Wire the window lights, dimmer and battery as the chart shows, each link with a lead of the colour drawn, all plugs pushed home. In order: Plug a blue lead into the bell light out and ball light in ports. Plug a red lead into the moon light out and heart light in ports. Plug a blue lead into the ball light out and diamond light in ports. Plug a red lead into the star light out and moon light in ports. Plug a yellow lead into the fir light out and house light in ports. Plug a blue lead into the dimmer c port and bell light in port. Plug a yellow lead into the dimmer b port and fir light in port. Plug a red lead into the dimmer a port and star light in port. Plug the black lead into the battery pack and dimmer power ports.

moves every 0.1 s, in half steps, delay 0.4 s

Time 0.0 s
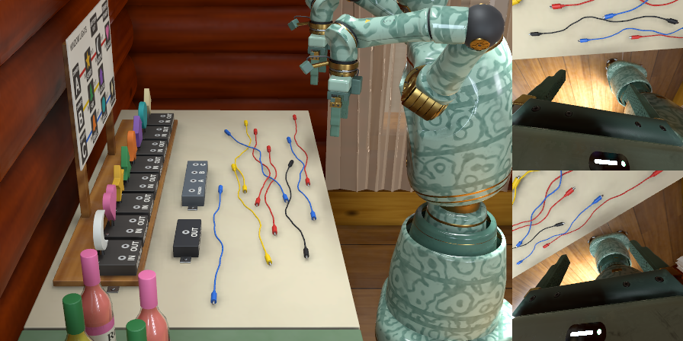C526 R548655725500600500527500596110e578602791 L552654630499600500527500596110e619587605

hold
R502492499 L502492499
R504478500e510476497 L504478500e505478502
R504460500501500502500e519458492 L504462500501500502500e507458501
R506448499e522448490 L506450499e505448502
R504450498e518452491 L504452498e503450501
R498456501e516458492 L498456501e499454498
R498460501e514458492 L496458502e496454497
R500462500e514460492 L501460502e495456496
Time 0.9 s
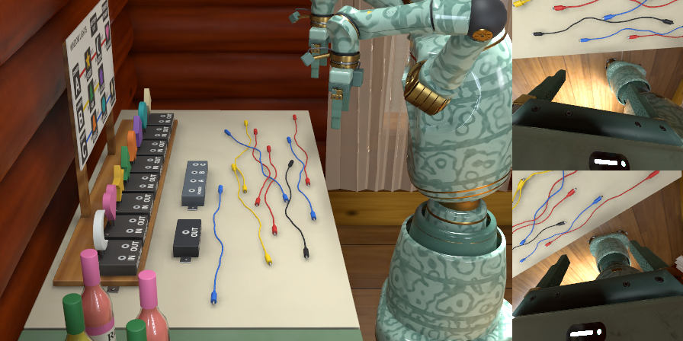C526 R548648725499600500527500596110e581597791 L553648630499600501527500596110e620582606

R498468501e511464494 L500468500e492458493
R498486501499500498500e505478497 L498486501500500500500e489470492
Le491490496
R498502501 L498500501
L500496500500500500500
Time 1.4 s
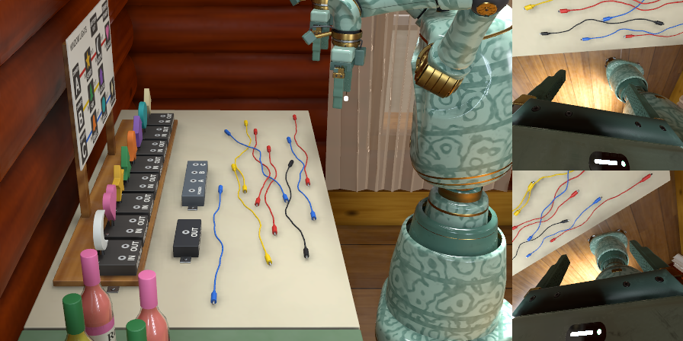C526 R548637725499600500527500596110e585585788 L553636630499600501527500596110e620569605

hold
hold
hold
R502500499497502499500 L500500500
R504502495495504498500
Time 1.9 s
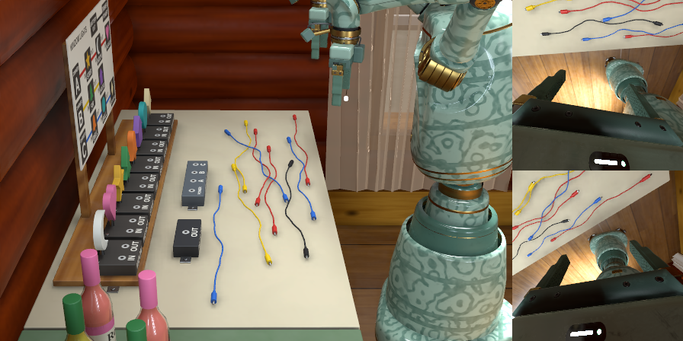C526 R548636725500600500527500596110e586582787 L552635631500600501527499596110e618565604

R508504494494504497500e501502506
R509504491490506494500e503498505
R509506486486510491500e505498509
R511506483484514491500e502502512
R512506480480516488500e501504515
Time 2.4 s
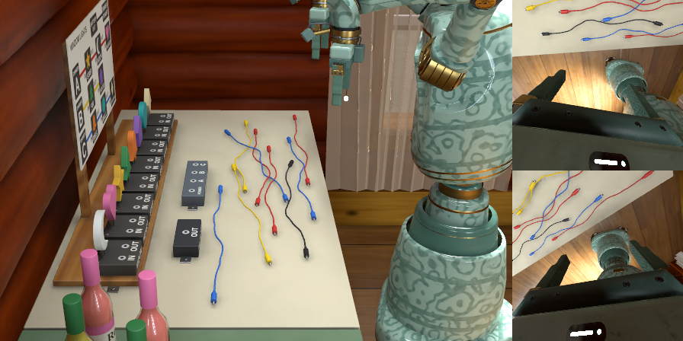C526 R549637724502600497529503596110e586583788 L552635631499600501527499596110e618565604

R513504477476518485500e502504517
R514504475474522485500e503504519
R512500471472528481500e505504522
R509494470468532478500e503506523
R507490467467538477500e506504524
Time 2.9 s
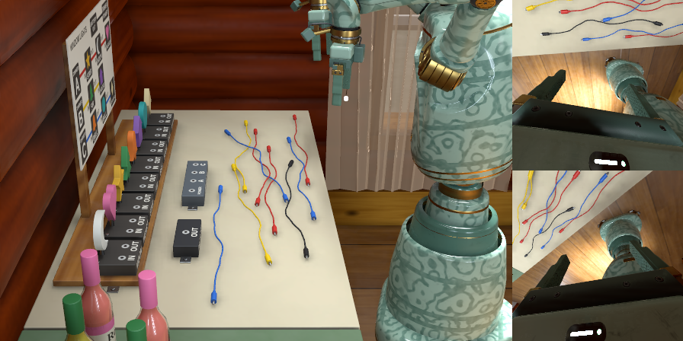C526 R551639720509598482541513590110e586583790 L552635630499600501527499596110e618565604

R502486465465542473500e505508527
R491480466462548468500e508506528
R482474471461554464500e509506529
R472470477461560462500e508510532
R458468484461566457500e508512532
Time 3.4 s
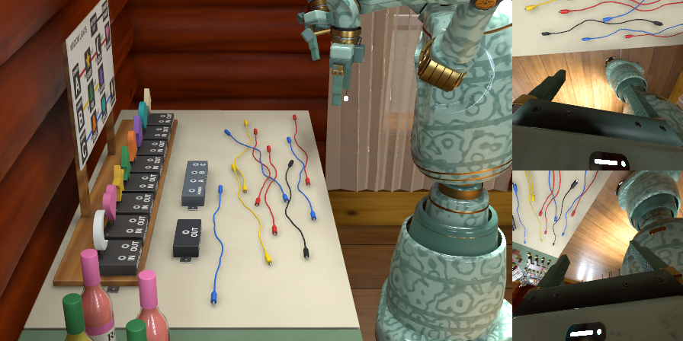C526 R553638712517586451569525568110e587584796 L553635630499600501527499596110e618565604

R442470497460572451500e511510533
R429476511461574448500e511512533
R416482529461580444500e513514536
R408496549462584441500e514512535
R404512571463588438500e515514537
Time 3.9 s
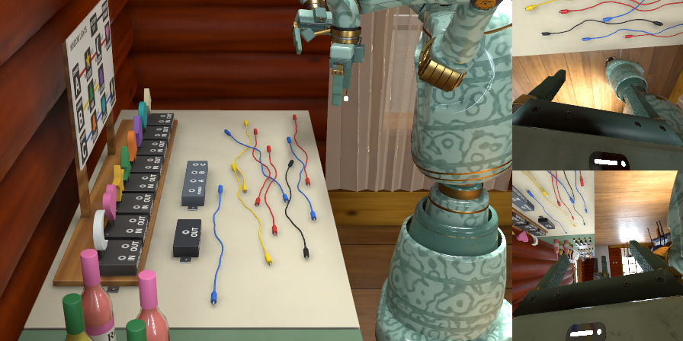C526 R545631705505557418599508512110e589586803 L553635630499600501527499596110e618565604

R407532593465592435500e514516535
R415554613468594431500e517516536
R431576630469596428500e518514534
R454594643470596427500e520512533
R482612650475596427500
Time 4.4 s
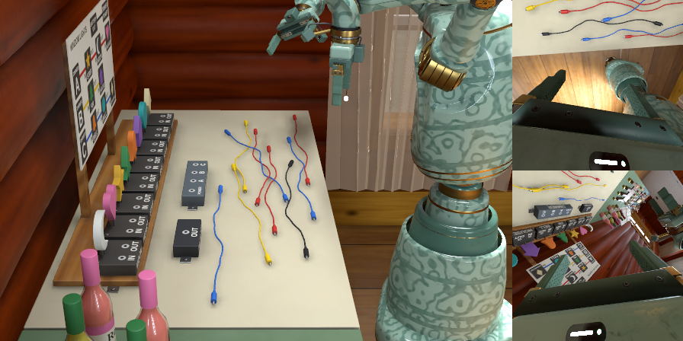C526 R519631721456535417560443444110e593590814 L552635630499600501527499596110e618565604

R513628656481596426500e519516531
R540630651496588432500e515514524
R555616634516570441500e507518517
R558596612534546453500e495524507
R557574594545524458500e488524499
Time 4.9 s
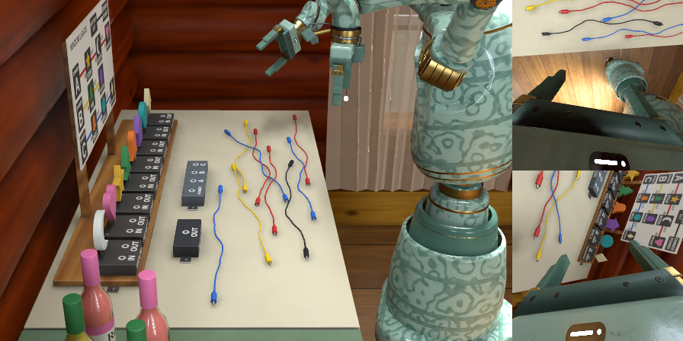C526 R508655755430556456466420452110e597593821 L552635630499600501527499596110e618565604

R555554582549510460500e485526497
R558542575549502460500e484526495
R559532568546498459500e483526493
R554520559542500460500e481526490
R546510548538506461500e473522478
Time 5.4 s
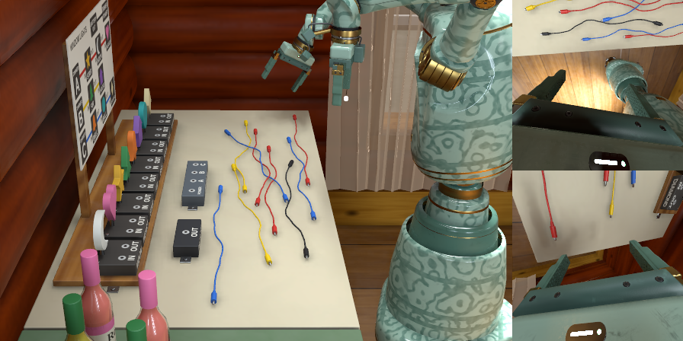C526 R524683790457590510414462465110e598601826 L553635630499600501527499596110e618565604

R528502528533516469500e460522463
R508496502532532479500e446522441
R490492478529542491500e438522422
R484488461527542499500e444518416
R485488451523538506500e452520419
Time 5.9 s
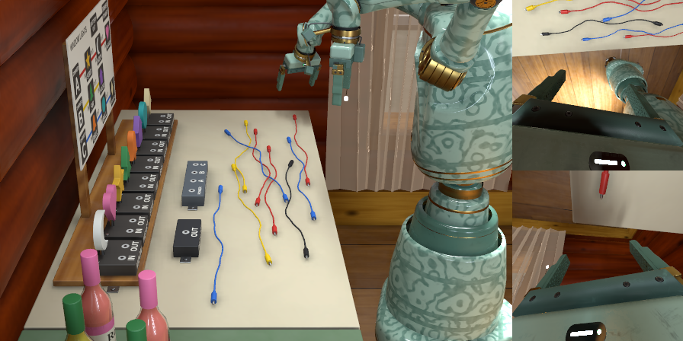C526 R537688804488590542408505462110e594606824 L553635631499600501527500596110e618565604

R488488448523534508500e461520423
R490488447520530508500e467522425
R491490448515524508500e477518435
R493490449514520509500e481518440
R498492454513516507500e485518447
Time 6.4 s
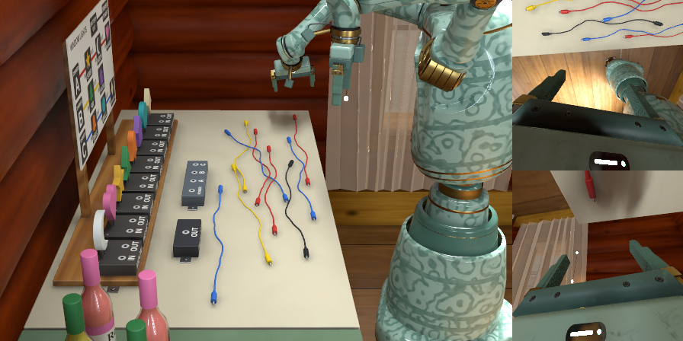C526 R534686795511578562401513501110e580612805 L552635630499600501527500596110e618565604

R498494458510512506500e489514454
R497496465508510507500e494512463
R499494473507508505500e495510469
R500496479505506504500e497506477
R501498486e497504486
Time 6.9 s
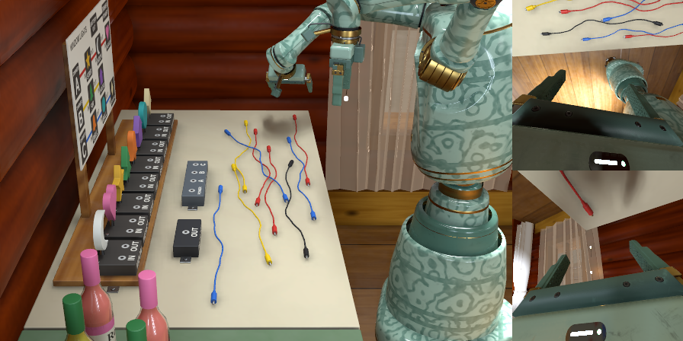C526 R532683780520569569403504524110e573618785 L552635630499600501527500596110e618565604

R501498493e499502494
R502500499500500500500
hold
hold
R500498500
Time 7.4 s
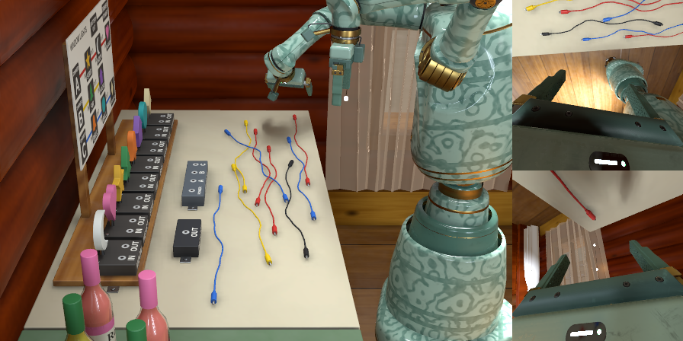C526 R532682775521567571404500528110e573619780 L552635630499600501527500596110e618565604

hold
L500500496
L497504490503500501500
L493508483506500503500e502526474
L491512475508500502500e503540462
L488520468511500503500e498548458
L484530466513500502500e495558453
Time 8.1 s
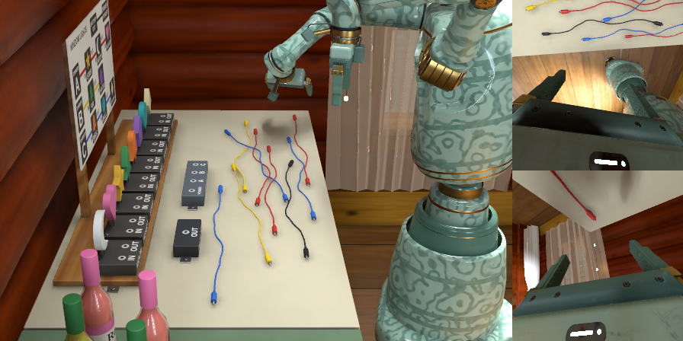C526 R532683775521567571404500528110e573619780 L552635630499600501527500596110e618565604

L481540465513502502500e491570448
L478552467514504501500e482580449
L472564474513508500500e472590452
L467576486512512498500e461598457
L462586497512516498500e450604466
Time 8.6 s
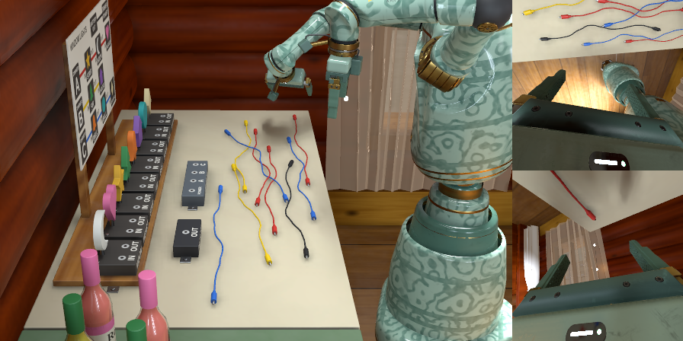C526 R532683775521567571404500528110e572619780 L549640623497599510528491596110e618577594

L457592514508522498500e436604478
L456596532504528495500e423602491
L457596550502534495500e411598507
L456594566496542493500e400590524
L460588578490548494500e392572540
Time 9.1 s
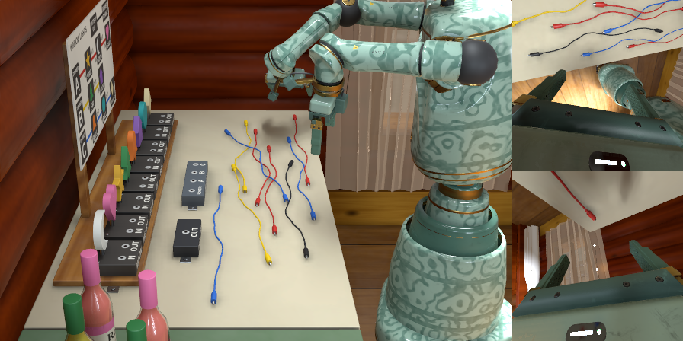C526 R532682775521567571404500528110e572619780 L540662618501597524538477589110e605608581

L466578584484554495500e390556557
L465560582477560499500e390536570
L465546575472562499500e396522581
L463530567467564502500e402504588
L460514557463562506500e416488588
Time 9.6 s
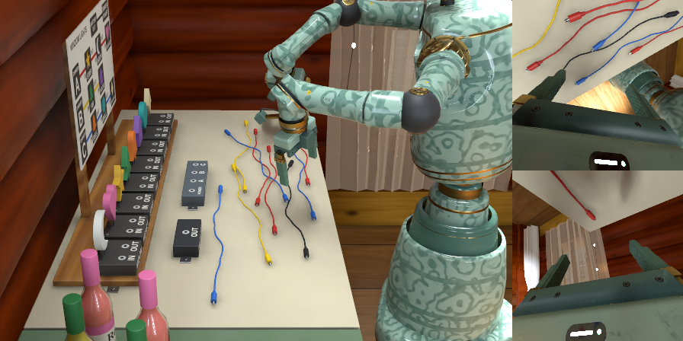C526 R532682775521567571404500528110e572619780 L529685632515597520564475572110e583627586

L456500549460558510500e425476592
L453486539458554511500e437466590
L453474527458548511500e450462585
L456468519457544509500e461462580
L460464514459536508500e471464572
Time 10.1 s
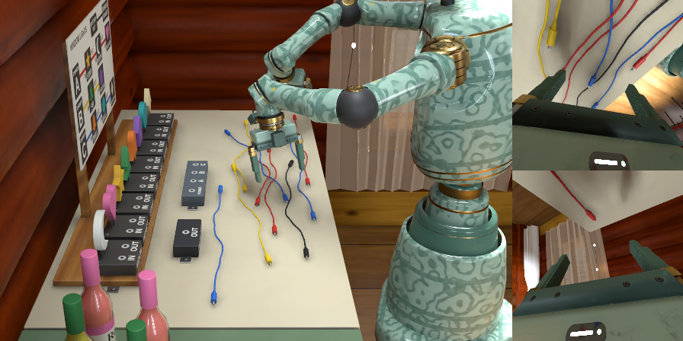C526 R532683775521567571404500528110e572619780 L518696651517597482595489529110e556632608

L466462509464530508500e478468561
L473464505468524508500e486470550
L480470504473518505500e490478541
L484476504481512503500e496480527
L492486502490508503500
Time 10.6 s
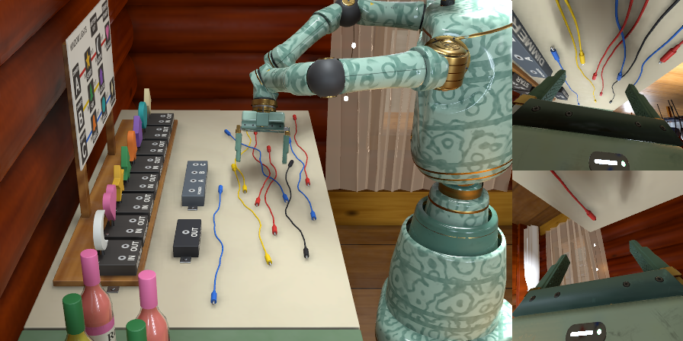C526 R532683775521567571404500528110e572619780 L505690658493582443599500488110e543622630

hold
L502498499
hold
hold
hold
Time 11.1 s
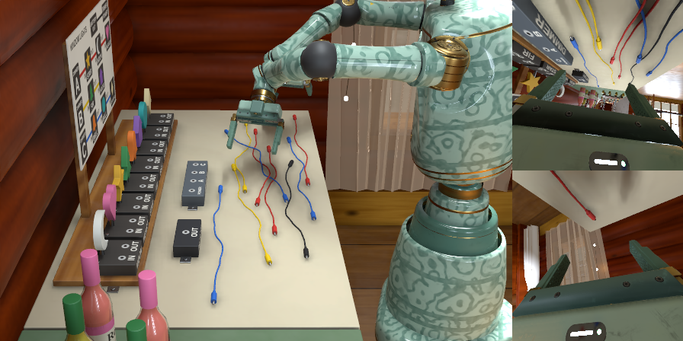C526 R532683775521567571404500528110e572619780 L499682659479567429596500472110e541616640

hold
hold
hold
L502498499
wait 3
B501502501
B503509504
B505519509
B508529513
B510537517
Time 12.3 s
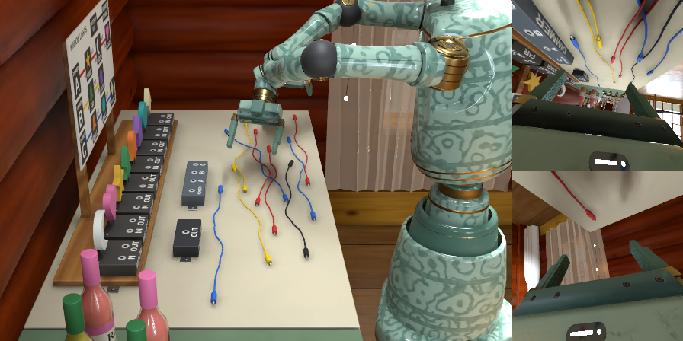C526 R532683775521567571404500528110e572619780 L500682659479567429596500472110e541616640

B512545521
B514552524
B516559527
B517562529
B517563530
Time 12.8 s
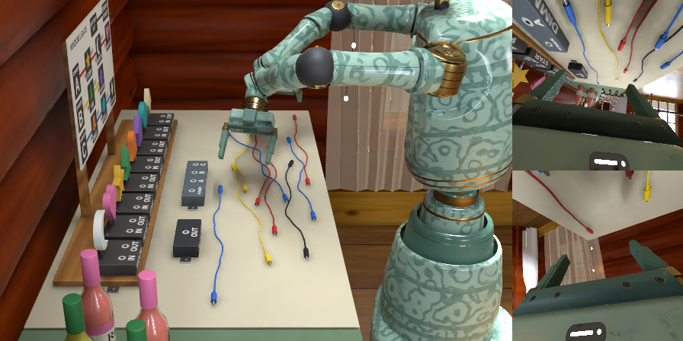C526 R521683756518567572403500524110e563619765 L494682639482567428597500476110e537616624

B517564530
L503498501 B517563529
B516561528
B515557526
B514552524
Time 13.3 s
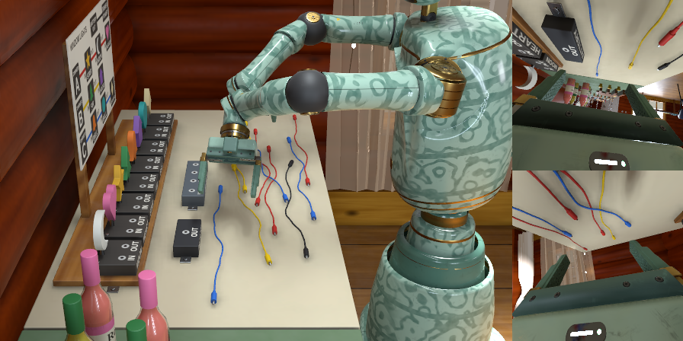C526 R500683712510567573401500513110e541619727 L486682592490567426599500487110e530616584

B512545521
B510537517
B508528513
B505517508
B502507503
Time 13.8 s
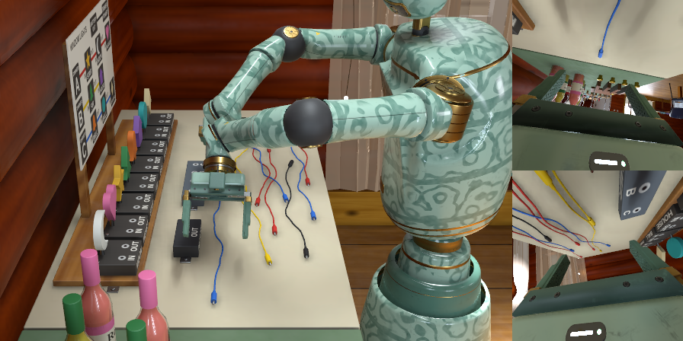C526 R483683664502567574400500503110e522619680 L482682544498567426600500498110e527616536

hold
hold
hold
hold
hold
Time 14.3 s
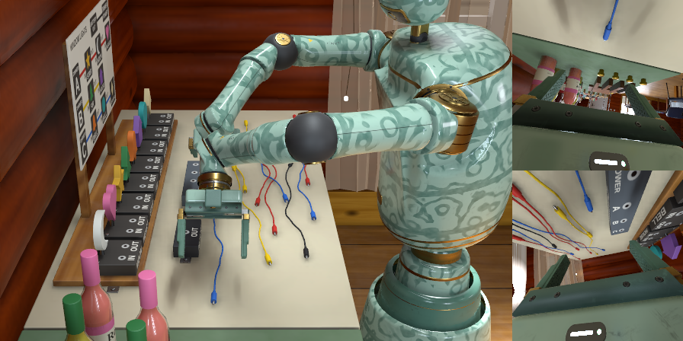C526 R480683653500567574400500500110e518619668 L482682532500567426600500500110e527616525

hold
R500498500500500500460 L500498500500500500460
R502498499500500500460 L502500499500500500460
R503500501500500500460 L503500501500500500460
R501500502500500500465 L503498501500500500471
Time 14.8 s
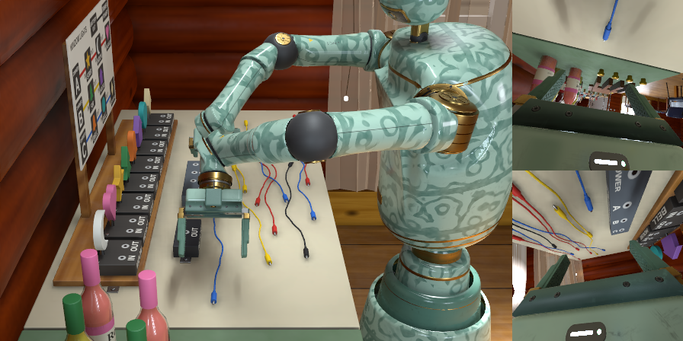C526 R480683653500567574400500500110e518619669 L482682533500567426600500500110e527616525

hold
hold
R502512499500500500492 L500514500500500500492
R503540501 L501542502
R501564502501498502492 L502564504500498500493
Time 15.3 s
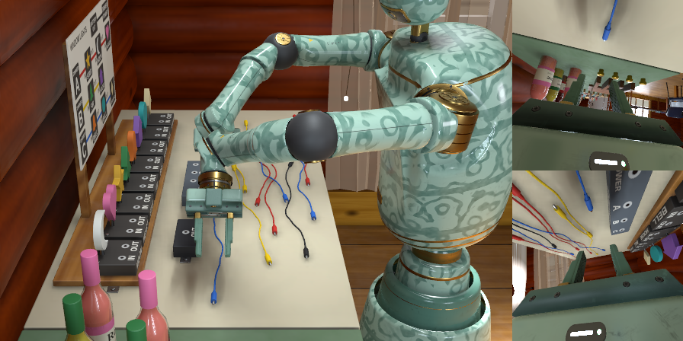C526 R480683653500567574400501500045e518619669 L482682533500567426600500500045e527616526

R501570502 L503570501
R503564501500498500496 L503564501500500500495
R503554501 L504554503
R501544502 L502544504
R501532502499498503500 L501532502
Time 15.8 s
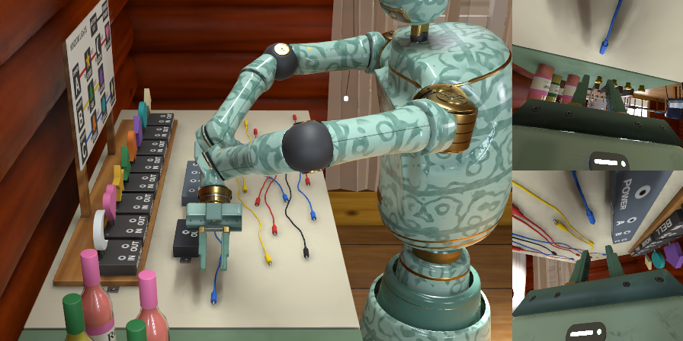C526 R480695653500567574400500499029e518629668 L482694533501567426600500501030e526624528

R502524499 L502524499
R502520499 L503520501
R500514500 L501516502
R500506500
R500504500
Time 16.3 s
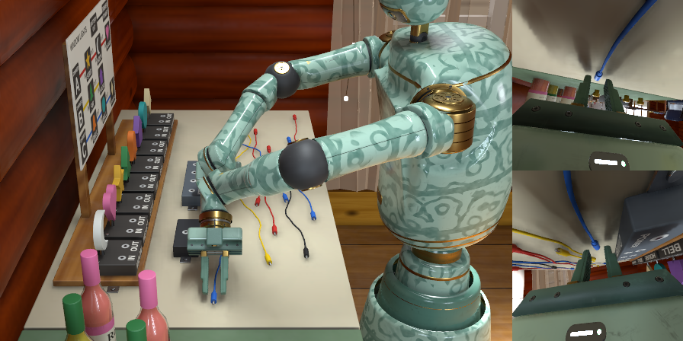C526 R480706654499567574400500498025e519637666 L482705533501567425600500501025e525631530

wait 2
L502506499
R500502500499500498475 L500504500503498501475
L500502500
R499502503500500500500
L500502500
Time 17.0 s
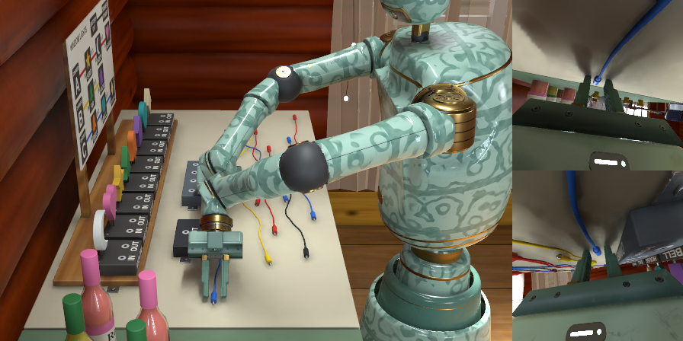C526 R481708653498567574400499498025e520639665 L483707533501566425600500501025e525633531

R501498502 L500496500
R501470502 L499468503
R501436502496502502500 L501436506504498503500
R505424504489510508500 L505424522509492509500
R508430507482516514500 L506430540516486514500
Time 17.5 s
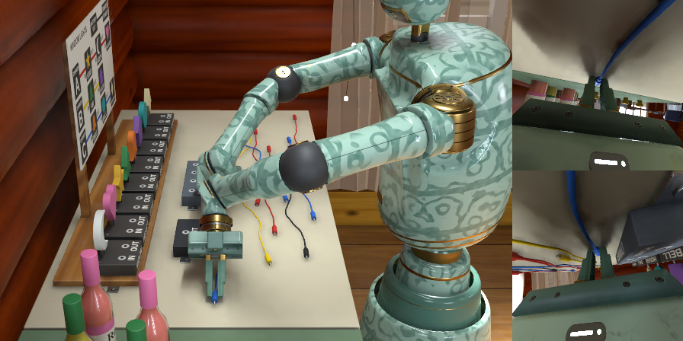C526 R480708653499567574400500498010e520639665 L483707533501567425600500502010e525633530

R507440510480520518500 L505440552520482516500
R508448511476522519500 L507450555523478517500
R510456510474522519500 L505456556524478519500
R509460509475520518500 L505460556525480521500
R506462508476520519500 L505462556525480521500
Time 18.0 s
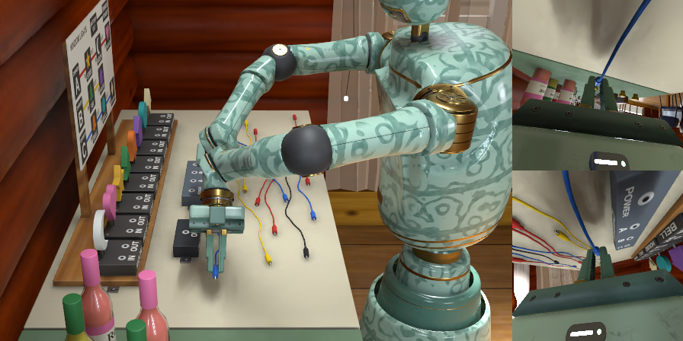C526 R481694654498572569400494504010e517625673 L483692538500572431600507507010e526622527

R506466508475522520500 L505466556524480519500
R507470510475522520500 L506468558524480519500
R507470510476520519500 L504468559524480519500
R506470508476520519500 L503470557525480521500
R506474508475520518500e518492559 L505472556525480521500
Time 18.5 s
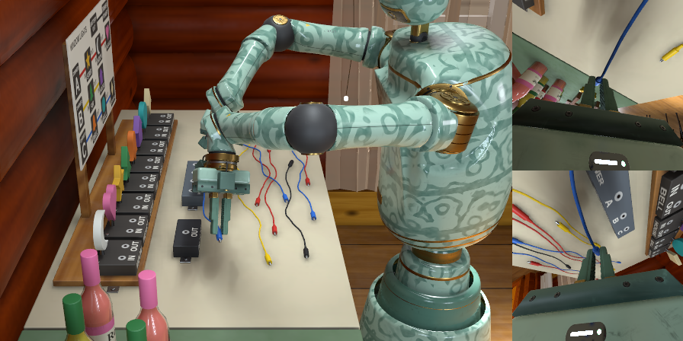C526 R483682657495586551406479526010e517612690 L484681554496586449593521529010e527612527

R505476509475520518500e518496556 L504476554524480519500
R505478509475520520500e520498555 L502478555524480519500
R505480509475520520500 L503478557526480520500
R505480509476520519500 L503480557526480520500
R505482509476520519500 L503482557525480521500
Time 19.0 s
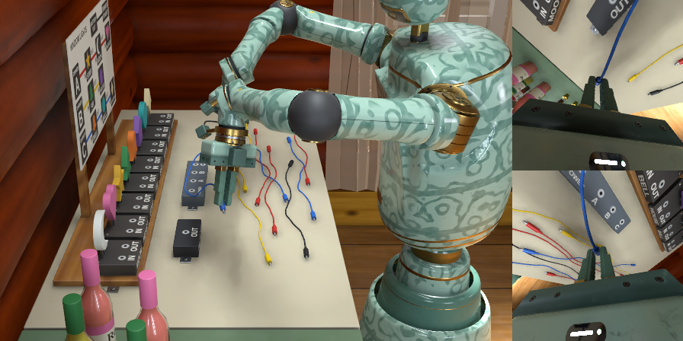C526 R484674659486594532418471550010e522607707 L485673569487594468580529552010e529606527

R505486509476520519500 L504484554525480521500
R506488511475520520500 L502486555525480521500
R506488511475520520500 L502486555525480521500
R506490511476520519500 L504490554524482519500
R503490510476520519500 L502490555524482519500
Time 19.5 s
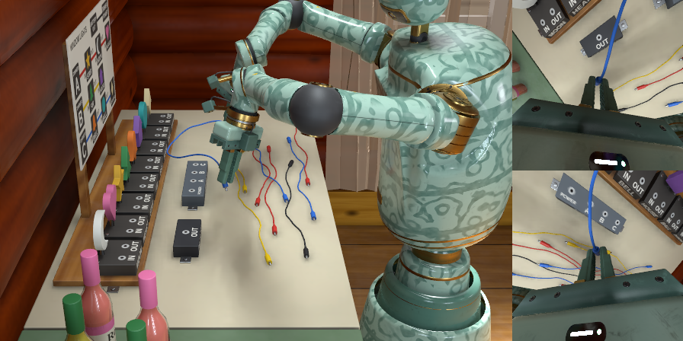C526 R485669661472595513436471571010e528606721 L486667585473595486562529573010e529604528

R503492510475520520500 L502492555525480521500
R504492512475520520500 L502492555525480521500e487510523
R504492512476520519500 L504490554525480521500
R506490511476520519500 L503490553525480521500
R506490511476520519500 L503492553525480521500
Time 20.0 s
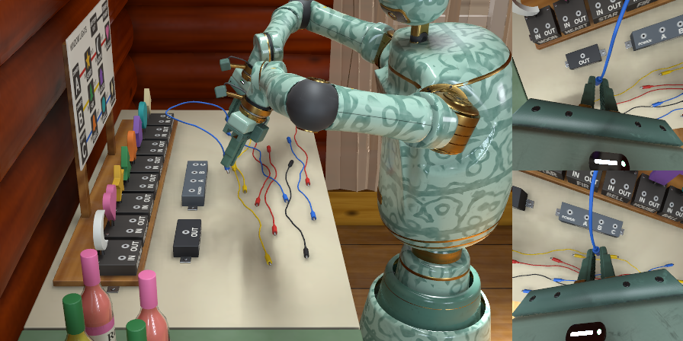C526 R486666664455589499456479587010e535610733 L486664600456590500542520588010e527603531

R504490512478518518500 L504492550521482518500
R503496505486510512500 L503494530513490511500
R501498502
L502498499503500501500
R502498499500500500500
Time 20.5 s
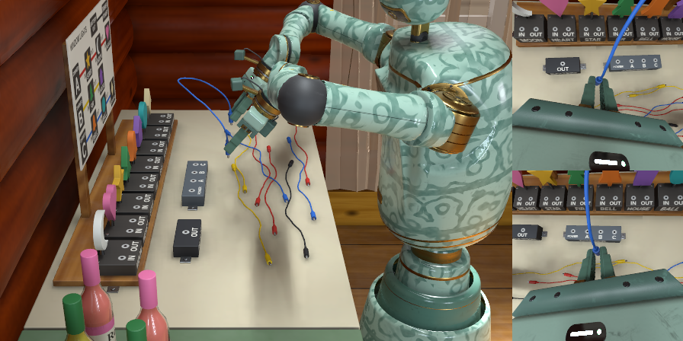C526 R487663667438578489477495597010e543615742 L486662616438578510521505598010e523604540

hold
R501500502
R500500500 B500495500
B500485501
B500474502
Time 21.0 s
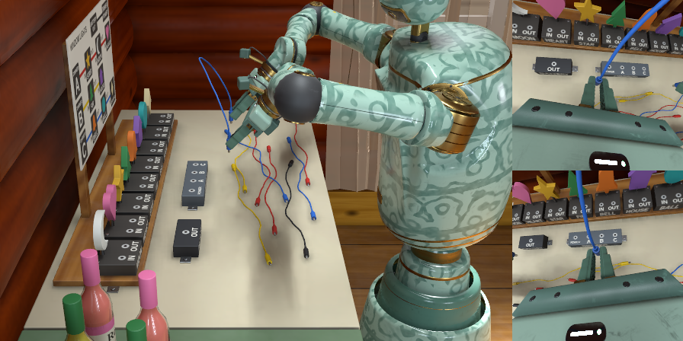C526 R487663668433573487482500598010e545617744 L487661620433573512517500599010e522604543

B500465502
B500457502
B500451502
B500447502
B500446502
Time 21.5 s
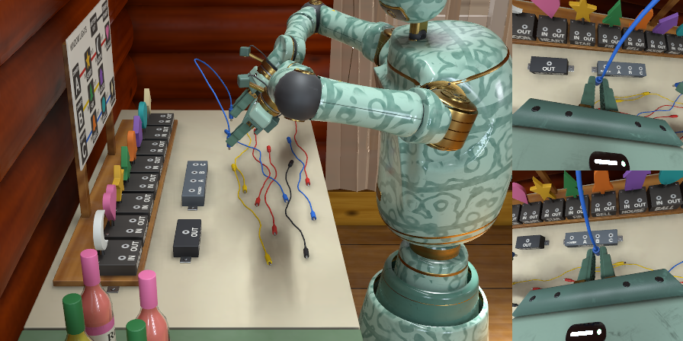C526 R487663674433574487481500598010e545617751 L487661625433573512517500599010e523604549

B500446502
B500449502
B500455502
B500461502
B500471501
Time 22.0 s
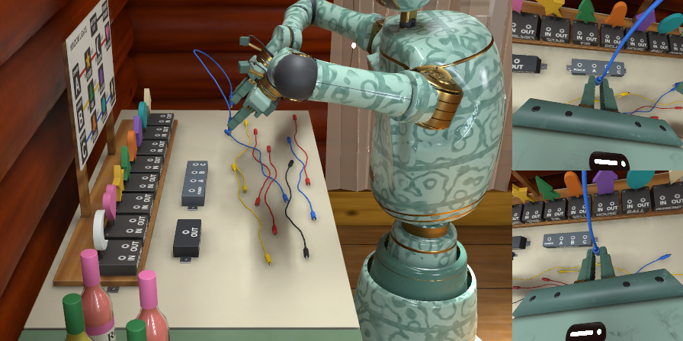C526 R486663700433573487481500598010e544617777 L486661651433574511516500599010e523604575

B500482501
B500492501
hold
hold
hold
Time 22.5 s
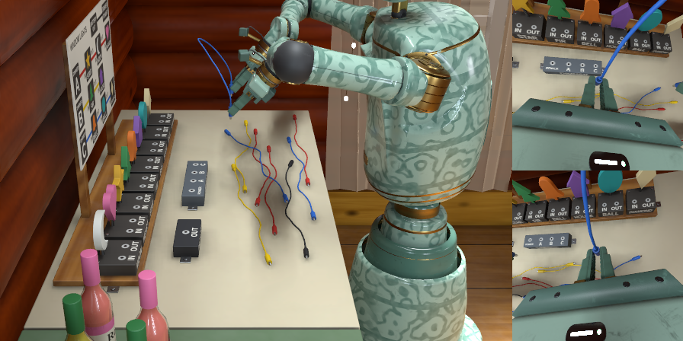C526 R486663723434573486480500598010e543617799 L486661674433574510515500599010e523604598

hold
R458504498 L459504499
R416510495 L416510500
R398514496 L397516498
R398514496 L396516501
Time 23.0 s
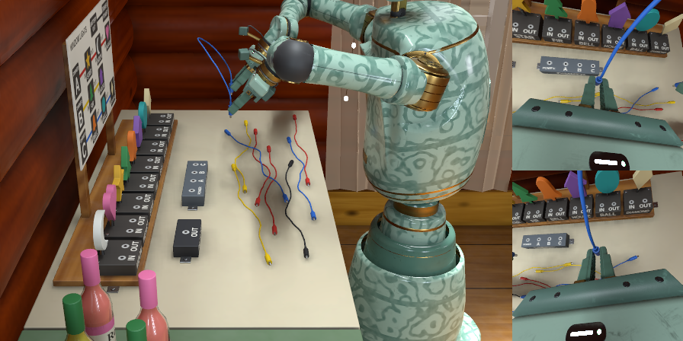C526 R485663724434573486480500598010e542617801 L486661675433574510515500599010e523604599

R402510495 L401512501
R403512497e464508458 L404514499
R405520496e465510455 L404522499
R410528496501502502500e466518453 L410530501
R418536496e467526452 L418538503
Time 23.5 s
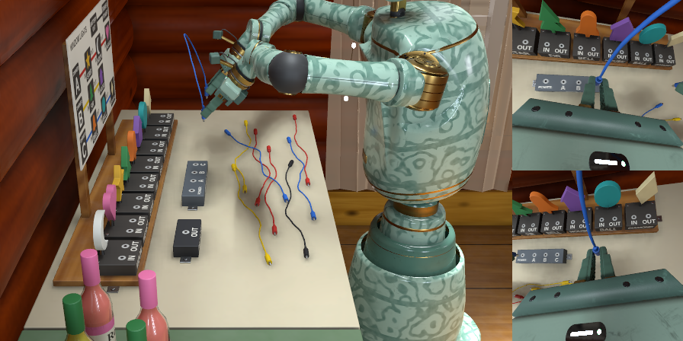C526 R465666723434574486480500598010e535619795 L465665675434574510515500599010e521612601

R427548496e472530452 L428548502
R443560494499500503500 L443562503
R460564494 L462566505
R480542497 L481544503
hold
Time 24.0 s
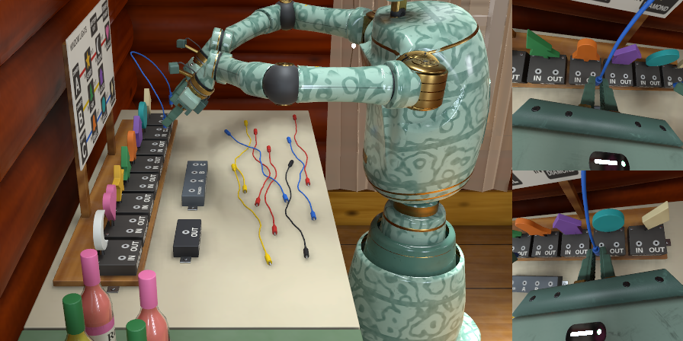C526 R440673721434574487481500598010e525624782 L440672675434574510515500599010e518622611

R503498501
hold
R500502500 L500504500
R502516499 L500518500
R504532498 L501532502
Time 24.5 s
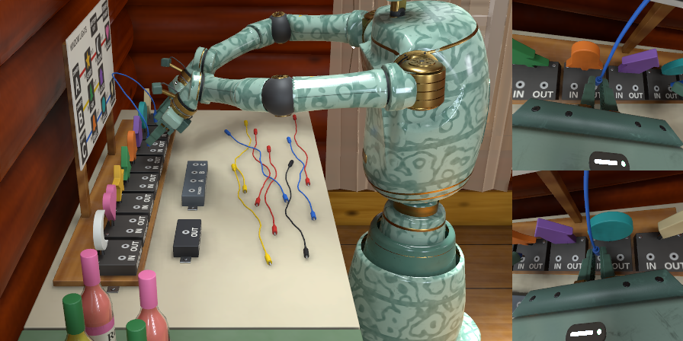C526 R430685720434574487481500598010e522631774 L431684676433573510515500599010e518631620

R502536499 L500534500
R500528500 L501528502
R502520499 L502518499
R504514500 L502514499
R502512499 L502514499
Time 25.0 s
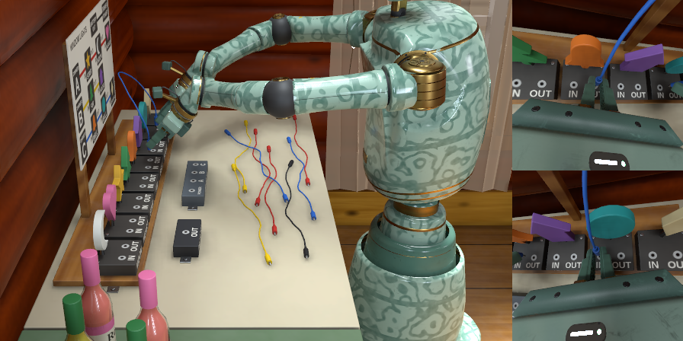C526 R431689720434574487481500598010e522633774 L431688676433573510515500599010e518633621

R500518500 L501516502e500502504
R500522500 L500522500
R500528500 L500526500501500497500
R500526500 L500526500
hold
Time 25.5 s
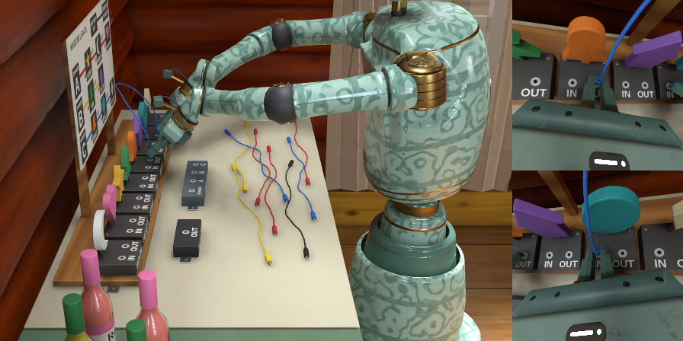C526 R431694720433573487481500598010e522636773 L431693676432573510516500599010e519636622

R500508500 L500508500
R500500500e497488499 L500500500
R500498500 L500498500
hold
hold
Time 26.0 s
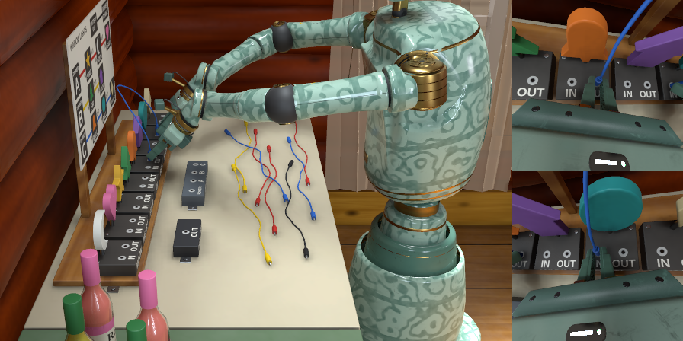C526 R431696720432572487481500598010e522638773 L431695676431572511515500599010e519637622

hold
hold
R500496500
hold
hold
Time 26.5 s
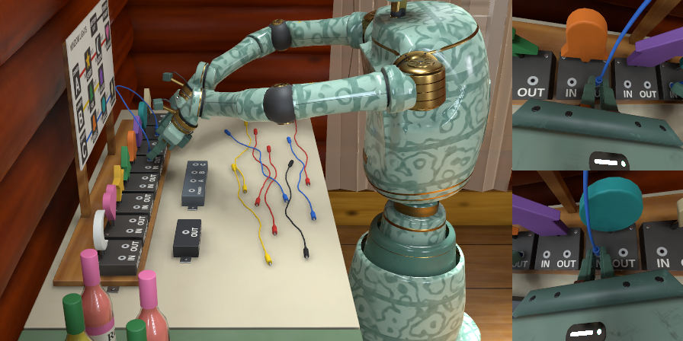C526 R431696720433573487481500598010e522636772 L431695676433573510515500599010e519637622

R500496500500500500516 L503498501500500500516
hold
hold
R503500501
R510492502 L508490498
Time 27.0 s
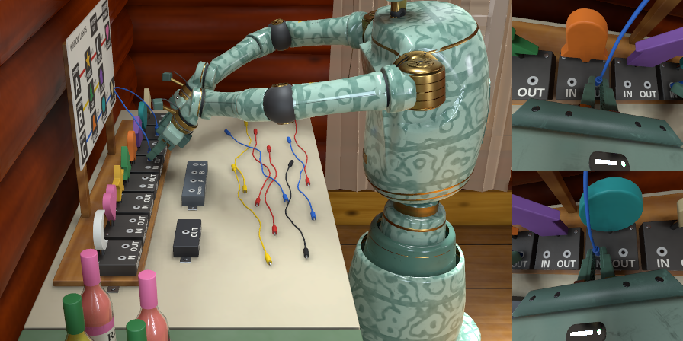C526 R431696720434574487481500598010e522636772 L431695676433574510515500599010e519637622

R528472506 L525470496
R536456512504496498500 L536454487496504497500
R532454526511490492500 L534452475487512489500
R523460535519486485500 L526460464480516484500
R516468539522482482500 L517468459478518480500
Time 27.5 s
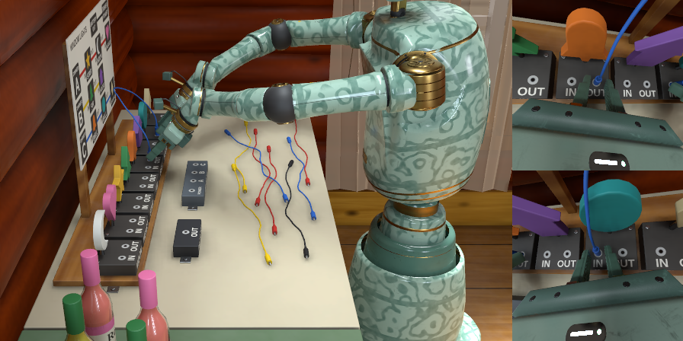C526 R431695721434574487481500598026e522635773 L431694676433574510515500599026e518636621

R512472539524480481500 L512470459477520478500
R510472540524482481500 L512470459475520479500
R512472539524482481500 L515472460475522479500e500470500
R514474535523480479500 L519476463477522478500
R521478532524480481500 L525480466478520480500
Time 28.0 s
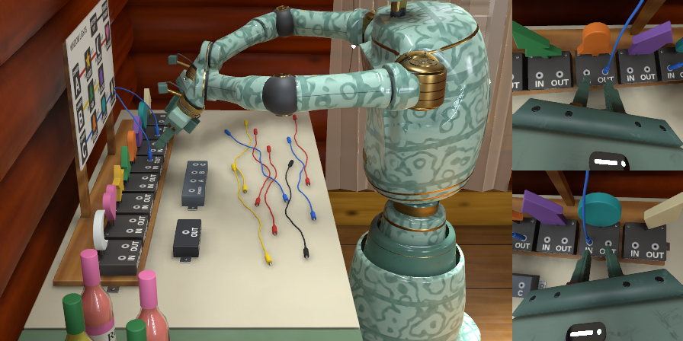C526 R439684728442581490470490595026e525627781 L439683668442581507526510596026e518627611

R528482528525482480500 L531482470476520481500
R534484525524482481503 L537486471474522480503
R540486520524482481500 L543488475474522480500
R545488517524482481500 L550492478476520481500
R550492514524482481500 L552492479476520481500
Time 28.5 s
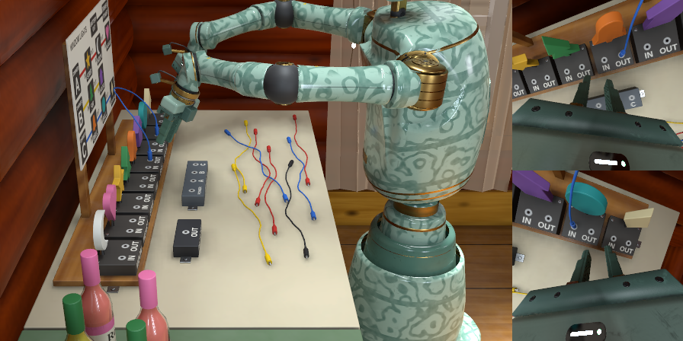C526 R442677738458591500450478584026e525620780 L443676658459591498547523585026e518620610

R555494509525482480503e503474496 L555494480476522481503
R555494509524482481500 L556496482476522481500
R557494508524480481500 L556498482475522479500
R558498510524482481500 L556500482474522480500
R558502510525482480504 L557502483474522482504
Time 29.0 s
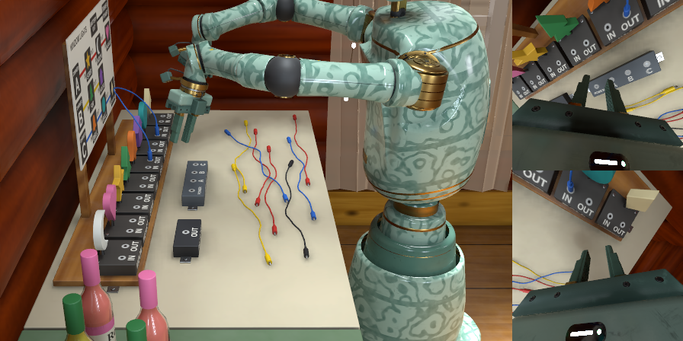C526 R453674743474595515433471568029e525615780 L455674652474595483567530568029e519615609

R557504508525482480500 L559504482476520481500
R557504508524482481500 L558506481476520481500
R557508508524482481500 L554508482476522481500
R557512508524482481503 L557512483475522479503
R555516509524482481500 L557514483476522481500
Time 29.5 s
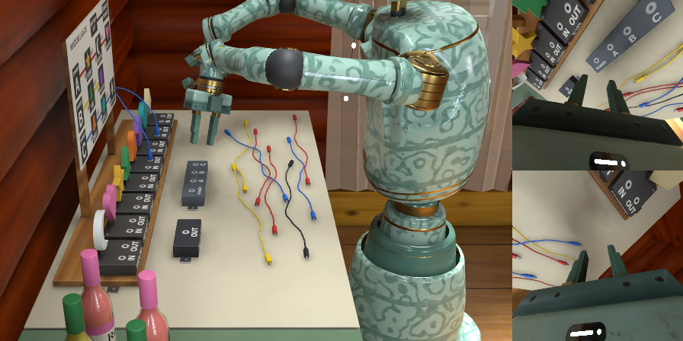C526 R468673746486594533417471548036e526609780 L470673647485593466584530546036e520611608

R555520509524482481500 L555518484476522481500
R557524508524482481500 L554522482474522482500
R555526509524482481504 L556524482474522482504
R554526508524482481500 L555524484476520481500
R554526508524482481500 L554524482476520481500
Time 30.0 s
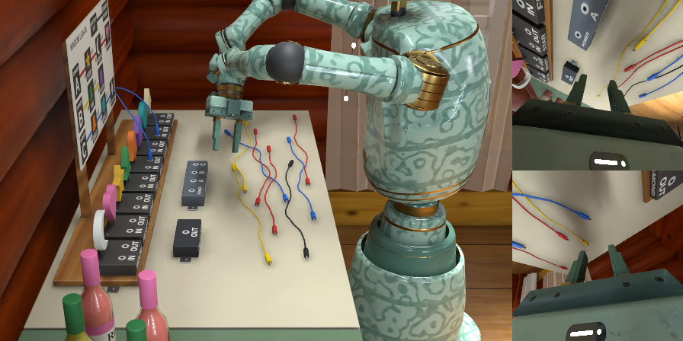C526 R483676749495586551406479526039e525606778 L485676642492585448595522522039e520608609

R554526508524482481500 L554524482476522481500
R542522507518486483500 L543518486481516485500
R522510504509492491500 L522508495491508491500
hold
hold
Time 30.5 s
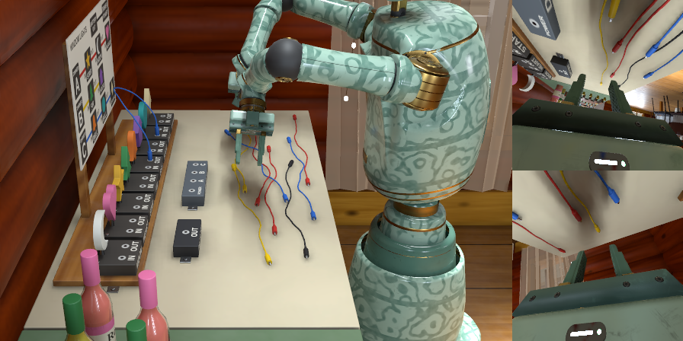C526 R498683751498573568400493505043e522607772 L499683637494573431600508499043e519608614

L500500500
hold
hold
L500500500
hold
hold
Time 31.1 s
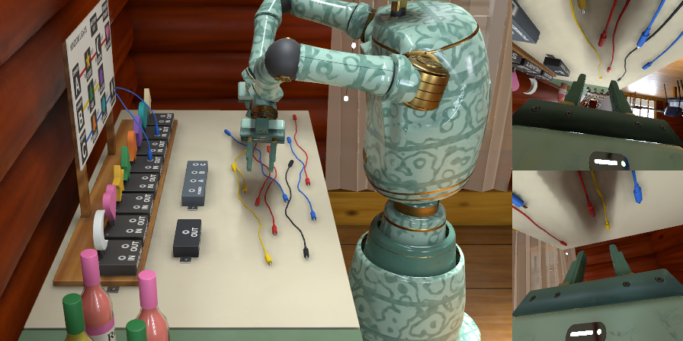C526 R503686752498567574400500498043e521607768 L505686636493567426600499490043e519609617

hold
R501534502503500501487 L499534498500500500487
R501566502503500501476 L496566497501502502475
R499574503 L494574497501504502500e493568499
R499564503 L496562497e496560497
R503550501 L501548497e499546498
R502534499 L502532499
R500526500 L498518501500502500500
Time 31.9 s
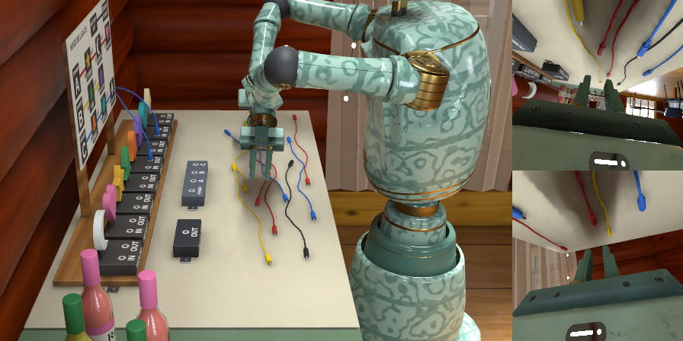C526 R503696752498566575400500498019e519616766 L504695635492567426599500489018e518619618

R503522501498500501497 L494510501
R502512499 L496510500
R502502499500500500500 L500512500
L500508500
hold
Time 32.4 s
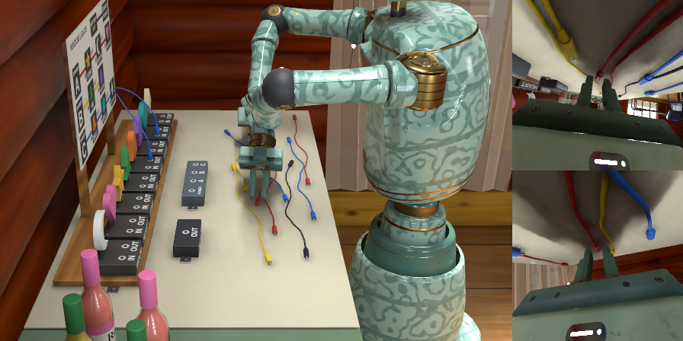C526 R503707752498566575400500498019e518624765 L503705635491567426599500488018e518627618

hold
L500504500
L500506500
L500508500
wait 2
R500502500499500498484 L500508500502500499482
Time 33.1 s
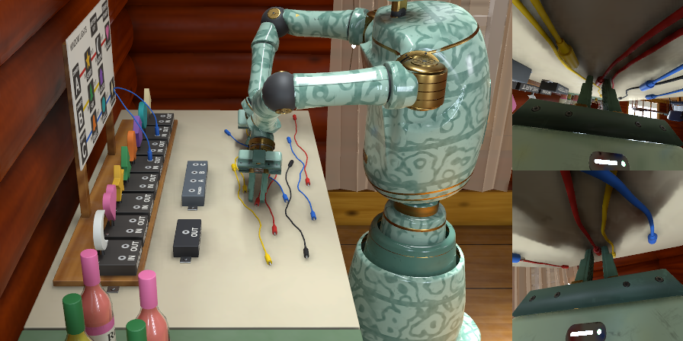C526 R503708752498566575400499498016e518625765 L503707635491566426599500488018e518629618

hold
hold
R500500500500500500500 L500500500500500500500
hold
hold
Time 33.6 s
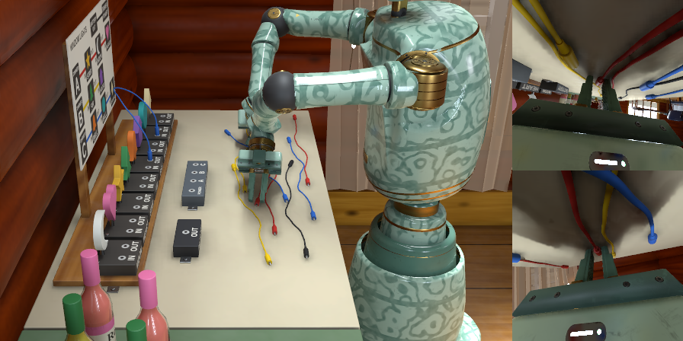C526 R503708752498566575400500498011e518625765 L503707635491566425599500488018e518629619

L500500500502500499510
hold
R503494501 L502494499500500500481
R509476500 L509474500
R518456500 L518456500
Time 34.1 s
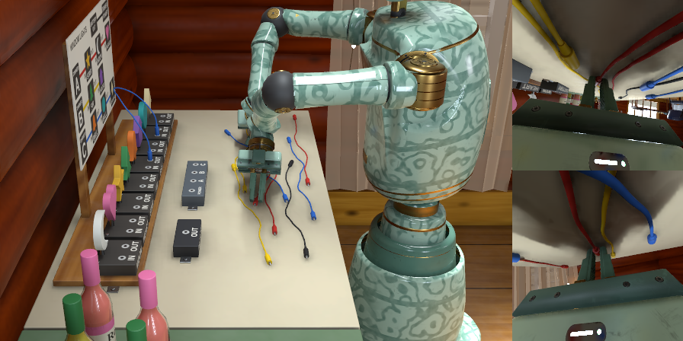C526 R503708752498566575400500498010e518625765 L502707635491566425599500488010e518628619

R528448501 L527450499
R535450502 L534452500
R539454502 L538452500
R544454502 L543452500
R547452500 L547452500498500501500
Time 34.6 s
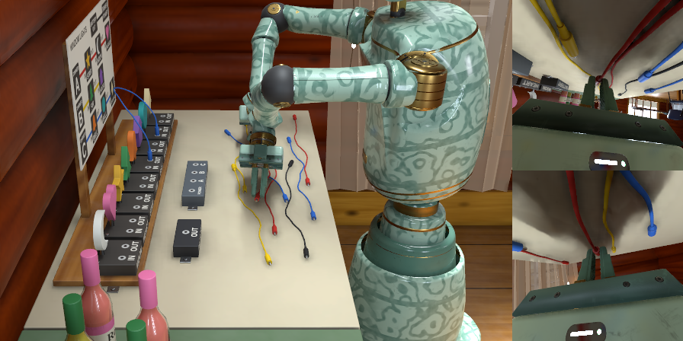C526 R505703752498566575400500497010e518620766 L504702635491566426599500488010e518623618

R548452501 L548452501e508454502
R550452500 L550452500
R546458501e512462501 L543458500
R525476500e506482503 L525476500
R507494501
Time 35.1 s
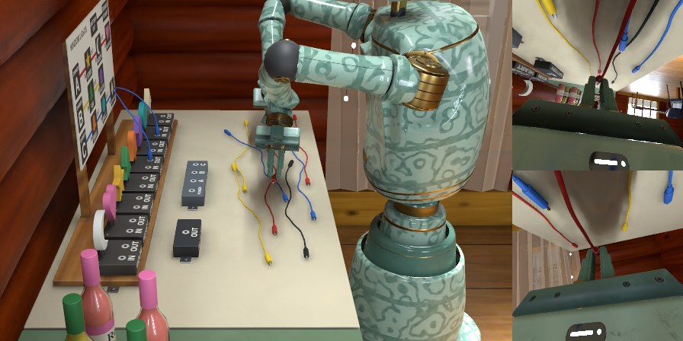C526 R516690753498566575400500497010e521607767 L515689635490566426599501488010e519609619

hold
hold
hold
hold
hold
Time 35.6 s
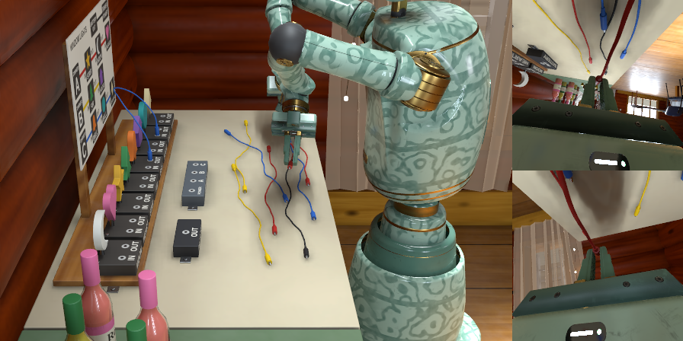C526 R524682753498566575400500498010e523599768 L524681635490566425599501488010e521601620

R502500499
hold
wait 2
R492492486489508508500 L492492506511492508500
R482486471479516516500 L484484513522482516500
R479484468475518518500 L480482513527478517500
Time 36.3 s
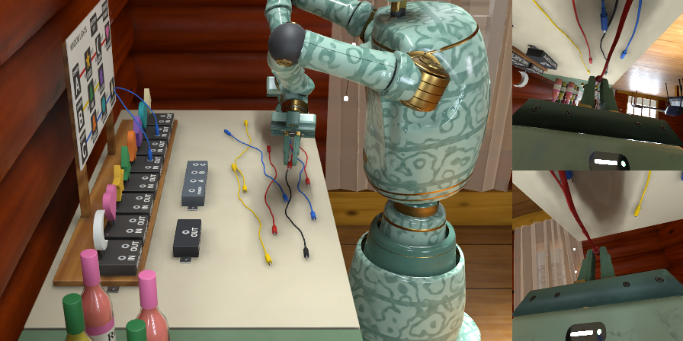C526 R524682753498566575400500498010e523599768 L523681635491566425599501488010e521601620

R479484468474518519500 L480484513527478517500
R479484468474520519500 L478482514526480518500
R479484468474520519500 L479482516526480518500
R478482467475518520500 L478482514526480520500
R479482468476518519500 L478482514526480518500
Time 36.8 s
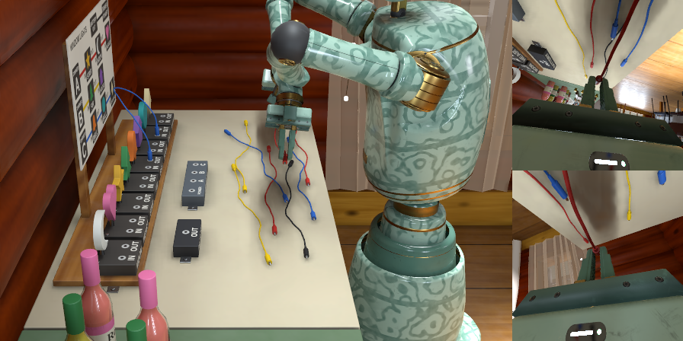C526 R520679747498577564401490510010e525597771 L520678638492576436599512502010e522599613

R479484468475518518500 L478482514527478517500
R476484468474518519500 L476484515527478517500
R476484468474518519500 L476484515526480518500e509508461
R477486469474518519500 L478484514526480518500
R477486469474518519500 L478486514526480518500
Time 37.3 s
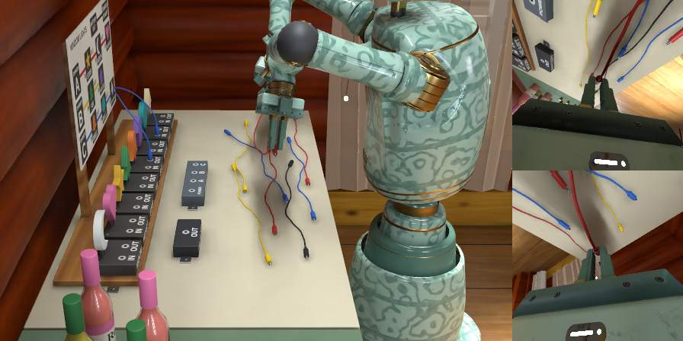C526 R514675738493589545408477531010e529595778 L514673642488588454593525525010e525596603

R476486468474518519500 L476486515526480520500
R476488468475518518500 L476488515526480518500
R476488468475518520500e503518514 L476488515527478517500
R477488469475518520500e504518516 L478488514527478517500
R477490469474518519500 L478488514526480520500
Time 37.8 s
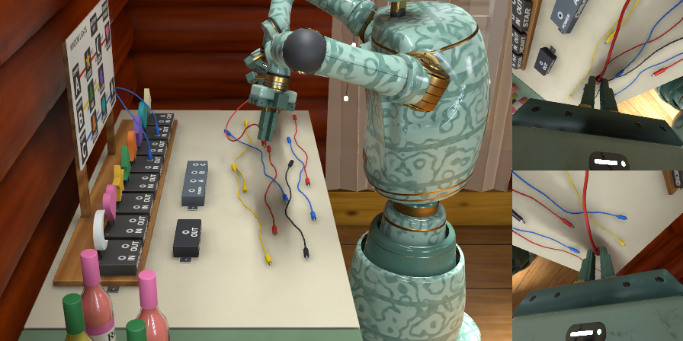C526 R507671729483596524420473553010e533596783 L507670646479594474581531550010e528597593

R476490468474518519500 L475490513526480518500
R476490468474518519500 L474490514527480517500
R477492469474518519500 L476490515528480519500
R475492470474518519500 L478492514526480520500
R475490470474518519500 L475492513526480518500
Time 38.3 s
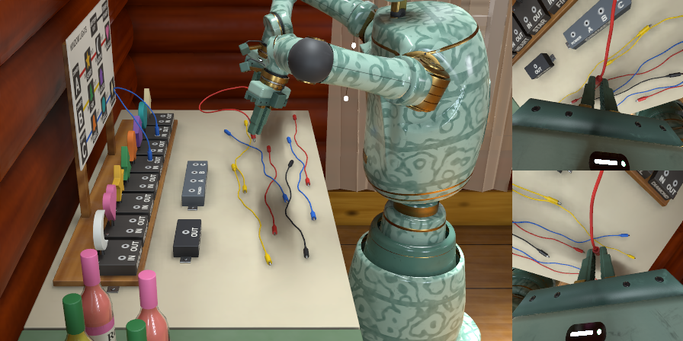C526 R500668720469595505436475573010e533599787 L500667650466594493563529572010e530600585

R475492470474518519500 L474490511526478518500
R475492470476518519500 L476490510526478518500
R475490470476520519500 L477490512527480517500
R475490470474520519500 L474490511528480519500
R479490473475516518500 L476492510526482518500
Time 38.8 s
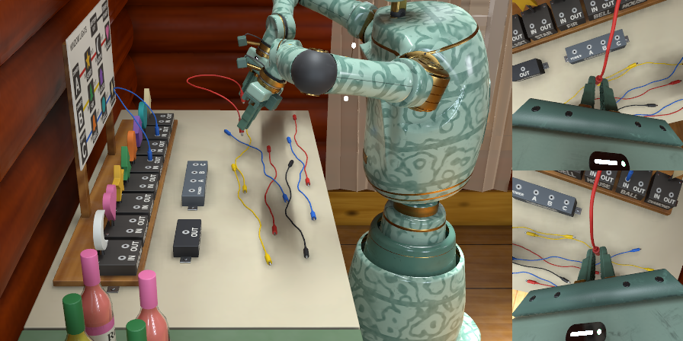C526 R492665711450586488456487589010e533604788 L492664654448585508541516590010e532605580

R487494484484510513500 L486494508516488512500
R497498495
hold
hold
hold
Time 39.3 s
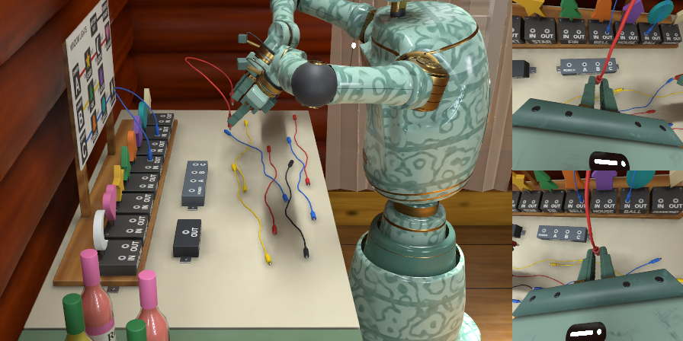C526 R487663704436574481471500596010e530608786 L486662657435574516524501597010e532610578

hold
hold
L502498499
hold
hold
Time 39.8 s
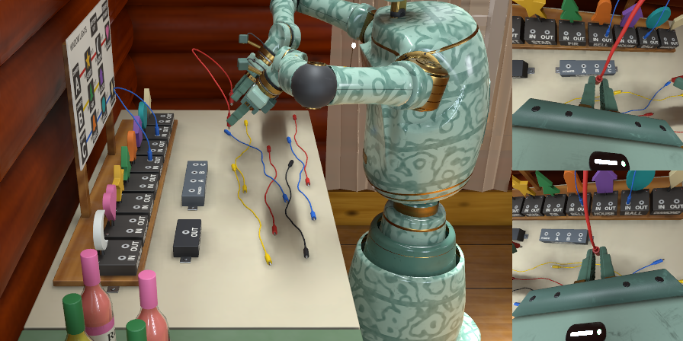C526 R486663704435573480471500596010e530608786 L486662657434573516523500597010e532610578

hold
B500505500
B500513500
B500521500
B500530500
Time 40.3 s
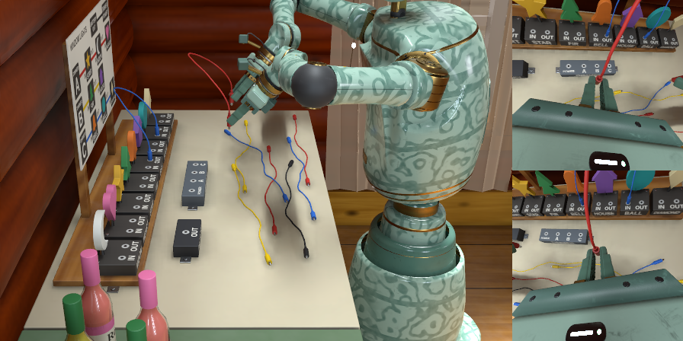C526 R486663704435574480471500596010e530608786 L486662657434573516523500597010e532610577

R501498497 B500538500
B500545500
B500551500
B500555500
B500560500
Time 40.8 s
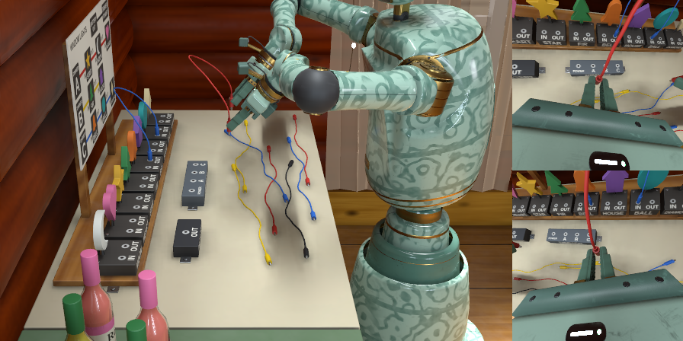C526 R487663693435573480471501596010e530608777 L487662646434573516523500597010e532610569

B500561500
B500562500
B500563500
B500560500
B500556500
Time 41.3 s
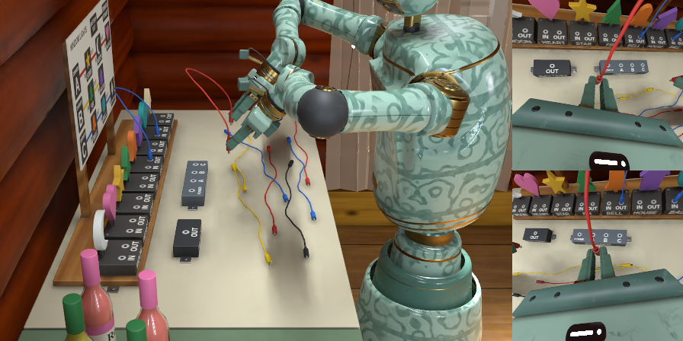C526 R488663660435574480471500596010e531608742 L488662613434573516523500597010e533610533

B500551500
B500546500
B499538500
B499531500
B500522500
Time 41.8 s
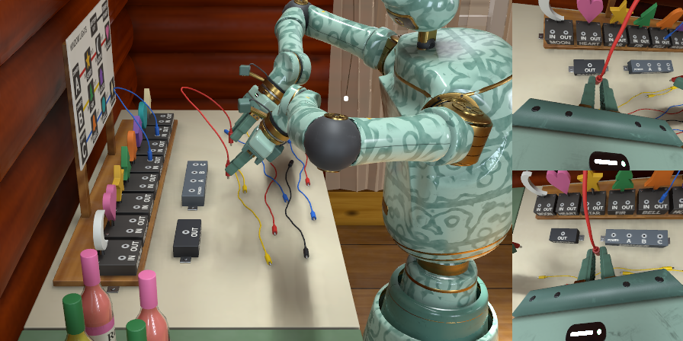C526 R488663631435574481472500596010e532608715 L488662583434573516523500597010e534610507

B501513500
hold
hold
hold
hold
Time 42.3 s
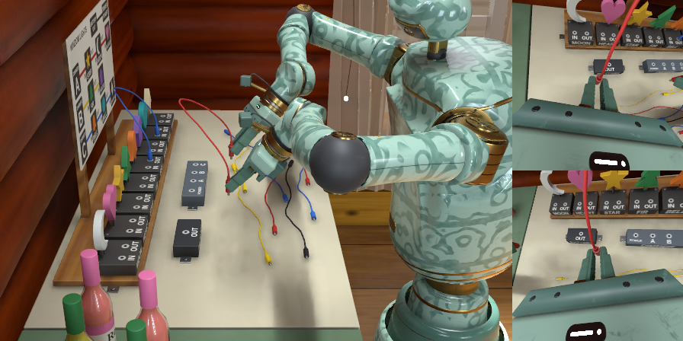C526 R489663613435574481472500596010e532608696 L489662566434573516523500597010e535610488

hold
hold
hold
R457504500 L457504500
R414510500 L414510500
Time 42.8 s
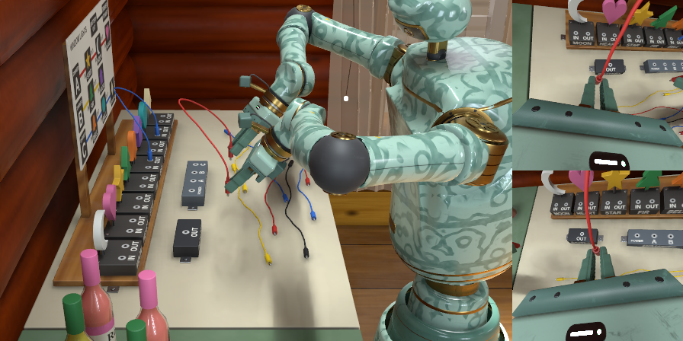C526 R489663613435574480471500596010e532608695 L489662566434573516523500597010e534610486

R396514501 L395514504
R395512504 L397514503
R400510504e480516472 L401512501
R403510502e480512467 L402514500501502502500
R406512502501502502500 L403522502
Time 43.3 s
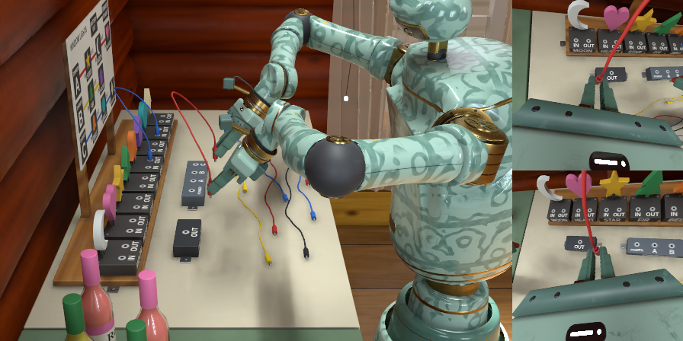C526 R477665613436574481472500596010e531611693 L477664566434574515523500597010e533613488

R413516503 L408528502
R426518501 L417538501
R437518502499500503500 L426548501
R460520501 L442562502e485538544
R479520500 L460568501
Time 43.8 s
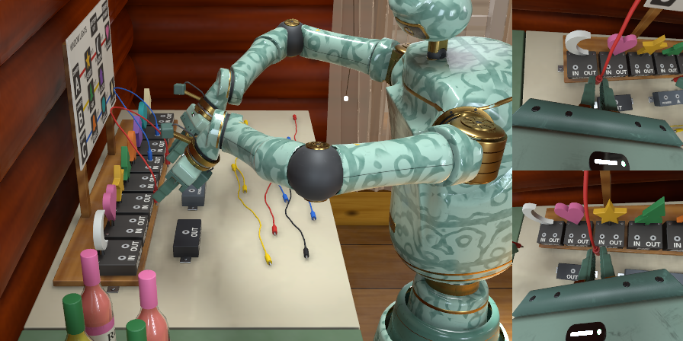C526 R450669613436574481472500596010e525615685 L449669566435574516524500597010e527619497

R492512502 L479542500
L496514500
hold
hold
L502520499
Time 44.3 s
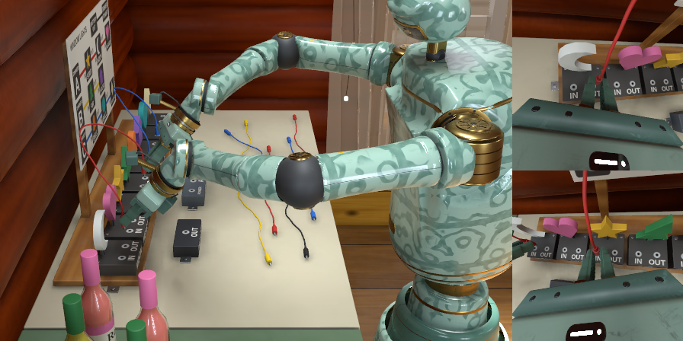C526 R438675614435574481472500596010e522621678 L433684566434574516524500597010e523629510

R502500499 L501536497
L501534497
L502526499
L503518501
L503514501
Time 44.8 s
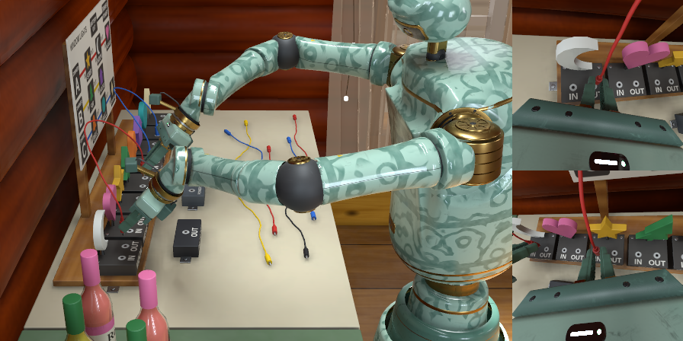C526 R438675614435574481472500596010e522622678 L433687566434574516524500597010e523632511

L502514499
L502520499
L502528499
L502536499
hold
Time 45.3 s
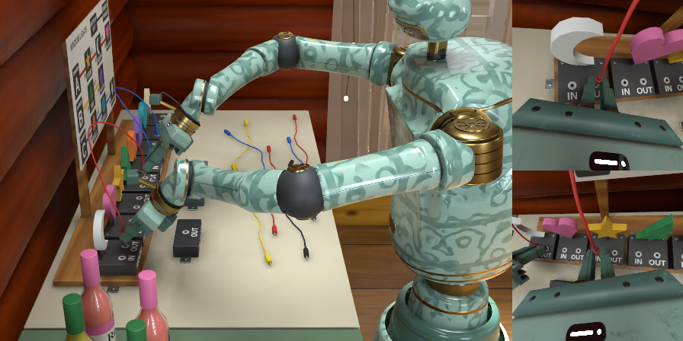C526 R438674614435574481472500596010e521622678 L433692566433573516524500597010e523636512

hold
L502528499
L502520499
L502518499
L500518500499500494500
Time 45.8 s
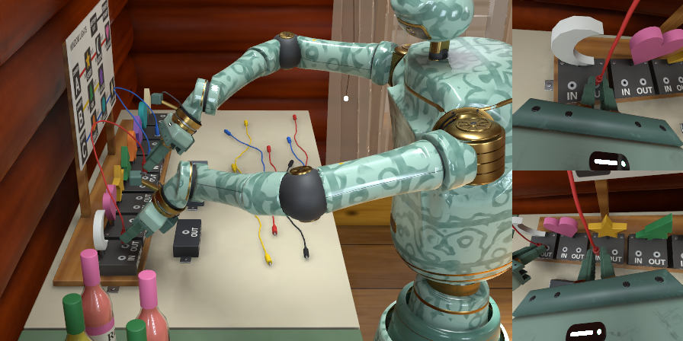C526 R439674614435573481472500596010e522622677 L433692566431571517524500597010e523637511

hold
hold
hold
L502506499
L502496499
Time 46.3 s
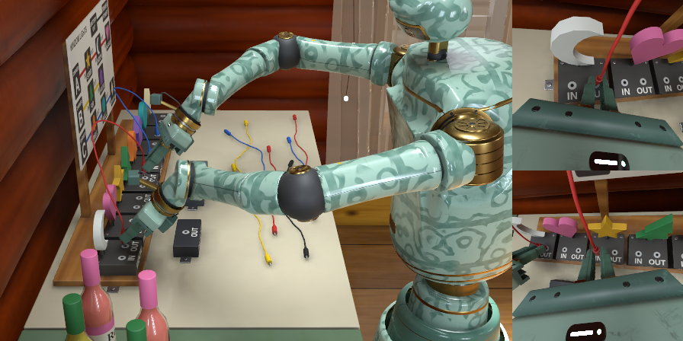C526 R438674614435573481472500596010e521622678 L433692566433572517524500597010e523636511

L502494499
Le500490500
L504498500
L503502501
L502506499
L502508499
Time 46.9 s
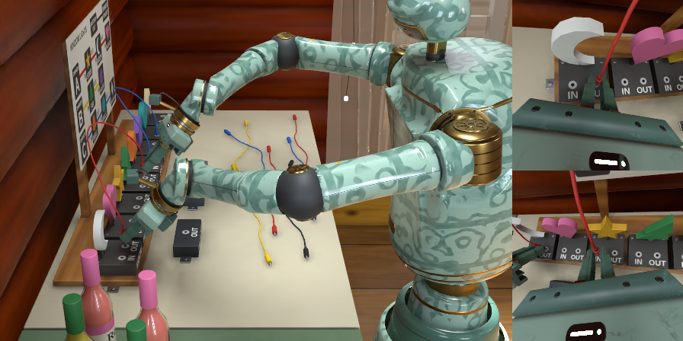C526 R438675614435574481472500596010e521622678 L433692566434574516524500597010e523636511

L502512499
L502518499
L502524499
L502528499
L502526499
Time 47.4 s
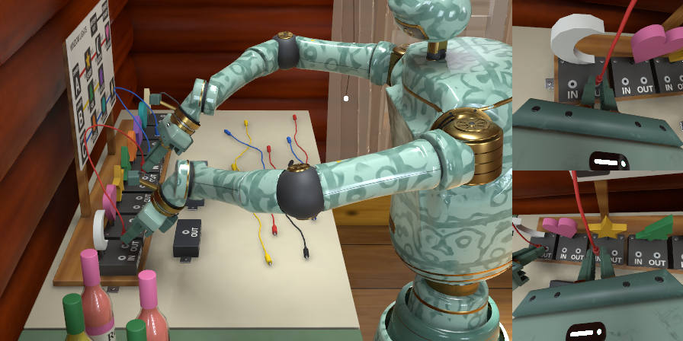C526 R438675614435574481472500596010e522621678 L433693566434573517524500597010e523635511

hold
L502510499
L502500499
hold
hold
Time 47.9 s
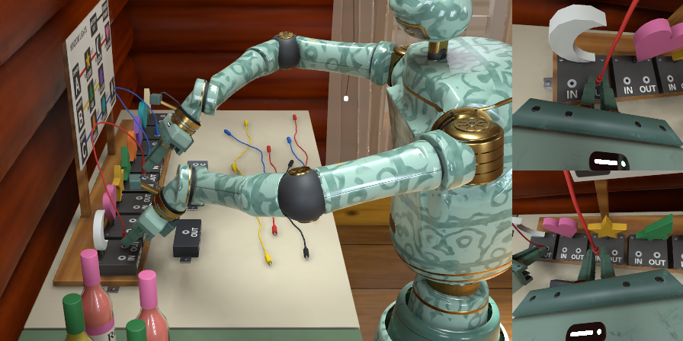C526 R438674614435574481472500596010e522622677 L433695566433572517524500597010e523637511

hold
hold
L502498499499500498516
hold
hold
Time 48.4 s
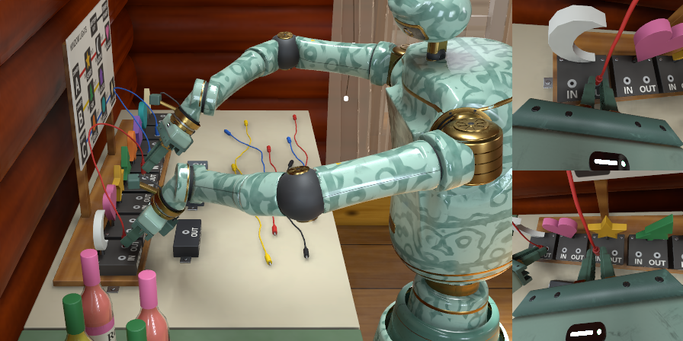C526 R438675614435574481472500596010e522622678 L433695566434573516524500597010e523637511

hold
L503498501
L514484497
L531462490
L539452479493506495500
R502498499 L532454467484514486500
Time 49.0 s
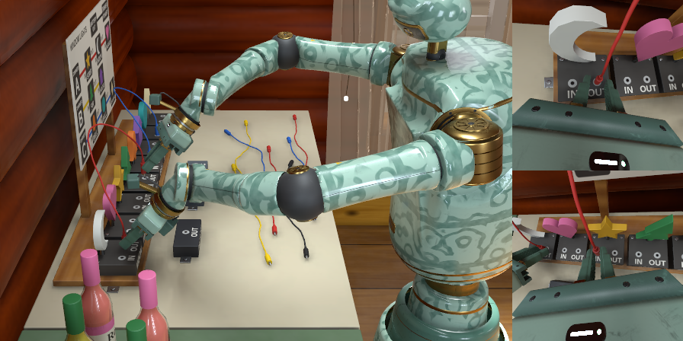C526 R438675614435574481472500596010e522622678 L433695566434574516524500597026e523636512

R499500473 L522462461478518480500
R496500437e482496446 L516466458475520479500
R494500412 L512470455474520480500
R496498407 L514468454473520478500
R495506414 L522462452474520477500e504462498
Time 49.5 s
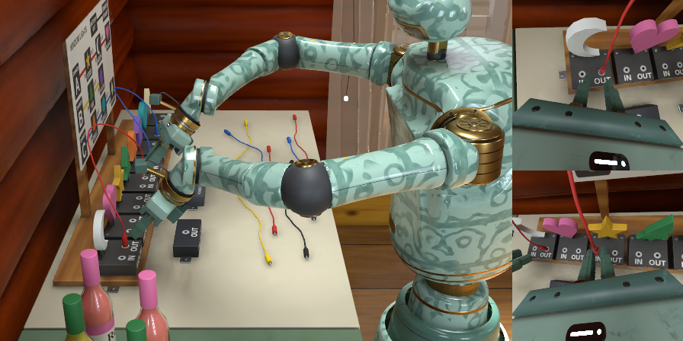C526 R438675611435574481472500596010e521622676 L441684559442580513532508594026e525627503

R493518422 L534452448476520481500e509456484
R489538440 L550446444481514485500
R486556462 L566442445488508490500
R490544485 L575440449
R496518497 L578440451
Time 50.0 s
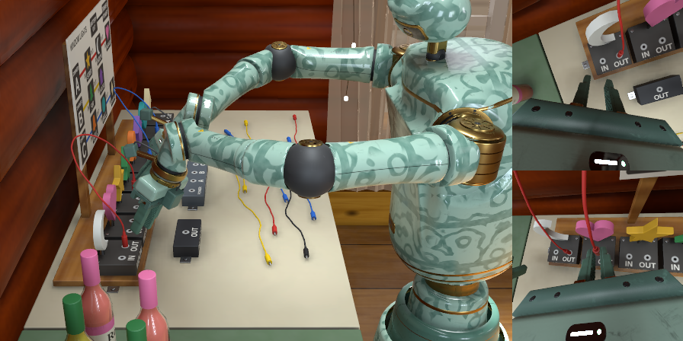C526 R436677588435574481472500596010e517624654 L447674546459591502552521583026e526618501

L557458467
L525482487
hold
hold
R502500499
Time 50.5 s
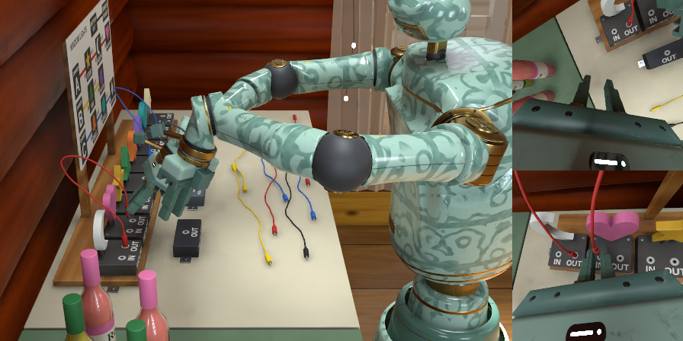C526 R434685583435574481472500596010e517630646 L464660534462593499555523580026e535609486

R501514497
R501530497
R500532500
R501528502
R501518502
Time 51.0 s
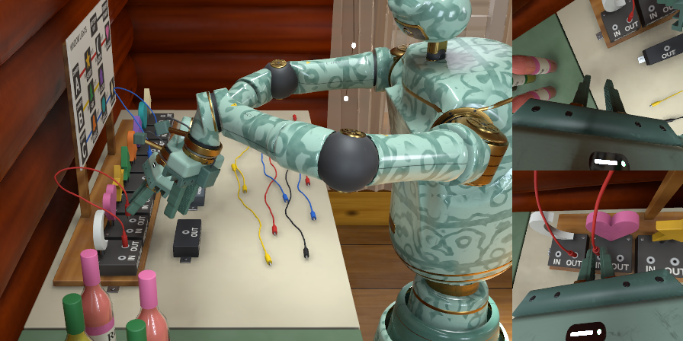C526 R433687583435574481472500596010e517631646 L465659533463593499555523580026e537608484

R502514499
R502514499
R502518499
R500522500
R500526500e502508490
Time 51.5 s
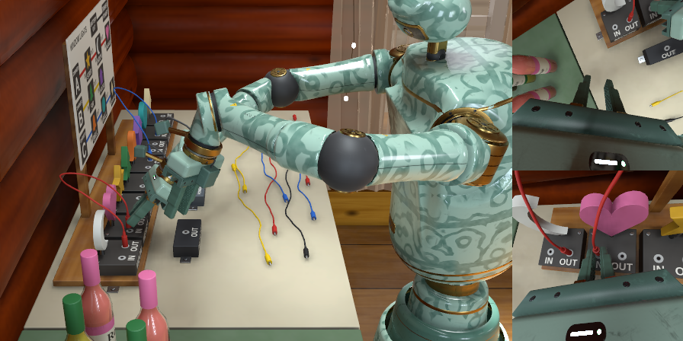C526 R433694583435574481472500596010e518635644 L465659533464593499555523580026e537608484

R500526500
R500516500
R500508500
R500500500
R500498500
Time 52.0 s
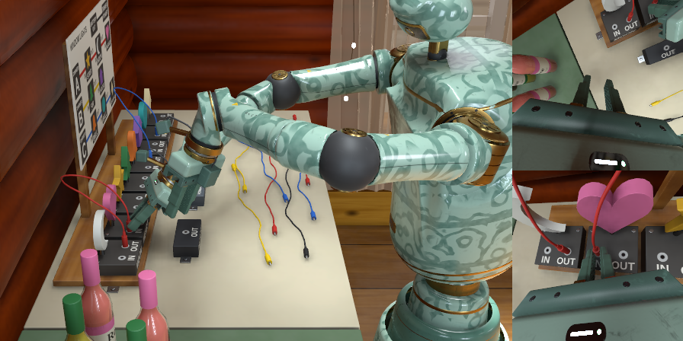C526 R434696583434572481472500596010e518636644 L465659533463593499555523580026e537608484

L502498499
hold
hold
R500500500
R500506500
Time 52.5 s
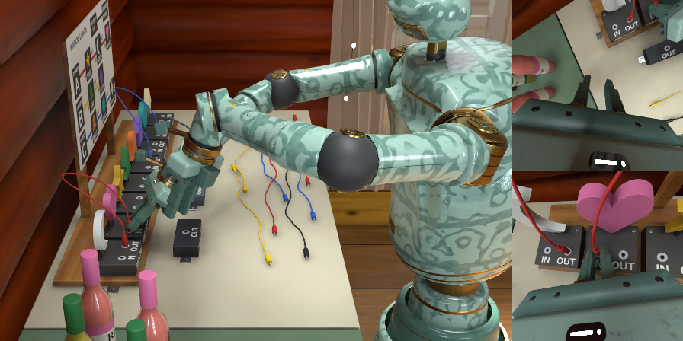C526 R433696583435574481472500596010e518636644 L465659533464593499555523580026e537608484

R500514500
R500522500
hold
hold
R500510500
R500498500
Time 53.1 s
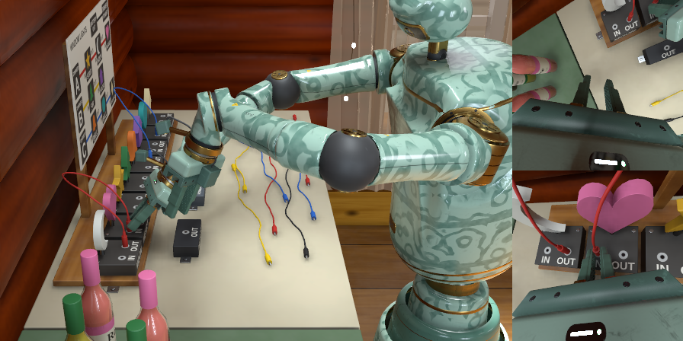C526 R434696583434573481472500596010e518636643 L465659533463593499555523580026e537608484

R500496500
hold
hold
hold
R500496500500500500516
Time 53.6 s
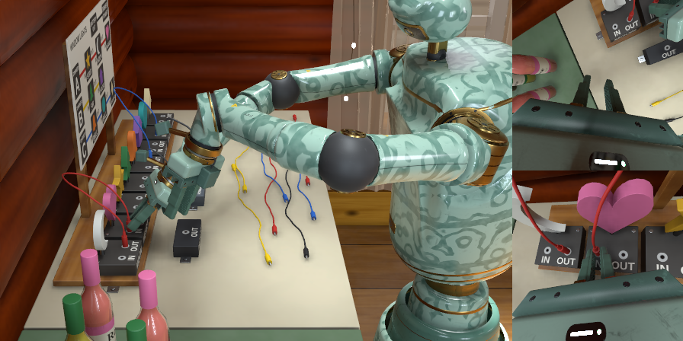C526 R433696583435573481472500596010e518636644 L465660533464593499555523580026e537608484

hold
hold
hold
R505496502 L504500498497502499500
R522478507 L516504492493504495500
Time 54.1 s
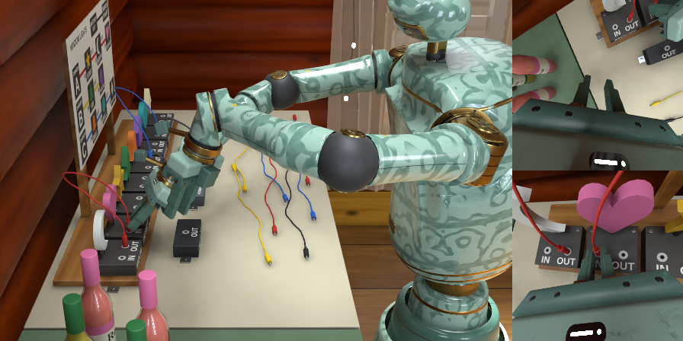C526 R433695583435574481472500596025e518636644 L465659533464593499555523580026e537608484

R534458513502498499500 L529510487490508490503
R535454527510492493500e494454544 L536512483487510489500
R527456538519486485500 L538512482486508487500
R518462542526482481500 L535512481485508485500
R515466544527480479500 L535512481485510485500
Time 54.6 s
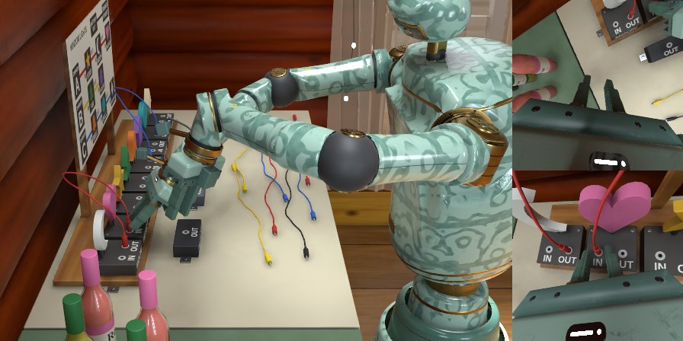C526 R436692584435574481472500596026e517632649 L467660532466594496558524578026e538607483

R512468544527480479500 L535514481486510487500
R513470541526480481500 L535512481486508487503
R517476536526478481500 L535512481486508487500
R520478533528478480500 L536512483484510488500
R523480526529478482500 L538512482484510486500
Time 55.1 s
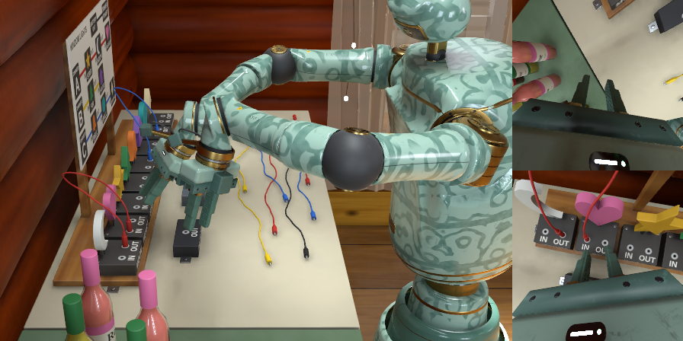C526 R442682593447584487459488590026e517623655 L476664527477596487567525570029e539606482

R526484520528478485503 L535512481485508485500
R531488515528476485500 L535512481486508487500
R533490512528476485500 L535512481486510487503
R534492509526476486500 L535510481486510487500
R535494506526476486504 L535510481486508487500
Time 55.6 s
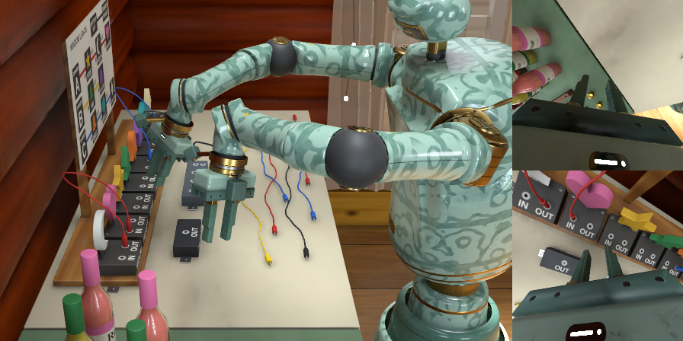C526 R446676602463593501439475575026e517618654 L486667522486596476575526560032e540605481

R535496506526476486500 L535510481486508487500
R534496504526476486500 L535510481485508485500
R534496504527476488500 L535510481485508485500
R537498505527476488503 L535510481486510487504
R537500505526476486500 L536512483486510487500
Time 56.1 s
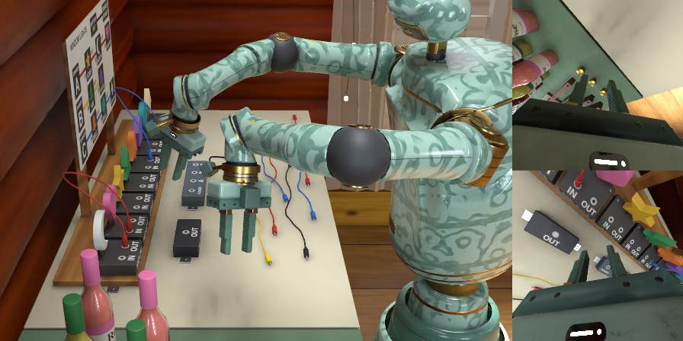C526 R455674605473595518421468552033e517615650 L495671517496593464583523550035e540604481

R534502504525476487500 L535510481486508487500
R534504504527474488500e504490482 L535510481486508487500
R535506506527474488503 L535510481486510487500
R532508505526476489500 L535510481486510487500
R532512505525476487500 L534510482484510486503
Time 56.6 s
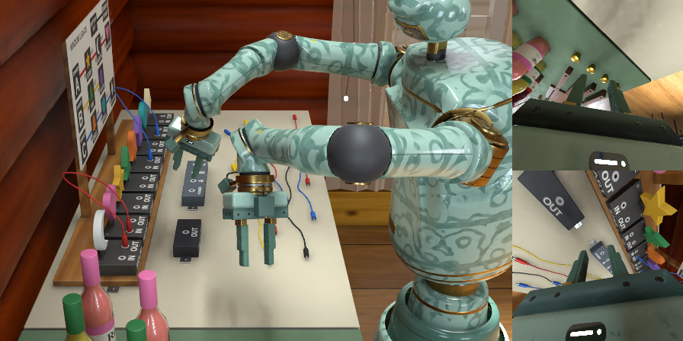C526 R464673606478591535408469523036e518613646 L505674512504588452590518540039e540603481

R532514505526476486500 L534508482484508488500
R534516504527476488504 L534508482486508487500
R533516503526476489500 L535510481486508487500
R531516504525476487500 L535510481486510487503
R531516504526476486500 L534508482486510487500
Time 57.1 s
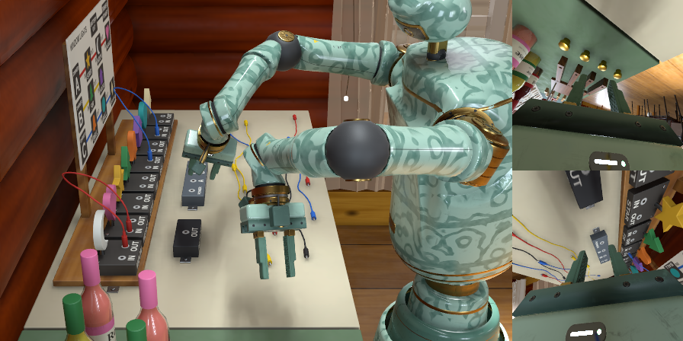C526 R474676608477582553403479490039e518612641 L515677506510579439595510529042e540602483

R530514502526478489500 L530508484486508487500
R519508501515486494500 L519504490
R505502502505496497500
R501500502 L503498501499500498500
L501500502
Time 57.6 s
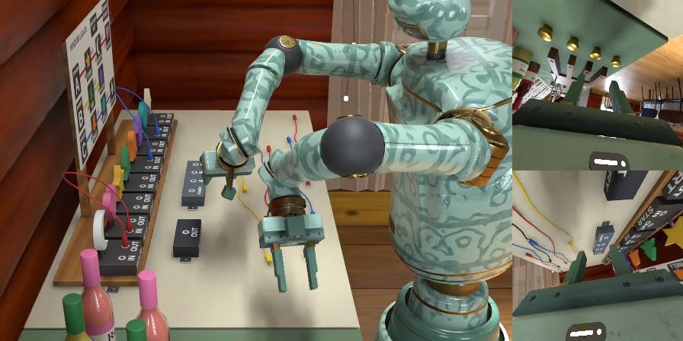C526 R481680609473571565406495467043e519613636 L523680501513570429598503520045e538602484

L500500500500500500500
hold
B500496500
B500489500
B500482500
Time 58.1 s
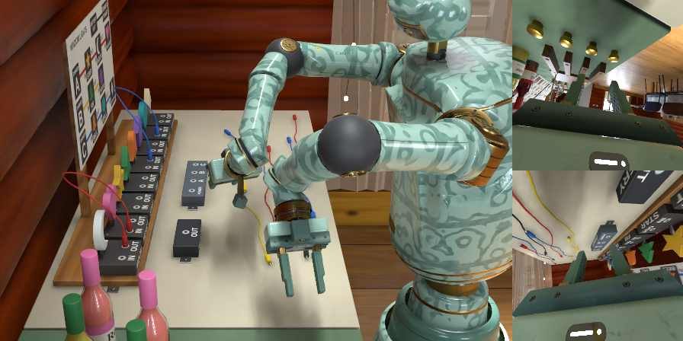C526 R484681609471567568408500461043e519614634 L525681500514566426598499519045e537602485

B500474500
B500467500
B499459500
B499453500
B500448500
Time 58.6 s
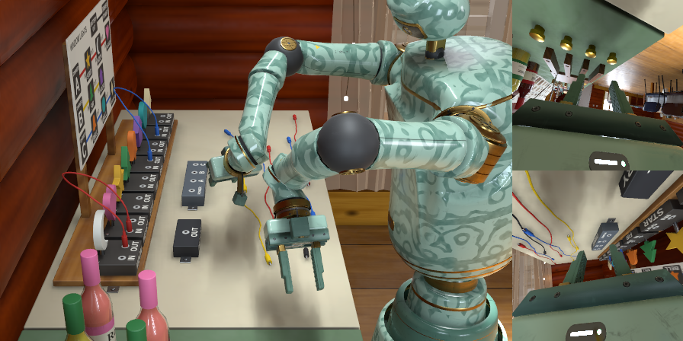C526 R484681613471567569408500461043e519614639 L525681504514567427598500519045e537602490

B500444499
B499438500
B499435500
B500432499
B500431499
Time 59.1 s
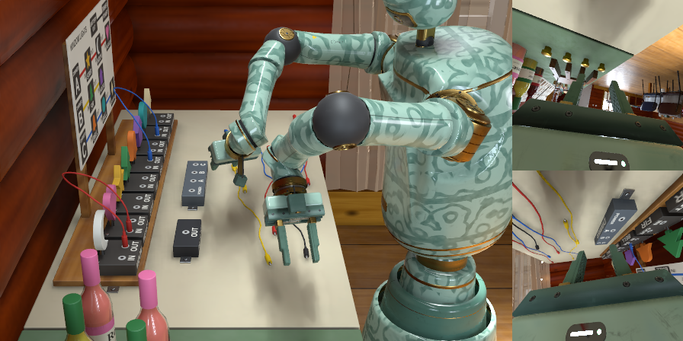C526 R483681640471567569408500461043e518614669 L525681530514567427598500519045e537602519

B499429500
B499429500
B499431500
B500433500
B500436500
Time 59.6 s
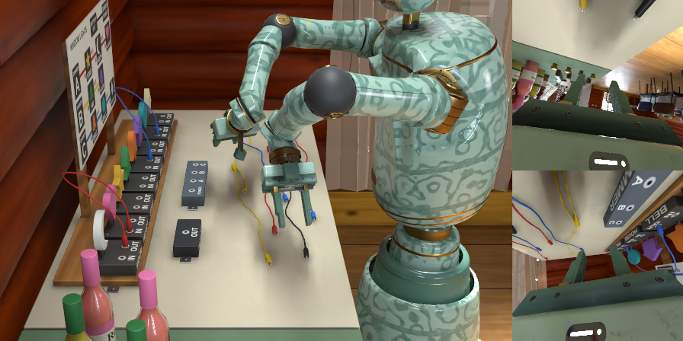C526 R482681673471567569408500461043e518614698 L524681563514566427598500518045e536602549

B499440499
B499443499
B500448500
B500454500
B499461500
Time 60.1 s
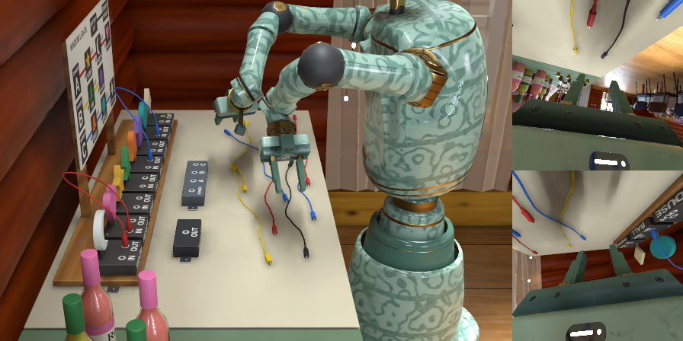C526 R482682711471567568408500461043e517614736 L523681601514566426598500518045e535602586

B499468500
B500474500
B500483500
B500491500
hold
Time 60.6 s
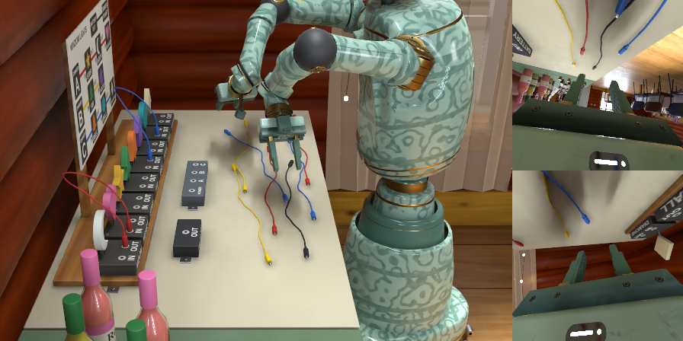C526 R481682738471567568408500461043e517614763 L523680629514566426598500518045e535602614

hold
hold
hold
R501530506500496500493 L501534506500500500488
R499562512500490500484 L499572512500500500477
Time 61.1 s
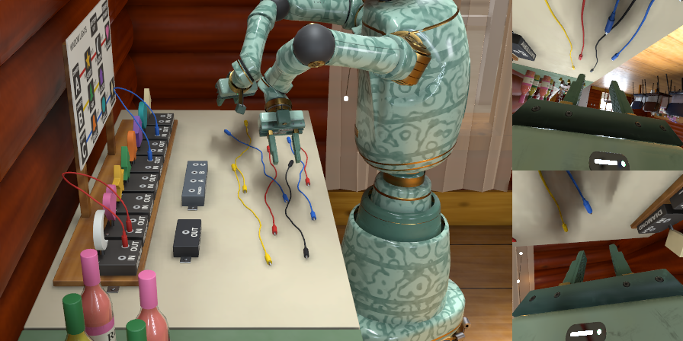C526 R481681746471567568408500461043e517614771 L523681636514566427598500518045e535602622

R499574514500488500500 L499584514
R500568513500490500495 L500576513503502501495e482572509
R501560511500490500500 L504560512e493564499
R502552508500492500500 L502546508
R501540506498496501500 L497532504501500502500
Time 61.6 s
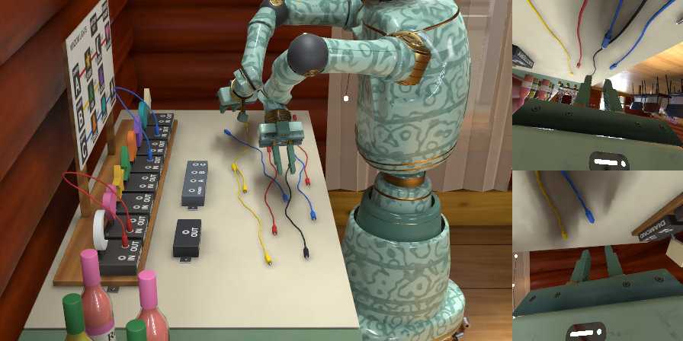C526 R481690748468567567410500457027e516619773 L522691638514566426598499518022e532608624

R500530504 L497522499
R501522502500498500500 L496510500
R503518501 L493502499
R502510499 L490500498
L490500498
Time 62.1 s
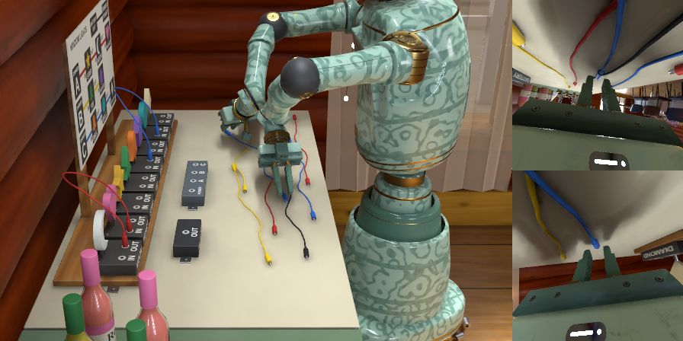C526 R481705750464567565413500451022e516631775 L522705640513566426598500518017e528622626

L493506499
L497512499
hold
L500502500
hold
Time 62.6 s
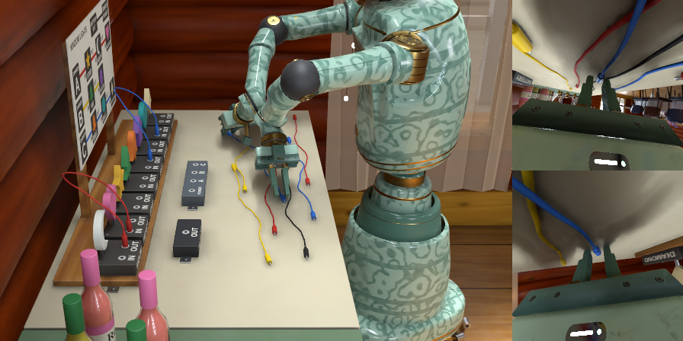C526 R481708750463566565413500451022e516634775 L519706640513567427598500518017e528624626

hold
L500504500
L500506500
hold
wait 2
R500504500499500498478 L500504500502500499483
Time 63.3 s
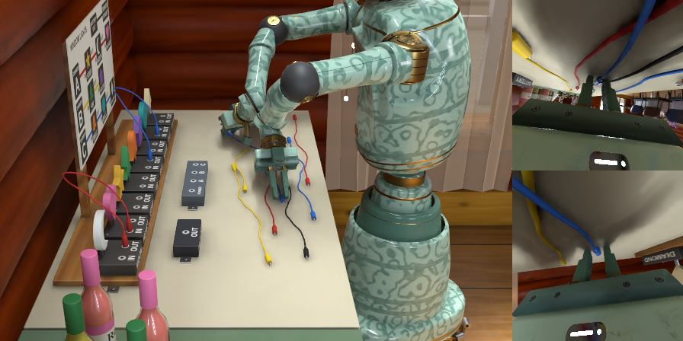C526 R481708750463566565413500451022e516634775 L519707639513567426598500518017e528625627

hold
hold
hold
R503498501 L500498500
R501472502 L500470500501500502500
R499440503496502502500 L496440505504498503500
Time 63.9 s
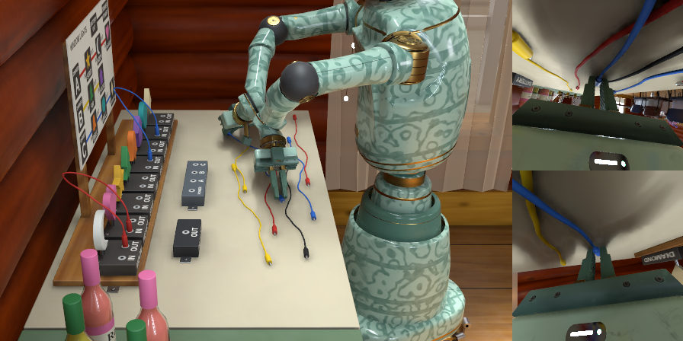C526 R481708750463566565413500451010e516634775 L519707639513566426598500518010e528625627

R493430508488510507500 L484432522508494507500
R486438512481518508500 L470440537514490513500
R479452516477522508500 L457452548516486517500e502470504
R477462517473522510500 L455460551518484517500
R477468517473522512500 L456466553518486517500
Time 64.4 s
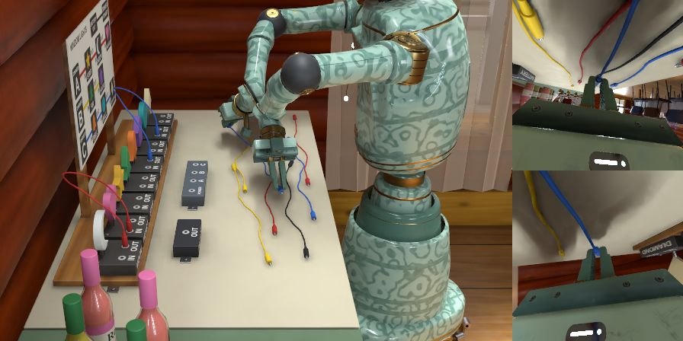C526 R481700750463568563413498452010e515628777 L518699641513569428598501519010e529620626

R479472516474522511500 L457472550519486519500
R477474517473524510500 L455474551521486518500
R476478515473522510500 L455476551521486518500
R476478515473522512500 L456478553521486518500
R477478517474522511500 L456480553519486519500
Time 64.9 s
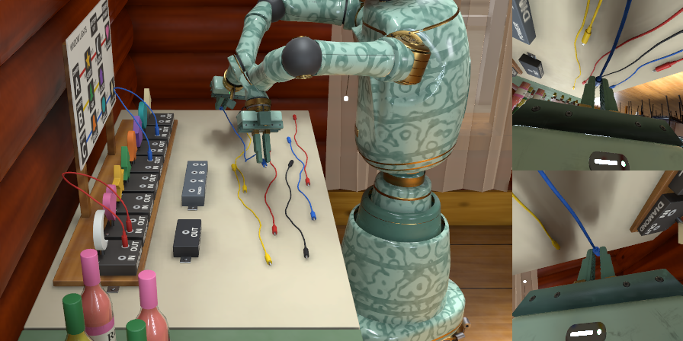C526 R475688755468579553406480473010e515618788 L507687654509581442594513532010e529611627

R476478515474522511500 L455480551519484519500
R476482515474522511500 L455480551519486519500
R476484515474522511500 L455482551521486518500
R476482515473522512500 L453482552521486518500
R476484515472522511500 L453484552519486519500
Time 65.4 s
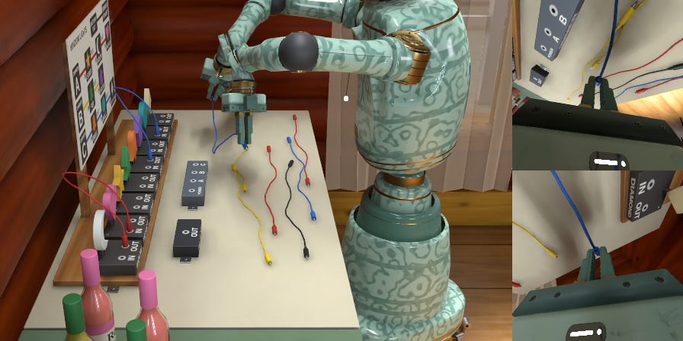C526 R467681759470588537406466503010e516615801 L493681670500592461584521550010e527609632

R476484515472522511500 L453486552520486521500
R476486515474522511500 L455486551520486521500
R476486515474522511500 L455486551521486518500
R476488515474522511500 L455488551521486518500
R474488516473522512500 L453490552519484519500
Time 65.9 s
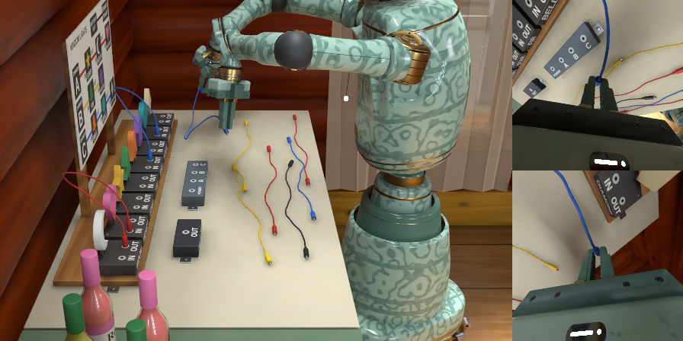C526 R461678763467592522412462530010e519615810 L481676683489596476574524563010e525609636

R474488516473522512500 L453490552520484521500
R474490516474522511500 L453490552520486521500
R474490516474522511500 L454492550519486519500
R474492516473522512500 L452492550521486518500
R474494516473522512500 L452494550522486520500
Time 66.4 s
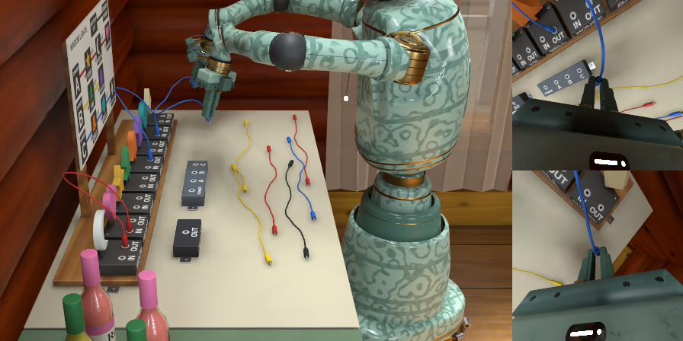C526 R453674768460591505428465559010e522618820 L466673698472596493558522579010e522612643

R474492516474522511500 L453496552520486521500
R474492516474522511500 L454498550519486519500
R474494519473522512500 L451500549519484519500
R473496517473522512500 L448502551520484521500
R473496517473522512500 L448508551520486521500
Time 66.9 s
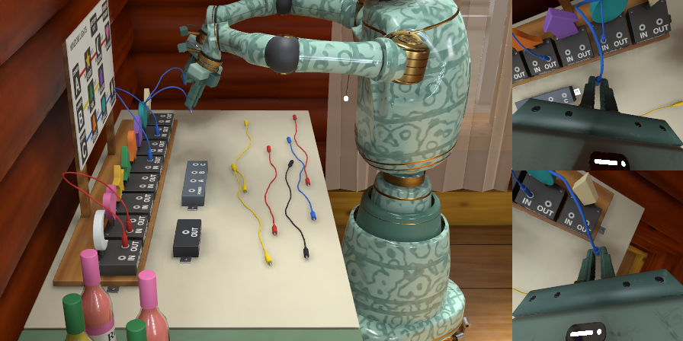C526 R446672771451587493444474579010e525621826 L454671711458590505545516588010e520615649

R473500517474520511500 L446520547519486519500
R474504516476520510500 L444534544518486517500
R481512510483514507500 L450554529512492514500
R487516505 L460566514506496508500
R496512500498502501500 L480546504
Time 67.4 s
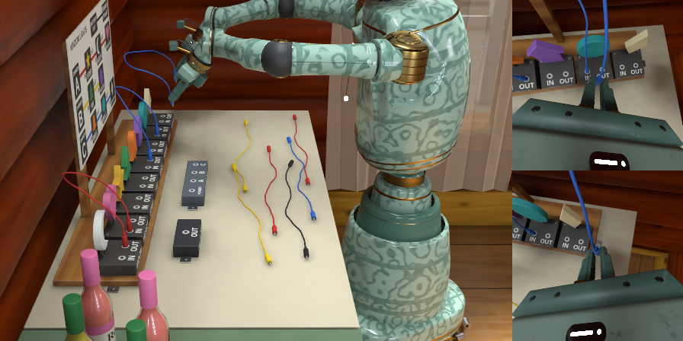C526 R439671776440578484464492593010e528625831 L440672725441580514530505595010e518621660

L496516500
hold
hold
hold
hold
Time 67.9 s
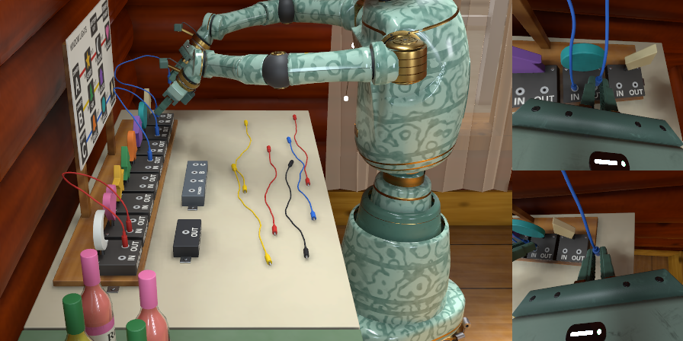C526 R434675778435574481473500596010e529630831 L429684730435574516524500597010e518633673

L501518502
L502534504
L502534504
L503526501
L502518499
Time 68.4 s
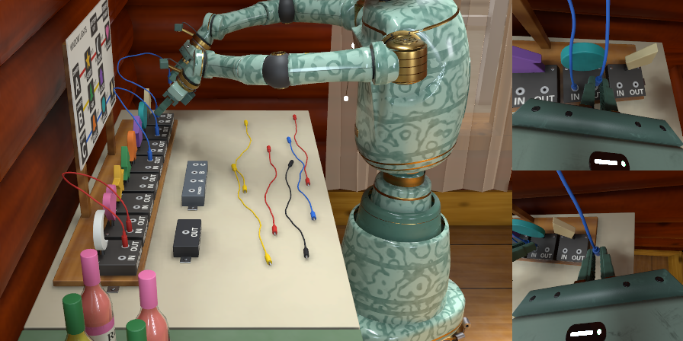C526 R435675778435574481473500596010e529630831 L429684730434574516524500597010e518633673

L502514499
L502514499
L502518499
L502524499
L502528499
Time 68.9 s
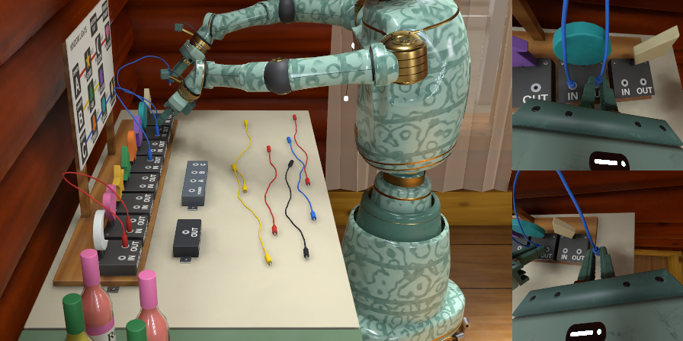C526 R435675778435574481473500596010e529629831 L429692731434574516524500597010e519637676

hold
hold
L502510499
L502502499
L502500499
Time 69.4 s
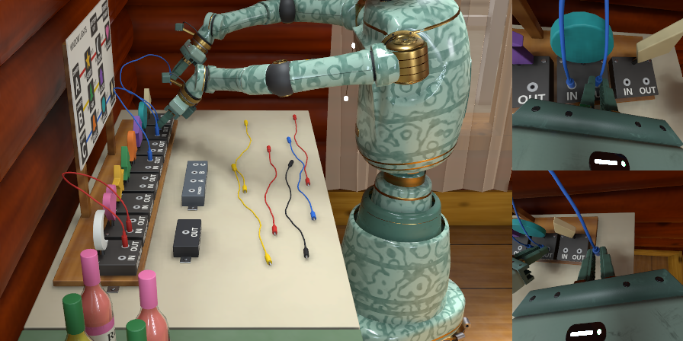C526 R435674778435574481473500596010e529629831 L429694731433572517524500597010e520639676

hold
hold
hold
R500500500 L502500499500500500516
hold
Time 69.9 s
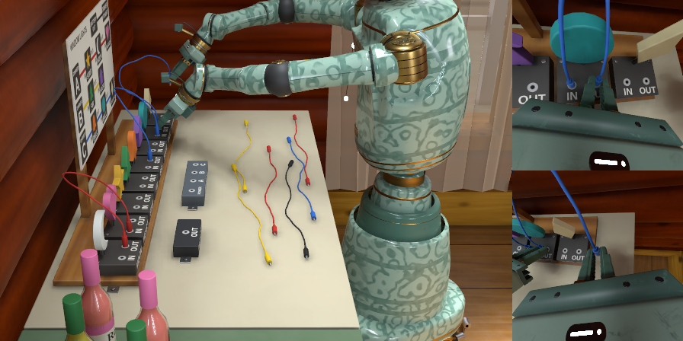C526 R435675778435574481473500596010e529630831 L429694731434573516524500597010e520639676

hold
hold
L504494500
L520476496e490474469
L535456488497502499500
L536450474488508490500
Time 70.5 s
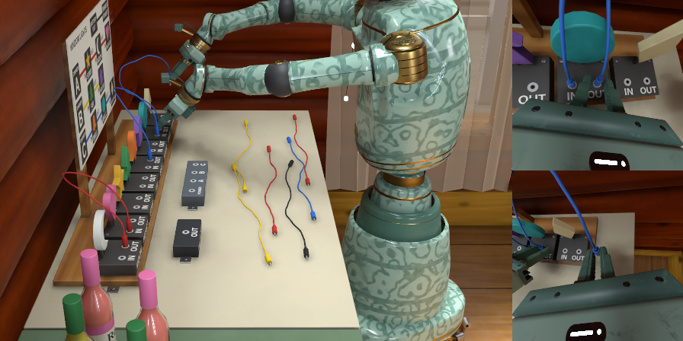C526 R434675778435574481473500596010e529630831 L429694731434573516524500597026e520639676

R501498493 L528454463480514484500
R498500462 L520462457476520481500
R495500428501500502500 L516468458475520479500
R495500410 L512468455475520479500
R495502410 L517466455475520479500
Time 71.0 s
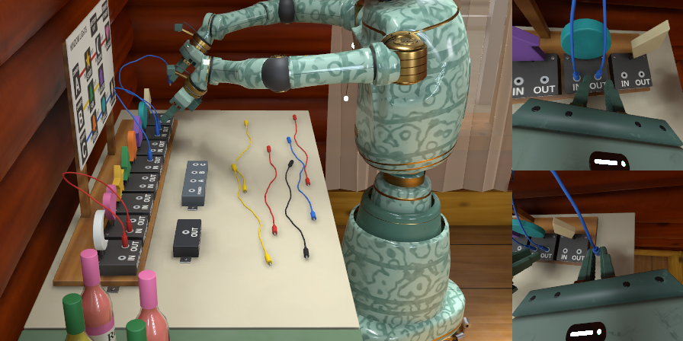C526 R435675778435574481473500596010e529630831 L436686727438577514528505596026e518630665

R492510418 L526458450475520479500
R490522426 L538450444476518481500
R487544446e484518449 L555442441482512487500
R487556471 L568440445492506493500
R493538490 L577438450495504496500e524446417
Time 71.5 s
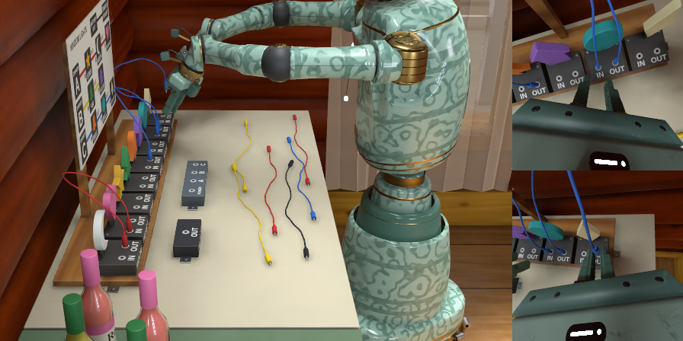C526 R433675758435574482473500596010e521631816 L440677715455589505547519586026e518622662

L573442454
L548464472
L518488491
R500502500
R500500500
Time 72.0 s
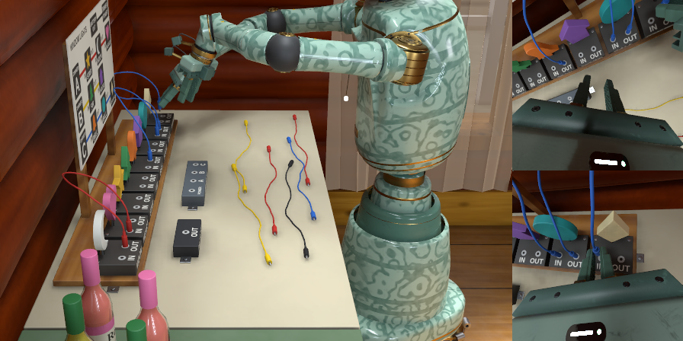C526 R430686747435574482473500596010e518635807 L455663702462593499555524580026e521612646

hold
hold
R501498502 L503498501
R501496502
hold
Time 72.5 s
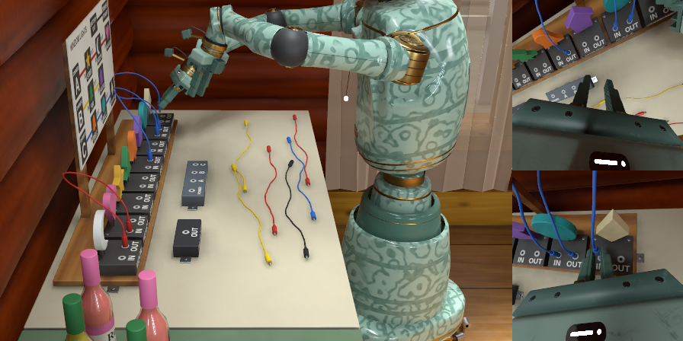C526 R430686748435574482473500596010e518636808 L461659698463593498556523580026e523609640

hold
L502498499
hold
R503510501
R504526500
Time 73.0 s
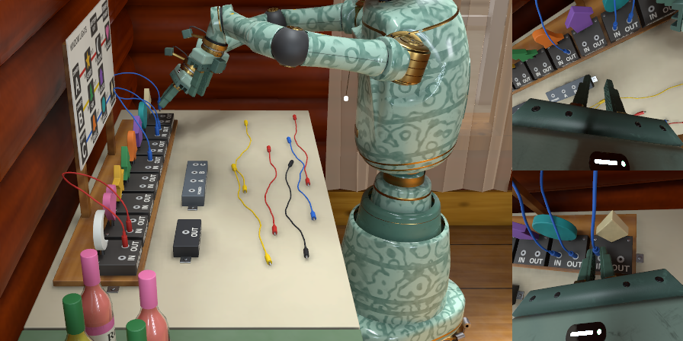C526 R430685748435573481472500596010e518635808 L461659698464593498556523580026e523608641

R504534500
R503532501
R502522499
R502516499
R502514499
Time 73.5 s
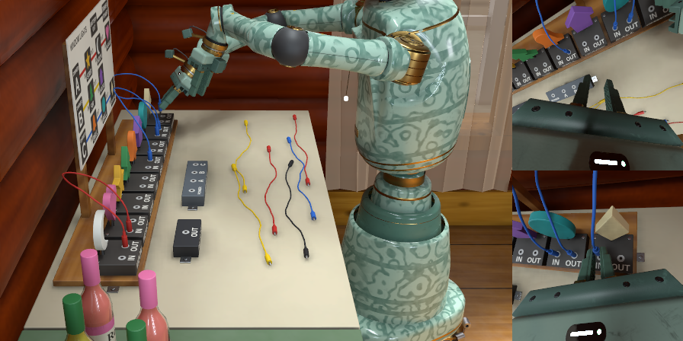C526 R430688748435573481473500596010e518637808 L461659698464593498556523580026e523608640

R500516500
R500520500
R500526500
R500526500 L498500501
R500522500
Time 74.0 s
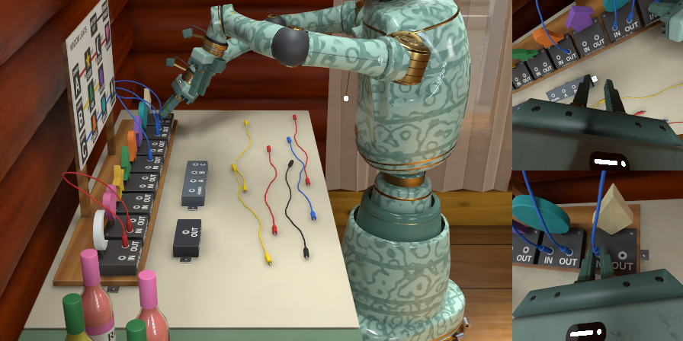C526 R431694748434573481473500596010e519640807 L461658698463593498556523580026e523608640

R500512500
R500504500
R500498500
hold
hold
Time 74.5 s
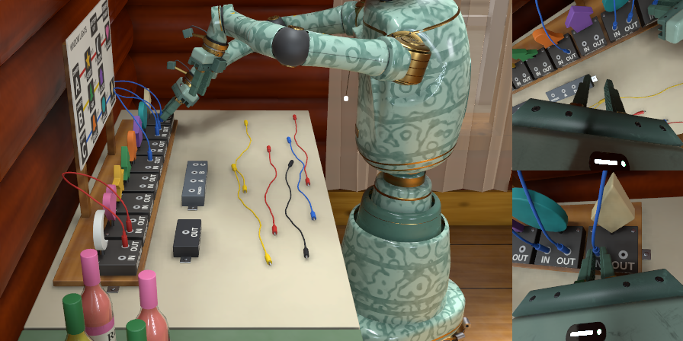C526 R431696748434572481473500596010e519642807 L461658698463593498556523580026e523608641

hold
hold
R500498500500500500516
hold
hold
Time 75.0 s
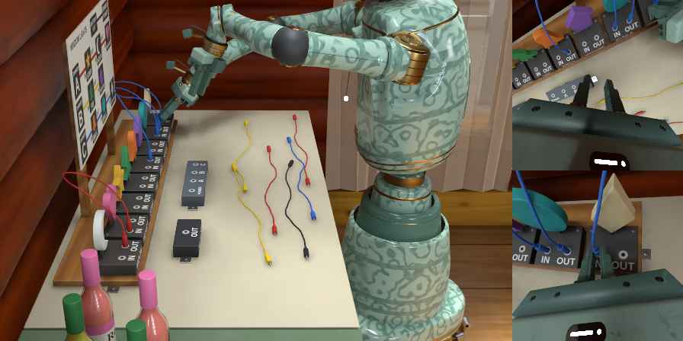C526 R431696748435573481472500596010e519641806 L461659698464593498556523580026e523608641

hold
R513488502 L512502496496502497500
R529468507 L526508489489508492500
R535454520505496497500e506466542 L537512485485512490503
R530454531515488490500 L542514485484512488500
R522460538521484484500 L541514483484512488500
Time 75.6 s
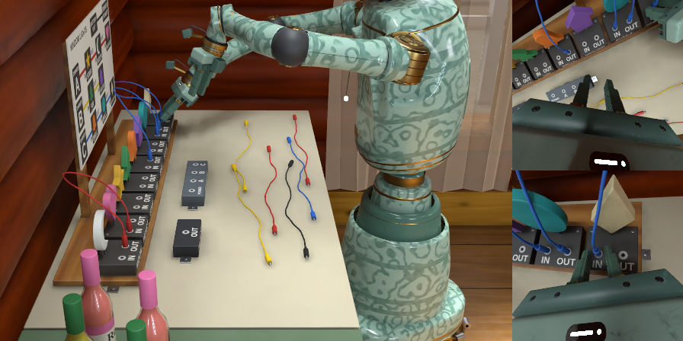C526 R430696748435574482472500596026e519641806 L461659698464593498556523580026e523608641

R515466542524482481500 L541516483484512486500
R514468543525480480500 L541514483484512486500
R512468544527480479500 L539512484484512486500
R517472541527482479500 L539514484484512486503
R524476537525482480500 L539514484484512488500
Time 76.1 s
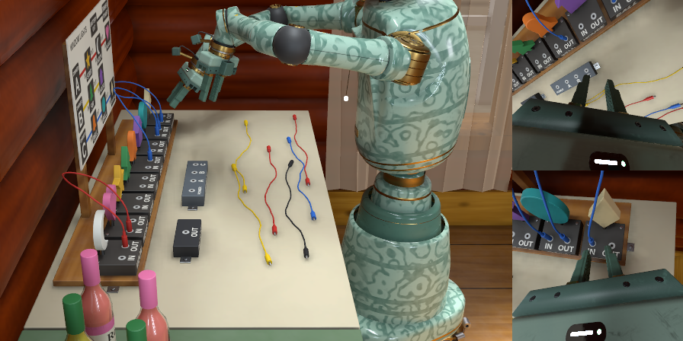C526 R438686754441579484466493594026e520633815 L470662694472595490565527571029e524607639

R532478535526480481500 L540514481484512488500
R543480534526480481500 L541512483484512486500
R554486528525482480503 L541512483484512486500
R560488527527482479500 L539512484484512488500
R567490523527480479500 L538512482484512488504
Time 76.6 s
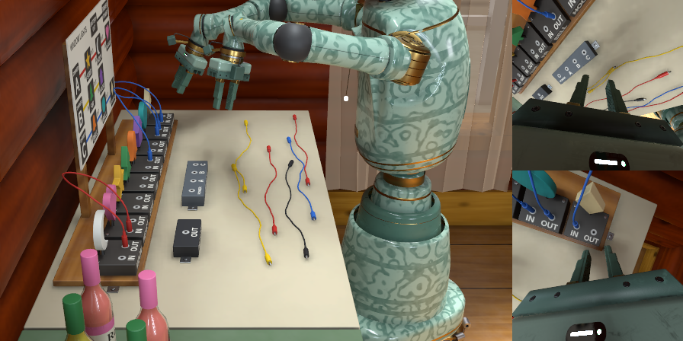C526 R442678765458591495447480582026e520624815 L481666690482596478576528558032e525605639

R573492522525480480500 L538512482484512486500
R578494522525482480504 L541512483482514487500
R578496522527482479500 L541512483482514487500
R578498522528482480500 L538512482484512488500
R577500520527482479500 L538512482484510488500
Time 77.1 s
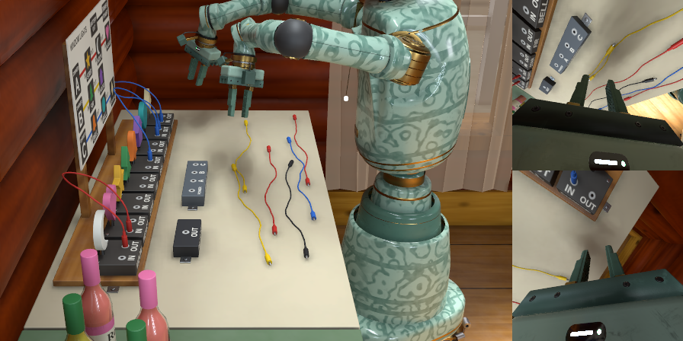C526 R456674772474596512429473565029e521618818 L491670685490593465586526545037e525603639

R578500519527482479504 L539510484484512486504
R577502520527480479500 L539510484484512486500
R577506520525480480500 L538510482484512488500
R577508520525482480500 L538512482484512488500
R577512520527482479504 L539512484484512486500
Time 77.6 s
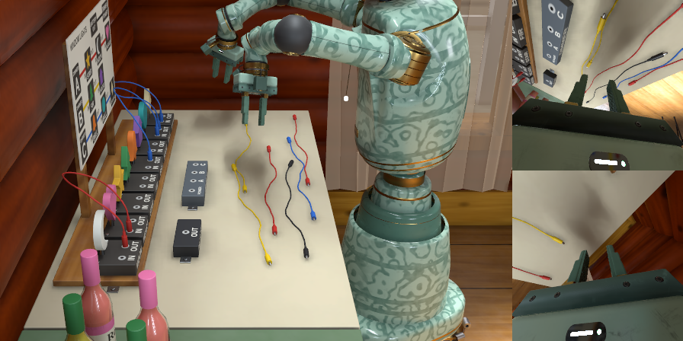C526 R477674778487594532414473544033e524612821 L502674680496587452593521530036e525602642

R577514520527482479500 L537510485484512486500
R577516520527482479500 L538510482484512488503
R574518520526482481500 L538510482484512488500e494508514
R576520519525482480504 L539510484484512486505
R574518520527482479500 L537512485484512488500
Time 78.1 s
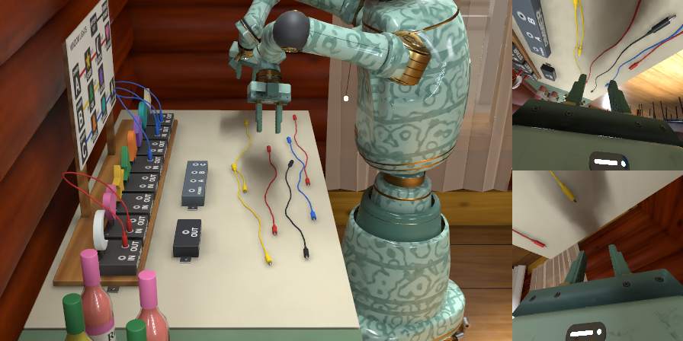C526 R497676784495585552404481521041e524606820 L512677675500579439598513517040e524601646

R557512517521486484500 L527508488488510490500
R529504507510494493500
hold
hold
R500500500 L502500499
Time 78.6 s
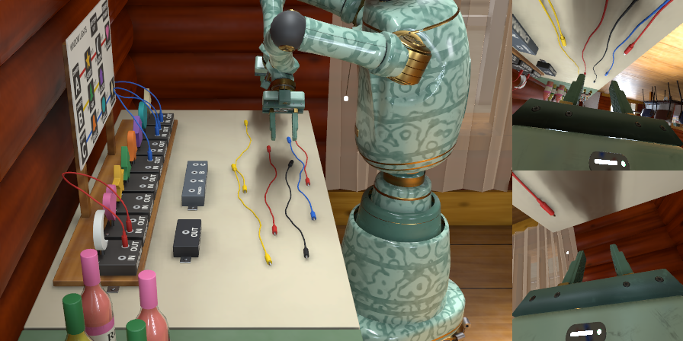C526 R517681789498570571400496501045e521603811 L522680671501569428600502504045e522602651

hold
hold
R502502499
hold
R500502500
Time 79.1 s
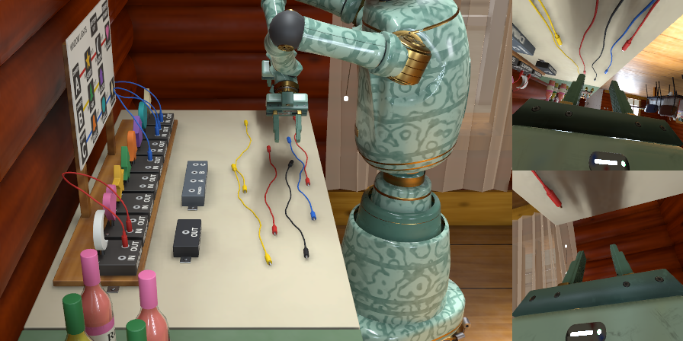C526 R521682790498567574400500498045e521603809 L524681670501567426600500502045e522602652

hold
hold
B499500500
B491504500
B479511500
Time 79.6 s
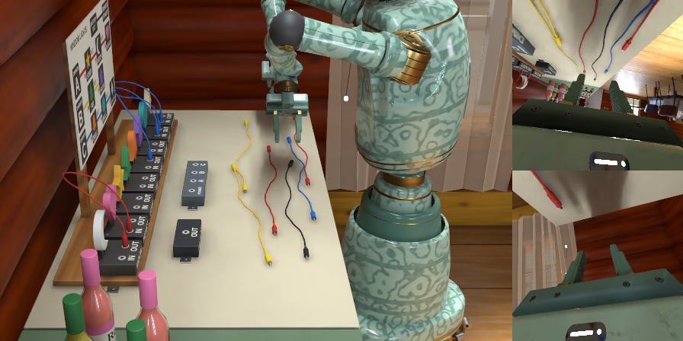C526 R521682790498567574400500498045e521603809 L524681670501567426600500502045e522602652

B470515500
B469516499
B476512500
R496502502
hold
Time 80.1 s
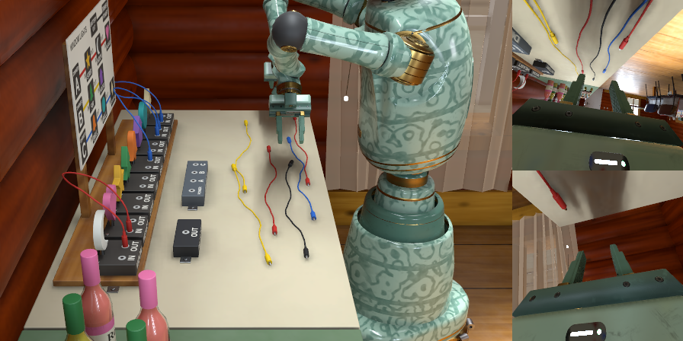C526 R527682787499567574400500498045e529603805 L530681667502567426600500502045e530602648

hold
hold
R504504498500500500488 L504504500500500500487
R503538501 L503538501
R501572502500498500487 L501572502500500500488
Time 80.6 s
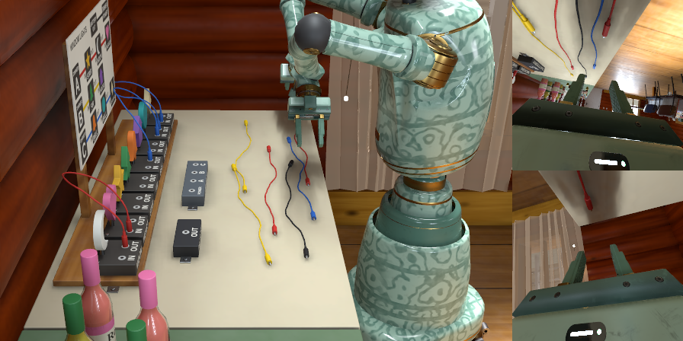C526 R535682784498567574400500498045e535603802 L537681663501567426600500502045e536602645

R501582502 L504584503
R504578500500500500497e490574494 L505578502501500502496e489574508
R504562500500500500500e494562497 L505562502e494562501
R503544501e499542498 L504546503500500500500e496546502
R500532500e500530500 L505530502
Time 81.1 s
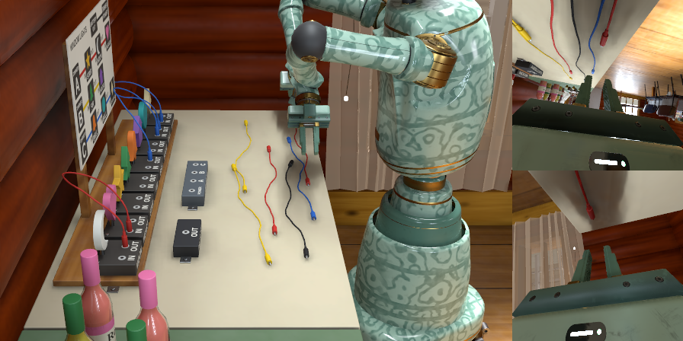C526 R535690784498567574400500498024e533610801 L538689663502567426600500502022e534609647

R500524500e501524502 L504520500
R502514499 L504516500
L506516499
L502508499
hold
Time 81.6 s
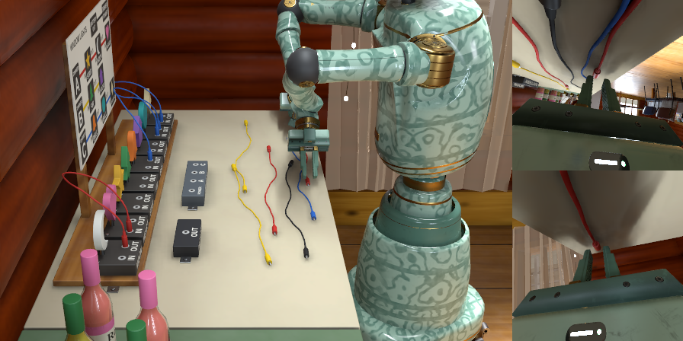C526 R535706784498567575400500498021e531625800 L539705664501566425600500502018e532624649

hold
R502500499500500500479 L500502500502500499482
hold
hold
hold
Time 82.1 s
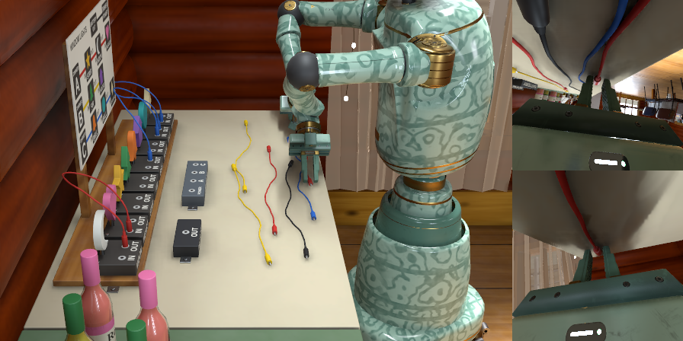C526 R535708784498567575400500497021e531626800 L539707664501566425600500502018e532626649

R502482499 L502484499
R501450497498500501500 L502452499503498501500
R496428488494504506500 L496428497506494506500
R491426475485512510500 L488426495513488511500
R485436463479518516500e512448518 L481436490518482517500
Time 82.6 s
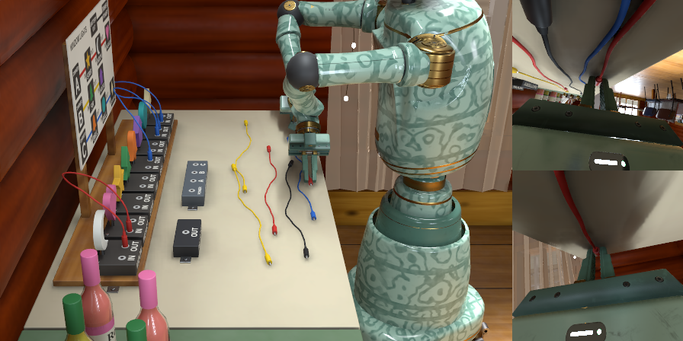C526 R536708784498566575400500497010e531626799 L539707664501567426600500502010e532626649

R482448458478520518500 L478446489522480520500
R480456458476520519500 L479454491522480520500
R479460457476520519500 L477460492522480520500e530478437
R481464456476520519500 L477464492523478522500
R480466454475520520500 L476466490523478522500
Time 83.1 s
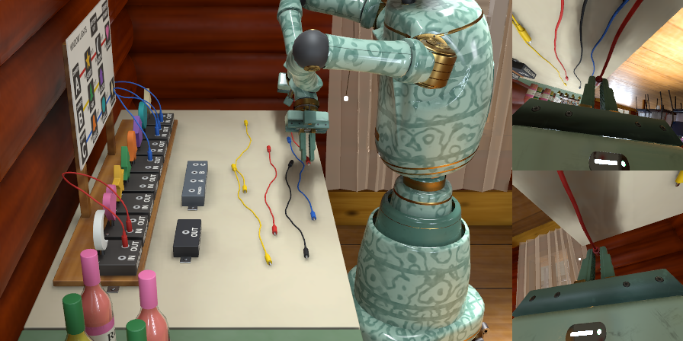C526 R532689776497577564401489509010e534609803 L536689662501577436598511515010e537608636

R479470457475520520500 L476468490522480520500
R479470457474520519500 L477468492522480520500
R479472457474520519500 L477470492523480522500
R479474457476520519500 L476474490523480522500
R478476455476520519500e502498504 L475474491523480522500
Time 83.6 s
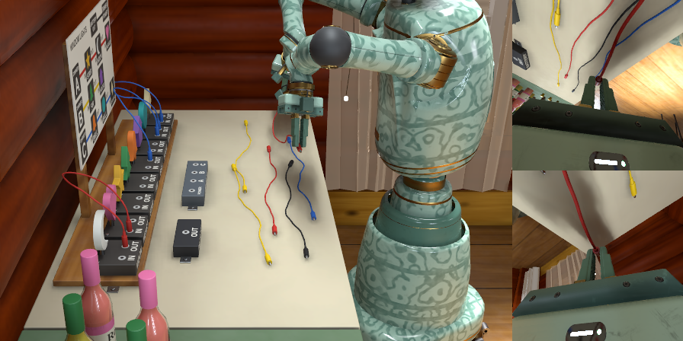C526 R527680765493588547408476530010e536603805 L530680660496588453591523535010e544603623

R478476455475520520500e502502508 L475476491525480521500
R477478458475520520500 L476478493525480521500
R479480457475518520500 L477480492522480520500
R478484455475520520500 L476482490522480520500
R476484456475520520500 L475484491525480521500
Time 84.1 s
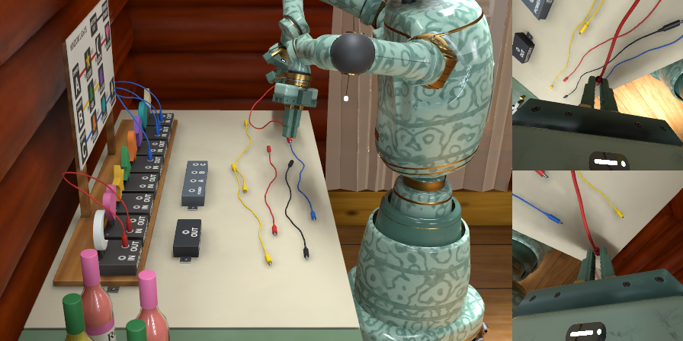C526 R521673753484595528421471553010e537600807 L523672658484595471576530558010e554603609

R477486458475520520500 L475486491525480521500
R477488458475520520500 L475486491523480522500
R477490458475518520500 L476488490523480522500
R476490456475518520500 L476490490523480522500
R479490457475520520500 L474492489523480522500
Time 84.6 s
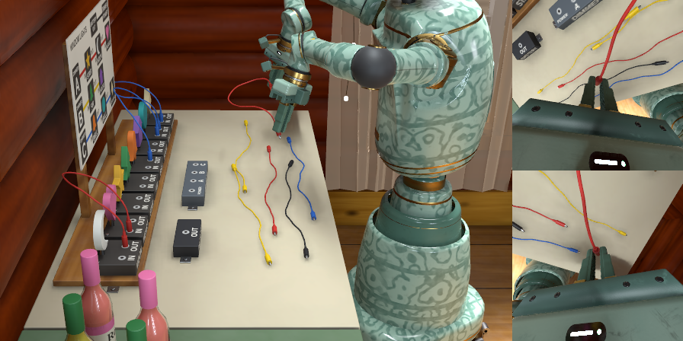C526 R515668741469595510439472574010e537600806 L516667655470595489557528577010e564607598

R478490459475520520500 L474492489525480521500
R477492458475520520500 L476490490525480521500
R477492458475520520500 L476490490524480524500
R476490459475520520500 L476490488524480524500
R477490460476518519500 L476490488523480522500
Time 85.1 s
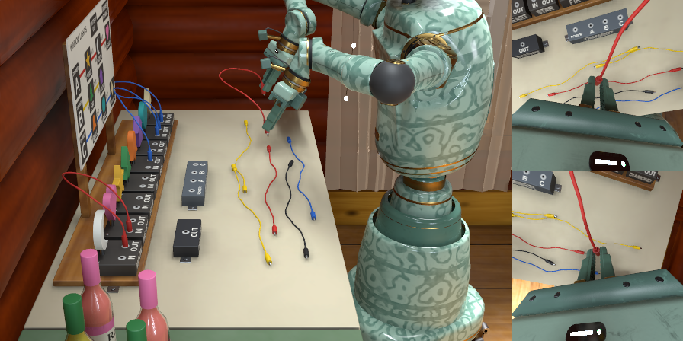C526 R508665729452588495459482589010e536601803 L509665652452588501536518591010e573613591

R484492470482514517500 L482492492518484517500
R492496486 L493494495
R499498498496502502500
hold
hold
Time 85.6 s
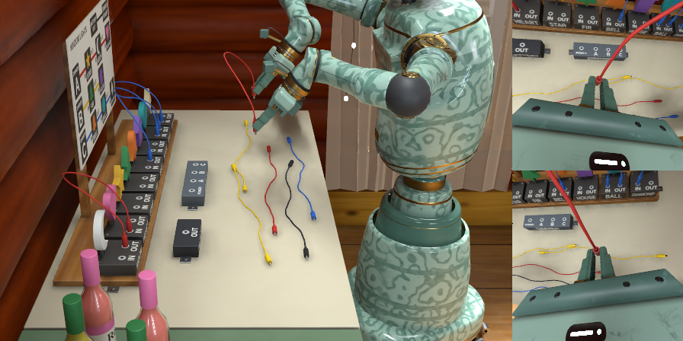C526 R502663718436576487478498598010e533603796 L502663649434575509516502599010e581618587

hold
hold
L500502500
hold
hold
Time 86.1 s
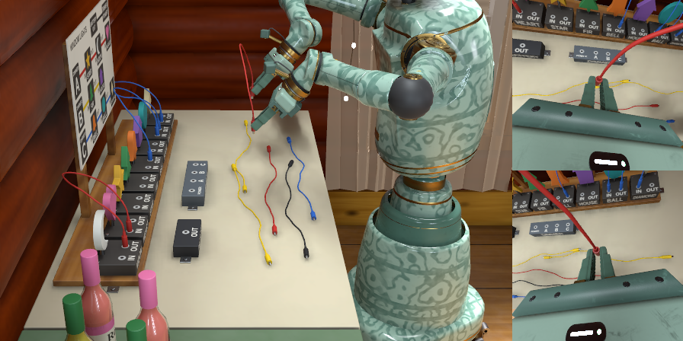C526 R501663717434574486480501598010e533604795 L502662649433573509514501599010e582619586

L501498502
hold
hold
B501505500
B502512500
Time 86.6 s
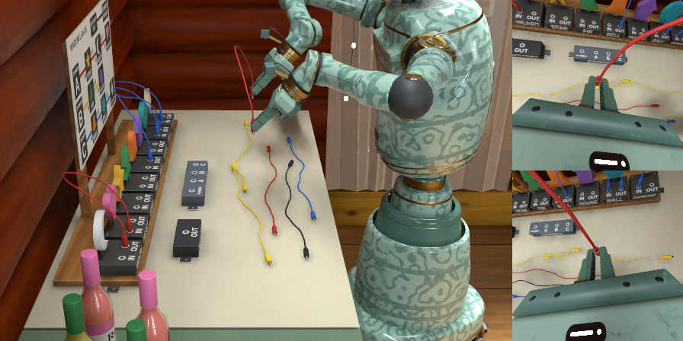C526 R501663717434574486480501598010e533604795 L502663649433574509514501599010e582619586

L500500496502500499500 B503521500
B505530500
B506537500
R501500497 B506543500
L502500499 B508550499
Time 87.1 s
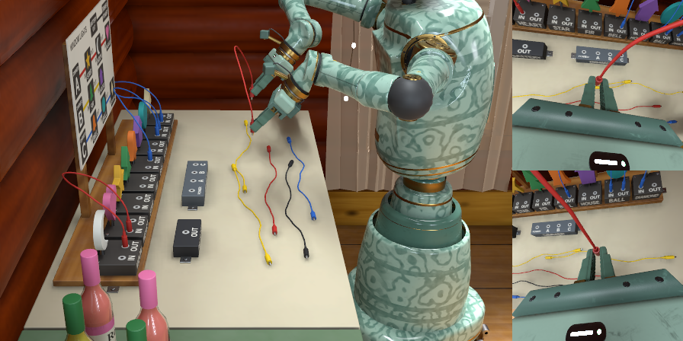C526 R500663713434574486480501598010e532604792 L501662646433574509514501599010e582619584

B509555500
B509558500
B509561500
B509563500
B510562500
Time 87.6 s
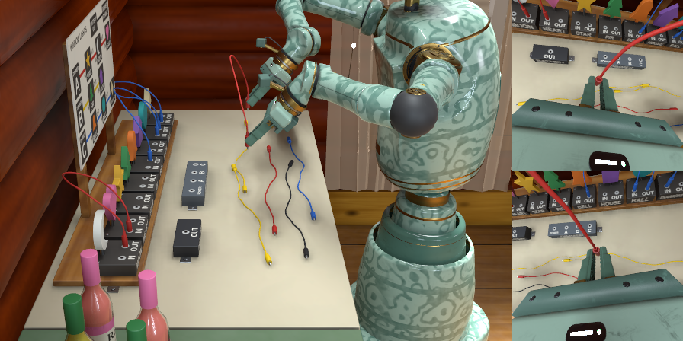C526 R497663686434574486480501598010e529604764 L497662619433574509514500599010e578619556

B510561500
B509557500
B508554500
B508550500
B507543500
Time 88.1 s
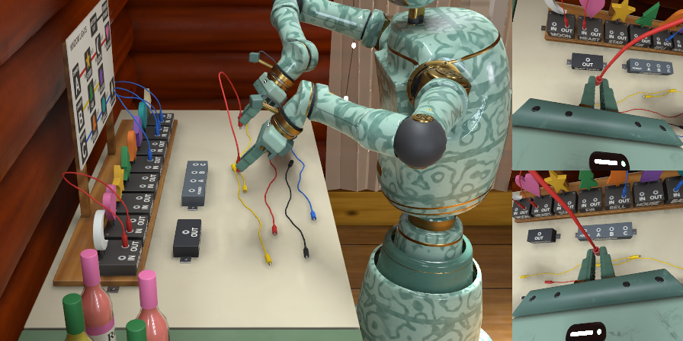C526 R493663655434574486480500598010e525604737 L493662588433574510514500599010e574619529

B506536500
B504528500
B503520500
B502511500
hold
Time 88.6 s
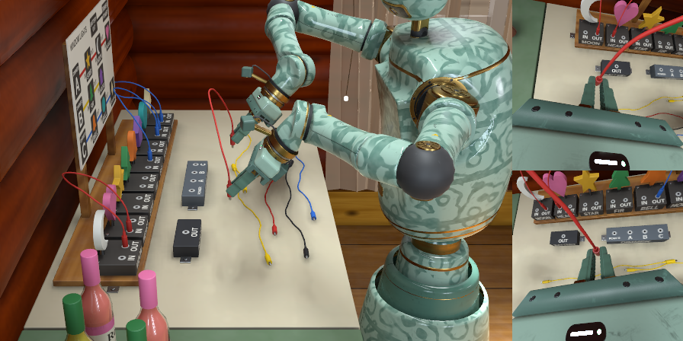C526 R489663628434574486480500598010e521604708 L490663560433574510514500599010e571619500

hold
hold
hold
hold
hold
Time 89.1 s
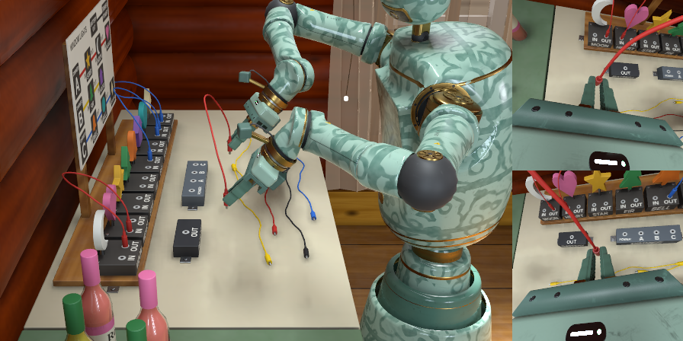C526 R488663621434574486480500598010e520604699 L489663553433574510514500599010e569619491

R458504502 L458504502
R415510502 L413510503
R395516504 L394514505500502500500
R397514503 L398512504
R403512502499500503500 L403510504
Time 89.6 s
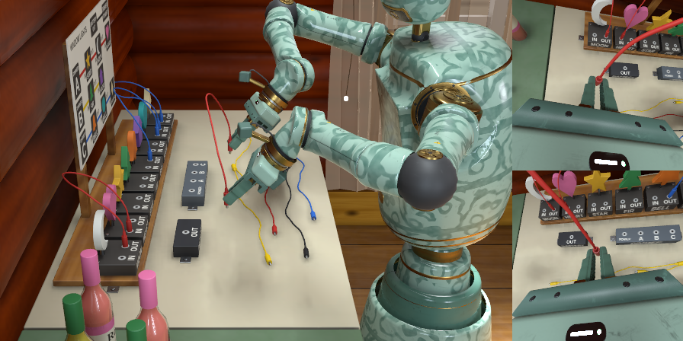C526 R488663621434574486480500598010e520604699 L488663553433574510514500599010e569619491

R404514503 L403514504501500502500e439500544
R402520503 L402522503
R406528502 L406526502501502502500
R417538501499500503500e494532458 L417536501
R426548501e494538455 L426548501
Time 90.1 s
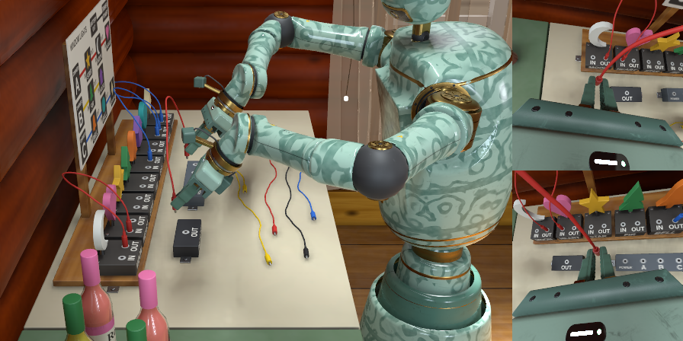C526 R460667622434574487481500598010e518613698 L460666554434574510515500599010e552620500

R442560502e498548458 L444562501
R457566500501500502500 L460568501
R479540500 L479542500
hold
hold
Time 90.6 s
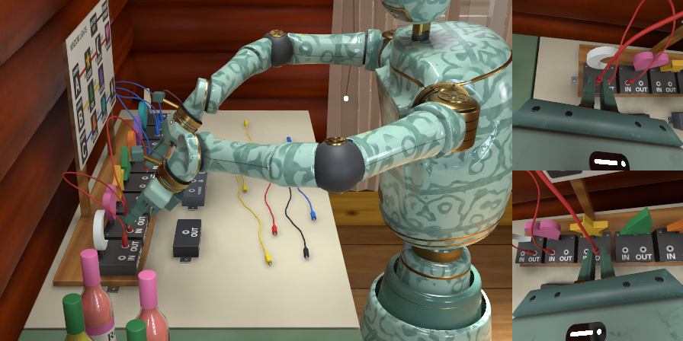C526 R437678622434574487481500598010e516623688 L437677555434574511516500599010e537624514

hold
R501518497 L504520500
R501534497 L506538499
R501534497 L506536499
R502524499 L504526500
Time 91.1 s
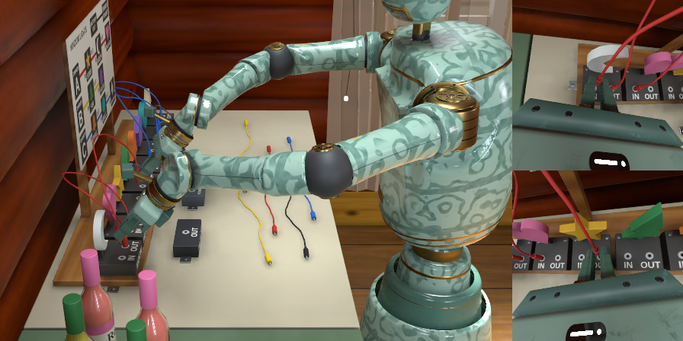C526 R433685622433574487481500598010e517630683 L433684555433574511516500599010e534629519

R503518501 L503518501
R501514502 L501514502
R500512500 L501512502
R500518500 L503518501
R500522500 L503522501
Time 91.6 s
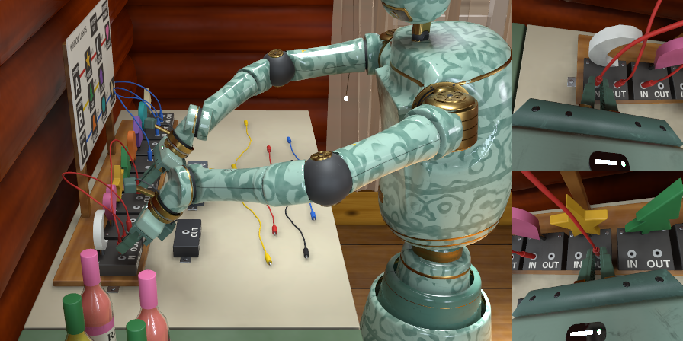C526 R433693622434574487481500598010e517634681 L433692554433574511516500599010e534633519

R500528500 L501528502501500497500
R500526500
hold
R500508500 L501508502
R500500500 L500500500
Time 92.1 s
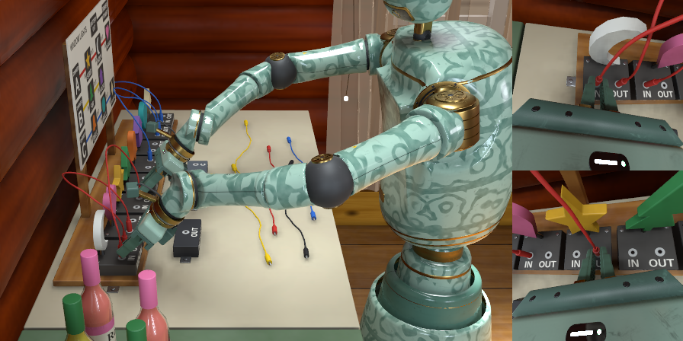C526 R433695622432572487481500598010e518636680 L433694554432572511516501599010e534635520

R500498500 L501498502
hold
hold
hold
hold
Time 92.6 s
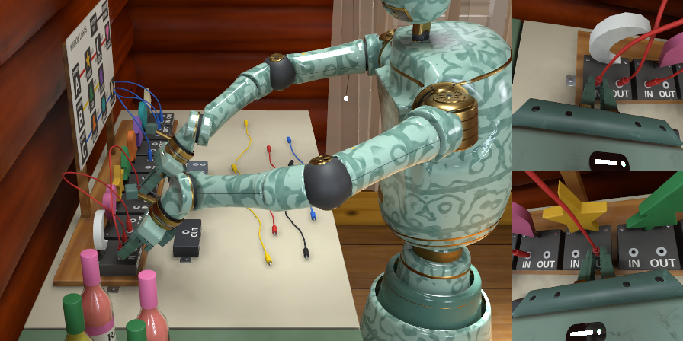C526 R433696622433574487481500598010e517636680 L433695554433573511516500599010e534635520

R500496500
hold
hold
R500496500498500501516 L503498501500500500516
hold
hold
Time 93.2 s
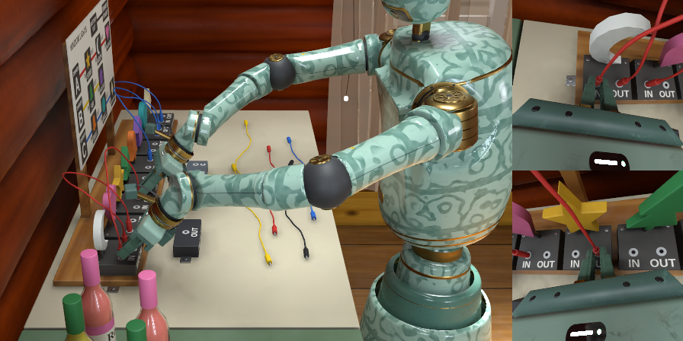C526 R433696622434574487481500598010e517636680 L433695554433573511516500599010e534635520

hold
R513488502 L510488497e503486489
R531468506e492468536 L528468494
R538454516507496496500 L537452485495504496500
R534452530516488487500 L532452471486512487500
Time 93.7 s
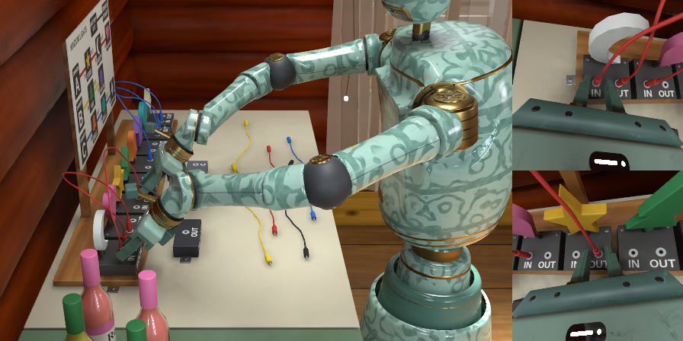C526 R433695622434574487481500598026e517636680 L434695555433573511516500599026e534635520

R523460540522482482500 L523460463479518482500
R515466544524480478500 L515466460476520481500
R512470544524480478500 L512470459477520478500
R512470544525478480500 L512470459477520478500
R514472547527478479500 L514474467475522479500
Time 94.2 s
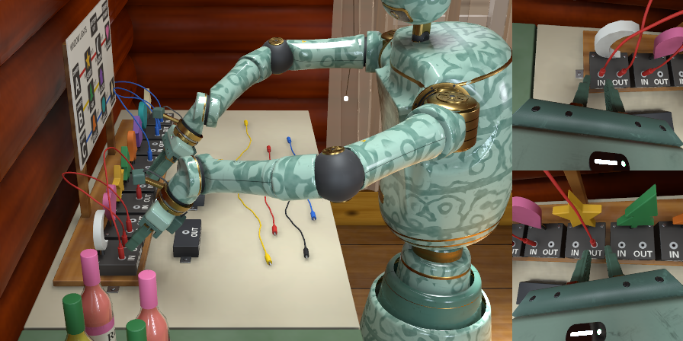C526 R440686626438578489475494597026e516628689 L440686550438578509522506597026e537628514

R518474551526480477500 L516476480475522479500
R525478555526480477500 L521480493474520477500
R527482556525480480500 L527482508475518479500
R534486559525478480503 L534486521475520479503
R537488562525478480500 L538488532475520479500
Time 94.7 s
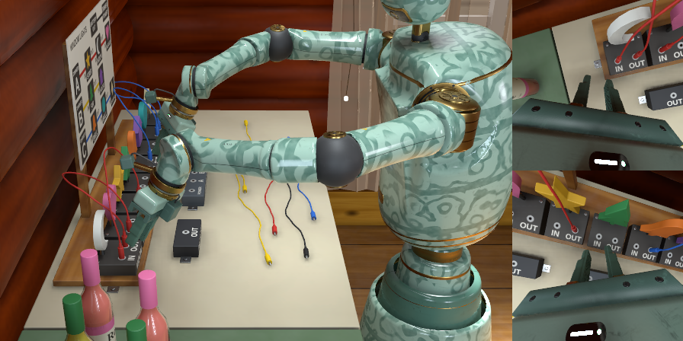C526 R443678639456590499454479586026e517621692 L444678540455590501543520588026e537621514

R540492562525480480505 L540492545474520477500
R544494565527478479500 L543494554474520477500
R545494567527478479500e509478529 L545494560477518478504e478472548
R545494567525480480500 L545496560477518478500
R546496566527480479504 L546498561474520477500
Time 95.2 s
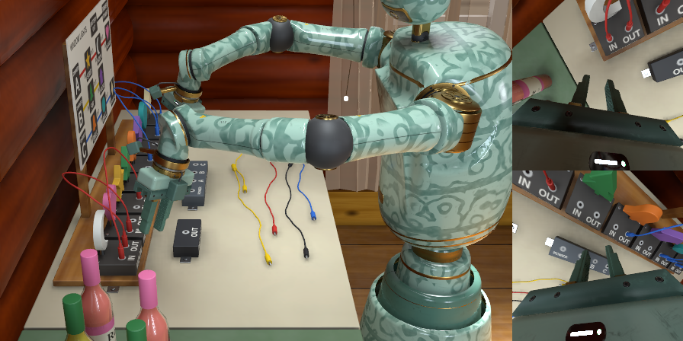C526 R451674654472595513434471569031e518616698 L452674545472595486562529573029e533616520

R545500567527478479500 L546500561476520476500
R542502566525478480500 L545500560477520478504
R545504567525478480500 L545504560477520478500
R545506567527480479504 L546506561477518478500
R544508565527480479500 L544508561475518479500
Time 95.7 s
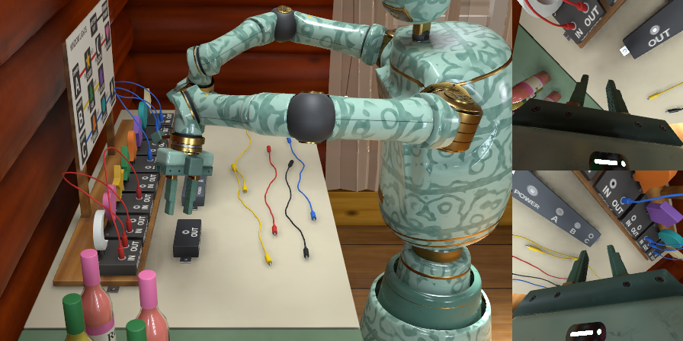C526 R463673672484593533416470546035e520612707 L464673561488594468580528553033e527610533

R544512565525478480500 L543512559475518479504
R542516566525478480500 L544514561477520478500
R542518566525480480504 L545516560477520478500
R542518566525480480500 L544518558477520478500
R542518566525478480500 L543518559477518478504
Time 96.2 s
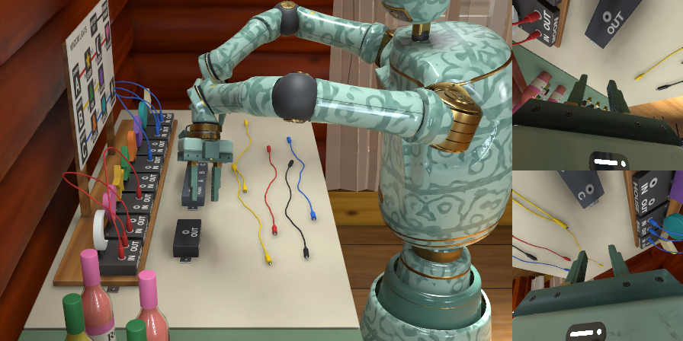C526 R474675690492585552405478521039e524610715 L476675577499586448593520532041e522607551

R541518564528478480500 L544518561477518478500
R533514548521484484500 L533512546483516484500
R516506521 L515504519492508493500
L504500503
hold
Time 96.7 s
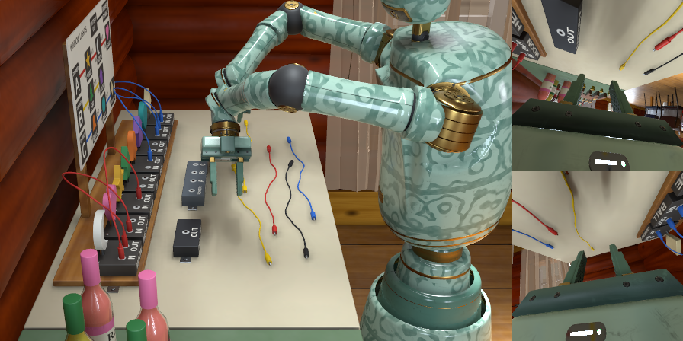C526 R485680709494572569400494497043e528611724 L487680593504572430599505511045e521611574

hold
B500498500
B499491500
B497482500
B496473500
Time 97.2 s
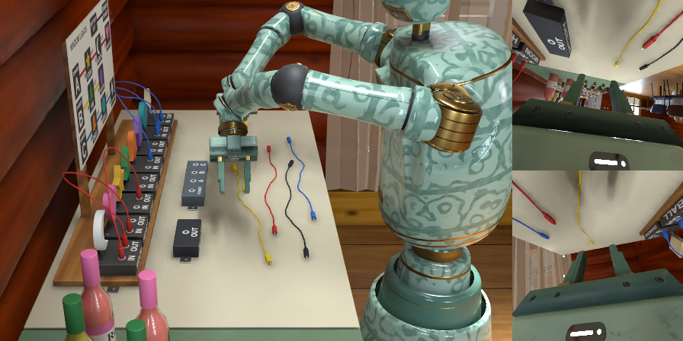C526 R488681713494567574400500492043e529612726 L490681598504567426600500506045e522613584

B495465499
B494458500
B494452500
B493450499
B493449499
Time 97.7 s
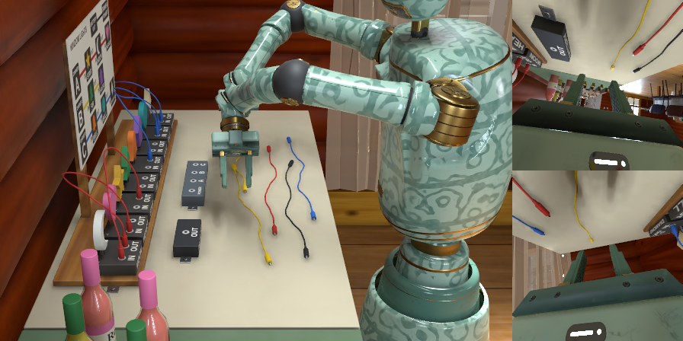C526 R489681722494567574400500492043e530612734 L491681607504567426600500506045e523613591

B493451500
B494454500
B494458500
B495464499
B497473499
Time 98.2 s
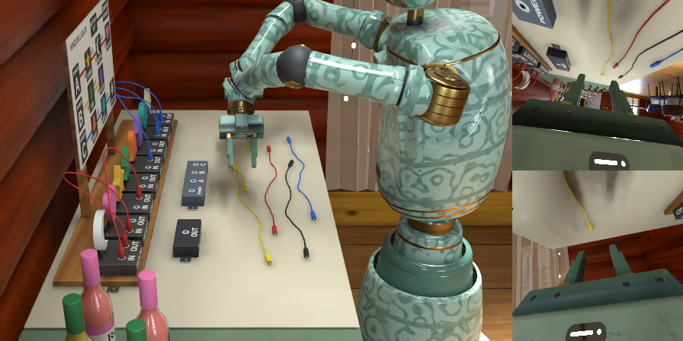C526 R493682750494567574400500492043e533612760 L494681634504567426600500505045e526613617

B498483500
B499493500
hold
hold
hold
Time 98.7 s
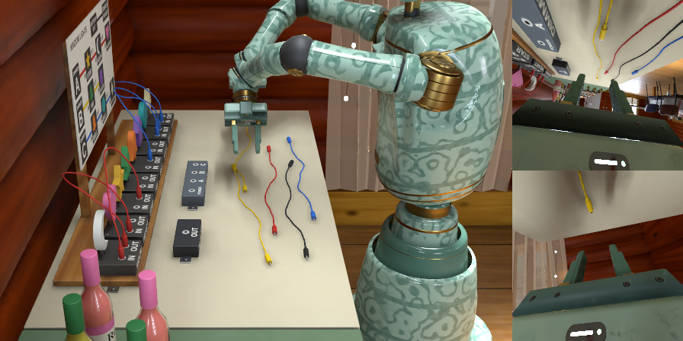C526 R495682769494568574400500492043e536612781 L496681654504567426600500505045e528613638

hold
R501530502500500500493 L500534496500500500488
R501562502500500500484 L498568492500500500477e493568490
R497574504 L498582492e494580489
R500570504500498500495 L498576492500502500495
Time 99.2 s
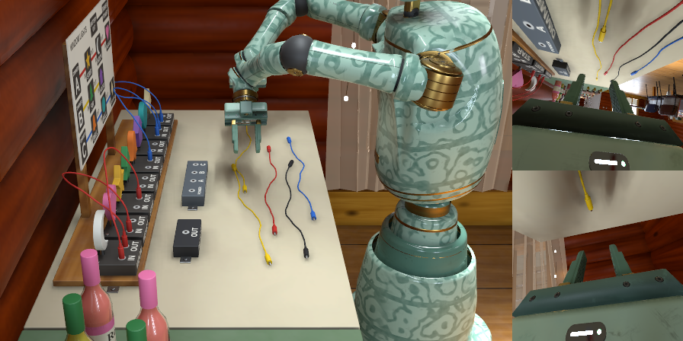C526 R495682770494567574400500492043e536612783 L496681655504567426600500505045e528613640

R502560504 L500562496
R502550504501500502500 L501548497
R501538502 L502534499
R502530499 L504522500
R502522499 L507510501
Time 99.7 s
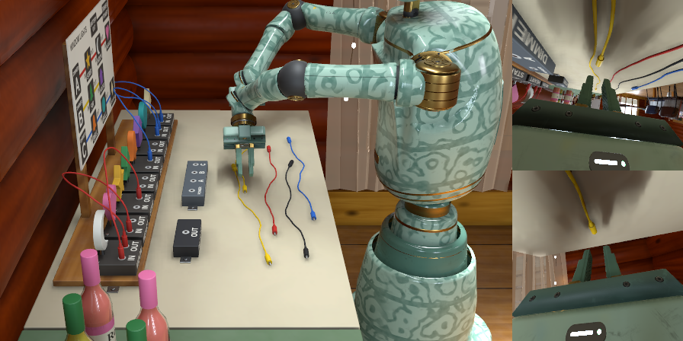C526 R495698770494567574400500492022e534622781 L496699652504567426600499505017e528628639

R502518499 L509502500
R500510500 L511500499
L512500501
L507506501
L503512501
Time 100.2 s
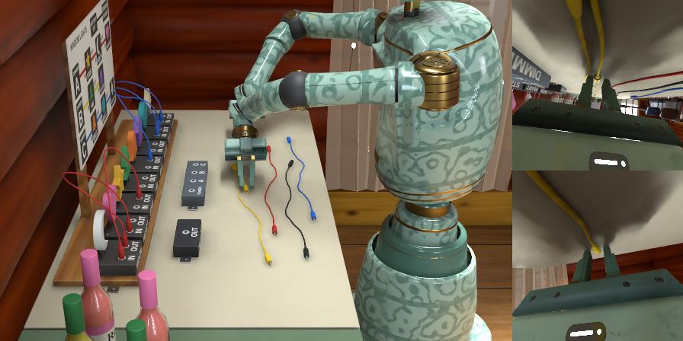C526 R495707771494567574400500492022e533630779 L496706652503567426600500504017e529635640

hold
hold
hold
hold
R500504500499500498478 L500504500502500499483
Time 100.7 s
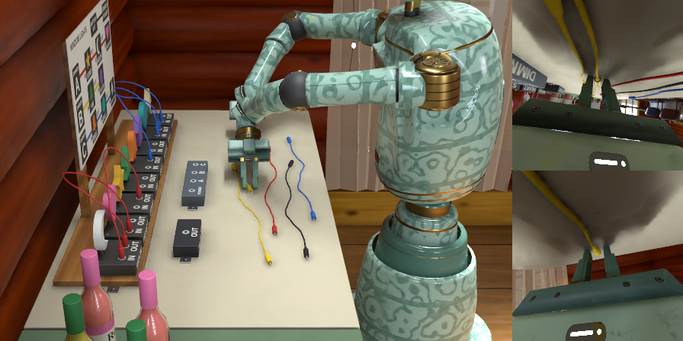C526 R495708771494567574400499492022e533631779 L498707652503567425600500504017e528635639

hold
R503504501
hold
R503498501 L502498499
R502470499 L500470500
R498438496496502502500 L496438500504498503500
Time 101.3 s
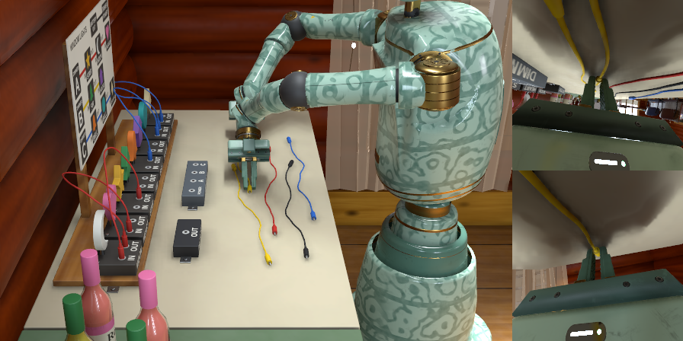C526 R494708771494567574400500492010e533631779 L498707652503567425600500504010e528635639

R489428479489510508500 L486428499510490510500
R478436462482516514500 L474436498516484514500
R468450453478520518500 L466450496520480516500
R465458451476520519500 L462458497522480520500
R464464449474520519500 L462466497523480522500
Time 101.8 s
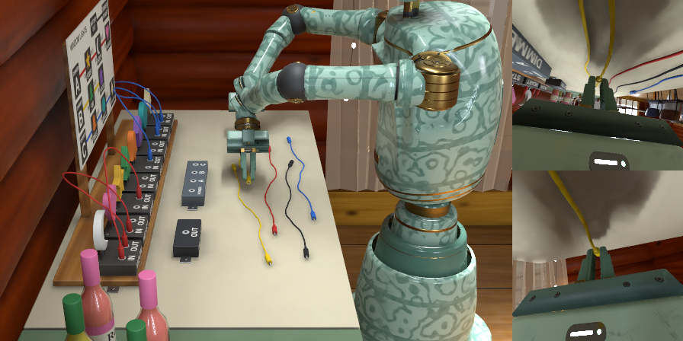C526 R494699770494569573400498494010e534626781 L497698652503569427600502505010e527629637

R464470449474520519500 L464470496523480522500
R466474450475520520500 L464474496523482522500
R466476450475522520500 L462476497525480521500
R464476449475522520500 L462476497525480521500
R464478449475520520500 L460478497523480522500
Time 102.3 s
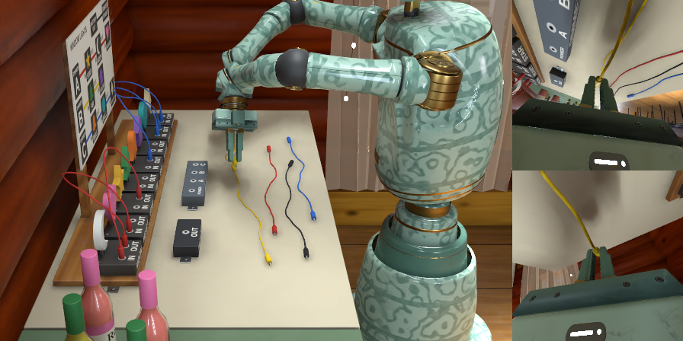C526 R485687757494582557403483515010e533618778 L488686652501582443595517526010e526618628

R465478451475520520500 L461480498523480522500
R465480451475520520500 L462480497523482522500
R464482449475520520500 L462480497523482522500
R464482449476520519500 L462482497524480519500
R464484449475520520500 L460484497524480519500
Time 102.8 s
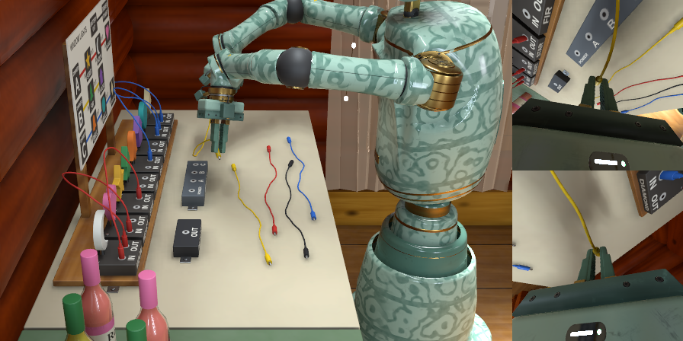C526 R475681743487592538412472539010e531615774 L477680651492592462584527547010e526614618

R463486452475520520500 L460484497523480522500
R463486452475520520500 L462484497523480522500
R462486450475520520500 L462486497523482522500
R462488450475520520500 L460488497523480522500
R462490450475520520500 L460490497525480521500
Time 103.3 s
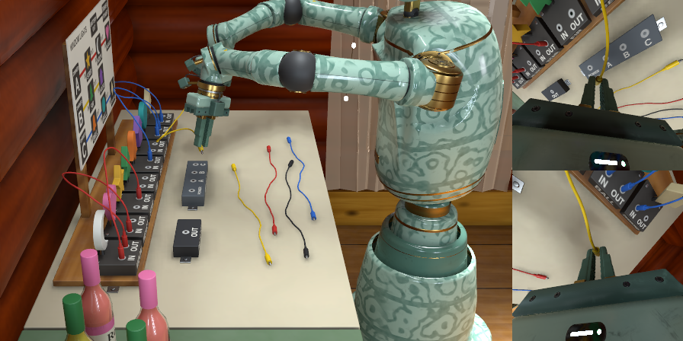C526 R465676729476595519428469562010e529616770 L466675650479596480568529568010e527613609

R463490452475520520500 L461492496525480521500
R462492450475520520500 L461492496523480522500
R463494452475520520500 L460492497523482522500
R461496453475520520500 L459496495523482522500
R458500452476520522500 L456500494523480522500
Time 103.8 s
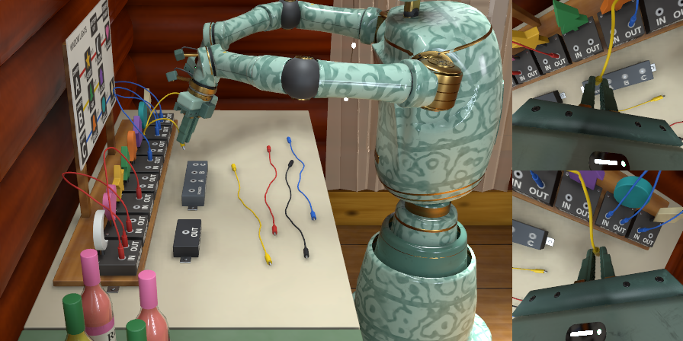C526 R454673715461592503448475582010e527618766 L455672649462593496548523585010e528615602

R458506450476520522500 L455504497523480522500
R451516451475520520500 L451518497523480522500
R449532455478518518500 L449532498522482520500
R455554467485512515500 L454554499515488515500
R464564483493506508500 L462566502506494508500e494542535
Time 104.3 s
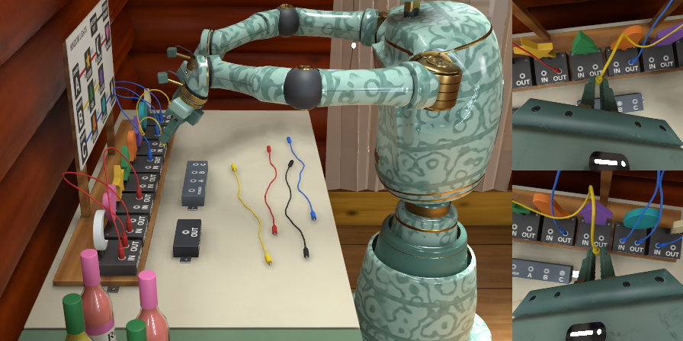C526 R441673700442581491471490595010e525623757 L442672648442581507526510596010e529620598

R480544492497502504500 L481546503
R495516498 L496516502
L503500501500500500500
hold
hold
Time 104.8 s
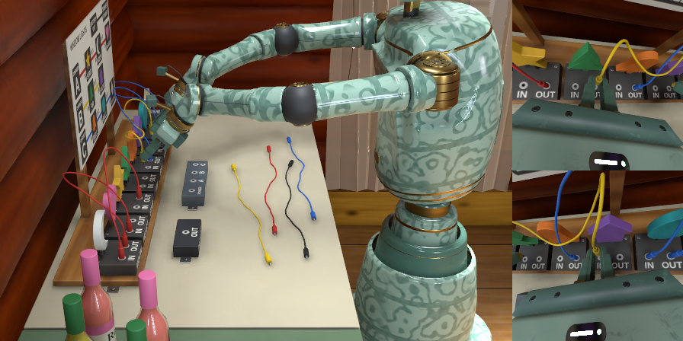C526 R431684693434574487481500598010e523632746 L431684648433574510516500599010e527629602

hold
hold
R503498501
hold
hold
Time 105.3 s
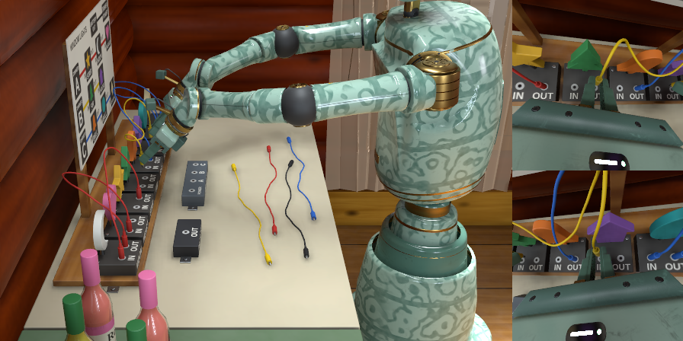C526 R431685693434574487481500598010e524634744 L431684648433574510516500599010e527630604

R504516500 L503514501
R507532501 L505530502
R506534499e501512497 L504534503
R503526501e502506495 L502526499
R502518499 L502518499
R502514499 L502512499
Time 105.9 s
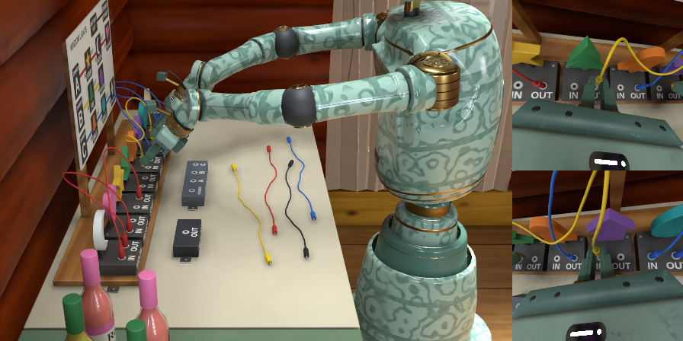C526 R431688693434574487481500598010e524634745 L431687648433574510516500599010e527631604

R501514502 L503514501
R503518501 L500518500
R503522501 L500522500
R501528502 L500526500
L500526500
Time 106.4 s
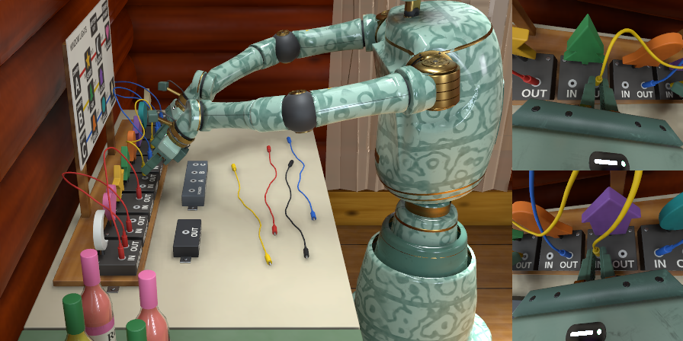C526 R431694693433573487481500598010e524637743 L431693648433573511516501599010e528635605

L500522500
R503506501 L500508500
R503498501 L500500500
L500498500
R503496501
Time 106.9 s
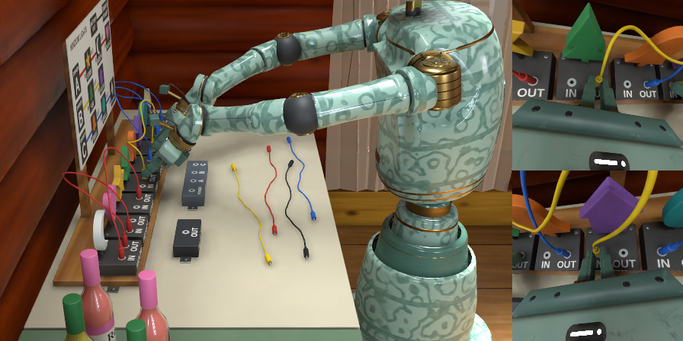C526 R431696693432572487481500598010e525639743 L431694648432572511516500599010e528637606

hold
hold
R503496501500500500516 L500498500500500500516
hold
hold
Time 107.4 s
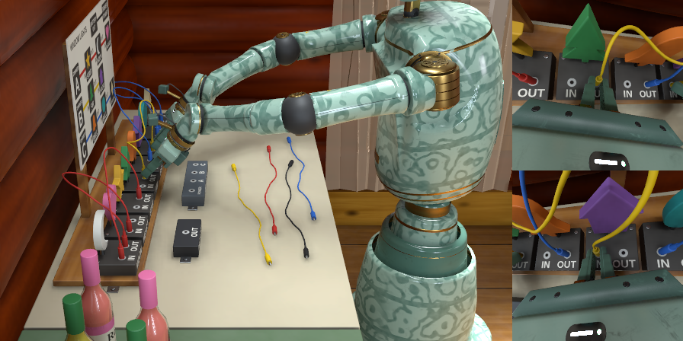C526 R431696693433573487481500598010e524639743 L431694648433574511516500599010e528636606

hold
R511488503 L512486498
R529468507 L529466496
R538454516506496494500 L537452485494504497500
R534454530516488487500 L534452470486512487500e505454463
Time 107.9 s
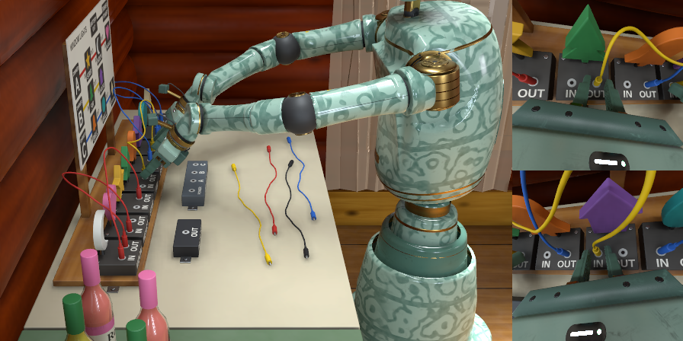C526 R432696693433573487481500598026e524638743 L431694648433574511516500599026e528636606

R523460540522482482500 L524460460479518482500
R515464542523480479500 L516466458475522479500
R513468541524478478500 L513470457477522478500
R514470543527478479500 L513470457477522478500
R517472541525480480500 L520474460475520479500
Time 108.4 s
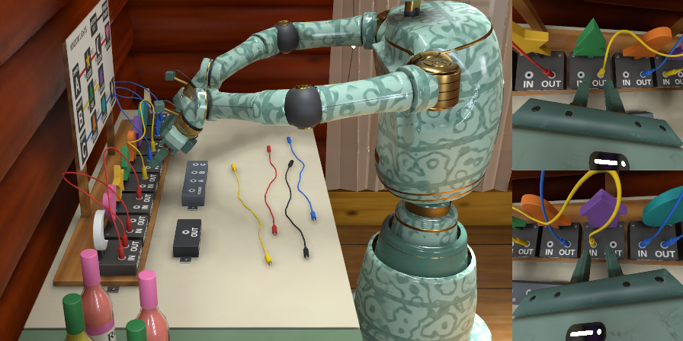C526 R439686698438578489475494597026e524632753 L438685644438578509522506597026e529629597

R525474539524480478500 L529476464474520477500
R538478537526480477500e501470502 L542478468474520477500
R549482533525480480500 L554482474475520479500
R558486528525480480503 L563486478475522479503
R566488526527478479500 L572490482474522477500
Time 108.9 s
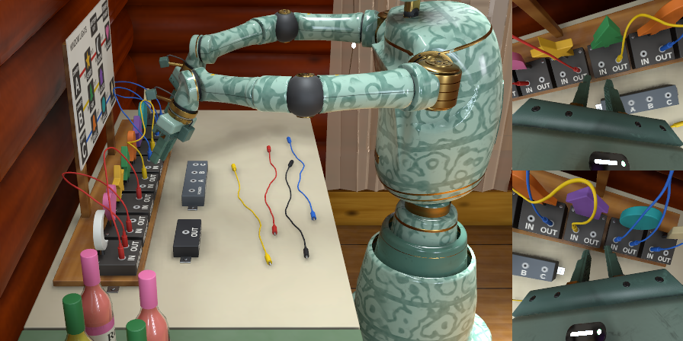C526 R443678709456590498455479587026e524625755 L443677633456590500543521588026e529622596

R574490524527478479504 L579492483475520479504e510466481
R580494523524480478500 L588494487475520479500e514466479
R585494523524480478500 L594496489474522477500
R584496521526478477500 L592498490474522477500
R582500522527480479503 L592500490474520477503
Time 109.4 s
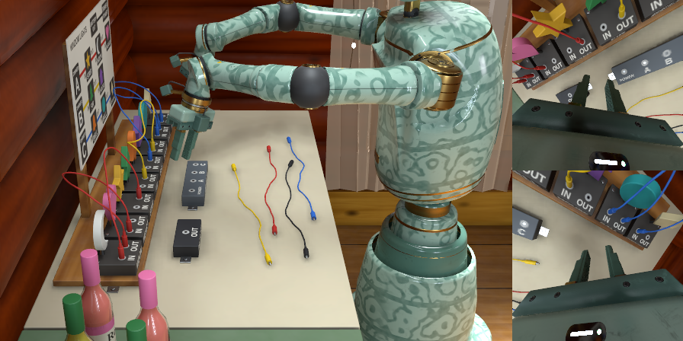C526 R457674717472595514434470569032e525618759 L459674626473595486564529572032e531616591

R583502519527480479500 L592502490474520477500
R584504521524480478500 L592504490475520479500
R584506521524480478500 L594508489475520479500
R582510522526480477504 L591512488474520477504
R583516519526478477500 L591516488474520477500
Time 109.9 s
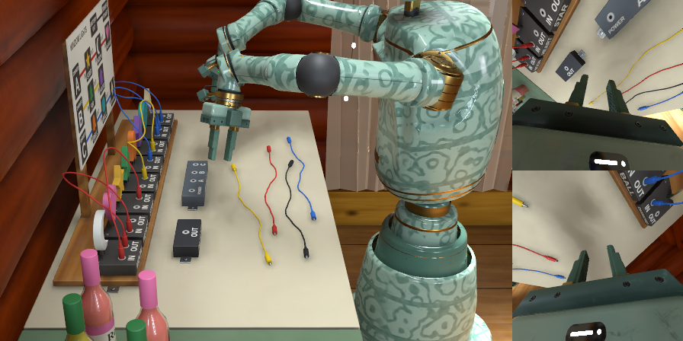C526 R481674724486593534416470545035e528610765 L486673623487593466583529548035e535606586

R581520520527478479500 L592520490474520477500
R584522521527480479500 L593522491474520477500
R581524520525480480504 L592524490474520477504
R581528520525480480500 L592528490475520479500
R581530520526480477500 L592528490475520479500
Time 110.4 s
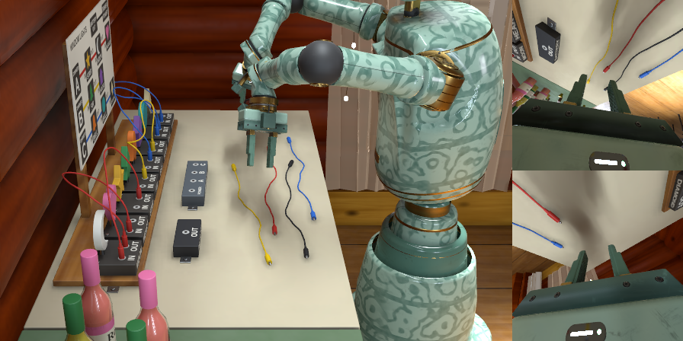C526 R501677729493586551405479523039e529606765 L508677620495586448594521527039e536602587

R581530520526480477500e487516459 L590528490474520477500e476518556
R563522516520484482500 L570522492482516483500
R529508507 L534510496491508491500
R507500501502500499503 L508502498498500496503
R502500499
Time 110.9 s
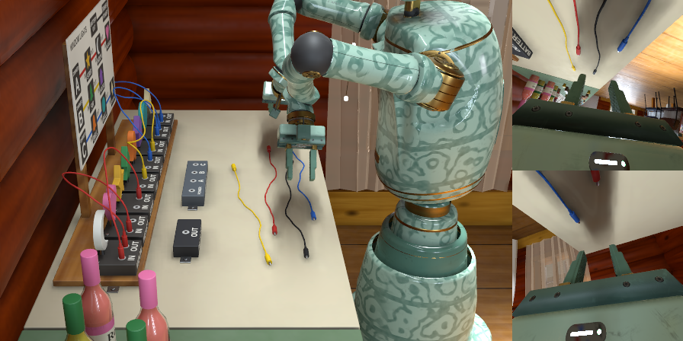C526 R525685735496570571400496498043e526606756 L534685617499570428600504502043e531602601

hold
hold
L503498501
hold
hold
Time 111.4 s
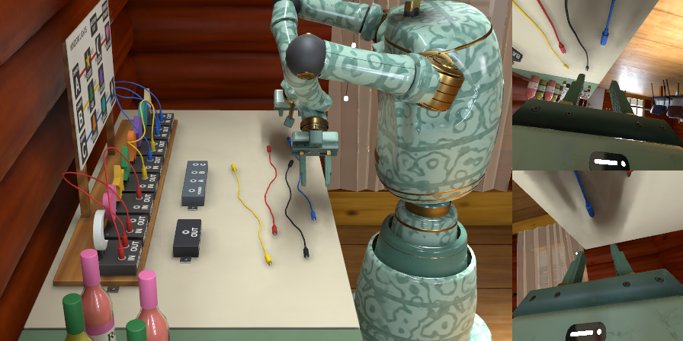C526 R529686736496567574400499495046e526607754 L538686617500567426600500499046e530603603

hold
R501534502502498499487 L499534503500498500487
R499566503501496497477 L500568504498494501477
R496572502499494498500e491570496 L497574504498494501500
R498564501e495564498 L497564504501496502500
R503550501e497550499 L504550503
R502536499500498500500e499536498 L503536501502498499500
R500526500 L501526502
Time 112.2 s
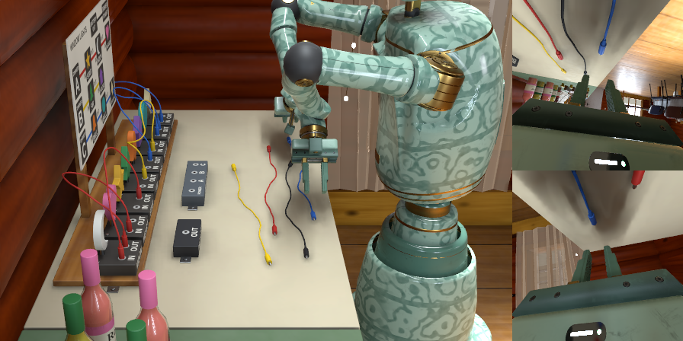C526 R529694736496567574400501494023e525613753 L538693617501567425600500502023e528610605

R501520502500500500497 L501520502500500500497
R503512501498500501497 L500512500501500502497
L502504499
R500504500500500500500
hold
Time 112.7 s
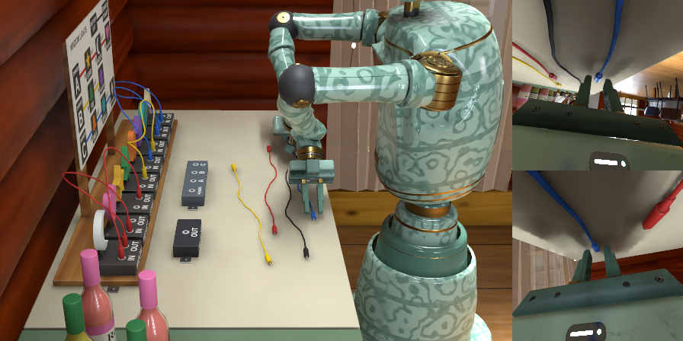C526 R528707736494567574400501491023e524625752 L538706618504567426600500504023e526621607

hold
hold
R500504500497500499480 L502504499500500500480
hold
R502504499499500498500 L502504499502500499500
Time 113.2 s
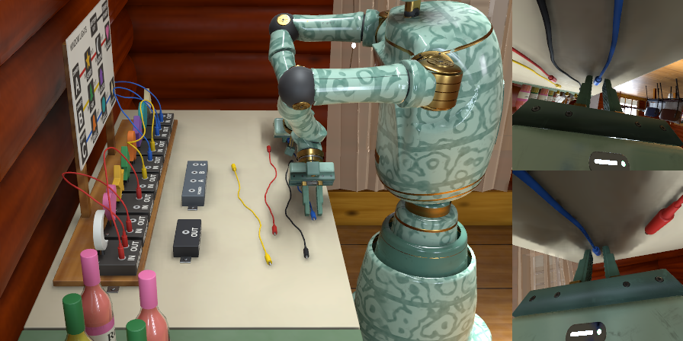C526 R529708736494566575400500491020e524626752 L538707618503567425600501504020e526622607

hold
R503486501 L499488498e502494487
R502454499497502499500 L497456499e504464482
R493432495493506504500 L485432506507496505500
R484432491485512510500 L466432518513490511500
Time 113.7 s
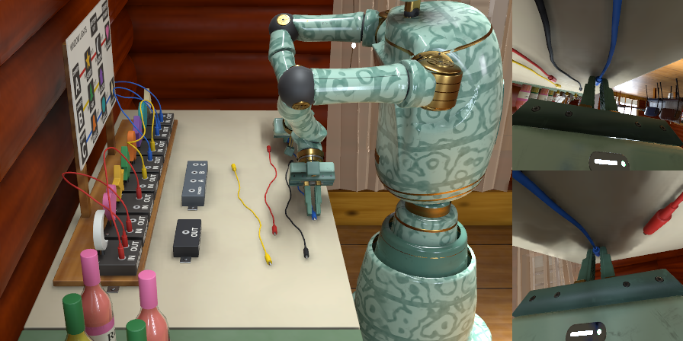C526 R528708736493566575400500491010e524626752 L538707618503566425600500504010e526622608

R473442487478516514500 L450442525517484516500
R466456487477518517500 L441454529521482518500
R463464486475520518500 L439462530524482519500
R464468483475520518500e516488546 L438466528524482519500
R464472483475520518500 L436470529525482521500
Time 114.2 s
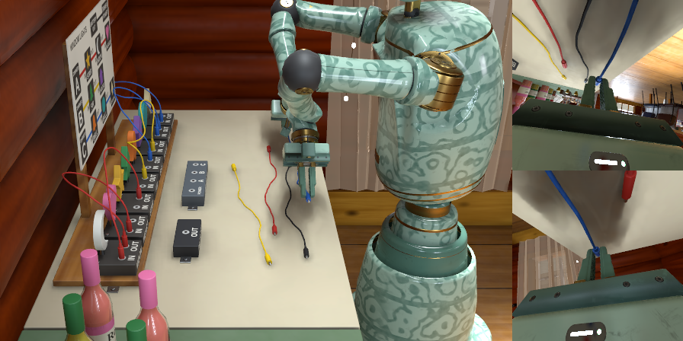C526 R526694735494572569400494497010e525615756 L533694620503572431599505510010e528611603

R464476483474520519500 L436474532525482521500
R464478483474518519500 L437476531525482521500e505506484
R462478484474520519500 L437476531525480521500e504510482
R462478484474520519500 L436478529525482521500
R462480484474520519500 L435480530525482521500
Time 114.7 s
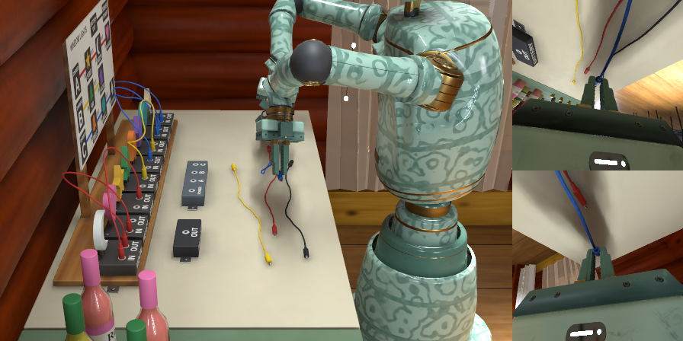C526 R514685730492587549405479522010e530609769 L514684630498587451593520531010e532604595

R464482483475520518500 L437480531524482519500
R464482483474520519500 L436480532525482521500
R462482484474518519500 L436484532525482521500
R462486484474518519500 L436486532525482521500
R461486482474520519500 L434486533525482521500
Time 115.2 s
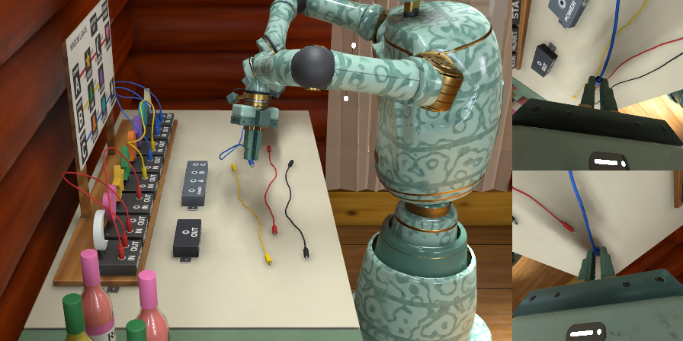C526 R505679726485594531414472543010e533609776 L498678637489594469582526551010e533606592

R462486484474520519500 L436486532525482521500
R462488484474520519500 L436488529525480521500
R460490485475520520500 L435490530525480521500
R460490485475520520500 L433492531526482523500
R460490485474518519500 L436492532526482523500
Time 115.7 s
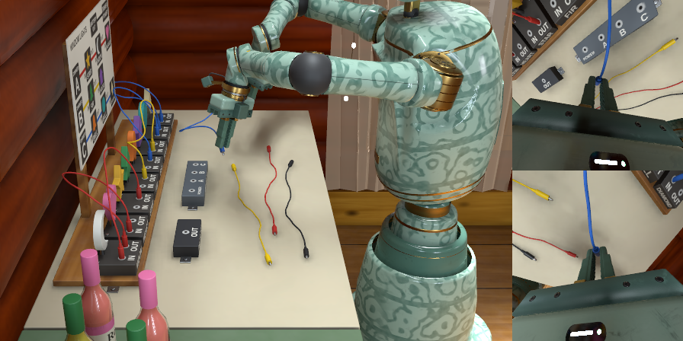C526 R494675721473596511429472565010e535612782 L479674646475596488567526570010e532609592

R460492485474518519500 L436494532525482521500
R462494484474520519500 L435496530525482521500
R460494485474520519500 L432500530525482521500
R460494485474520519500 L431506528525482521500
R461498487474520519500 L427514530525482521500
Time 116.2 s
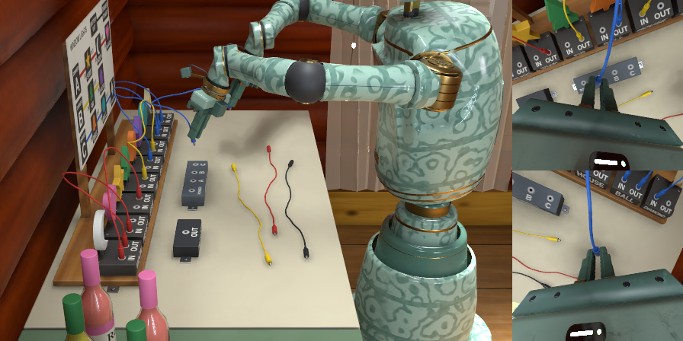C526 R483673717457590495447480583010e537616786 L461671654458591504548519586010e530614596

R461502487476518519500 L425526529523482522500
R468508490481514515500 L433544522518486517500e492542549
R479516495489508508500 L448564514510492510500
R490516498496504505500 L470558507506496506500
L488530504
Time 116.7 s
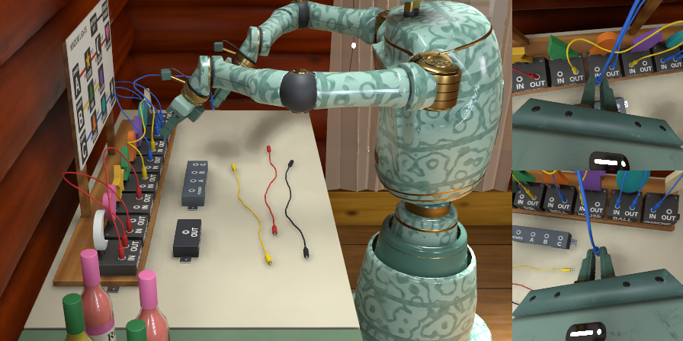C526 R470672713439577483468496595010e538624787 L439674662439578515528504596010e526625606

hold
R504498498
R502500499
hold
L502502499
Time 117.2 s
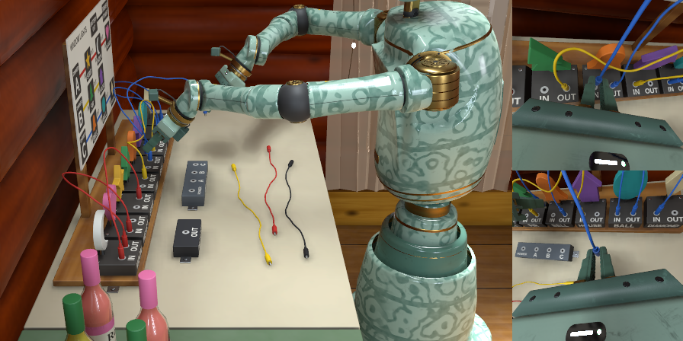C526 R467675712435574482473500596010e537628786 L431684664434574516524500597010e526632614

L501516502
L501532502
L501534502
L501528502
L502520499
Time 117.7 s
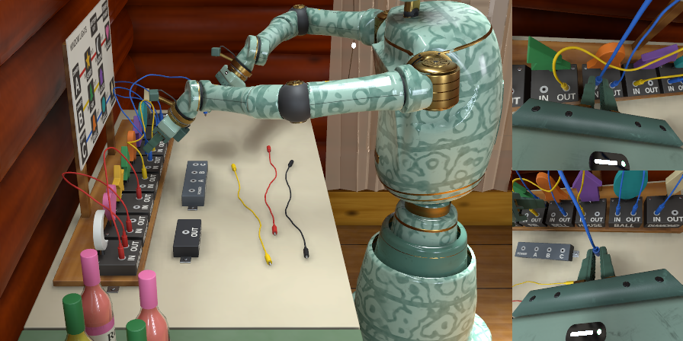C526 R467675712435574482473499596010e537628786 L431684664434574516524500597010e526632614

L502514499
L502514499
L500518500
L500524500
L500528500
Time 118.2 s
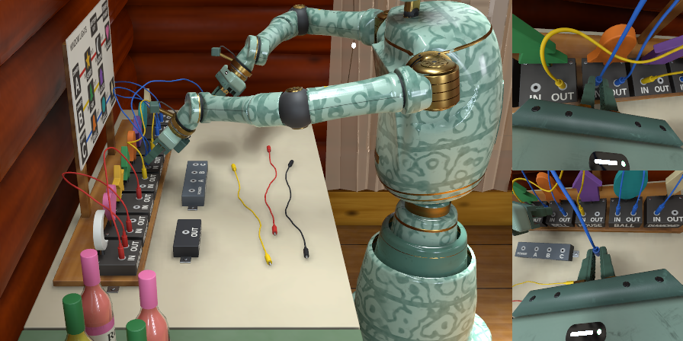C526 R467675712435574482472499596010e537628786 L431692664434574516524500597010e526637617

L500526500
hold
L500512500
L500502500
L500500500
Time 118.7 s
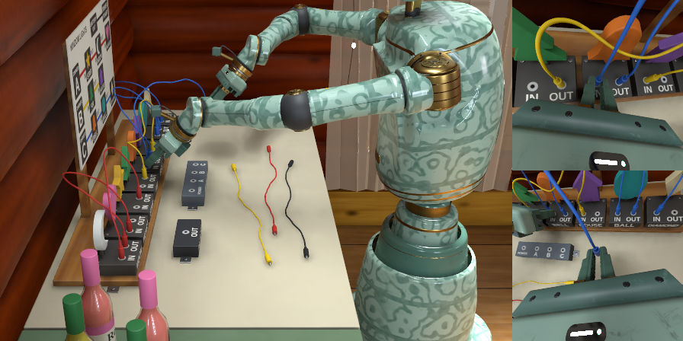C526 R468674712435574482472499596010e537628786 L431694664433572517524500597010e527639617

hold
hold
hold
hold
L500500500500500500516
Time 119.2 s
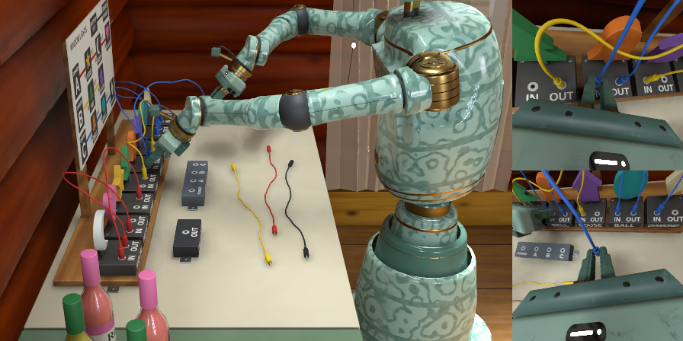C526 R467675712435574482473499596010e537628786 L431694664434574516525501597010e527639617

hold
hold
L503498501
R501498493 L504494500
R499498455498500501500 L520476494e498476467
R495500414 L534456487497502499500
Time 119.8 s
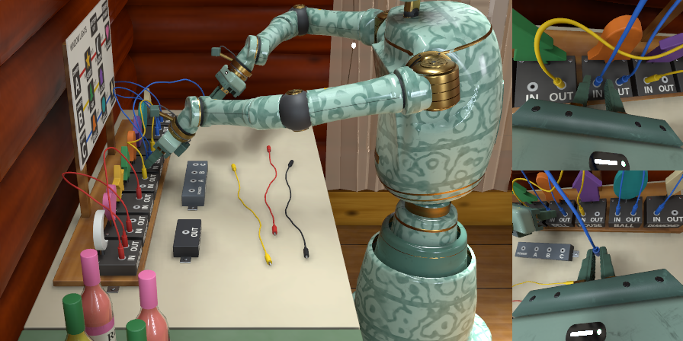C526 R467675712435574482473499596010e537628786 L431695664434574516525501597026e527639617

R494500395 L538452473489508492500
R494504395 L529458462480516484500
R492518404 L520464460475520479500
R489536415 L514466458475520479500
R487558446e488532443 L513468457475520479500
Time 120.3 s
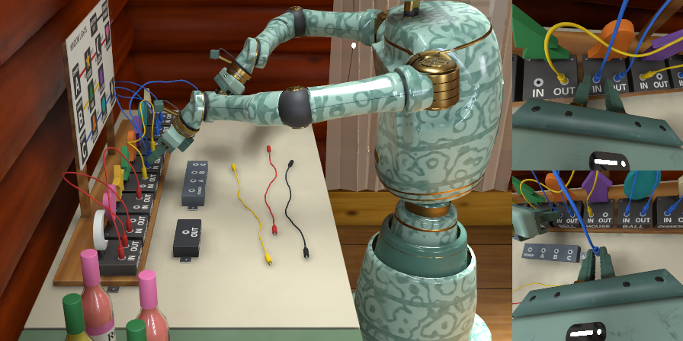C526 R466675703435574481472500596010e533628779 L435690663434574516525501597026e527634611

R488570473e497536465 L517466455474520477500
R494550492 L526458450473520478500
R500516500 L539450445476518481500
L557444445484512488500
L570438444492506493500
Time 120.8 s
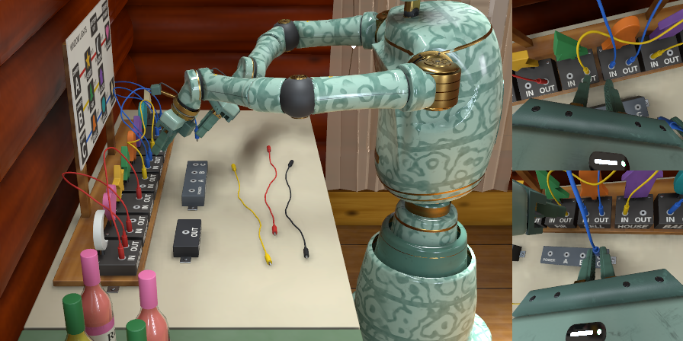C526 R463683679435574482473500596010e525633757 L440680652450586509542515590026e526626606

L576438448e536450415
L573444454498502496500
L548466472
L519488490499500498500
hold
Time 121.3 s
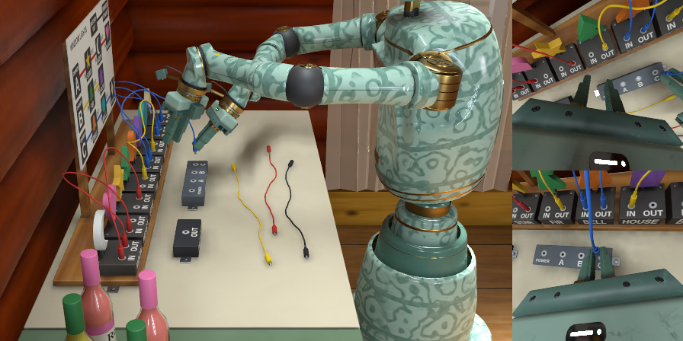C526 R462689678435573481472500596010e525637755 L452666638462593499555523580026e530616594

L500500500
hold
R500512500
R499530503
R501534502
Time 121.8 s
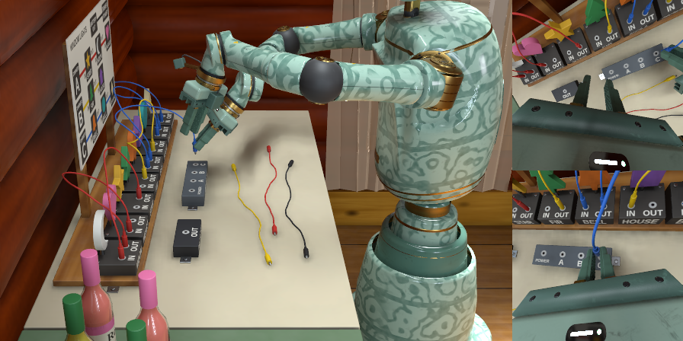C526 R462689678435574481473500596010e525637755 L462659632463593498556523580026e536610583

R502524499
R502518499
R502514499
R501514502
R501516502
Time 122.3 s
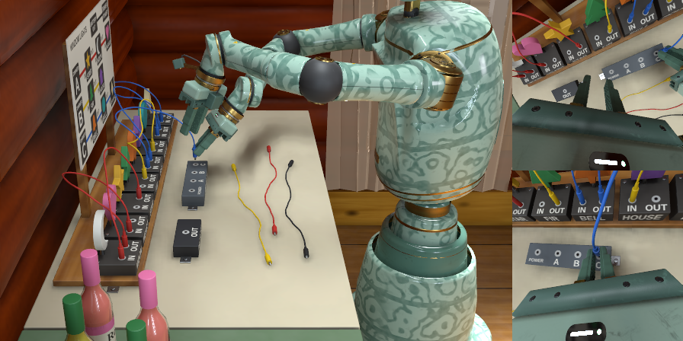C526 R462694678435574481473500596010e526640754 L462659631463593498556523580026e536610583

R500522500
R500526500
R500524500
hold
R501508502
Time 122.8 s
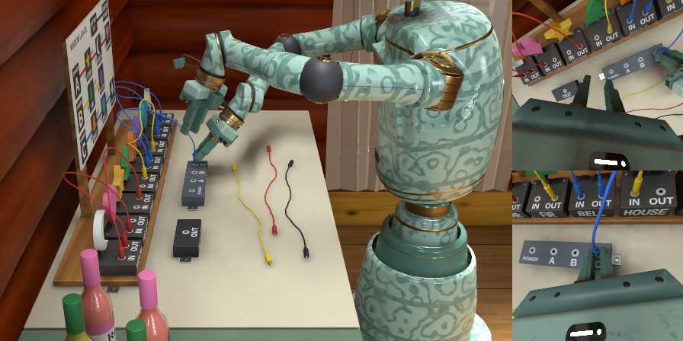C526 R462698678434573481472500596010e526642754 L463659632463593498556523580026e536610584

R501500502
R500498500
hold
hold
hold
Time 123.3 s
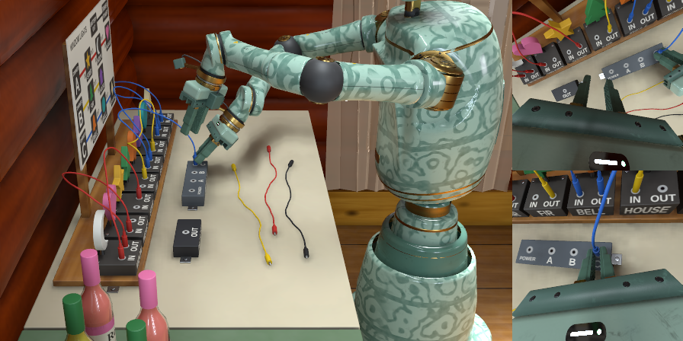C526 R462699678434573481473500596010e527644754 L462659631463593498556523580026e536610584

R500498500500500500516
hold
hold
R503498501
R505496502 L503500501
R517478507e499484514 L513504495494504494500
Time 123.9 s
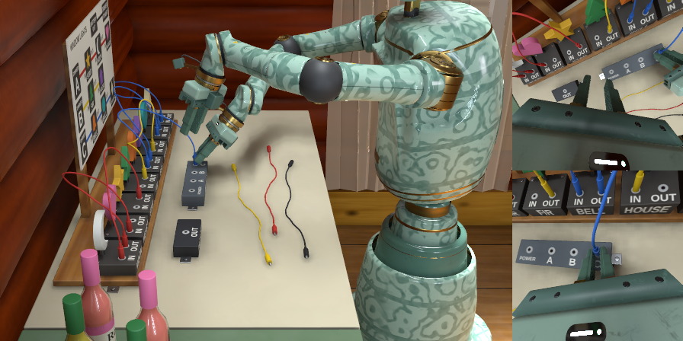C526 R462699678435574481473500596019e526643753 L462659631463593498556523580026e536610583

R533460512502498499500e498472526 L528510489489508488503
R536452524510492493500e498460530 L535512488486508487500
R529448537518486486500e497448529 L536514487485508485500
R520454542525484482500 L535514488485508485500
R514460543527482479500 L535514488485510485500
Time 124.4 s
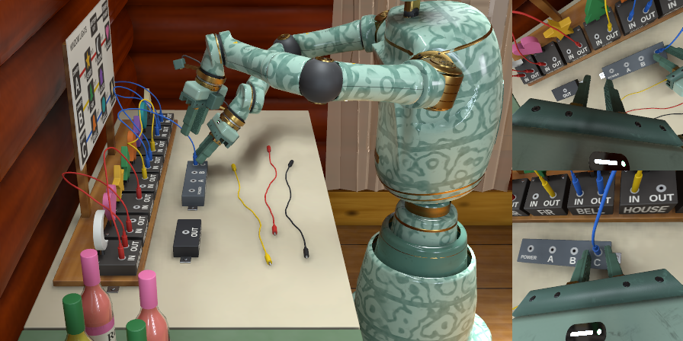C526 R464697678435573481473500596026e526642755 L463660631465594497557524579026e536610584

R511460542527480479500 L535514486485510485500
R511462542525480480500 L535512486485508485503
R513466541527480479500 L535514486485508485500
R514470538528480480500 L535514488485508485500
R516476534526480481500 L534512487485508485500
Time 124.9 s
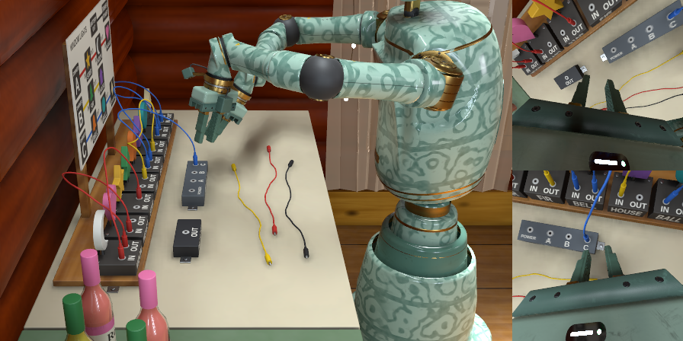C526 R471685688446583487460488591026e526629762 L473664628477596487567525570029e536608584

R518480534528478480503 L534512487485508485500
R520484530528478480500 L534512487485508485500
R520488528528480480504 L536512487485510485504
R521492527527480483500 L536512487485510485500
R522494524527478483500 L534512487485508485500
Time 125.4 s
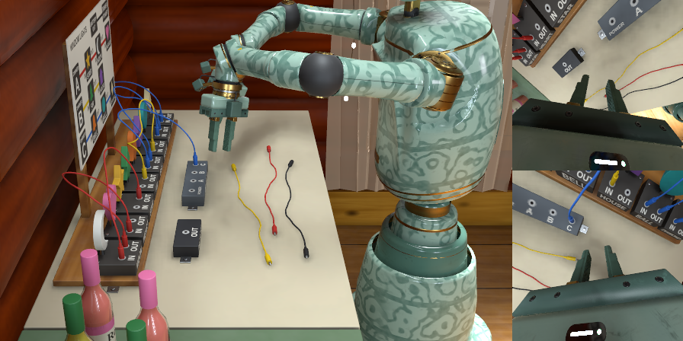C526 R474676698463593500441476577026e526619763 L482668624489596475575525561032e536607584

R523494526526478481500 L534512487485508485500
R520496525526478481503 L534510487486508487500
R520498525527478483500 L534510487486508487500
R522500524527480483500 L535512486485508485504
R522502524527480483500 L534512487485510485500
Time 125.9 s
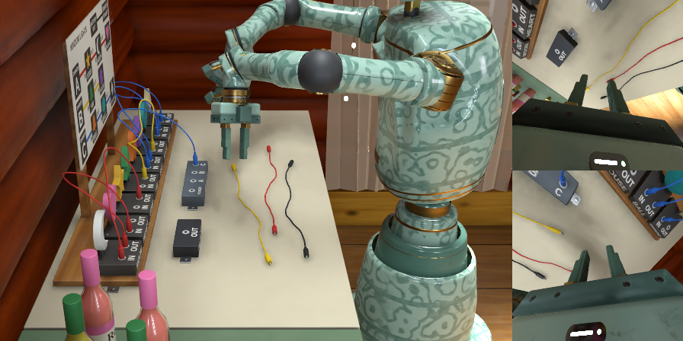C526 R480674707479595521421471553032e526613759 L492672620501592461584521550036e535605586

R519504524527478483504 L534510487485510485500
R520506525527478483500 L534510487485508485500
R520510525527478483500 L534510487485508485500
R520512525527480483500 L534510487485508485500
R519516524526480481504 L534510487485508485503
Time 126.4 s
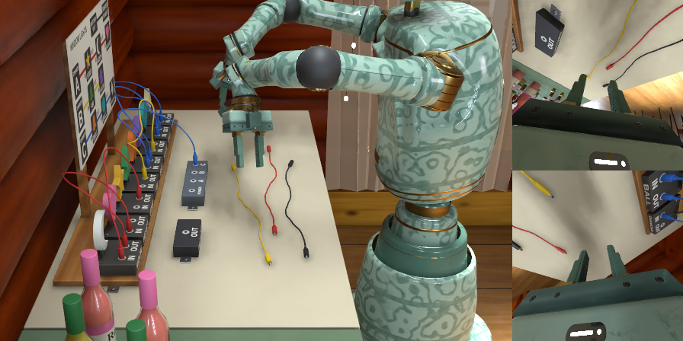C526 R485674713487591539409474531035e525610755 L500675616508586450590516541040e535605588

R519518524525478482500 L534510487485508485500
R519518524526478484500 L532510488485508485503
R518518525527480483500 L532510488485508485500
R517516523526480484500 L532510488488508486500
R512510514515488490500 L521506493493506490500
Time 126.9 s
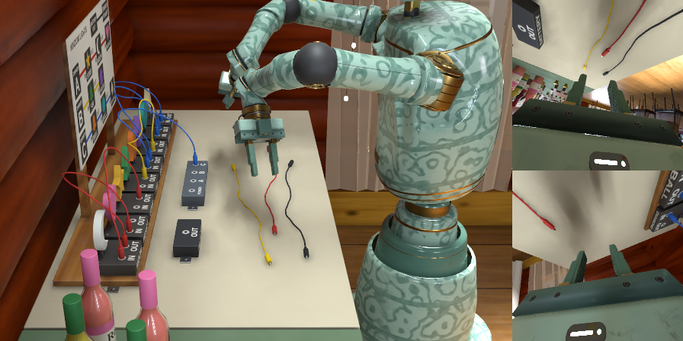C526 R490677720491579560401486503043e524611750 L510678612515575436595507531043e533604592

R505504504505496497503
hold
R502498499
R502498499500500500500
hold
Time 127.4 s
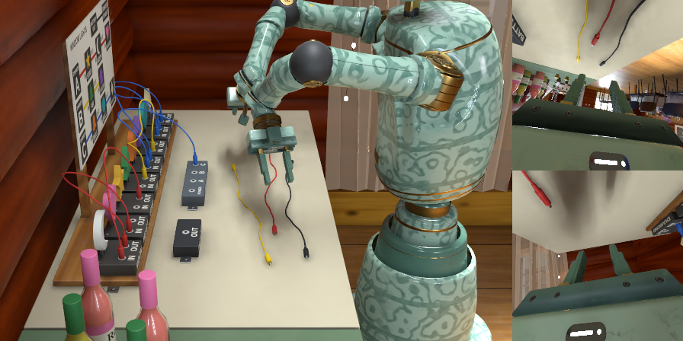C526 R494682725490568573401500486043e524613746 L517681609519567428597499525045e532604595

hold
B501503500
B502513500
B505527500
B508540500
B509549500
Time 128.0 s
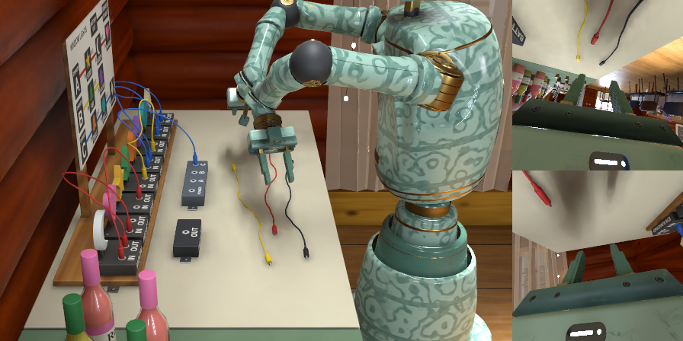C526 R494682725489567573401500486046e524613746 L517681609519566428597499525045e532604594

L501500497 B510554499
B511553499
B510549500
B507539500
B505527500
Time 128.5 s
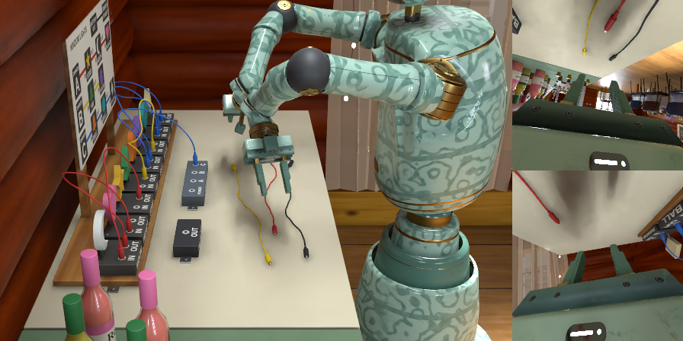C526 R491682709489567573401500486046e521613729 L514681592519566428597499525045e529604578

R503498505
hold
hold
hold
hold
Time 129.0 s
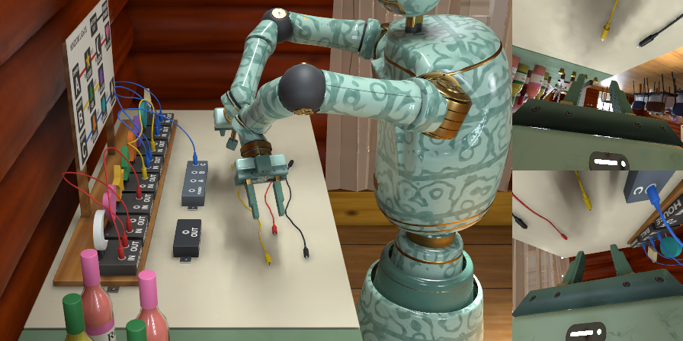C526 R487681685489567574401500486046e517613706 L510681569519567428597499525045e525604555

R503530501500498500490 L502530499500502500491
R503562505500496500481 L503562501501504502482
R502574504 L502574499501506502500
R503570501500496500495 L501572497501506502495
R504560500 L504562498501506502500
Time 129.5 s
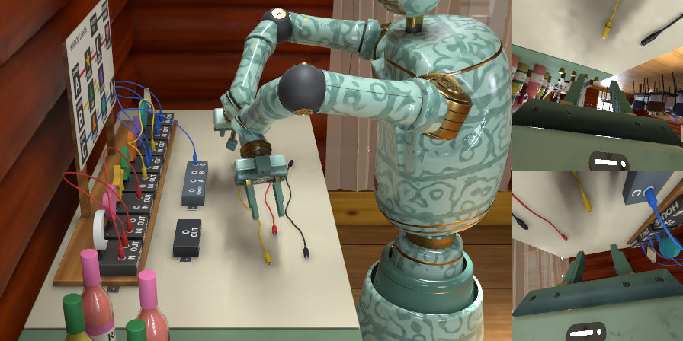C526 R487681685489567573401500486046e517613706 L510681568519567428597499525045e525604554

R505552502500496500500 L504552500e498550496
R503538501 L502538499
R502528499 L502528499502502499500
R500522500 L500524500
R501520502e503524501 L500520500
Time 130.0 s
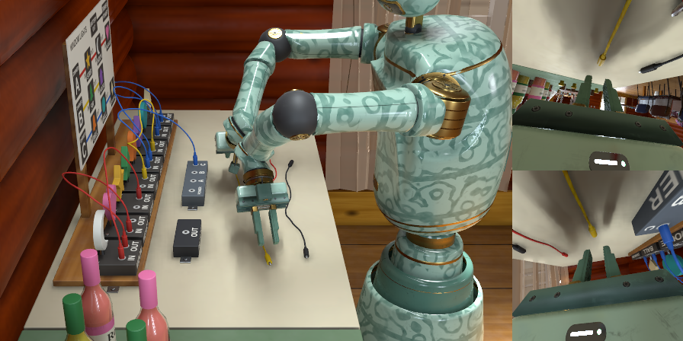C526 R488699686488567573401500483022e516627705 L510699568515567427598500520022e522619555

L503510501
R503504501 L503504501
R500504500500500500500
hold
hold
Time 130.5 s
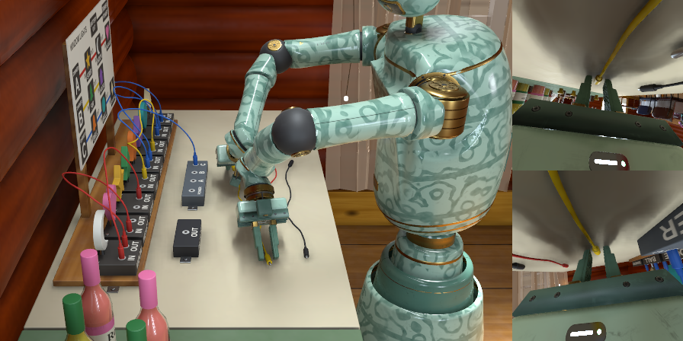C526 R488708686487567573402500482022e517634705 L510707568514567427598499518022e522626555

R503504501499500498478 L503504501502500499478
hold
R501504502
hold
R501498502 L503498501
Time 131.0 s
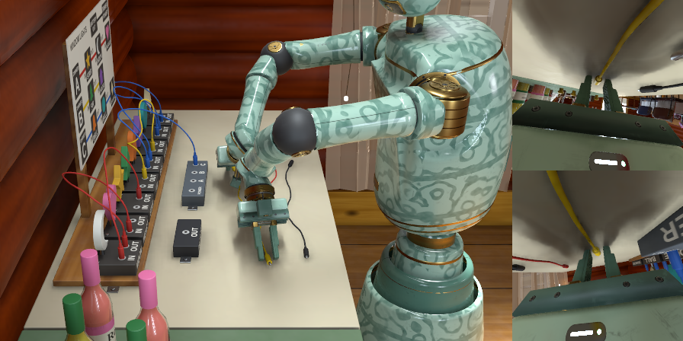C526 R488708686486566574402500482022e517634704 L510707568514567427598500518022e522626555

R501470502498502501500 L503472501502498499500
R500440500496504502500 L497440504504498503500
R500428496490508507500 L483428516507492510500
R496434493482516512500 L470436529515486515500
R491450491478520514500 L462450536518484517500
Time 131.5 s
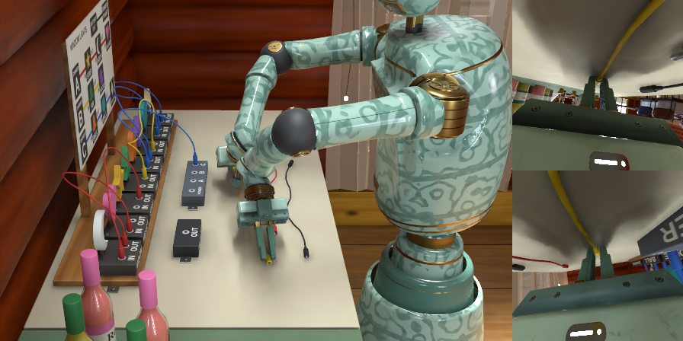C526 R488708686486566573402500482010e517634704 L510707568514567427598500518010e522626555

R490460490476522515500 L458460536519484519500
R492466489475522518500 L459468538520484521500
R492470489475522518500 L459472538520484521500
R493474490475520518500e507492535 L457474539520484521500
R490476490475520518500 L455476540521482523500
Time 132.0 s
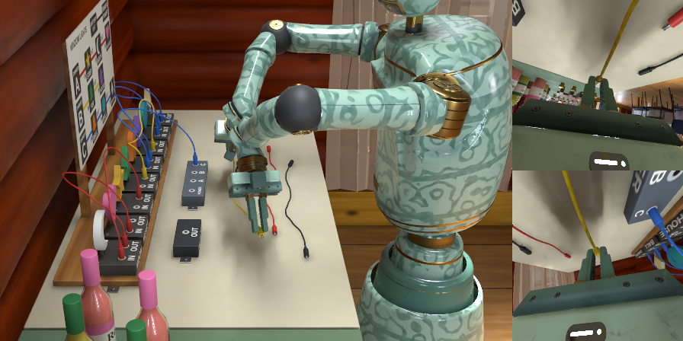C526 R487692685488574566401490493010e517620710 L504691574512576436596508527010e523613553

R490478490474520516500 L459478538520482521500
R492478489474520516500 L459478538520484521500
R492478489475522518500 L457478539521484523500e499508498
R490480490475522518500 L457480539520484521500e499510498
R489482488474520516500 L457482539520484521500e497506504
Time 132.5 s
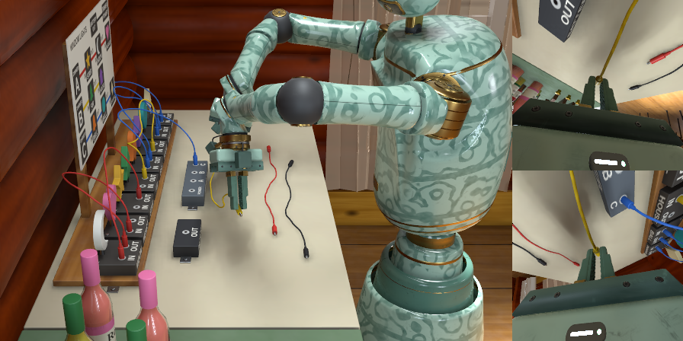C526 R484684682486586549405475517010e518616719 L492684584505588453587519545010e524610553

R490482490474520516500 L457484539520484521500e499502503
R490484490475522518500 L457484539521484523500
R487484489475522518500 L457486539521482523500
R488486490475520518500 L457488539520484521500
R488486490475520518500 L454488538520484521500
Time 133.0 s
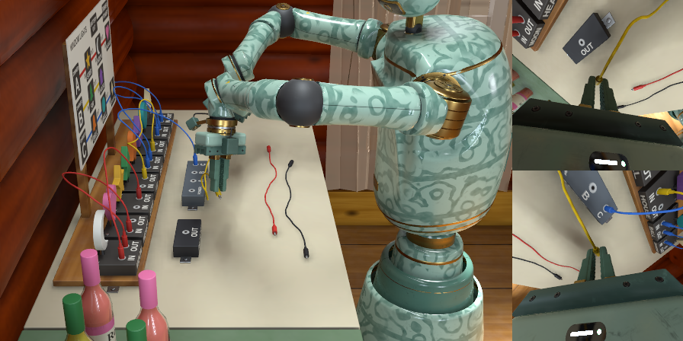C526 R481679678480593531415468542010e521614727 L480678595493595470575525562010e524611553

R488488490475520518500 L457488539521484523500
R489488488475520518500 L457488539521484523500
R489490488473520517500 L456490537521484523500
R488490490473520517500 L454492538521482523500
R488492490475522518500 L455494540521482523500
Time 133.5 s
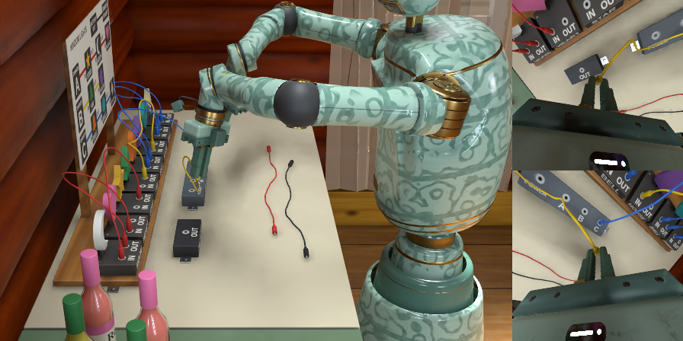C526 R477674676469594514432468566010e524615734 L468674606477596486558525577010e523612556

R488494490475522518500 L457494539520484521500
R487496489475520518500 L456496537520484521500
R485500490475520518500 L453500539521484523500
R484506488475520518500 L451504540521484523500
R481514485475520518500 L450512542521484523500
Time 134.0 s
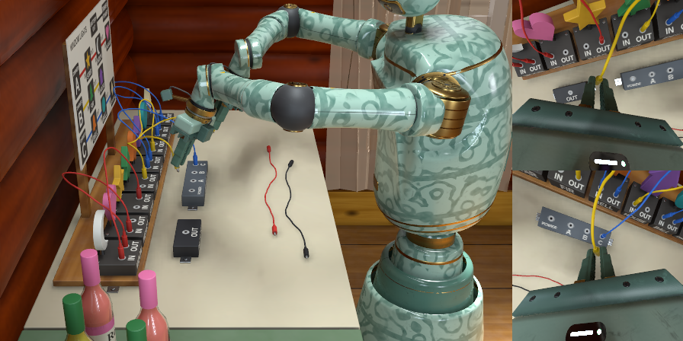C526 R473672672454589498454478586010e527618741 L454672617457590500538518591010e521616560

R476530481477520517500 L448526543520484521500
R473548478479516516500 L448540543517486518500
R473564478487510509500 L456554537511492512500
R475570479 L469558528
R486544487499500503500 L487538514
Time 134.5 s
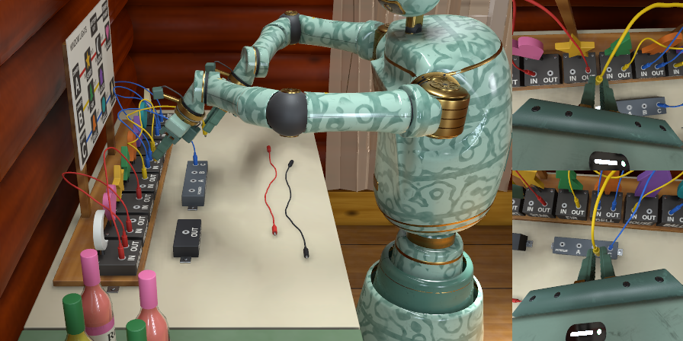C526 R469673669440580490473492596010e528624743 L441672627441580508523507597010e519621566

R498514496
R503500501500500500500
hold
hold
R500516504 L501520506
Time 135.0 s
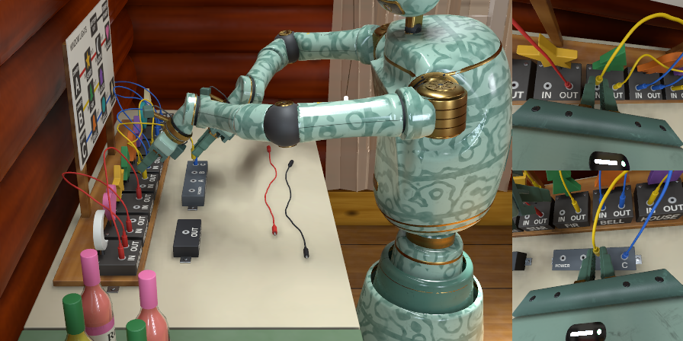C526 R462688664434574487481500598010e526636738 L431685635433574511516500599010e519632579

R500532509 L501536511e501514520
R499534507 L500536509
R501528502 L500526504
R502520499 L502518499
R503516501 L504514500
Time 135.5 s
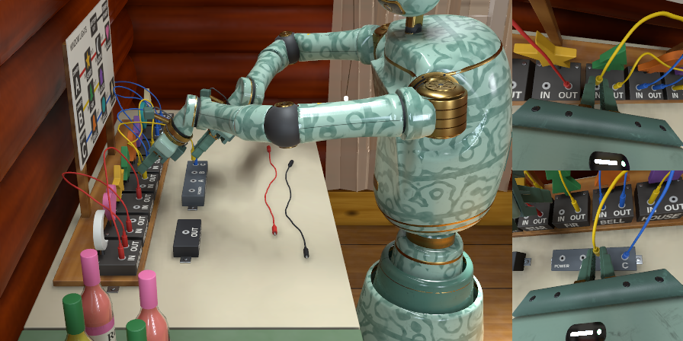C526 R462690664434574487481500598010e527637738 L431686636433574511516500599010e519633580

R503512501 L503514501
R500518500 L500520500
R500524500e498504496 L500524500
R500528500 L500528500
R500526500 L500528500
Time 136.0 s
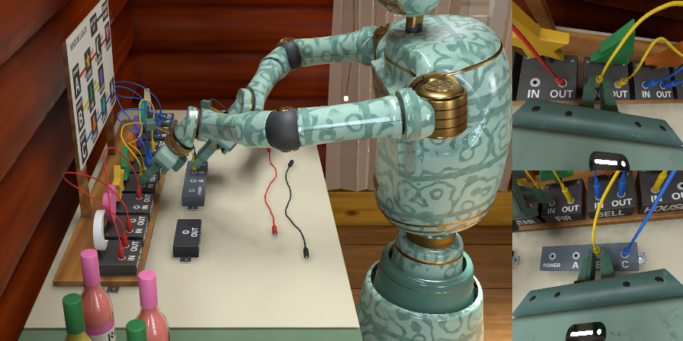C526 R462697665433574487481500598010e528641738 L431693637433573511516500599010e519636583

R500516500
R500508500 L500510500
R500500500 L500502500
R500498500 L500500500
hold
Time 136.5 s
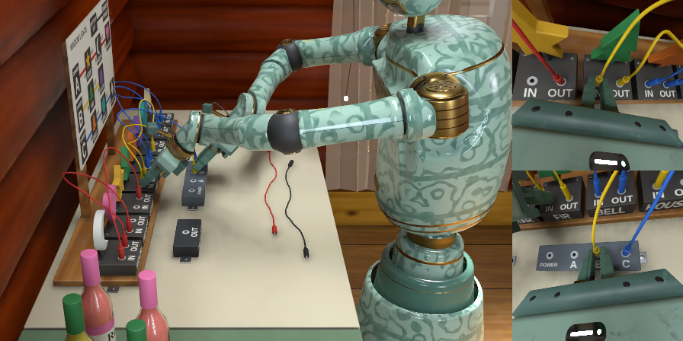C526 R462699665432572487481500598010e528642737 L431695637431572511516501599010e520638583

hold
R500498500500500500516 L500500500500498500516
hold
hold
hold
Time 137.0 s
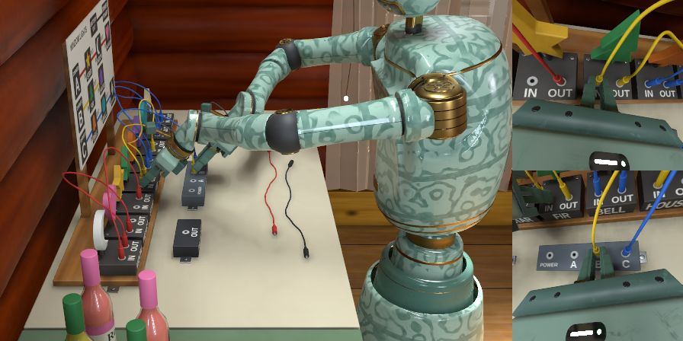C526 R462699665434574487481500598010e527642737 L431695637433573511517500599010e519637583

R513488502 L510488497
R531468506 L528466494500502500500
R538452516506496494500 L537452485495506496500
R533450528516488487500 L534452470486512487500
R521454539522482482500 L523458463479518482500e499454473
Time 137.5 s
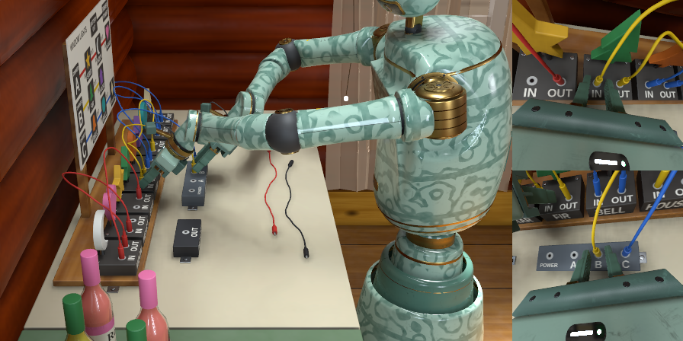C526 R462699665434574487481500598026e527641737 L431695637433573510516500599026e519637583

R514460543524480481500 L515466460475520479500
R511462542525480480500 L512470459475520479500
R512464544524480478500 L513472457477522478500
R514468543524480478500 L516472458476522476500
R517470541525480480500 L522476461474520477500
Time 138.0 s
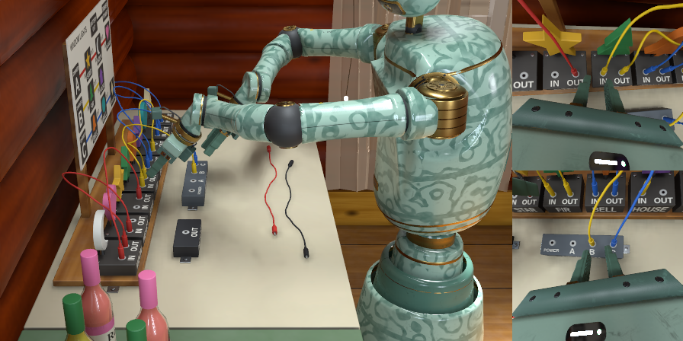C526 R470686672442581490471491595026e530630745 L439684630441580508526510596026e519627572

R519474540525480480500 L532478467475520479500
R524480537527480479500 L541482471475520479500
R528484535527480479503 L548484475475520479503
R531486533525480480500 L554488478475520479500
R536490533525480480500 L560490481475520479500
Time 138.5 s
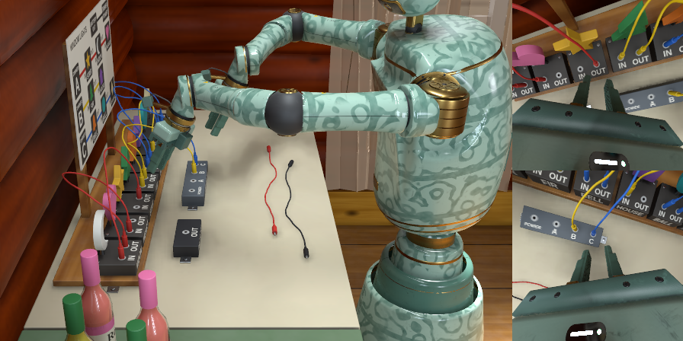C526 R473678683458591499453478585026e531621747 L443678620458591499545522587026e519622571

R538492532525480480500 L566494483474520477500
R538494529526480477504 L568494484474522477504
R538496529527480479500 L568496484474520477500
R539498531525478480500 L570498483474520477500
R539502531525478480500 L569500486474520477500
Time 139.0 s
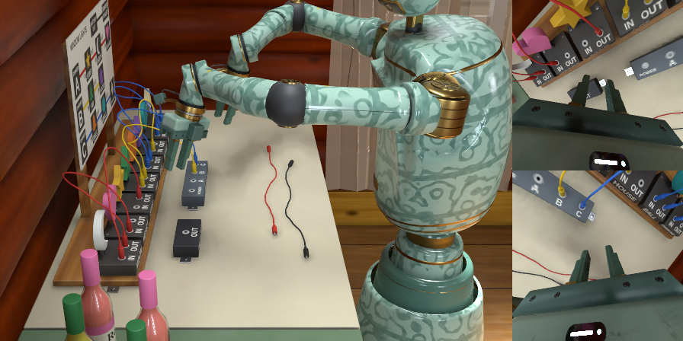C526 R481674692474595515433471568029e532614747 L456674613474595484565530570029e519616569

R539504531525480480504 L569504486476520476504
R538508529527480479500 L569508486476520476500
R538510529527480479500 L568510484475520479500
R538514529525480480500 L568512484475520479500
R537520530525480480504 L571518485474520477504
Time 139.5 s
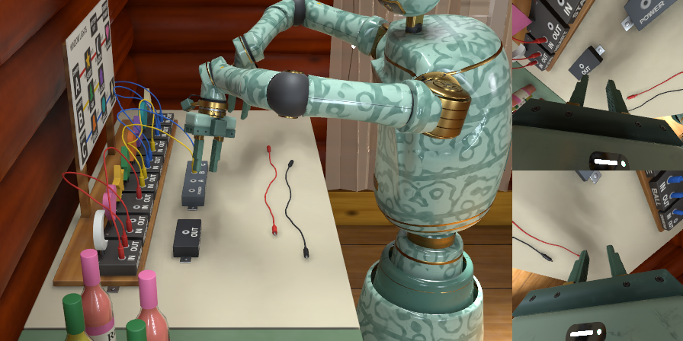C526 R491674701487593534416471546033e532610746 L475674609488593465582529549033e520611568

R537524530525480480500 L569522486474520477500
R537526530525480480500 L568524484474520477500
R537526530525480480500 L568526484474520477500
R537528530525480480504 L568528484474520477504
R536530529525480480500 L568528487477520478500
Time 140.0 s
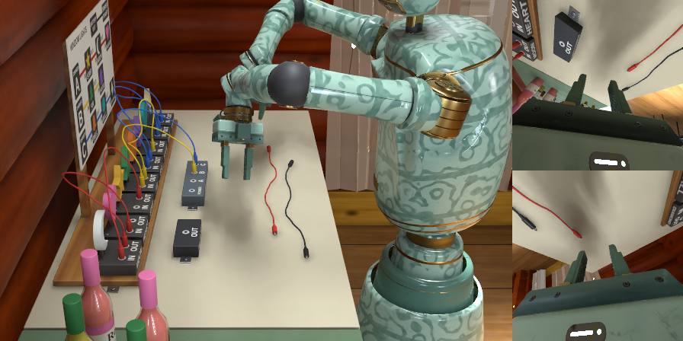C526 R501677709495584554404480522041e530608743 L493677605497584446594520526041e520608571

R527522522518484483500 L552520491482516483500
R514508509 L524508494
R504500500502498499500
L502500499500500500500
hold
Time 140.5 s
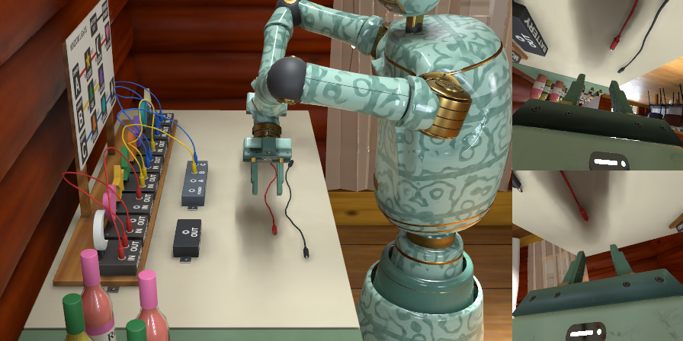C526 R511685717498569572400497500045e527611739 L511685601501570428600504505045e520609580

L501498502
R501504502500500500487 L501504502500500500487
R502534504 L500532500
R501564506500500500486 L500562500500498500480
R501570506 L499570503
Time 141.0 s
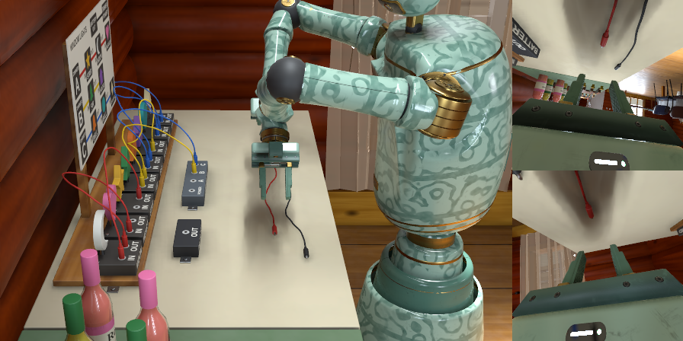C526 R512686718497567574400500496045e527611738 L514686600501567426600500501045e520609582

R502564504 L501562502502498499500e496560500
R504550503 L503548501e498550496
R501534502 L502536499
R500524500 L500526500
R502520499 L503520501501500502497
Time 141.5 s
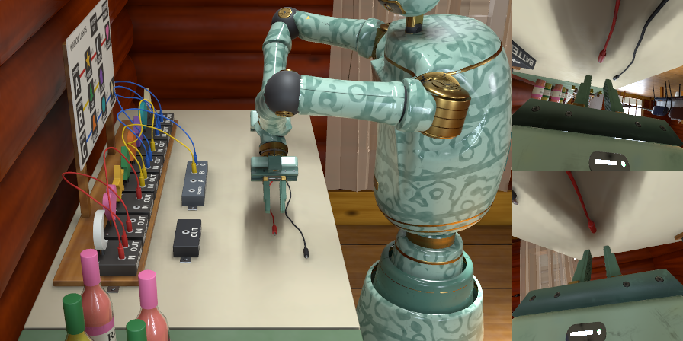C526 R512698719497567575400500496023e525620737 L513697600502566425600500502023e518618584

R502512499 L502512499
hold
L500502500
hold
hold
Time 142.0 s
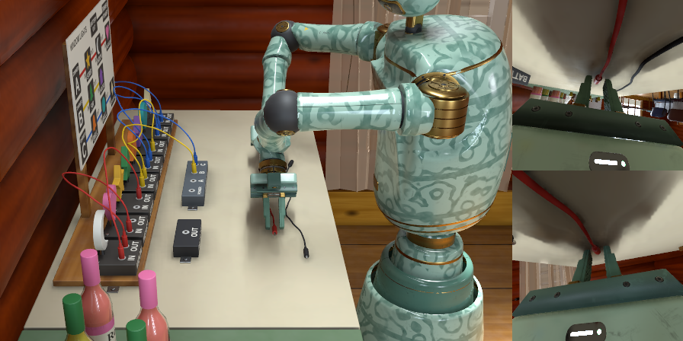C526 R512708720497567574400500496022e525628737 L514707600502567426600500503020e518628584

hold
R502504499499500498477 L500502500500500500480
hold
R503504501
hold
R502486499e505494509 L500484500502500499500
R501454497498502501500 L497452499
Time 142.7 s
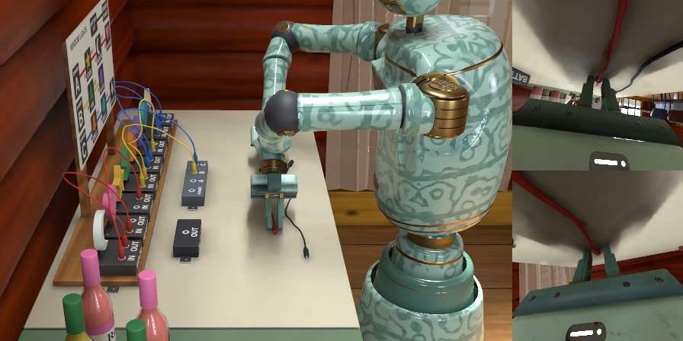C526 R512708720497566575400500496010e525628736 L513707600502567426600501503010e518628584

R494430489492506506500 L488430499507494505500
R487430475484512513500 L474430502514486513500
R478442464479518516500 L462440505518482517500
R476456459477520517500 L454454504521480518500e504474452
R475464457476522519500 L453464505524480519500e505482454
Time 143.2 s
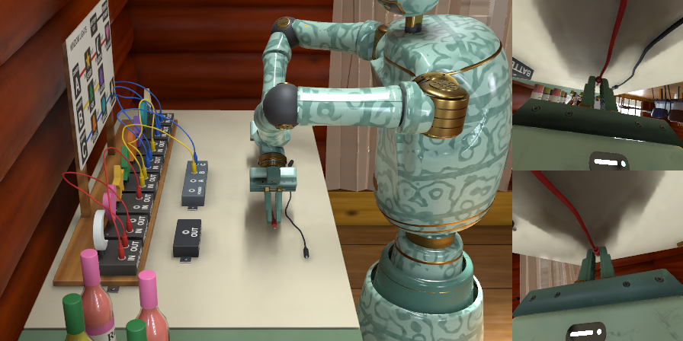C526 R512701719497568574400499497010e525625738 L513701600502568427600501503010e518624583

R475470457476522519500 L453468505525480521500e506488456
R473472458475520520500 L454470507523480522500e506492460
R473476458475520520500 L453474505523480522500e506494465
R473478458475520520500 L451474506523480522500
R475478457475520520500 L453476505523480522500
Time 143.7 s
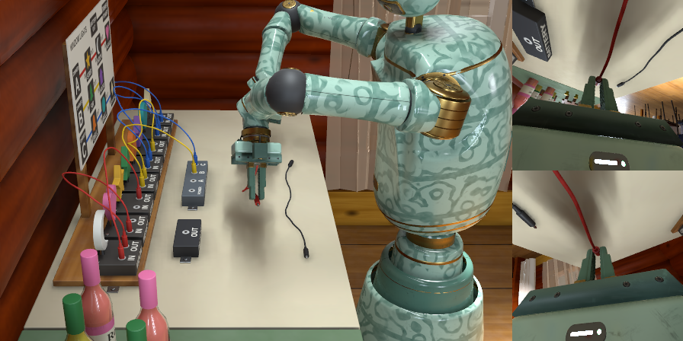C526 R506688709497581559403484517010e527614740 L502687602501581442596515522010e519612572

R475478457475520520500 L453478505525480521500
R472480456475520520500 L451480506525480521500
R472482456475520520500 L451480506523480522500
R472482456475520520500 L451480506523480522500
R473484458475520520500 L451482506526480523500
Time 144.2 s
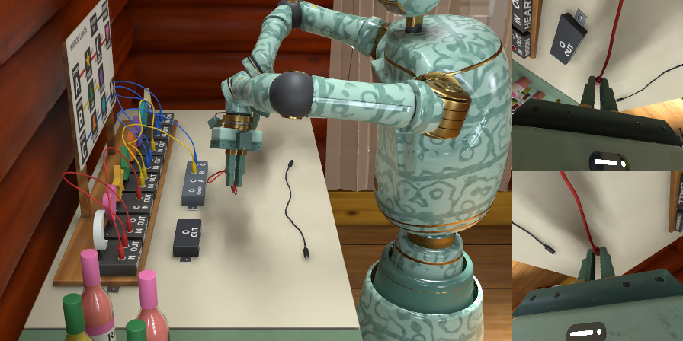C526 R499682697490592539412473540010e528612741 L488680603492592461586526545010e521610563

R473486458475520520500 L453484505526480523500
R470486457475520520500 L453486505523480522500
R470486457475520520500e496516497 L451486506523480522500
R471488459475520520500 L451488506525482521500
R471490459475520520500 L451490506525480521500
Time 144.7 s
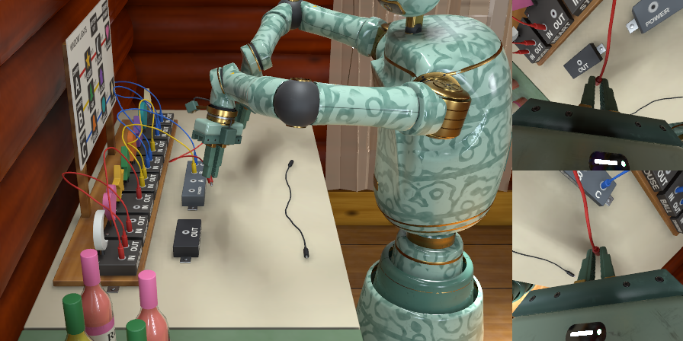C526 R491677685477595520428470563010e528612741 L475675605479596480569529566010e523612556

R471490459475520520500 L451492506525480521500
R471492459475520520500 L450492504523480522500
R471494459475518520500 L450494504523480522500
R471496459475518520500 L450496504524480524500
R468502458475520520500 L448500505526480523500
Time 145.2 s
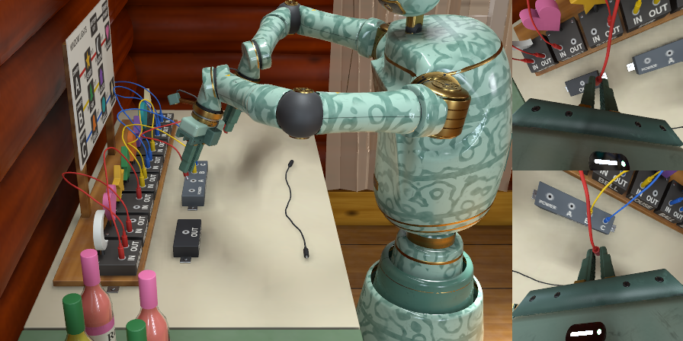C526 R482674673462592503448476582010e527615740 L461672606463593496549524584010e524615551

R466508457475522520500 L446504506525480521500
R462520459477520521500 L444516505523480522500
R459538461479518520500 L440530507522482520500
R461558469482514514500 L447546508517486516500
R466574479490506507500 L459560508509492509500
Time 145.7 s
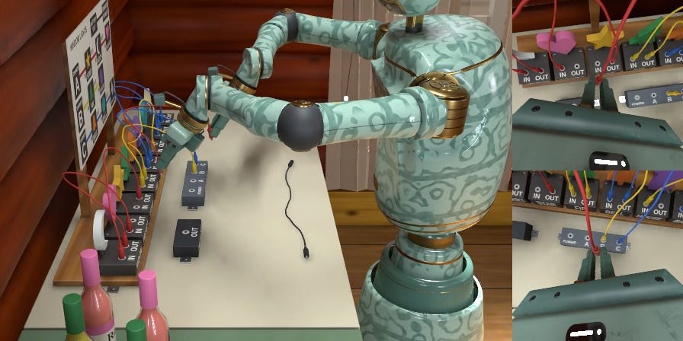C526 R473673661445583491468489594010e525620737 L446671607445583507529511595010e524621549

R479562491496500505500 L476552506
R493530499499500503500 L493526504
hold
hold
hold
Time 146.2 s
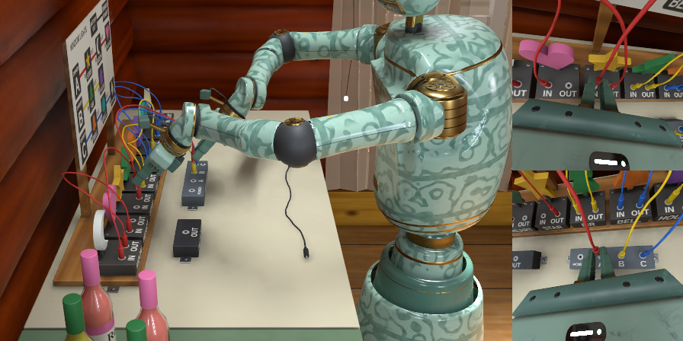C526 R463687653434574487481501598010e522633729 L432682609434574511516500599010e523631555

R502520499 L502520504
R504536498 L505538504
R504534498e500514496 L504536503501500502500
R502526499 L503526501e501508502
R502518499 L502518499
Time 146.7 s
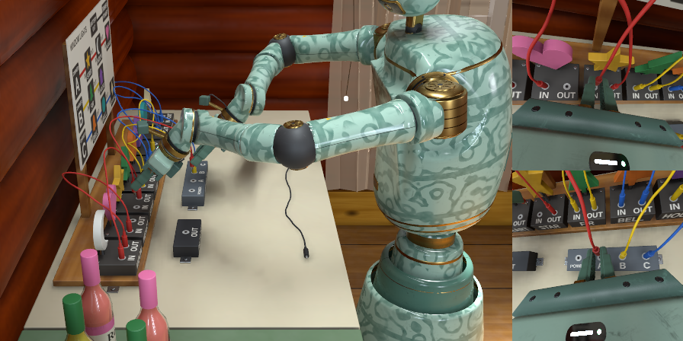C526 R462691653434574487481501598010e522637728 L432685609433574511516500599010e523634557

R503514501 L502512499
R503514501 L502514499
R500520500 L501520502
R500524500 L501524502
R500528500 L501528502
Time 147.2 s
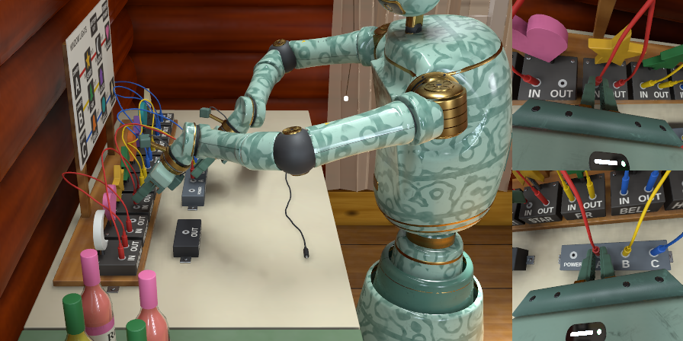C526 R463697653434574487481501598010e522640727 L432692609433573511516500599010e523637557

hold
hold
R500508500 L501508502
R500500500 L501500502
L501498502
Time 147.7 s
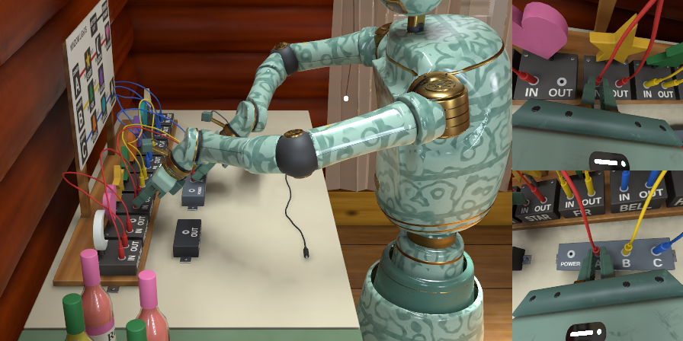C526 R463700653432572487481501598010e523642727 L432695609431572511516500599010e523639558

R502498499
hold
hold
R502498499500500500516 L503498501500500500516
hold
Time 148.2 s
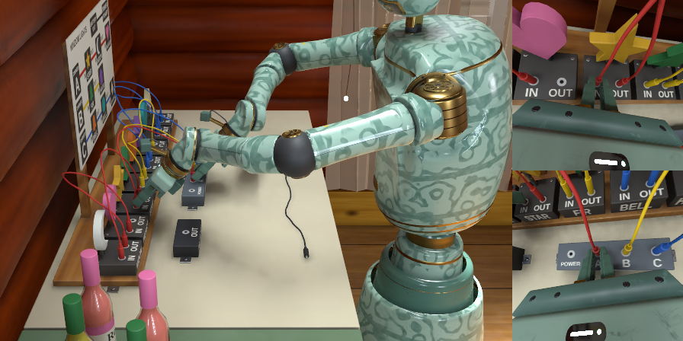C526 R463700653433574487481501598010e523642727 L432695609433573511516500599010e523639558

hold
hold
R511490503 L510488497
R526470506 L528468494
R535456515504496495500 L537452485495506496500
R532450526512490489500 L532452471486514487500
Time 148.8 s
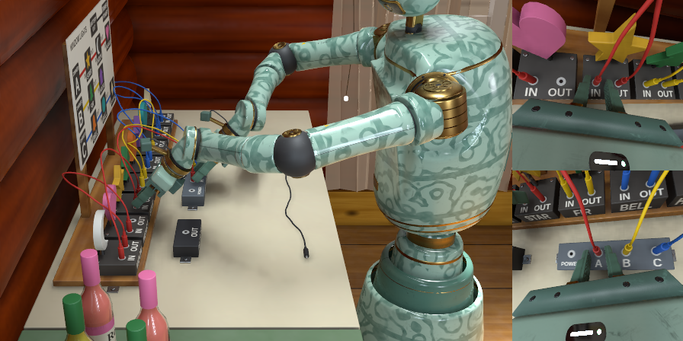C526 R463700653433574487481500598026e523641727 L432694610433573511516500599026e523639558

R522454536519484485500e502442524 L523460463479518482500
R514460538523482483500 L515466460475520479500
R512462539524480481500 L512470459475522479500
R510464540525480480500 L514472458475522479500
R512464539525482480500 L517472459475520479500
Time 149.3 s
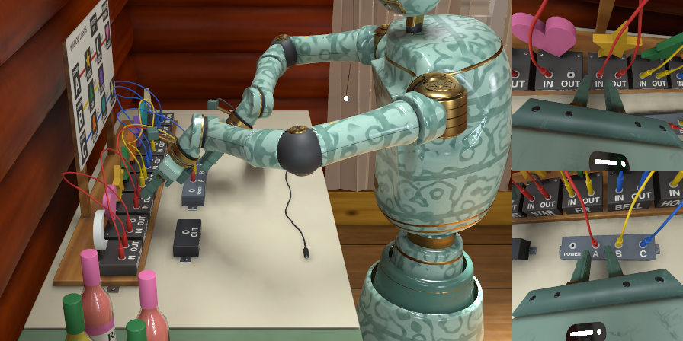C526 R469691656437576488478497597026e524636732 L439686606436577510520504598026e525633550

R516468539523482479500 L526476464477520478500
R522472536523482479500 L538480469476520476500
R529474532524482478500 L548482472474520477500
R534478530524482478503 L558488476475520479503e506470490
R538484525524484476500 L566490479475520479500
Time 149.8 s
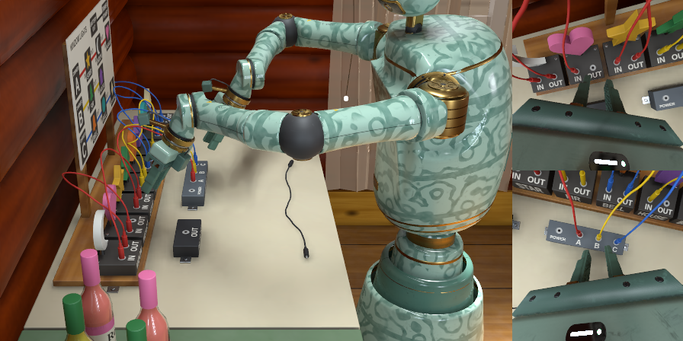C526 R472681667452588496459482589026e525622736 L443678595453588502541520589026e525624549

R544488524524486476500 L572492482474520477500
R551490523524486476500 L578494485474520477500
R554492521524484476504 L584496487474520477504
R553494519524484476500 L586496488474520477500
R553496519523486474500 L586500486474520477500
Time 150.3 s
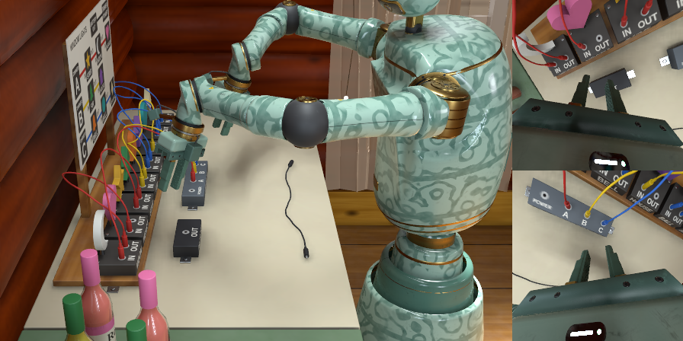C526 R480675675471595509441474576029e525614737 L456674588471595488561528574029e526617546

R556498520524486473500 L586504486474520477500
R554502521525486475504 L584506487474520477504
R553506519524486476500 L584506487474520477500
R553510519524486476500 L582510488477520478500
R553514519523486474500 L584516487477520478500
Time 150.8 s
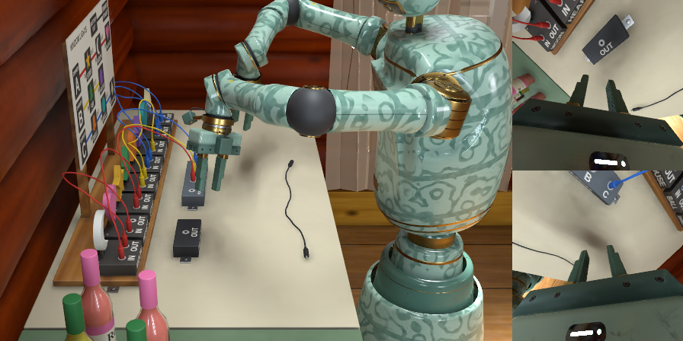C526 R494674681489596526425475561033e525607733 L479673584486594470579529553033e528610543

R553518519523486474504 L584520487474520477504
R553522519524486476500 L585522489474520477500
R552526520522486477500 L582526488474518477500
R552528517522486477500 L582528488474520477500
R551528518524486476504 L582528488477520478504
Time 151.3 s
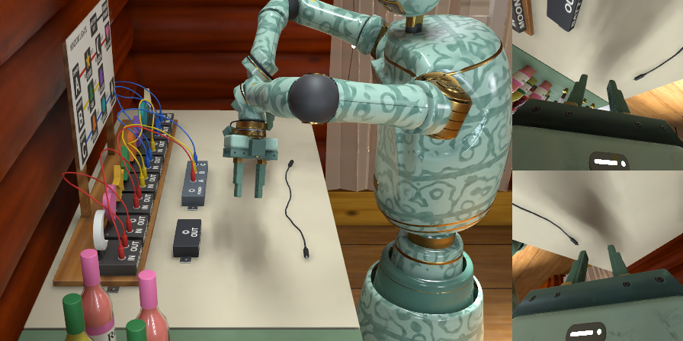C526 R510677687507587548412483544041e523603725 L503677580497586449594520528041e528604546

R551530518524486476500e485528463 L582528488477520478500e480518547
R539522513517488482500 L563522491482514483500e482520539
R519510506 L532510496491506491500
hold
L500498500500500500500
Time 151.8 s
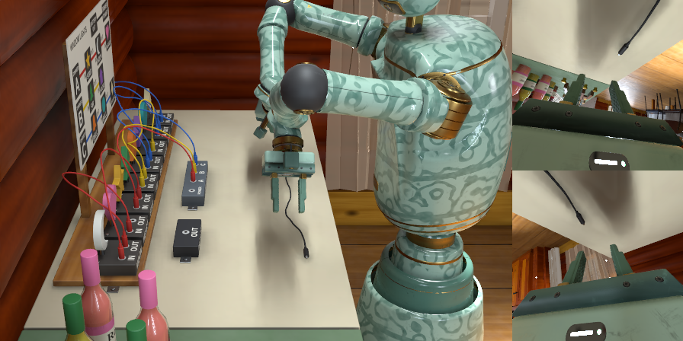C526 R523684692516573566405494530045e520605717 L523683577501573432599507509045e525604554

hold
hold
R502534504499502498487 L503534501500500500487
R502566504499502498478 L503566501500502500478
R500572504 L502572499e489570506
R501564502 L502564499e494564501
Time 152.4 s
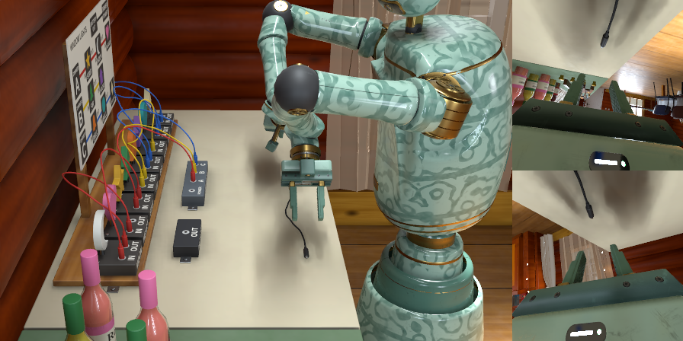C526 R528687693518567572403500524045e519609714 L531686576502567426600499502045e523606560

R503548501 L502548499501500502500e498550501
R503534501 L502534499e499532503
R503526501 L502526499e500522504
R502520499500502500497 L501520502500502500497e501520502
R500512500 L503512501e500514500
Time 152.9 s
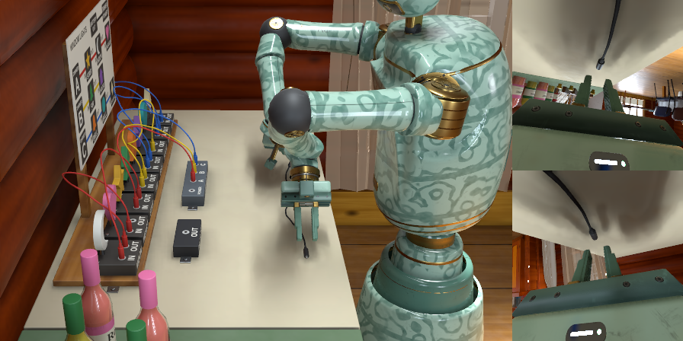C526 R528701694519567572403501525023e517621713 L531701576501567426600499501023e520620561

hold
hold
hold
hold
hold
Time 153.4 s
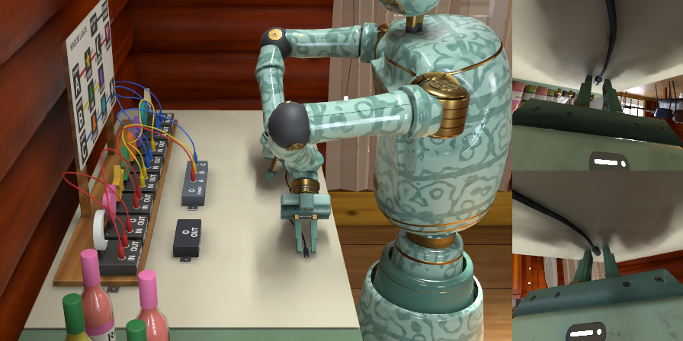C526 R528708694520566572403500526020e517627712 L531707576500566425600500500021e520626562

R500504500497500499480 L503504501502500499479
hold
R504504500
hold
R504486498 L500486500
R504454498498500501500 L499454498503498501500
R493430490494504506500e504442516 L491430500507494505500
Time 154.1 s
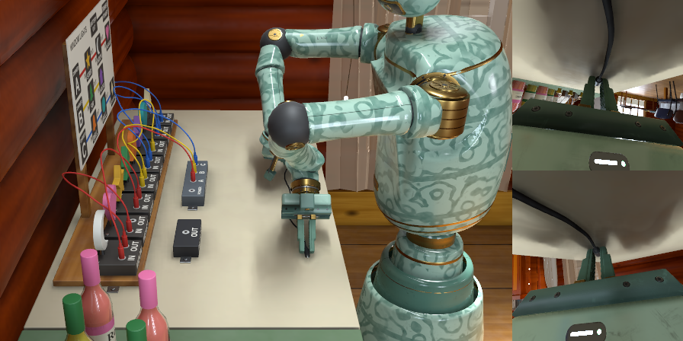C526 R528708694519567572403500526011e517627712 L531707576500566425600500500011e520626562

R482428478487510514500 L480428504516488512500
R470442469483514518500 L467442506520482516500
R465456464482516521500 L463456506522480520500
R465464464480518522500 L463464506522478520500e525478446
R465468464478516523500 L464468508522478520500
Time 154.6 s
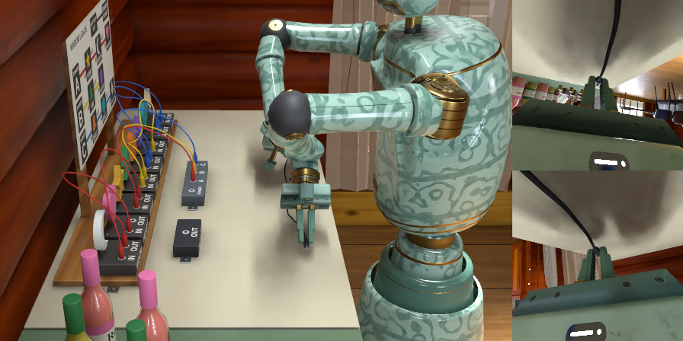C526 R527698693519570569404498528010e518616716 L530697576500570428600503503010e522614557

R463472465478516523500 L464470508523480522500
R462476463478516523500 L461472507525480521500
R464476462478516523500 L461476507525480521500
R462476463478516523500 L461478507523480522500
R462478463478516523500e504504516 L462478509523480522500
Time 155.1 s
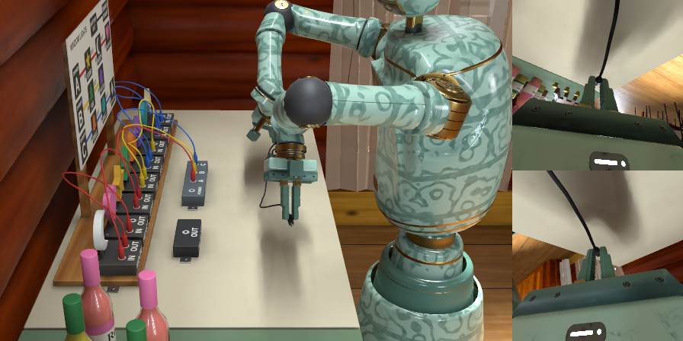C526 R518687684513584553410487542010e520609719 L521687578499582443596517523010e528608546

R463482465478516523500e503506514 L462478509525480521500
R462482463478516523500 L461480507525480521500
R461482462478516523500 L461482507525480521500
R462482463478516523500 L461482507525480521500
R463484465479516525500 L461484507525480521500
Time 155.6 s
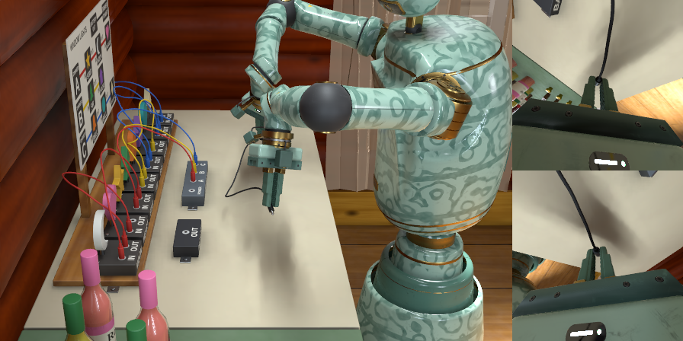C526 R507681674500594534422479559010e521607723 L510680580490592462585528545010e534606535

R463486465479516525500 L461486507525480521500
R462488463478516523500 L459486508525480521500
R461488464478516523500 L459486508523480522500
R461490464478516523500 L461488507523480522500
R462490463478516523500 L461490507525480521500
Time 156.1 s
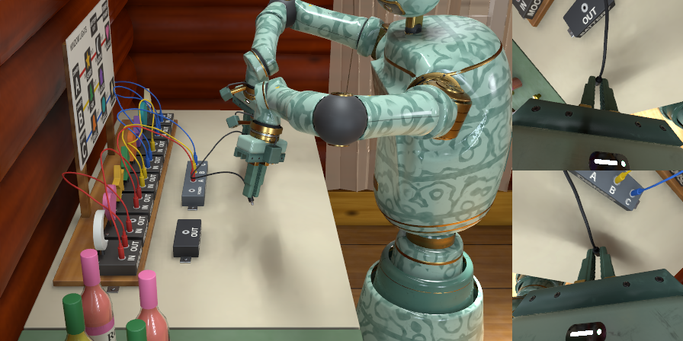C526 R497676664483597516437477575010e521607724 L499675582477596481568530567010e540609528

R463492465478516523500 L461492507525480521500
R462494466478516523500 L458494506525480521500
R461498464479516525500 L458496506526478523500
R459502465479516525500 L457500505525480521500
R457508466478516523500 L455506506525480521500
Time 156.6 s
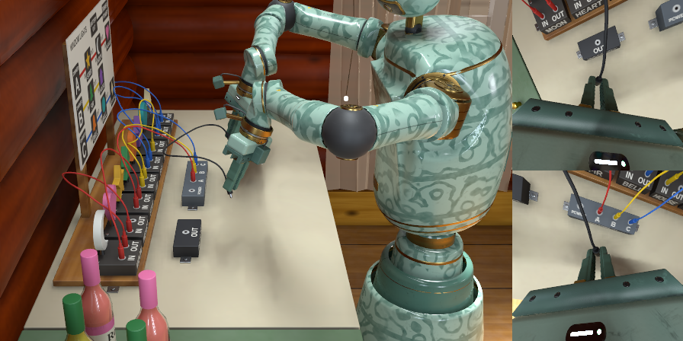C526 R486673654464593501455482587010e521609723 L487672584461592497548524584010e543613523

R455520467478514523500 L452520508523480522500
R450540470480514522500 L448540505522482520500
R454558477484510517500 L452558503517486516500
R462574488492506511500 L462574502509492509500
R478564496 L479562502
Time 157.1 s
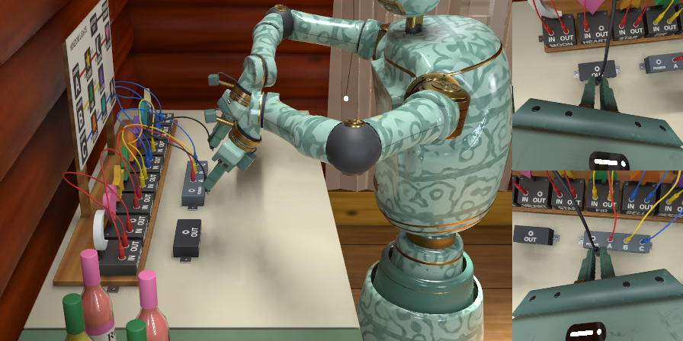C526 R474673644444583490472492596010e519615720 L475672586443582507527510596010e545620521

R491534500 L492532502501500502500
R501508502
hold
hold
R503518501 L502520504
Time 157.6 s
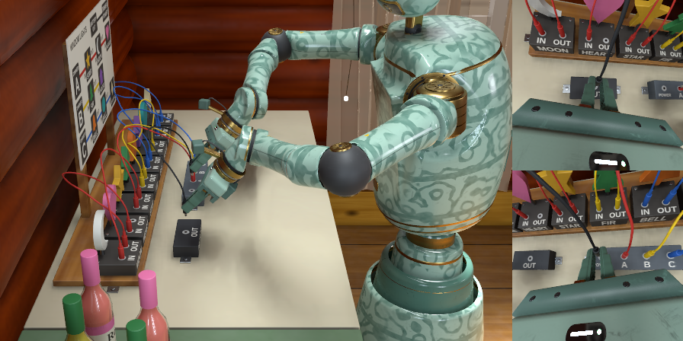C526 R463688639434574487481500598010e517630715 L463688587433574510516500599010e542632524

R504536500 L503538505
R504536500 L502538504
R502526499 L503528501e499508503
R502518499 L503518501
R503514501 L503514501
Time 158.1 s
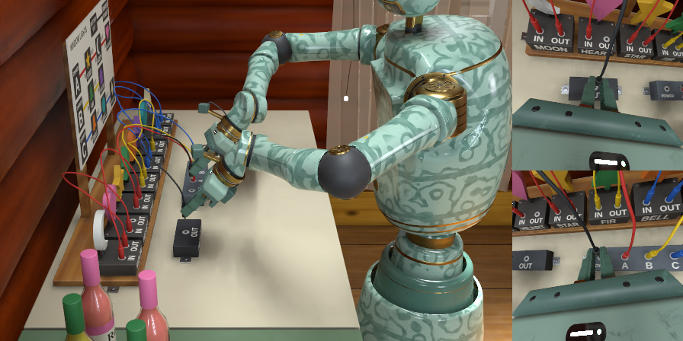C526 R463690639434574487481500598010e518631715 L464690587433574510516500599010e542633524

R501514502 L500514500
R503518501 L503516501
R504526500 L503522501
R504528500 L503526501
hold
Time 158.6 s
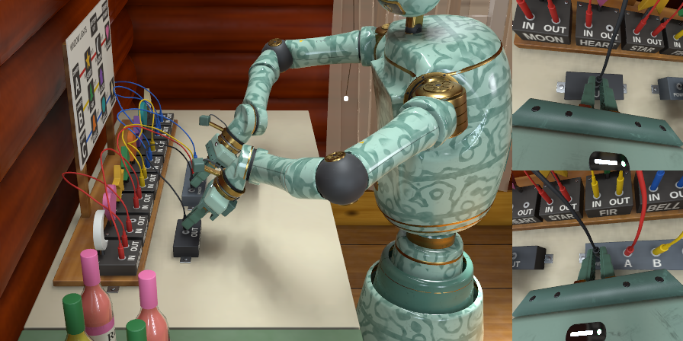C526 R463697639433573487481500598010e518636714 L464697587433573510516501599010e541636526

hold
R505508502 L503506501
R505500502 L503498501
R505498502e498488501
L503496501
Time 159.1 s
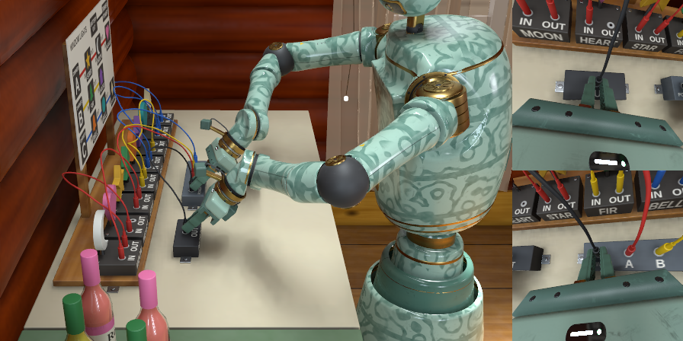C526 R463699639432572487481500598010e518638713 L464699587431572510516501599010e542638526

hold
hold
hold
hold
hold
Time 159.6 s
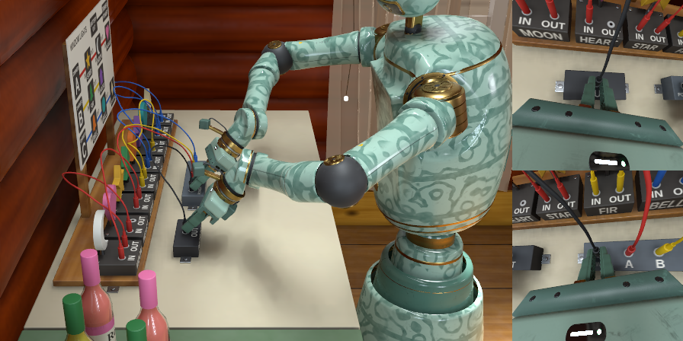C526 R463699639433573486481500598010e518637713 L464699587433573510516501599010e541638526

hold
hold
R505498502499500498516 L503496501500500500516
hold
hold
hold
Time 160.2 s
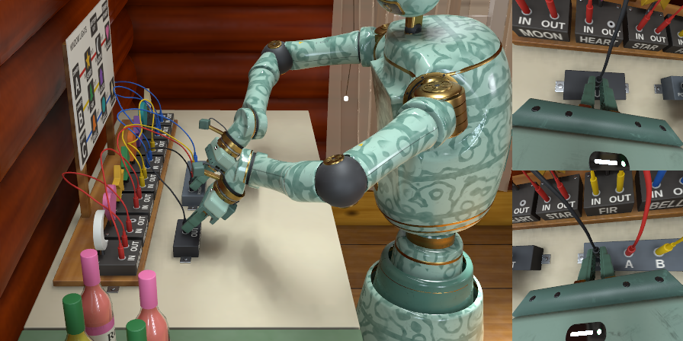C526 R463699639433573487481500598010e518637713 L464699587433574510516500599010e541637526

R508488502 L508492498
R528468506 L525474496
R537454514505496497500 L533460489496502497500
R533450528515488490500 L532456479491508491500
R522454538522482482500 L523460472484514486500
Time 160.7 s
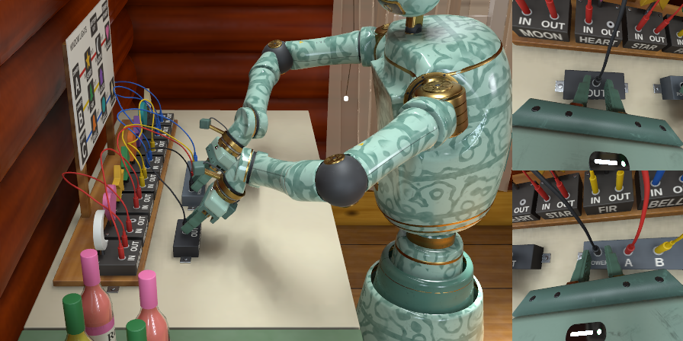C526 R464699639434574486481501598026e518636714 L464699587433574510516500599026e541637526

R515458544524482478500 L516464466480518484500
R512460544525480480500 L512466464479518482500
R512460544525480480500 L512466462479518482500e504458495
R515458549526480477500 L510468463478518480500
R520454559526480477500 L510468463478518480500
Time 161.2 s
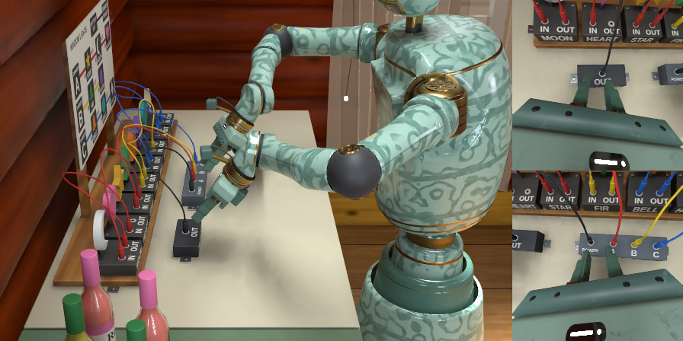C526 R471686647443582490469490595026e519624722 L471687581441580508525509596026e546628520

R529454571525484480505 L516464466478518480503
R540454579521490484500 L525458471476516481500
R550454585517494489504 L540454481477512483506
R555456586513498491500 L558450503483508484500
R559456589511500492505 L570444517484504488505
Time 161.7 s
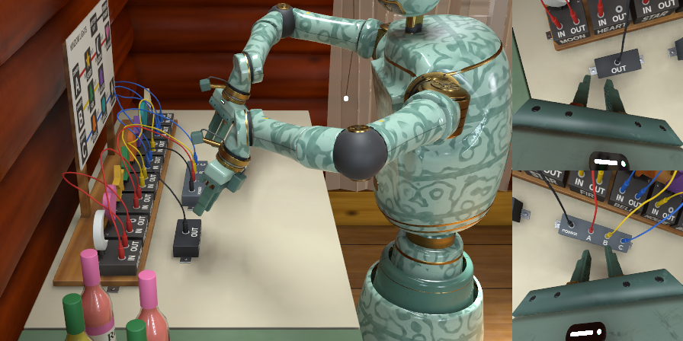C526 R475676660459591500451478584026e521614727 L474679572455589501541520589026e547620519

R560458588512502493500 L574446524485500490500
R560458588512502493505 L576448528486498491506
R558458587511502492500 L576446528486498491500
R547466570510500493500 L560458523489500492500
R524482537 L531478511494500494500
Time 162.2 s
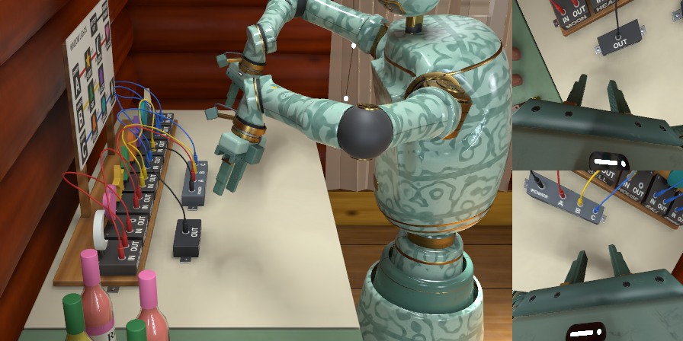C526 R489664683467594511445471579040e531604743 L488666571467594489552528581039e549611519

R506496508
hold
hold
hold
hold
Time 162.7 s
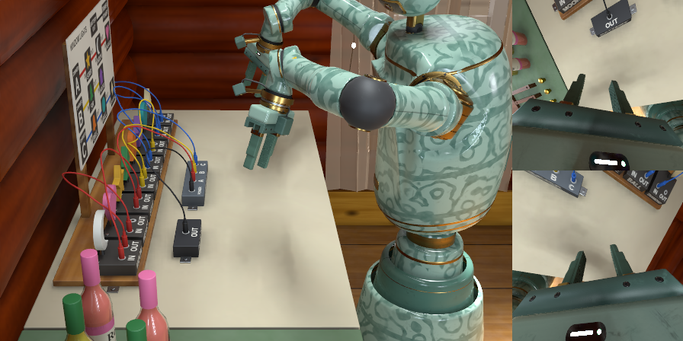C526 R500656700470594518444468577045e545599756 L502656577472594481553532579045e549599522

hold
hold
hold
hold
hold
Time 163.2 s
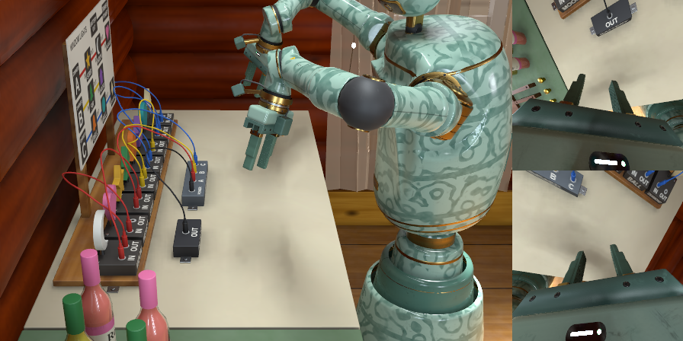C526 R500656700471594518444468577045e545599756 L502656577472594481553532579045e549599522

hold
hold
hold
hold
hold
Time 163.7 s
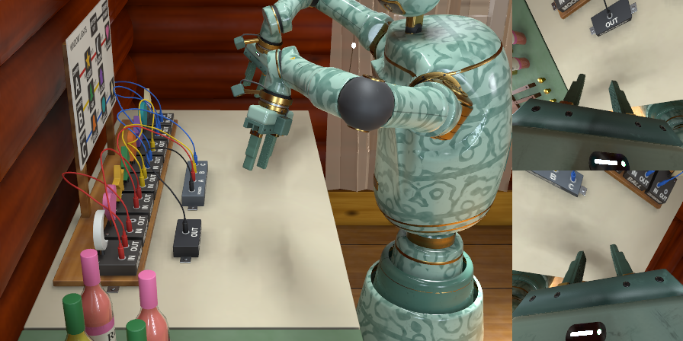C526 R500656700471594518444468577045e545599756 L502656577472594481553532579045e549599522

done
